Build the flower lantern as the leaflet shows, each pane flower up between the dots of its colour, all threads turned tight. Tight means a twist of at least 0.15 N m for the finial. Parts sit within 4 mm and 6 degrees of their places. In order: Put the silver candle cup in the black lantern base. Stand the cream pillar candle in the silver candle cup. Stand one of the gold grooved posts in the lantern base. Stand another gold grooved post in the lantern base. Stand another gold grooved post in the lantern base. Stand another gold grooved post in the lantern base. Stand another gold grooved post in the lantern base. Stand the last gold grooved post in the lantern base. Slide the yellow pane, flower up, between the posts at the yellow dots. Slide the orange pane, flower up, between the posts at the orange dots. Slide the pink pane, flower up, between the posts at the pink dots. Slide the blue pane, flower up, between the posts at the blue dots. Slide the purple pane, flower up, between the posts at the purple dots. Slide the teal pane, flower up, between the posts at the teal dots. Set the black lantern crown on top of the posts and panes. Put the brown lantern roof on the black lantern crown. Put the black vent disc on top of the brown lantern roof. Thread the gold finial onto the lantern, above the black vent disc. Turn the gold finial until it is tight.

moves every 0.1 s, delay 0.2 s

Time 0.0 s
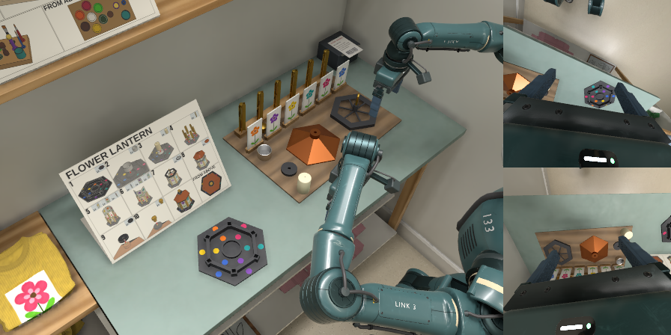C552 R594729478500600500437500422110e667686485 L557738399500600501438501421110e537696327

hold
B501500504
B504499513
B509498525
B514497538
B518497550
B521497560
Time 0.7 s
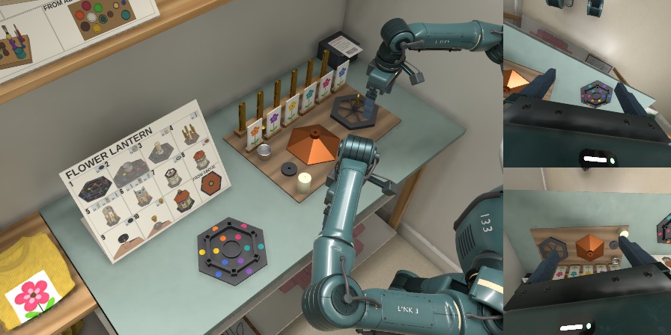C552 R586729477500600500441500419110e661686487 L554738395500600501443501418110e537696324

B524496567
B526496572
B527496576
B527496577
B527496576
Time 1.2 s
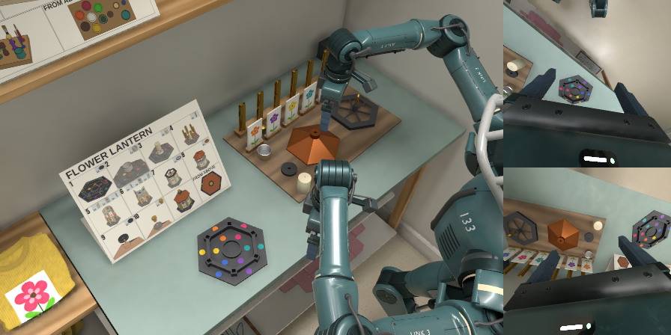C552 R553729466500600500462500407110e625686493 L541738379500600501464501407110e541696307

B526496573
B524496568
B521497559
B517497550
B513498539
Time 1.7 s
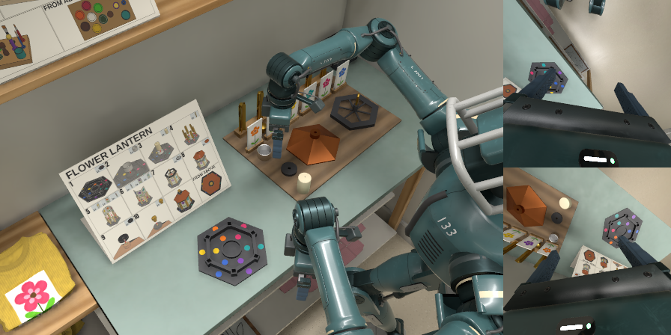C552 R517729442501600500490500400110e574686488 L530738356500600501492501400110e552696285

B509498527
B505499514
hold
hold
hold
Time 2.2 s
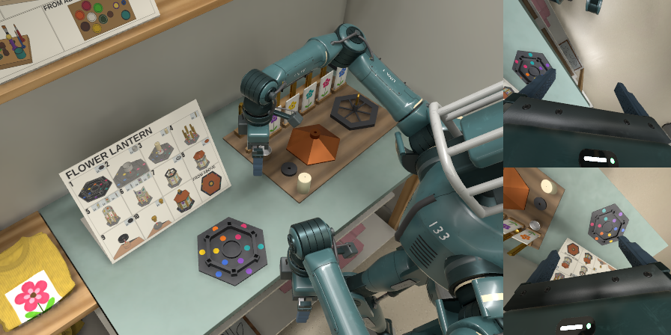C552 R508729433501600500499500400110e561686483 L529738348500600501501501400110e557696279

hold
R500501501500500500460 L501500499
R501507508500501500460 L507500493
R502514517500503501460 L514500484
R503525529500507502466 L522500474
R504533540500511502500 L527499468
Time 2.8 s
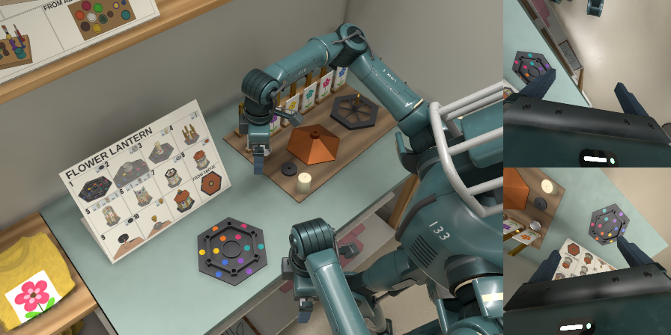C552 R508730434500600500499500400101e562687485 L530738347500600501500501400110e558696278

R504540547500515503500 L525499471
R504541549501517504500e526521530 L518500480
R505543550501519504500e528521528 L509500489
R505542550501521504500 L503500496
R505543550502522504500
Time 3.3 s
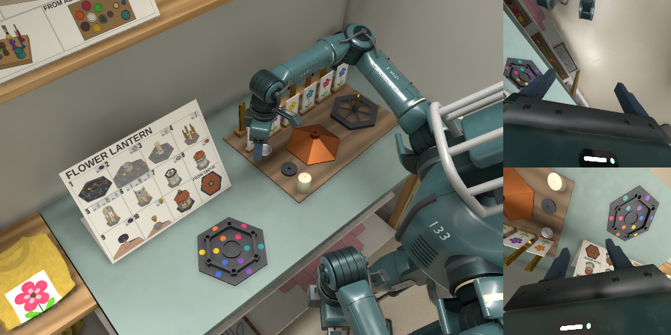C552 R511750457495600502474500404067e575700502 L542738333499600501501501400110e570700264

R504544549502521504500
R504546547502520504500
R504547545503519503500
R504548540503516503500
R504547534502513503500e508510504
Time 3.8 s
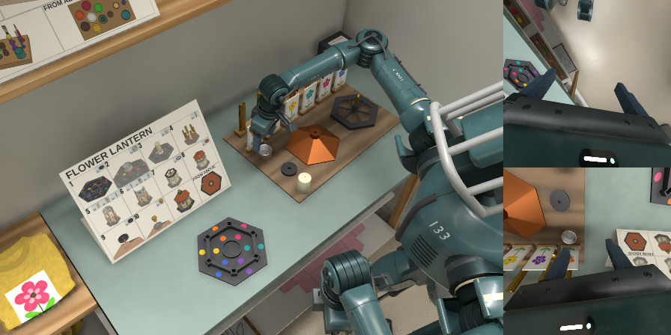C552 R513771481490599507442500419067e585710510 L542738332500600501500501400110e570700264

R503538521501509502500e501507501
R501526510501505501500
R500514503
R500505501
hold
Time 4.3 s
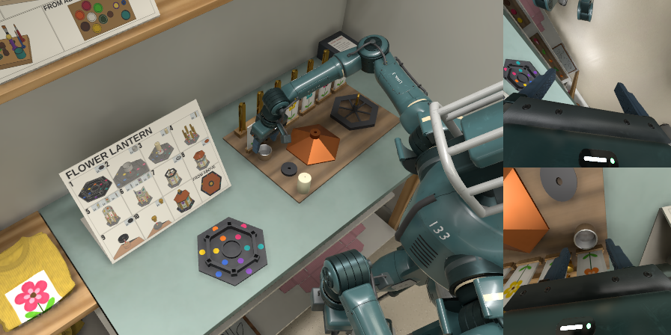C552 R515794496489599513426500433067e588716512 L542738332500600501500501400110e570700264

hold
R503502493497500497500
R507505487493500494500
R509512484491500492500
R508517484492500492500
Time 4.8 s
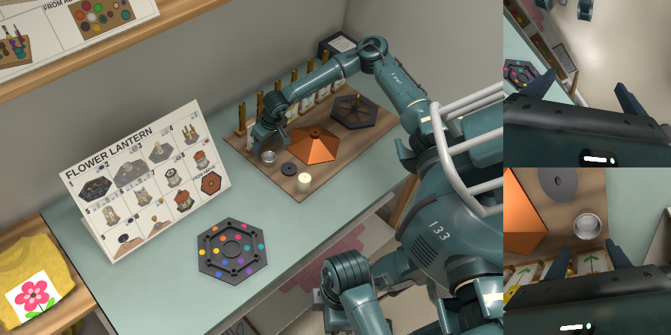C552 R516795494491599510426500433067e587716512 L542738332500600501500501400110e570700264

R505517489495500495500
R502514496498500498460
R501509500499500499460
R500503500500500500460
R500500500
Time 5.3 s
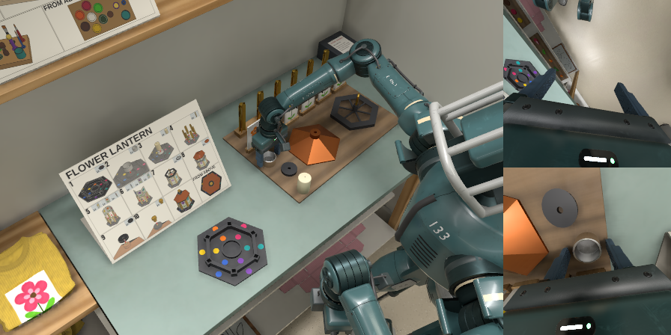C552 R519802489500600500426500433067e584717510 L542738332500600501500501400110e570700264

hold
R500500500500500500460
R500500500500500500460
R500500500500500500490
R500500500500500500490
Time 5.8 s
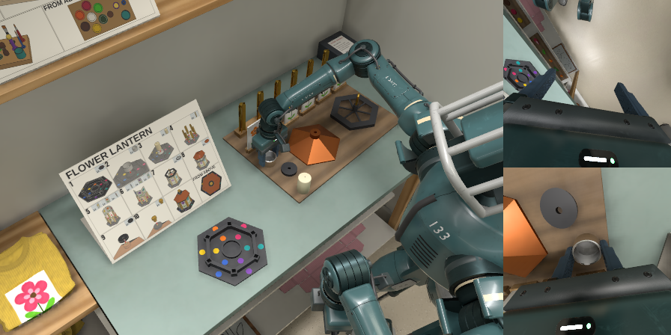C552 R519803489500600500426500433047e584718510 L542738332500600501500501400110e570700264

R500500500500500500490
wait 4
R500496500
R499492499
R496487490
R493485478
R487486462
R483489448
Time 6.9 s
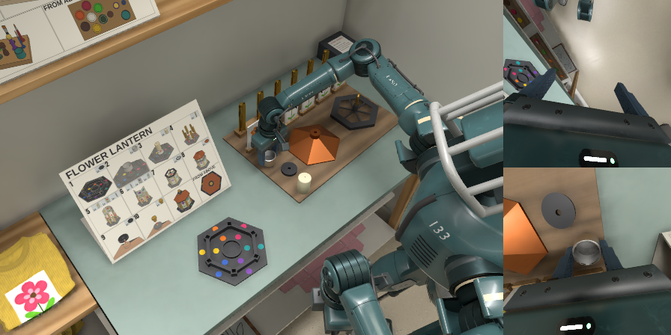C552 R517798484500600500426500433047e582716510 L542738332500600501500501400110e570700264

R481490440
R480491439
R479492438499500500500e461492467
R480493439
R480493438
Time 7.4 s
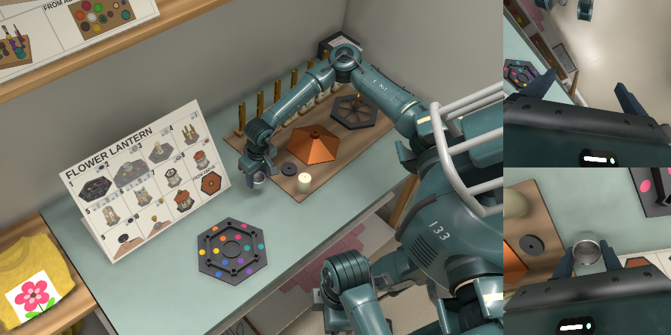C552 R508793458501600501426501433047e567714500 L542738332500600500500500400110e570700265

R480494439
R480495438
R480495440
R483498446e478500453
R485500456e484503460
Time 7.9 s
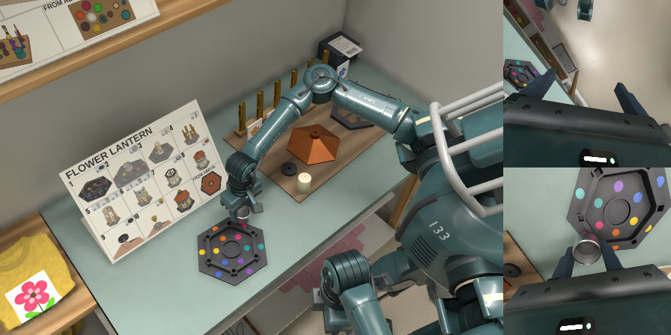C552 R496790422501600501426501433047e545713473 L542738332500600500500500400110e570700265

R490505472e491505474
R495508486
R499506496
hold
hold
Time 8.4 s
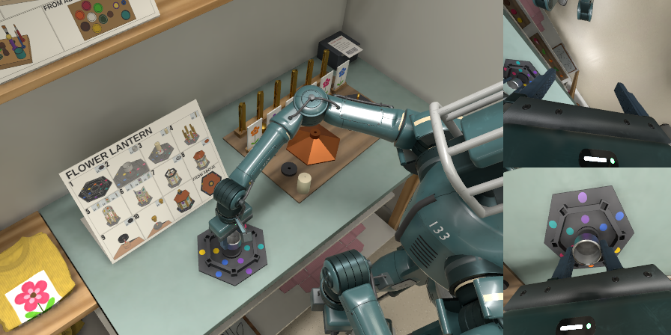C552 R491792408500600500426500433047e540715460 L542738332500600501500501400110e570700265

hold
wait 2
R499507501
R498515502
R498518502
R498515501
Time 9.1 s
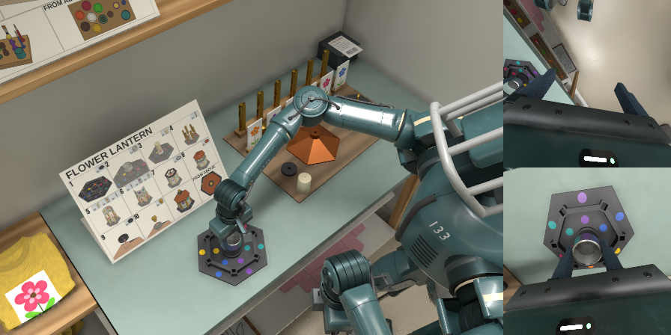C552 R491794409500600500426500433047e540717460 L542738332500600501500501400110e570700264

R499510501
hold
hold
hold
hold
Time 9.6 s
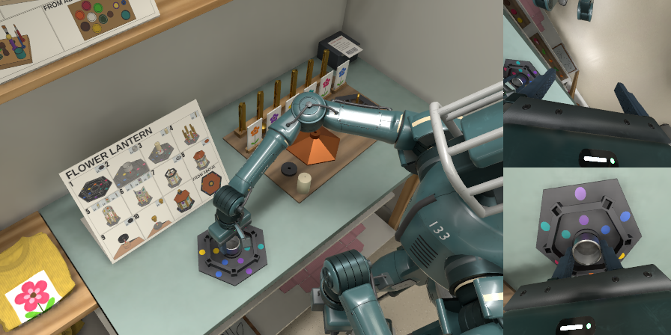C552 R490800410500600500426500433047e540719459 L542738332500600501500501400110e570700264

R501500499
R501502499
R501504499
R500505500
R500505500
R500506500
R500506500
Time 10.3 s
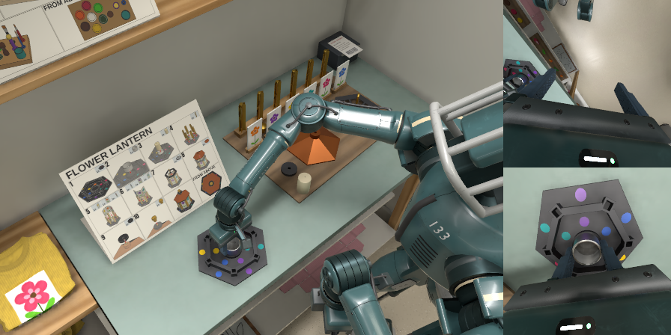C552 R490801409500600500426500433047e540720459 L542738332500600501500501400110e570700264

R501507499
R501508499
R501506499
hold
hold
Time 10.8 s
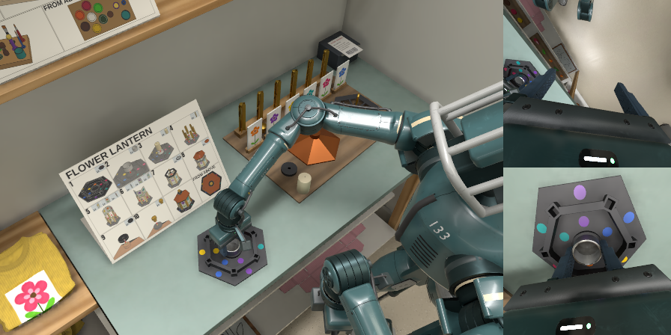C552 R490803410500600501426500433047e540721459 L542738332500600501500501400110e570700265

R499500500500500500500
hold
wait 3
R500501500500500500513
hold
hold
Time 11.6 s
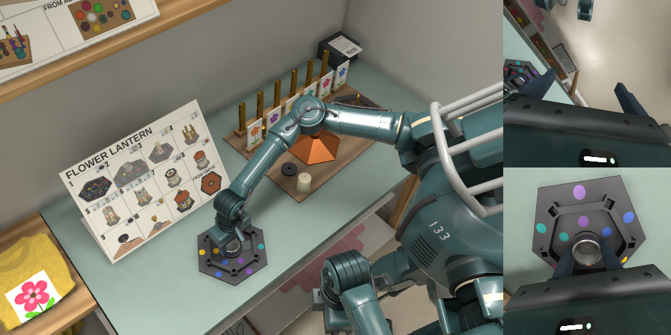C552 R490803410500600501426500433047e540721459 L542738332500600501500501400110e570700264

hold
hold
hold
hold
hold
R500495500
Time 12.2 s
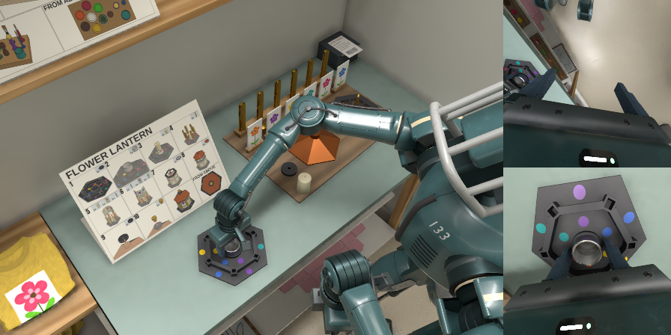C552 R490804410500600501426500433060e540722459 L542738332500600501500501400110e570700264

R501488499
R503474500
R505458503
R512452512499500500496
R526460525
R538475537500500500500
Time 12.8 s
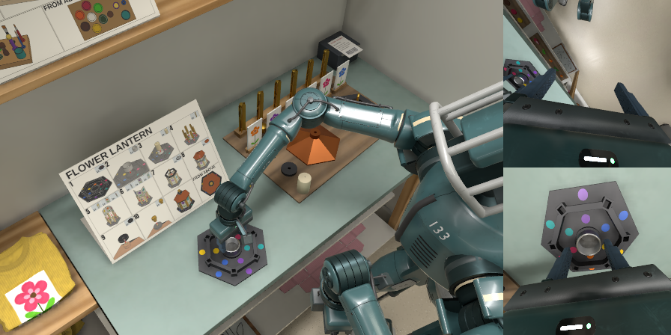C552 R492790410499600500426500433060e542713465 L542738332500600501500501400110e570700264

R546489544
R549498547e536492552
R550501549e542495551
R549501548
R550502548
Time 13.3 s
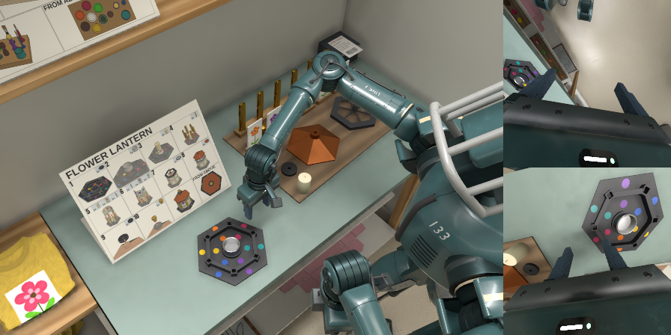C552 R511781429499600500426499433056e555706487 L542738332500600501500501400110e570700264

R549503547
R547504546
R540506538
R529508527
R516508516
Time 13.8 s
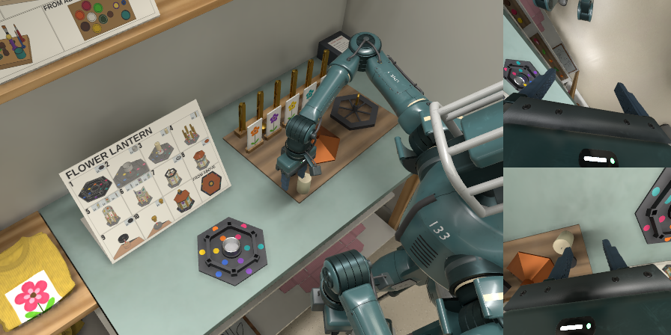C552 R539782455499600499426499433056e590713512 L542738332500600501500501400110e570700264

R507505507
hold
hold
hold
R499512501
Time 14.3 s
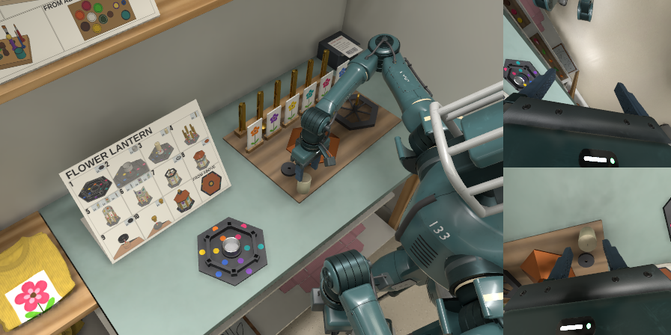C552 R545784460500600500426499433056e596716514 L542738332500600501500501400110e570700264

R499523501501500499500
R499528501
R499525501500500500460
R500515501500500501460
R500505500500500500460
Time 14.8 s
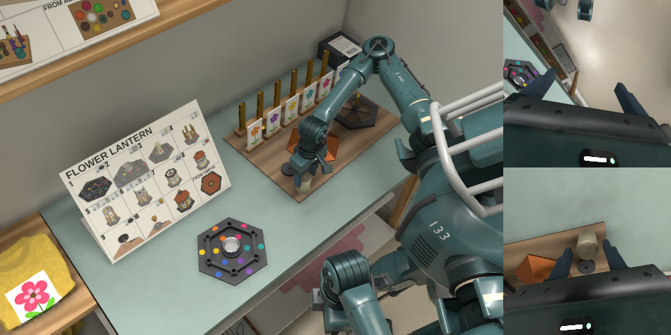C552 R545793461501600501426501433055e593717514 L542738332500600501500501400110e570700264

R500501500500500500460
R500501500500500500490
R500501500499500500490
R500500500499500500490
hold
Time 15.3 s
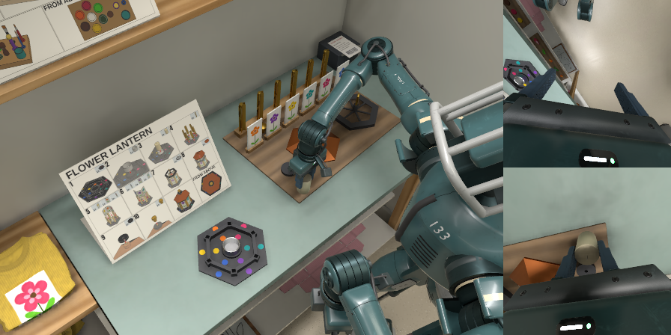C552 R545796461500600501426501433039e593718514 L542738332500600501500501400110e570700264

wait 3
R500497500
R499492498
R492487492
R483485483
R469485471
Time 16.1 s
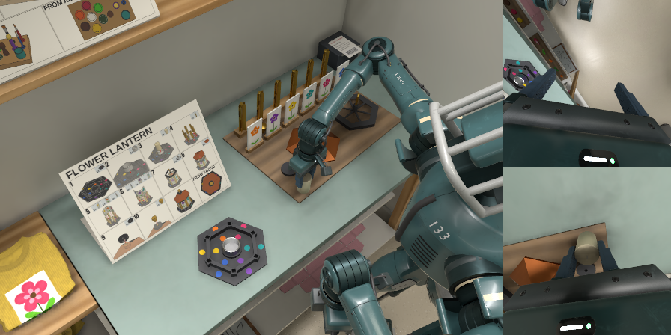C552 R545794460500600500426500433039e592717513 L542738332500600501500501400110e570700264

R458487460
R453489454
R453490453
R452491453
R451492453
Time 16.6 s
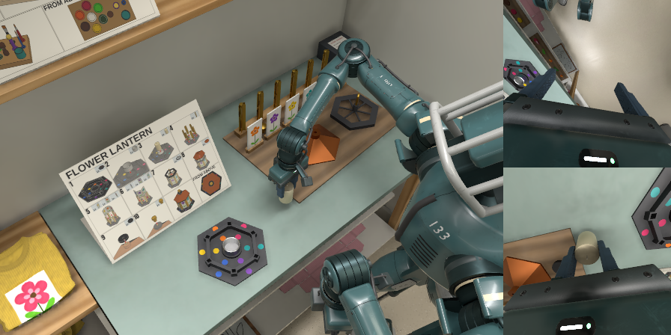C552 R527787445501600500426501433039e570712502 L542738332500600500500500400110e570700265

R451494453
R452494454e466498446
R457497459e473500449
R464499466e480505456
R476505478
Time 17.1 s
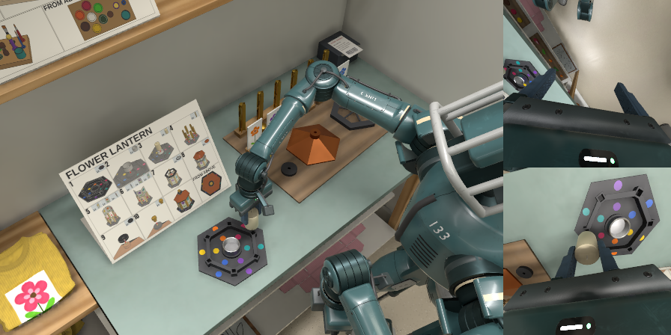C552 R499783418501600500426501433039e545711471 L542738332500600500500500400110e570700265

R487508490
R495507498
hold
hold
hold
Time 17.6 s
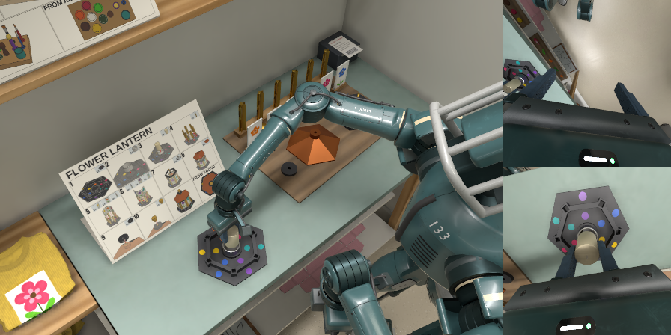C552 R490786409500600500426500433039e541714462 L542738332500600501500501400110e570700264

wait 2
R499502500
R499504501
R500506501
R500506500
R500506500
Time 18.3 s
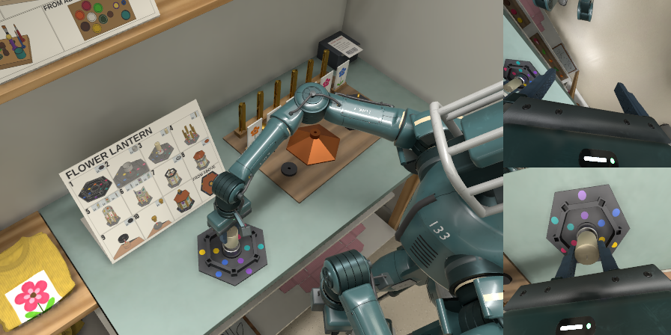C552 R490787410500600500426500433039e541714462 L542738332500600501500501400110e570700264

R500506500
R500506500
R500505500
R500505500
R500505500
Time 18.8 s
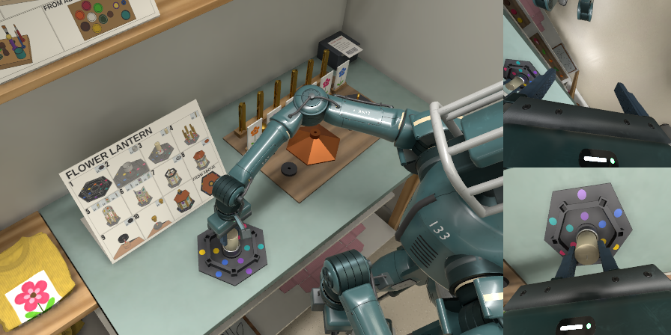C552 R490790410500600500426500433039e541716462 L542738332500600501500501400110e570700264

R500506500
R500506500
R500506500
R500506500
R500506500
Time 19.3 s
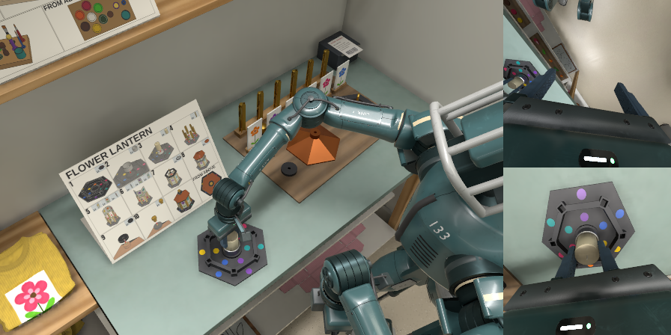C552 R490793410500600500426500433039e540718461 L542738332500600501500501400110e570700264

R500505500
R500505500
R500506500
hold
hold
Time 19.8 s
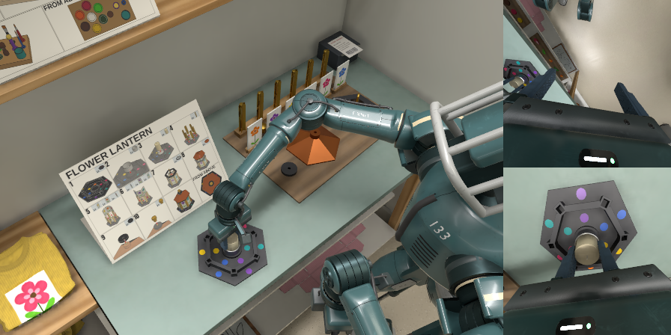C552 R490795410500600500426500433039e540719461 L542738332500600501500501400110e570700264

R500501500
hold
hold
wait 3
R500501500500500500513
hold
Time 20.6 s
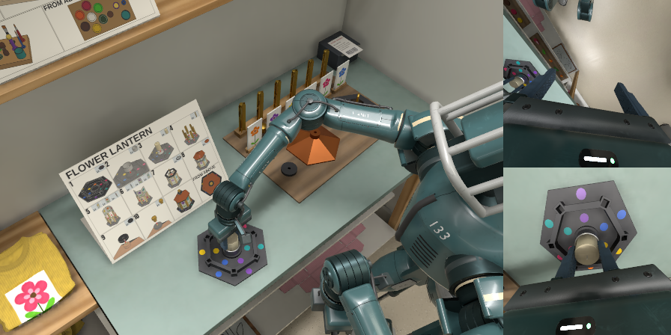C552 R490795410500600500426500433039e540719461 L542738332500600501500501400110e570700264

hold
hold
hold
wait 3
R500495500
R500486500
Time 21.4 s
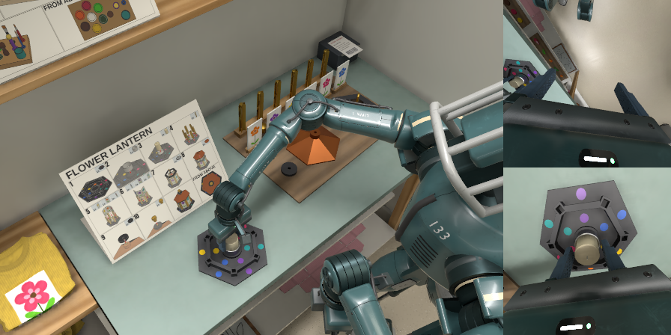C552 R490795410500600500426500433052e540719461 L542738332500600501500501400110e570700264

R500471501500501500500
R501456503500504499500
R501449512500509500484
R501449526500514500500
R502457542500519500500
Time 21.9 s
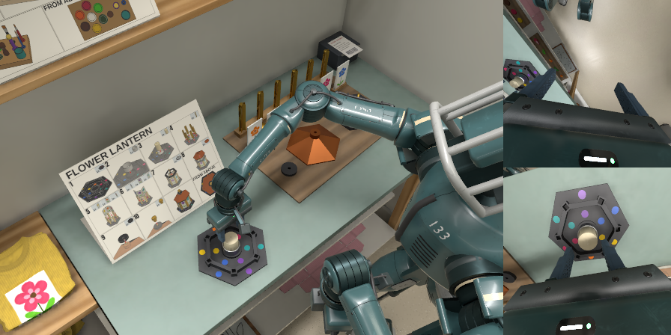C552 R490781411500600500423500436052e541713462 L542738332500600501500501400110e570700264

R503473554500523499500
R503487562500525499500e522492538
R503495565500527499500e524496537
R503498565500529500500e525499535
R503500566500530500500
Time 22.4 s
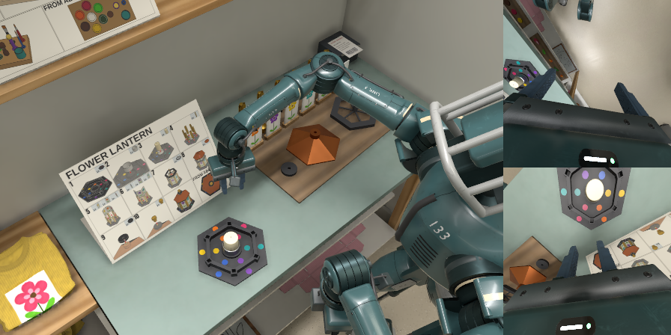C552 R492765437500600500405500470036e550704479 L542738332500600501500501400110e570700264

R503499566500530500500
R503500566500530500500
R503500565501529500500
R503500566501528500500
R503500565500527500500e515502513
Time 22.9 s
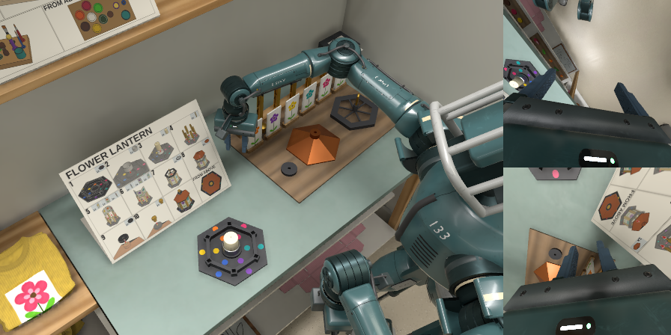C552 R494765475500600500405500530036e566706498 L542738332500600501500501400110e570700264

R503500566500526500500
R503501563500522500500
R503503561501519500500
R503505550501514500500
R502506535501508500500
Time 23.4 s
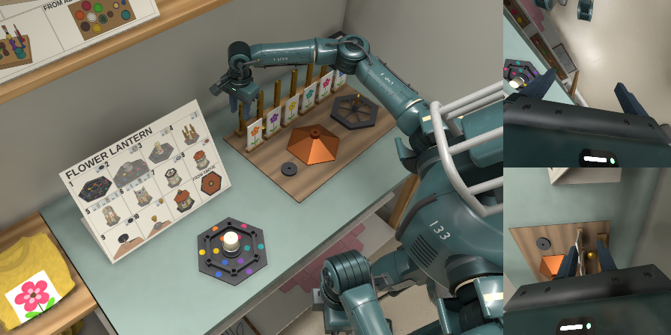C552 R497765509500600499427500568036e571708502 L542738332500600501500501400110e570700264

R500505520500504500500
R500502508
hold
R500500500
hold
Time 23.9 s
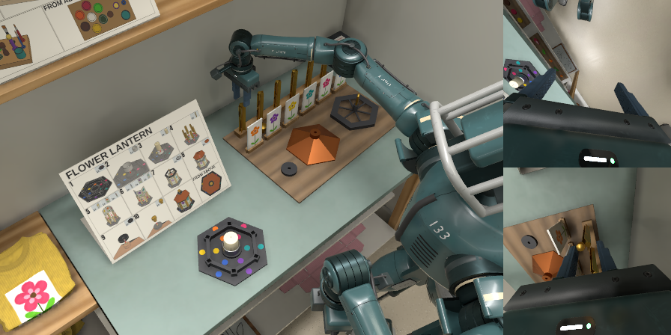C552 R497767519500600499433501574036e570710502 L542738332500600501500501400110e570700264

R499504500
R500511500
R500519500501500500500
R500526500
R500526499
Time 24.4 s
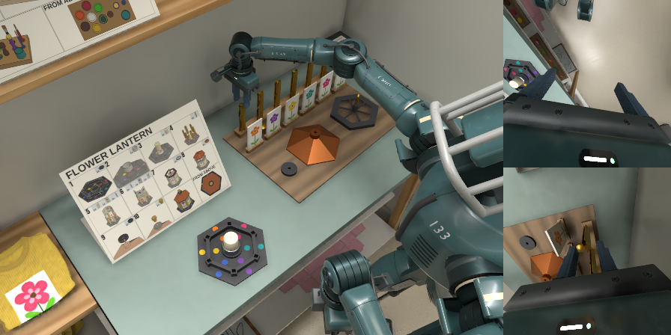C552 R497770519500600500433500574036e570711502 L542738332500600501500501400110e570700264

R500521499
R500513500500500500464
R499506500
hold
hold
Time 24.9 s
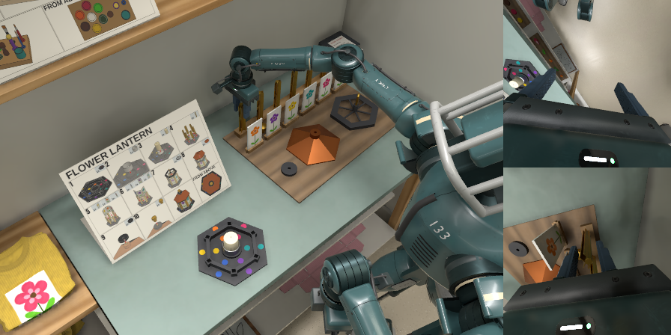C552 R497781519500600500433500574025e569715502 L542738332500600501500501400110e570700264

hold
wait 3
R501495500
R501489500
R500480500
R499475497500499500500
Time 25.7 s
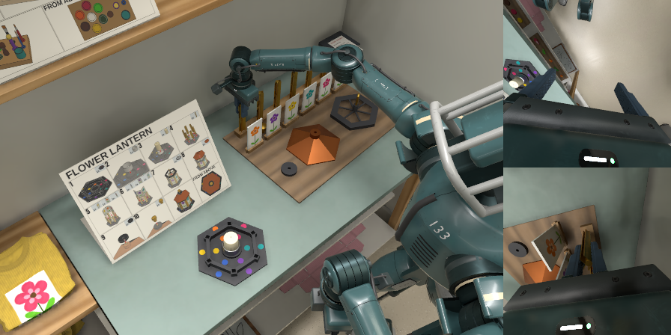C552 R497780519500600500433500574016e570715502 L542738332500600501500501400110e570700264

R497474483500496500500e499485498
R495477466500493500500
R492483449500488500500
R490491439500483499500
R489496434500478499500
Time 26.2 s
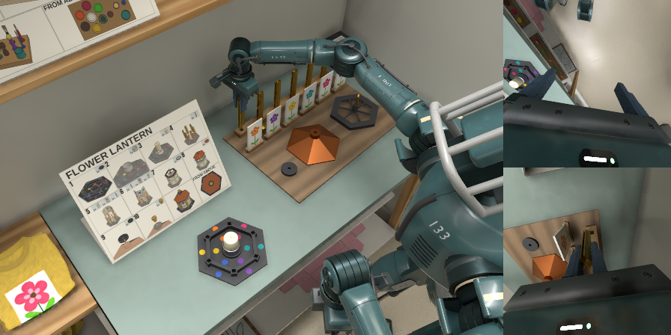C552 R496769512500600501429499570016e570709502 L542738332500600501500501400110e570700264

R489498431499476500500
R489500433499475500500
R489501432499473500500e476495476
R489501432500472500500e475494472
R489500433500472500500
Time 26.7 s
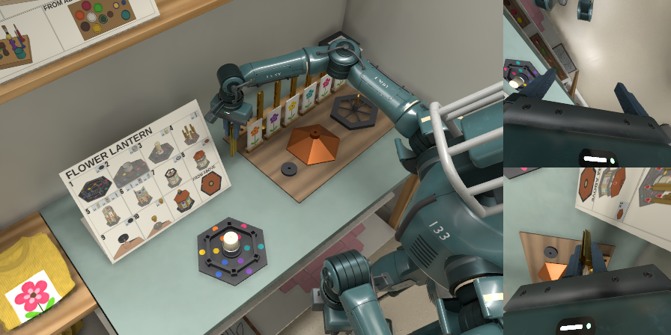C552 R489766475500600500406500533016e560706492 L542738332500600500500501400110e570700265

R489501433500471500500
R489502434500472500500
R489502433499473500500
R490503433499475500500
R489504433500477501500
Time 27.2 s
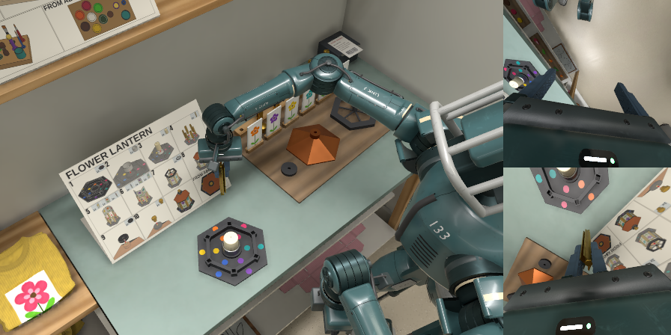C552 R483767439501600501402501481016e546706473 L542738332500600500500500400110e570700264

R489506434500479501500
R490509439500482500500
R492512449500486500500
R495514468500492501500
R497514485499497501500
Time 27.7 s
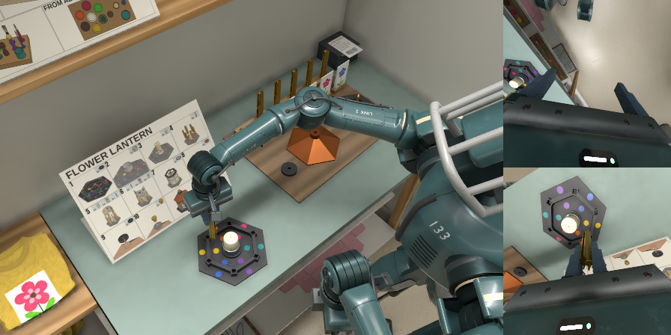C552 R477769408501600501415501448016e539710450 L542738332500600500500500400110e570700264

R498509496
R499503499500500500500
hold
hold
R500500501
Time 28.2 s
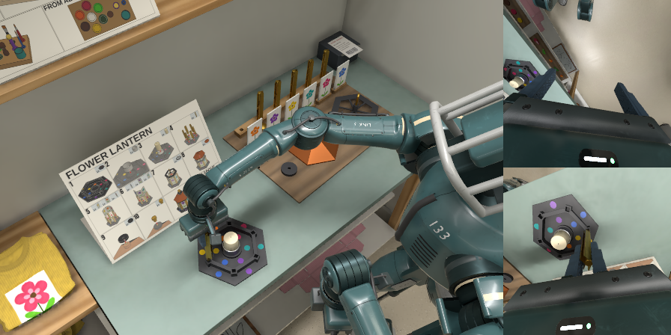C552 R476775398500600500419500441016e538714440 L542738332500600501500501400110e570700264

R500502501
R500504501
R501506500
R500506500
R500506500
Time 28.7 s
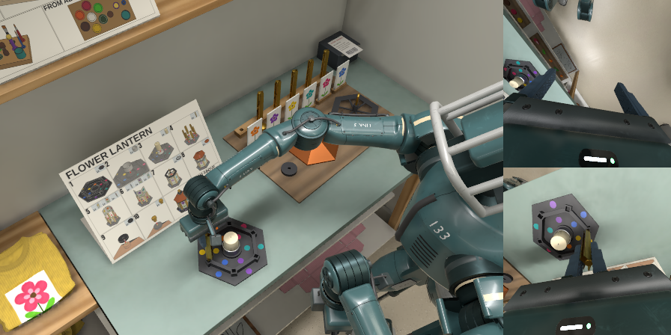C552 R476776399500600500419500441016e537715441 L542738332500600501500501400110e570700264

R500505500
R500505500
R500505501
R500506500
R500506500
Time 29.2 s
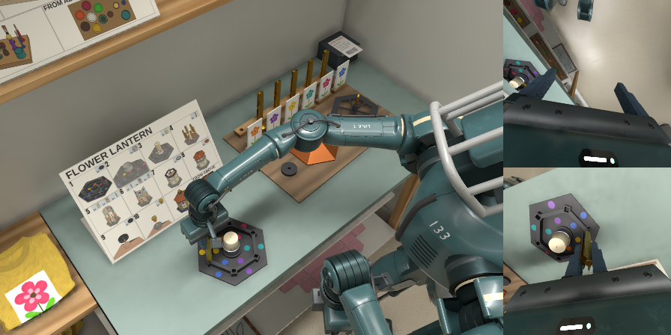C552 R476779399500600500419500441016e537716440 L542738332500600501500501400110e570700264

R500506500
R500506500
R500506500
R500507500
R500508500
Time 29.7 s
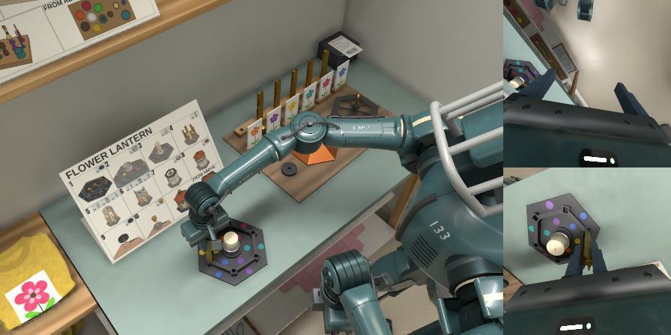C552 R476782399500600500419500441016e537718440 L542738332500600501500501400110e570700264

R499501500
R500501500
hold
hold
hold
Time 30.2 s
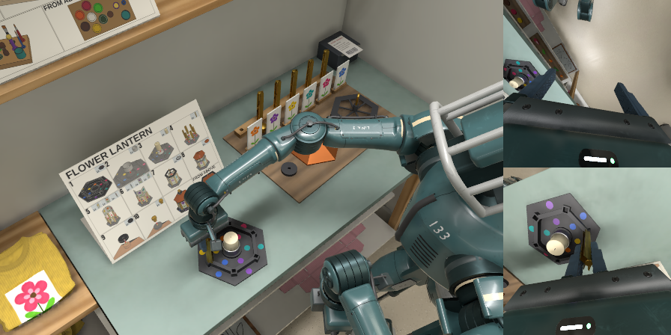C552 R476782399500600500419500441016e537718440 L542738332500600501500501400110e570700264

hold
R500501500500500500515
hold
hold
hold
hold
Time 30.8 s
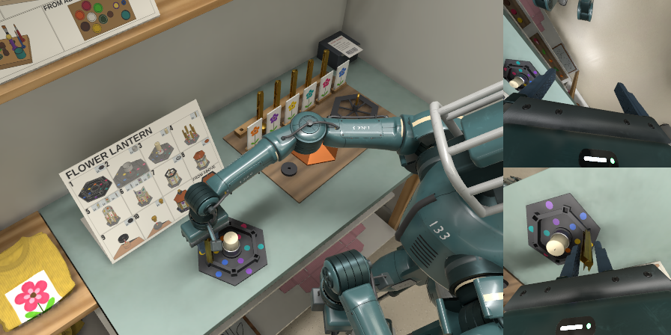C552 R476782399500600500419500441031e537718440 L542738332500600501500501400110e570700264

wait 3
R500499500
R500492500
R501482500
R501466501500501500500
R501453503500503500505
R503449515500507500500
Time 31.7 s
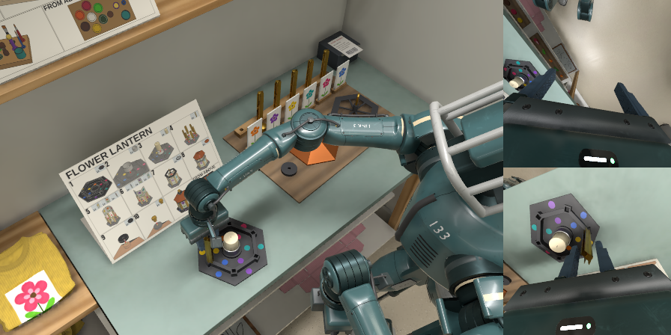C552 R476777399500600500419500441031e537716441 L542738332500600501500501400110e570700264

R508457531500511500500
R512474547500514500500
R515492558500516499500
R516503563500518499500
R516504564500520499500
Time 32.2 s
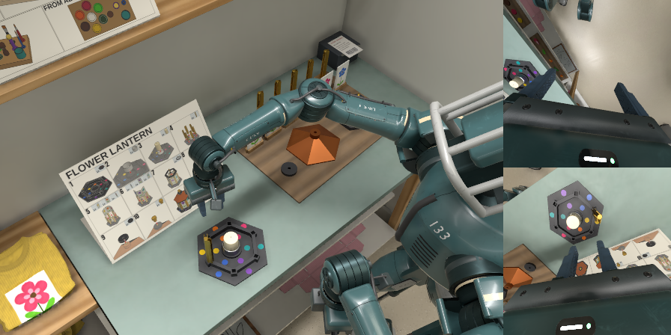C552 R481757417500600500408500460036e542703460 L542738332500600501500501400110e570700264

R516504563500521499500e525497549
R516504564500522500500
R516504563500522500500
R516504564500522499500
R516504564500523499500
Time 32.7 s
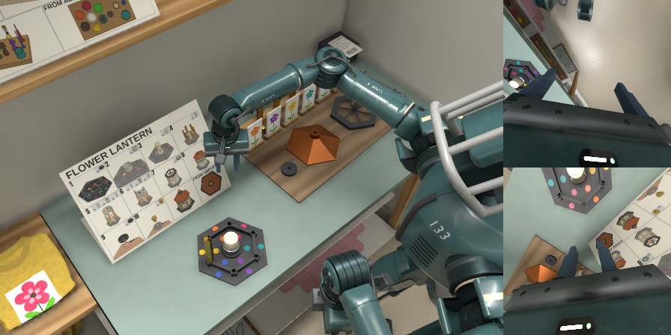C552 R489759448500600500400500494036e553703482 L542738332500600501500501400110e570700264

R516504564500523500500
R516504563500523500500
R516503563501522500500
R516504563501521500500e526504519
R516504564500520500500e524504516
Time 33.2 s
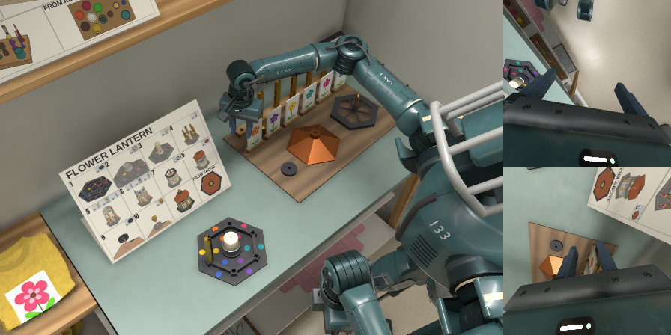C552 R498761482500600500406500535036e569706500 L542738332500600501500501400110e570700264

R516504564500519500500e521505513
R517505564500518500500
R515506561500515500500
R514507558501513500500
R511508545501509500500
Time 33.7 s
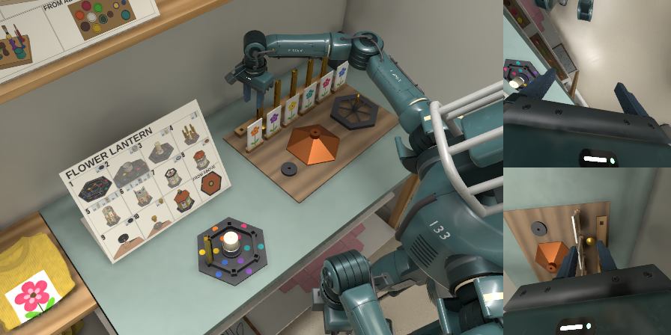C552 R507763515500600499425500566036e581709508 L542738332500600501500501400110e570700264

R508509531501505500500
R504506515500502500500
R501502505
hold
R500500500501500500500
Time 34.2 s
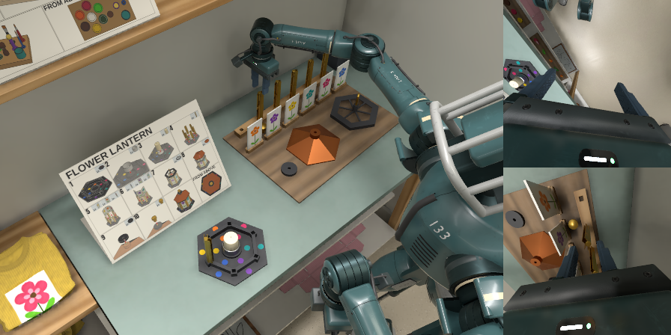C552 R512767533500600499433500574036e583712510 L542738332500600501500501400110e570700264

R500500500
hold
R499506499
R500515499
R500523500
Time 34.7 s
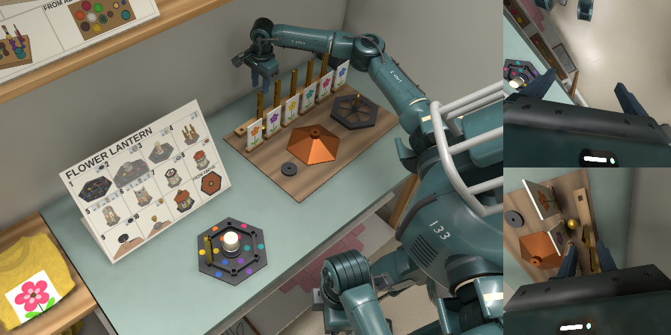C552 R512767533500600500433500574036e584712510 L542738332500600501500501400110e570700264

R500527500501500499500
R500525500
R500521500500499500464
R500512500
hold
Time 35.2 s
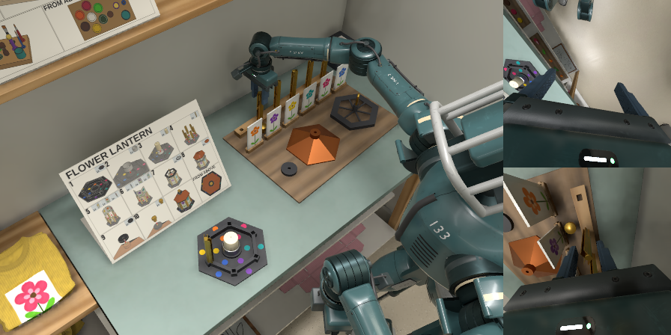C552 R512779533501600501433500574035e583715510 L542738332500600501500501400110e570700264

hold
hold
R500500500
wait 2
R500495500
R500489500
R500481500
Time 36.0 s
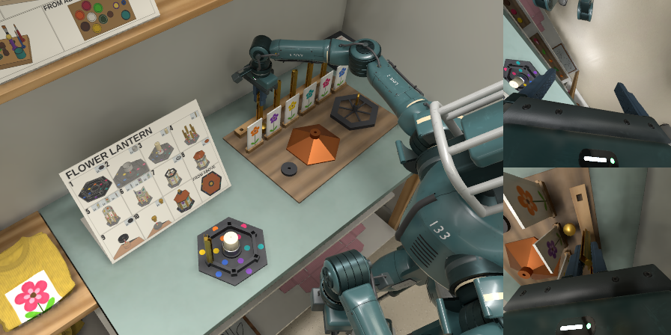C552 R512781533501600501432500574016e583716510 L542738332500600501500501400110e570700264

R500473499
R499462497e500487499
R498453491500499500500e499483498
R493450476500497500500e496482496
R488453461500495499500e491481492
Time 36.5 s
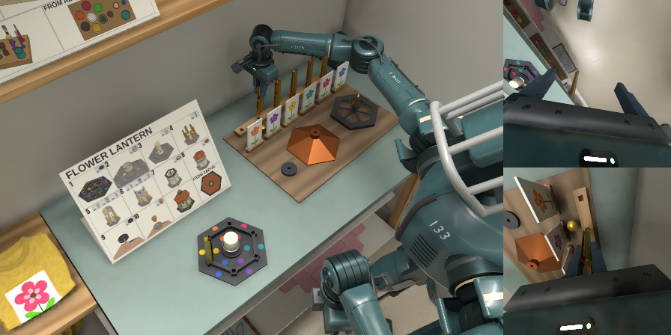C552 R512766532500600501432500574016e583711510 L542738332500600501500501400110e570700264

R483465447500494499500
R481479439500494500500
R480492435500494500500
R479500434500494500500
R479505434499493500500
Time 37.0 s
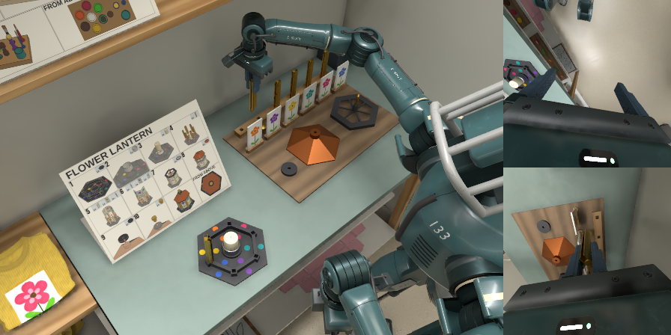C552 R504748507500600501426499567016e576704505 L542738332500600501500501400110e570700264

R479508434499492500500
R480510434499493500500e472495475
R479511435500493500500e472495471
R479512435500493500500
R480512435500493500500
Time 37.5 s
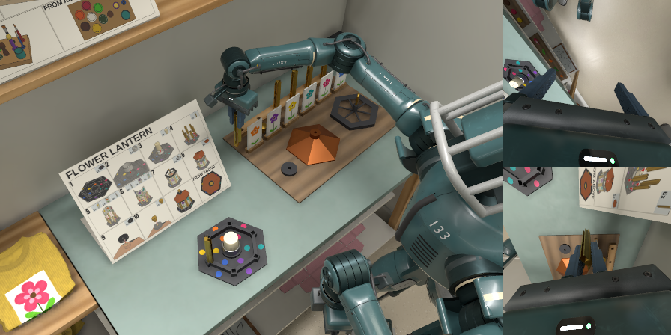C552 R493751475501600501418500558016e565702495 L542738332500600500500500400110e570700264

R480513435499493501500
R480515435499493501500
R480519436500494500500
R481523440500495500500
R484528449500496501500
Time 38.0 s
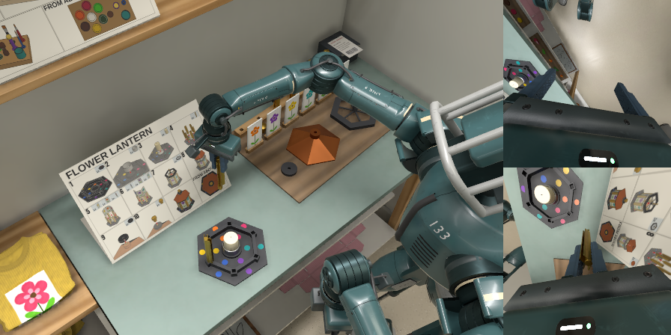C552 R482758441500600501412500547016e548703475 L542738332500600500500500400110e570700264

R488529462500497501500
R493526478
R496520492
R499510500
R500503501
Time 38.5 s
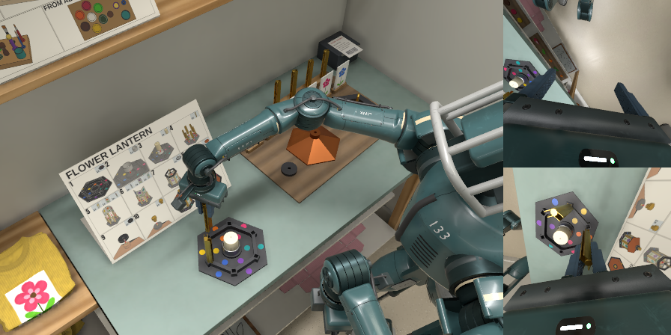C552 R474772417501600501409500541016e539712453 L542738332500600501500501400110e570700264

hold
hold
R500501500
R500503500
R500505501499500500500
R500506501
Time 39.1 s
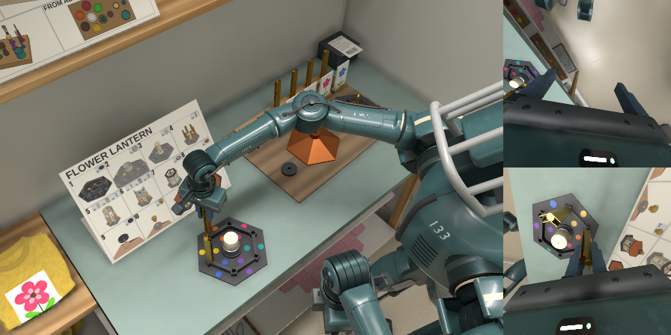C552 R474775417500600501409500541016e539713453 L542738332500600501500501400110e570700264

R500506501
R500506500
R500506499
R500506499
R500506500
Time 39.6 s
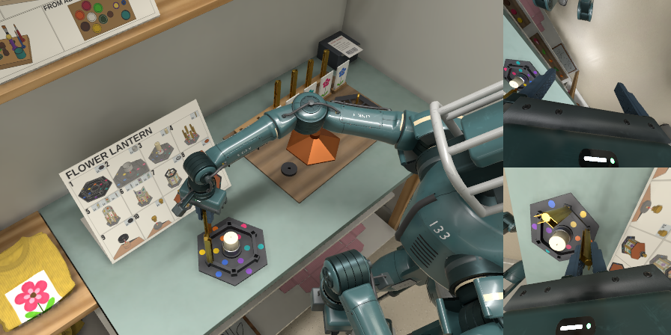C552 R474778417500600500409500541016e539715453 L542738332500600501500501400110e570700264

R500505500
R500505500
R500505500
R500506500
R500506500
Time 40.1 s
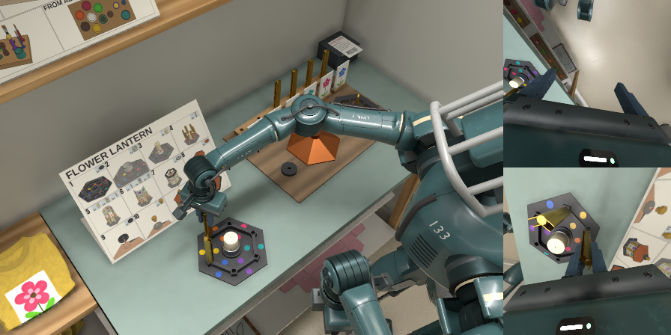C552 R474781417500600500409500541016e539717453 L542738332500600501500501400110e570700264

R500507500
hold
R499501500
hold
hold
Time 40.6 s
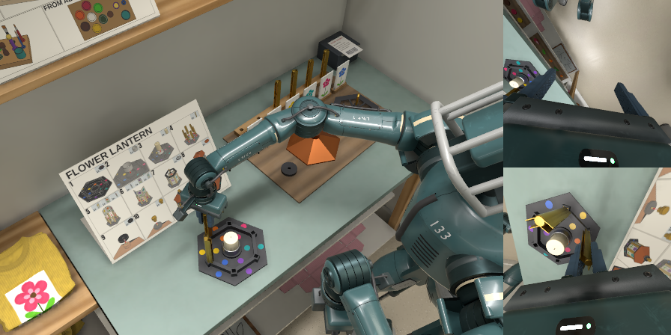C552 R474782417500600501409500541016e539717453 L542738332499600501500501400110e570700264

hold
hold
hold
R500501500500500500515
hold
hold
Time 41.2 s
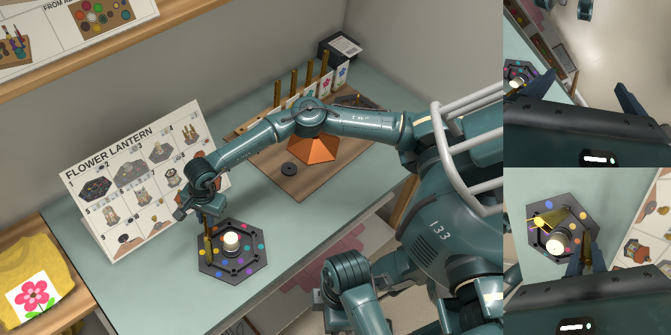C552 R474782417500600501409500541016e539717453 L542738332500600501500501400110e570700264

hold
hold
hold
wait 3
R500492501
R500481501
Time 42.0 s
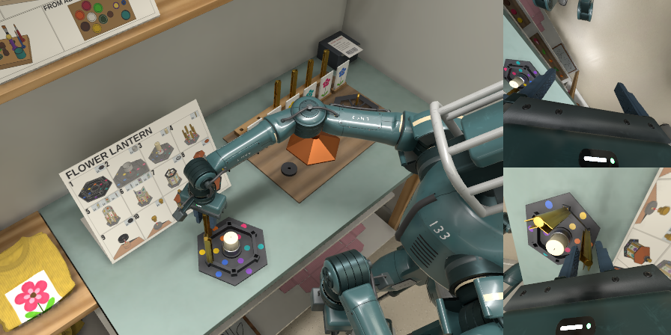C552 R474782417500600501409500541031e539717453 L542738332500600501500501400110e570700264

R501464502
R502449504500501500505
R509452521500502500500
R517468543500503500500
R523486560500505500500
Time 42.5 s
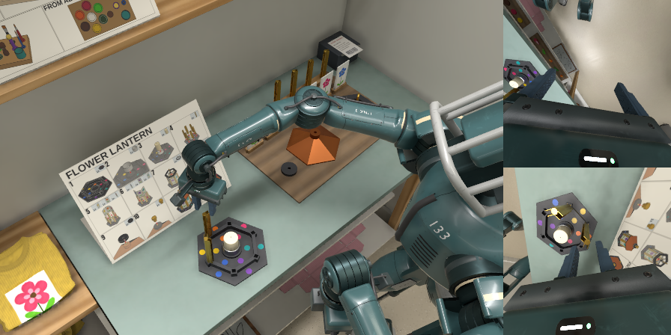C552 R474765419500600500409500542036e539710454 L542738332500600501500501400110e570700264

R525498565500506500500
R526503566500506499500
R527503566500506499500
R527503567500506499500e536501545
R526503566500507500500
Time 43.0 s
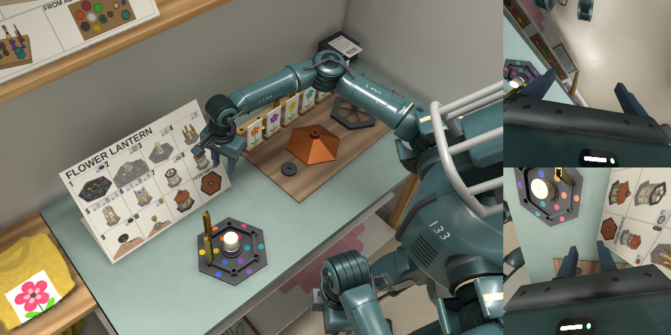C552 R487760450500600500413500550036e552705482 L542738332500600501500501400110e570700264

R525503565500507500500
R526503565500507499500
R526502565500507499500
R526502565500507500500
R526502566501507500500
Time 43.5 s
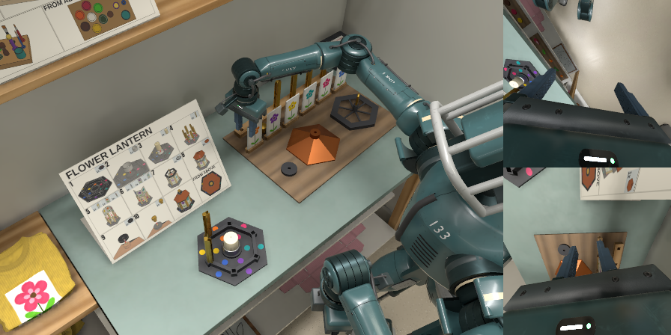C552 R502761485500600500420500561036e572708503 L542738332500600501500501400110e570700264

R525503566501507500500
R525503566500506500500
R526504566500506499500e521505508
R526505564501505499500e518502505
R524506561501504500500
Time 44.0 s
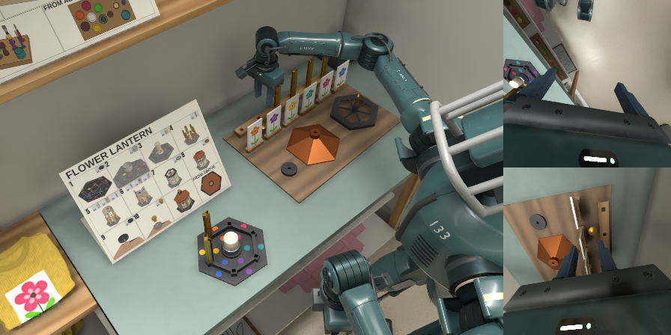C552 R516763520500600499428500570036e589713512 L542738332500600501500501400110e570700264

R519507550501503500500
R513508535
R507506519501501500500
hold
hold
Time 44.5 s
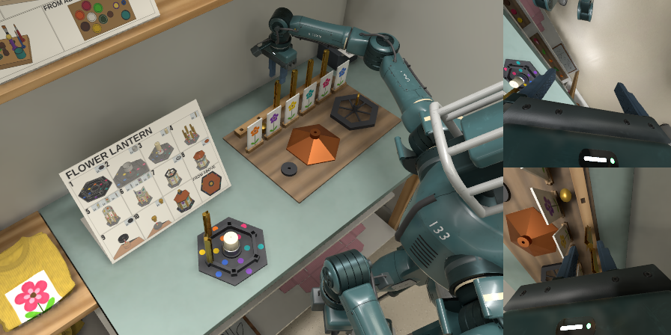C552 R527767546500600500433500574036e595715514 L542738332500600501500501400110e570700264

R499499499500500500500
hold
R500500500
R500506500
R500514500
R500522500
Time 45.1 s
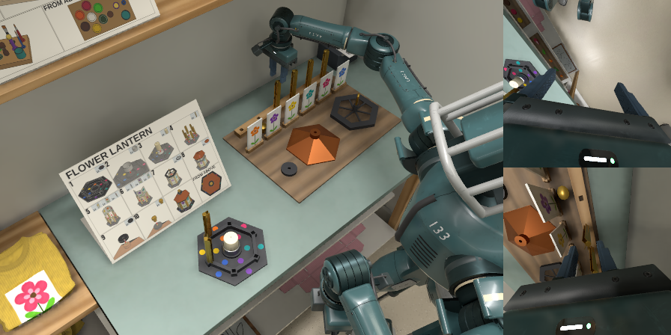C552 R527767546500600500433500574036e595715514 L542738332500600501500501400110e570700265

R500527500
R499526500
R499521500500500500464
R500512500
hold
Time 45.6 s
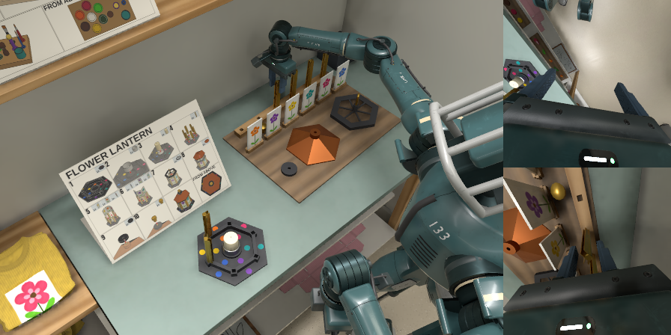C552 R527779546500600500433500574036e594717514 L542738332500600501500501400110e570700265

R500501500
hold
hold
hold
hold
R500496500
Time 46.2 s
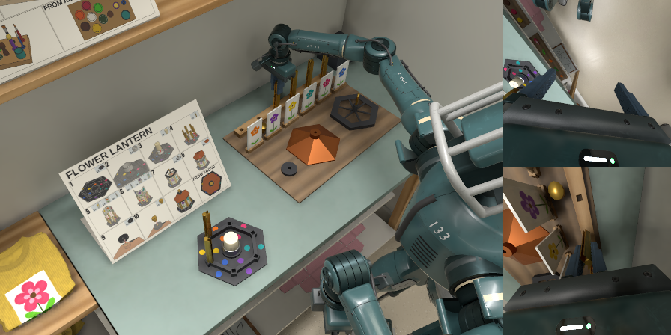C552 R527781546500600500433500574016e594718514 L542738332500600501500501400110e570700265

R500490500
R500481500
R500472499500499500500
R500462497500496500500
R499455492500492500500
R495451478500487499500
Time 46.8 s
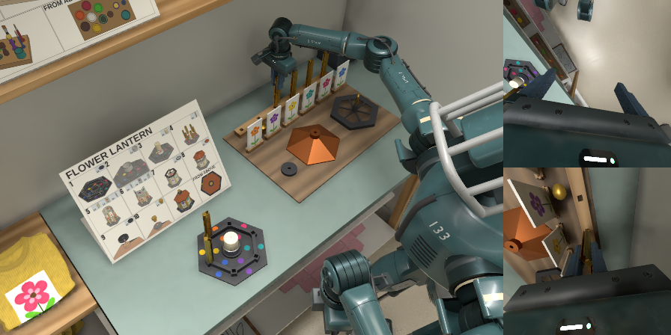C552 R527773546500600500432500574016e594717514 L542738332500600501500501400110e570700264

R492452463500482499500e498486498
R489463449500478500500e497488499
R488475440500475500500e496491498
R487488437500473499500
R486496435499472499500
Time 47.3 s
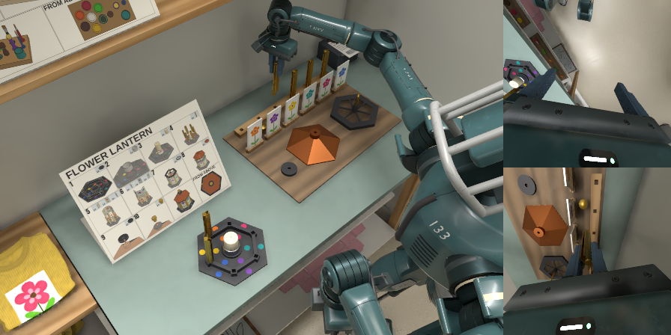C552 R523750531500600500415500553016e594711514 L542738332500600501500501400110e570700264

R486502432499470500500
R486506433499469500500
R486508434499468500500
R486509433499467500500e473490486
R486509433500466500500
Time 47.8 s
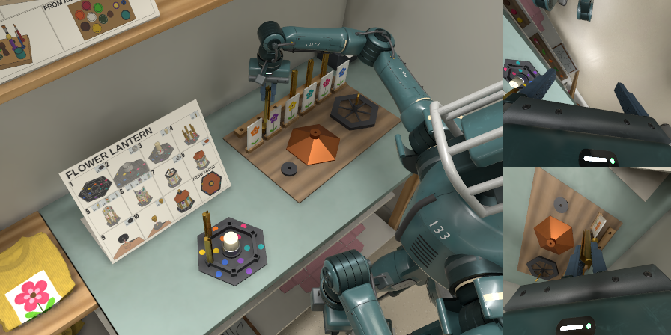C552 R515748494500600501400500497016e585708510 L542738332500600501500501400110e570700264

R486508434500466500500
R486509434499466500500
R486509434499466500500
R487508435499467500500e464494468
R487508434499468500500e465494464
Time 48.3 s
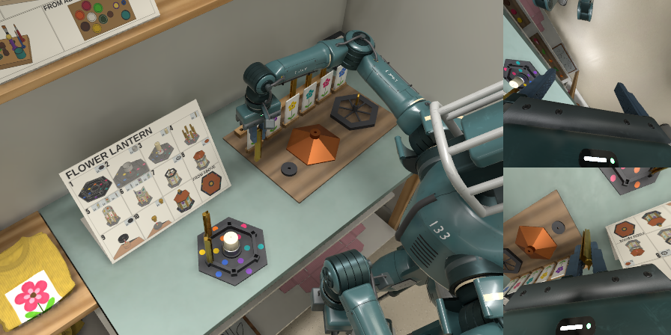C552 R507753459500600501421501439016e567704498 L542738332500600500500500400110e570700264

R486508434500469500500
R486508434500470500500
R486508435500472500500
R486509435499474501500
R487514436499476501500
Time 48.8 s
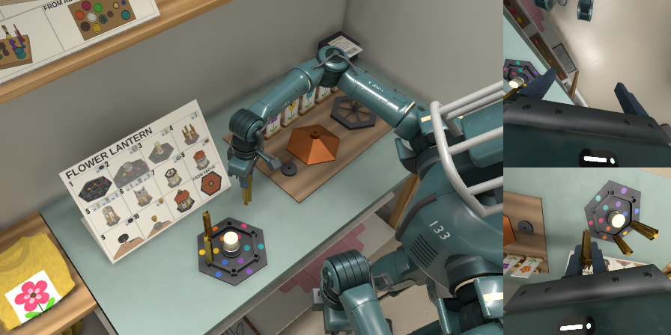C552 R499757424501600501467501406016e548703476 L542738332500600500500500400110e570700264

R488519440500479500500
R490527452500483500500e487512456
R492532467500487501500
R495528484499493501500
R498520496499497500500
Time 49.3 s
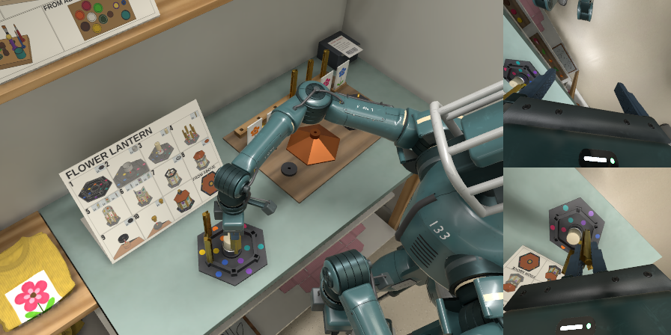C552 R493767394501600501506501400016e539710451 L542738332500600501500501400110e570700264

R499510501
hold
hold
hold
R500501500
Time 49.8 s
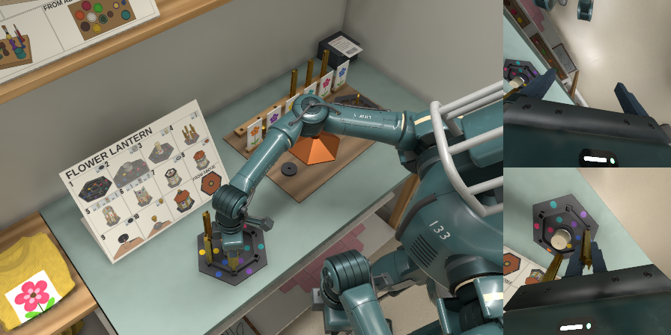C552 R492775391501600500510500401016e538713450 L542738332500600501500501400110e570700264

R500503500501501501500
R500505500
R500506500
R500506500
R500506500
R500506500
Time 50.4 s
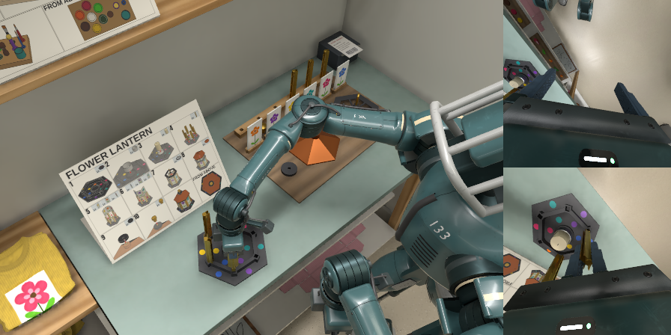C552 R492777392500600501510501400016e538713450 L542738332500600501500501400110e570700264

R500506500
R500506500
R500505500
R500505500
R500506500
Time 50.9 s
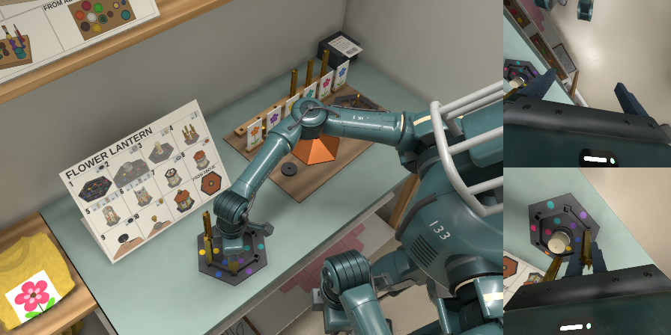C552 R492780391500600501510501400016e538715449 L542738332500600501500501400110e570700264

R500506500
R500506500
R500507500
hold
R499500500
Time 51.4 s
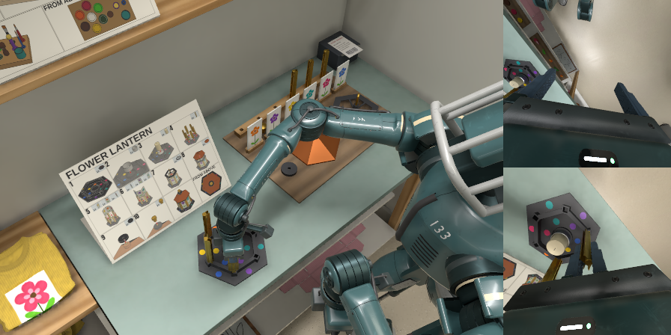C552 R492782391500600501510501400016e538716449 L542738332500600501500501400110e570700264

hold
hold
hold
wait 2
R500501500500501500515
hold
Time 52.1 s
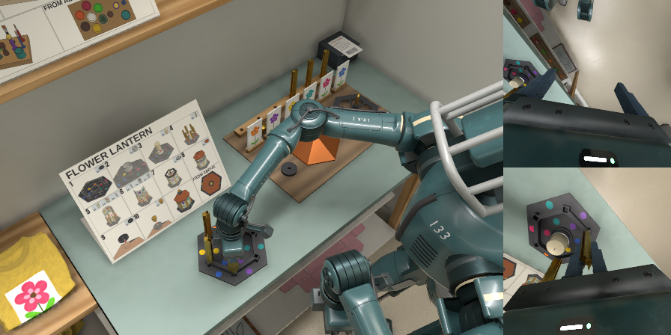C552 R492782391500600501510501400016e538716449 L542738332500600501500501400110e570700264

hold
R500500500
hold
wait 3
R500499500
R500490500
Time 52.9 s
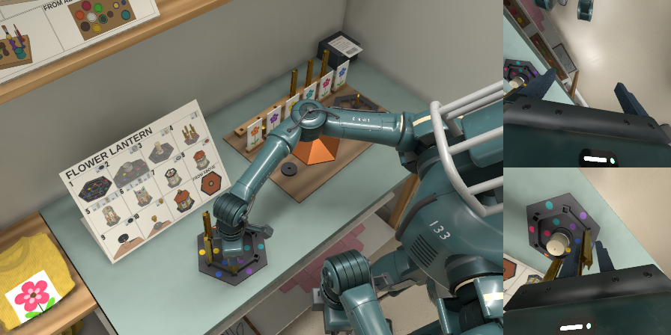C552 R492782391500600501509501400031e538716449 L542738332500600501500501400110e570700264

R500479500
R500462501500502500500
R501448504500505500505
R505444516500510500500
R509451531500516500500
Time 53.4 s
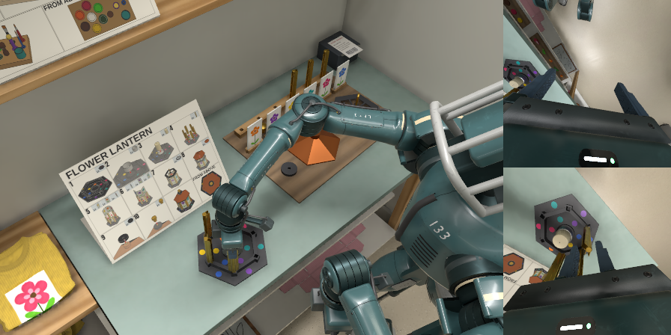C552 R492767392500600501505501400036e539709450 L542738332500600501500501400110e570700264

R513472548500520500500
R517492560500522500500
R519504567500525499500e526497560
R519505568500527499500
R519505568500529499500
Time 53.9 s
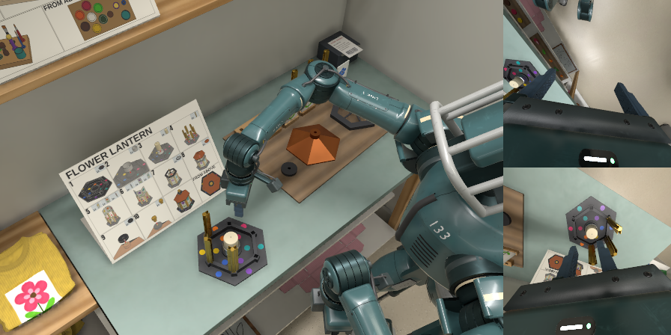C552 R500754417500600500469500405036e548702474 L542738332500600501500501400110e570700264

R519506568500530500500
R518505567500530500500
R518505567500532499500
R519505567500533499500
R519505566500532499500e542509529
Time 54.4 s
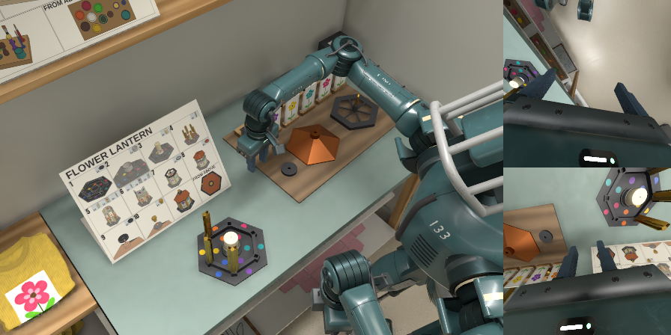C552 R509756450500600500428499431036e564704496 L542738332500600501500501400110e570700264

R518504566501532500500e542510525
R518504566501533500500e539511520
R518504566500532500500
R518504567500532500500
R519504567500531500500
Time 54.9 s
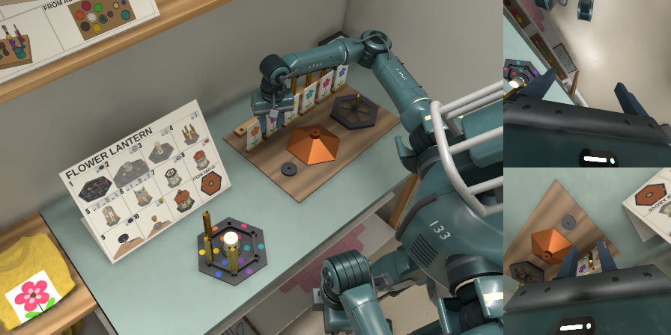C552 R520759485500600500401500485036e587710511 L542738332500600501500501400110e570700264

R519505567501530499500
R519505567501529499500
R518505567500527500500
R518505567500525500500
R518506566501523500500
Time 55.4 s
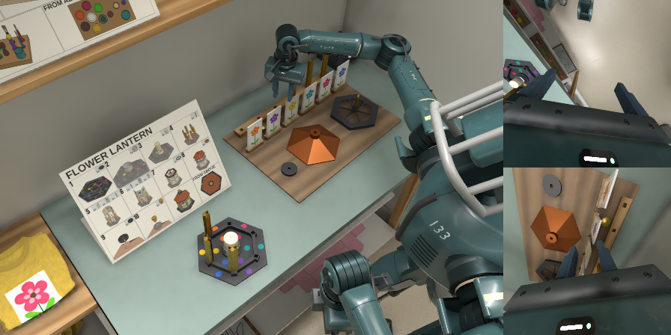C552 R530761520500600499408500540036e603717516 L542738332500600501500501400110e570700264

R517506564501520500500
R516508560501517500500
R512509548501512500500
R508508532501507500500
R503505516
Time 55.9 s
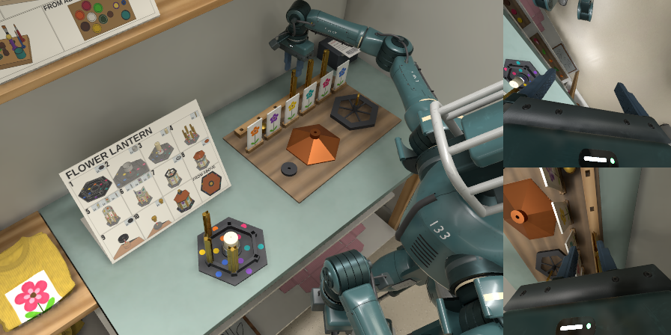C552 R540765553500600499430501571036e605718516 L542738332500600501500501400110e570700264

hold
R499500500501500500500
hold
hold
R499508500
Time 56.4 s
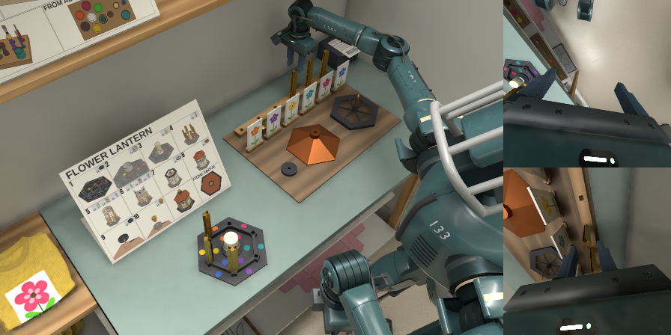C552 R542767559500600500433500574036e602718516 L542738332500600501500501400110e570700264

R499517500
R500524500
R500527500
R500525500
R499519500500500500464
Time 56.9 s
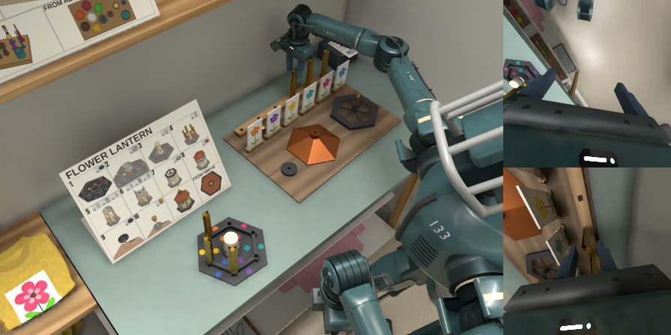C552 R542776559500600500433500574036e602719516 L542738332500600501500501400110e570700264

R500510500
R500503500
hold
hold
hold
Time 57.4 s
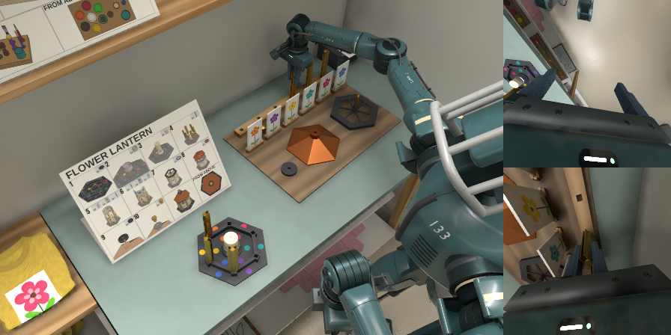C552 R542781559500600500433500574017e602720516 L542738332500600501500501400110e570700264

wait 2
R500495500
R500489500
R500481500
R500473499
R499463497500501499500
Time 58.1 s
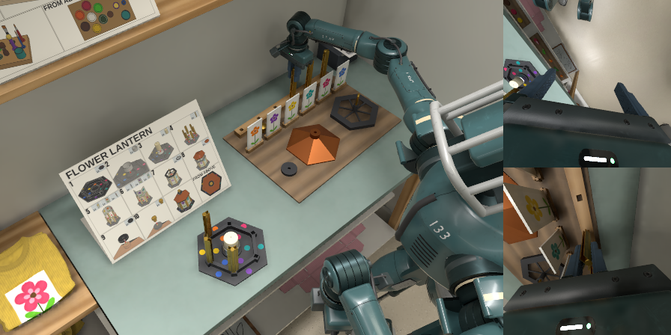C552 R542778560500600500433500574016e602720516 L542738332500600501500501400110e570700264

R497455493500502499500
R492451480500504500500
R487453466500505500500
R482464453500506500500
R479477445500507500500
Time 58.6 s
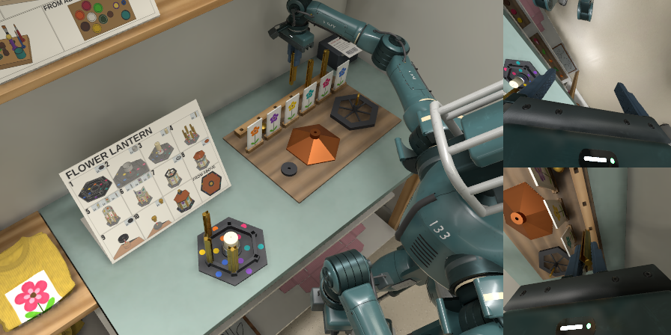C552 R539756554500600500436500577016e602717516 L542738332500600501500501400110e570700264

R477488440500508500500
R476496438499508500500e489494497
R476502437499508500500e486492496
R475506436499509500500
R476509437499509500500
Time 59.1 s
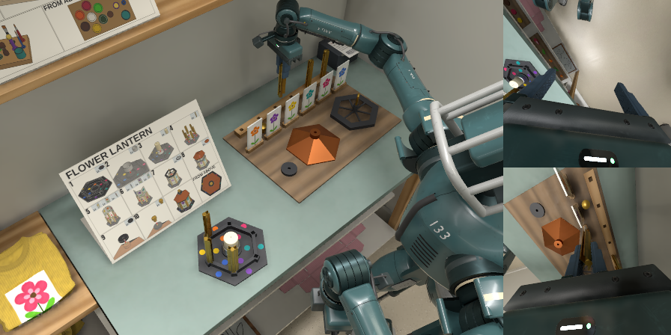C552 R526747521500600501448499586016e597713515 L542738332500600500500500400110e570700264

R476510438499509500500
R476510438499509500500
R476510438499509500500
R476510438499509500500
R476510439499509501500
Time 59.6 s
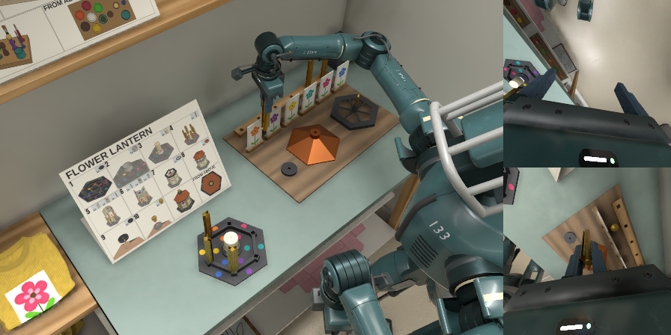C552 R514751491501600501462499593016e586711511 L542738332500600501500501400110e570700265

R476510439499509501500
R477511439499509500500e463494472
R477512440500508500500e463495468
R477514439500507500500e464497464
R477518441500507501500
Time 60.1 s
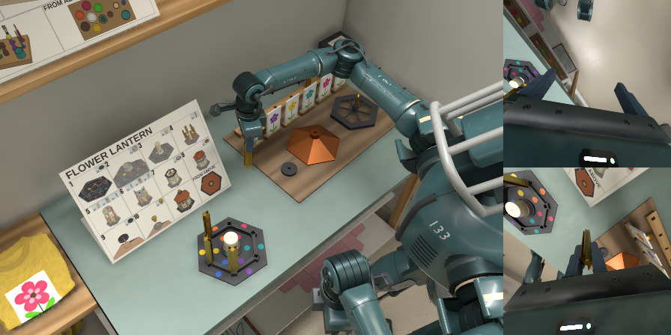C552 R500758456501600501479500598016e562708495 L542738332500600501500501400110e570700264

R478521444500506501500
R482525454500505500500
R487527466499503500500
R492525482499502501500
R497518494
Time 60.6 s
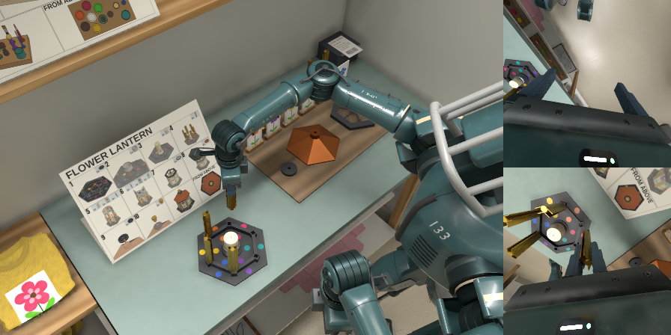C552 R489770429501600501489499599016e547712476 L542738332500600501500501400110e570700264

R499510499
R500503500
hold
hold
hold
R500502500
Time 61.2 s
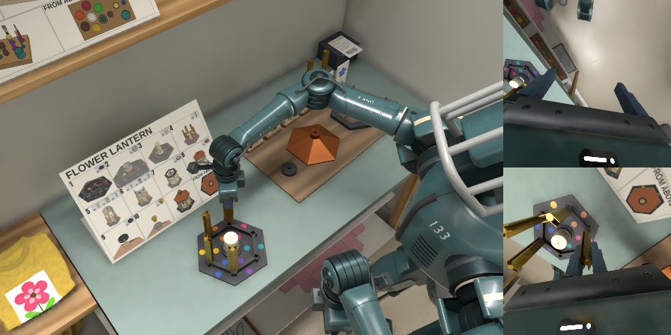C552 R488775428500600500490500599016e546714475 L542738332500600501500501400110e570700264

R501504499501500499500
R501506499
R501506500
R500506500
R500505500
R500505500
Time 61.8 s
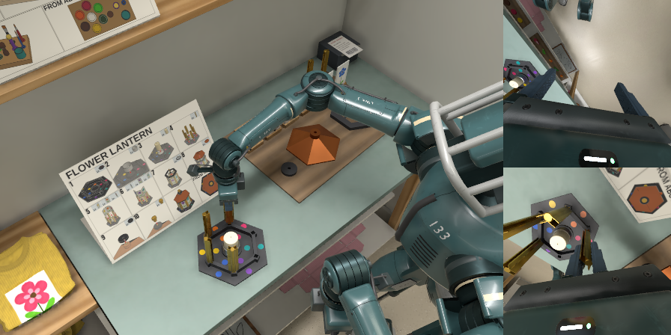C552 R489777427501600501490499599016e546715474 L542738332500600501500501400110e570700264

R500506500
R500506500
R500506500
R500506500
R500506500
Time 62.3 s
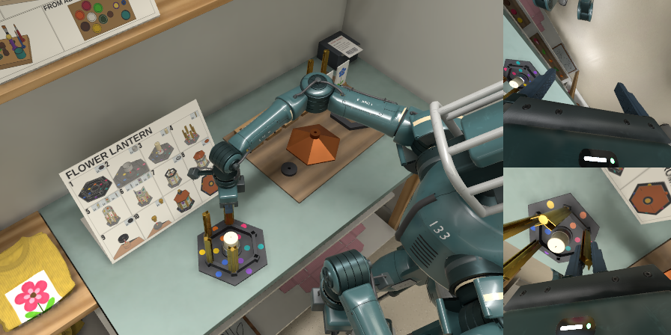C552 R489780427501600501490499599016e546717474 L542738332500600501500501400110e570700264

R500505500
R501505500
R500507500
hold
R500500500
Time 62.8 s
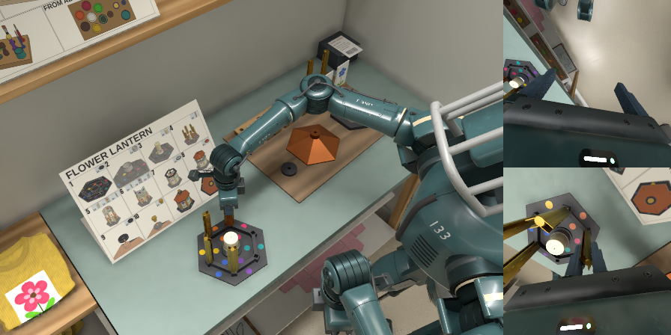C552 R489782427500600501490499599016e546718474 L542738332500600501500501400110e570700264

hold
hold
hold
hold
hold
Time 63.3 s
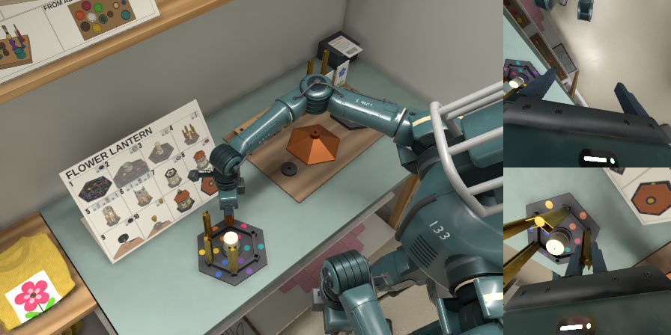C552 R489782427500600501490499599016e546718474 L542738332500600501500501400110e570700264

R500501500500500500515
hold
hold
hold
hold
hold
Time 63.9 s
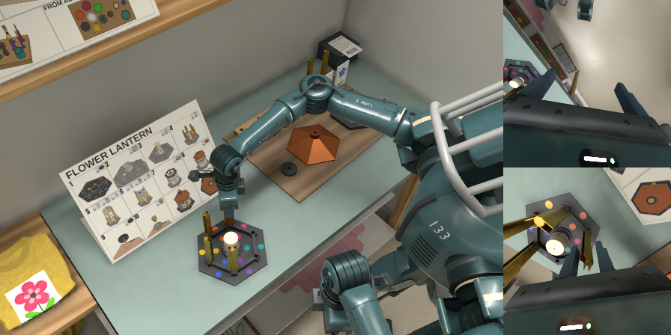C552 R489782427501600501490499599031e546718474 L542738332500600501500501400110e570700264

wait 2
R500498500
R500489500
R500477500
R501461501500503500500
R503450505500506500505
R508450520500513500500
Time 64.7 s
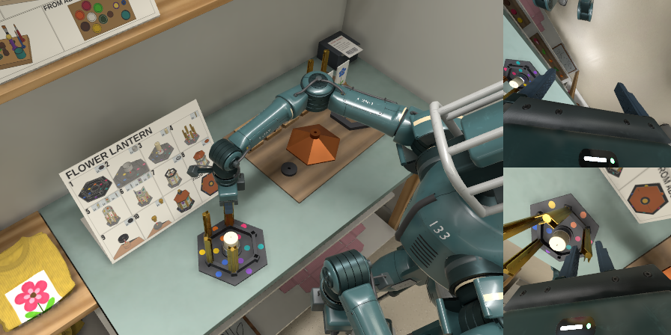C552 R489773428500600501491499600031e546714475 L542738332500600501500501400110e570700264

R515462538500520500500
R521481553500526500500
R524496560500529499500
R526504562500531499500
R526504563500534500500e541503539
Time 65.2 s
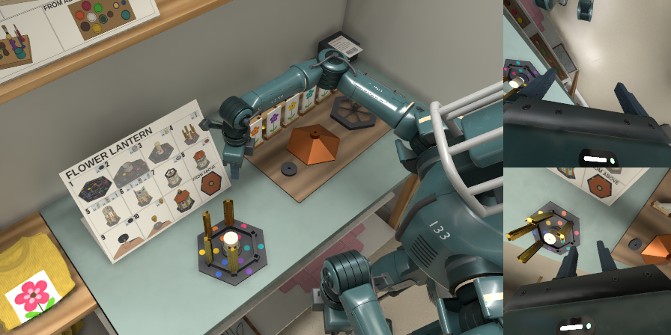C552 R496757445500600501524499597036e554707486 L542738332500600501500501400110e570700264

R526504563500536500500
R525504563500537500500
R525504563500538499500
R526504564500539499500
R526504563500539500500
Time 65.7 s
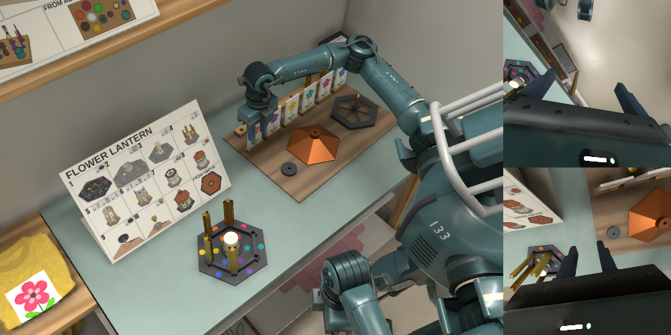C552 R512759482500600500582500557036e581711508 L542738332500600501500501400110e570700264

R525503564500539500500
R525503563500538500500
R525504562501537500500
R526504563501536500500
R526504564500535500500
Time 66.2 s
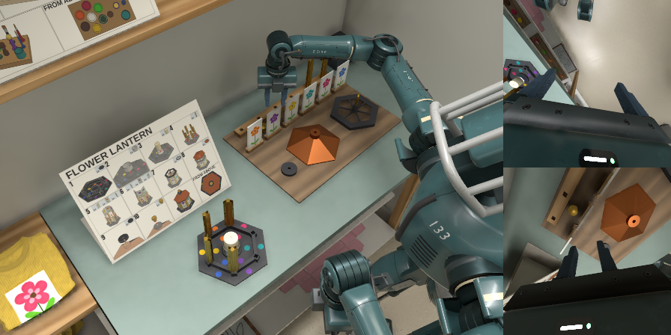C552 R524761512500600499600500496036e597716515 L542738332500600501500501400110e570700264

R526505563500532500500
R525506562500529500500
R524506560501525500500
R523507557501521500500
R517508543501514500500
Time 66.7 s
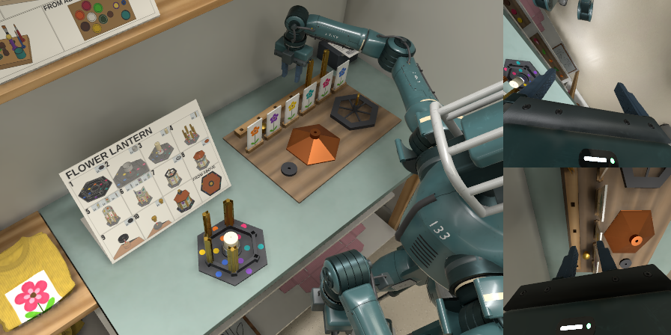C552 R540764548500600499577500437036e607719516 L542738332500600501500501400110e570700264

R510508528501508500500
R504505514
hold
hold
hold
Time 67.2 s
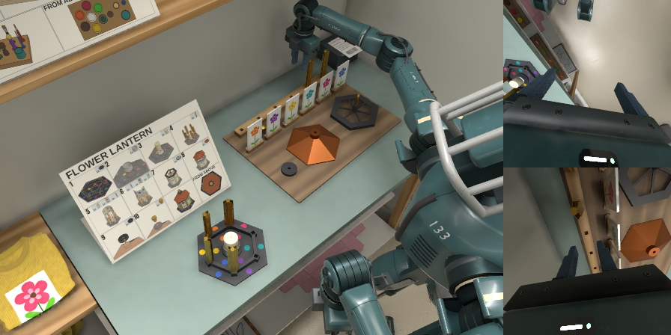C552 R546767562500600500567500426036e605719516 L542738332500600501500501400110e570700264

hold
B499499500
B495495500
B487487500
B480479499
B477476499
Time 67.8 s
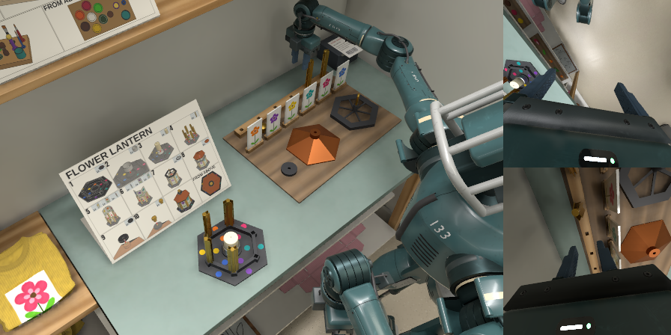C552 R547766563500600501567500426036e606719517 L543738333500600501500501400110e571700265

B479478500
B486486500
B494495500
hold
hold
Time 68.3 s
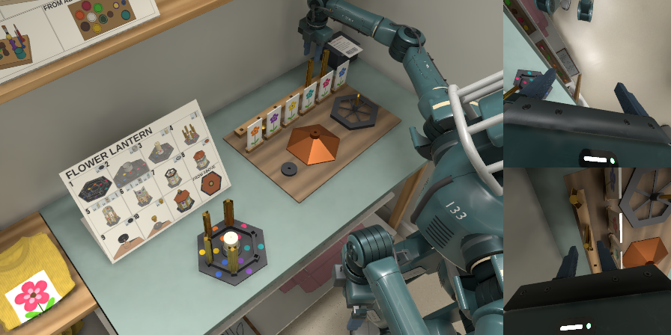C552 R557767573500600500567500426036e617719528 L554738344499600500500500400110e581700276

hold
hold
hold
hold
R500508500
R500517500
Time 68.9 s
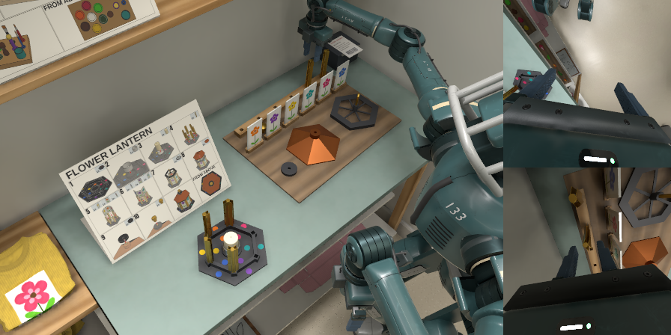C552 R557767573500600500567500426036e616719527 L553738343500600501500501400110e581700276

R500525501
R499528501499500499500
R499525500
R500518500500500500464
R501510500
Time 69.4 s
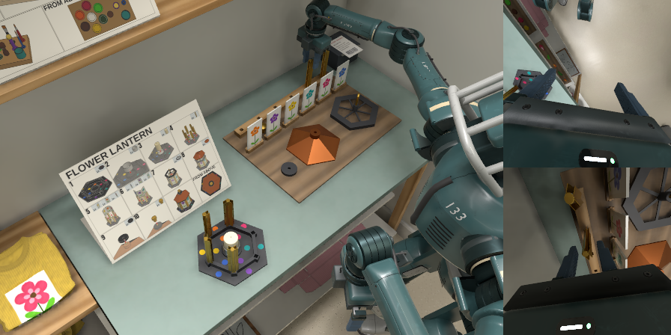C552 R557776573500600500567500426036e616720527 L553738344500600501500501400110e581700276

hold
hold
hold
hold
hold
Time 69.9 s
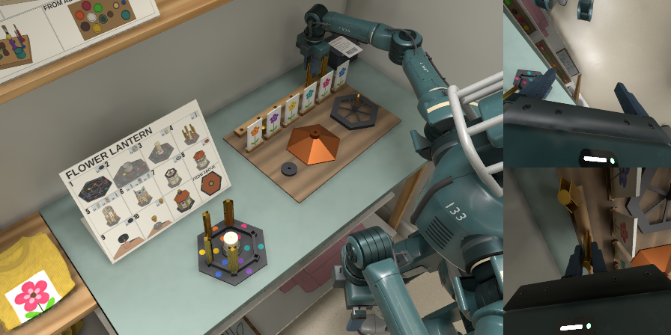C552 R557781573500600500567500426016e616721527 L553738343500600501500501400110e581700276

hold
R500495500
R500489500
R500481500
R500473500
R499463497500495500500
R497455491500490500500
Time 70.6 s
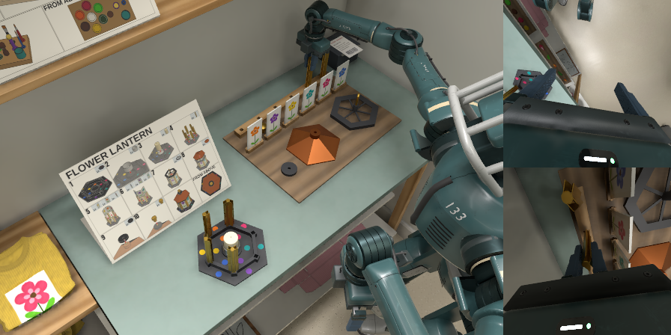C552 R557775573500600500567500426016e616720527 L553738344500600501500501400110e581700276

R494451477500483500500
R490453464500477500500
R487464451501472499500
R484477441500469499500
R482489436499466500500
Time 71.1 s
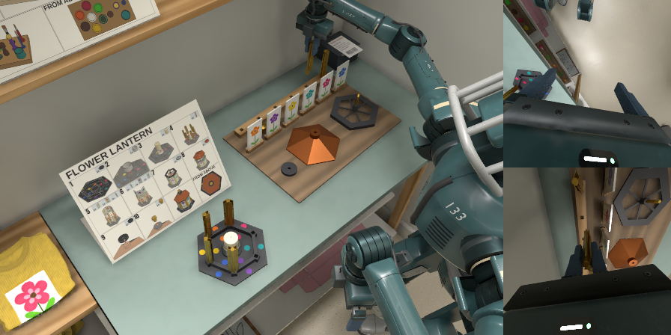C552 R554754564500600500583500444016e616718527 L553738344500600501500501400110e581700276

R481497434499464500500
R482504433499461500500
R482508434499460499500
R482510435499459499500e483494496
R481510434499457500500e479493495
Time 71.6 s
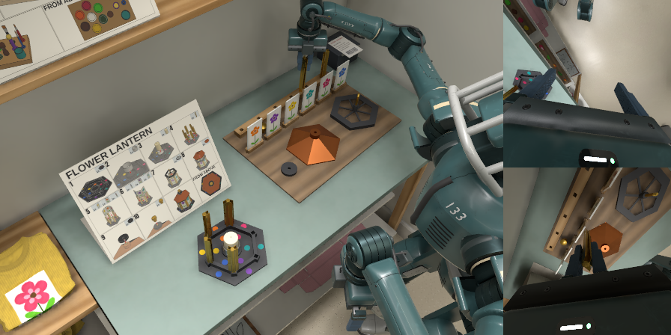C552 R544748532500600501600500504016e615717527 L553738344500600501500501400110e581700276

R482510434499456500500e474493493
R482511434500456500500e468494490
R482510435499456500500e465493487
R482510435499456500500
R482510436499456500500
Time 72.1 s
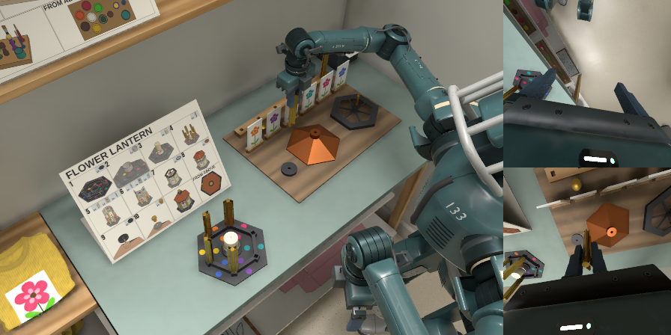C552 R533753494500600501562499579016e598713522 L553738344500600501500501400110e581700276

R482511435500456500500
R483510436500458500500
R482509435499459500500
R482509436499461500500
R482510436500462500500e462498459
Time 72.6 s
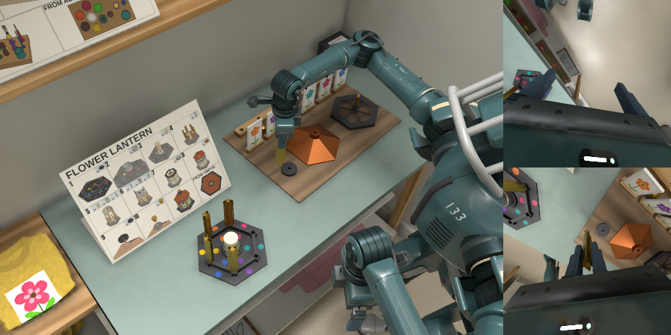C552 R524759460500600501486499599016e575712508 L553738344500600500500500400110e581700276

R483511437500464500500
R483511437500467500500
R482513436499469501500
R482514438500472501500
R484516444500477501500
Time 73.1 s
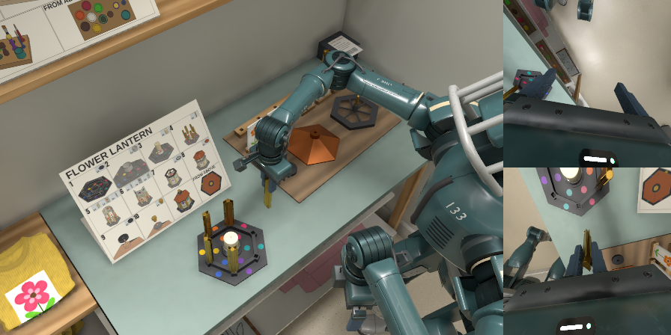C552 R514764426501600501427500569016e556713483 L553738344500600500500500400110e581700276

R486518453500483500500
R491518471499490500500
R495516487499495501500
R497510497
hold
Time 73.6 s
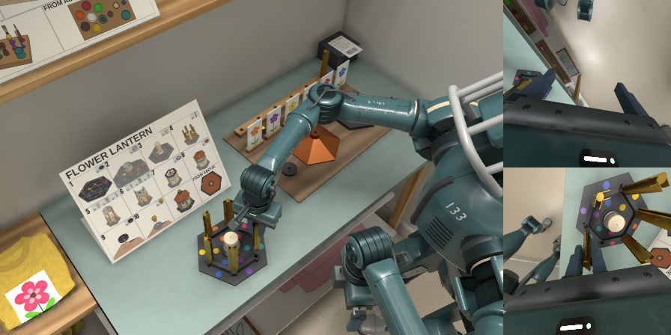C552 R507772402501600501409501542016e550717463 L553738343500600501500501400110e581700276

hold
hold
R500501501
R500503501
R500505501500501499500
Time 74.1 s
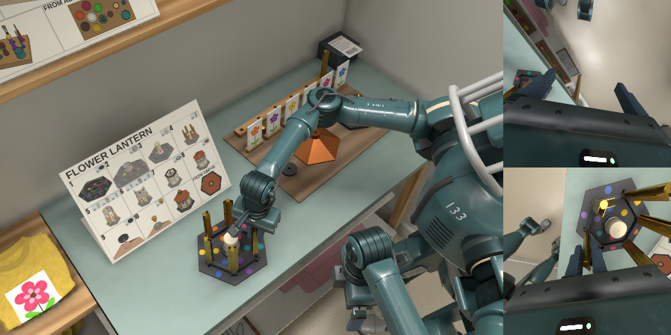C552 R507775402500600501409500541016e549718463 L553738344500600501500501400110e581700276

R500505501
R500506501
R500506500
R500506500
R500506500
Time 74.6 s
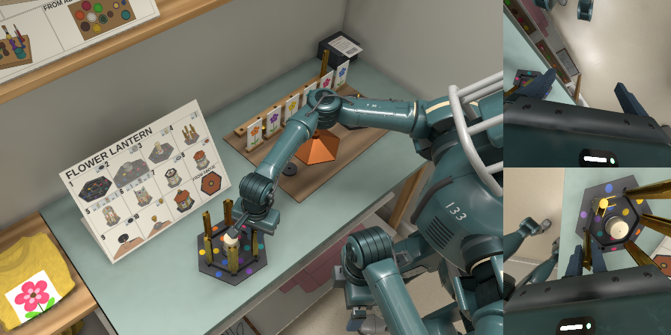C552 R507778402501600500409501541016e549720463 L553738344500600501500501400110e581700276

R500506500
R500505500
R500505500
R500505501
R500506501
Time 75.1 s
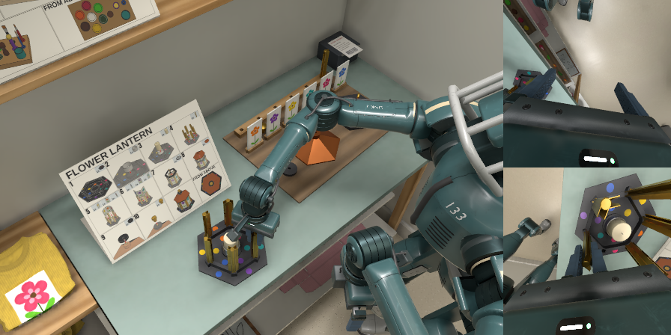C552 R507781402501600500409501542016e549721463 L553738343500600501500501400110e581700276

R500506500
R500507500
hold
R499500500
hold
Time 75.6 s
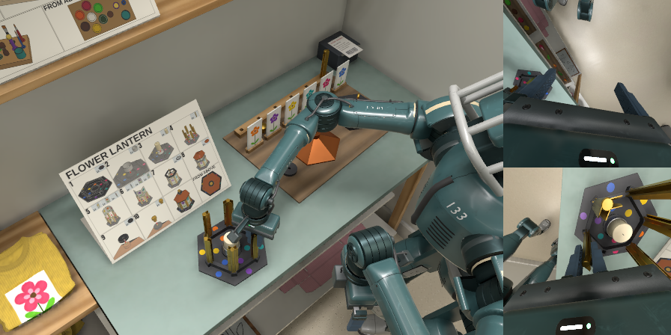C552 R507782402500600501409500541016e549722463 L553738344499600501500501400110e581700276

hold
hold
hold
hold
R500501500500500501515
hold
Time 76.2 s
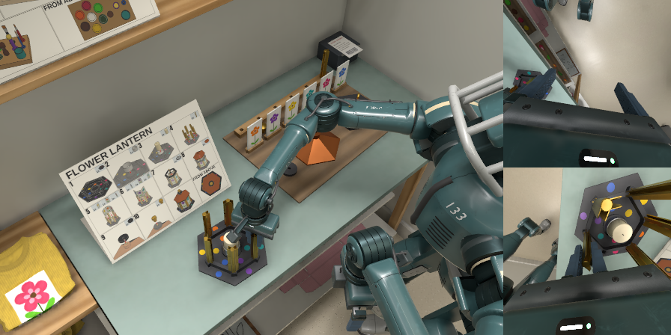C552 R507782402501600501409501541016e549722462 L553738343500600501500501400110e581700276

hold
hold
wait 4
R500498500
R500489500
R500477501
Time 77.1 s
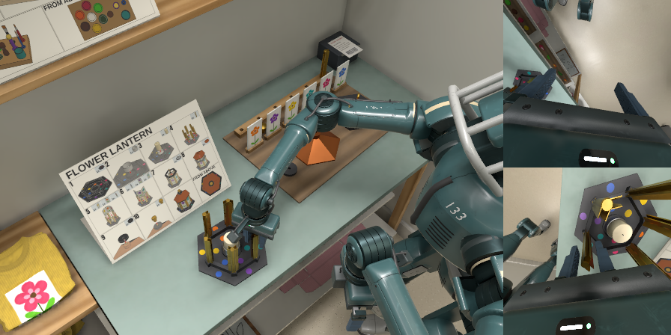C552 R507782402500600501409500541031e549722463 L553738344500600501500501400110e581700276

R501462504
R504452511500501500505
R510462531500502500500
R517480552500502499500
R521494563500503499500
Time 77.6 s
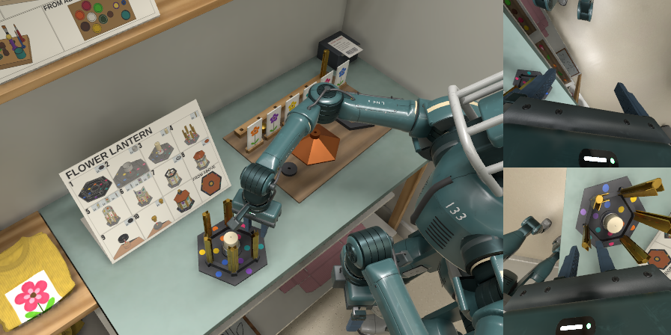C552 R507767404500600500409500542036e550715465 L553738343500600501500501400110e581700276

R522499566500504500500
R522501565500504500500
R522502565501504499500
R522503566501504499500
R523502567500504499500
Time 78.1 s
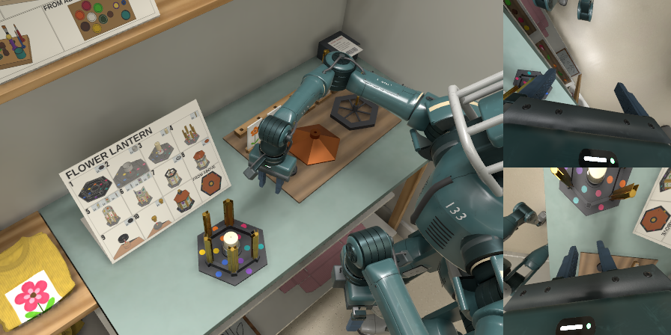C552 R518762435499600500412499547036e563714495 L553738343500600501500501400110e581700276

R523502567500505499500e550502542
R522501565500505499500
R521501565501505500500
R522501566501505500500
R522501566500505500500
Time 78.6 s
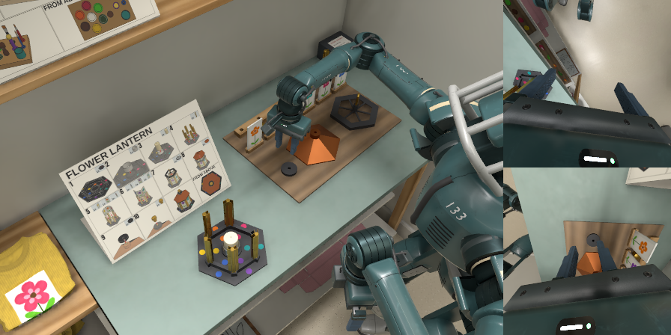C552 R530762469500600500416500554036e587715517 L553738344500600501500501400110e581700276

R522501565500505500500
R522501565501505499500
R522501565501505499500
R521501565500505500500
R521501564500505500500
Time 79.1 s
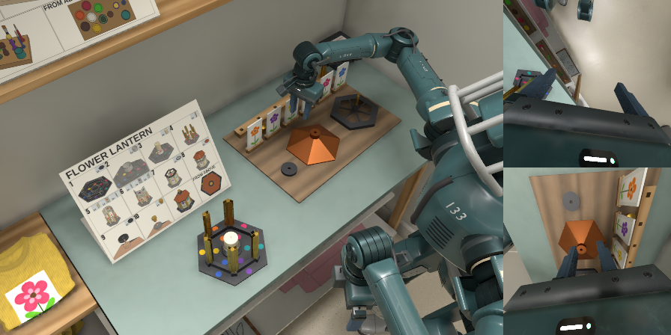C552 R544763508500600500422500562036e617719527 L553738343500600501500501400110e581700276

R522500565501505500500
R522501565501504500500
R522501565501504500500
R521501565501504500500
R521502565501504500500
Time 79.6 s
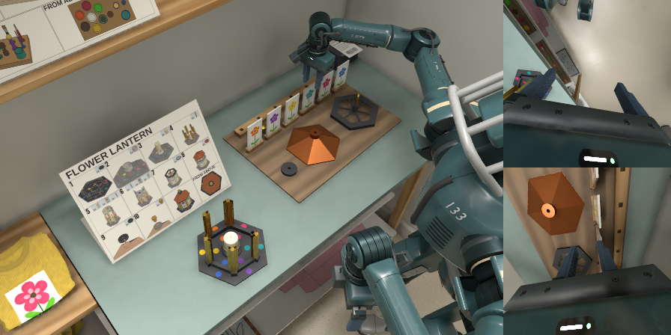C552 R556763542500600500427500569036e629720528 L553738343500600501500501400110e581700276

R521502565500503500500
R520503563500503500500
R518505558501503500500
R513507544
R508507529
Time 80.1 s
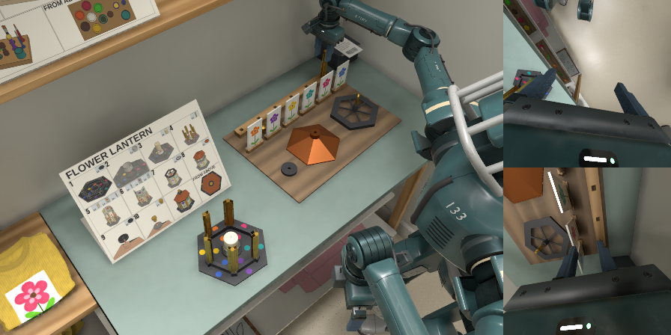C552 R568764576500600499432501573036e623720528 L553738344500600501500501400110e581700276

R503504515
hold
hold
R499500500
R499502500
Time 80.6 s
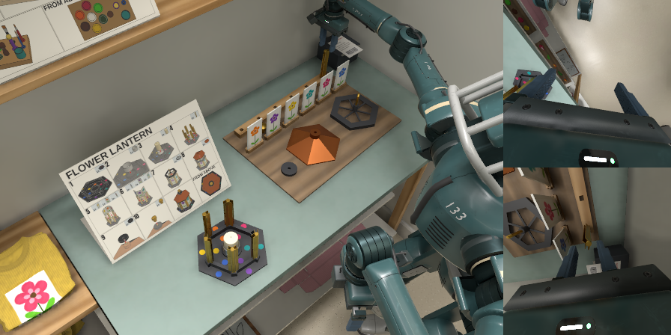C552 R572767586500600499433500574036e617720527 L553738344500600501500501400110e581700276

R499508500
R499515500
R499523500
R499527500
R499524500
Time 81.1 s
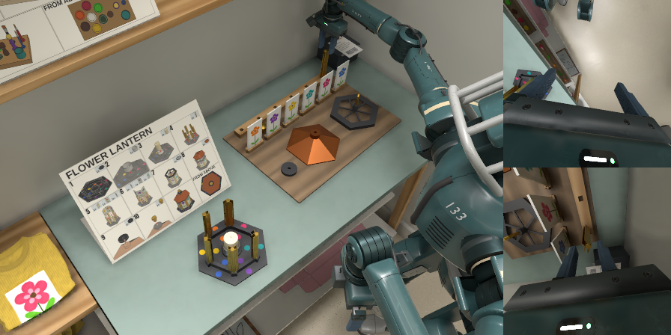C552 R571770586500600500433500574036e617720527 L553738343500600501500501400110e581700276

R500518500500500500464
R500510500
hold
hold
hold
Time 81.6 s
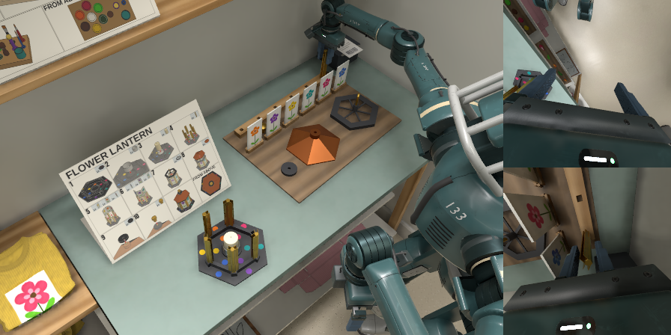C552 R571781586500600500433500574021e617722527 L553738344500600501500501400110e581700276

hold
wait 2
R500495500
R500489500
R500481500
R499473500
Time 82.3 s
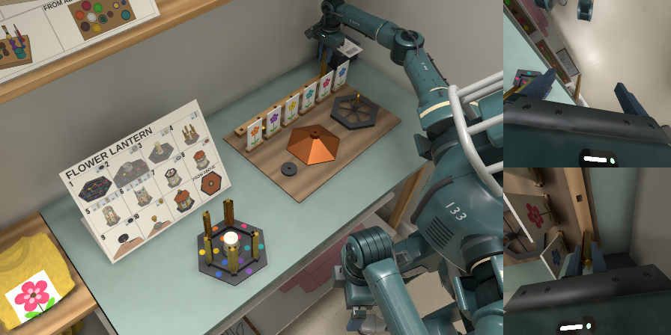C552 R571780586500600500433500574016e617722527 L553738344500600501500501400110e581700276

R499462497500503500500
R497454491500505499500
R492450478500508499500
R486453464500511500500
R482464451500513500500
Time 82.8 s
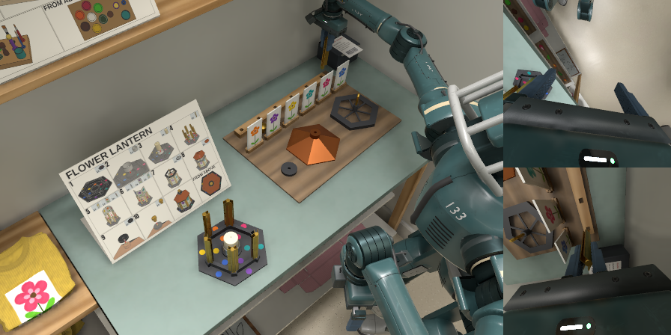C552 R570763585500600500435500576016e617719527 L553738344500600501500501400110e581700276

R478476442500515500500
R476488438499516500500
R475496435498517500500
R475503434498518500500
R476507435499519500500
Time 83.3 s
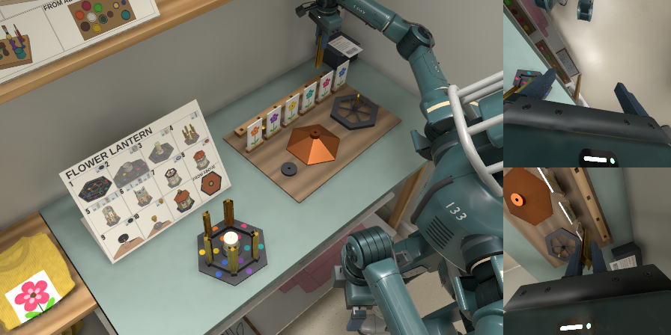C552 R559746556500600501459499591016e623719528 L553738344500600501500501400110e581700276

R476509435499520500500
R475510435499520500500
R475510435499521500500
R476510435499521500500e471498495 Le500500500
R476509435499521500500e466496492
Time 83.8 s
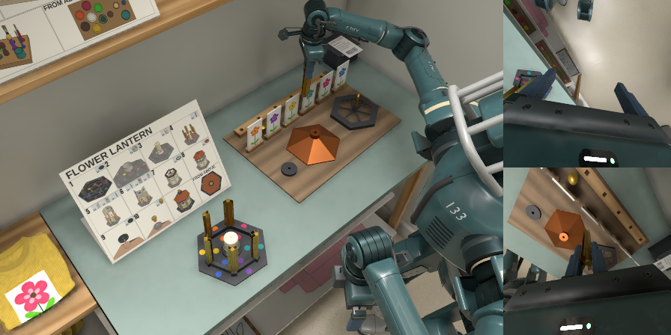C552 R547749526500600501489499599016e617719527 L553738344500600501500501400110e581700276

R476508436499521500500
R476510435499521500500
R476510436499521500500
R476509436499520501500
R476508437499520501500
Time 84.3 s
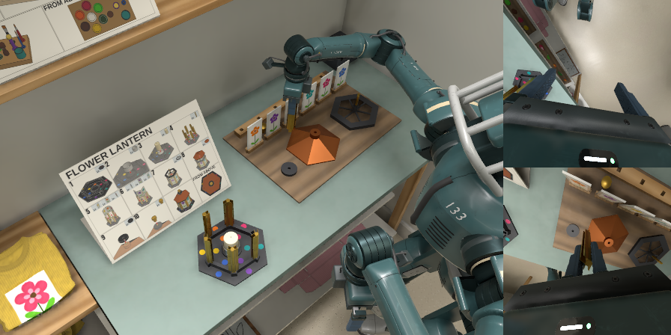C552 R532755489500600501531499595016e593719521 L553738344500600500500500400110e581700276

R476509437500519500500e454497468
R476510437500518500500e455499464
R476510438500517500500e458502460
R476511438499516500500e460502455
R476514438500515500500
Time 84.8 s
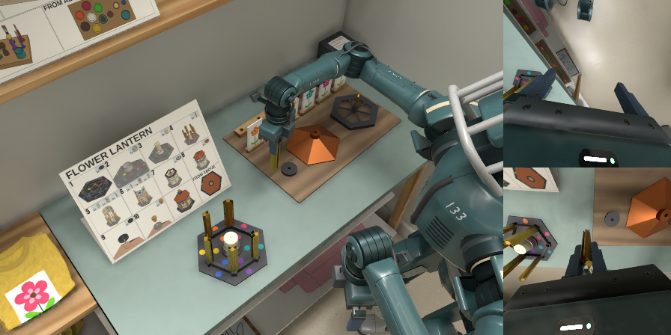C552 R519760455500600501562499579016e569719503 L553738343500600501500501400110e581700276

R477516440500514501500
R480520448500511501500
R484523458499508501500
R490522475499505501500
R495518490
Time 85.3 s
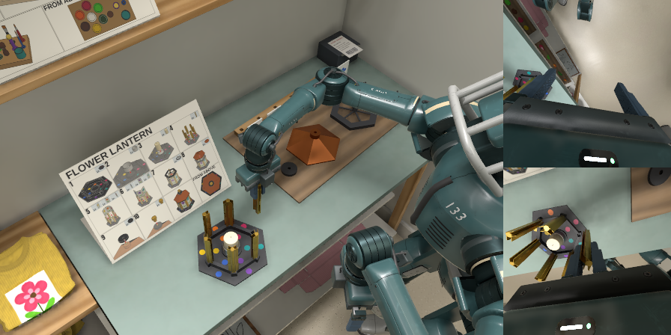C552 R507769425501600502579499561016e554722479 L553738343500600501500501400110e581700276

R499510499
R500503500500500500500
R500500501
hold
hold
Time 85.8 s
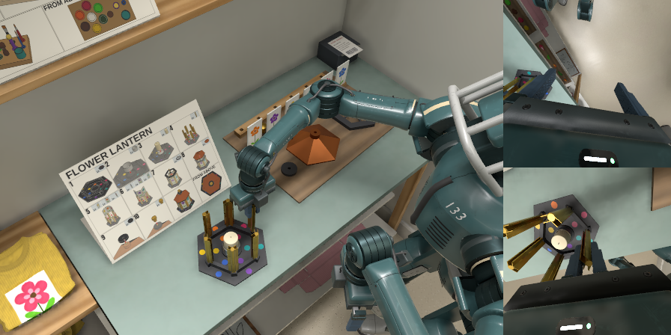C552 R505775420500600501581500559016e553724477 L553738344500600501500501400110e581700276

hold
R500501500
R500503500
R501505500
R501506500
R500506500
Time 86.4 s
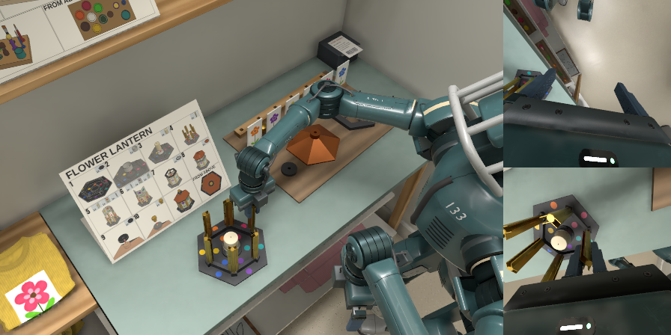C552 R505776420500600501581499559016e553725477 L553738344500600501500501400110e581700276

R500506500
R500505500
R500506501
R500506501
R500506501
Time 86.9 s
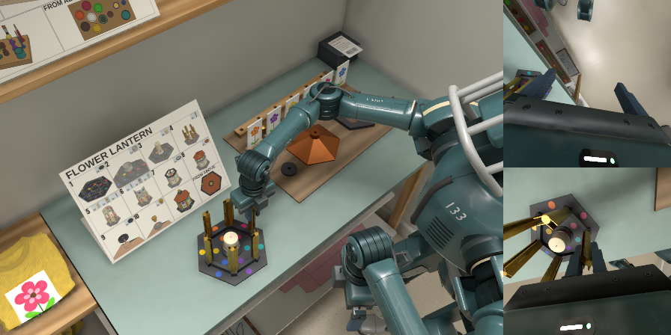C552 R505779420500600501581499559016e553726477 L553738343500600501500501400110e581700276

R500506500
R500506500
R499506500
R499505500
R500507500
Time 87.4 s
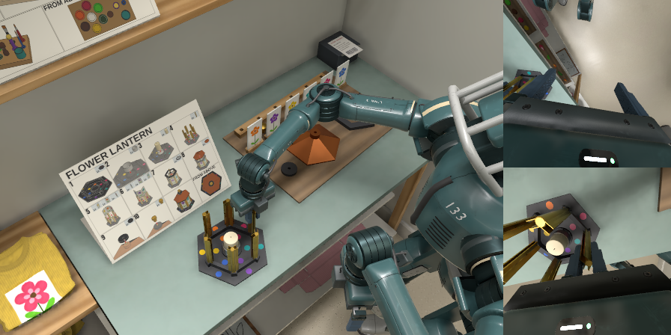C552 R505782420500600501581499559016e553728477 L553738344500600501500501400110e581700276

hold
R499500500
hold
hold
hold
hold
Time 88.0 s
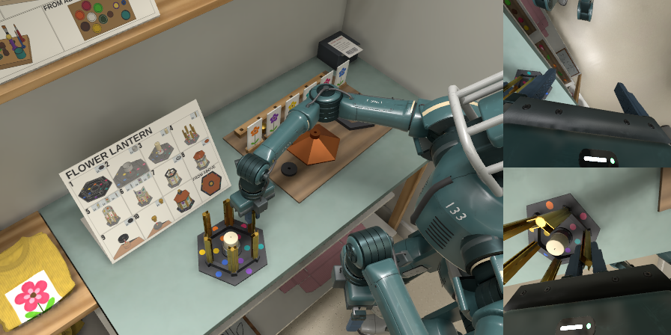C552 R505782420500600501581499559016e553728476 L553738343500600501500501400110e581700276

hold
R500501501500500500515
hold
hold
hold
hold
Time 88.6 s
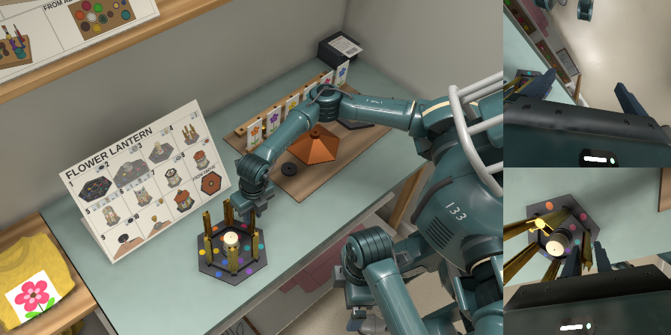C552 R505782420500600501581499559031e553728477 L553738344500600501500501400110e581700276

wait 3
R500497500
R500488500
R500475500
R501458501500498500500
R502446505500494500491
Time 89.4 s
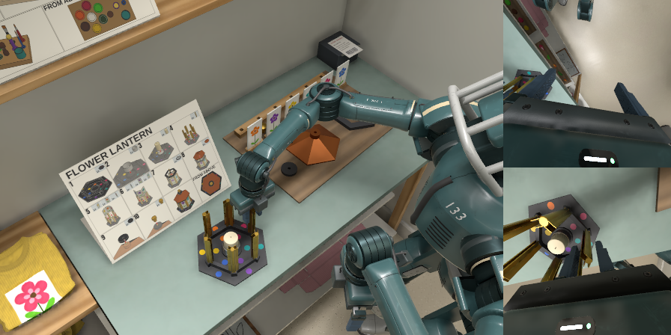C552 R505777420500600501581499559031e553725477 L553738344500600501500501400110e581700276

R506447520500487500500
R511459537500481500500
R515481554500477500500
R517500563500474500500
R519510567500472499500
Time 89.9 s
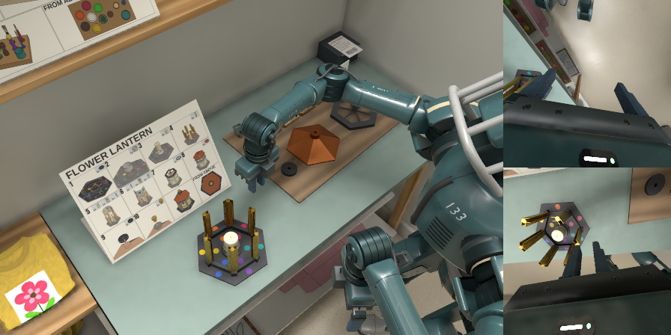C552 R508755431499600501566500575022e556716483 L553738343500600501500501400110e581700276

R519511567500470499500
R519511567501469500500
R519510566501468500500
R519510567500467500500
R519510567500467500500
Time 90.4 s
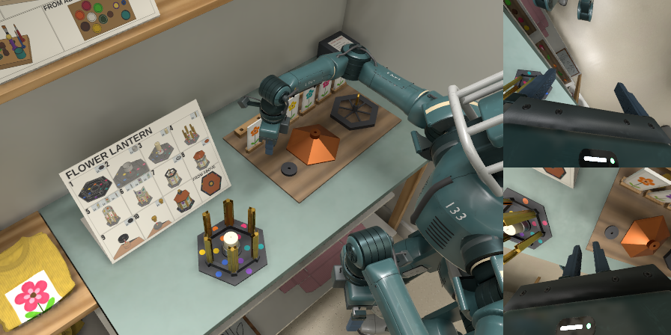C552 R519760466499600501519500598022e575719509 L553738344500600501500501400110e581700276

R519510567501469500500
R519510566501470500500
R519510566500471499500
R519511566500474499500
R518513564501477500500
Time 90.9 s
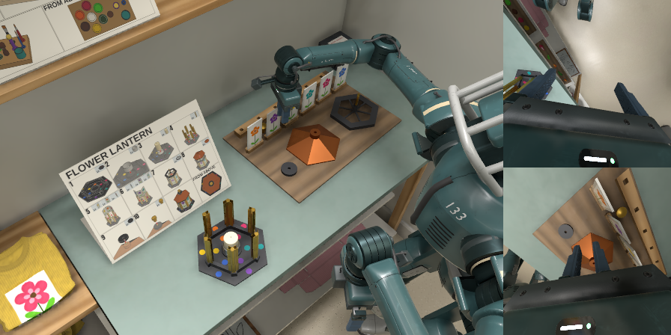C552 R531765505500600500458500591022e602722524 L553738343500600501500501400110e581700276

R516513558501481500500
R513512545501487500500
R509510529500493500500
R504506513500497500500
R501502504
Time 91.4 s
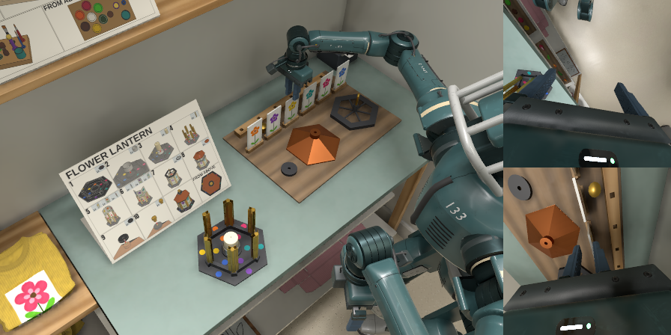C552 R538771531500600500434500575022e612722527 L553738344500600501500501400110e581700276

hold
R500500500501500500500
hold
hold
R500507500
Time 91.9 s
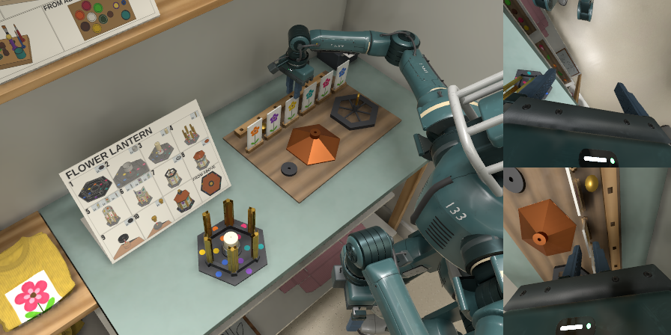C552 R539772533500600500433500574022e613722527 L553738344500600501500501400110e581700276

R500516500
R500524500
R500526500501500500500
R500524500
R500518500500500500478
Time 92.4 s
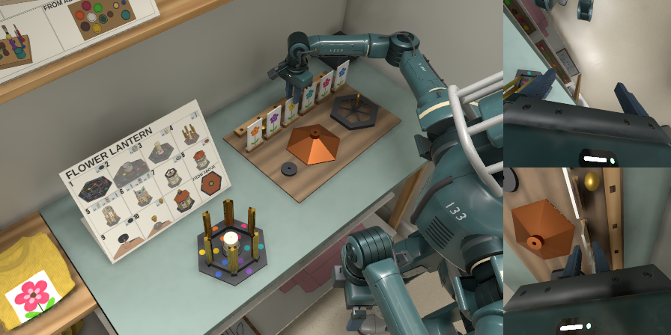C552 R539781533500600501433499574022e613723527 L553738344500600501500501400110e581700276

R500510500
R500503500
hold
hold
hold
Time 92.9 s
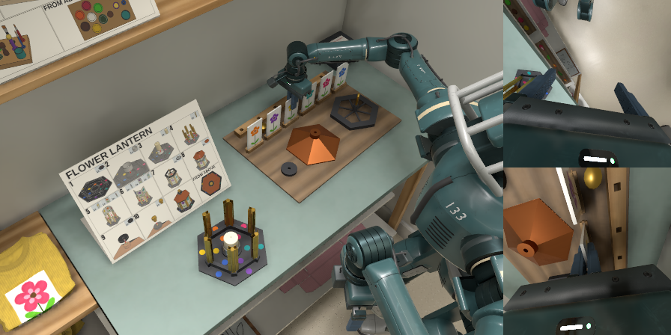C552 R539786533500600501433500574004e613723527 L553738344500600501500501400110e581700276

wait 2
R500495500
R500489500
R500483500
R500478497
R500476482500505500500
R501477465500511500500
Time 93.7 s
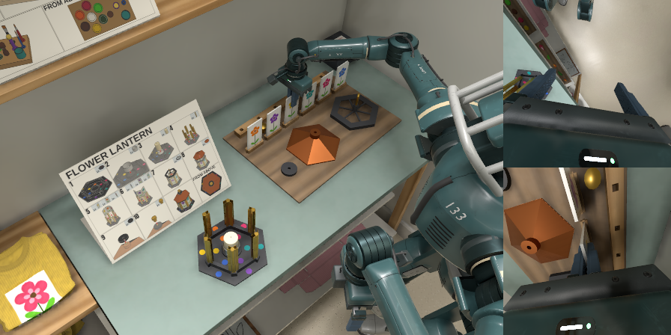C552 R539781533500600501433499574004e614723527 L553738344500600501500501400110e581700276

R499478448500518500500e494496500
R497480438499525499500e487497498
R494483434499530499500e477498496
R491484434499534500500e470500493
R488483435500537500500e464499490
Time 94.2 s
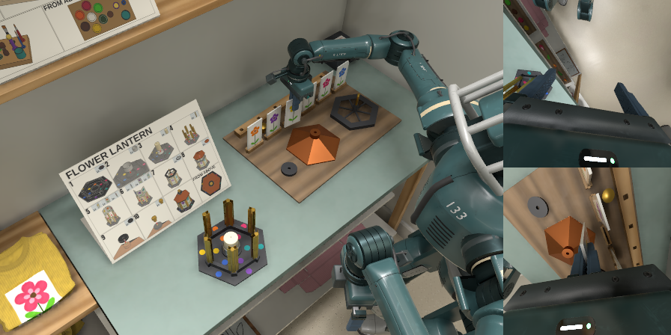C552 R538770513500600501453499588004e611721527 L553738344500600501500501400110e581700276

R485483435499539500500e456498484
R481484436499540500500e453497479
R477485438499542500500e452495473
R474485440500542500500e450491467
R471484440500542500500e450492461
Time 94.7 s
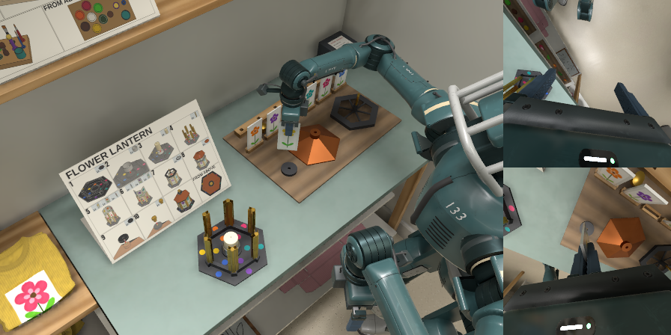C552 R531761478500600501519499598004e591720519 L553738344500600501500501400110e581700276

R468484442500541500500e453492456
R464485443500539501500e457489451
R461486445500536501500
R459486448500534501500
R457487452500530501500
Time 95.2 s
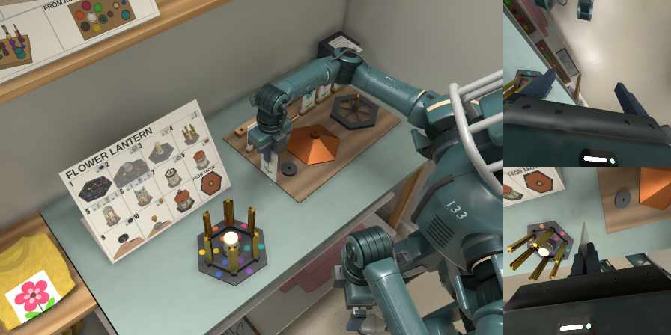C552 R514753447501600501581499559004e565715498 L553738344500600500500500400110e581700275

R458490457500524501500
R467495468500516501500
R476499479500510501500
R487501491
hold
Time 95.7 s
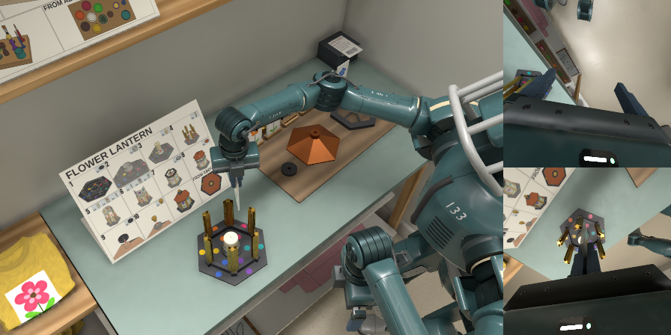C552 R493748423501600501599498514004e551709466 L553738343500600501500501400110e581700276

hold
hold
hold
hold
B503502500
B511509500
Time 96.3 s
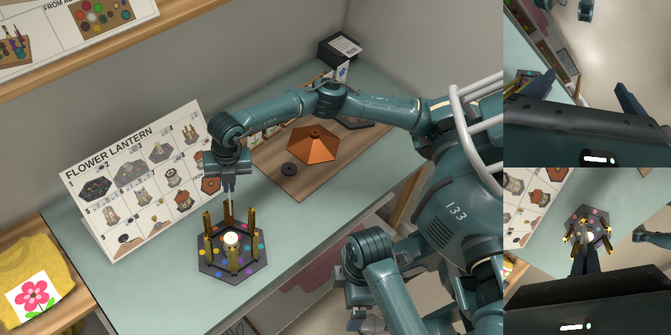C552 R490748420501600501599499511004e550709461 L553738343500600501500501400110e581700276

B522518499
B530524499
B532526499
B527522499
B518515499
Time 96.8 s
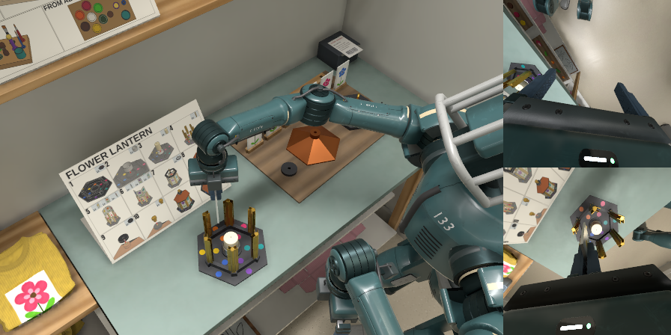C552 R478748411501600501599499511004e539709452 L541738334500600501500501400110e569700267

hold
hold
hold
hold
hold
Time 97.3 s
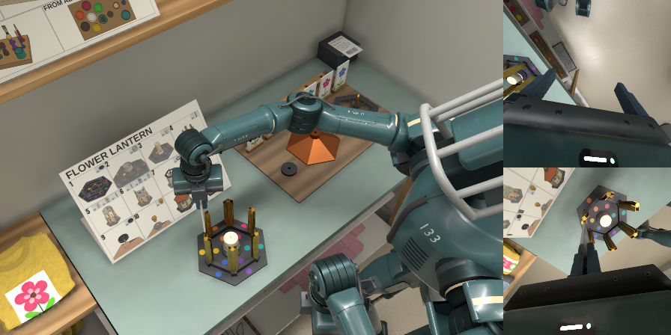C552 R474748408501600501599499510004e534709449 L537738331500600501500501400110e564700263

hold
hold
R500500500
R500503499
R500505499
R500506499
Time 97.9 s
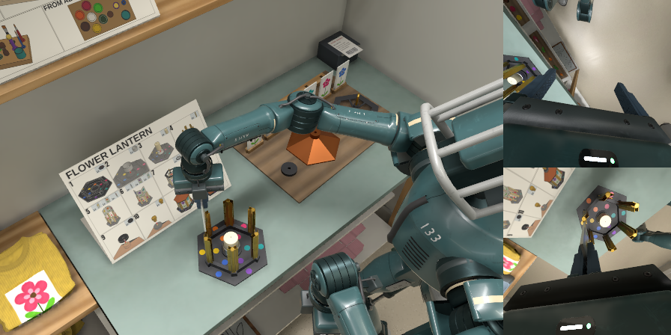C552 R474748408501600501599499510004e534709449 L537738331500600501500501400110e565700263

R500505499
R500505500
R500505500
R500506500
R500506500
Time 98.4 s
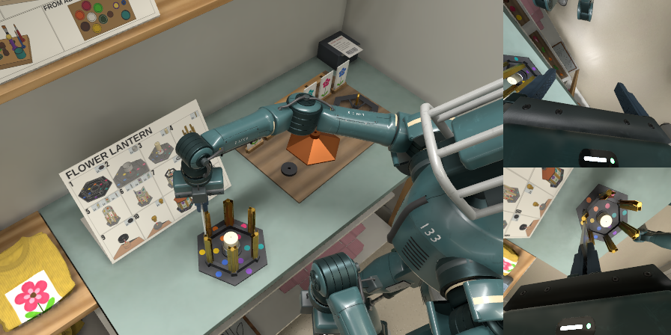C552 R474751408501600501599499510004e534711449 L537738331500600501500501400110e565700263

R500505500
R500505500499500500500
hold
hold
hold
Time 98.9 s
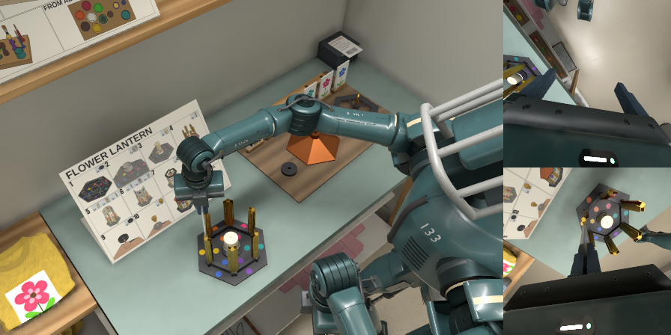C552 R474754408501600500599499510004e534712450 L537738331500600501500501400110e565700263

R501511500
R501523500
R500535500
R500541500
R500545500
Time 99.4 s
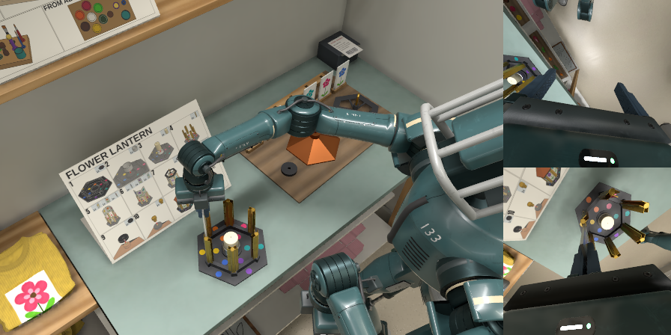C552 R474759408501600500599499510004e534715451 L537738331500600501500501400110e565700263

R500542500
R500531500
R500519500
R500509500
R500503500500500500514
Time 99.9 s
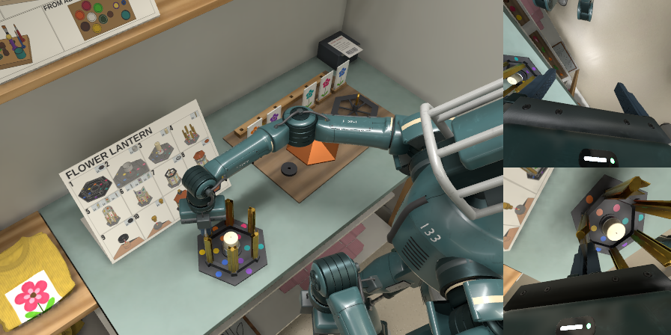C552 R474780408501600500599499510004e534725452 L537738331500600501500501400110e565700263

hold
hold
hold
hold
hold
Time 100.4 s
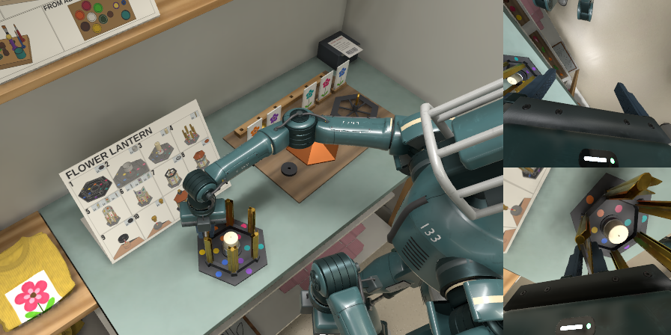C552 R474782408501600500599499510018e534726452 L537738331500600501500501400110e565700263

hold
hold
R500489500
R500475500
R500456501500502500500
R502444504500505500505
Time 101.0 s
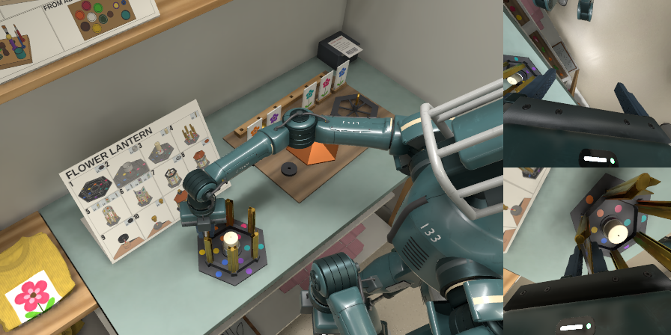C552 R474781408501600500599499510018e534726452 L537738331500600501500501400110e565700263

R506443516500509500500
R510452531500512500500
R515475548500514500500
R520500560500516500500
R522513566500518499500
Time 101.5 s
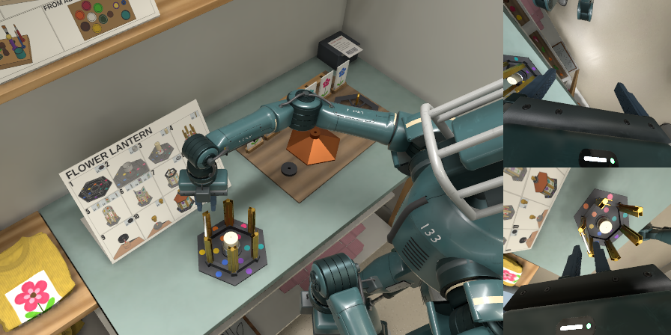C552 R477755414500600500600500498023e536713458 L537738331500600501500501400110e565700263

R522514567500519499500
R522514567500520500500
R522513566500520500500
R522513566500520499500
R522513566500519499500
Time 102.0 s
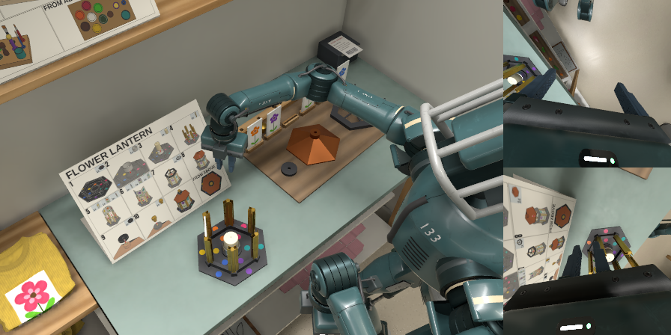C552 R488758448499600500594500466023e551717487 L537738331500600501500501400110e565700263

R521514565500518500500
R521515565501517500500
R521515563501514499500
R520515559500512500500
R515514545500508500500
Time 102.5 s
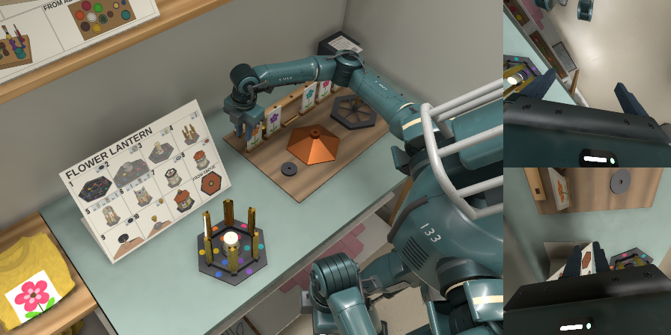C552 R500765483500600500577500436023e571721505 L537738331500600501500501400110e565700263

R510512531500505500500
R504507514
hold
hold
R500500499
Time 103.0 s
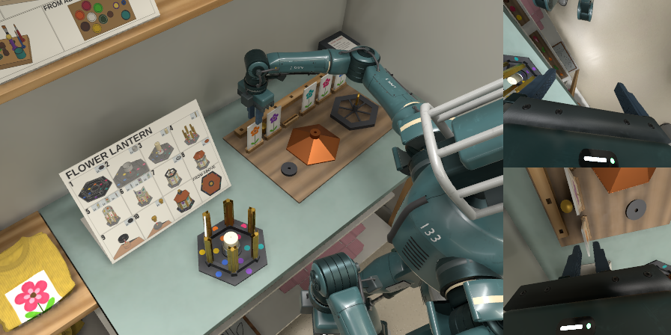C552 R508772504500600500567500426023e582722510 L537738331500600501500501400110e565700263

hold
R500504500
R500512500
R500520501
R500526501501500499500
R500526500
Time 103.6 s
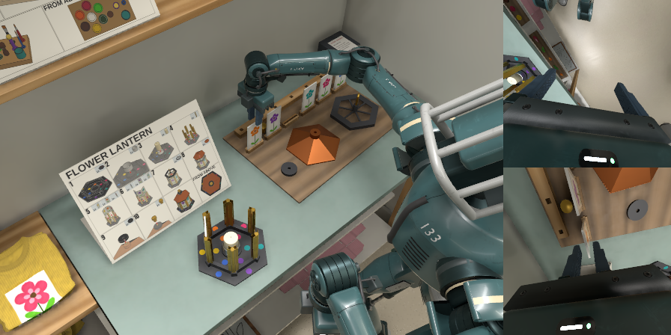C552 R508775504500600500567500426023e582724510 L537738331500600501500501400110e565700263

R499522500
R500514500499500500478e500500500
R500506500
hold
hold
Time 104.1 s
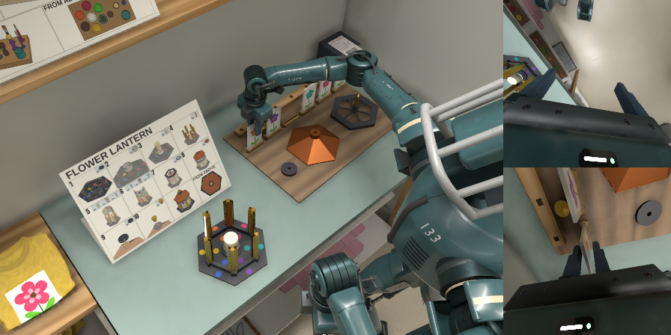C552 R508786504501600500568499426018e582725509 L537738331500600501500501400110e565700263

hold
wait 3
R500495500
R500489500
R500483500
R499478497500498500500
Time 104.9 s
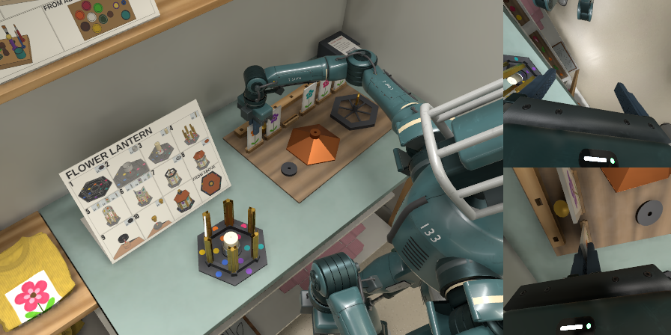C552 R508785504501600500567499426004e582725510 L537738331500600501500501400110e565700263

R496474484501490500500
R491473469501479500500
R487475458500466500500
R485479454500456500500
R486482455500452500500
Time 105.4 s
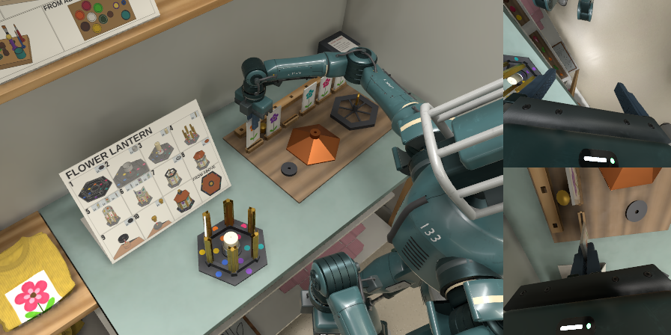C552 R506774498500600501578500437004e579723509 L537738331500600501500501400110e565700263

R487483457500451500500
R488485460500452500500e477493486
R488486462499452500500e479492484
R488487464499452500500
R489487465500452501500
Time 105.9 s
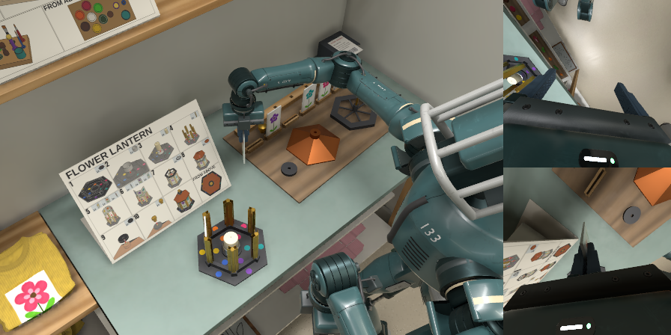C552 R497763473500600501596500526004e564719500 L537738331500600501500501400110e565700263

R489487463500451501500
R489487463500451500500
R488487463500452500500
R488487461500452500500
R487486459500452500500
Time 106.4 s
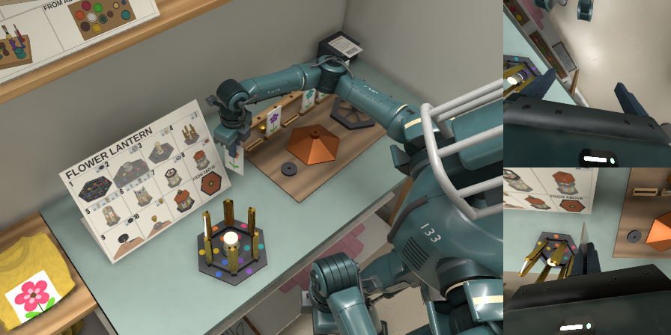C552 R492757455500600500548500588004e555717492 L537738331500600501500501400110e565700263

R486486456500453500500
R486487454500456500500
R487488455500461501500
R490494466500474501500
R493500478500486500500
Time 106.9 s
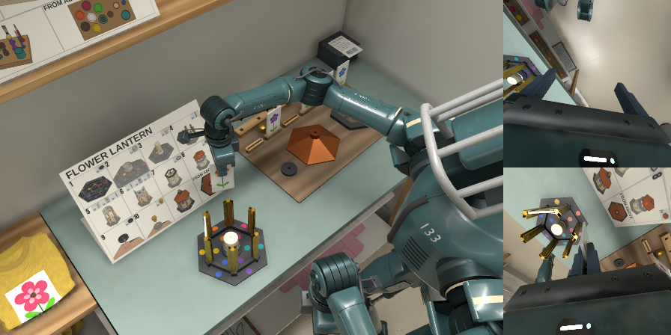C552 R484749431501600500458500591004e541712471 L537738331500600500500500400110e565700263

R496502490500495500500
hold
hold
hold
hold
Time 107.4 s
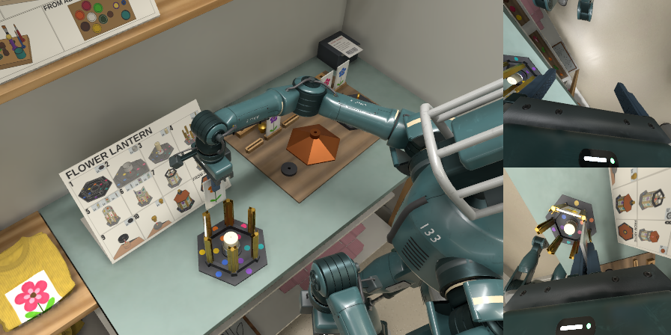C552 R481749422500600501442500581004e539712466 L537738331500600501500501400110e565700263

hold
R500502500500499500500
R500505500
R500506501
R501506501
R501506500
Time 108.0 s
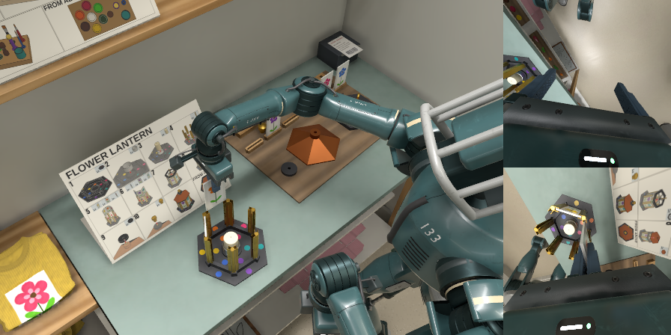C552 R481750422500600501441500581004e539712466 L537738331500600501500501400110e565700263

R500506499
R499505500
R500505500
R500504500
R500502500
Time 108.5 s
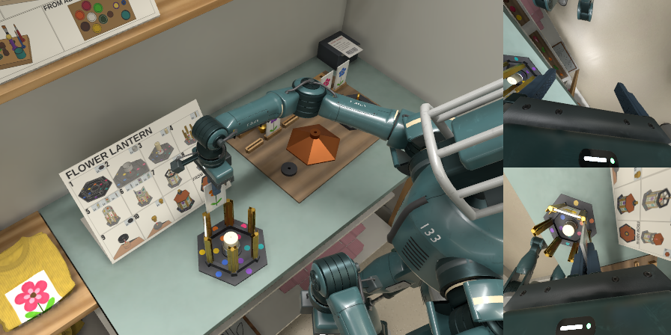C552 R481753423500600501441500581004e539714467 L537738331500600501500501400110e565700263

hold
hold
R500511500
R500523500
R500536500
R500541500
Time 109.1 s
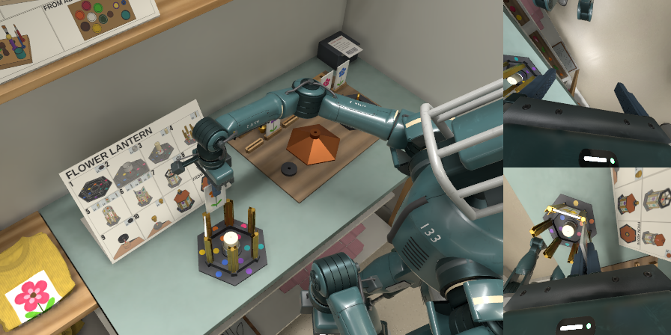C552 R481756423500600501441500581004e539715467 L537738331500600501500501400110e565700263

R500544501
R500542501
R500531500
R500520500
R500509500
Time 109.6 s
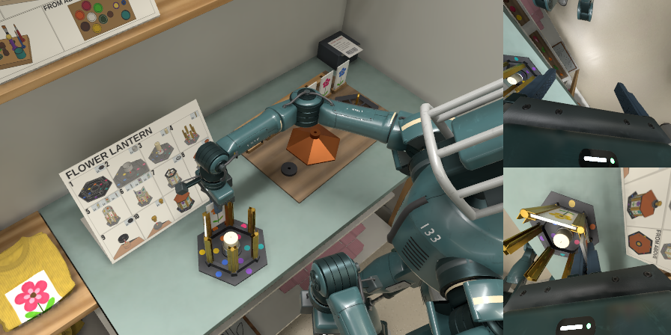C552 R481777423500600501441500581004e539725469 L537738331500600501500501400110e565700263

R500502500500500500514
R500501500
hold
hold
hold
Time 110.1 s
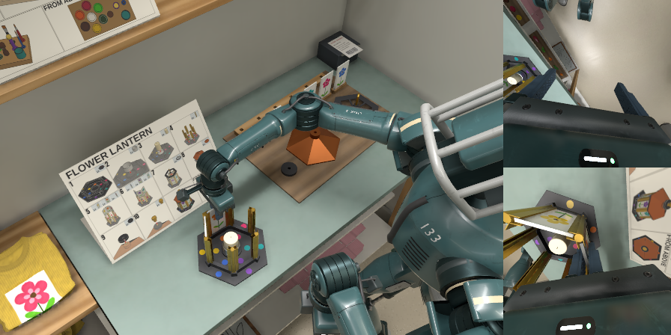C552 R481782423501600501441500581017e540728469 L537738331500600501500501400110e565700263

hold
R500489500
R500475500
R501456501
R504445505500499500505
R511447518
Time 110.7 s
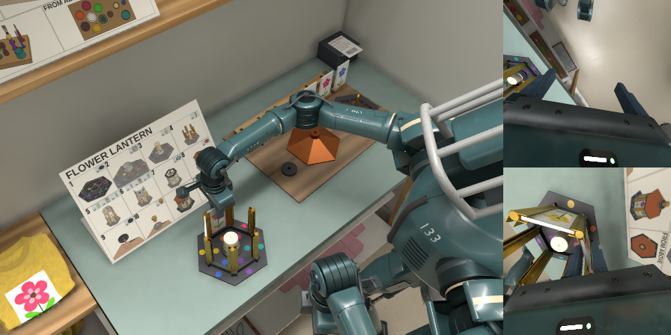C552 R481775423500600501441500581018e539723469 L537738331500600501500501400110e565700263

R521459533
R529480548500499499500e526491544
R535497556
R537506560500499499500
R538508561500499500500
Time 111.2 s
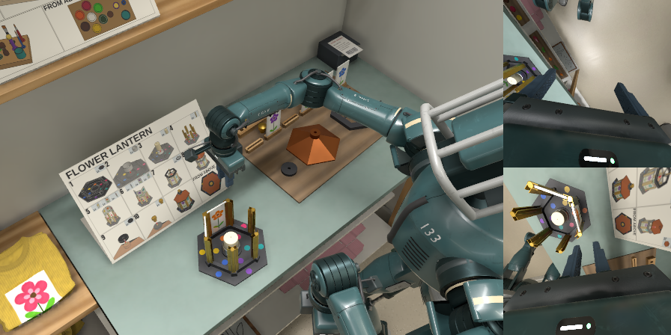C552 R491755438500600500440500580023e550716487 L537738331500600501500501400110e565699263

R538508561500498500500
R538508560
R538508560500499499500
R538507560500499499500
R537507560500498499500
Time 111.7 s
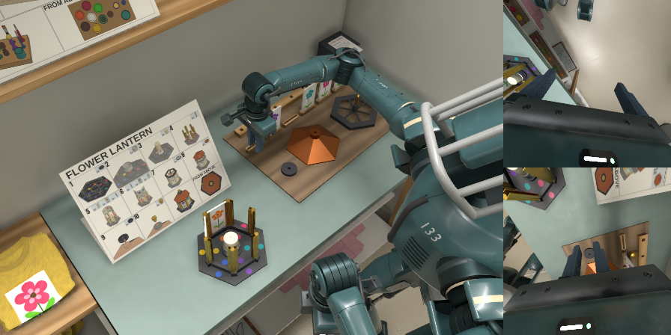C552 R511759470500600500438500578023e578719508 L537738331500600501500501400110e565700263

R537507560
R538507561501498500500
R538507560
R537506559500499500500e545500503
R537506560500499499500e540501500
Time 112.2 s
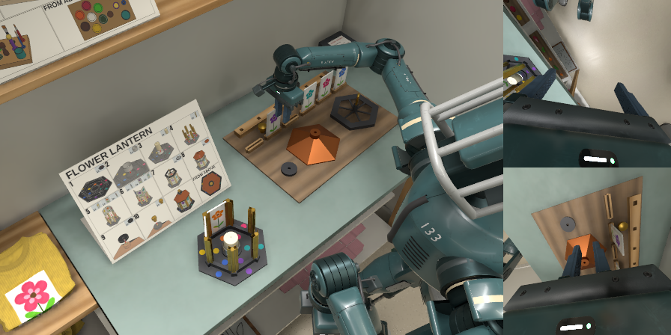C552 R532762502500600500435500576023e607719515 L537738331500600501500501400110e565700263

R536506560e534500498
R537507560501499500500e530499497
R537508559501498500500e526500496
R537508560e518500497
R535508557500499500500e511501498
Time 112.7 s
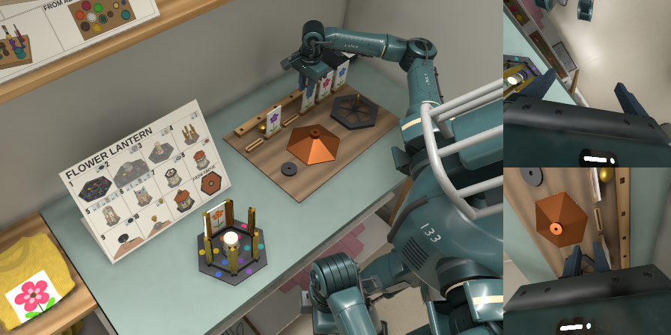C552 R552766533500600500434500575023e625719514 L537738331500600501500501400110e565700263

R533509553
R526510541
R517510528
R507506513501499500500
R501502504
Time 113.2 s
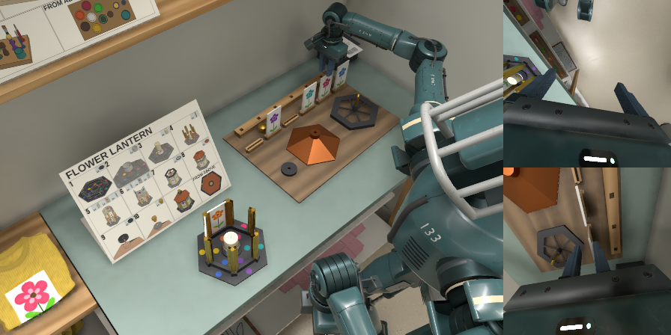C552 R569771559500600499433501574023e628719513 L537738331500600501500501400110e565700263

hold
hold
hold
R500508499
R500517499
R500524500
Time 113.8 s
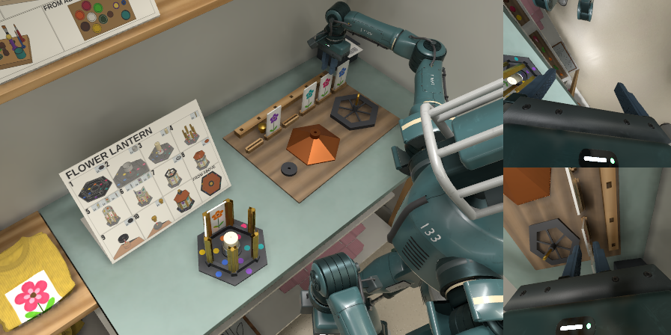C552 R570772561500600500433500574023e628719513 L537738331500600501500501400110e565700263

R499527500500500499500
R499525499
R500519499500500500478
R501510500
hold
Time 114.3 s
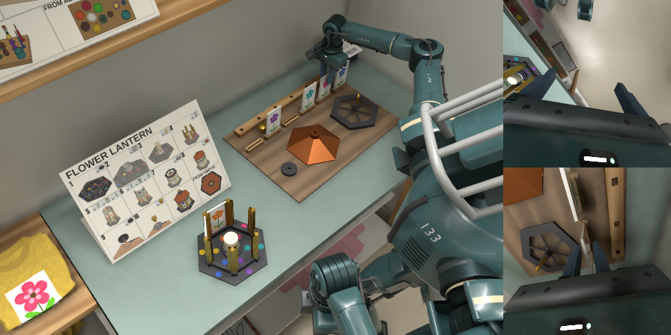C552 R570783561501600500432501574023e627719513 L537738331500600501500501400110e565700263

hold
hold
hold
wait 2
R500495500
R500489500
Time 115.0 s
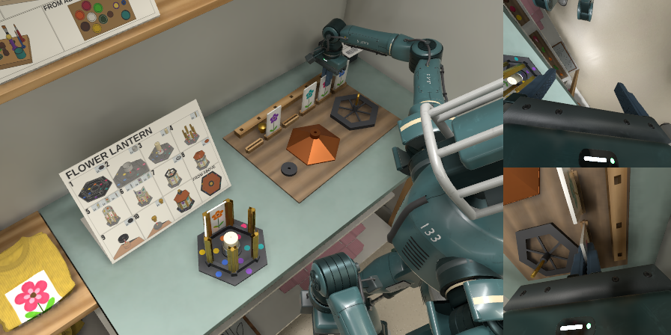C552 R570786561501600500433500574004e627719513 L537738331500600501500501400110e565700263

R500483500
R500479497
R499478483500497500500e511501498
R498479466500493500500e519500495
R496481450500488500500e524499493
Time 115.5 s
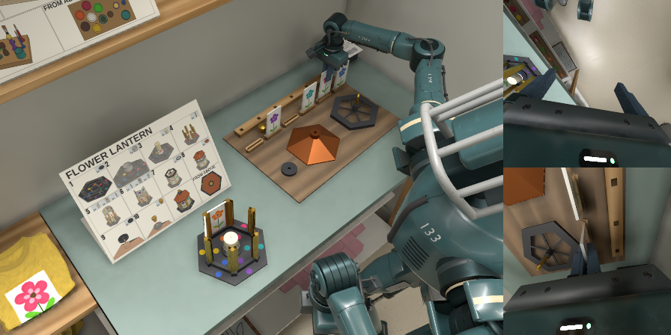C552 R570779561500600500432500574004e628718513 L537738331500600501500501400110e565700263

R494484440500485500500e519498494
R491486436499481500500e515501495
R489487434499478499500e506502498
R487488435499476499500
R484488436499475500500
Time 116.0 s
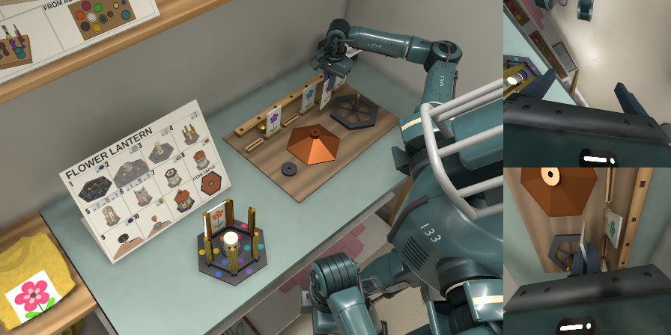C552 R567770535500600501417499556004e638718510 L537738331500600501500501400110e565700263

R481488436499474500500
R479488437499473500500
R476489437499471499500e460505511
R473489438499470499500
R470488440499470500500
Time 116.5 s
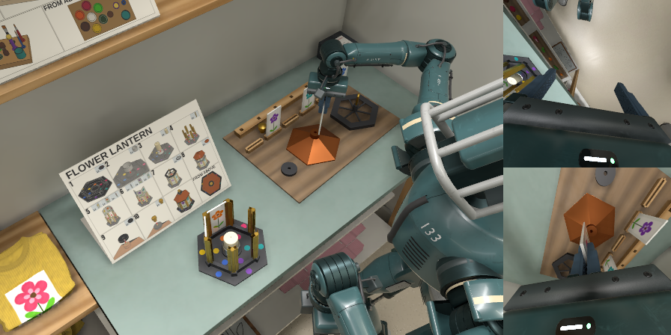C552 R558763502500600501401500514004e632718512 L537738331500600500500500400110e565700263

R469488442499471500500
R467488444499472500500
R464488445499472500500
R462488446500472500500
R460488448500473500500e432495474
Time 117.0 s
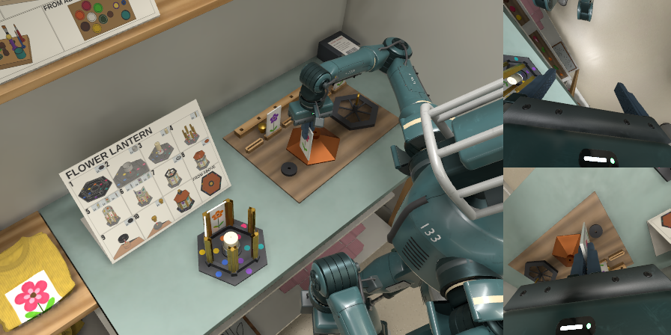C552 R540756468501600500410501456004e592719513 L537738331500600500500500400110e565700263

R458489451500475501500e438492468
R456489452499477501500e443491463
R454490453499479500500e449488460
R453491456500481500500e455485457
R456494462500485501500e464486459
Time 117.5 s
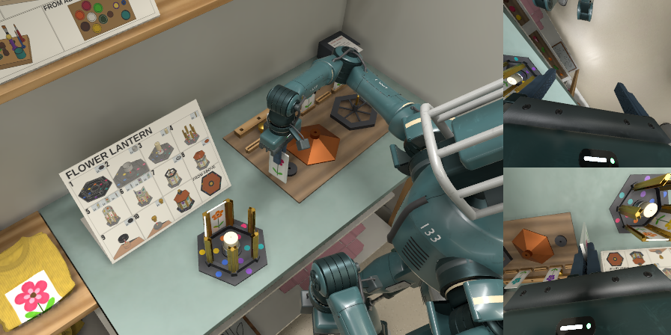C552 R518750441501600500439501420004e559715495 L537738331500600500500500400110e565700263

R461496469500488501500e473493465
R472500479500493501500
R483504489500497501500
R492504496500499501500
hold
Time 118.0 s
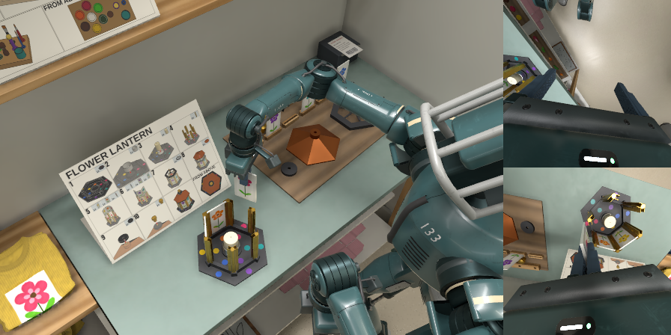C552 R499748425501600501458501409004e546711480 L537738331500600501500501400110e565700263

hold
R500500501
hold
hold
R500500501
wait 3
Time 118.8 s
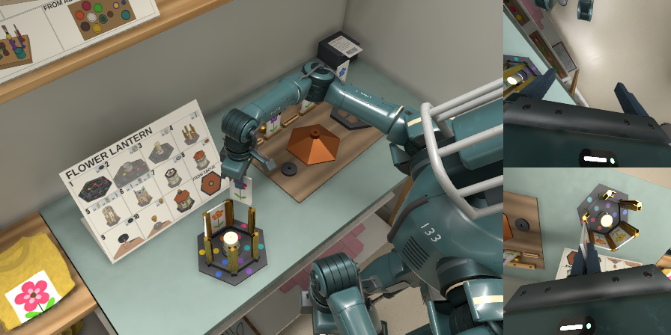C552 R497749425500600501459501409004e545711479 L537738331500600501500501400110e565700263

R500501500499500500500
R500503500
R499505500
R499506500
R500506500
R500505500
R500505500
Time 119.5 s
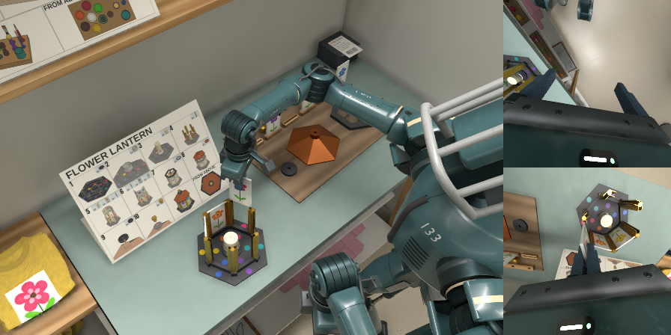C552 R497751424500600500459500409004e545713479 L537738331500600501500501400110e565700263

R500506500
R500505500
hold
hold
hold
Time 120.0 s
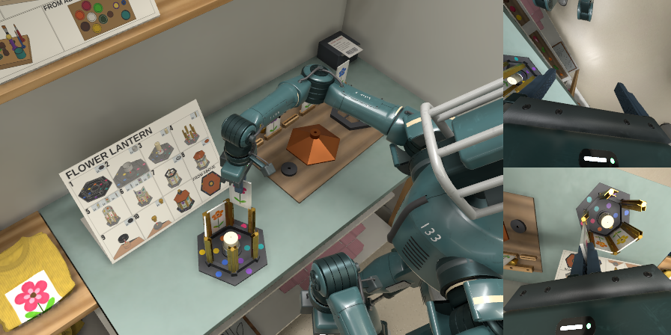C552 R497754425501600500459500409004e545714479 L537738331500600501500501400110e565700263

hold
R500511500
R500523500
R500535500
R500541500
R501544500
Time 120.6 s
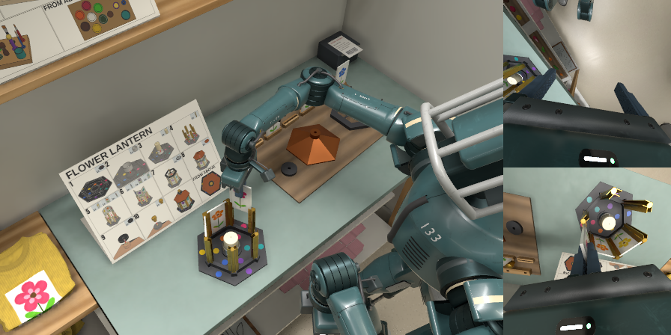C552 R497761424500600500459500409004e545716480 L537738331500600501500501400110e565700263

R500541500
R500532500
R500520500
R500509500
R500502500499500500514
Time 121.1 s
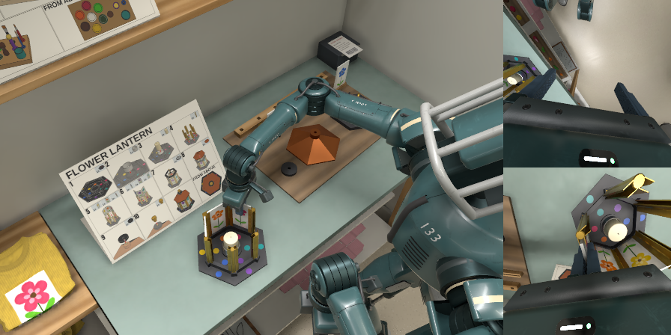C552 R497782424501600500459500409004e546726481 L537738331500600501500501400110e565700263

hold
R500501500500500500500
R500500500
hold
hold
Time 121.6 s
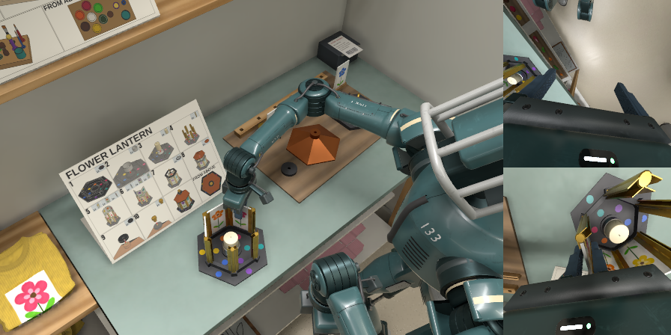C552 R497782424500600500459500409018e546727481 L537738331500600501500501400110e565700263

hold
R500490500
R500478500
R500461500500502500500
R501449502500504500505
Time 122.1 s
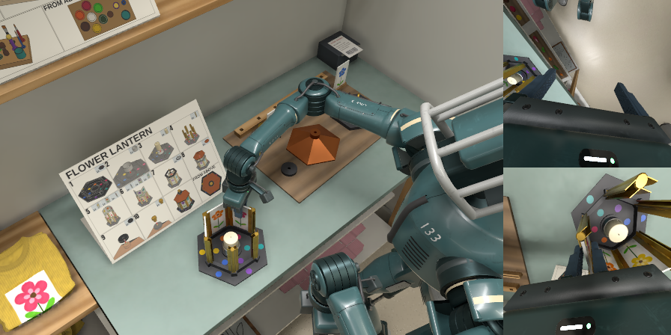C552 R497778424500600500459500409018e546725481 L537738331500600501500501400110e565700263

R504440506500508500500
R508441514500512500500
R517459530500514500500e519480523
R526482546500516499500
R532499556500518499500
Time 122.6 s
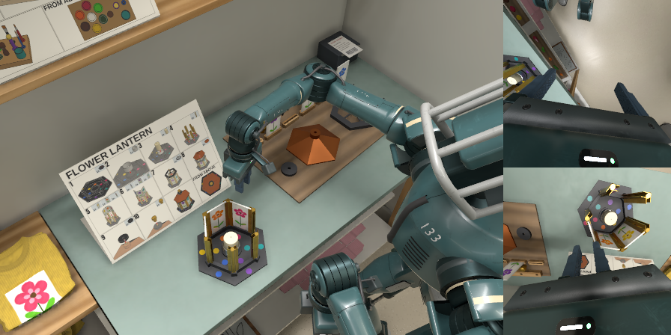C552 R501751431499600500445499417023e550713486 L537738331500600501500501400110e565700263

R533506558500519500500
R533509557500520500500
R532509557500521499500
R533509558500523499500
R533509557500523499500
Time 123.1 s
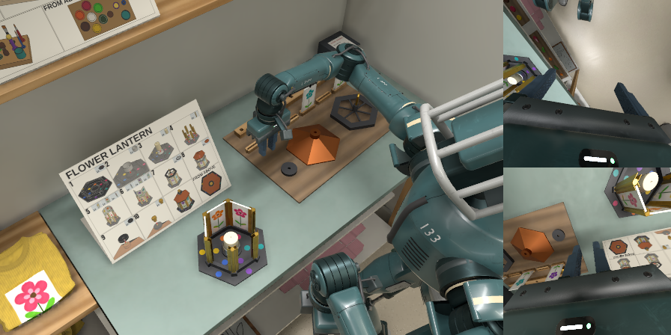C552 R517752458499600499421499438023e569715503 L537738331500600501500501400110e565700263

R533509557500524499500
R532508557501524499500
R532508558501524500500
R532508557500524500500
R533509557500524500500
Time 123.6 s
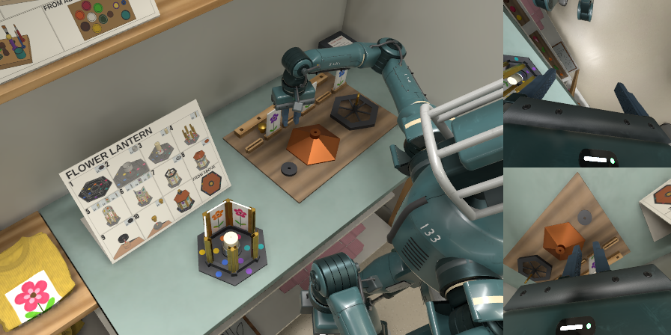C552 R535756488500600500403500478023e600719514 L537738331500600501500501400110e565700263

R533508557501524499500
R533508558501524499500e537504495 Le500499500
R532508557500523500500
R532508557500522500500
R533508557501521499500
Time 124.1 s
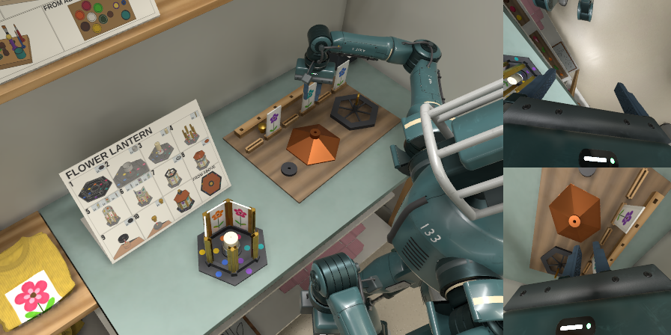C552 R554761522500600499404500526023e627721513 L537738331500600501500501400110e565700263

R533508558501520500500e515501497
R533509558501519500500e509501498
R532509557500518500500e503500500
R532509557501517500500e498499501
R530510554501514500500e492500503
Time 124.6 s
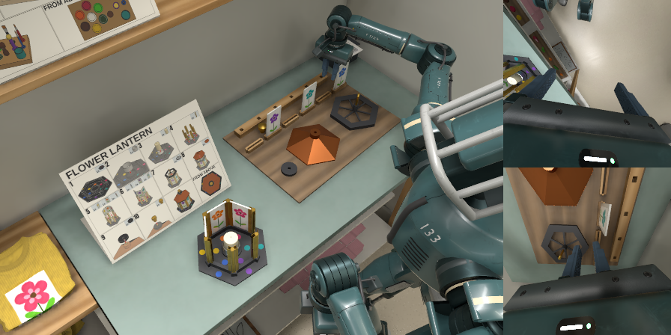C552 R572766552500600499420501559023e634720511 L537738331500600501500501400110e565700263

R528511550501511500500e487500504
R520511538501508500500e486500504
R513510525501505500500e489500503
R505506513e493500502
R501502504e497500501
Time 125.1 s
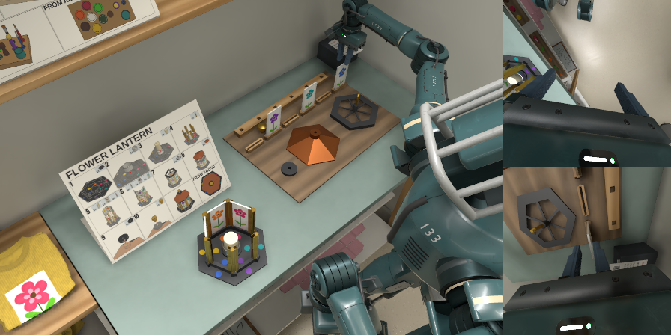C552 R585771574500600499432500573023e630720513 L537738331500600501500501400110e565700263

Re500500500
hold
hold
hold
hold
R499500499
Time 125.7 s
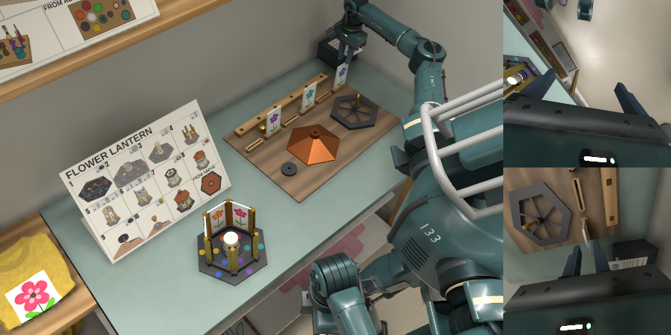C552 R586772576500600500433500574023e628720513 L537738331500600501500501400110e565700263

hold
hold
hold
R500508500
R500516500500500499500
R500523500
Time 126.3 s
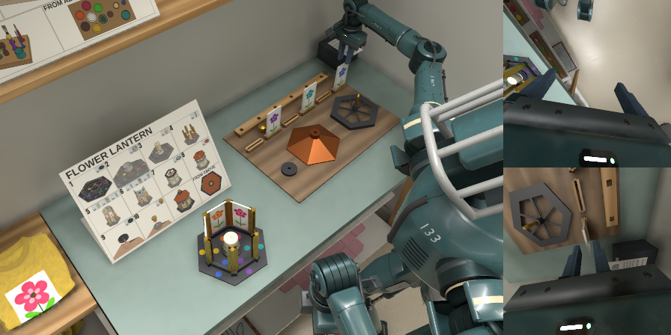C552 R586772575500600500433500574023e628720513 L537738331500600501500501400110e565700263

R500527500
R500524500
R500518500500501500478
R500510500
R500503500500500500500
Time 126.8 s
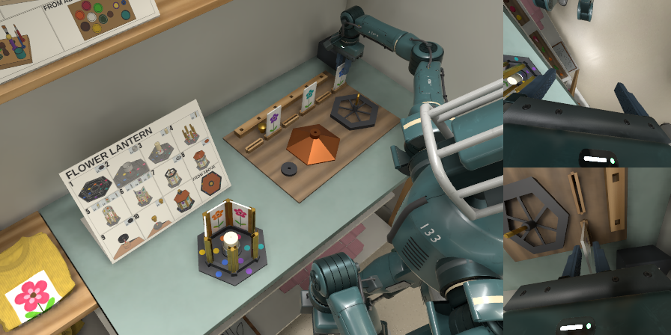C552 R586784575501600500433500574023e627721513 L537738331500600501500501400110e565700263

hold
hold
R500500500
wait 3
R500495500
R500489500
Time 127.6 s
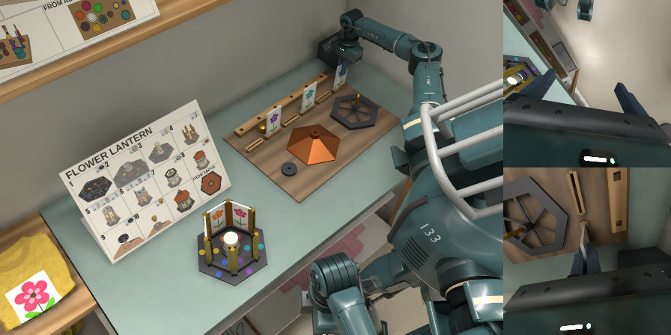C552 R586786575501600500433500574004e627721513 L537738331500600501500501400110e565700263

R501483500
R499479497e503501498
R491478484500501500500e510502498
R482479470500503500500
R475482455500505500500
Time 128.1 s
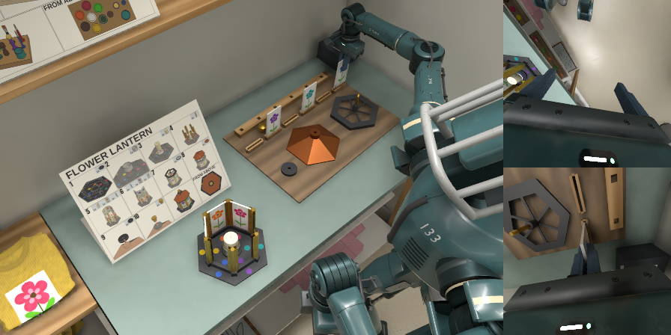C552 R586778574501600500433500574004e629721513 L537738331500600501500501400110e565700263

R471485446499507500500
R468487441499508500500e508500498
R468488441499509500500e500503499
R468489441499510500500e495501502
R467489441499511501500e489500503
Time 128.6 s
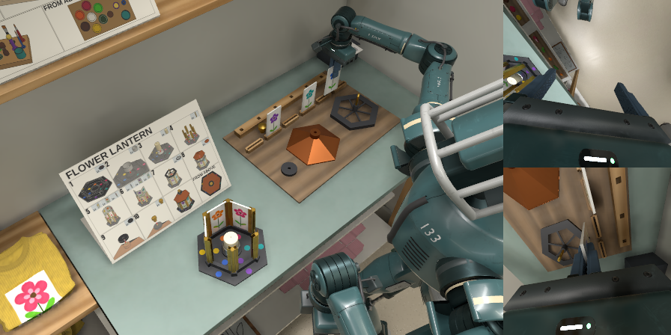C552 R571770549501600501442500581004e635721511 L537738331500600500500500400110e565700263

R467490440499511501500e483500505
R467490440499512500500e476500506
R467490441499512500500
R467490441499513500500
R467490440499513500500
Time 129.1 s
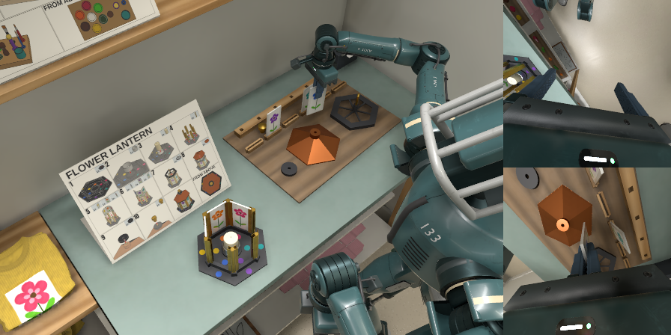C552 R553764518501600501460499592004e625721514 L537738331500600501500501400110e565700263

R467490440499513500500
R468490441499513500500
R468490441499514500500
R467490441500514500500
R467490441500514500500e442491485
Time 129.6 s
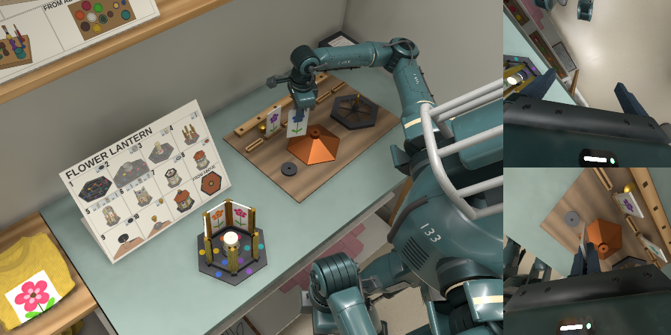C552 R536759487501600500482500598004e600719515 L537738331500600500500500400110e565700263

R468489442499513500500
R468489442499513501500
R468490441500513500500
R468490442500512500500
R468489441500512501500
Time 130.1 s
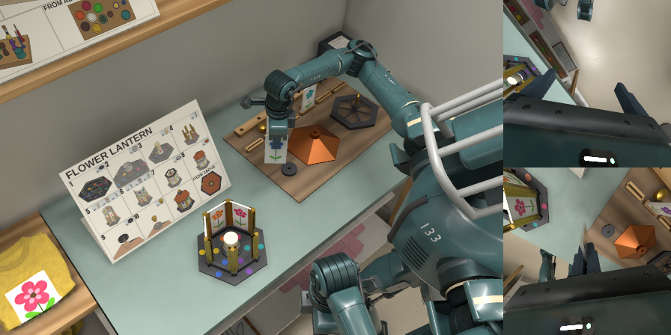C552 R520754459501600500505500600004e575715506 L537738331500600500500500400110e565700263

R468489442500512501500
R468490442499511500500
R467492442499510500500
R467493441500509501500
R468494442500508501500
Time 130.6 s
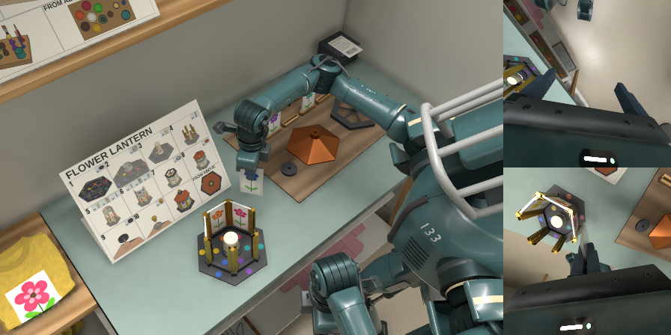C552 R502748428502600500526499596004e548711483 L537738331500600500500500400110e565700263

R470497447500507501500
R474502455500505501500
R482507470500503501500
R489509484499502501500
R495507495
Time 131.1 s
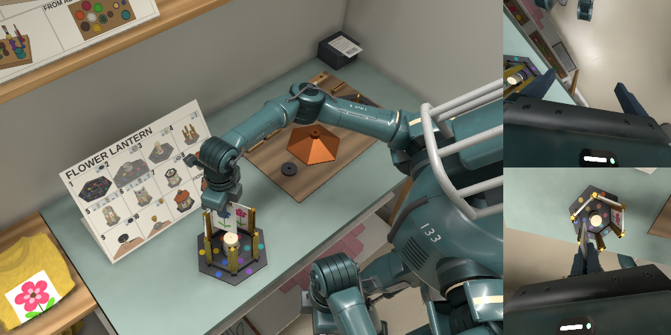C552 R486747399502600500539499592004e535707452 L537738331500600500500500400110e565700263

hold
hold
hold
hold
hold
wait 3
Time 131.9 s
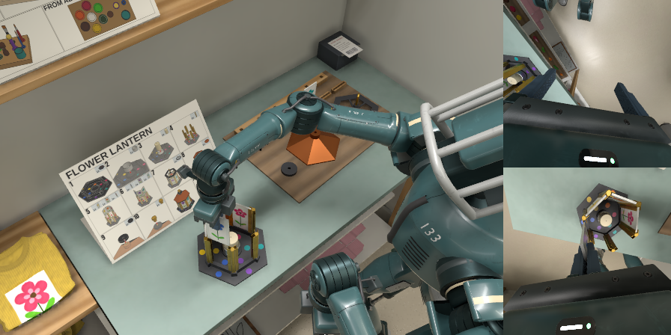C552 R484749395501600500541500591004e534708448 L537738331500600501500501400110e565700263

R500501501
R500503501
R501505500501500500500
R501506500
R500506500
R500506500
R500506500
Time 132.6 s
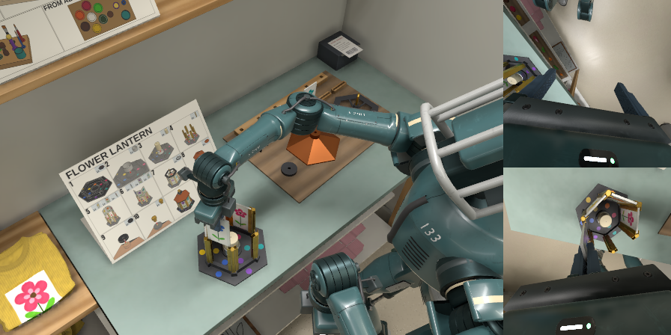C552 R484751395501600501541499591004e534709448 L537738331500600501500501400110e565700263

R500506500
hold
R500501500
hold
hold
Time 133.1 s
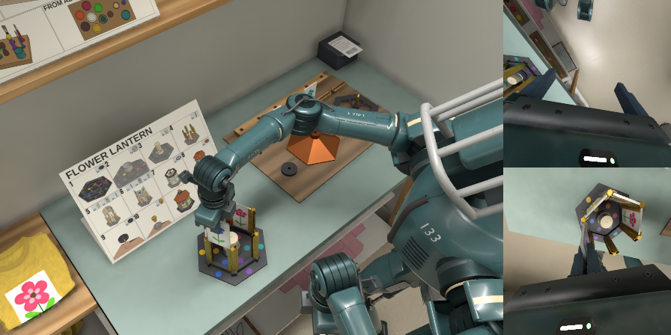C552 R484754395501600500541499591004e534711448 L537738331500600501500501400110e565700263

R500511500
R500523500
R500536501
R500542500
R500544500
R500541500
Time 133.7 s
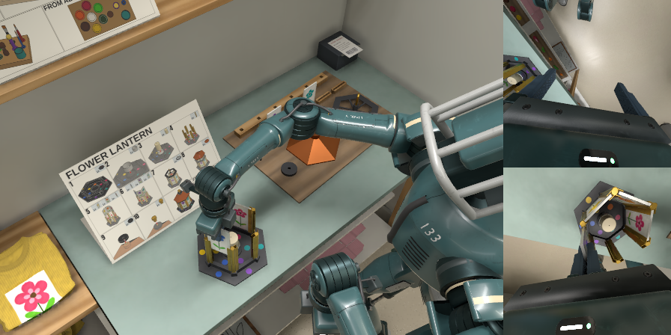C552 R484768395501600500541499591004e534717450 L537738331500600501500501400110e565700263

R501531500
R501520500
R500509500
R500503500500500500514
hold
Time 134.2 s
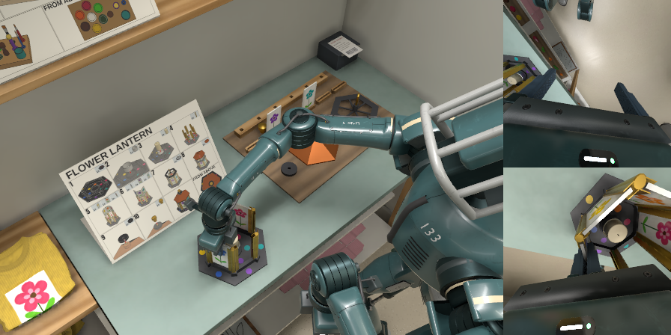C552 R484782395501600500541500591004e534725450 L537738331500600501500501400110e565700263

hold
hold
hold
hold
hold
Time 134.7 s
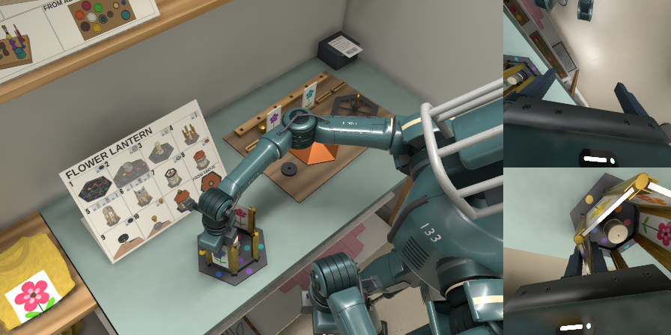C552 R484782395501600500541500591018e534725450 L537738331500600501500501400110e565700263

R500489500
R500476501
R500459501500498500500
R502448505500496500505
R505447518500493500500
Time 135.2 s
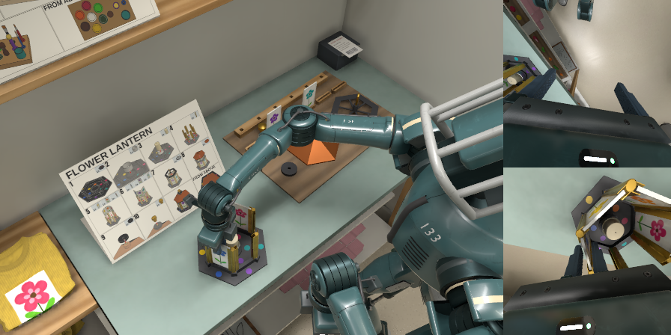C552 R484775395501600500541500591018e534722450 L537738331500600501500501400110e565700263

R510457534500489500500
R515478551500486500500e514488547
R518499561501485500500
R520508565501484499500
R520509565500482499500
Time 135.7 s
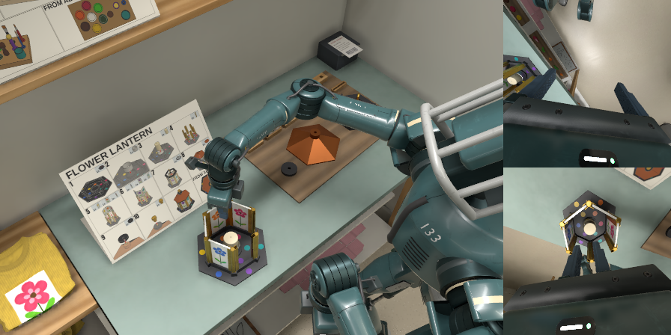C552 R490756415500600500520500598023e540712470 L537738331500600501500501400110e565700263

R520510566500481500500
R520510566500481500500
R520509566500480499500
R520509566500480499500
R520509565501480500500
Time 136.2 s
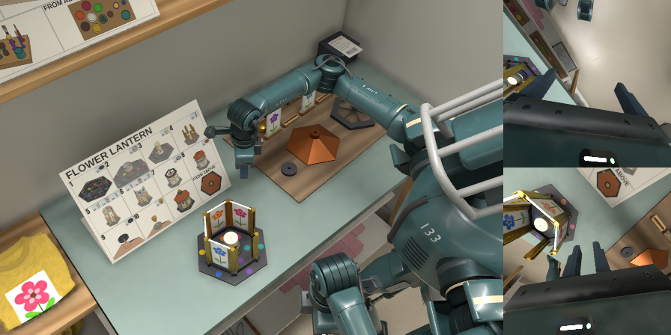C552 R501760450500600500486500599023e559716496 L537738331500600501500501400110e565700263

R520508565501480500500
R520508565500481500500
R520509564500482500500
R519510564501483500500
R519510564501485500500
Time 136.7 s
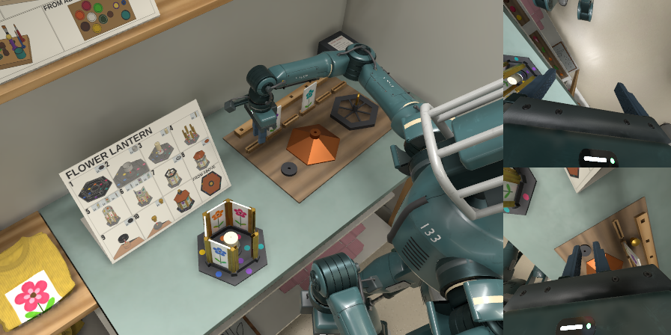C552 R513765484500600500452500588023e582719510 L537738331500600501500501400110e565700263

R519511563500487500500
R518511558500489500500
R514511544501492500500
R509510528501495500500
R504506514
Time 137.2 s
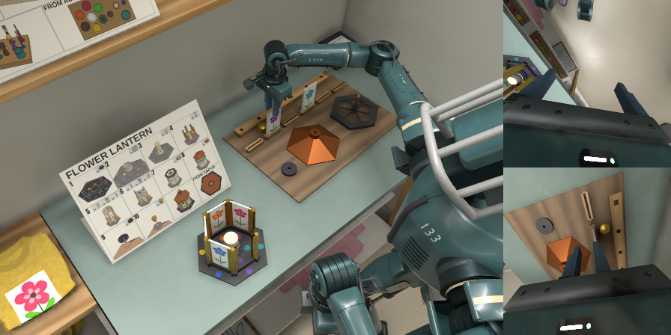C552 R522770513500600500435500576023e596720514 L537738331500600501500501400110e565700263

R501502505
hold
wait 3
R499500499
hold
hold
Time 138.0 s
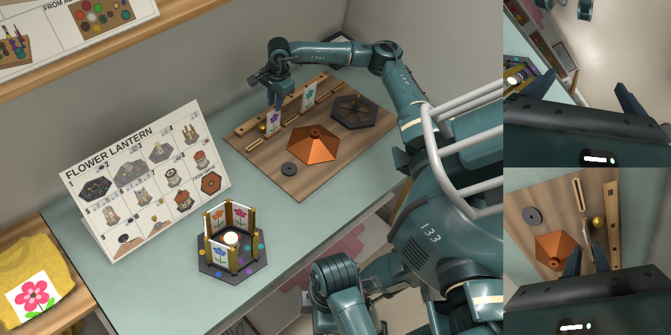C552 R523772518500600500433500574023e598721514 L537738331500600501500501400110e565700263

hold
R500508500
R500516500
R501524501500500499500
R500526501
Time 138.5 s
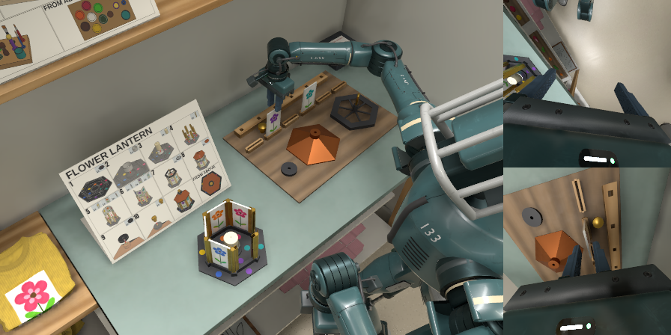C552 R523774518500600500433500574023e598721514 L537738331500600501500501400110e565700263

R500524500
R500518500500500500478
R500510500
hold
hold
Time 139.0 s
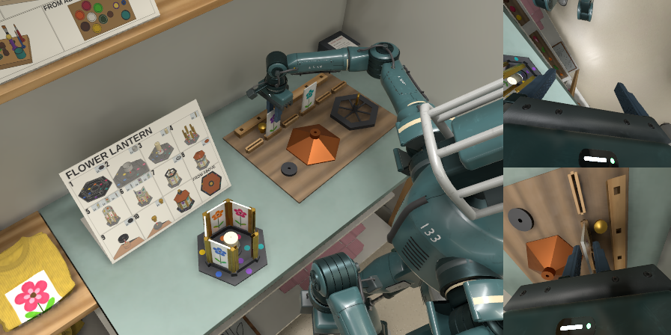C552 R523786518501600500433500574018e597723514 L537738331500600501500501400110e565700263

hold
hold
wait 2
R500495500
R500489500
R500483500
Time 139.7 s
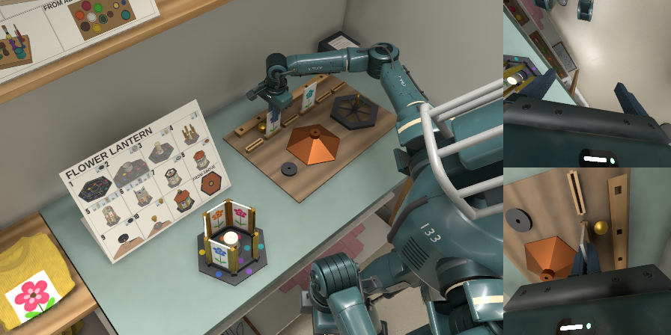C552 R523786518501600500433500574004e597723514 L537738331500600501500501400110e565700263

R500478497
R497475483
R494474466e493494499
R491475449500501500500e486493497 Le501498499
R489477438
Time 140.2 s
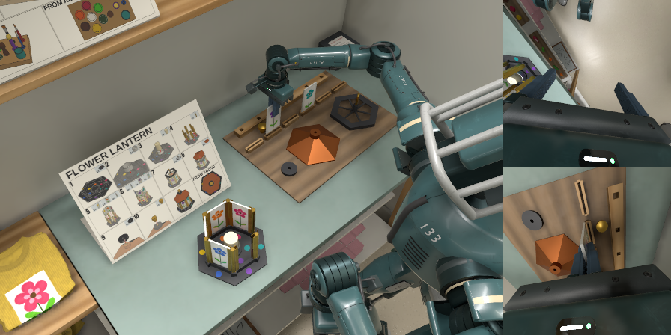C552 R522774511500600500433500574004e596721514 L537738331500600500500500400110e565699263

R488479434500502500500
R488480433
R488480433499502500500
R489481433499502500500e460492482
R489481433499502500500e459489479
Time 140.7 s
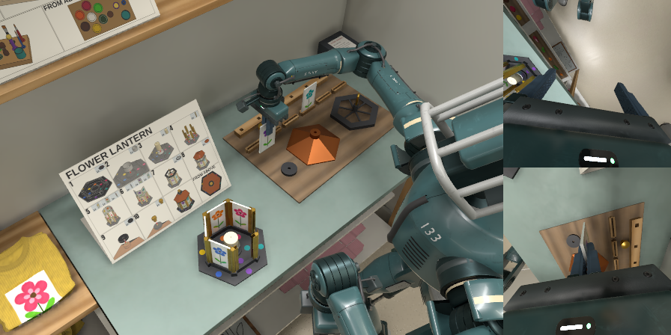C552 R515763477500600501435500576004e582719510 L537738331500600501500501400110e565699263

R488481434500502500500e457489474
R488481434500502500500e456489469
R488481434499502500500e457488464
R488481433499502500500
R489483433499502500500
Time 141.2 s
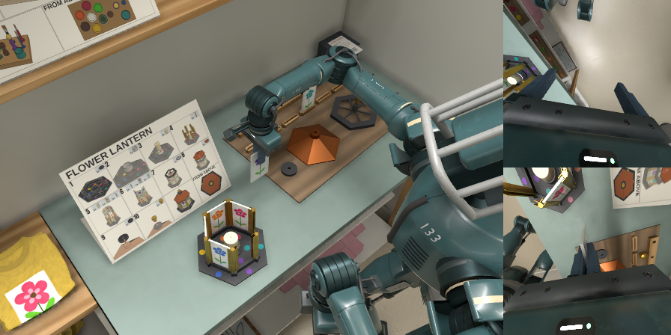C552 R509754445501600501438500578004e563714499 L537738331500600501500501400110e565699263

R488485433500502500500
R488488434
R489493437500501500500
R491499445499501501500
R493507463
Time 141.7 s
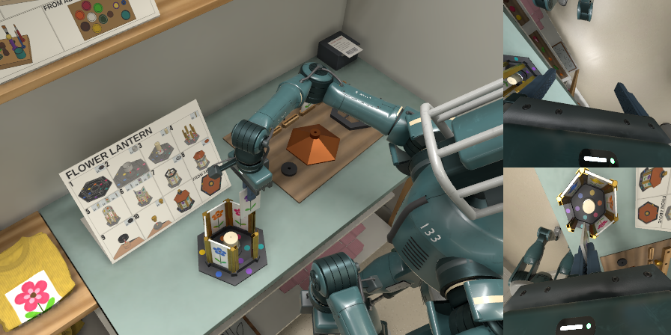C552 R502746407501600501441500581004e540707468 L537738331500600500500500400110e565699263

R496512482
R498509494
hold
hold
hold
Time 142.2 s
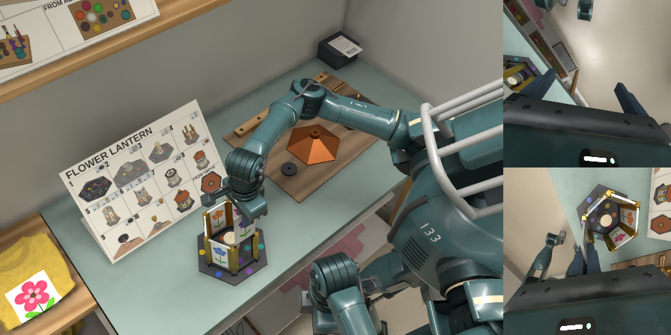C552 R500749396500600500441500581004e537708460 L537738331500600501500501400110e565699263

hold
hold
hold
R500500501
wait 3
R500501500
R500503500
R500505500
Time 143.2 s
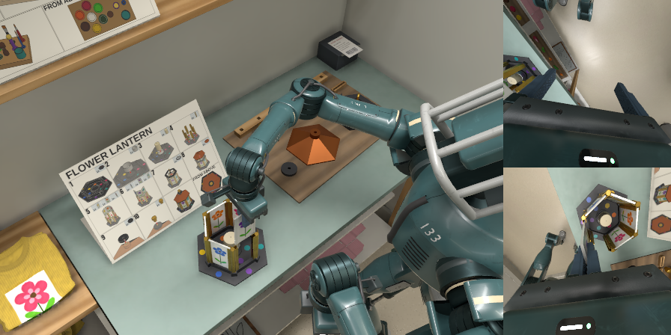C552 R500749397500600500441500581004e537708460 L537738331500600501500501400110e565700263

R499506500
R499506500
R500506500500501499500
R500505500
R500505500500500500500
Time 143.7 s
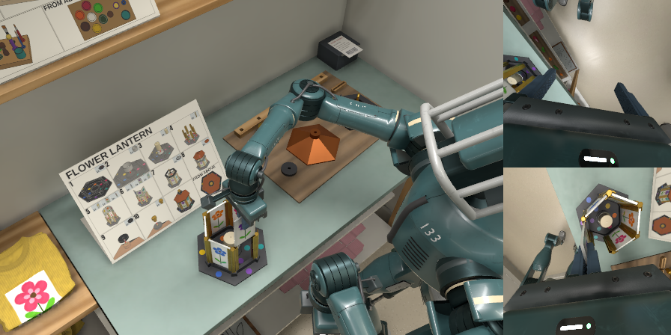C552 R500752397500600500441500581004e537709460 L537738331500600501500501400110e565700263

R500505500
hold
hold
hold
R500510500
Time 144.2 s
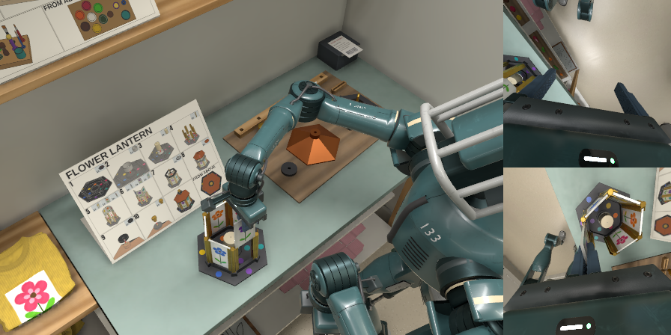C552 R500754397501600500441500581004e537711460 L537738331500600501500501400110e565699263

R500523500
R500535500
R500542500
R500544500
R500541501
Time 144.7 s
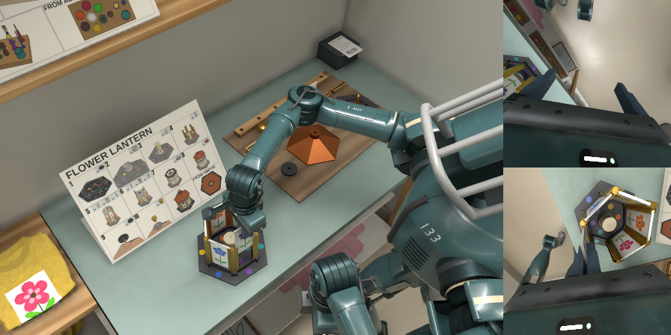C552 R500765396501600500441500581004e537715461 L537738331500600501500501400110e565699263

R500531500
R500520500
R500509500
R500503500500500500514
hold
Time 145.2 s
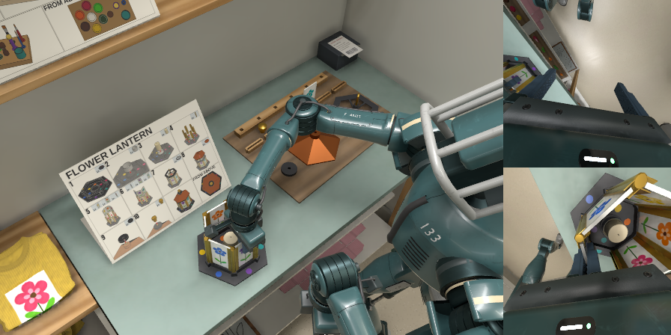C552 R500782397501600500441500581004e537724461 L537738331500600501500501400110e565699263

hold
hold
hold
hold
hold
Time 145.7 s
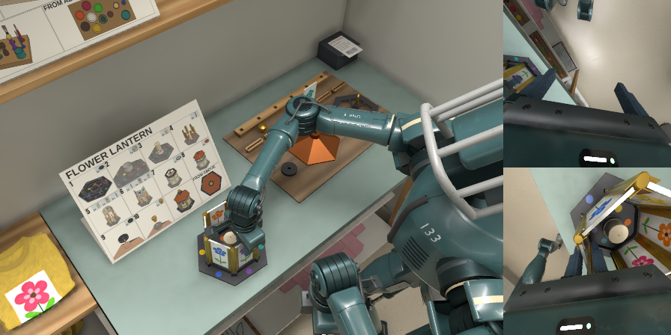C552 R500782397501600500441500581018e537725461 L537738331500600501500501400110e565700263

R500489500e500491501
R500477501
R501461502
R503452507500500500505
R509457525
R516473545500499500500
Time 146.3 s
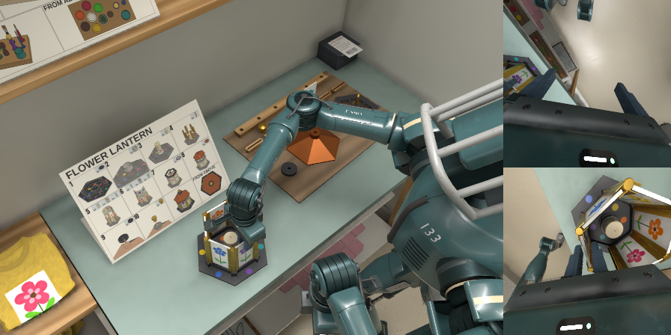C552 R500770397501600500441500581019e537717463 L537738331500600501500501400110e565700263

R520490558
R521500563501499500500
R522504563501498499500
R522505563500498499500
R523505564
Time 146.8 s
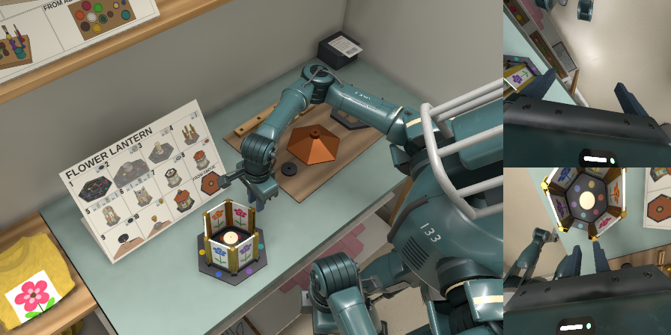C552 R509761423500600500440500580023e552715488 L537738331500600501500501400110e565700263

R523505565500499500500
R522504564501498500500e552502534
R522504564501498500500e554502529
R522504563e554503523
R522505563500498499500e554504519
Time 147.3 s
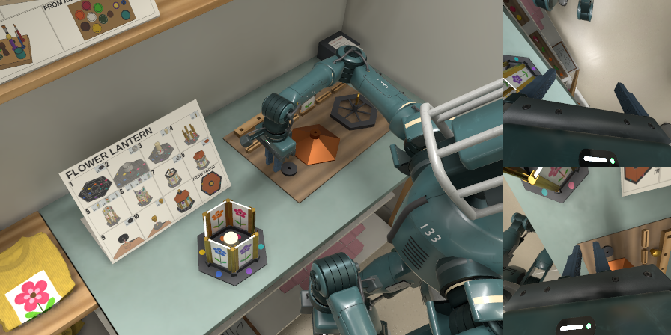C552 R522763457500600500438500578023e579718509 L537738331500600501500501400110e565700263

R522504563
R522504563501498500500
R522504563
R522504564501499500500
R522504563500499500500
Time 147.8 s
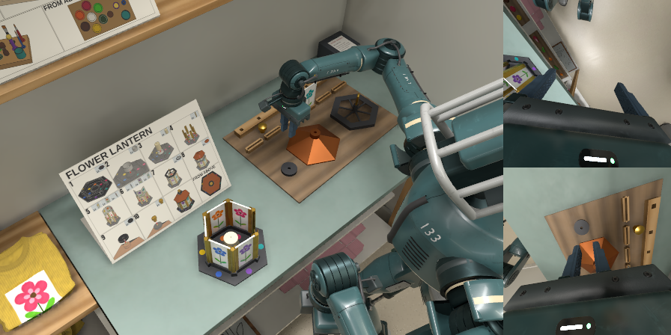C552 R534765491500600500435500576023e607720515 L537738331500600501500501400110e565700263

R522504563500498500500
R521505563
R521506563501499500500e517503499
R521506560501499500500e510503500
R520507556e505501500
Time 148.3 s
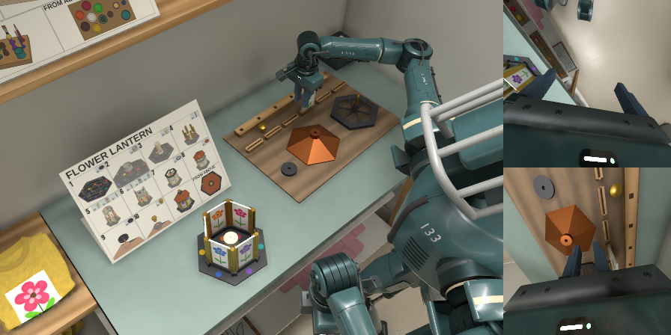C552 R545767521500600499434500575023e620719515 L537738331500600501500501400110e565700263

R515508543501499500500e501499501
R509509528e499500501
R504505513e499500501
R501502504e499500501
Re500501500
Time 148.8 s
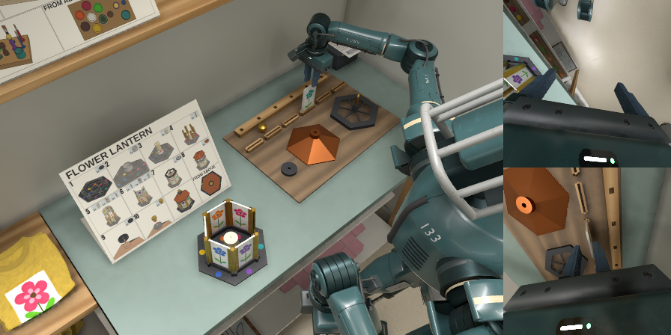C552 R555772547500600500433500574023e622720514 L537738331500600501500501400110e565700263

hold
hold
hold
R499499499
hold
hold
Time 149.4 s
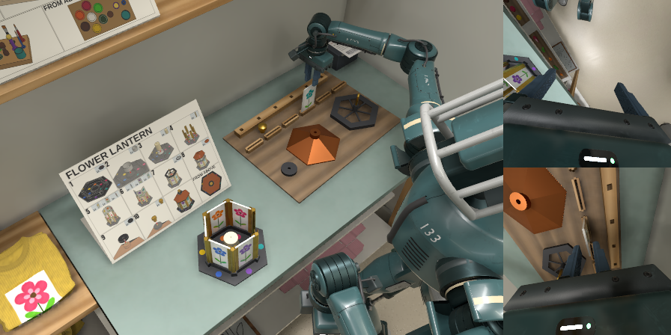C552 R555772547500600500433500574023e622720514 L537738331500600501500501400110e565700263

hold
R500508500
R500517500
R500525499
R500527499
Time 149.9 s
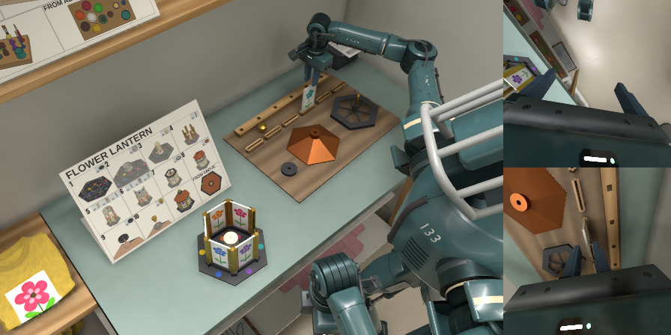C552 R555774547500600500433500574023e622720514 L537738331500600501500501400110e565700263

R499524500
R500519500500500500478
R500510500
hold
hold
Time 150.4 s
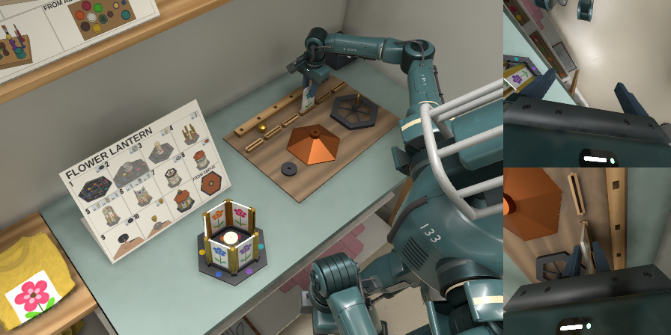C552 R555785547500600500433500574018e621720514 L537738331500600501500501400110e565700263

R500500500
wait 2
R500495500
R500489500
R500483500
R499479497
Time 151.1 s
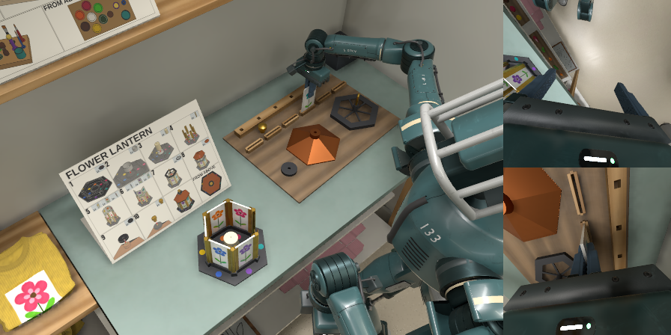C552 R555785547500600500433500574004e622720514 L537738331500600501500501400110e565700263

R494477482500498499500
R488477465500496499500
R483479449500493500500e497502501
R479481439499490500500e492502502
R478483435499488500500e485501503
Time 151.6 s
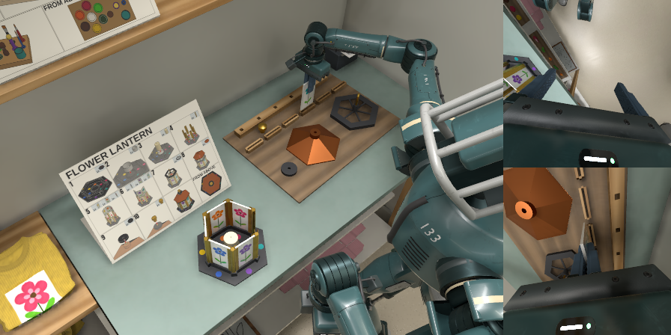C552 R552775539501600501431500572004e622720514 L537738331500600501500501400110e565700263

R477484433499487500500
R478486434500486500500
R477486434500485500500
R477486433499485500500
R477486433499484500500
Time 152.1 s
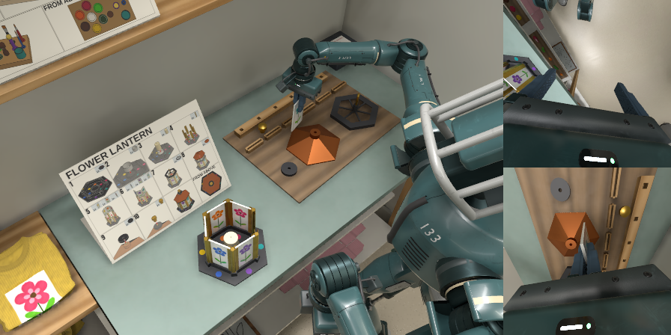C552 R540765506500600501417500555004e614720515 L537738331500600501500501400110e565700263

R478486434499484499500e450493491
R478486434499484500500e446490486
R478486434499484500500e444491481
R478487434500484500500e443490475
R477486435500485500500
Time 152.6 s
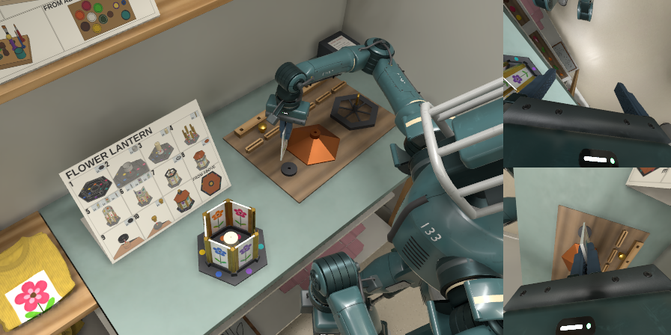C552 R526757467500600500403500526004e582716510 L537738331500600500500500400110e565700263

R477486434499486500500
R478487434499487500500
R478488435499488501500
R479490440499490501500
R482493447500492501500
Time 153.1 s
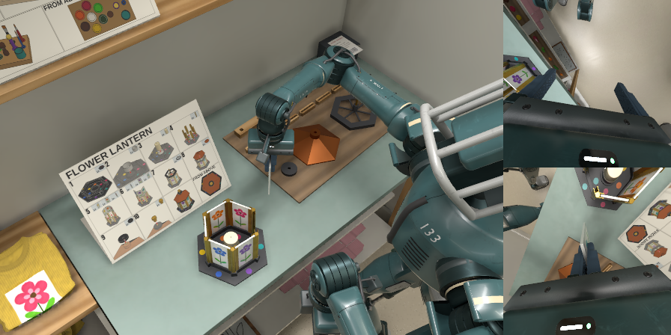C552 R515751436501600500400501502004e558712494 L537738331500600500500500400110e565700263

R487498462500495501500
R492503478
R496503491499499500500
hold
hold
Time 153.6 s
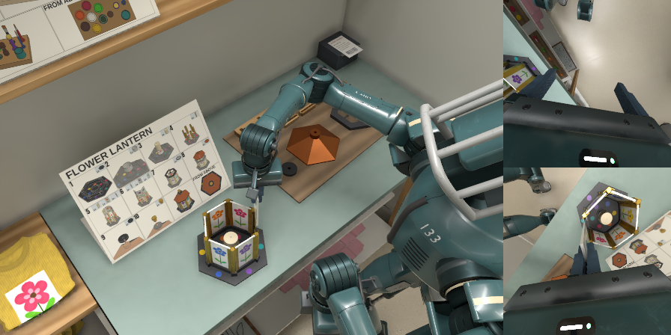C552 R507748412500600500401500490004e543709475 L537738331500600501500501400110e565700263

hold
hold
hold
R500500501
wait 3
R500502500
R500504499
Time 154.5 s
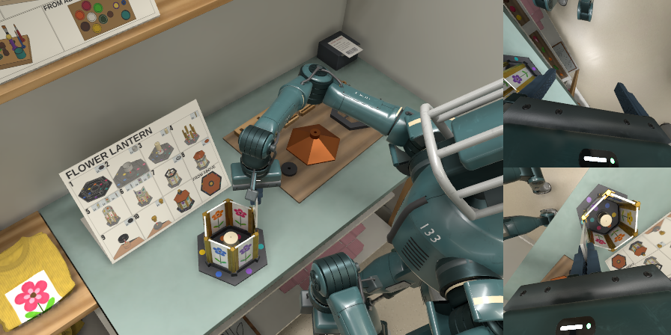C552 R506749411500600500401500489004e543709475 L537738331500600501500501400110e565700263

R500505499500501500500
R500505499
R500505500
R500506500
R500506500
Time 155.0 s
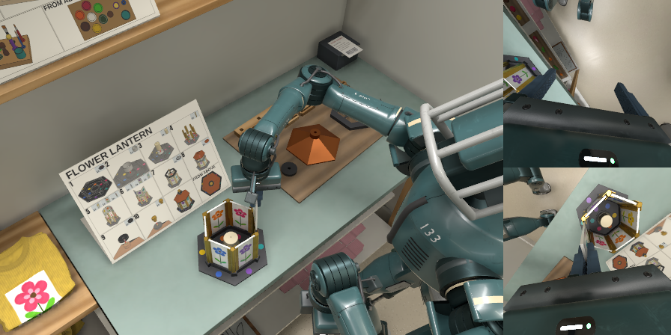C552 R506751411500600500400500490004e543711475 L537738331500600501500501400110e565700263

R500506500
R500505500
hold
hold
hold
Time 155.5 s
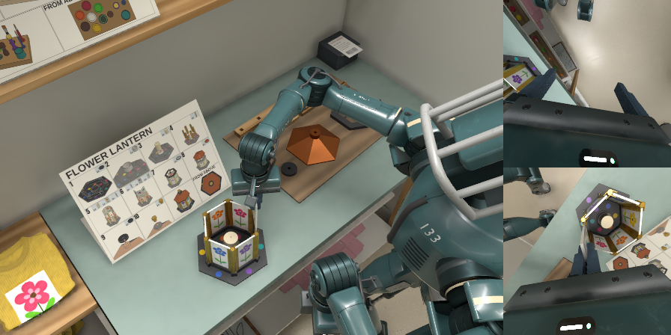C552 R506754411500600500400500490004e543712475 L537738331500600501500501400110e565700263

R501511500
R501523500e500508502
R500536500e501513504
R499541500
R500544500
R500541500
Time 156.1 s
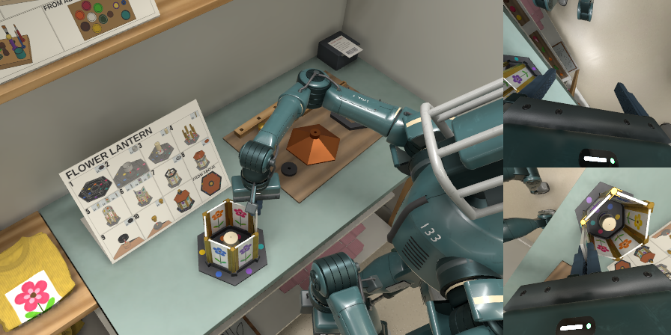C552 R506765411500600500400500490004e543717476 L537738331500600501500501400110e565700263

R500531500
R500520500
R500509500
R500503500500500500514
hold
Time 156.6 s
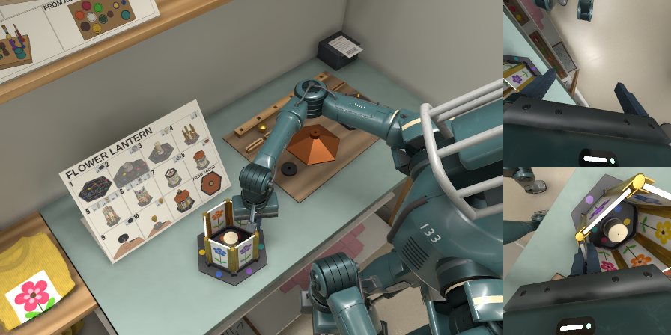C552 R507782411501600500400500490004e543724476 L537738331500600501500501400110e565700263

hold
hold
hold
hold
R500490501
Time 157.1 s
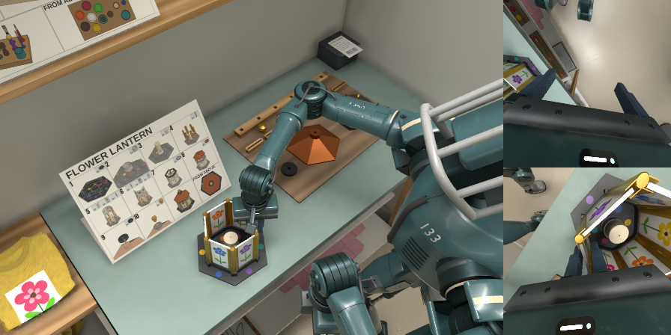C552 R506782411501600500400500490018e543724476 L537738331500600501500501400110e565700263

R501478501
R502462503
R506454509500500500518
R517464527500501500500
R529484544
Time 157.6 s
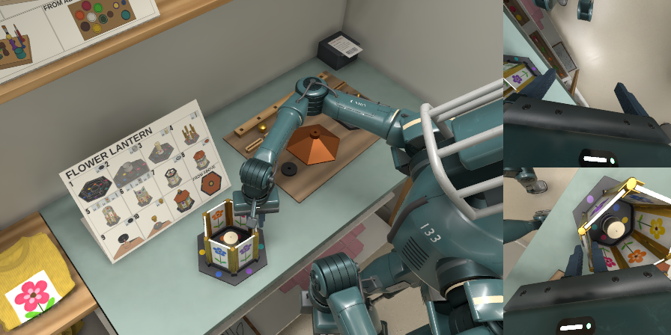C552 R507773412500600500401500490018e543721477 L537738331500600501500501400110e565700263

R535498554500502500500
R537504556
R537506556501501499500e553502544
R537506556501502499500e559501540
R537506556
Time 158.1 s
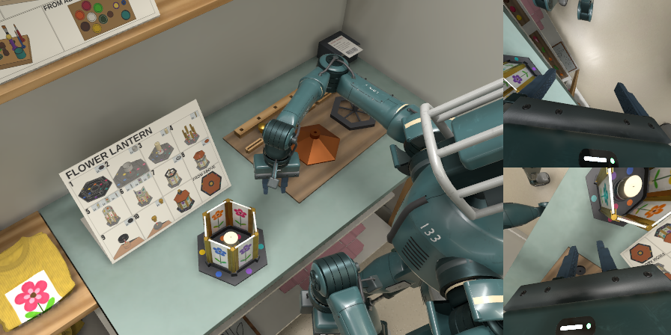C552 R521764433499600500400499492036e561718497 L537738331500600501500501400110e565700263

R537507556500502499500
R537506556500502499500
R537506556501502500500
R537506556501502500500
R536506556
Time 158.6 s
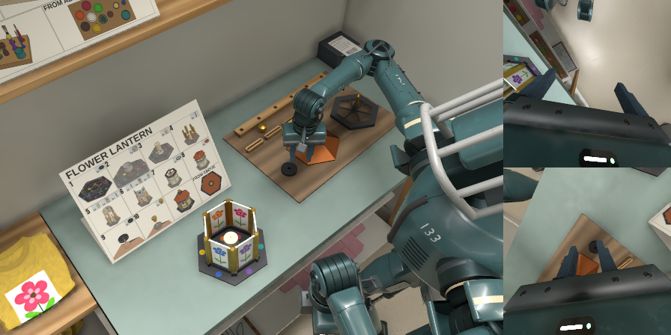C552 R543768466500600499400500496036e604720515 L537738331500600501500501400110e565700263

R536506556500502499500e568501493
R537506556e562503488
R537505556501502500500e555502484
R536505556501503500500e547501482
R536506556e539500483
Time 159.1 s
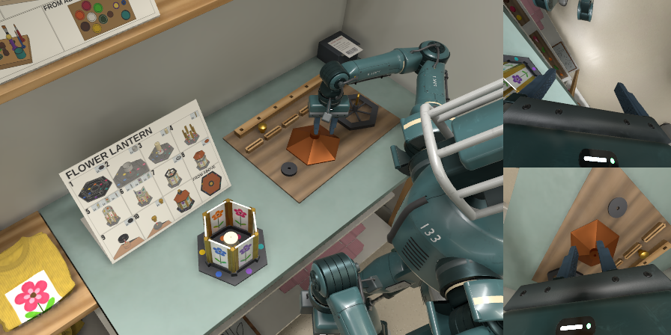C552 R561770492500600499400500499036e633720512 L537738331500600501500501400110e565700263

R536507555e530502482
R536507555501502500500e524501485
R536507555e518500488
R535508554e511499492
R531508549500501499500e507501495
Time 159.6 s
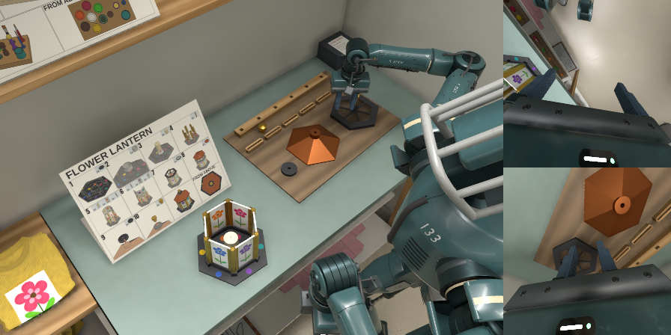C552 R581774521499600499400499503036e653721502 L537738331500600501500501400110e565700263

R524509537e501502499
R515509524
R506505512501500500500
R501502504
hold
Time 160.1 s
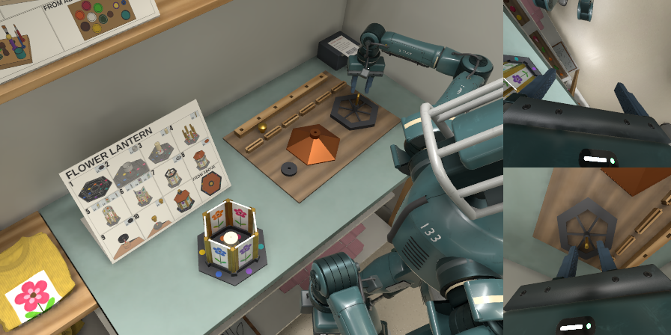C552 R597778544500600499400500504036e657722500 L537738331500600501500501400110e565699263

hold
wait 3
R499499499
hold
hold
hold
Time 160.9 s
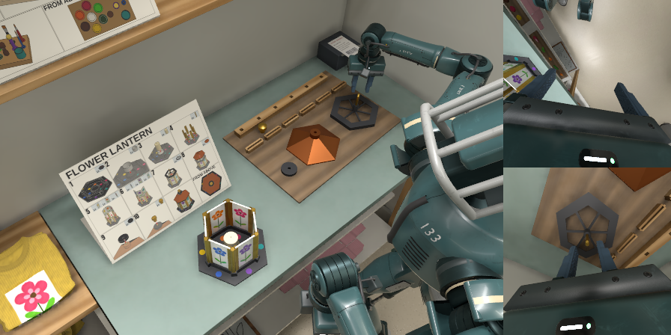C552 R596778544500600500400500504036e657721500 L537738331500600501500501400110e565699263

R500509500
R500518500
R500524500
R500528500e498508501
R500530500e498509501
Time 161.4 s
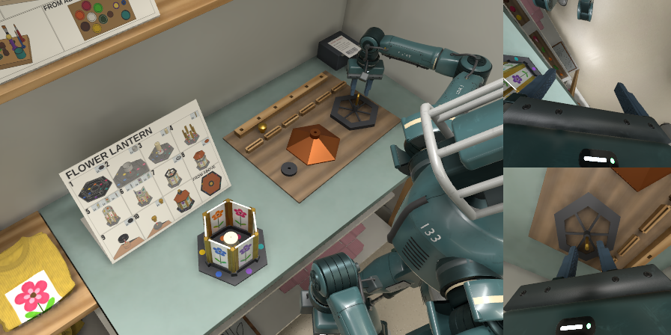C552 R596783544500600500400500504036e657722500 L537738331500600501500501400110e565699263

R500530500501500500500e498507501
R501525500e498505501
R501518500500500500465
R500510500
hold
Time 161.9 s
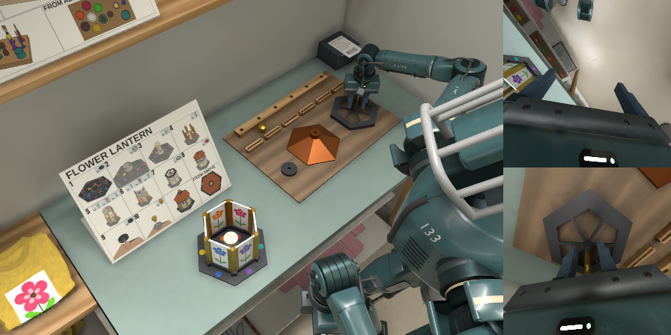C552 R597799544501600500400500504031e655726501 L537738331500600501500501400110e565700263

hold
R500500500
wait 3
R500496500
R500491499
R497480496500501500500
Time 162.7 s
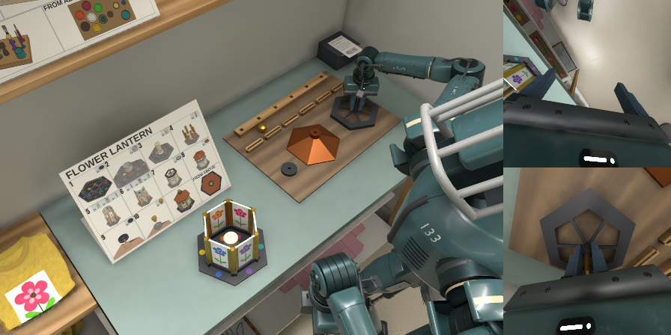C552 R596800544500600500400500504017e655726501 L537738331500600501500501400110e565700263

R493470491500502500500
R483465477500503500500e502494499
R472465463500504500500e499499501
R464470454500505500500
R461476450499506500500
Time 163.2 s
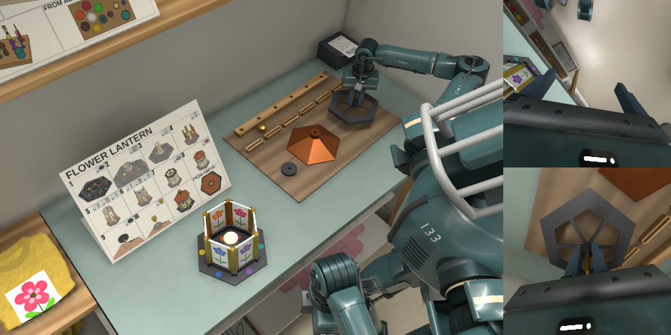C552 R589785535500600501400500509017e656723501 L537738331500600501500501400110e565699263

R459482447499506500500
R460485447499507500500e472501516
R459487446500507501500e463502518
R458488447500508501500e456500518
R459490446499508500500e449497518
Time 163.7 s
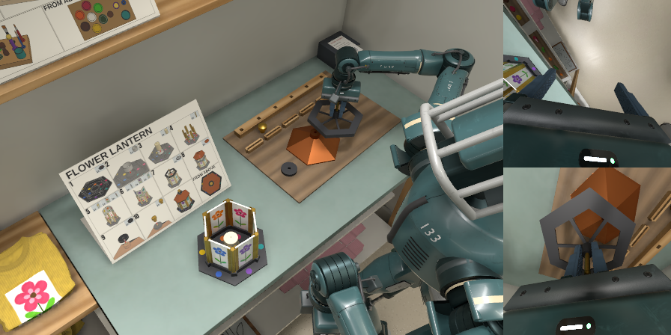C552 R570775510500600500402500520017e646722506 L537738331500600500500500400110e565700263

R459490446499508500500e442497515
R459490446499508500500
R458489446499509501500
R458489446499509501500
R458489446500509500500
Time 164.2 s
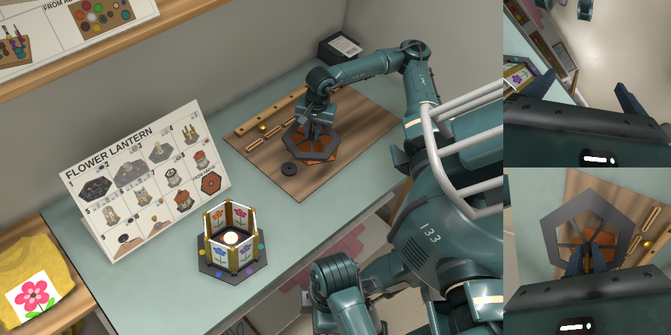C552 R545770479500600500406500535017e611720515 L537738331500600500500500400110e565700263

R459490447500509500500e431492484
R459490447500508501500e433490477
R459489447500508501500e437489471
R459490446499508500500
R459490446499507500500
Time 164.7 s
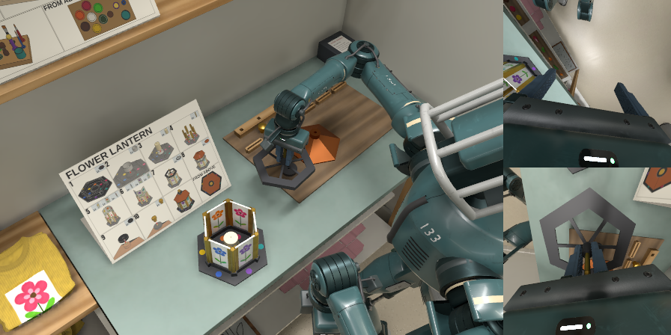C552 R525765454500600501412500548017e580717509 L537738331500600500500500400110e565700263

R458491446499507501500
R458492447500507501500
R458494448500506501500
R461497451500505501500
R467501459
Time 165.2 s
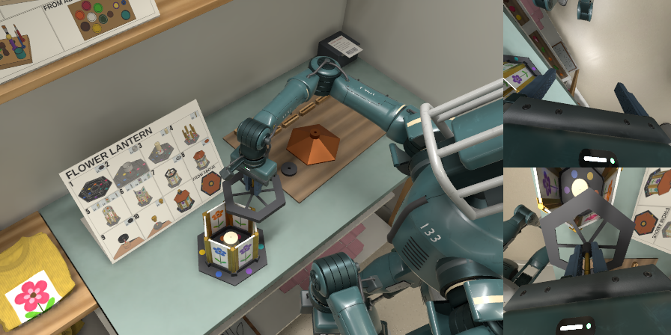C552 R503760426501600500419501559017e551713487 L537738331500600500500500400110e565699263

R477506472499502501500
R487509486
R494507496
hold
hold
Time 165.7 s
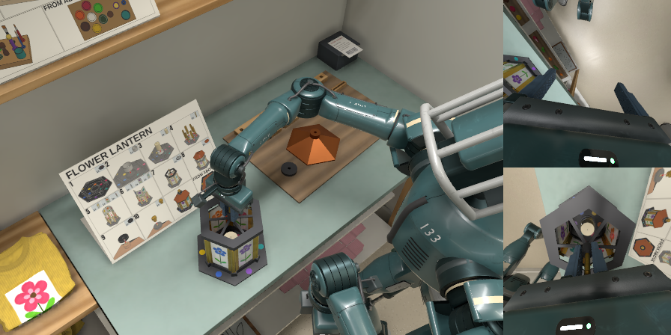C552 R490763409500600500422500563017e539714466 L537738331500600500500500400110e565700263

hold
hold
hold
R500499501
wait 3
R501500500
R501503499
R500505499501501500500
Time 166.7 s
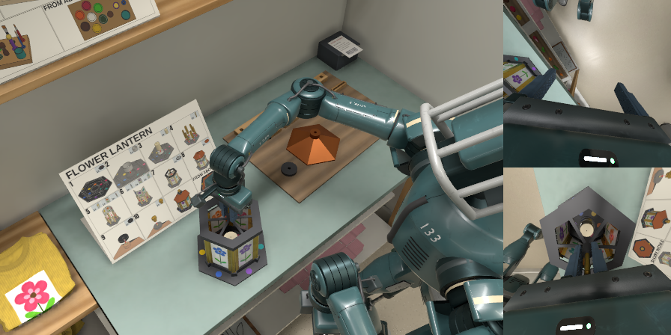C552 R490763410500600500422500563017e539714467 L537738331500600501500501400110e565700263

R500505499
R500505500
R500505500
R500505501
R500505500
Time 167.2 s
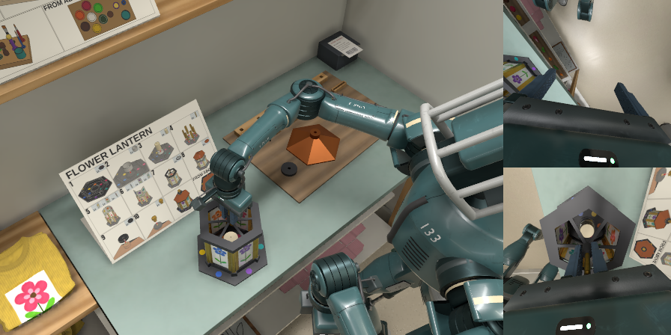C552 R490766409500600501423500563017e538715466 L537738331500600501500501400110e565700263

R501506500
R500506500
R500505500
R500506500
hold
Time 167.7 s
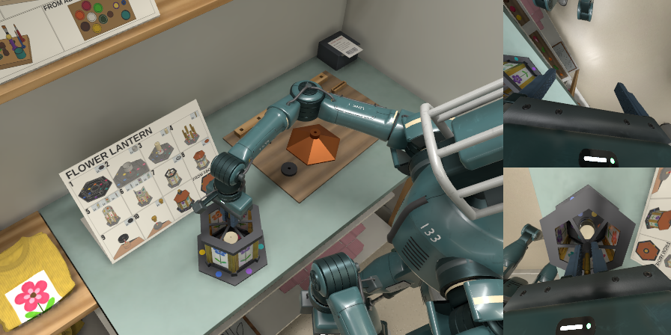C552 R490768410500600501423500563017e538716467 L537738331500600501500501400110e565700263

R499500500
R500500500
hold
hold
hold
hold
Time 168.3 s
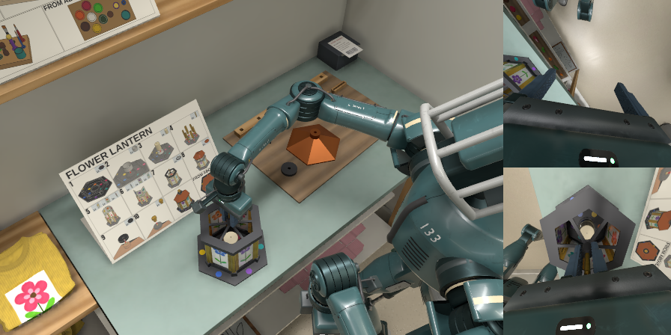C552 R490768410500600501423500563017e538716466 L537738331500600501500501400110e565700263

R500501500500500500515
hold
R500500500
hold
hold
hold
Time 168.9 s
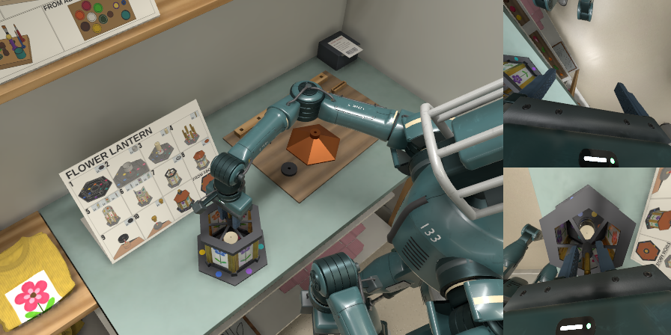C552 R490769410500600501423500563032e538717466 L537738331500600501500501400110e565700263

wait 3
R500492500
R500481500
R500463500
R502451502500499500518
R513464519500498500500
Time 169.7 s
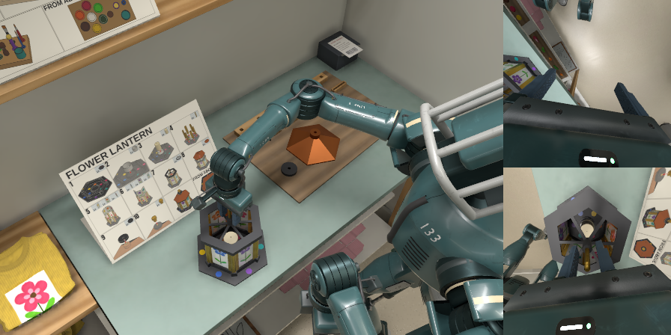C552 R490760410500600501423500563032e539713466 L537738331500600501500501400110e565700263

R528492542500497499500
R536511556500496499500
R537518557500495500500
R538520557500494500500
R538521557500493499500
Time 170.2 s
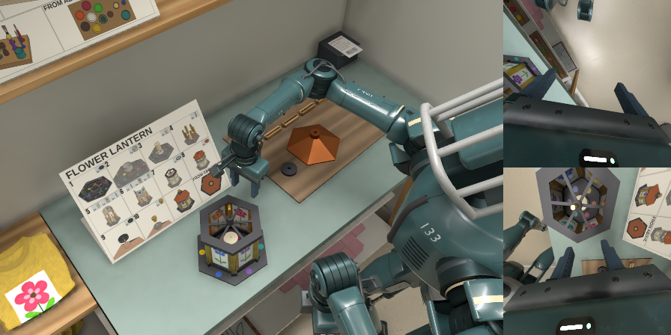C552 R504755430499600500419499558050e551712487 L537738331500600501500501400110e565700263

R538521557500492499500
R538522556500492499500
R538522556501492499500
R537522556501492500500
R538521555500493500500
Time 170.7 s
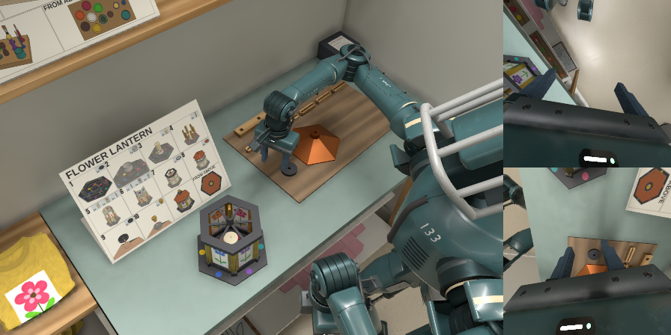C552 R522765456500600500412500548050e573718506 L537738331500600501500501400110e565700263

R538521556500493499500
R537521555501493499500
R536522555501493500500
R536522554500494500500e556499498
R534522551500495500500e548500495
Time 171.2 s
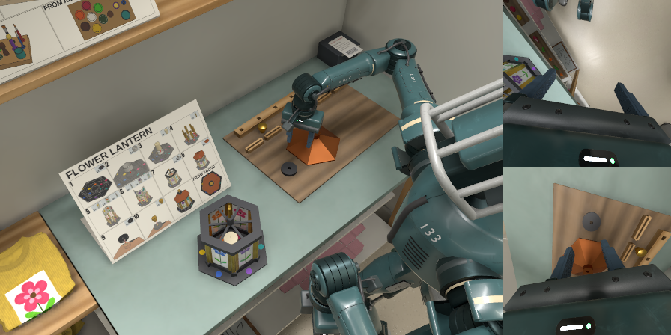C552 R545777488500600500406500534050e615720515 L537738331500600501500501400110e565700263

R526520540e533500494
R518516527501498500500
R510510514
R503504505
hold
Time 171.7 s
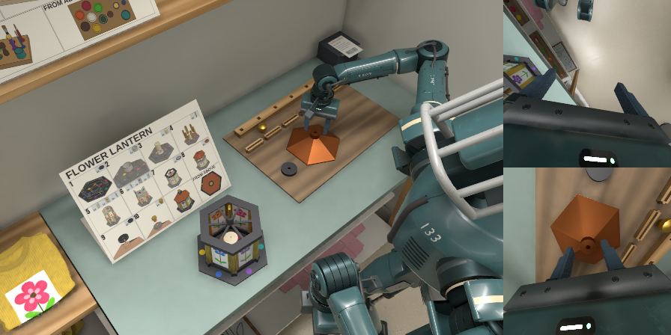C552 R557786506500600500404500529050e630719513 L537738331500600501500501400110e565700263

hold
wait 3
R499500499
hold
hold
hold
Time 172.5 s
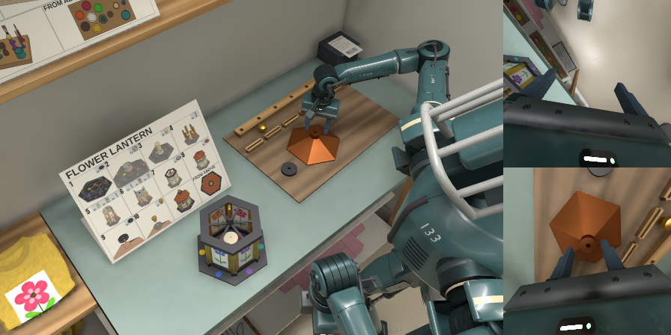C552 R557787507500600500404499529050e631719512 L537738331500600501500501400110e565700263

R500506500
R499512501500500499500
R499515501
R500513501500500500460
R500508501500500500460
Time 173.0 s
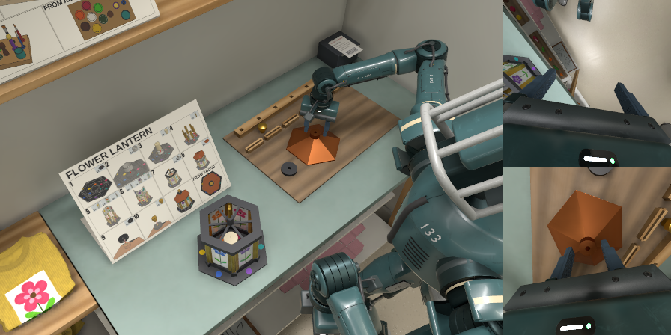C552 R557790507501600500404500529050e630719513 L537738331500600501500501400110e565700263

R500503501500500500460
R500500500500500500460
R501500500500500500467
hold
hold
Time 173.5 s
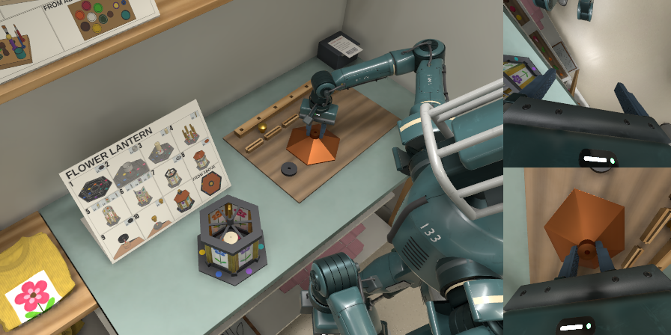C552 R557793507501600500404501529032e629719513 L537738331500600501500501400110e565700263

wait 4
R500496500
R499490499
R495481494
R490474487501499501500
R481466475500497501500
R473462463500496500500
R469462457500496500500
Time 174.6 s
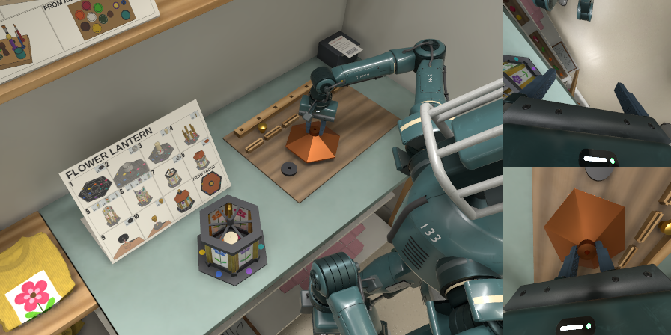C552 R554785503500600501404500528032e626719514 L537738331500600501500501400110e565700263

R467464455500495500500
R467465455499494500500
R466465454499494500500
R466466454500494500500e442492489
R466466453500494501500e441487484
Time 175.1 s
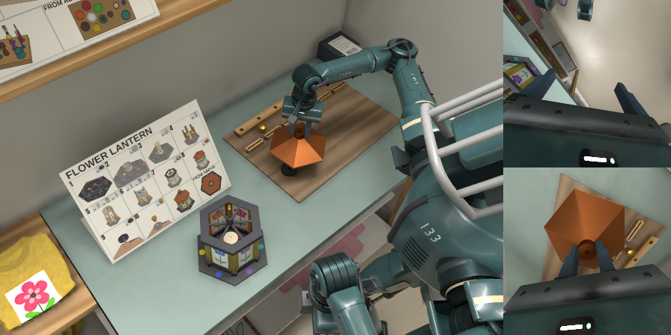C552 R537765481501600500402500519032e599719514 L537738331500600500500500400110e565699263

R466466453500493501500
R467467453500493500500
R466467453500493500500
R466467453499493500500e453476465
R466467453499494501500e460466461
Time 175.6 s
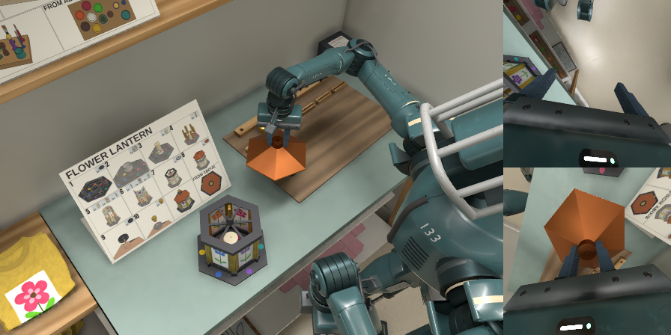C552 R519748456501600501400501507032e568712502 L537738331500600500500500400110e565699263

R467466454500494501500e466464458
R466466454500494501500e470463453
R466470454500495501500e474469450
R468484456500495501500e476481451
R471502460500496501500
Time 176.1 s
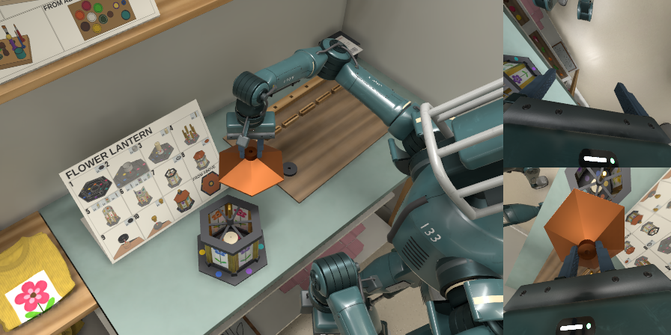C552 R502732434501600500400501497032e553697484 L537738331500600500500500400110e565699263

R481523475500497500500
R492537491500498500500
R498534500
R500522502
R501509501
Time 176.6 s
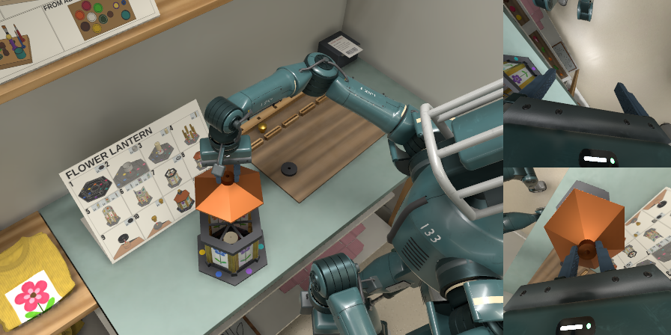C552 R490738417501600501400501490032e543698468 L537738331500600501500501400110e565699263

R501503500
hold
hold
R501504492
R502510484
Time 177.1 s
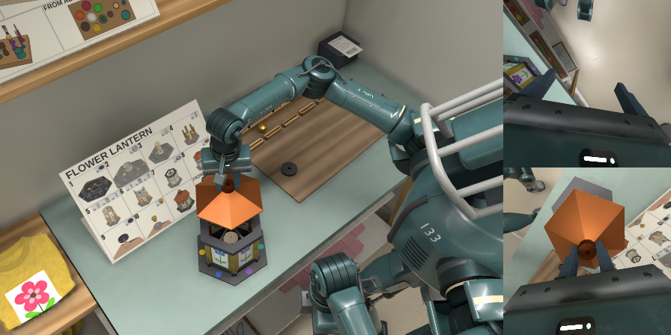C552 R490742418500600500400501490032e543699469 L537738331500600501500501400110e565699263

R502513480
R502511482499500500500
R501506489
R500501496
hold
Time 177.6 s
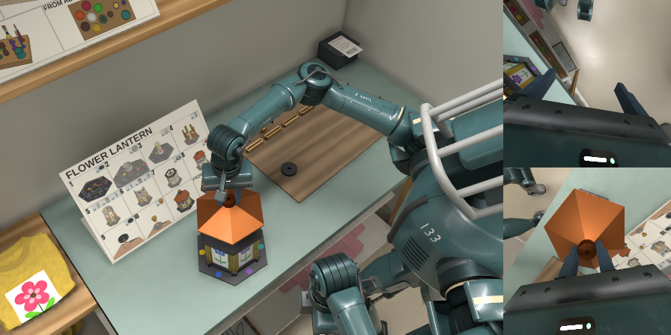C552 R490748409501600500400501490032e540701465 L537738331500600501500501400110e565699263

R501499500
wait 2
R500500500
R500501501501500500500
R500503501
R501504500
R501505499
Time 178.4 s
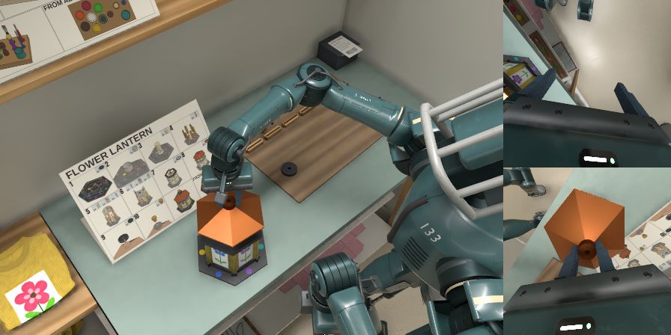C552 R490749410500600500400500490032e540702465 L537738331500600501500501400110e565699263

R500504500
R500503500
hold
hold
hold
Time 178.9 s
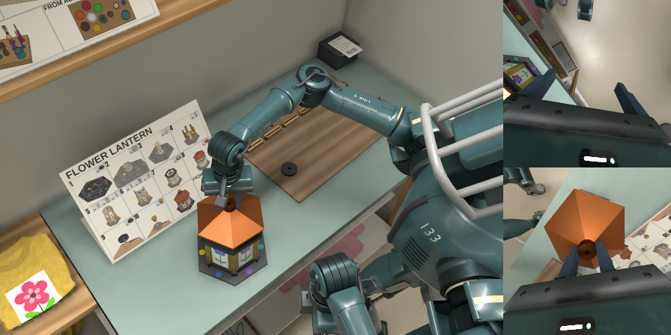C552 R490751409501600500400501490032e540703465 L537738331500600501500501400110e565699263

hold
R500509500
R500519500
R500520501
R500514500
R501507500
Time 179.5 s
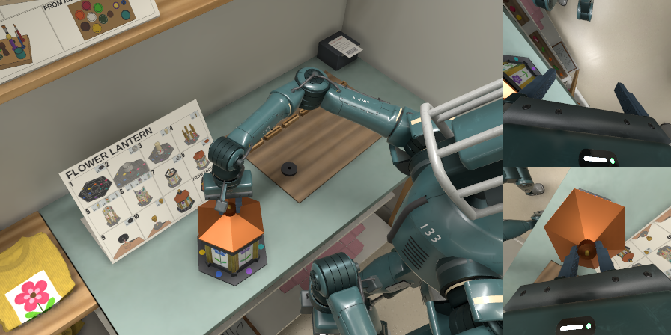C552 R490757410501600501400501490032e540705465 L537738331500600501500501400110e565699263

R501503500500500500514
hold
hold
R500500500
hold
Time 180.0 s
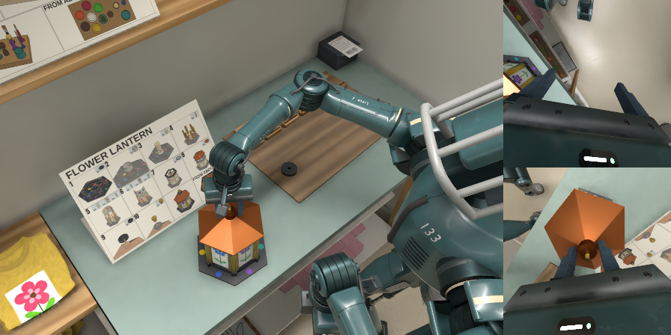C552 R491760410500600500400500490046e539707466 L537738331500600501500501400110e565699263

hold
R500493502
R501487507500500500522
R503495523
R507510539500501500500
R511521551500502500500
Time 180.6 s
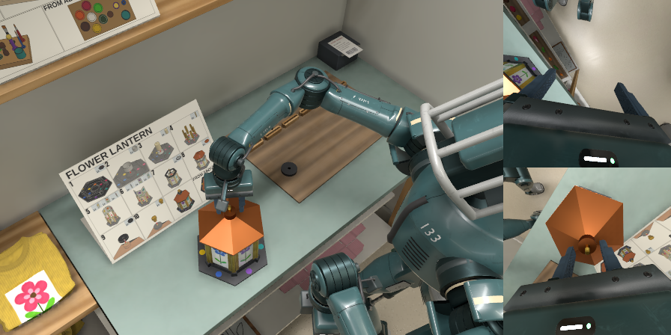C552 R491756412500600500400500490046e540706467 L537738331500600501500501400110e565699263

R514525555500503500500e526509544
R518527555500503500500
R521528553500503500500
R525529551500503500500
R528529549500504500500
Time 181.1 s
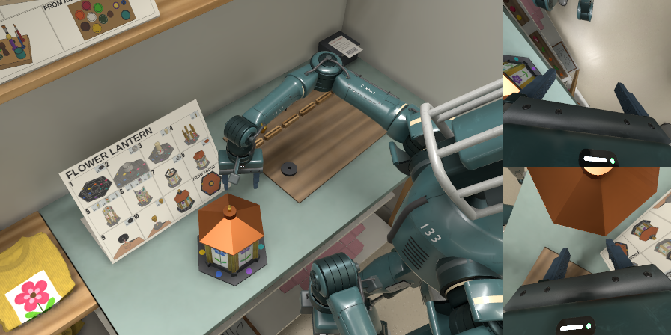C552 R498768439500600500400500495068e552710487 L537738331500600501500501400110e565700263

R532529546500504500500
R534530544500503500500
R537530542500503499500
R539530539500503499500
R539529535500503500500
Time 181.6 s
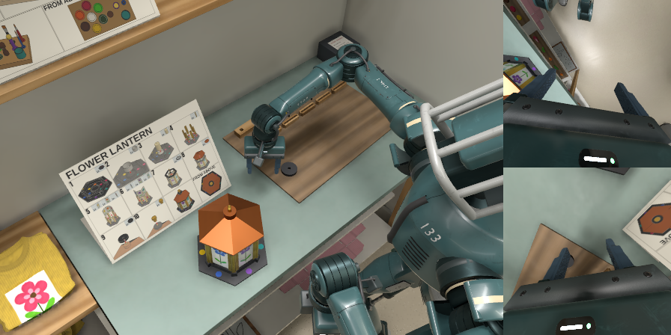C552 R517786466500600500400500501068e578719508 L537738331500600501500501400110e565700263

R537527530
R528522521501501500500
R519517513
R509509505
hold
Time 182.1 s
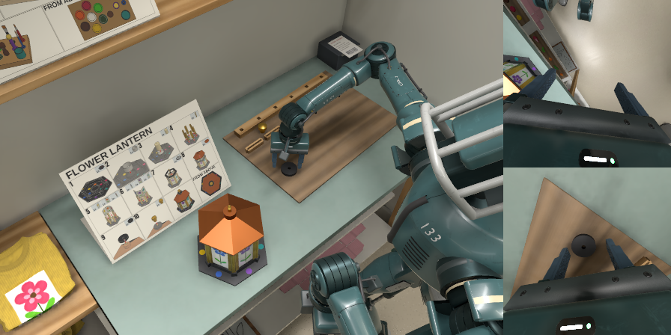C552 R534798479500600500400500504068e596722514 L537738331500600501500501400110e565700263

R500500500
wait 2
R500505501
R500510501
R500513501500500499500
R500511501501500499460
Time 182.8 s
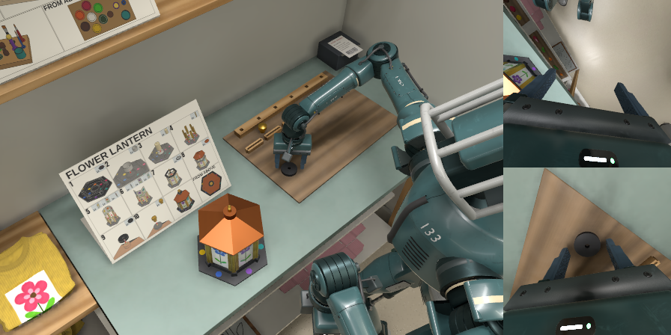C552 R535800480500600500400500504068e597722514 L537738331500600501500501400110e565699263

R500507500501500500460
R500502500500500500460
R500500500500500500460
R500500500500500500490
R500500500500500500490
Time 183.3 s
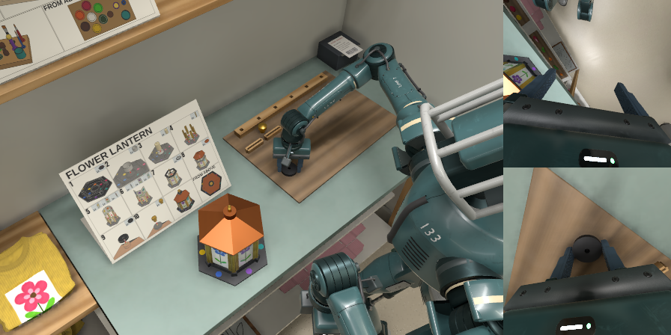C552 R535805480501600501400501504050e596723514 L537738331500600501500501400110e565699263

R500500500500500500490
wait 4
R500496500
R500490499
R497479496
R494469491
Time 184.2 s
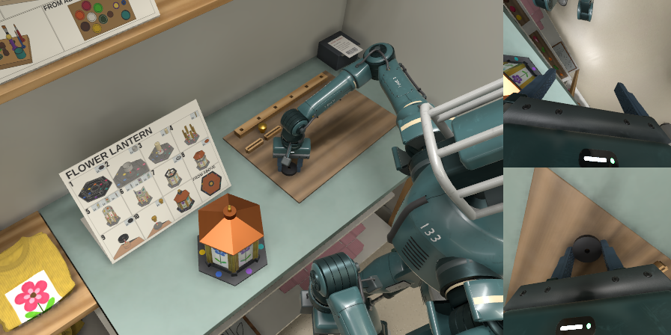C552 R535803480501600501400501505049e596723514 L537738331500600501500501400110e565699263

R485459478
R477453466500500500500e469488492 Le500500500
R471453458
R468456454
R468460451
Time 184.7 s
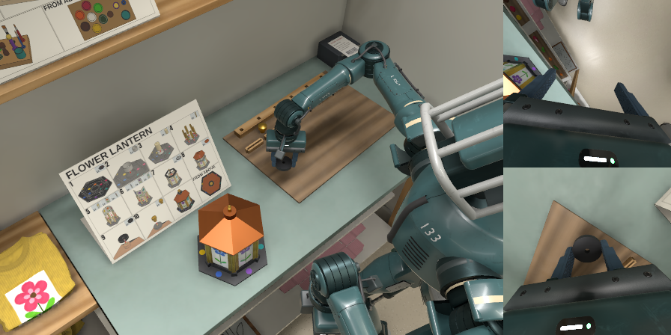C552 R526782467500600501400500505049e585718511 L537738331500600501500501400110e565699263

R467462451
R466463450e453479466
R466464449
R466464449
R466465450
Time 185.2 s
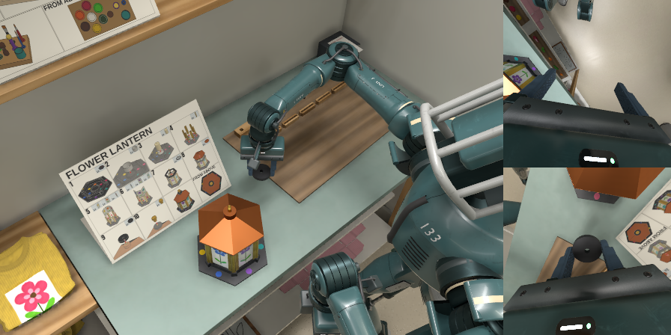C552 R509763443501600501400501505049e564711499 L537738331500600500500500400110e565699263

R468469454
R472476458
R480487471
R488496483
R495501493
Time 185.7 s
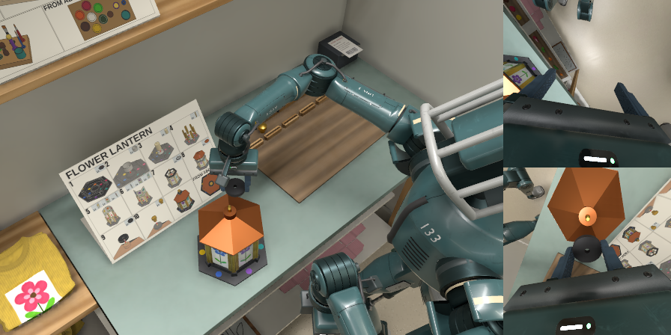C552 R492747418501600501400501505049e543702471 L537738331500600501500501400110e565699263

R498501498
hold
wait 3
R501500501
hold
hold
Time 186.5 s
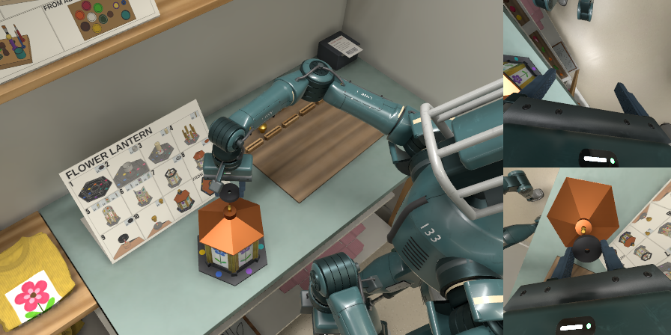C552 R491747416500600501400500505049e542702469 L537738331500600501500501400110e565700263

hold
R500502493
R500504487
R500505483
R499504485499500500500
R500503491
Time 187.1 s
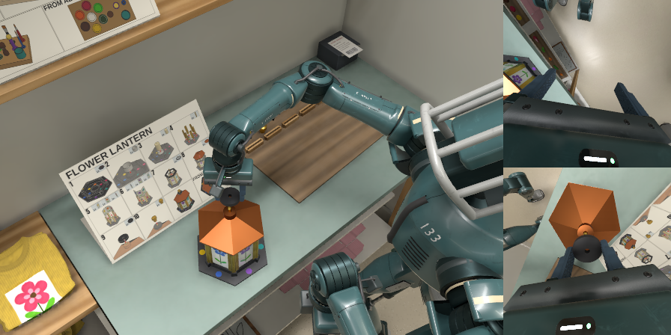C552 R491748413500600501400500505049e541702468 L537738331500600501500501400110e565700263

R500501497
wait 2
R500500500
R500501500501500500500
R500503500
R500504500
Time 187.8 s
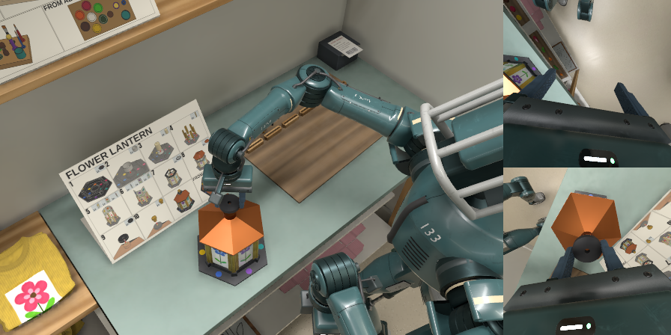C552 R491750410500600500400500505049e540703465 L537738331500600501500501400110e565700263

R500505500
R500506500
R500506501
R500506501
R500506500
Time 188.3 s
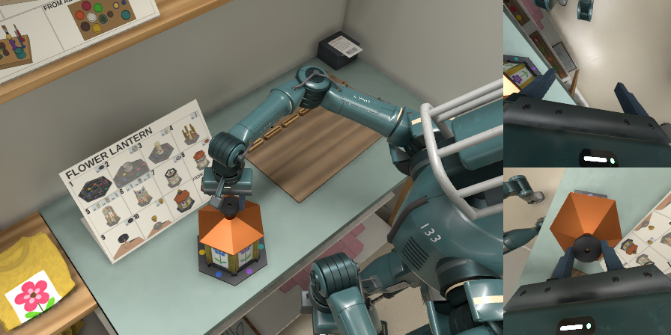C552 R491752410500600501400500505049e540704465 L537738331500600501500501400110e565700263

R500506500
R501507500
R500500500
hold
hold
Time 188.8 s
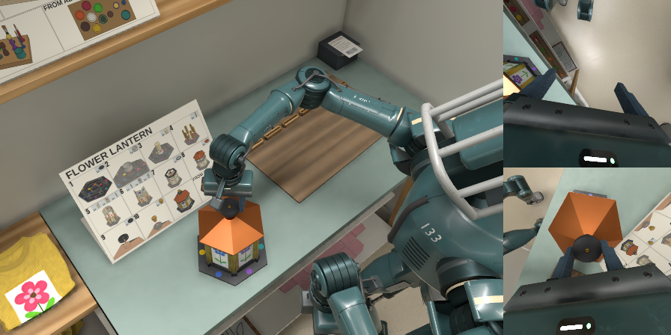C552 R490754410499600501400499505049e540704465 L537738331500600501500501400110e565699263

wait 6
R500501500
R500504500
R500506500
R500500500
hold
hold
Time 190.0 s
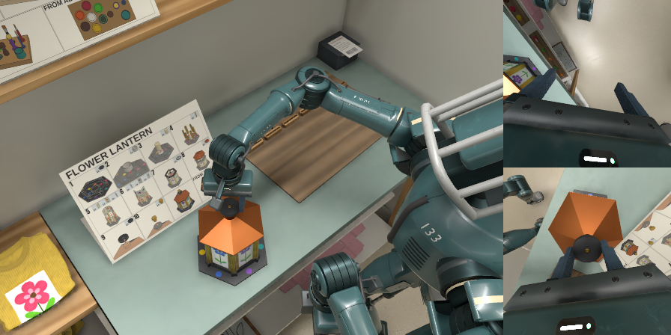C552 R490754410500600501400500505049e540704465 L537738331500600501500501400110e565699263

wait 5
R500500499
R500501499
R500503499
R500505500
R500506500
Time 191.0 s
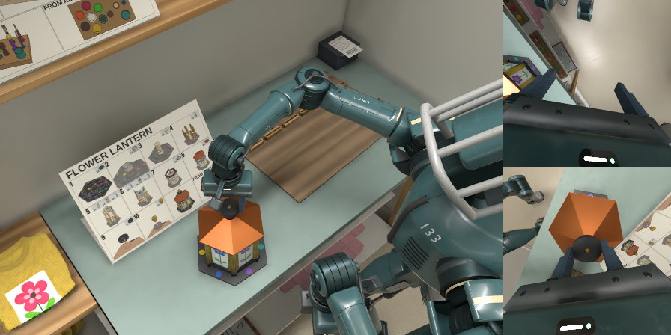C552 R490754409500600501400500505049e539705465 L537738331500600501500501400110e565700263

R500506500
R500506500
R500506500
R500500500
hold
hold
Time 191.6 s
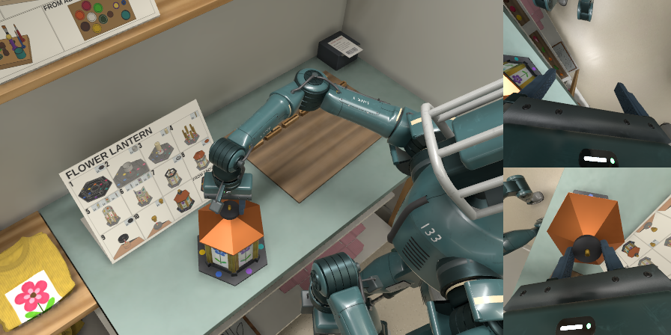C552 R490756409500600501400500505049e539706465 L537738331500600501500501400110e565699263

hold
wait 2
R500500500500500500515
R500500501
hold
hold
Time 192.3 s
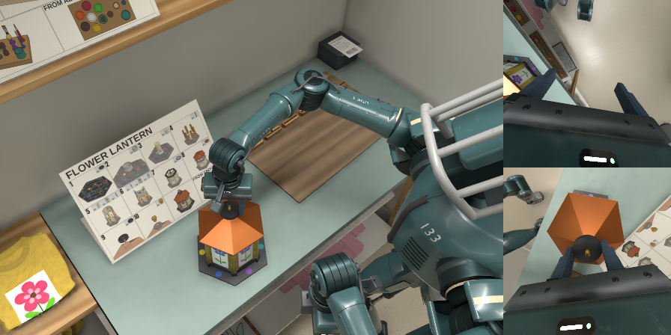C552 R490756409500600501400500505058e539706465 L537738331500600501500501400110e565700263

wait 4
R500499500
R500491501
R501482505500499500482
R505484524500497500500
R510494547500494500500
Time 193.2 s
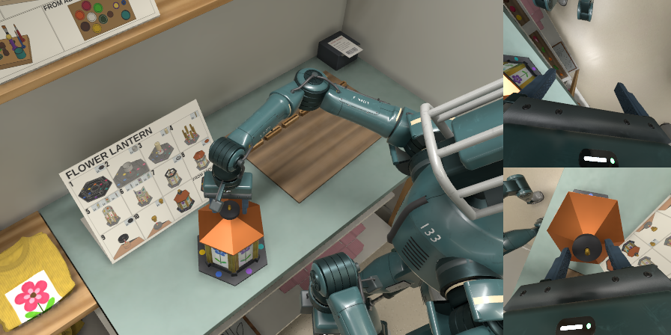C552 R490754410500600501400500504064e540704466 L537738331500600501500501400110e565700263

R512507561500491500500
R512518564500489500500
R512525564500487499500
R513526564500486499500
R513526565500485500500e536512537
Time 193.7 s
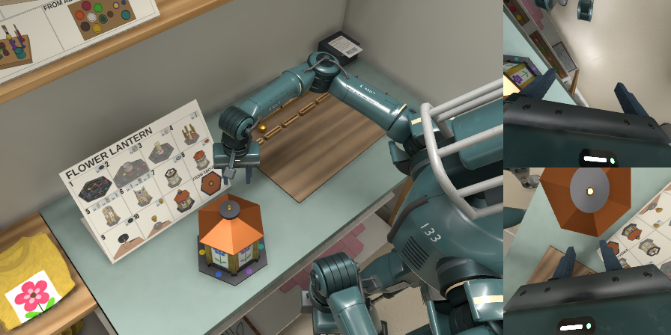C552 R495754433500600501400500492046e550707484 L537738331500600501500501400110e565700263

R513526565500485500500
R513525564500484500500
R513526564500484500500
R513526564501484500500
R513526565501485500500
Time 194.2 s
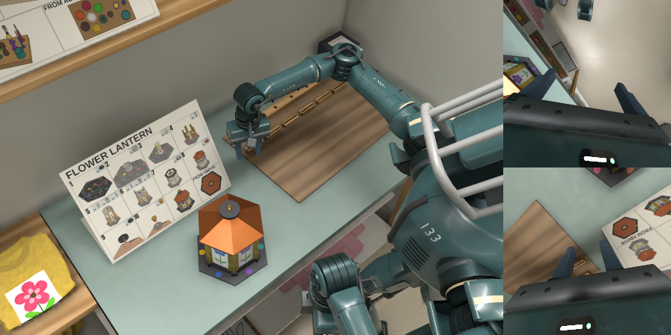C552 R504769471500600500407500462046e573716505 L537738331500600501500501400110e565700263

R512526563500486500500
R513527564500487500500
R512528562500488500500
R511527558501490500500
R509523545501493500500
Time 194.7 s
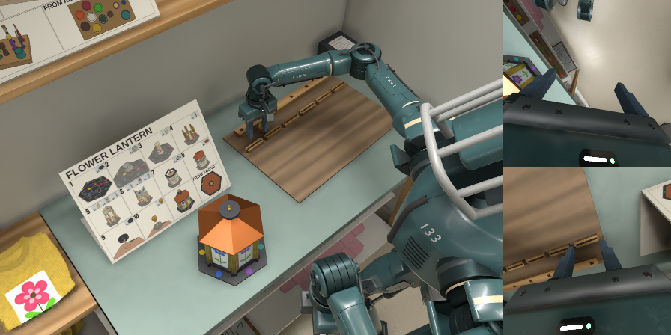C552 R510782502500600500419500441046e584720511 L537738331500600501500501400110e565700263

R506518529500496500500
R503510514
R501504505
hold
R499500499501500500500
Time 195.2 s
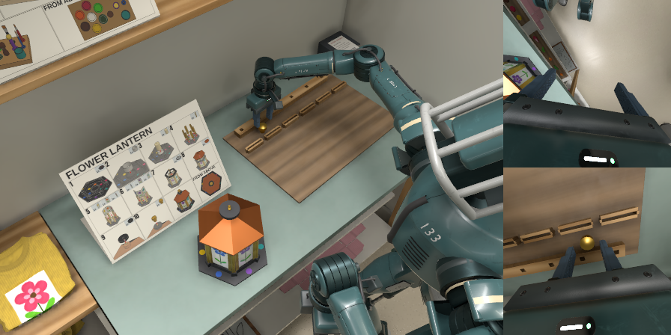C552 R515793522500600499426500433046e587723512 L537738331500600501500501400110e565699263

hold
hold
R500500500
hold
R500504500
R500513500e497498500
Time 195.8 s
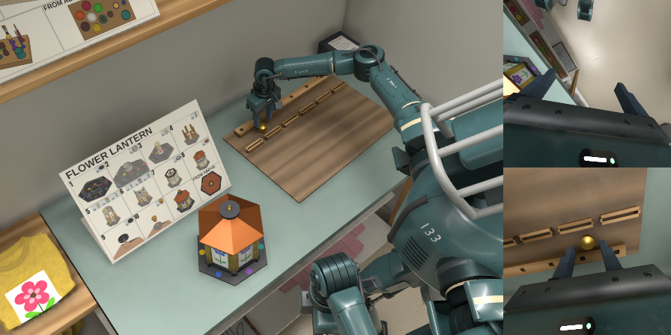C552 R515793522500600500426500433046e587723512 L537738331500600501500501400110e565699263

R500521500e494500498
R500522500e495504498
R501518500500500500460
R500509500500500500460
R500502500500500500460
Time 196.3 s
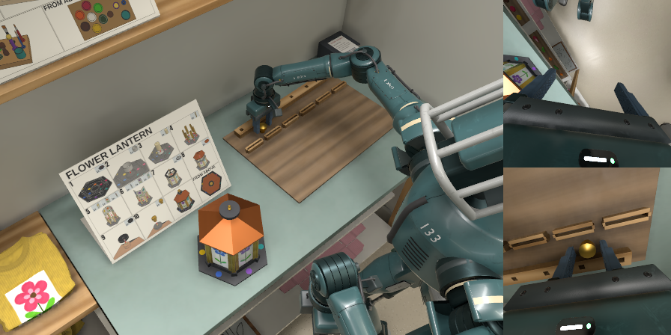C552 R515801522501600500426501433046e585723511 L537738331500600501500501400110e565700263

hold
hold
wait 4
R500496500
R499491499
R499480497500499500500
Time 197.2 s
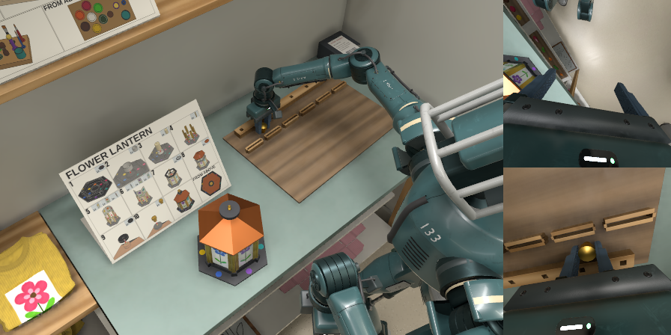C552 R515803522500600500426500433029e585724511 L537738331500600501500501400110e565700263

R498470492500497500500
R496460479500493500500
R492456465500490500500
R489458454500488500500
R488463447500486499500
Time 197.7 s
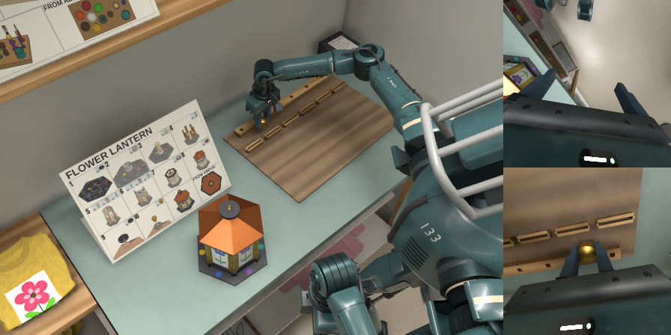C552 R513788516500600500431500428029e587720512 L537738331500600501500501400110e565699263

R487468442500484499500
R486471440500483499500
R486474440500482500500e474487487
R486476438499481500500
R487478439499482500500
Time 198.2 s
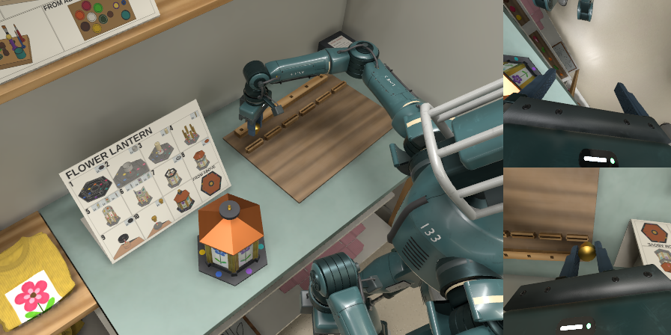C552 R506770487500600501454501411029e576716507 L537738331500600501500501400110e565700263

R486478438500482499500
R486478439500481500500
R486478437499481500500
R486479438500483500500
R485479438500484500500e467485459
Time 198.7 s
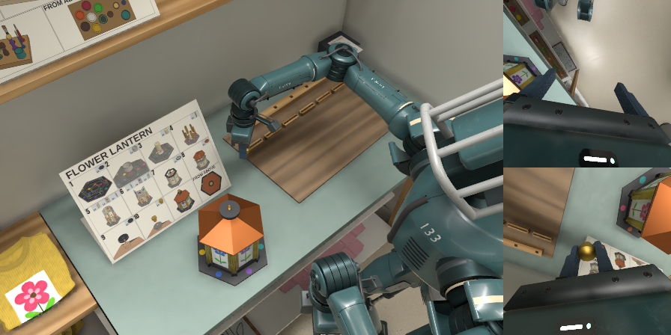C552 R498758454500600501487501401029e558710494 L537738331500600501500501400110e565700263

R486479438500485500500e470485456
R486479439500486500500e473485452
R488483445500489500500
R489488453499492501500
R493496467499495501500
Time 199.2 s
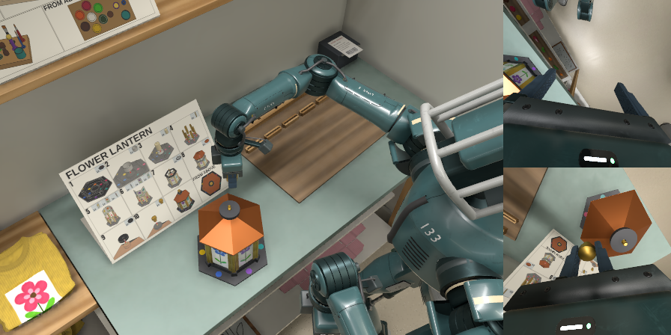C552 R491747425501600501512501401029e544704475 L537738331500600500500500400110e565699263

R496502481500497500500
R498504492
hold
hold
hold
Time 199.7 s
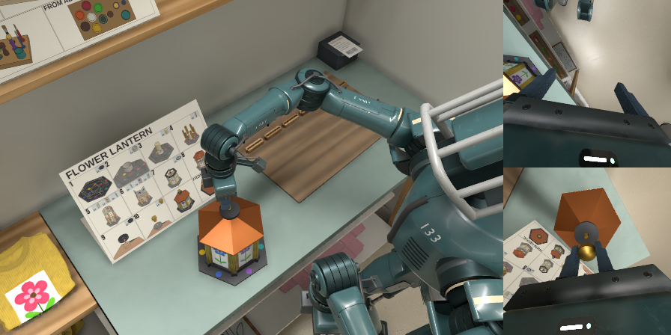C552 R487745409501600501521501402029e539702461 L537738331500600501500501400110e565700263

R501500501
R503501501
R505501501
R506501501
R506501501499500500500
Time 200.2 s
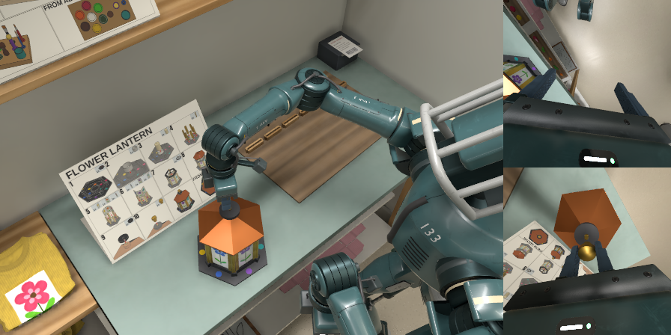C552 R488746409501600501521501402029e539702462 L537738331500600501500501400110e565700263

R505502501
R503504501
R501505500
R500505500
R500506500
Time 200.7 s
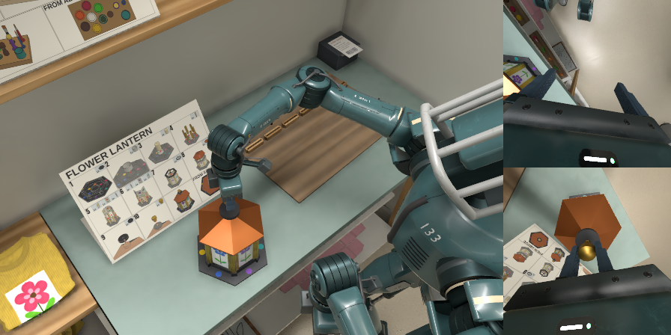C552 R490747410501600500521500402029e540703465 L537738331500600501500501400110e565700263

R500506500
R500506500
R500506500
R500506500
R500506500
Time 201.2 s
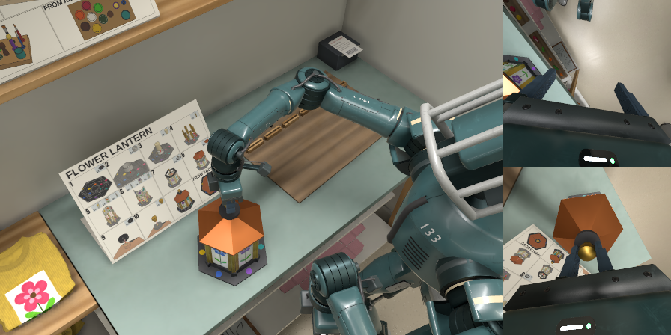C552 R490750410501600500521500402029e539705465 L537738331500600501500501400110e565700263

R500500500
R500500500500500500500
hold
hold
hold
hold
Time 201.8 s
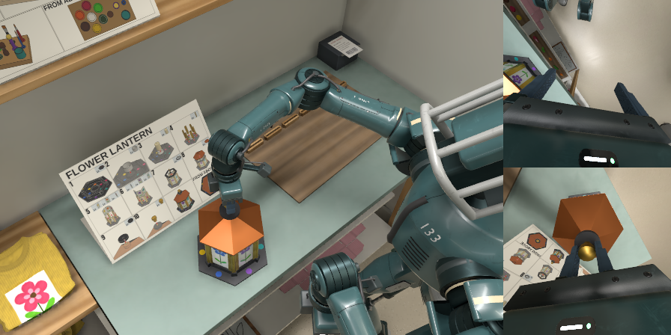C552 R490750410500600500521500402029e539705465 L537738331500600501500501400110e565700263

R500500500500524500500
R500501500500549500500
R500501500500560500500
R500501500500560500500
R500501500500561500500
R500501500500561500500e502493500
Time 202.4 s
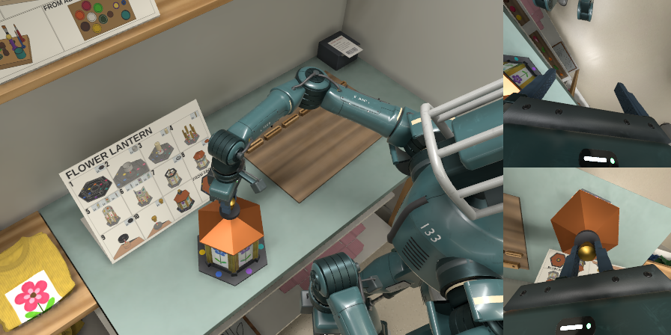C552 R490750410500600500455500411029e540704465 L537738331500600501500501400110e565700263

R500501500500561500500
R500501500500560500500
R499501500500560500500
R499501500500560500500
R499501500500561500500
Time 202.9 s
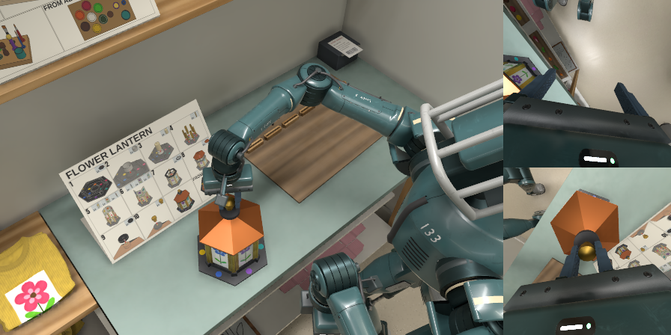C552 R490750410500600500400500501029e540701465 L537738331500600501500501400110e565700263

R500501500500561500500
R500501500500561500500e502492499
R499501500500560500500
R499501500500560500500
R500501501500561500500
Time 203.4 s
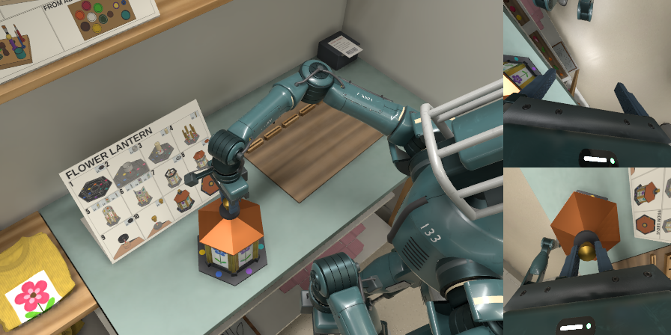C552 R490750410500600500466500594029e541698464 L537738331500600501500501400110e565700263

R500501501500560500500
R500501500500560500500
R500501500500561500500e502491498
R500501500500561500500
R500501501500560500500
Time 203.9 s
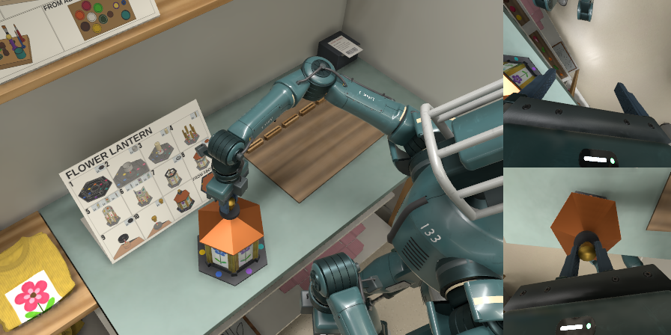C552 R490750410500600500561500579029e542696464 L537738331500600501500501400110e565700263

R500501501500561500500
R500501500500561500500
R500501500500556500500
R500501501500536500500e503492497
R500501501500514500515
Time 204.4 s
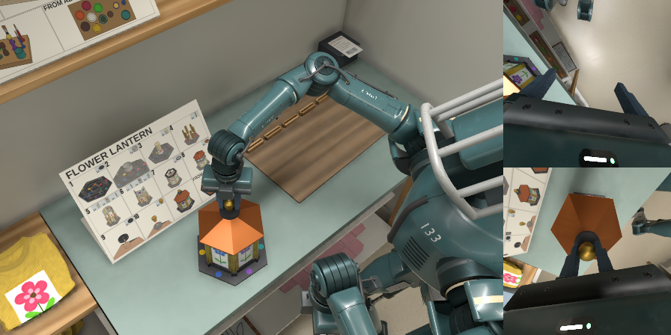C552 R490750410500600500596500471029e543691462 L537738331500600501500501400110e565699263

hold
hold
hold
R500500499
hold
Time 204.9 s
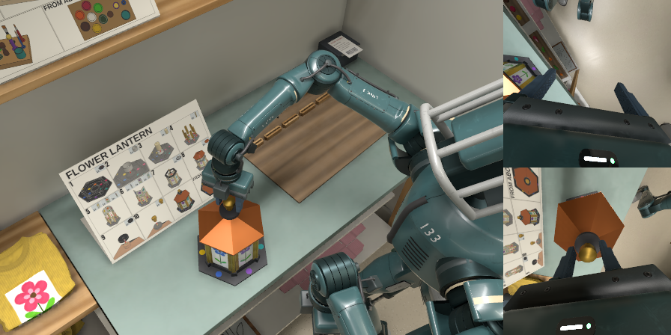C552 R490751410500600500591500460044e544689462 L537738331500600501500501400110e565700263

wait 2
R500500500500475500500
R500500500500451500500
R500500500500441500500
R500500500500441500500
R499500500500440500500
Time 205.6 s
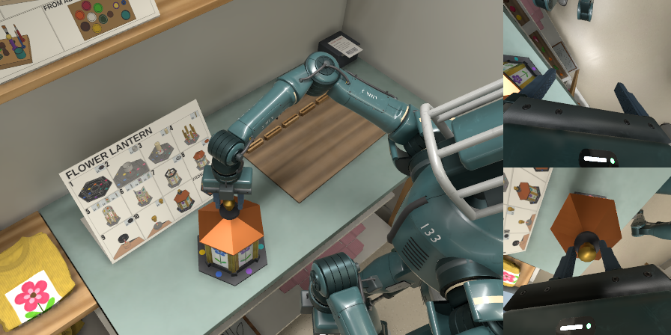C552 R490751410500600500599500515044e543692463 L537738331500600501500501400110e565700263

R499500500500440500500
R500500500500441500500
R500500500500440500500
R500500500500440500500e499504501
R500500500500440500500
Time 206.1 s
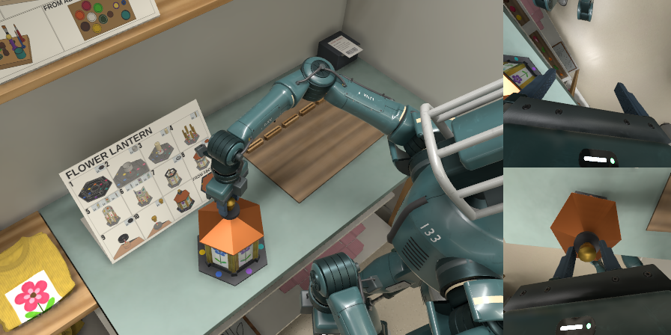C552 R490751410501600500542499591044e542696464 L537738331500600501500501400110e565700263

R500500500500440501500
R500500500500441500500
R500500500500441500500
R500500500500440500500
R500500500500440500500
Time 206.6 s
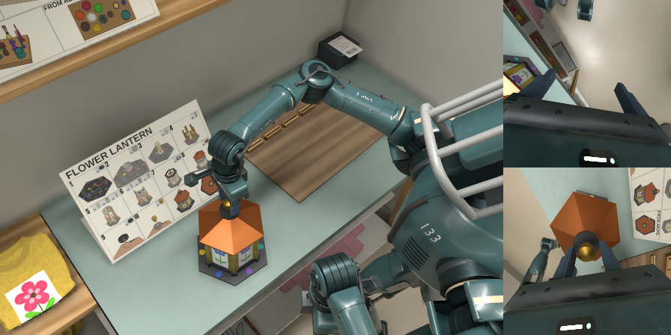C552 R490751410500600501438500578044e541699465 L537738331500600501500501400110e565700263

R500501500500441500500e499503500
R500500500500440500500
R500500500500440500500
R500500500500440500500
R500500500500440500500
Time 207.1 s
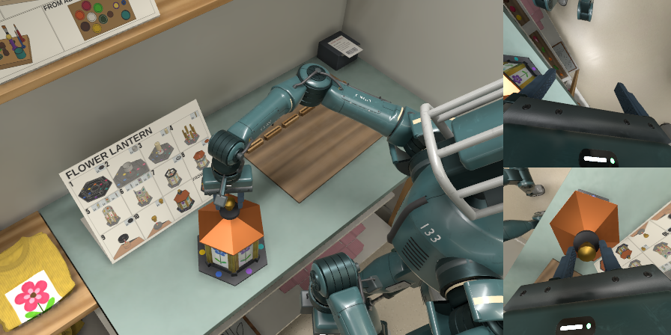C552 R490751410500600500405500470044e540702465 L537738331500600501500501400110e565700263

R500500500500440500500
R500500500500440500500
R500500500500440500500e500500500
R500500500501440500500
R500500500501440500500
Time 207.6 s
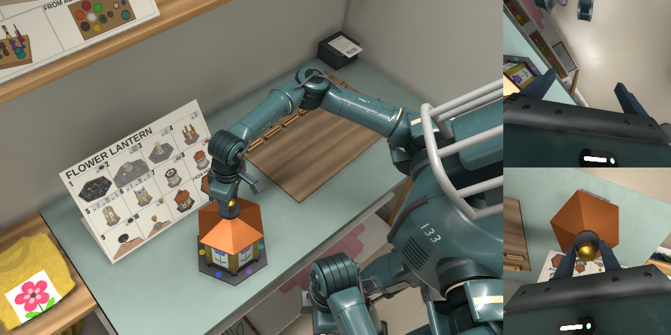C552 R490751410500600500473500404044e539705465 L537738331500600501500501400110e565700263

R500501500500444500460
R500500500500464500460
R500500500500486500461
hold
hold
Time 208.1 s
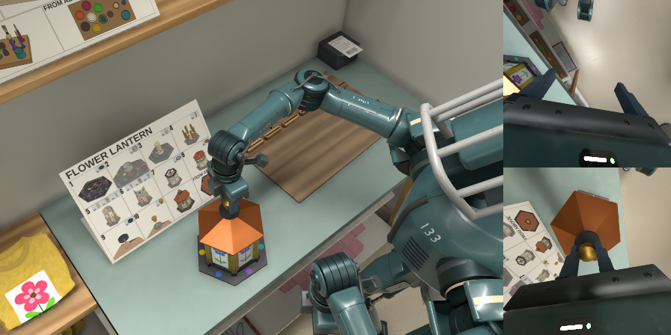C552 R490751410500600500556500417029e539706465 L537738331500600501500501400110e565700263

hold
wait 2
R500500500500525500500
R500500500500549500500
R500500500500559500500
R500500500500560500500
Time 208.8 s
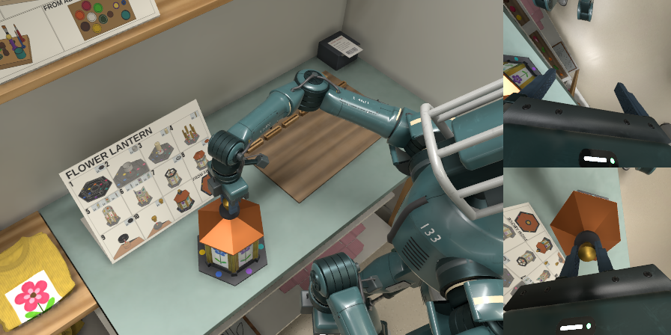C552 R490751410500600501535500406029e539706465 L537738331500600501500501400110e565700263

R500500500500559500500e502494501
R500500500500560500500
R500500500500560500500
R500500500500560500500
R500500500500560500500
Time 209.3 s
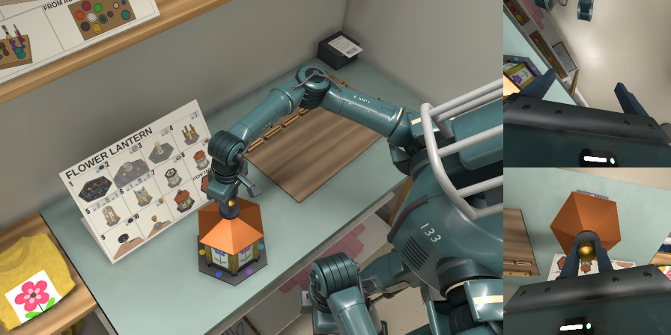C552 R490751410500600501441501419029e540704465 L537738331500600501500501400110e565699263

R500500500500560500500e502493500
R500500500500560501500
R500500500500560501500
R500500500500560500500
R500500500500560500500
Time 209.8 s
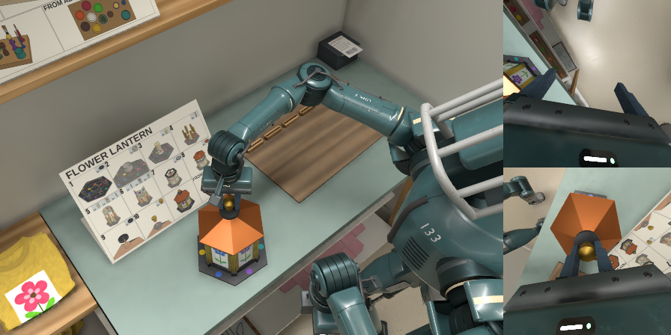C552 R490751410500600500404500526029e540701465 L537738331500600501500501400110e565700263

R500500500500560500500
R500500500500560500500e502492499
R499500500500559500500
R500500500500560500500
R500500500500560500500
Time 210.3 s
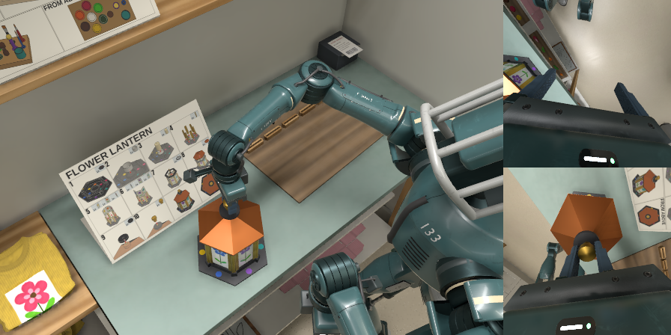C552 R490751410500600500469500595029e541698465 L537738331500600501500501400110e565699263

R500500500500560500500
R500500500500560500500
R500500500500560500500e503490497
R500500500500560500500
R500500500500560500500
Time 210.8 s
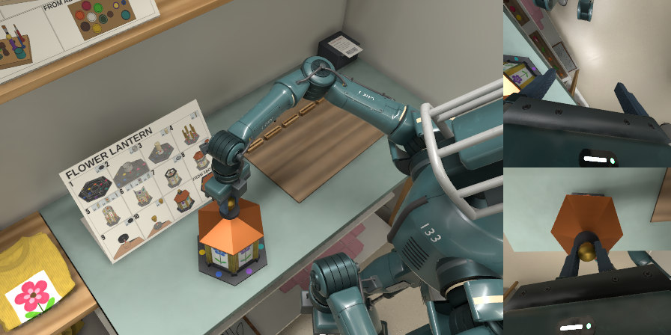C552 R490751410500600500570500571029e542695464 L537738331500600501500501400110e565699263

R500500501500560500500
R500500501500557500500
R500500500500535500500
R500500500500513500515
hold
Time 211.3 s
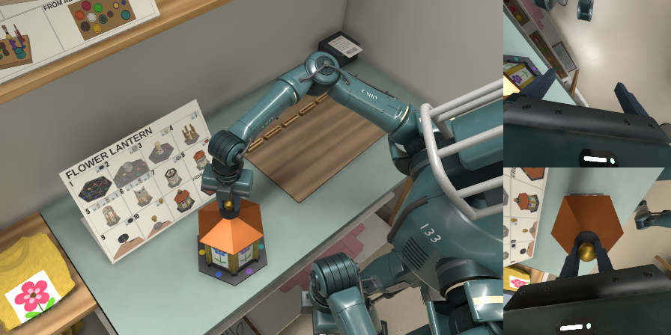C552 R490751410500600500596500471029e543691462 L537738331500600501500501400110e565700263

hold
hold
hold
hold
R500500500500475500500
R500500500500451500500
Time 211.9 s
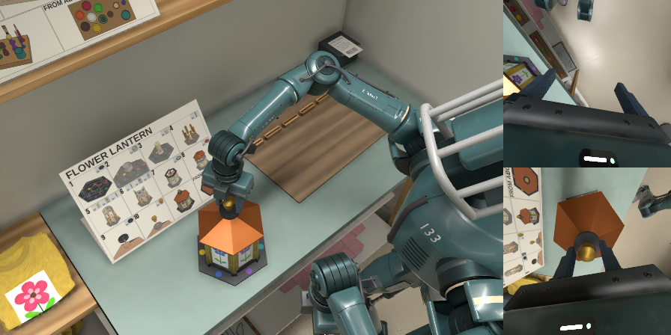C552 R490751410500600500592500460044e543690462 L537738331500600501500501400110e565700263

R500500500500441500500
R500500500500440500500
R500500500501440500500e498505501
R499500500500440500500
R500500500500440500500
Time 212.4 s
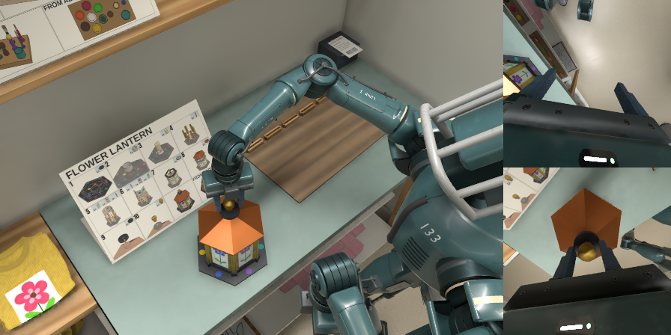C552 R490751410500600500593500536044e542694463 L537738331500600501500501400110e565700263

R500501501500440500500
R500500500500440500500
R500500500500440500500
R500500500500440500500
R500500500500441500500e500503501
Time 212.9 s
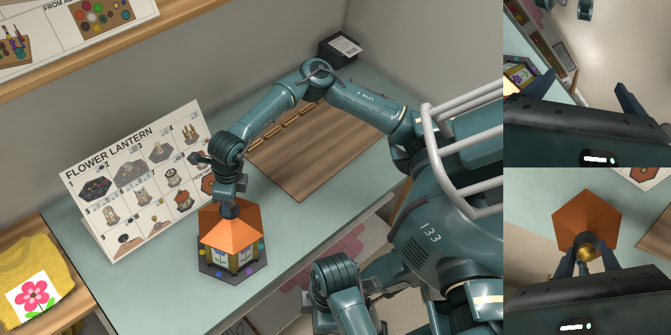C552 R490751410500600500510499600044e541698464 L537738331500600501500501400110e565699263

R500500500500440500500
R500500499500440500500
R500500500500440500500
R500500500500440500500
R500500500500440500500
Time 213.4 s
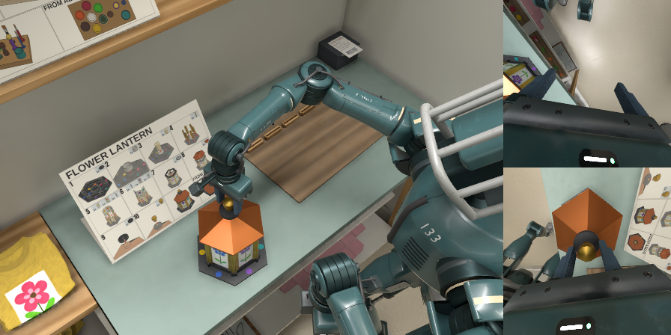C552 R490751410500600501416500554044e540700465 L537738331500600501500501400110e565700263

R500500500500440500500
R500500500500440500500e500502501
R500500500500440500500
R500500500500441500500
R500500500500440500500
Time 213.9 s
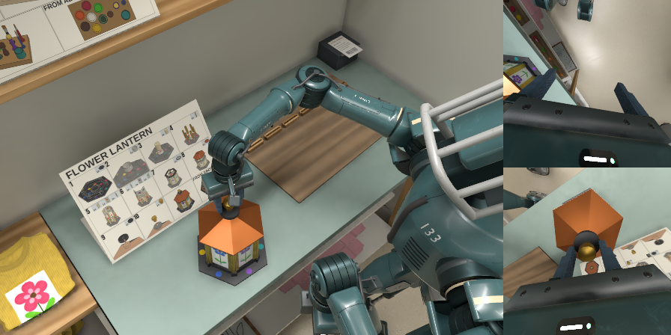C552 R490751410500600500420500440044e540703465 L537738331500600501500501400110e565700263

R500500500500440500500
R500500500500440500500
R500500500500440500500
R500500500501444500460
R500500500501464500460e500499499
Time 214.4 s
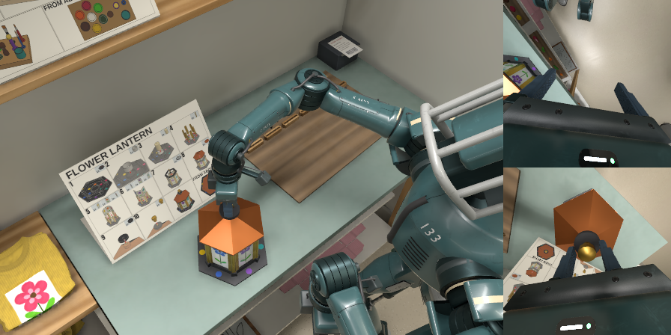C552 R490751410500600500506500400044e539706465 L537738331500600501500501400110e565700263

R500500500500487500461
hold
R500500500
hold
hold
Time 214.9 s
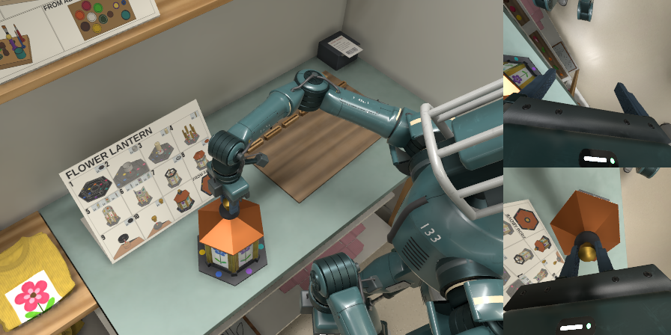C552 R490751410500600501557500418029e539706465 L537738331500600501500501400110e565700263

R500500500500524500500
R500500500500549500500
R500500500500559500500
R500500500500560500500
R500500500500560500500e502494501
R500500500500560500500
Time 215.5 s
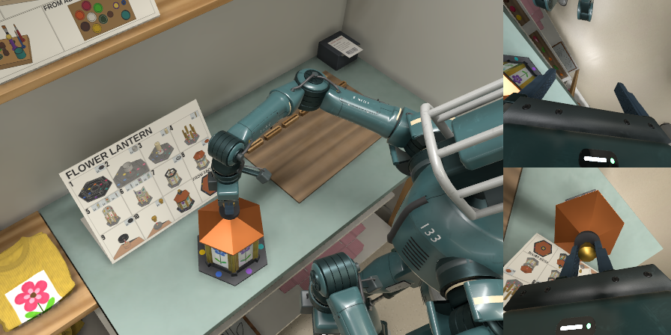C552 R490751410500600501482501402029e539705465 L537738331500600501500501400110e565700263

R500500500500560500500
R500500500500560500500
R500500500500560501500
R500500500500560501500
R500500501500560500500e502493500
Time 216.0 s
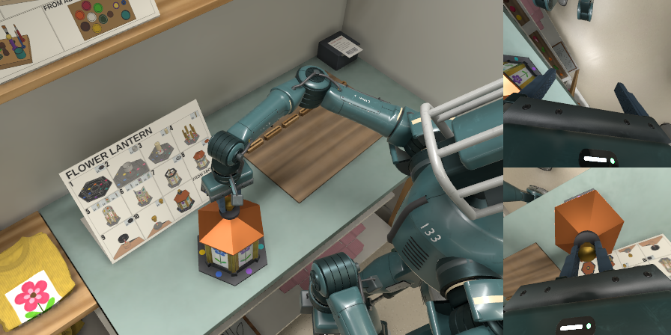C552 R490751410500600500408501461029e540703465 L537738331500600501500501400110e565699263

R500500500500560500500
R500500500500561500500
R500500500500561500500
R500500500500560500500
R500500500500560500500
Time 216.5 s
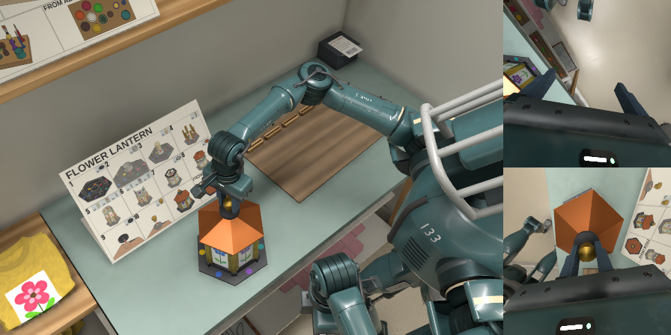C552 R490751410500600500431500573029e540700465 L537738331500600501500501400110e565700263

R500500500500560500500e502492499
R500500500500560500500
R500500500500560500500
R500500500500560500500
R500500500500560500500
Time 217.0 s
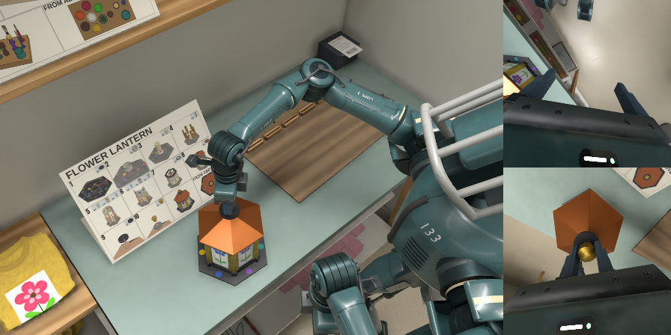C552 R490751410500600500523500597029e541697464 L537738331500600501500501400110e565699263

R500500500500560500500e503490497
R500500500500560500500
R500500500500560500500
R500500500500560500500
R500500500500556500500
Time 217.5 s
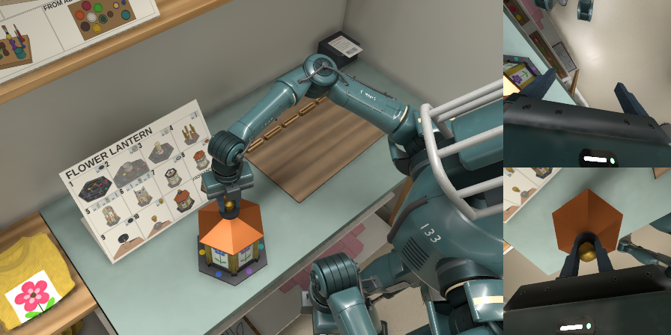C552 R490751410500600500597500524029e542693463 L537738331500600501500501400110e565700263

R500500500500535500500
R500500500500513500515
hold
hold
hold
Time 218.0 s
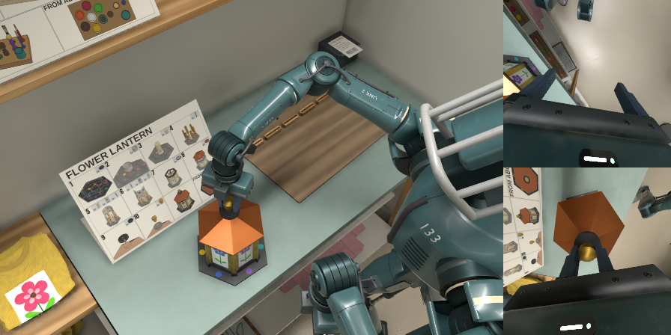C552 R490751410500600500592500460034e543691462 L537738331500600501500501400110e565700263

hold
hold
R500500500500476500500
R500500500500451500500
R500500500500441500500
R500500500500441500500
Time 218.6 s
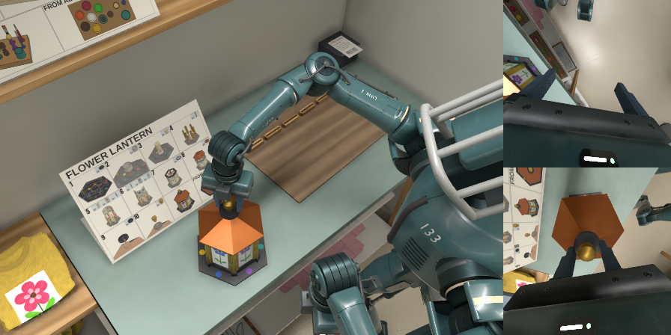C552 R490751410500600500600500494044e543692463 L537738331500600501500501400110e565700263

R500500501500440500500
R500500500500440500500e499504502
R500500500500440500500
R500500500500440501500
R500501500500440500500
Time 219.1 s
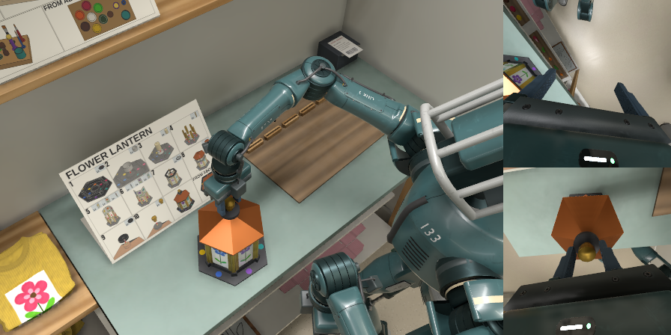C552 R490751410500600500551500586044e542696464 L537738331500600501500501400110e565699263

R500500500500439500500
R500500500500440500500
R500500500500440501500
R500500500500440500500
R500500500500440500500e499503500
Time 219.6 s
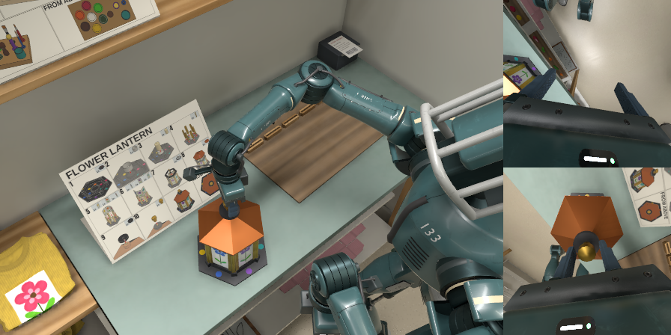C552 R490751410500600500456500590044e541699465 L537738331500600501500501400110e565700263

R500501500500440500500
R500500500500440500500
R500500500500440500500
R500500500500440500500
R500500500500439500500
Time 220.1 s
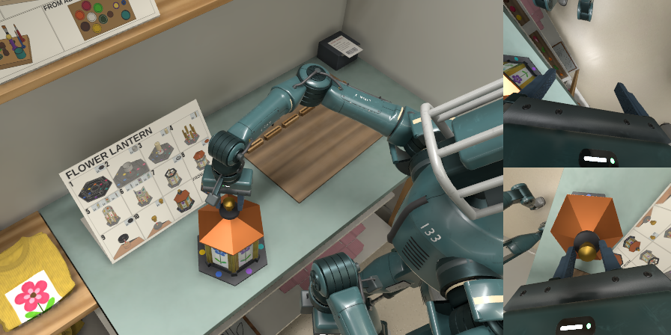C552 R490751410500600500400500491044e540703465 L537738331500600501500501400110e565699263

R500500500500440500500
R500500500500440500500e500501500
R500500500500440500500
R500499500500440500500
R500500500500440500500
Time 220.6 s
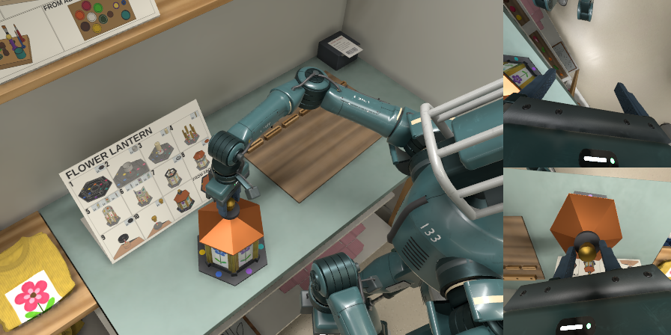C552 R490751410500600500453500412044e540704465 L537738331500600501500501400110e565700263

R499500500500440501500
R500500500500444501460
R500500500500465500460
R500501500501487500460
hold
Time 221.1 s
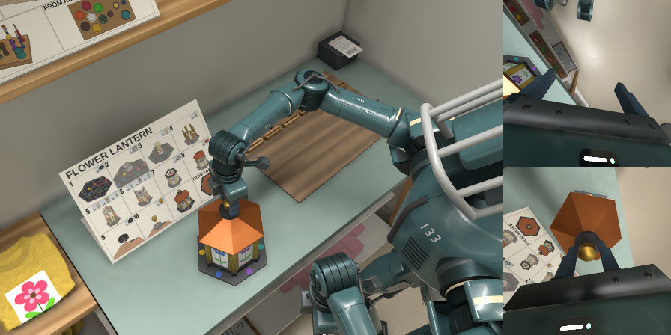C552 R490751410500600500553500415036e539707466 L537738331500600501500501400110e565700263

hold
hold
R500501500500525500500
R500501500500549500500e501495500
R500501500500559500500
R500501500500560500500
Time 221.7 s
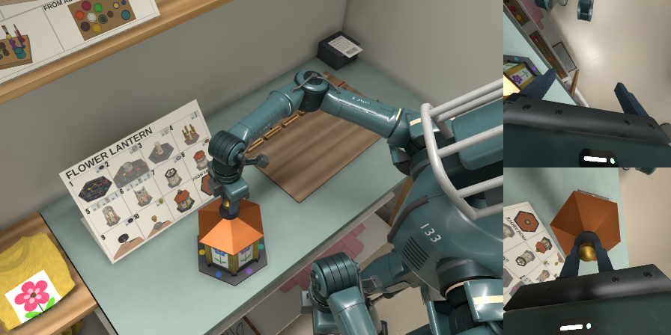C552 R490751410500600500545500411029e539707465 L537738331500600501500501400110e565700263

R500501500500560500500
R500501500500560500500
R500501500500560500500
R500501500499560500500e501494500
R500501500499560500500
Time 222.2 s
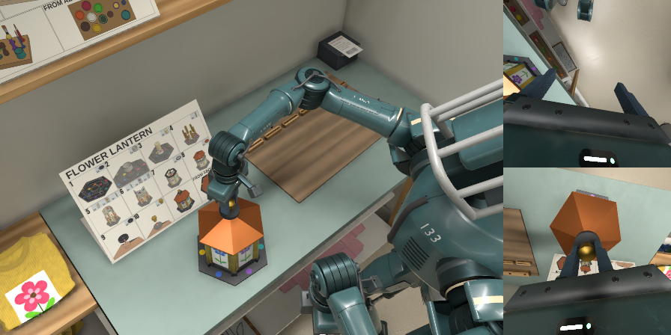C552 R490751410500600501433500426029e540704465 L537738331500600501500501400110e565700263

R500501500500560500500
R500501500500559500500
R500501500500560500500
R500501500500561500500
R500501500500560500500e503491500
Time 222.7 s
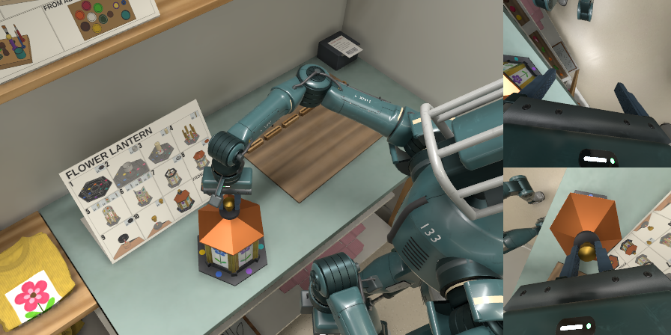C552 R490751410500600501401500514029e540702465 L537738331500600501500501400110e565700263

R500501500500560500500
R500501500500560501500
R500501500500560501500
R500501500500560500500
R500501500500560500500
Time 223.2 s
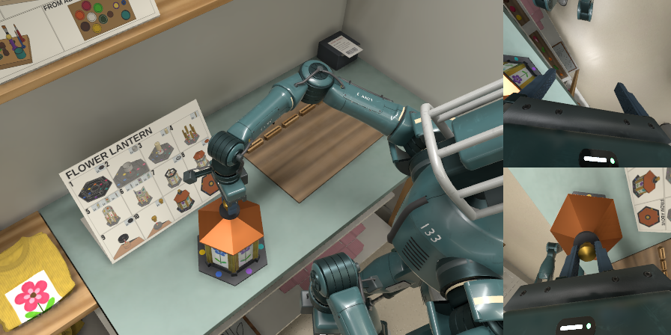C552 R490751410500600500469500595029e541699464 L537738331500600501500501400110e565700263

R500501500500559500500
R500501500500560500500
R500501500500560500500
R500501500500561500500e503490498
R500501500500560500500
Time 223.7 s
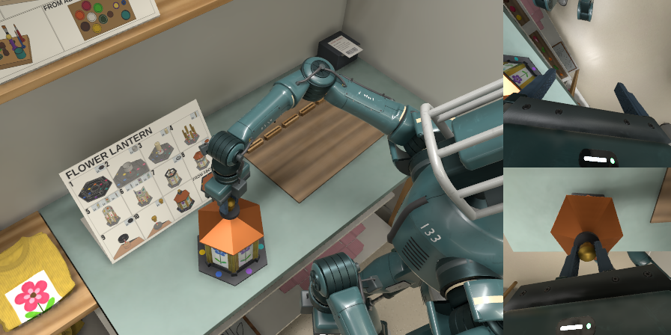C552 R490751410500600500570499571029e542696464 L537738331500600501500501400110e565700263

R500501500500559500500
R500501500500556500500
R500501500500536500500
R500501500500513500515
hold
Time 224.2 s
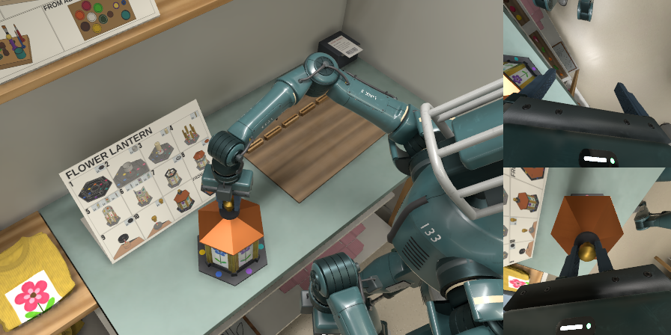C552 R490751410500600500596500471029e543691463 L537738331500600501500501400110e565699263

hold
hold
hold
hold
R500499500500476500500
R500499500500452500500
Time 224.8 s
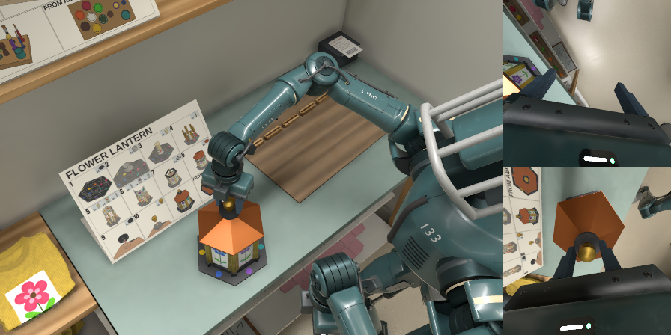C552 R490752410500600500592500461044e543691462 L537738331500600501500501400110e565699263

R499500500500441500500
R500501500500440500500
R500500500500441500500
R500500500500441500500
R500500500500440500500e500504502
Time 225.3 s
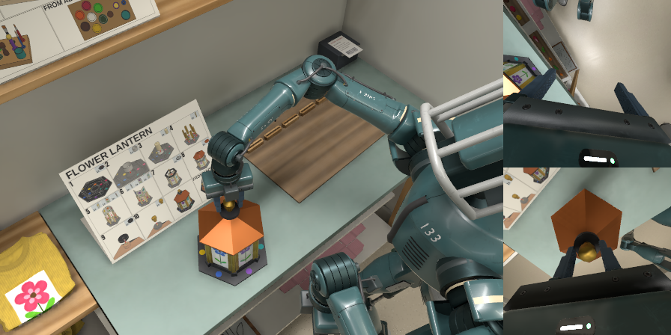C552 R490752410500600500589499546044e542695464 L537738331500600501500501400110e565699263

R500501500500440500500
R500500500500440500500
R500500500500440500500
R500500500500440500500
R500500500500440500500
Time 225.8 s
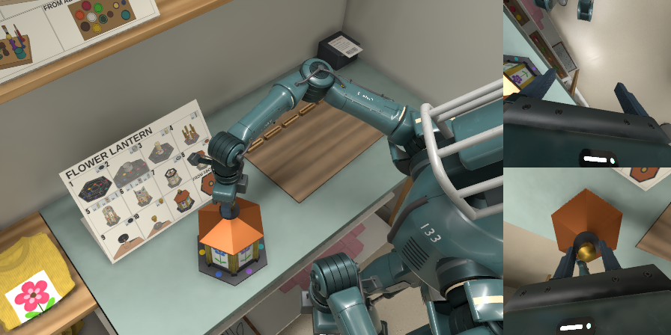C552 R490752410500600501499499600044e541699464 L537738331500600501500501400110e565700263

R500500500500440500500
R500500500500440500500e500502501
R500500500500440500500
R500499500500440500500
R500501500500441500500
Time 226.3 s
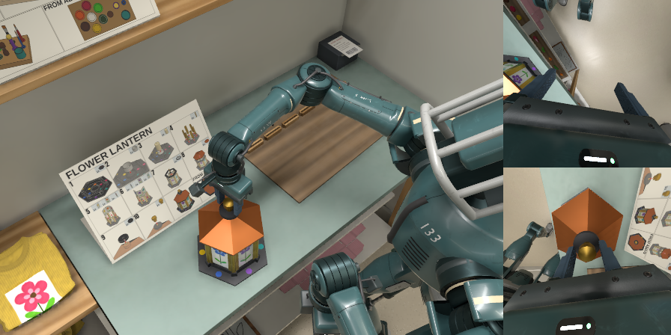C552 R490752410500600501416500554044e540701465 L537738331500600501500501400110e565700263

R500500500500440500500
R500500500500440500500
R500500500500440500500
R500500500500441500500
R500500500500444500460
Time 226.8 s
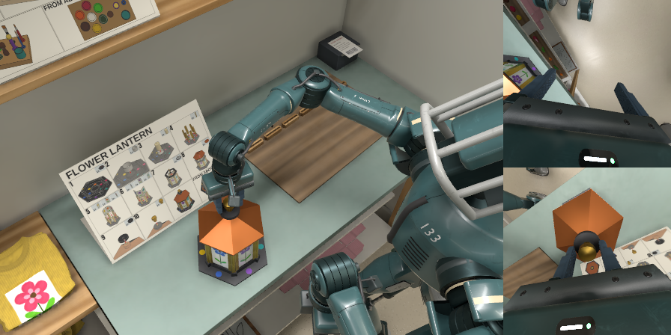C552 R490751410500600500414500450044e540704465 L537738331500600501500501400110e565700263

R500500500500464500460
R500500500500487500460
hold
hold
hold
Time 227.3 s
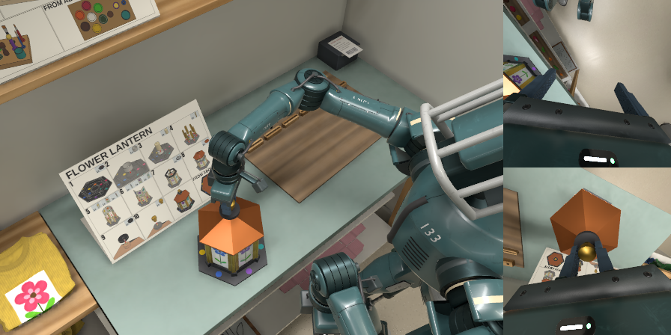C552 R490752410500600500472500404029e539706465 L537738331500600501500501400110e565700263

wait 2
R500501500500523500500e501495500
R500501500500547500500
R500501500500557500500
R500501500500557500500
R500501500500557500500
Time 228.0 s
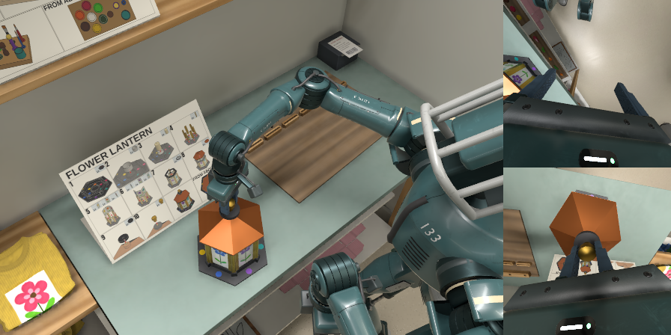C552 R490752410500600500442500419029e540704465 L537738331500600501500501400110e565699263

R500501500500558500500
R500501500500558500500e501494499
R500501500500556500500
R500501500499548500500
R500501500499541500500
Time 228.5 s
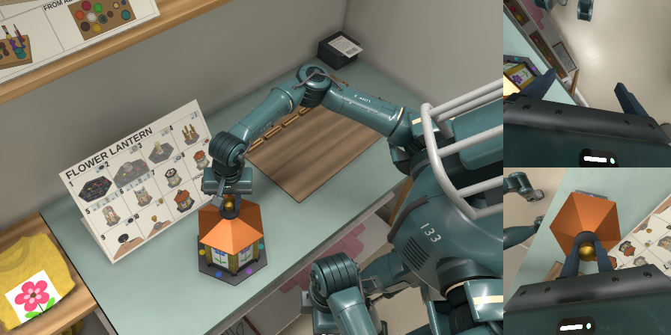C552 R490752410500600501401500511029e540702465 L537738331500600501500501400110e565699263

R500501500500537500500
R500501500500535500500
R500501500500535500500
R500501500500536500500e502493499
R500501500499536500500
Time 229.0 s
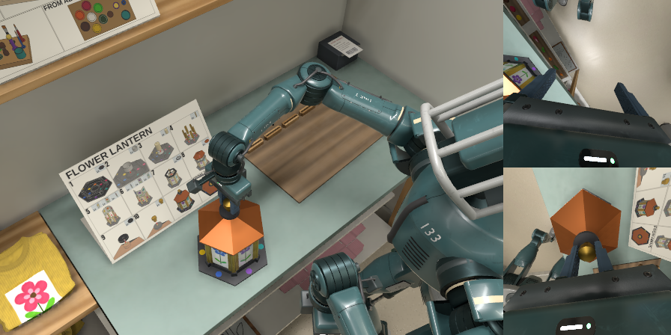C552 R490752410500600501436499577029e540701465 L537738331500600501500501400110e565699263

R500501500499535500500
R500501500500535500500
R500501500500536500500
R500501500499536500500
R500501500499535500500
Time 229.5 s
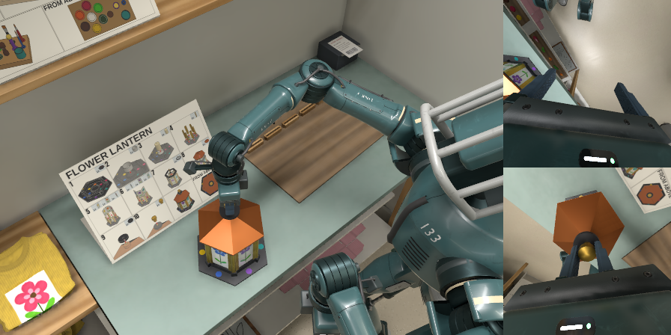C552 R490752410500600501495499600029e541698464 L537738331500600501500501400110e565700263

R500501501500526500500
R500500500500492500500
hold
hold
hold
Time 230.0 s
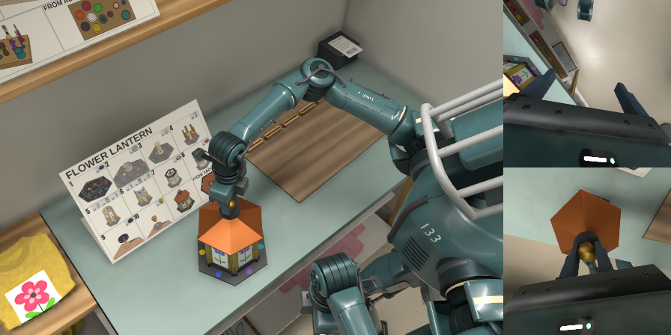C552 R490752410500600500533500595029e541697464 L537738331500600501500501400110e565700263

hold
hold
R500500500500503500500
R500500500500506500500
hold
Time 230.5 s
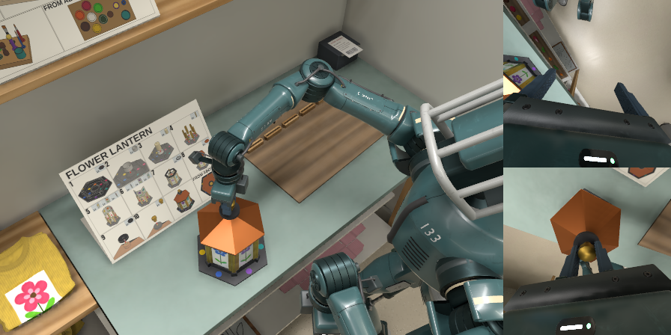C552 R490752410500600500527500596029e541698464 L537738331500600501500501400110e565700263

R500500500500502500515
hold
hold
hold
hold
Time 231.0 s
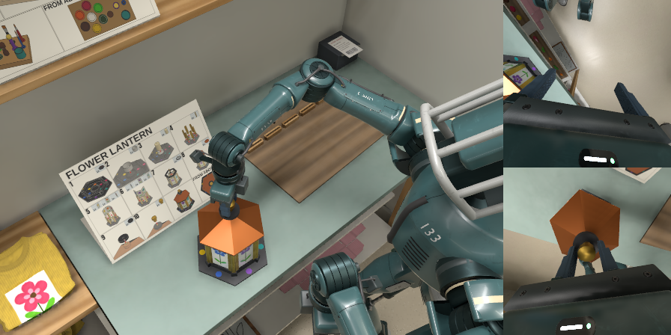C552 R490752410500600501532499595044e541697464 L537738331500600501500501400110e565700263

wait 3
R500499500
R500492500
R502483500
R511475496
R521474491
R534481485
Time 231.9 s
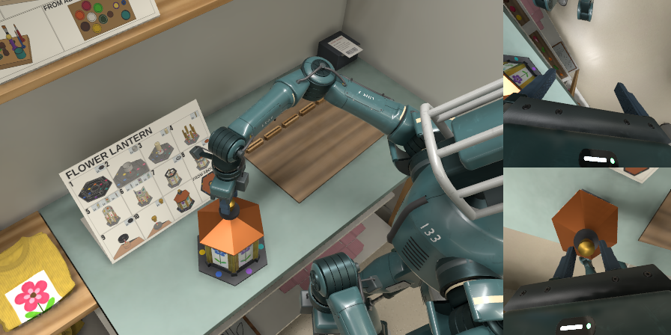C552 R492745409500600500532500595044e542695464 L537738331500600501500501400110e565700263

R543492482
R547499481
R545500482e506489503
R536500485
R525501489
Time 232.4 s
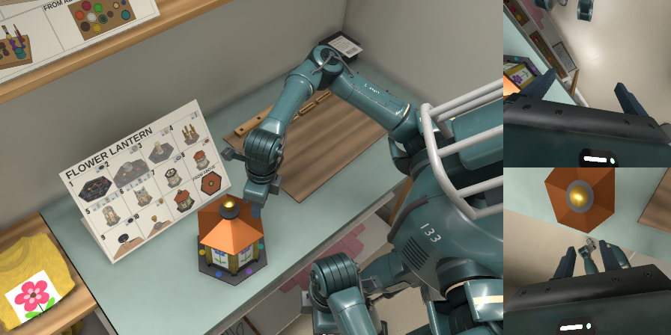C552 R511740401499600501532500595044e545690467 L537738331500600501500501400110e565700263

R513501494
R505500498
R501500500
hold
hold
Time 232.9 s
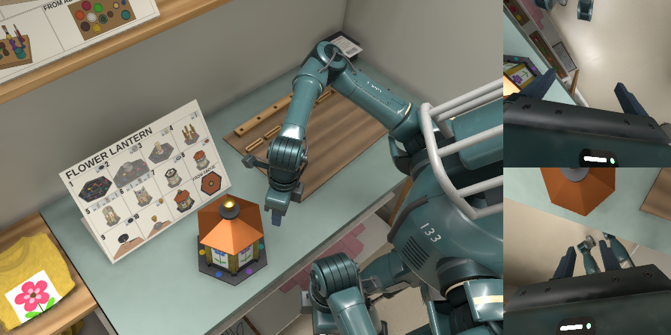C552 R520740397500600500532500595044e546687467 L537738331500600501500501400110e565699263

hold
hold
hold
hold
hold
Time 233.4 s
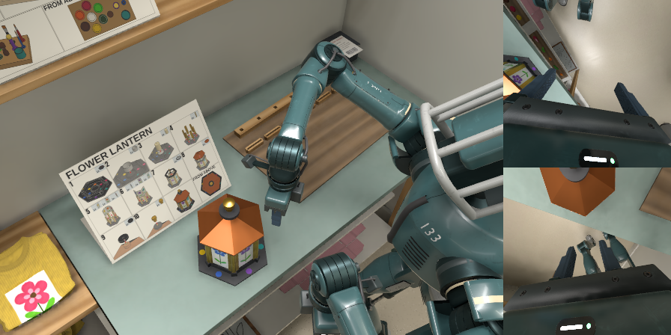C552 R520740397500600500532500595044e546687467 L537738331500600501500501400110e565699263

hold
hold
hold
hold
hold
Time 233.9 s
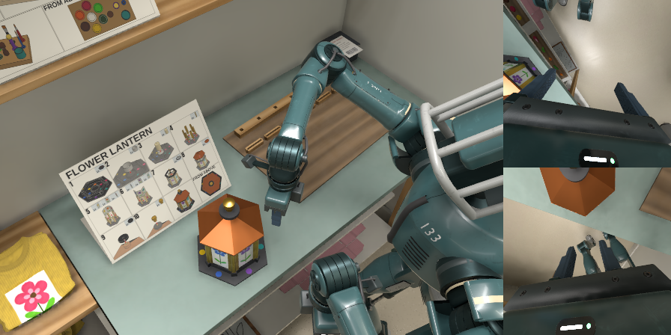C552 R520740397500600500532500595044e546687467 L537738331500600501500501400110e565699263

done
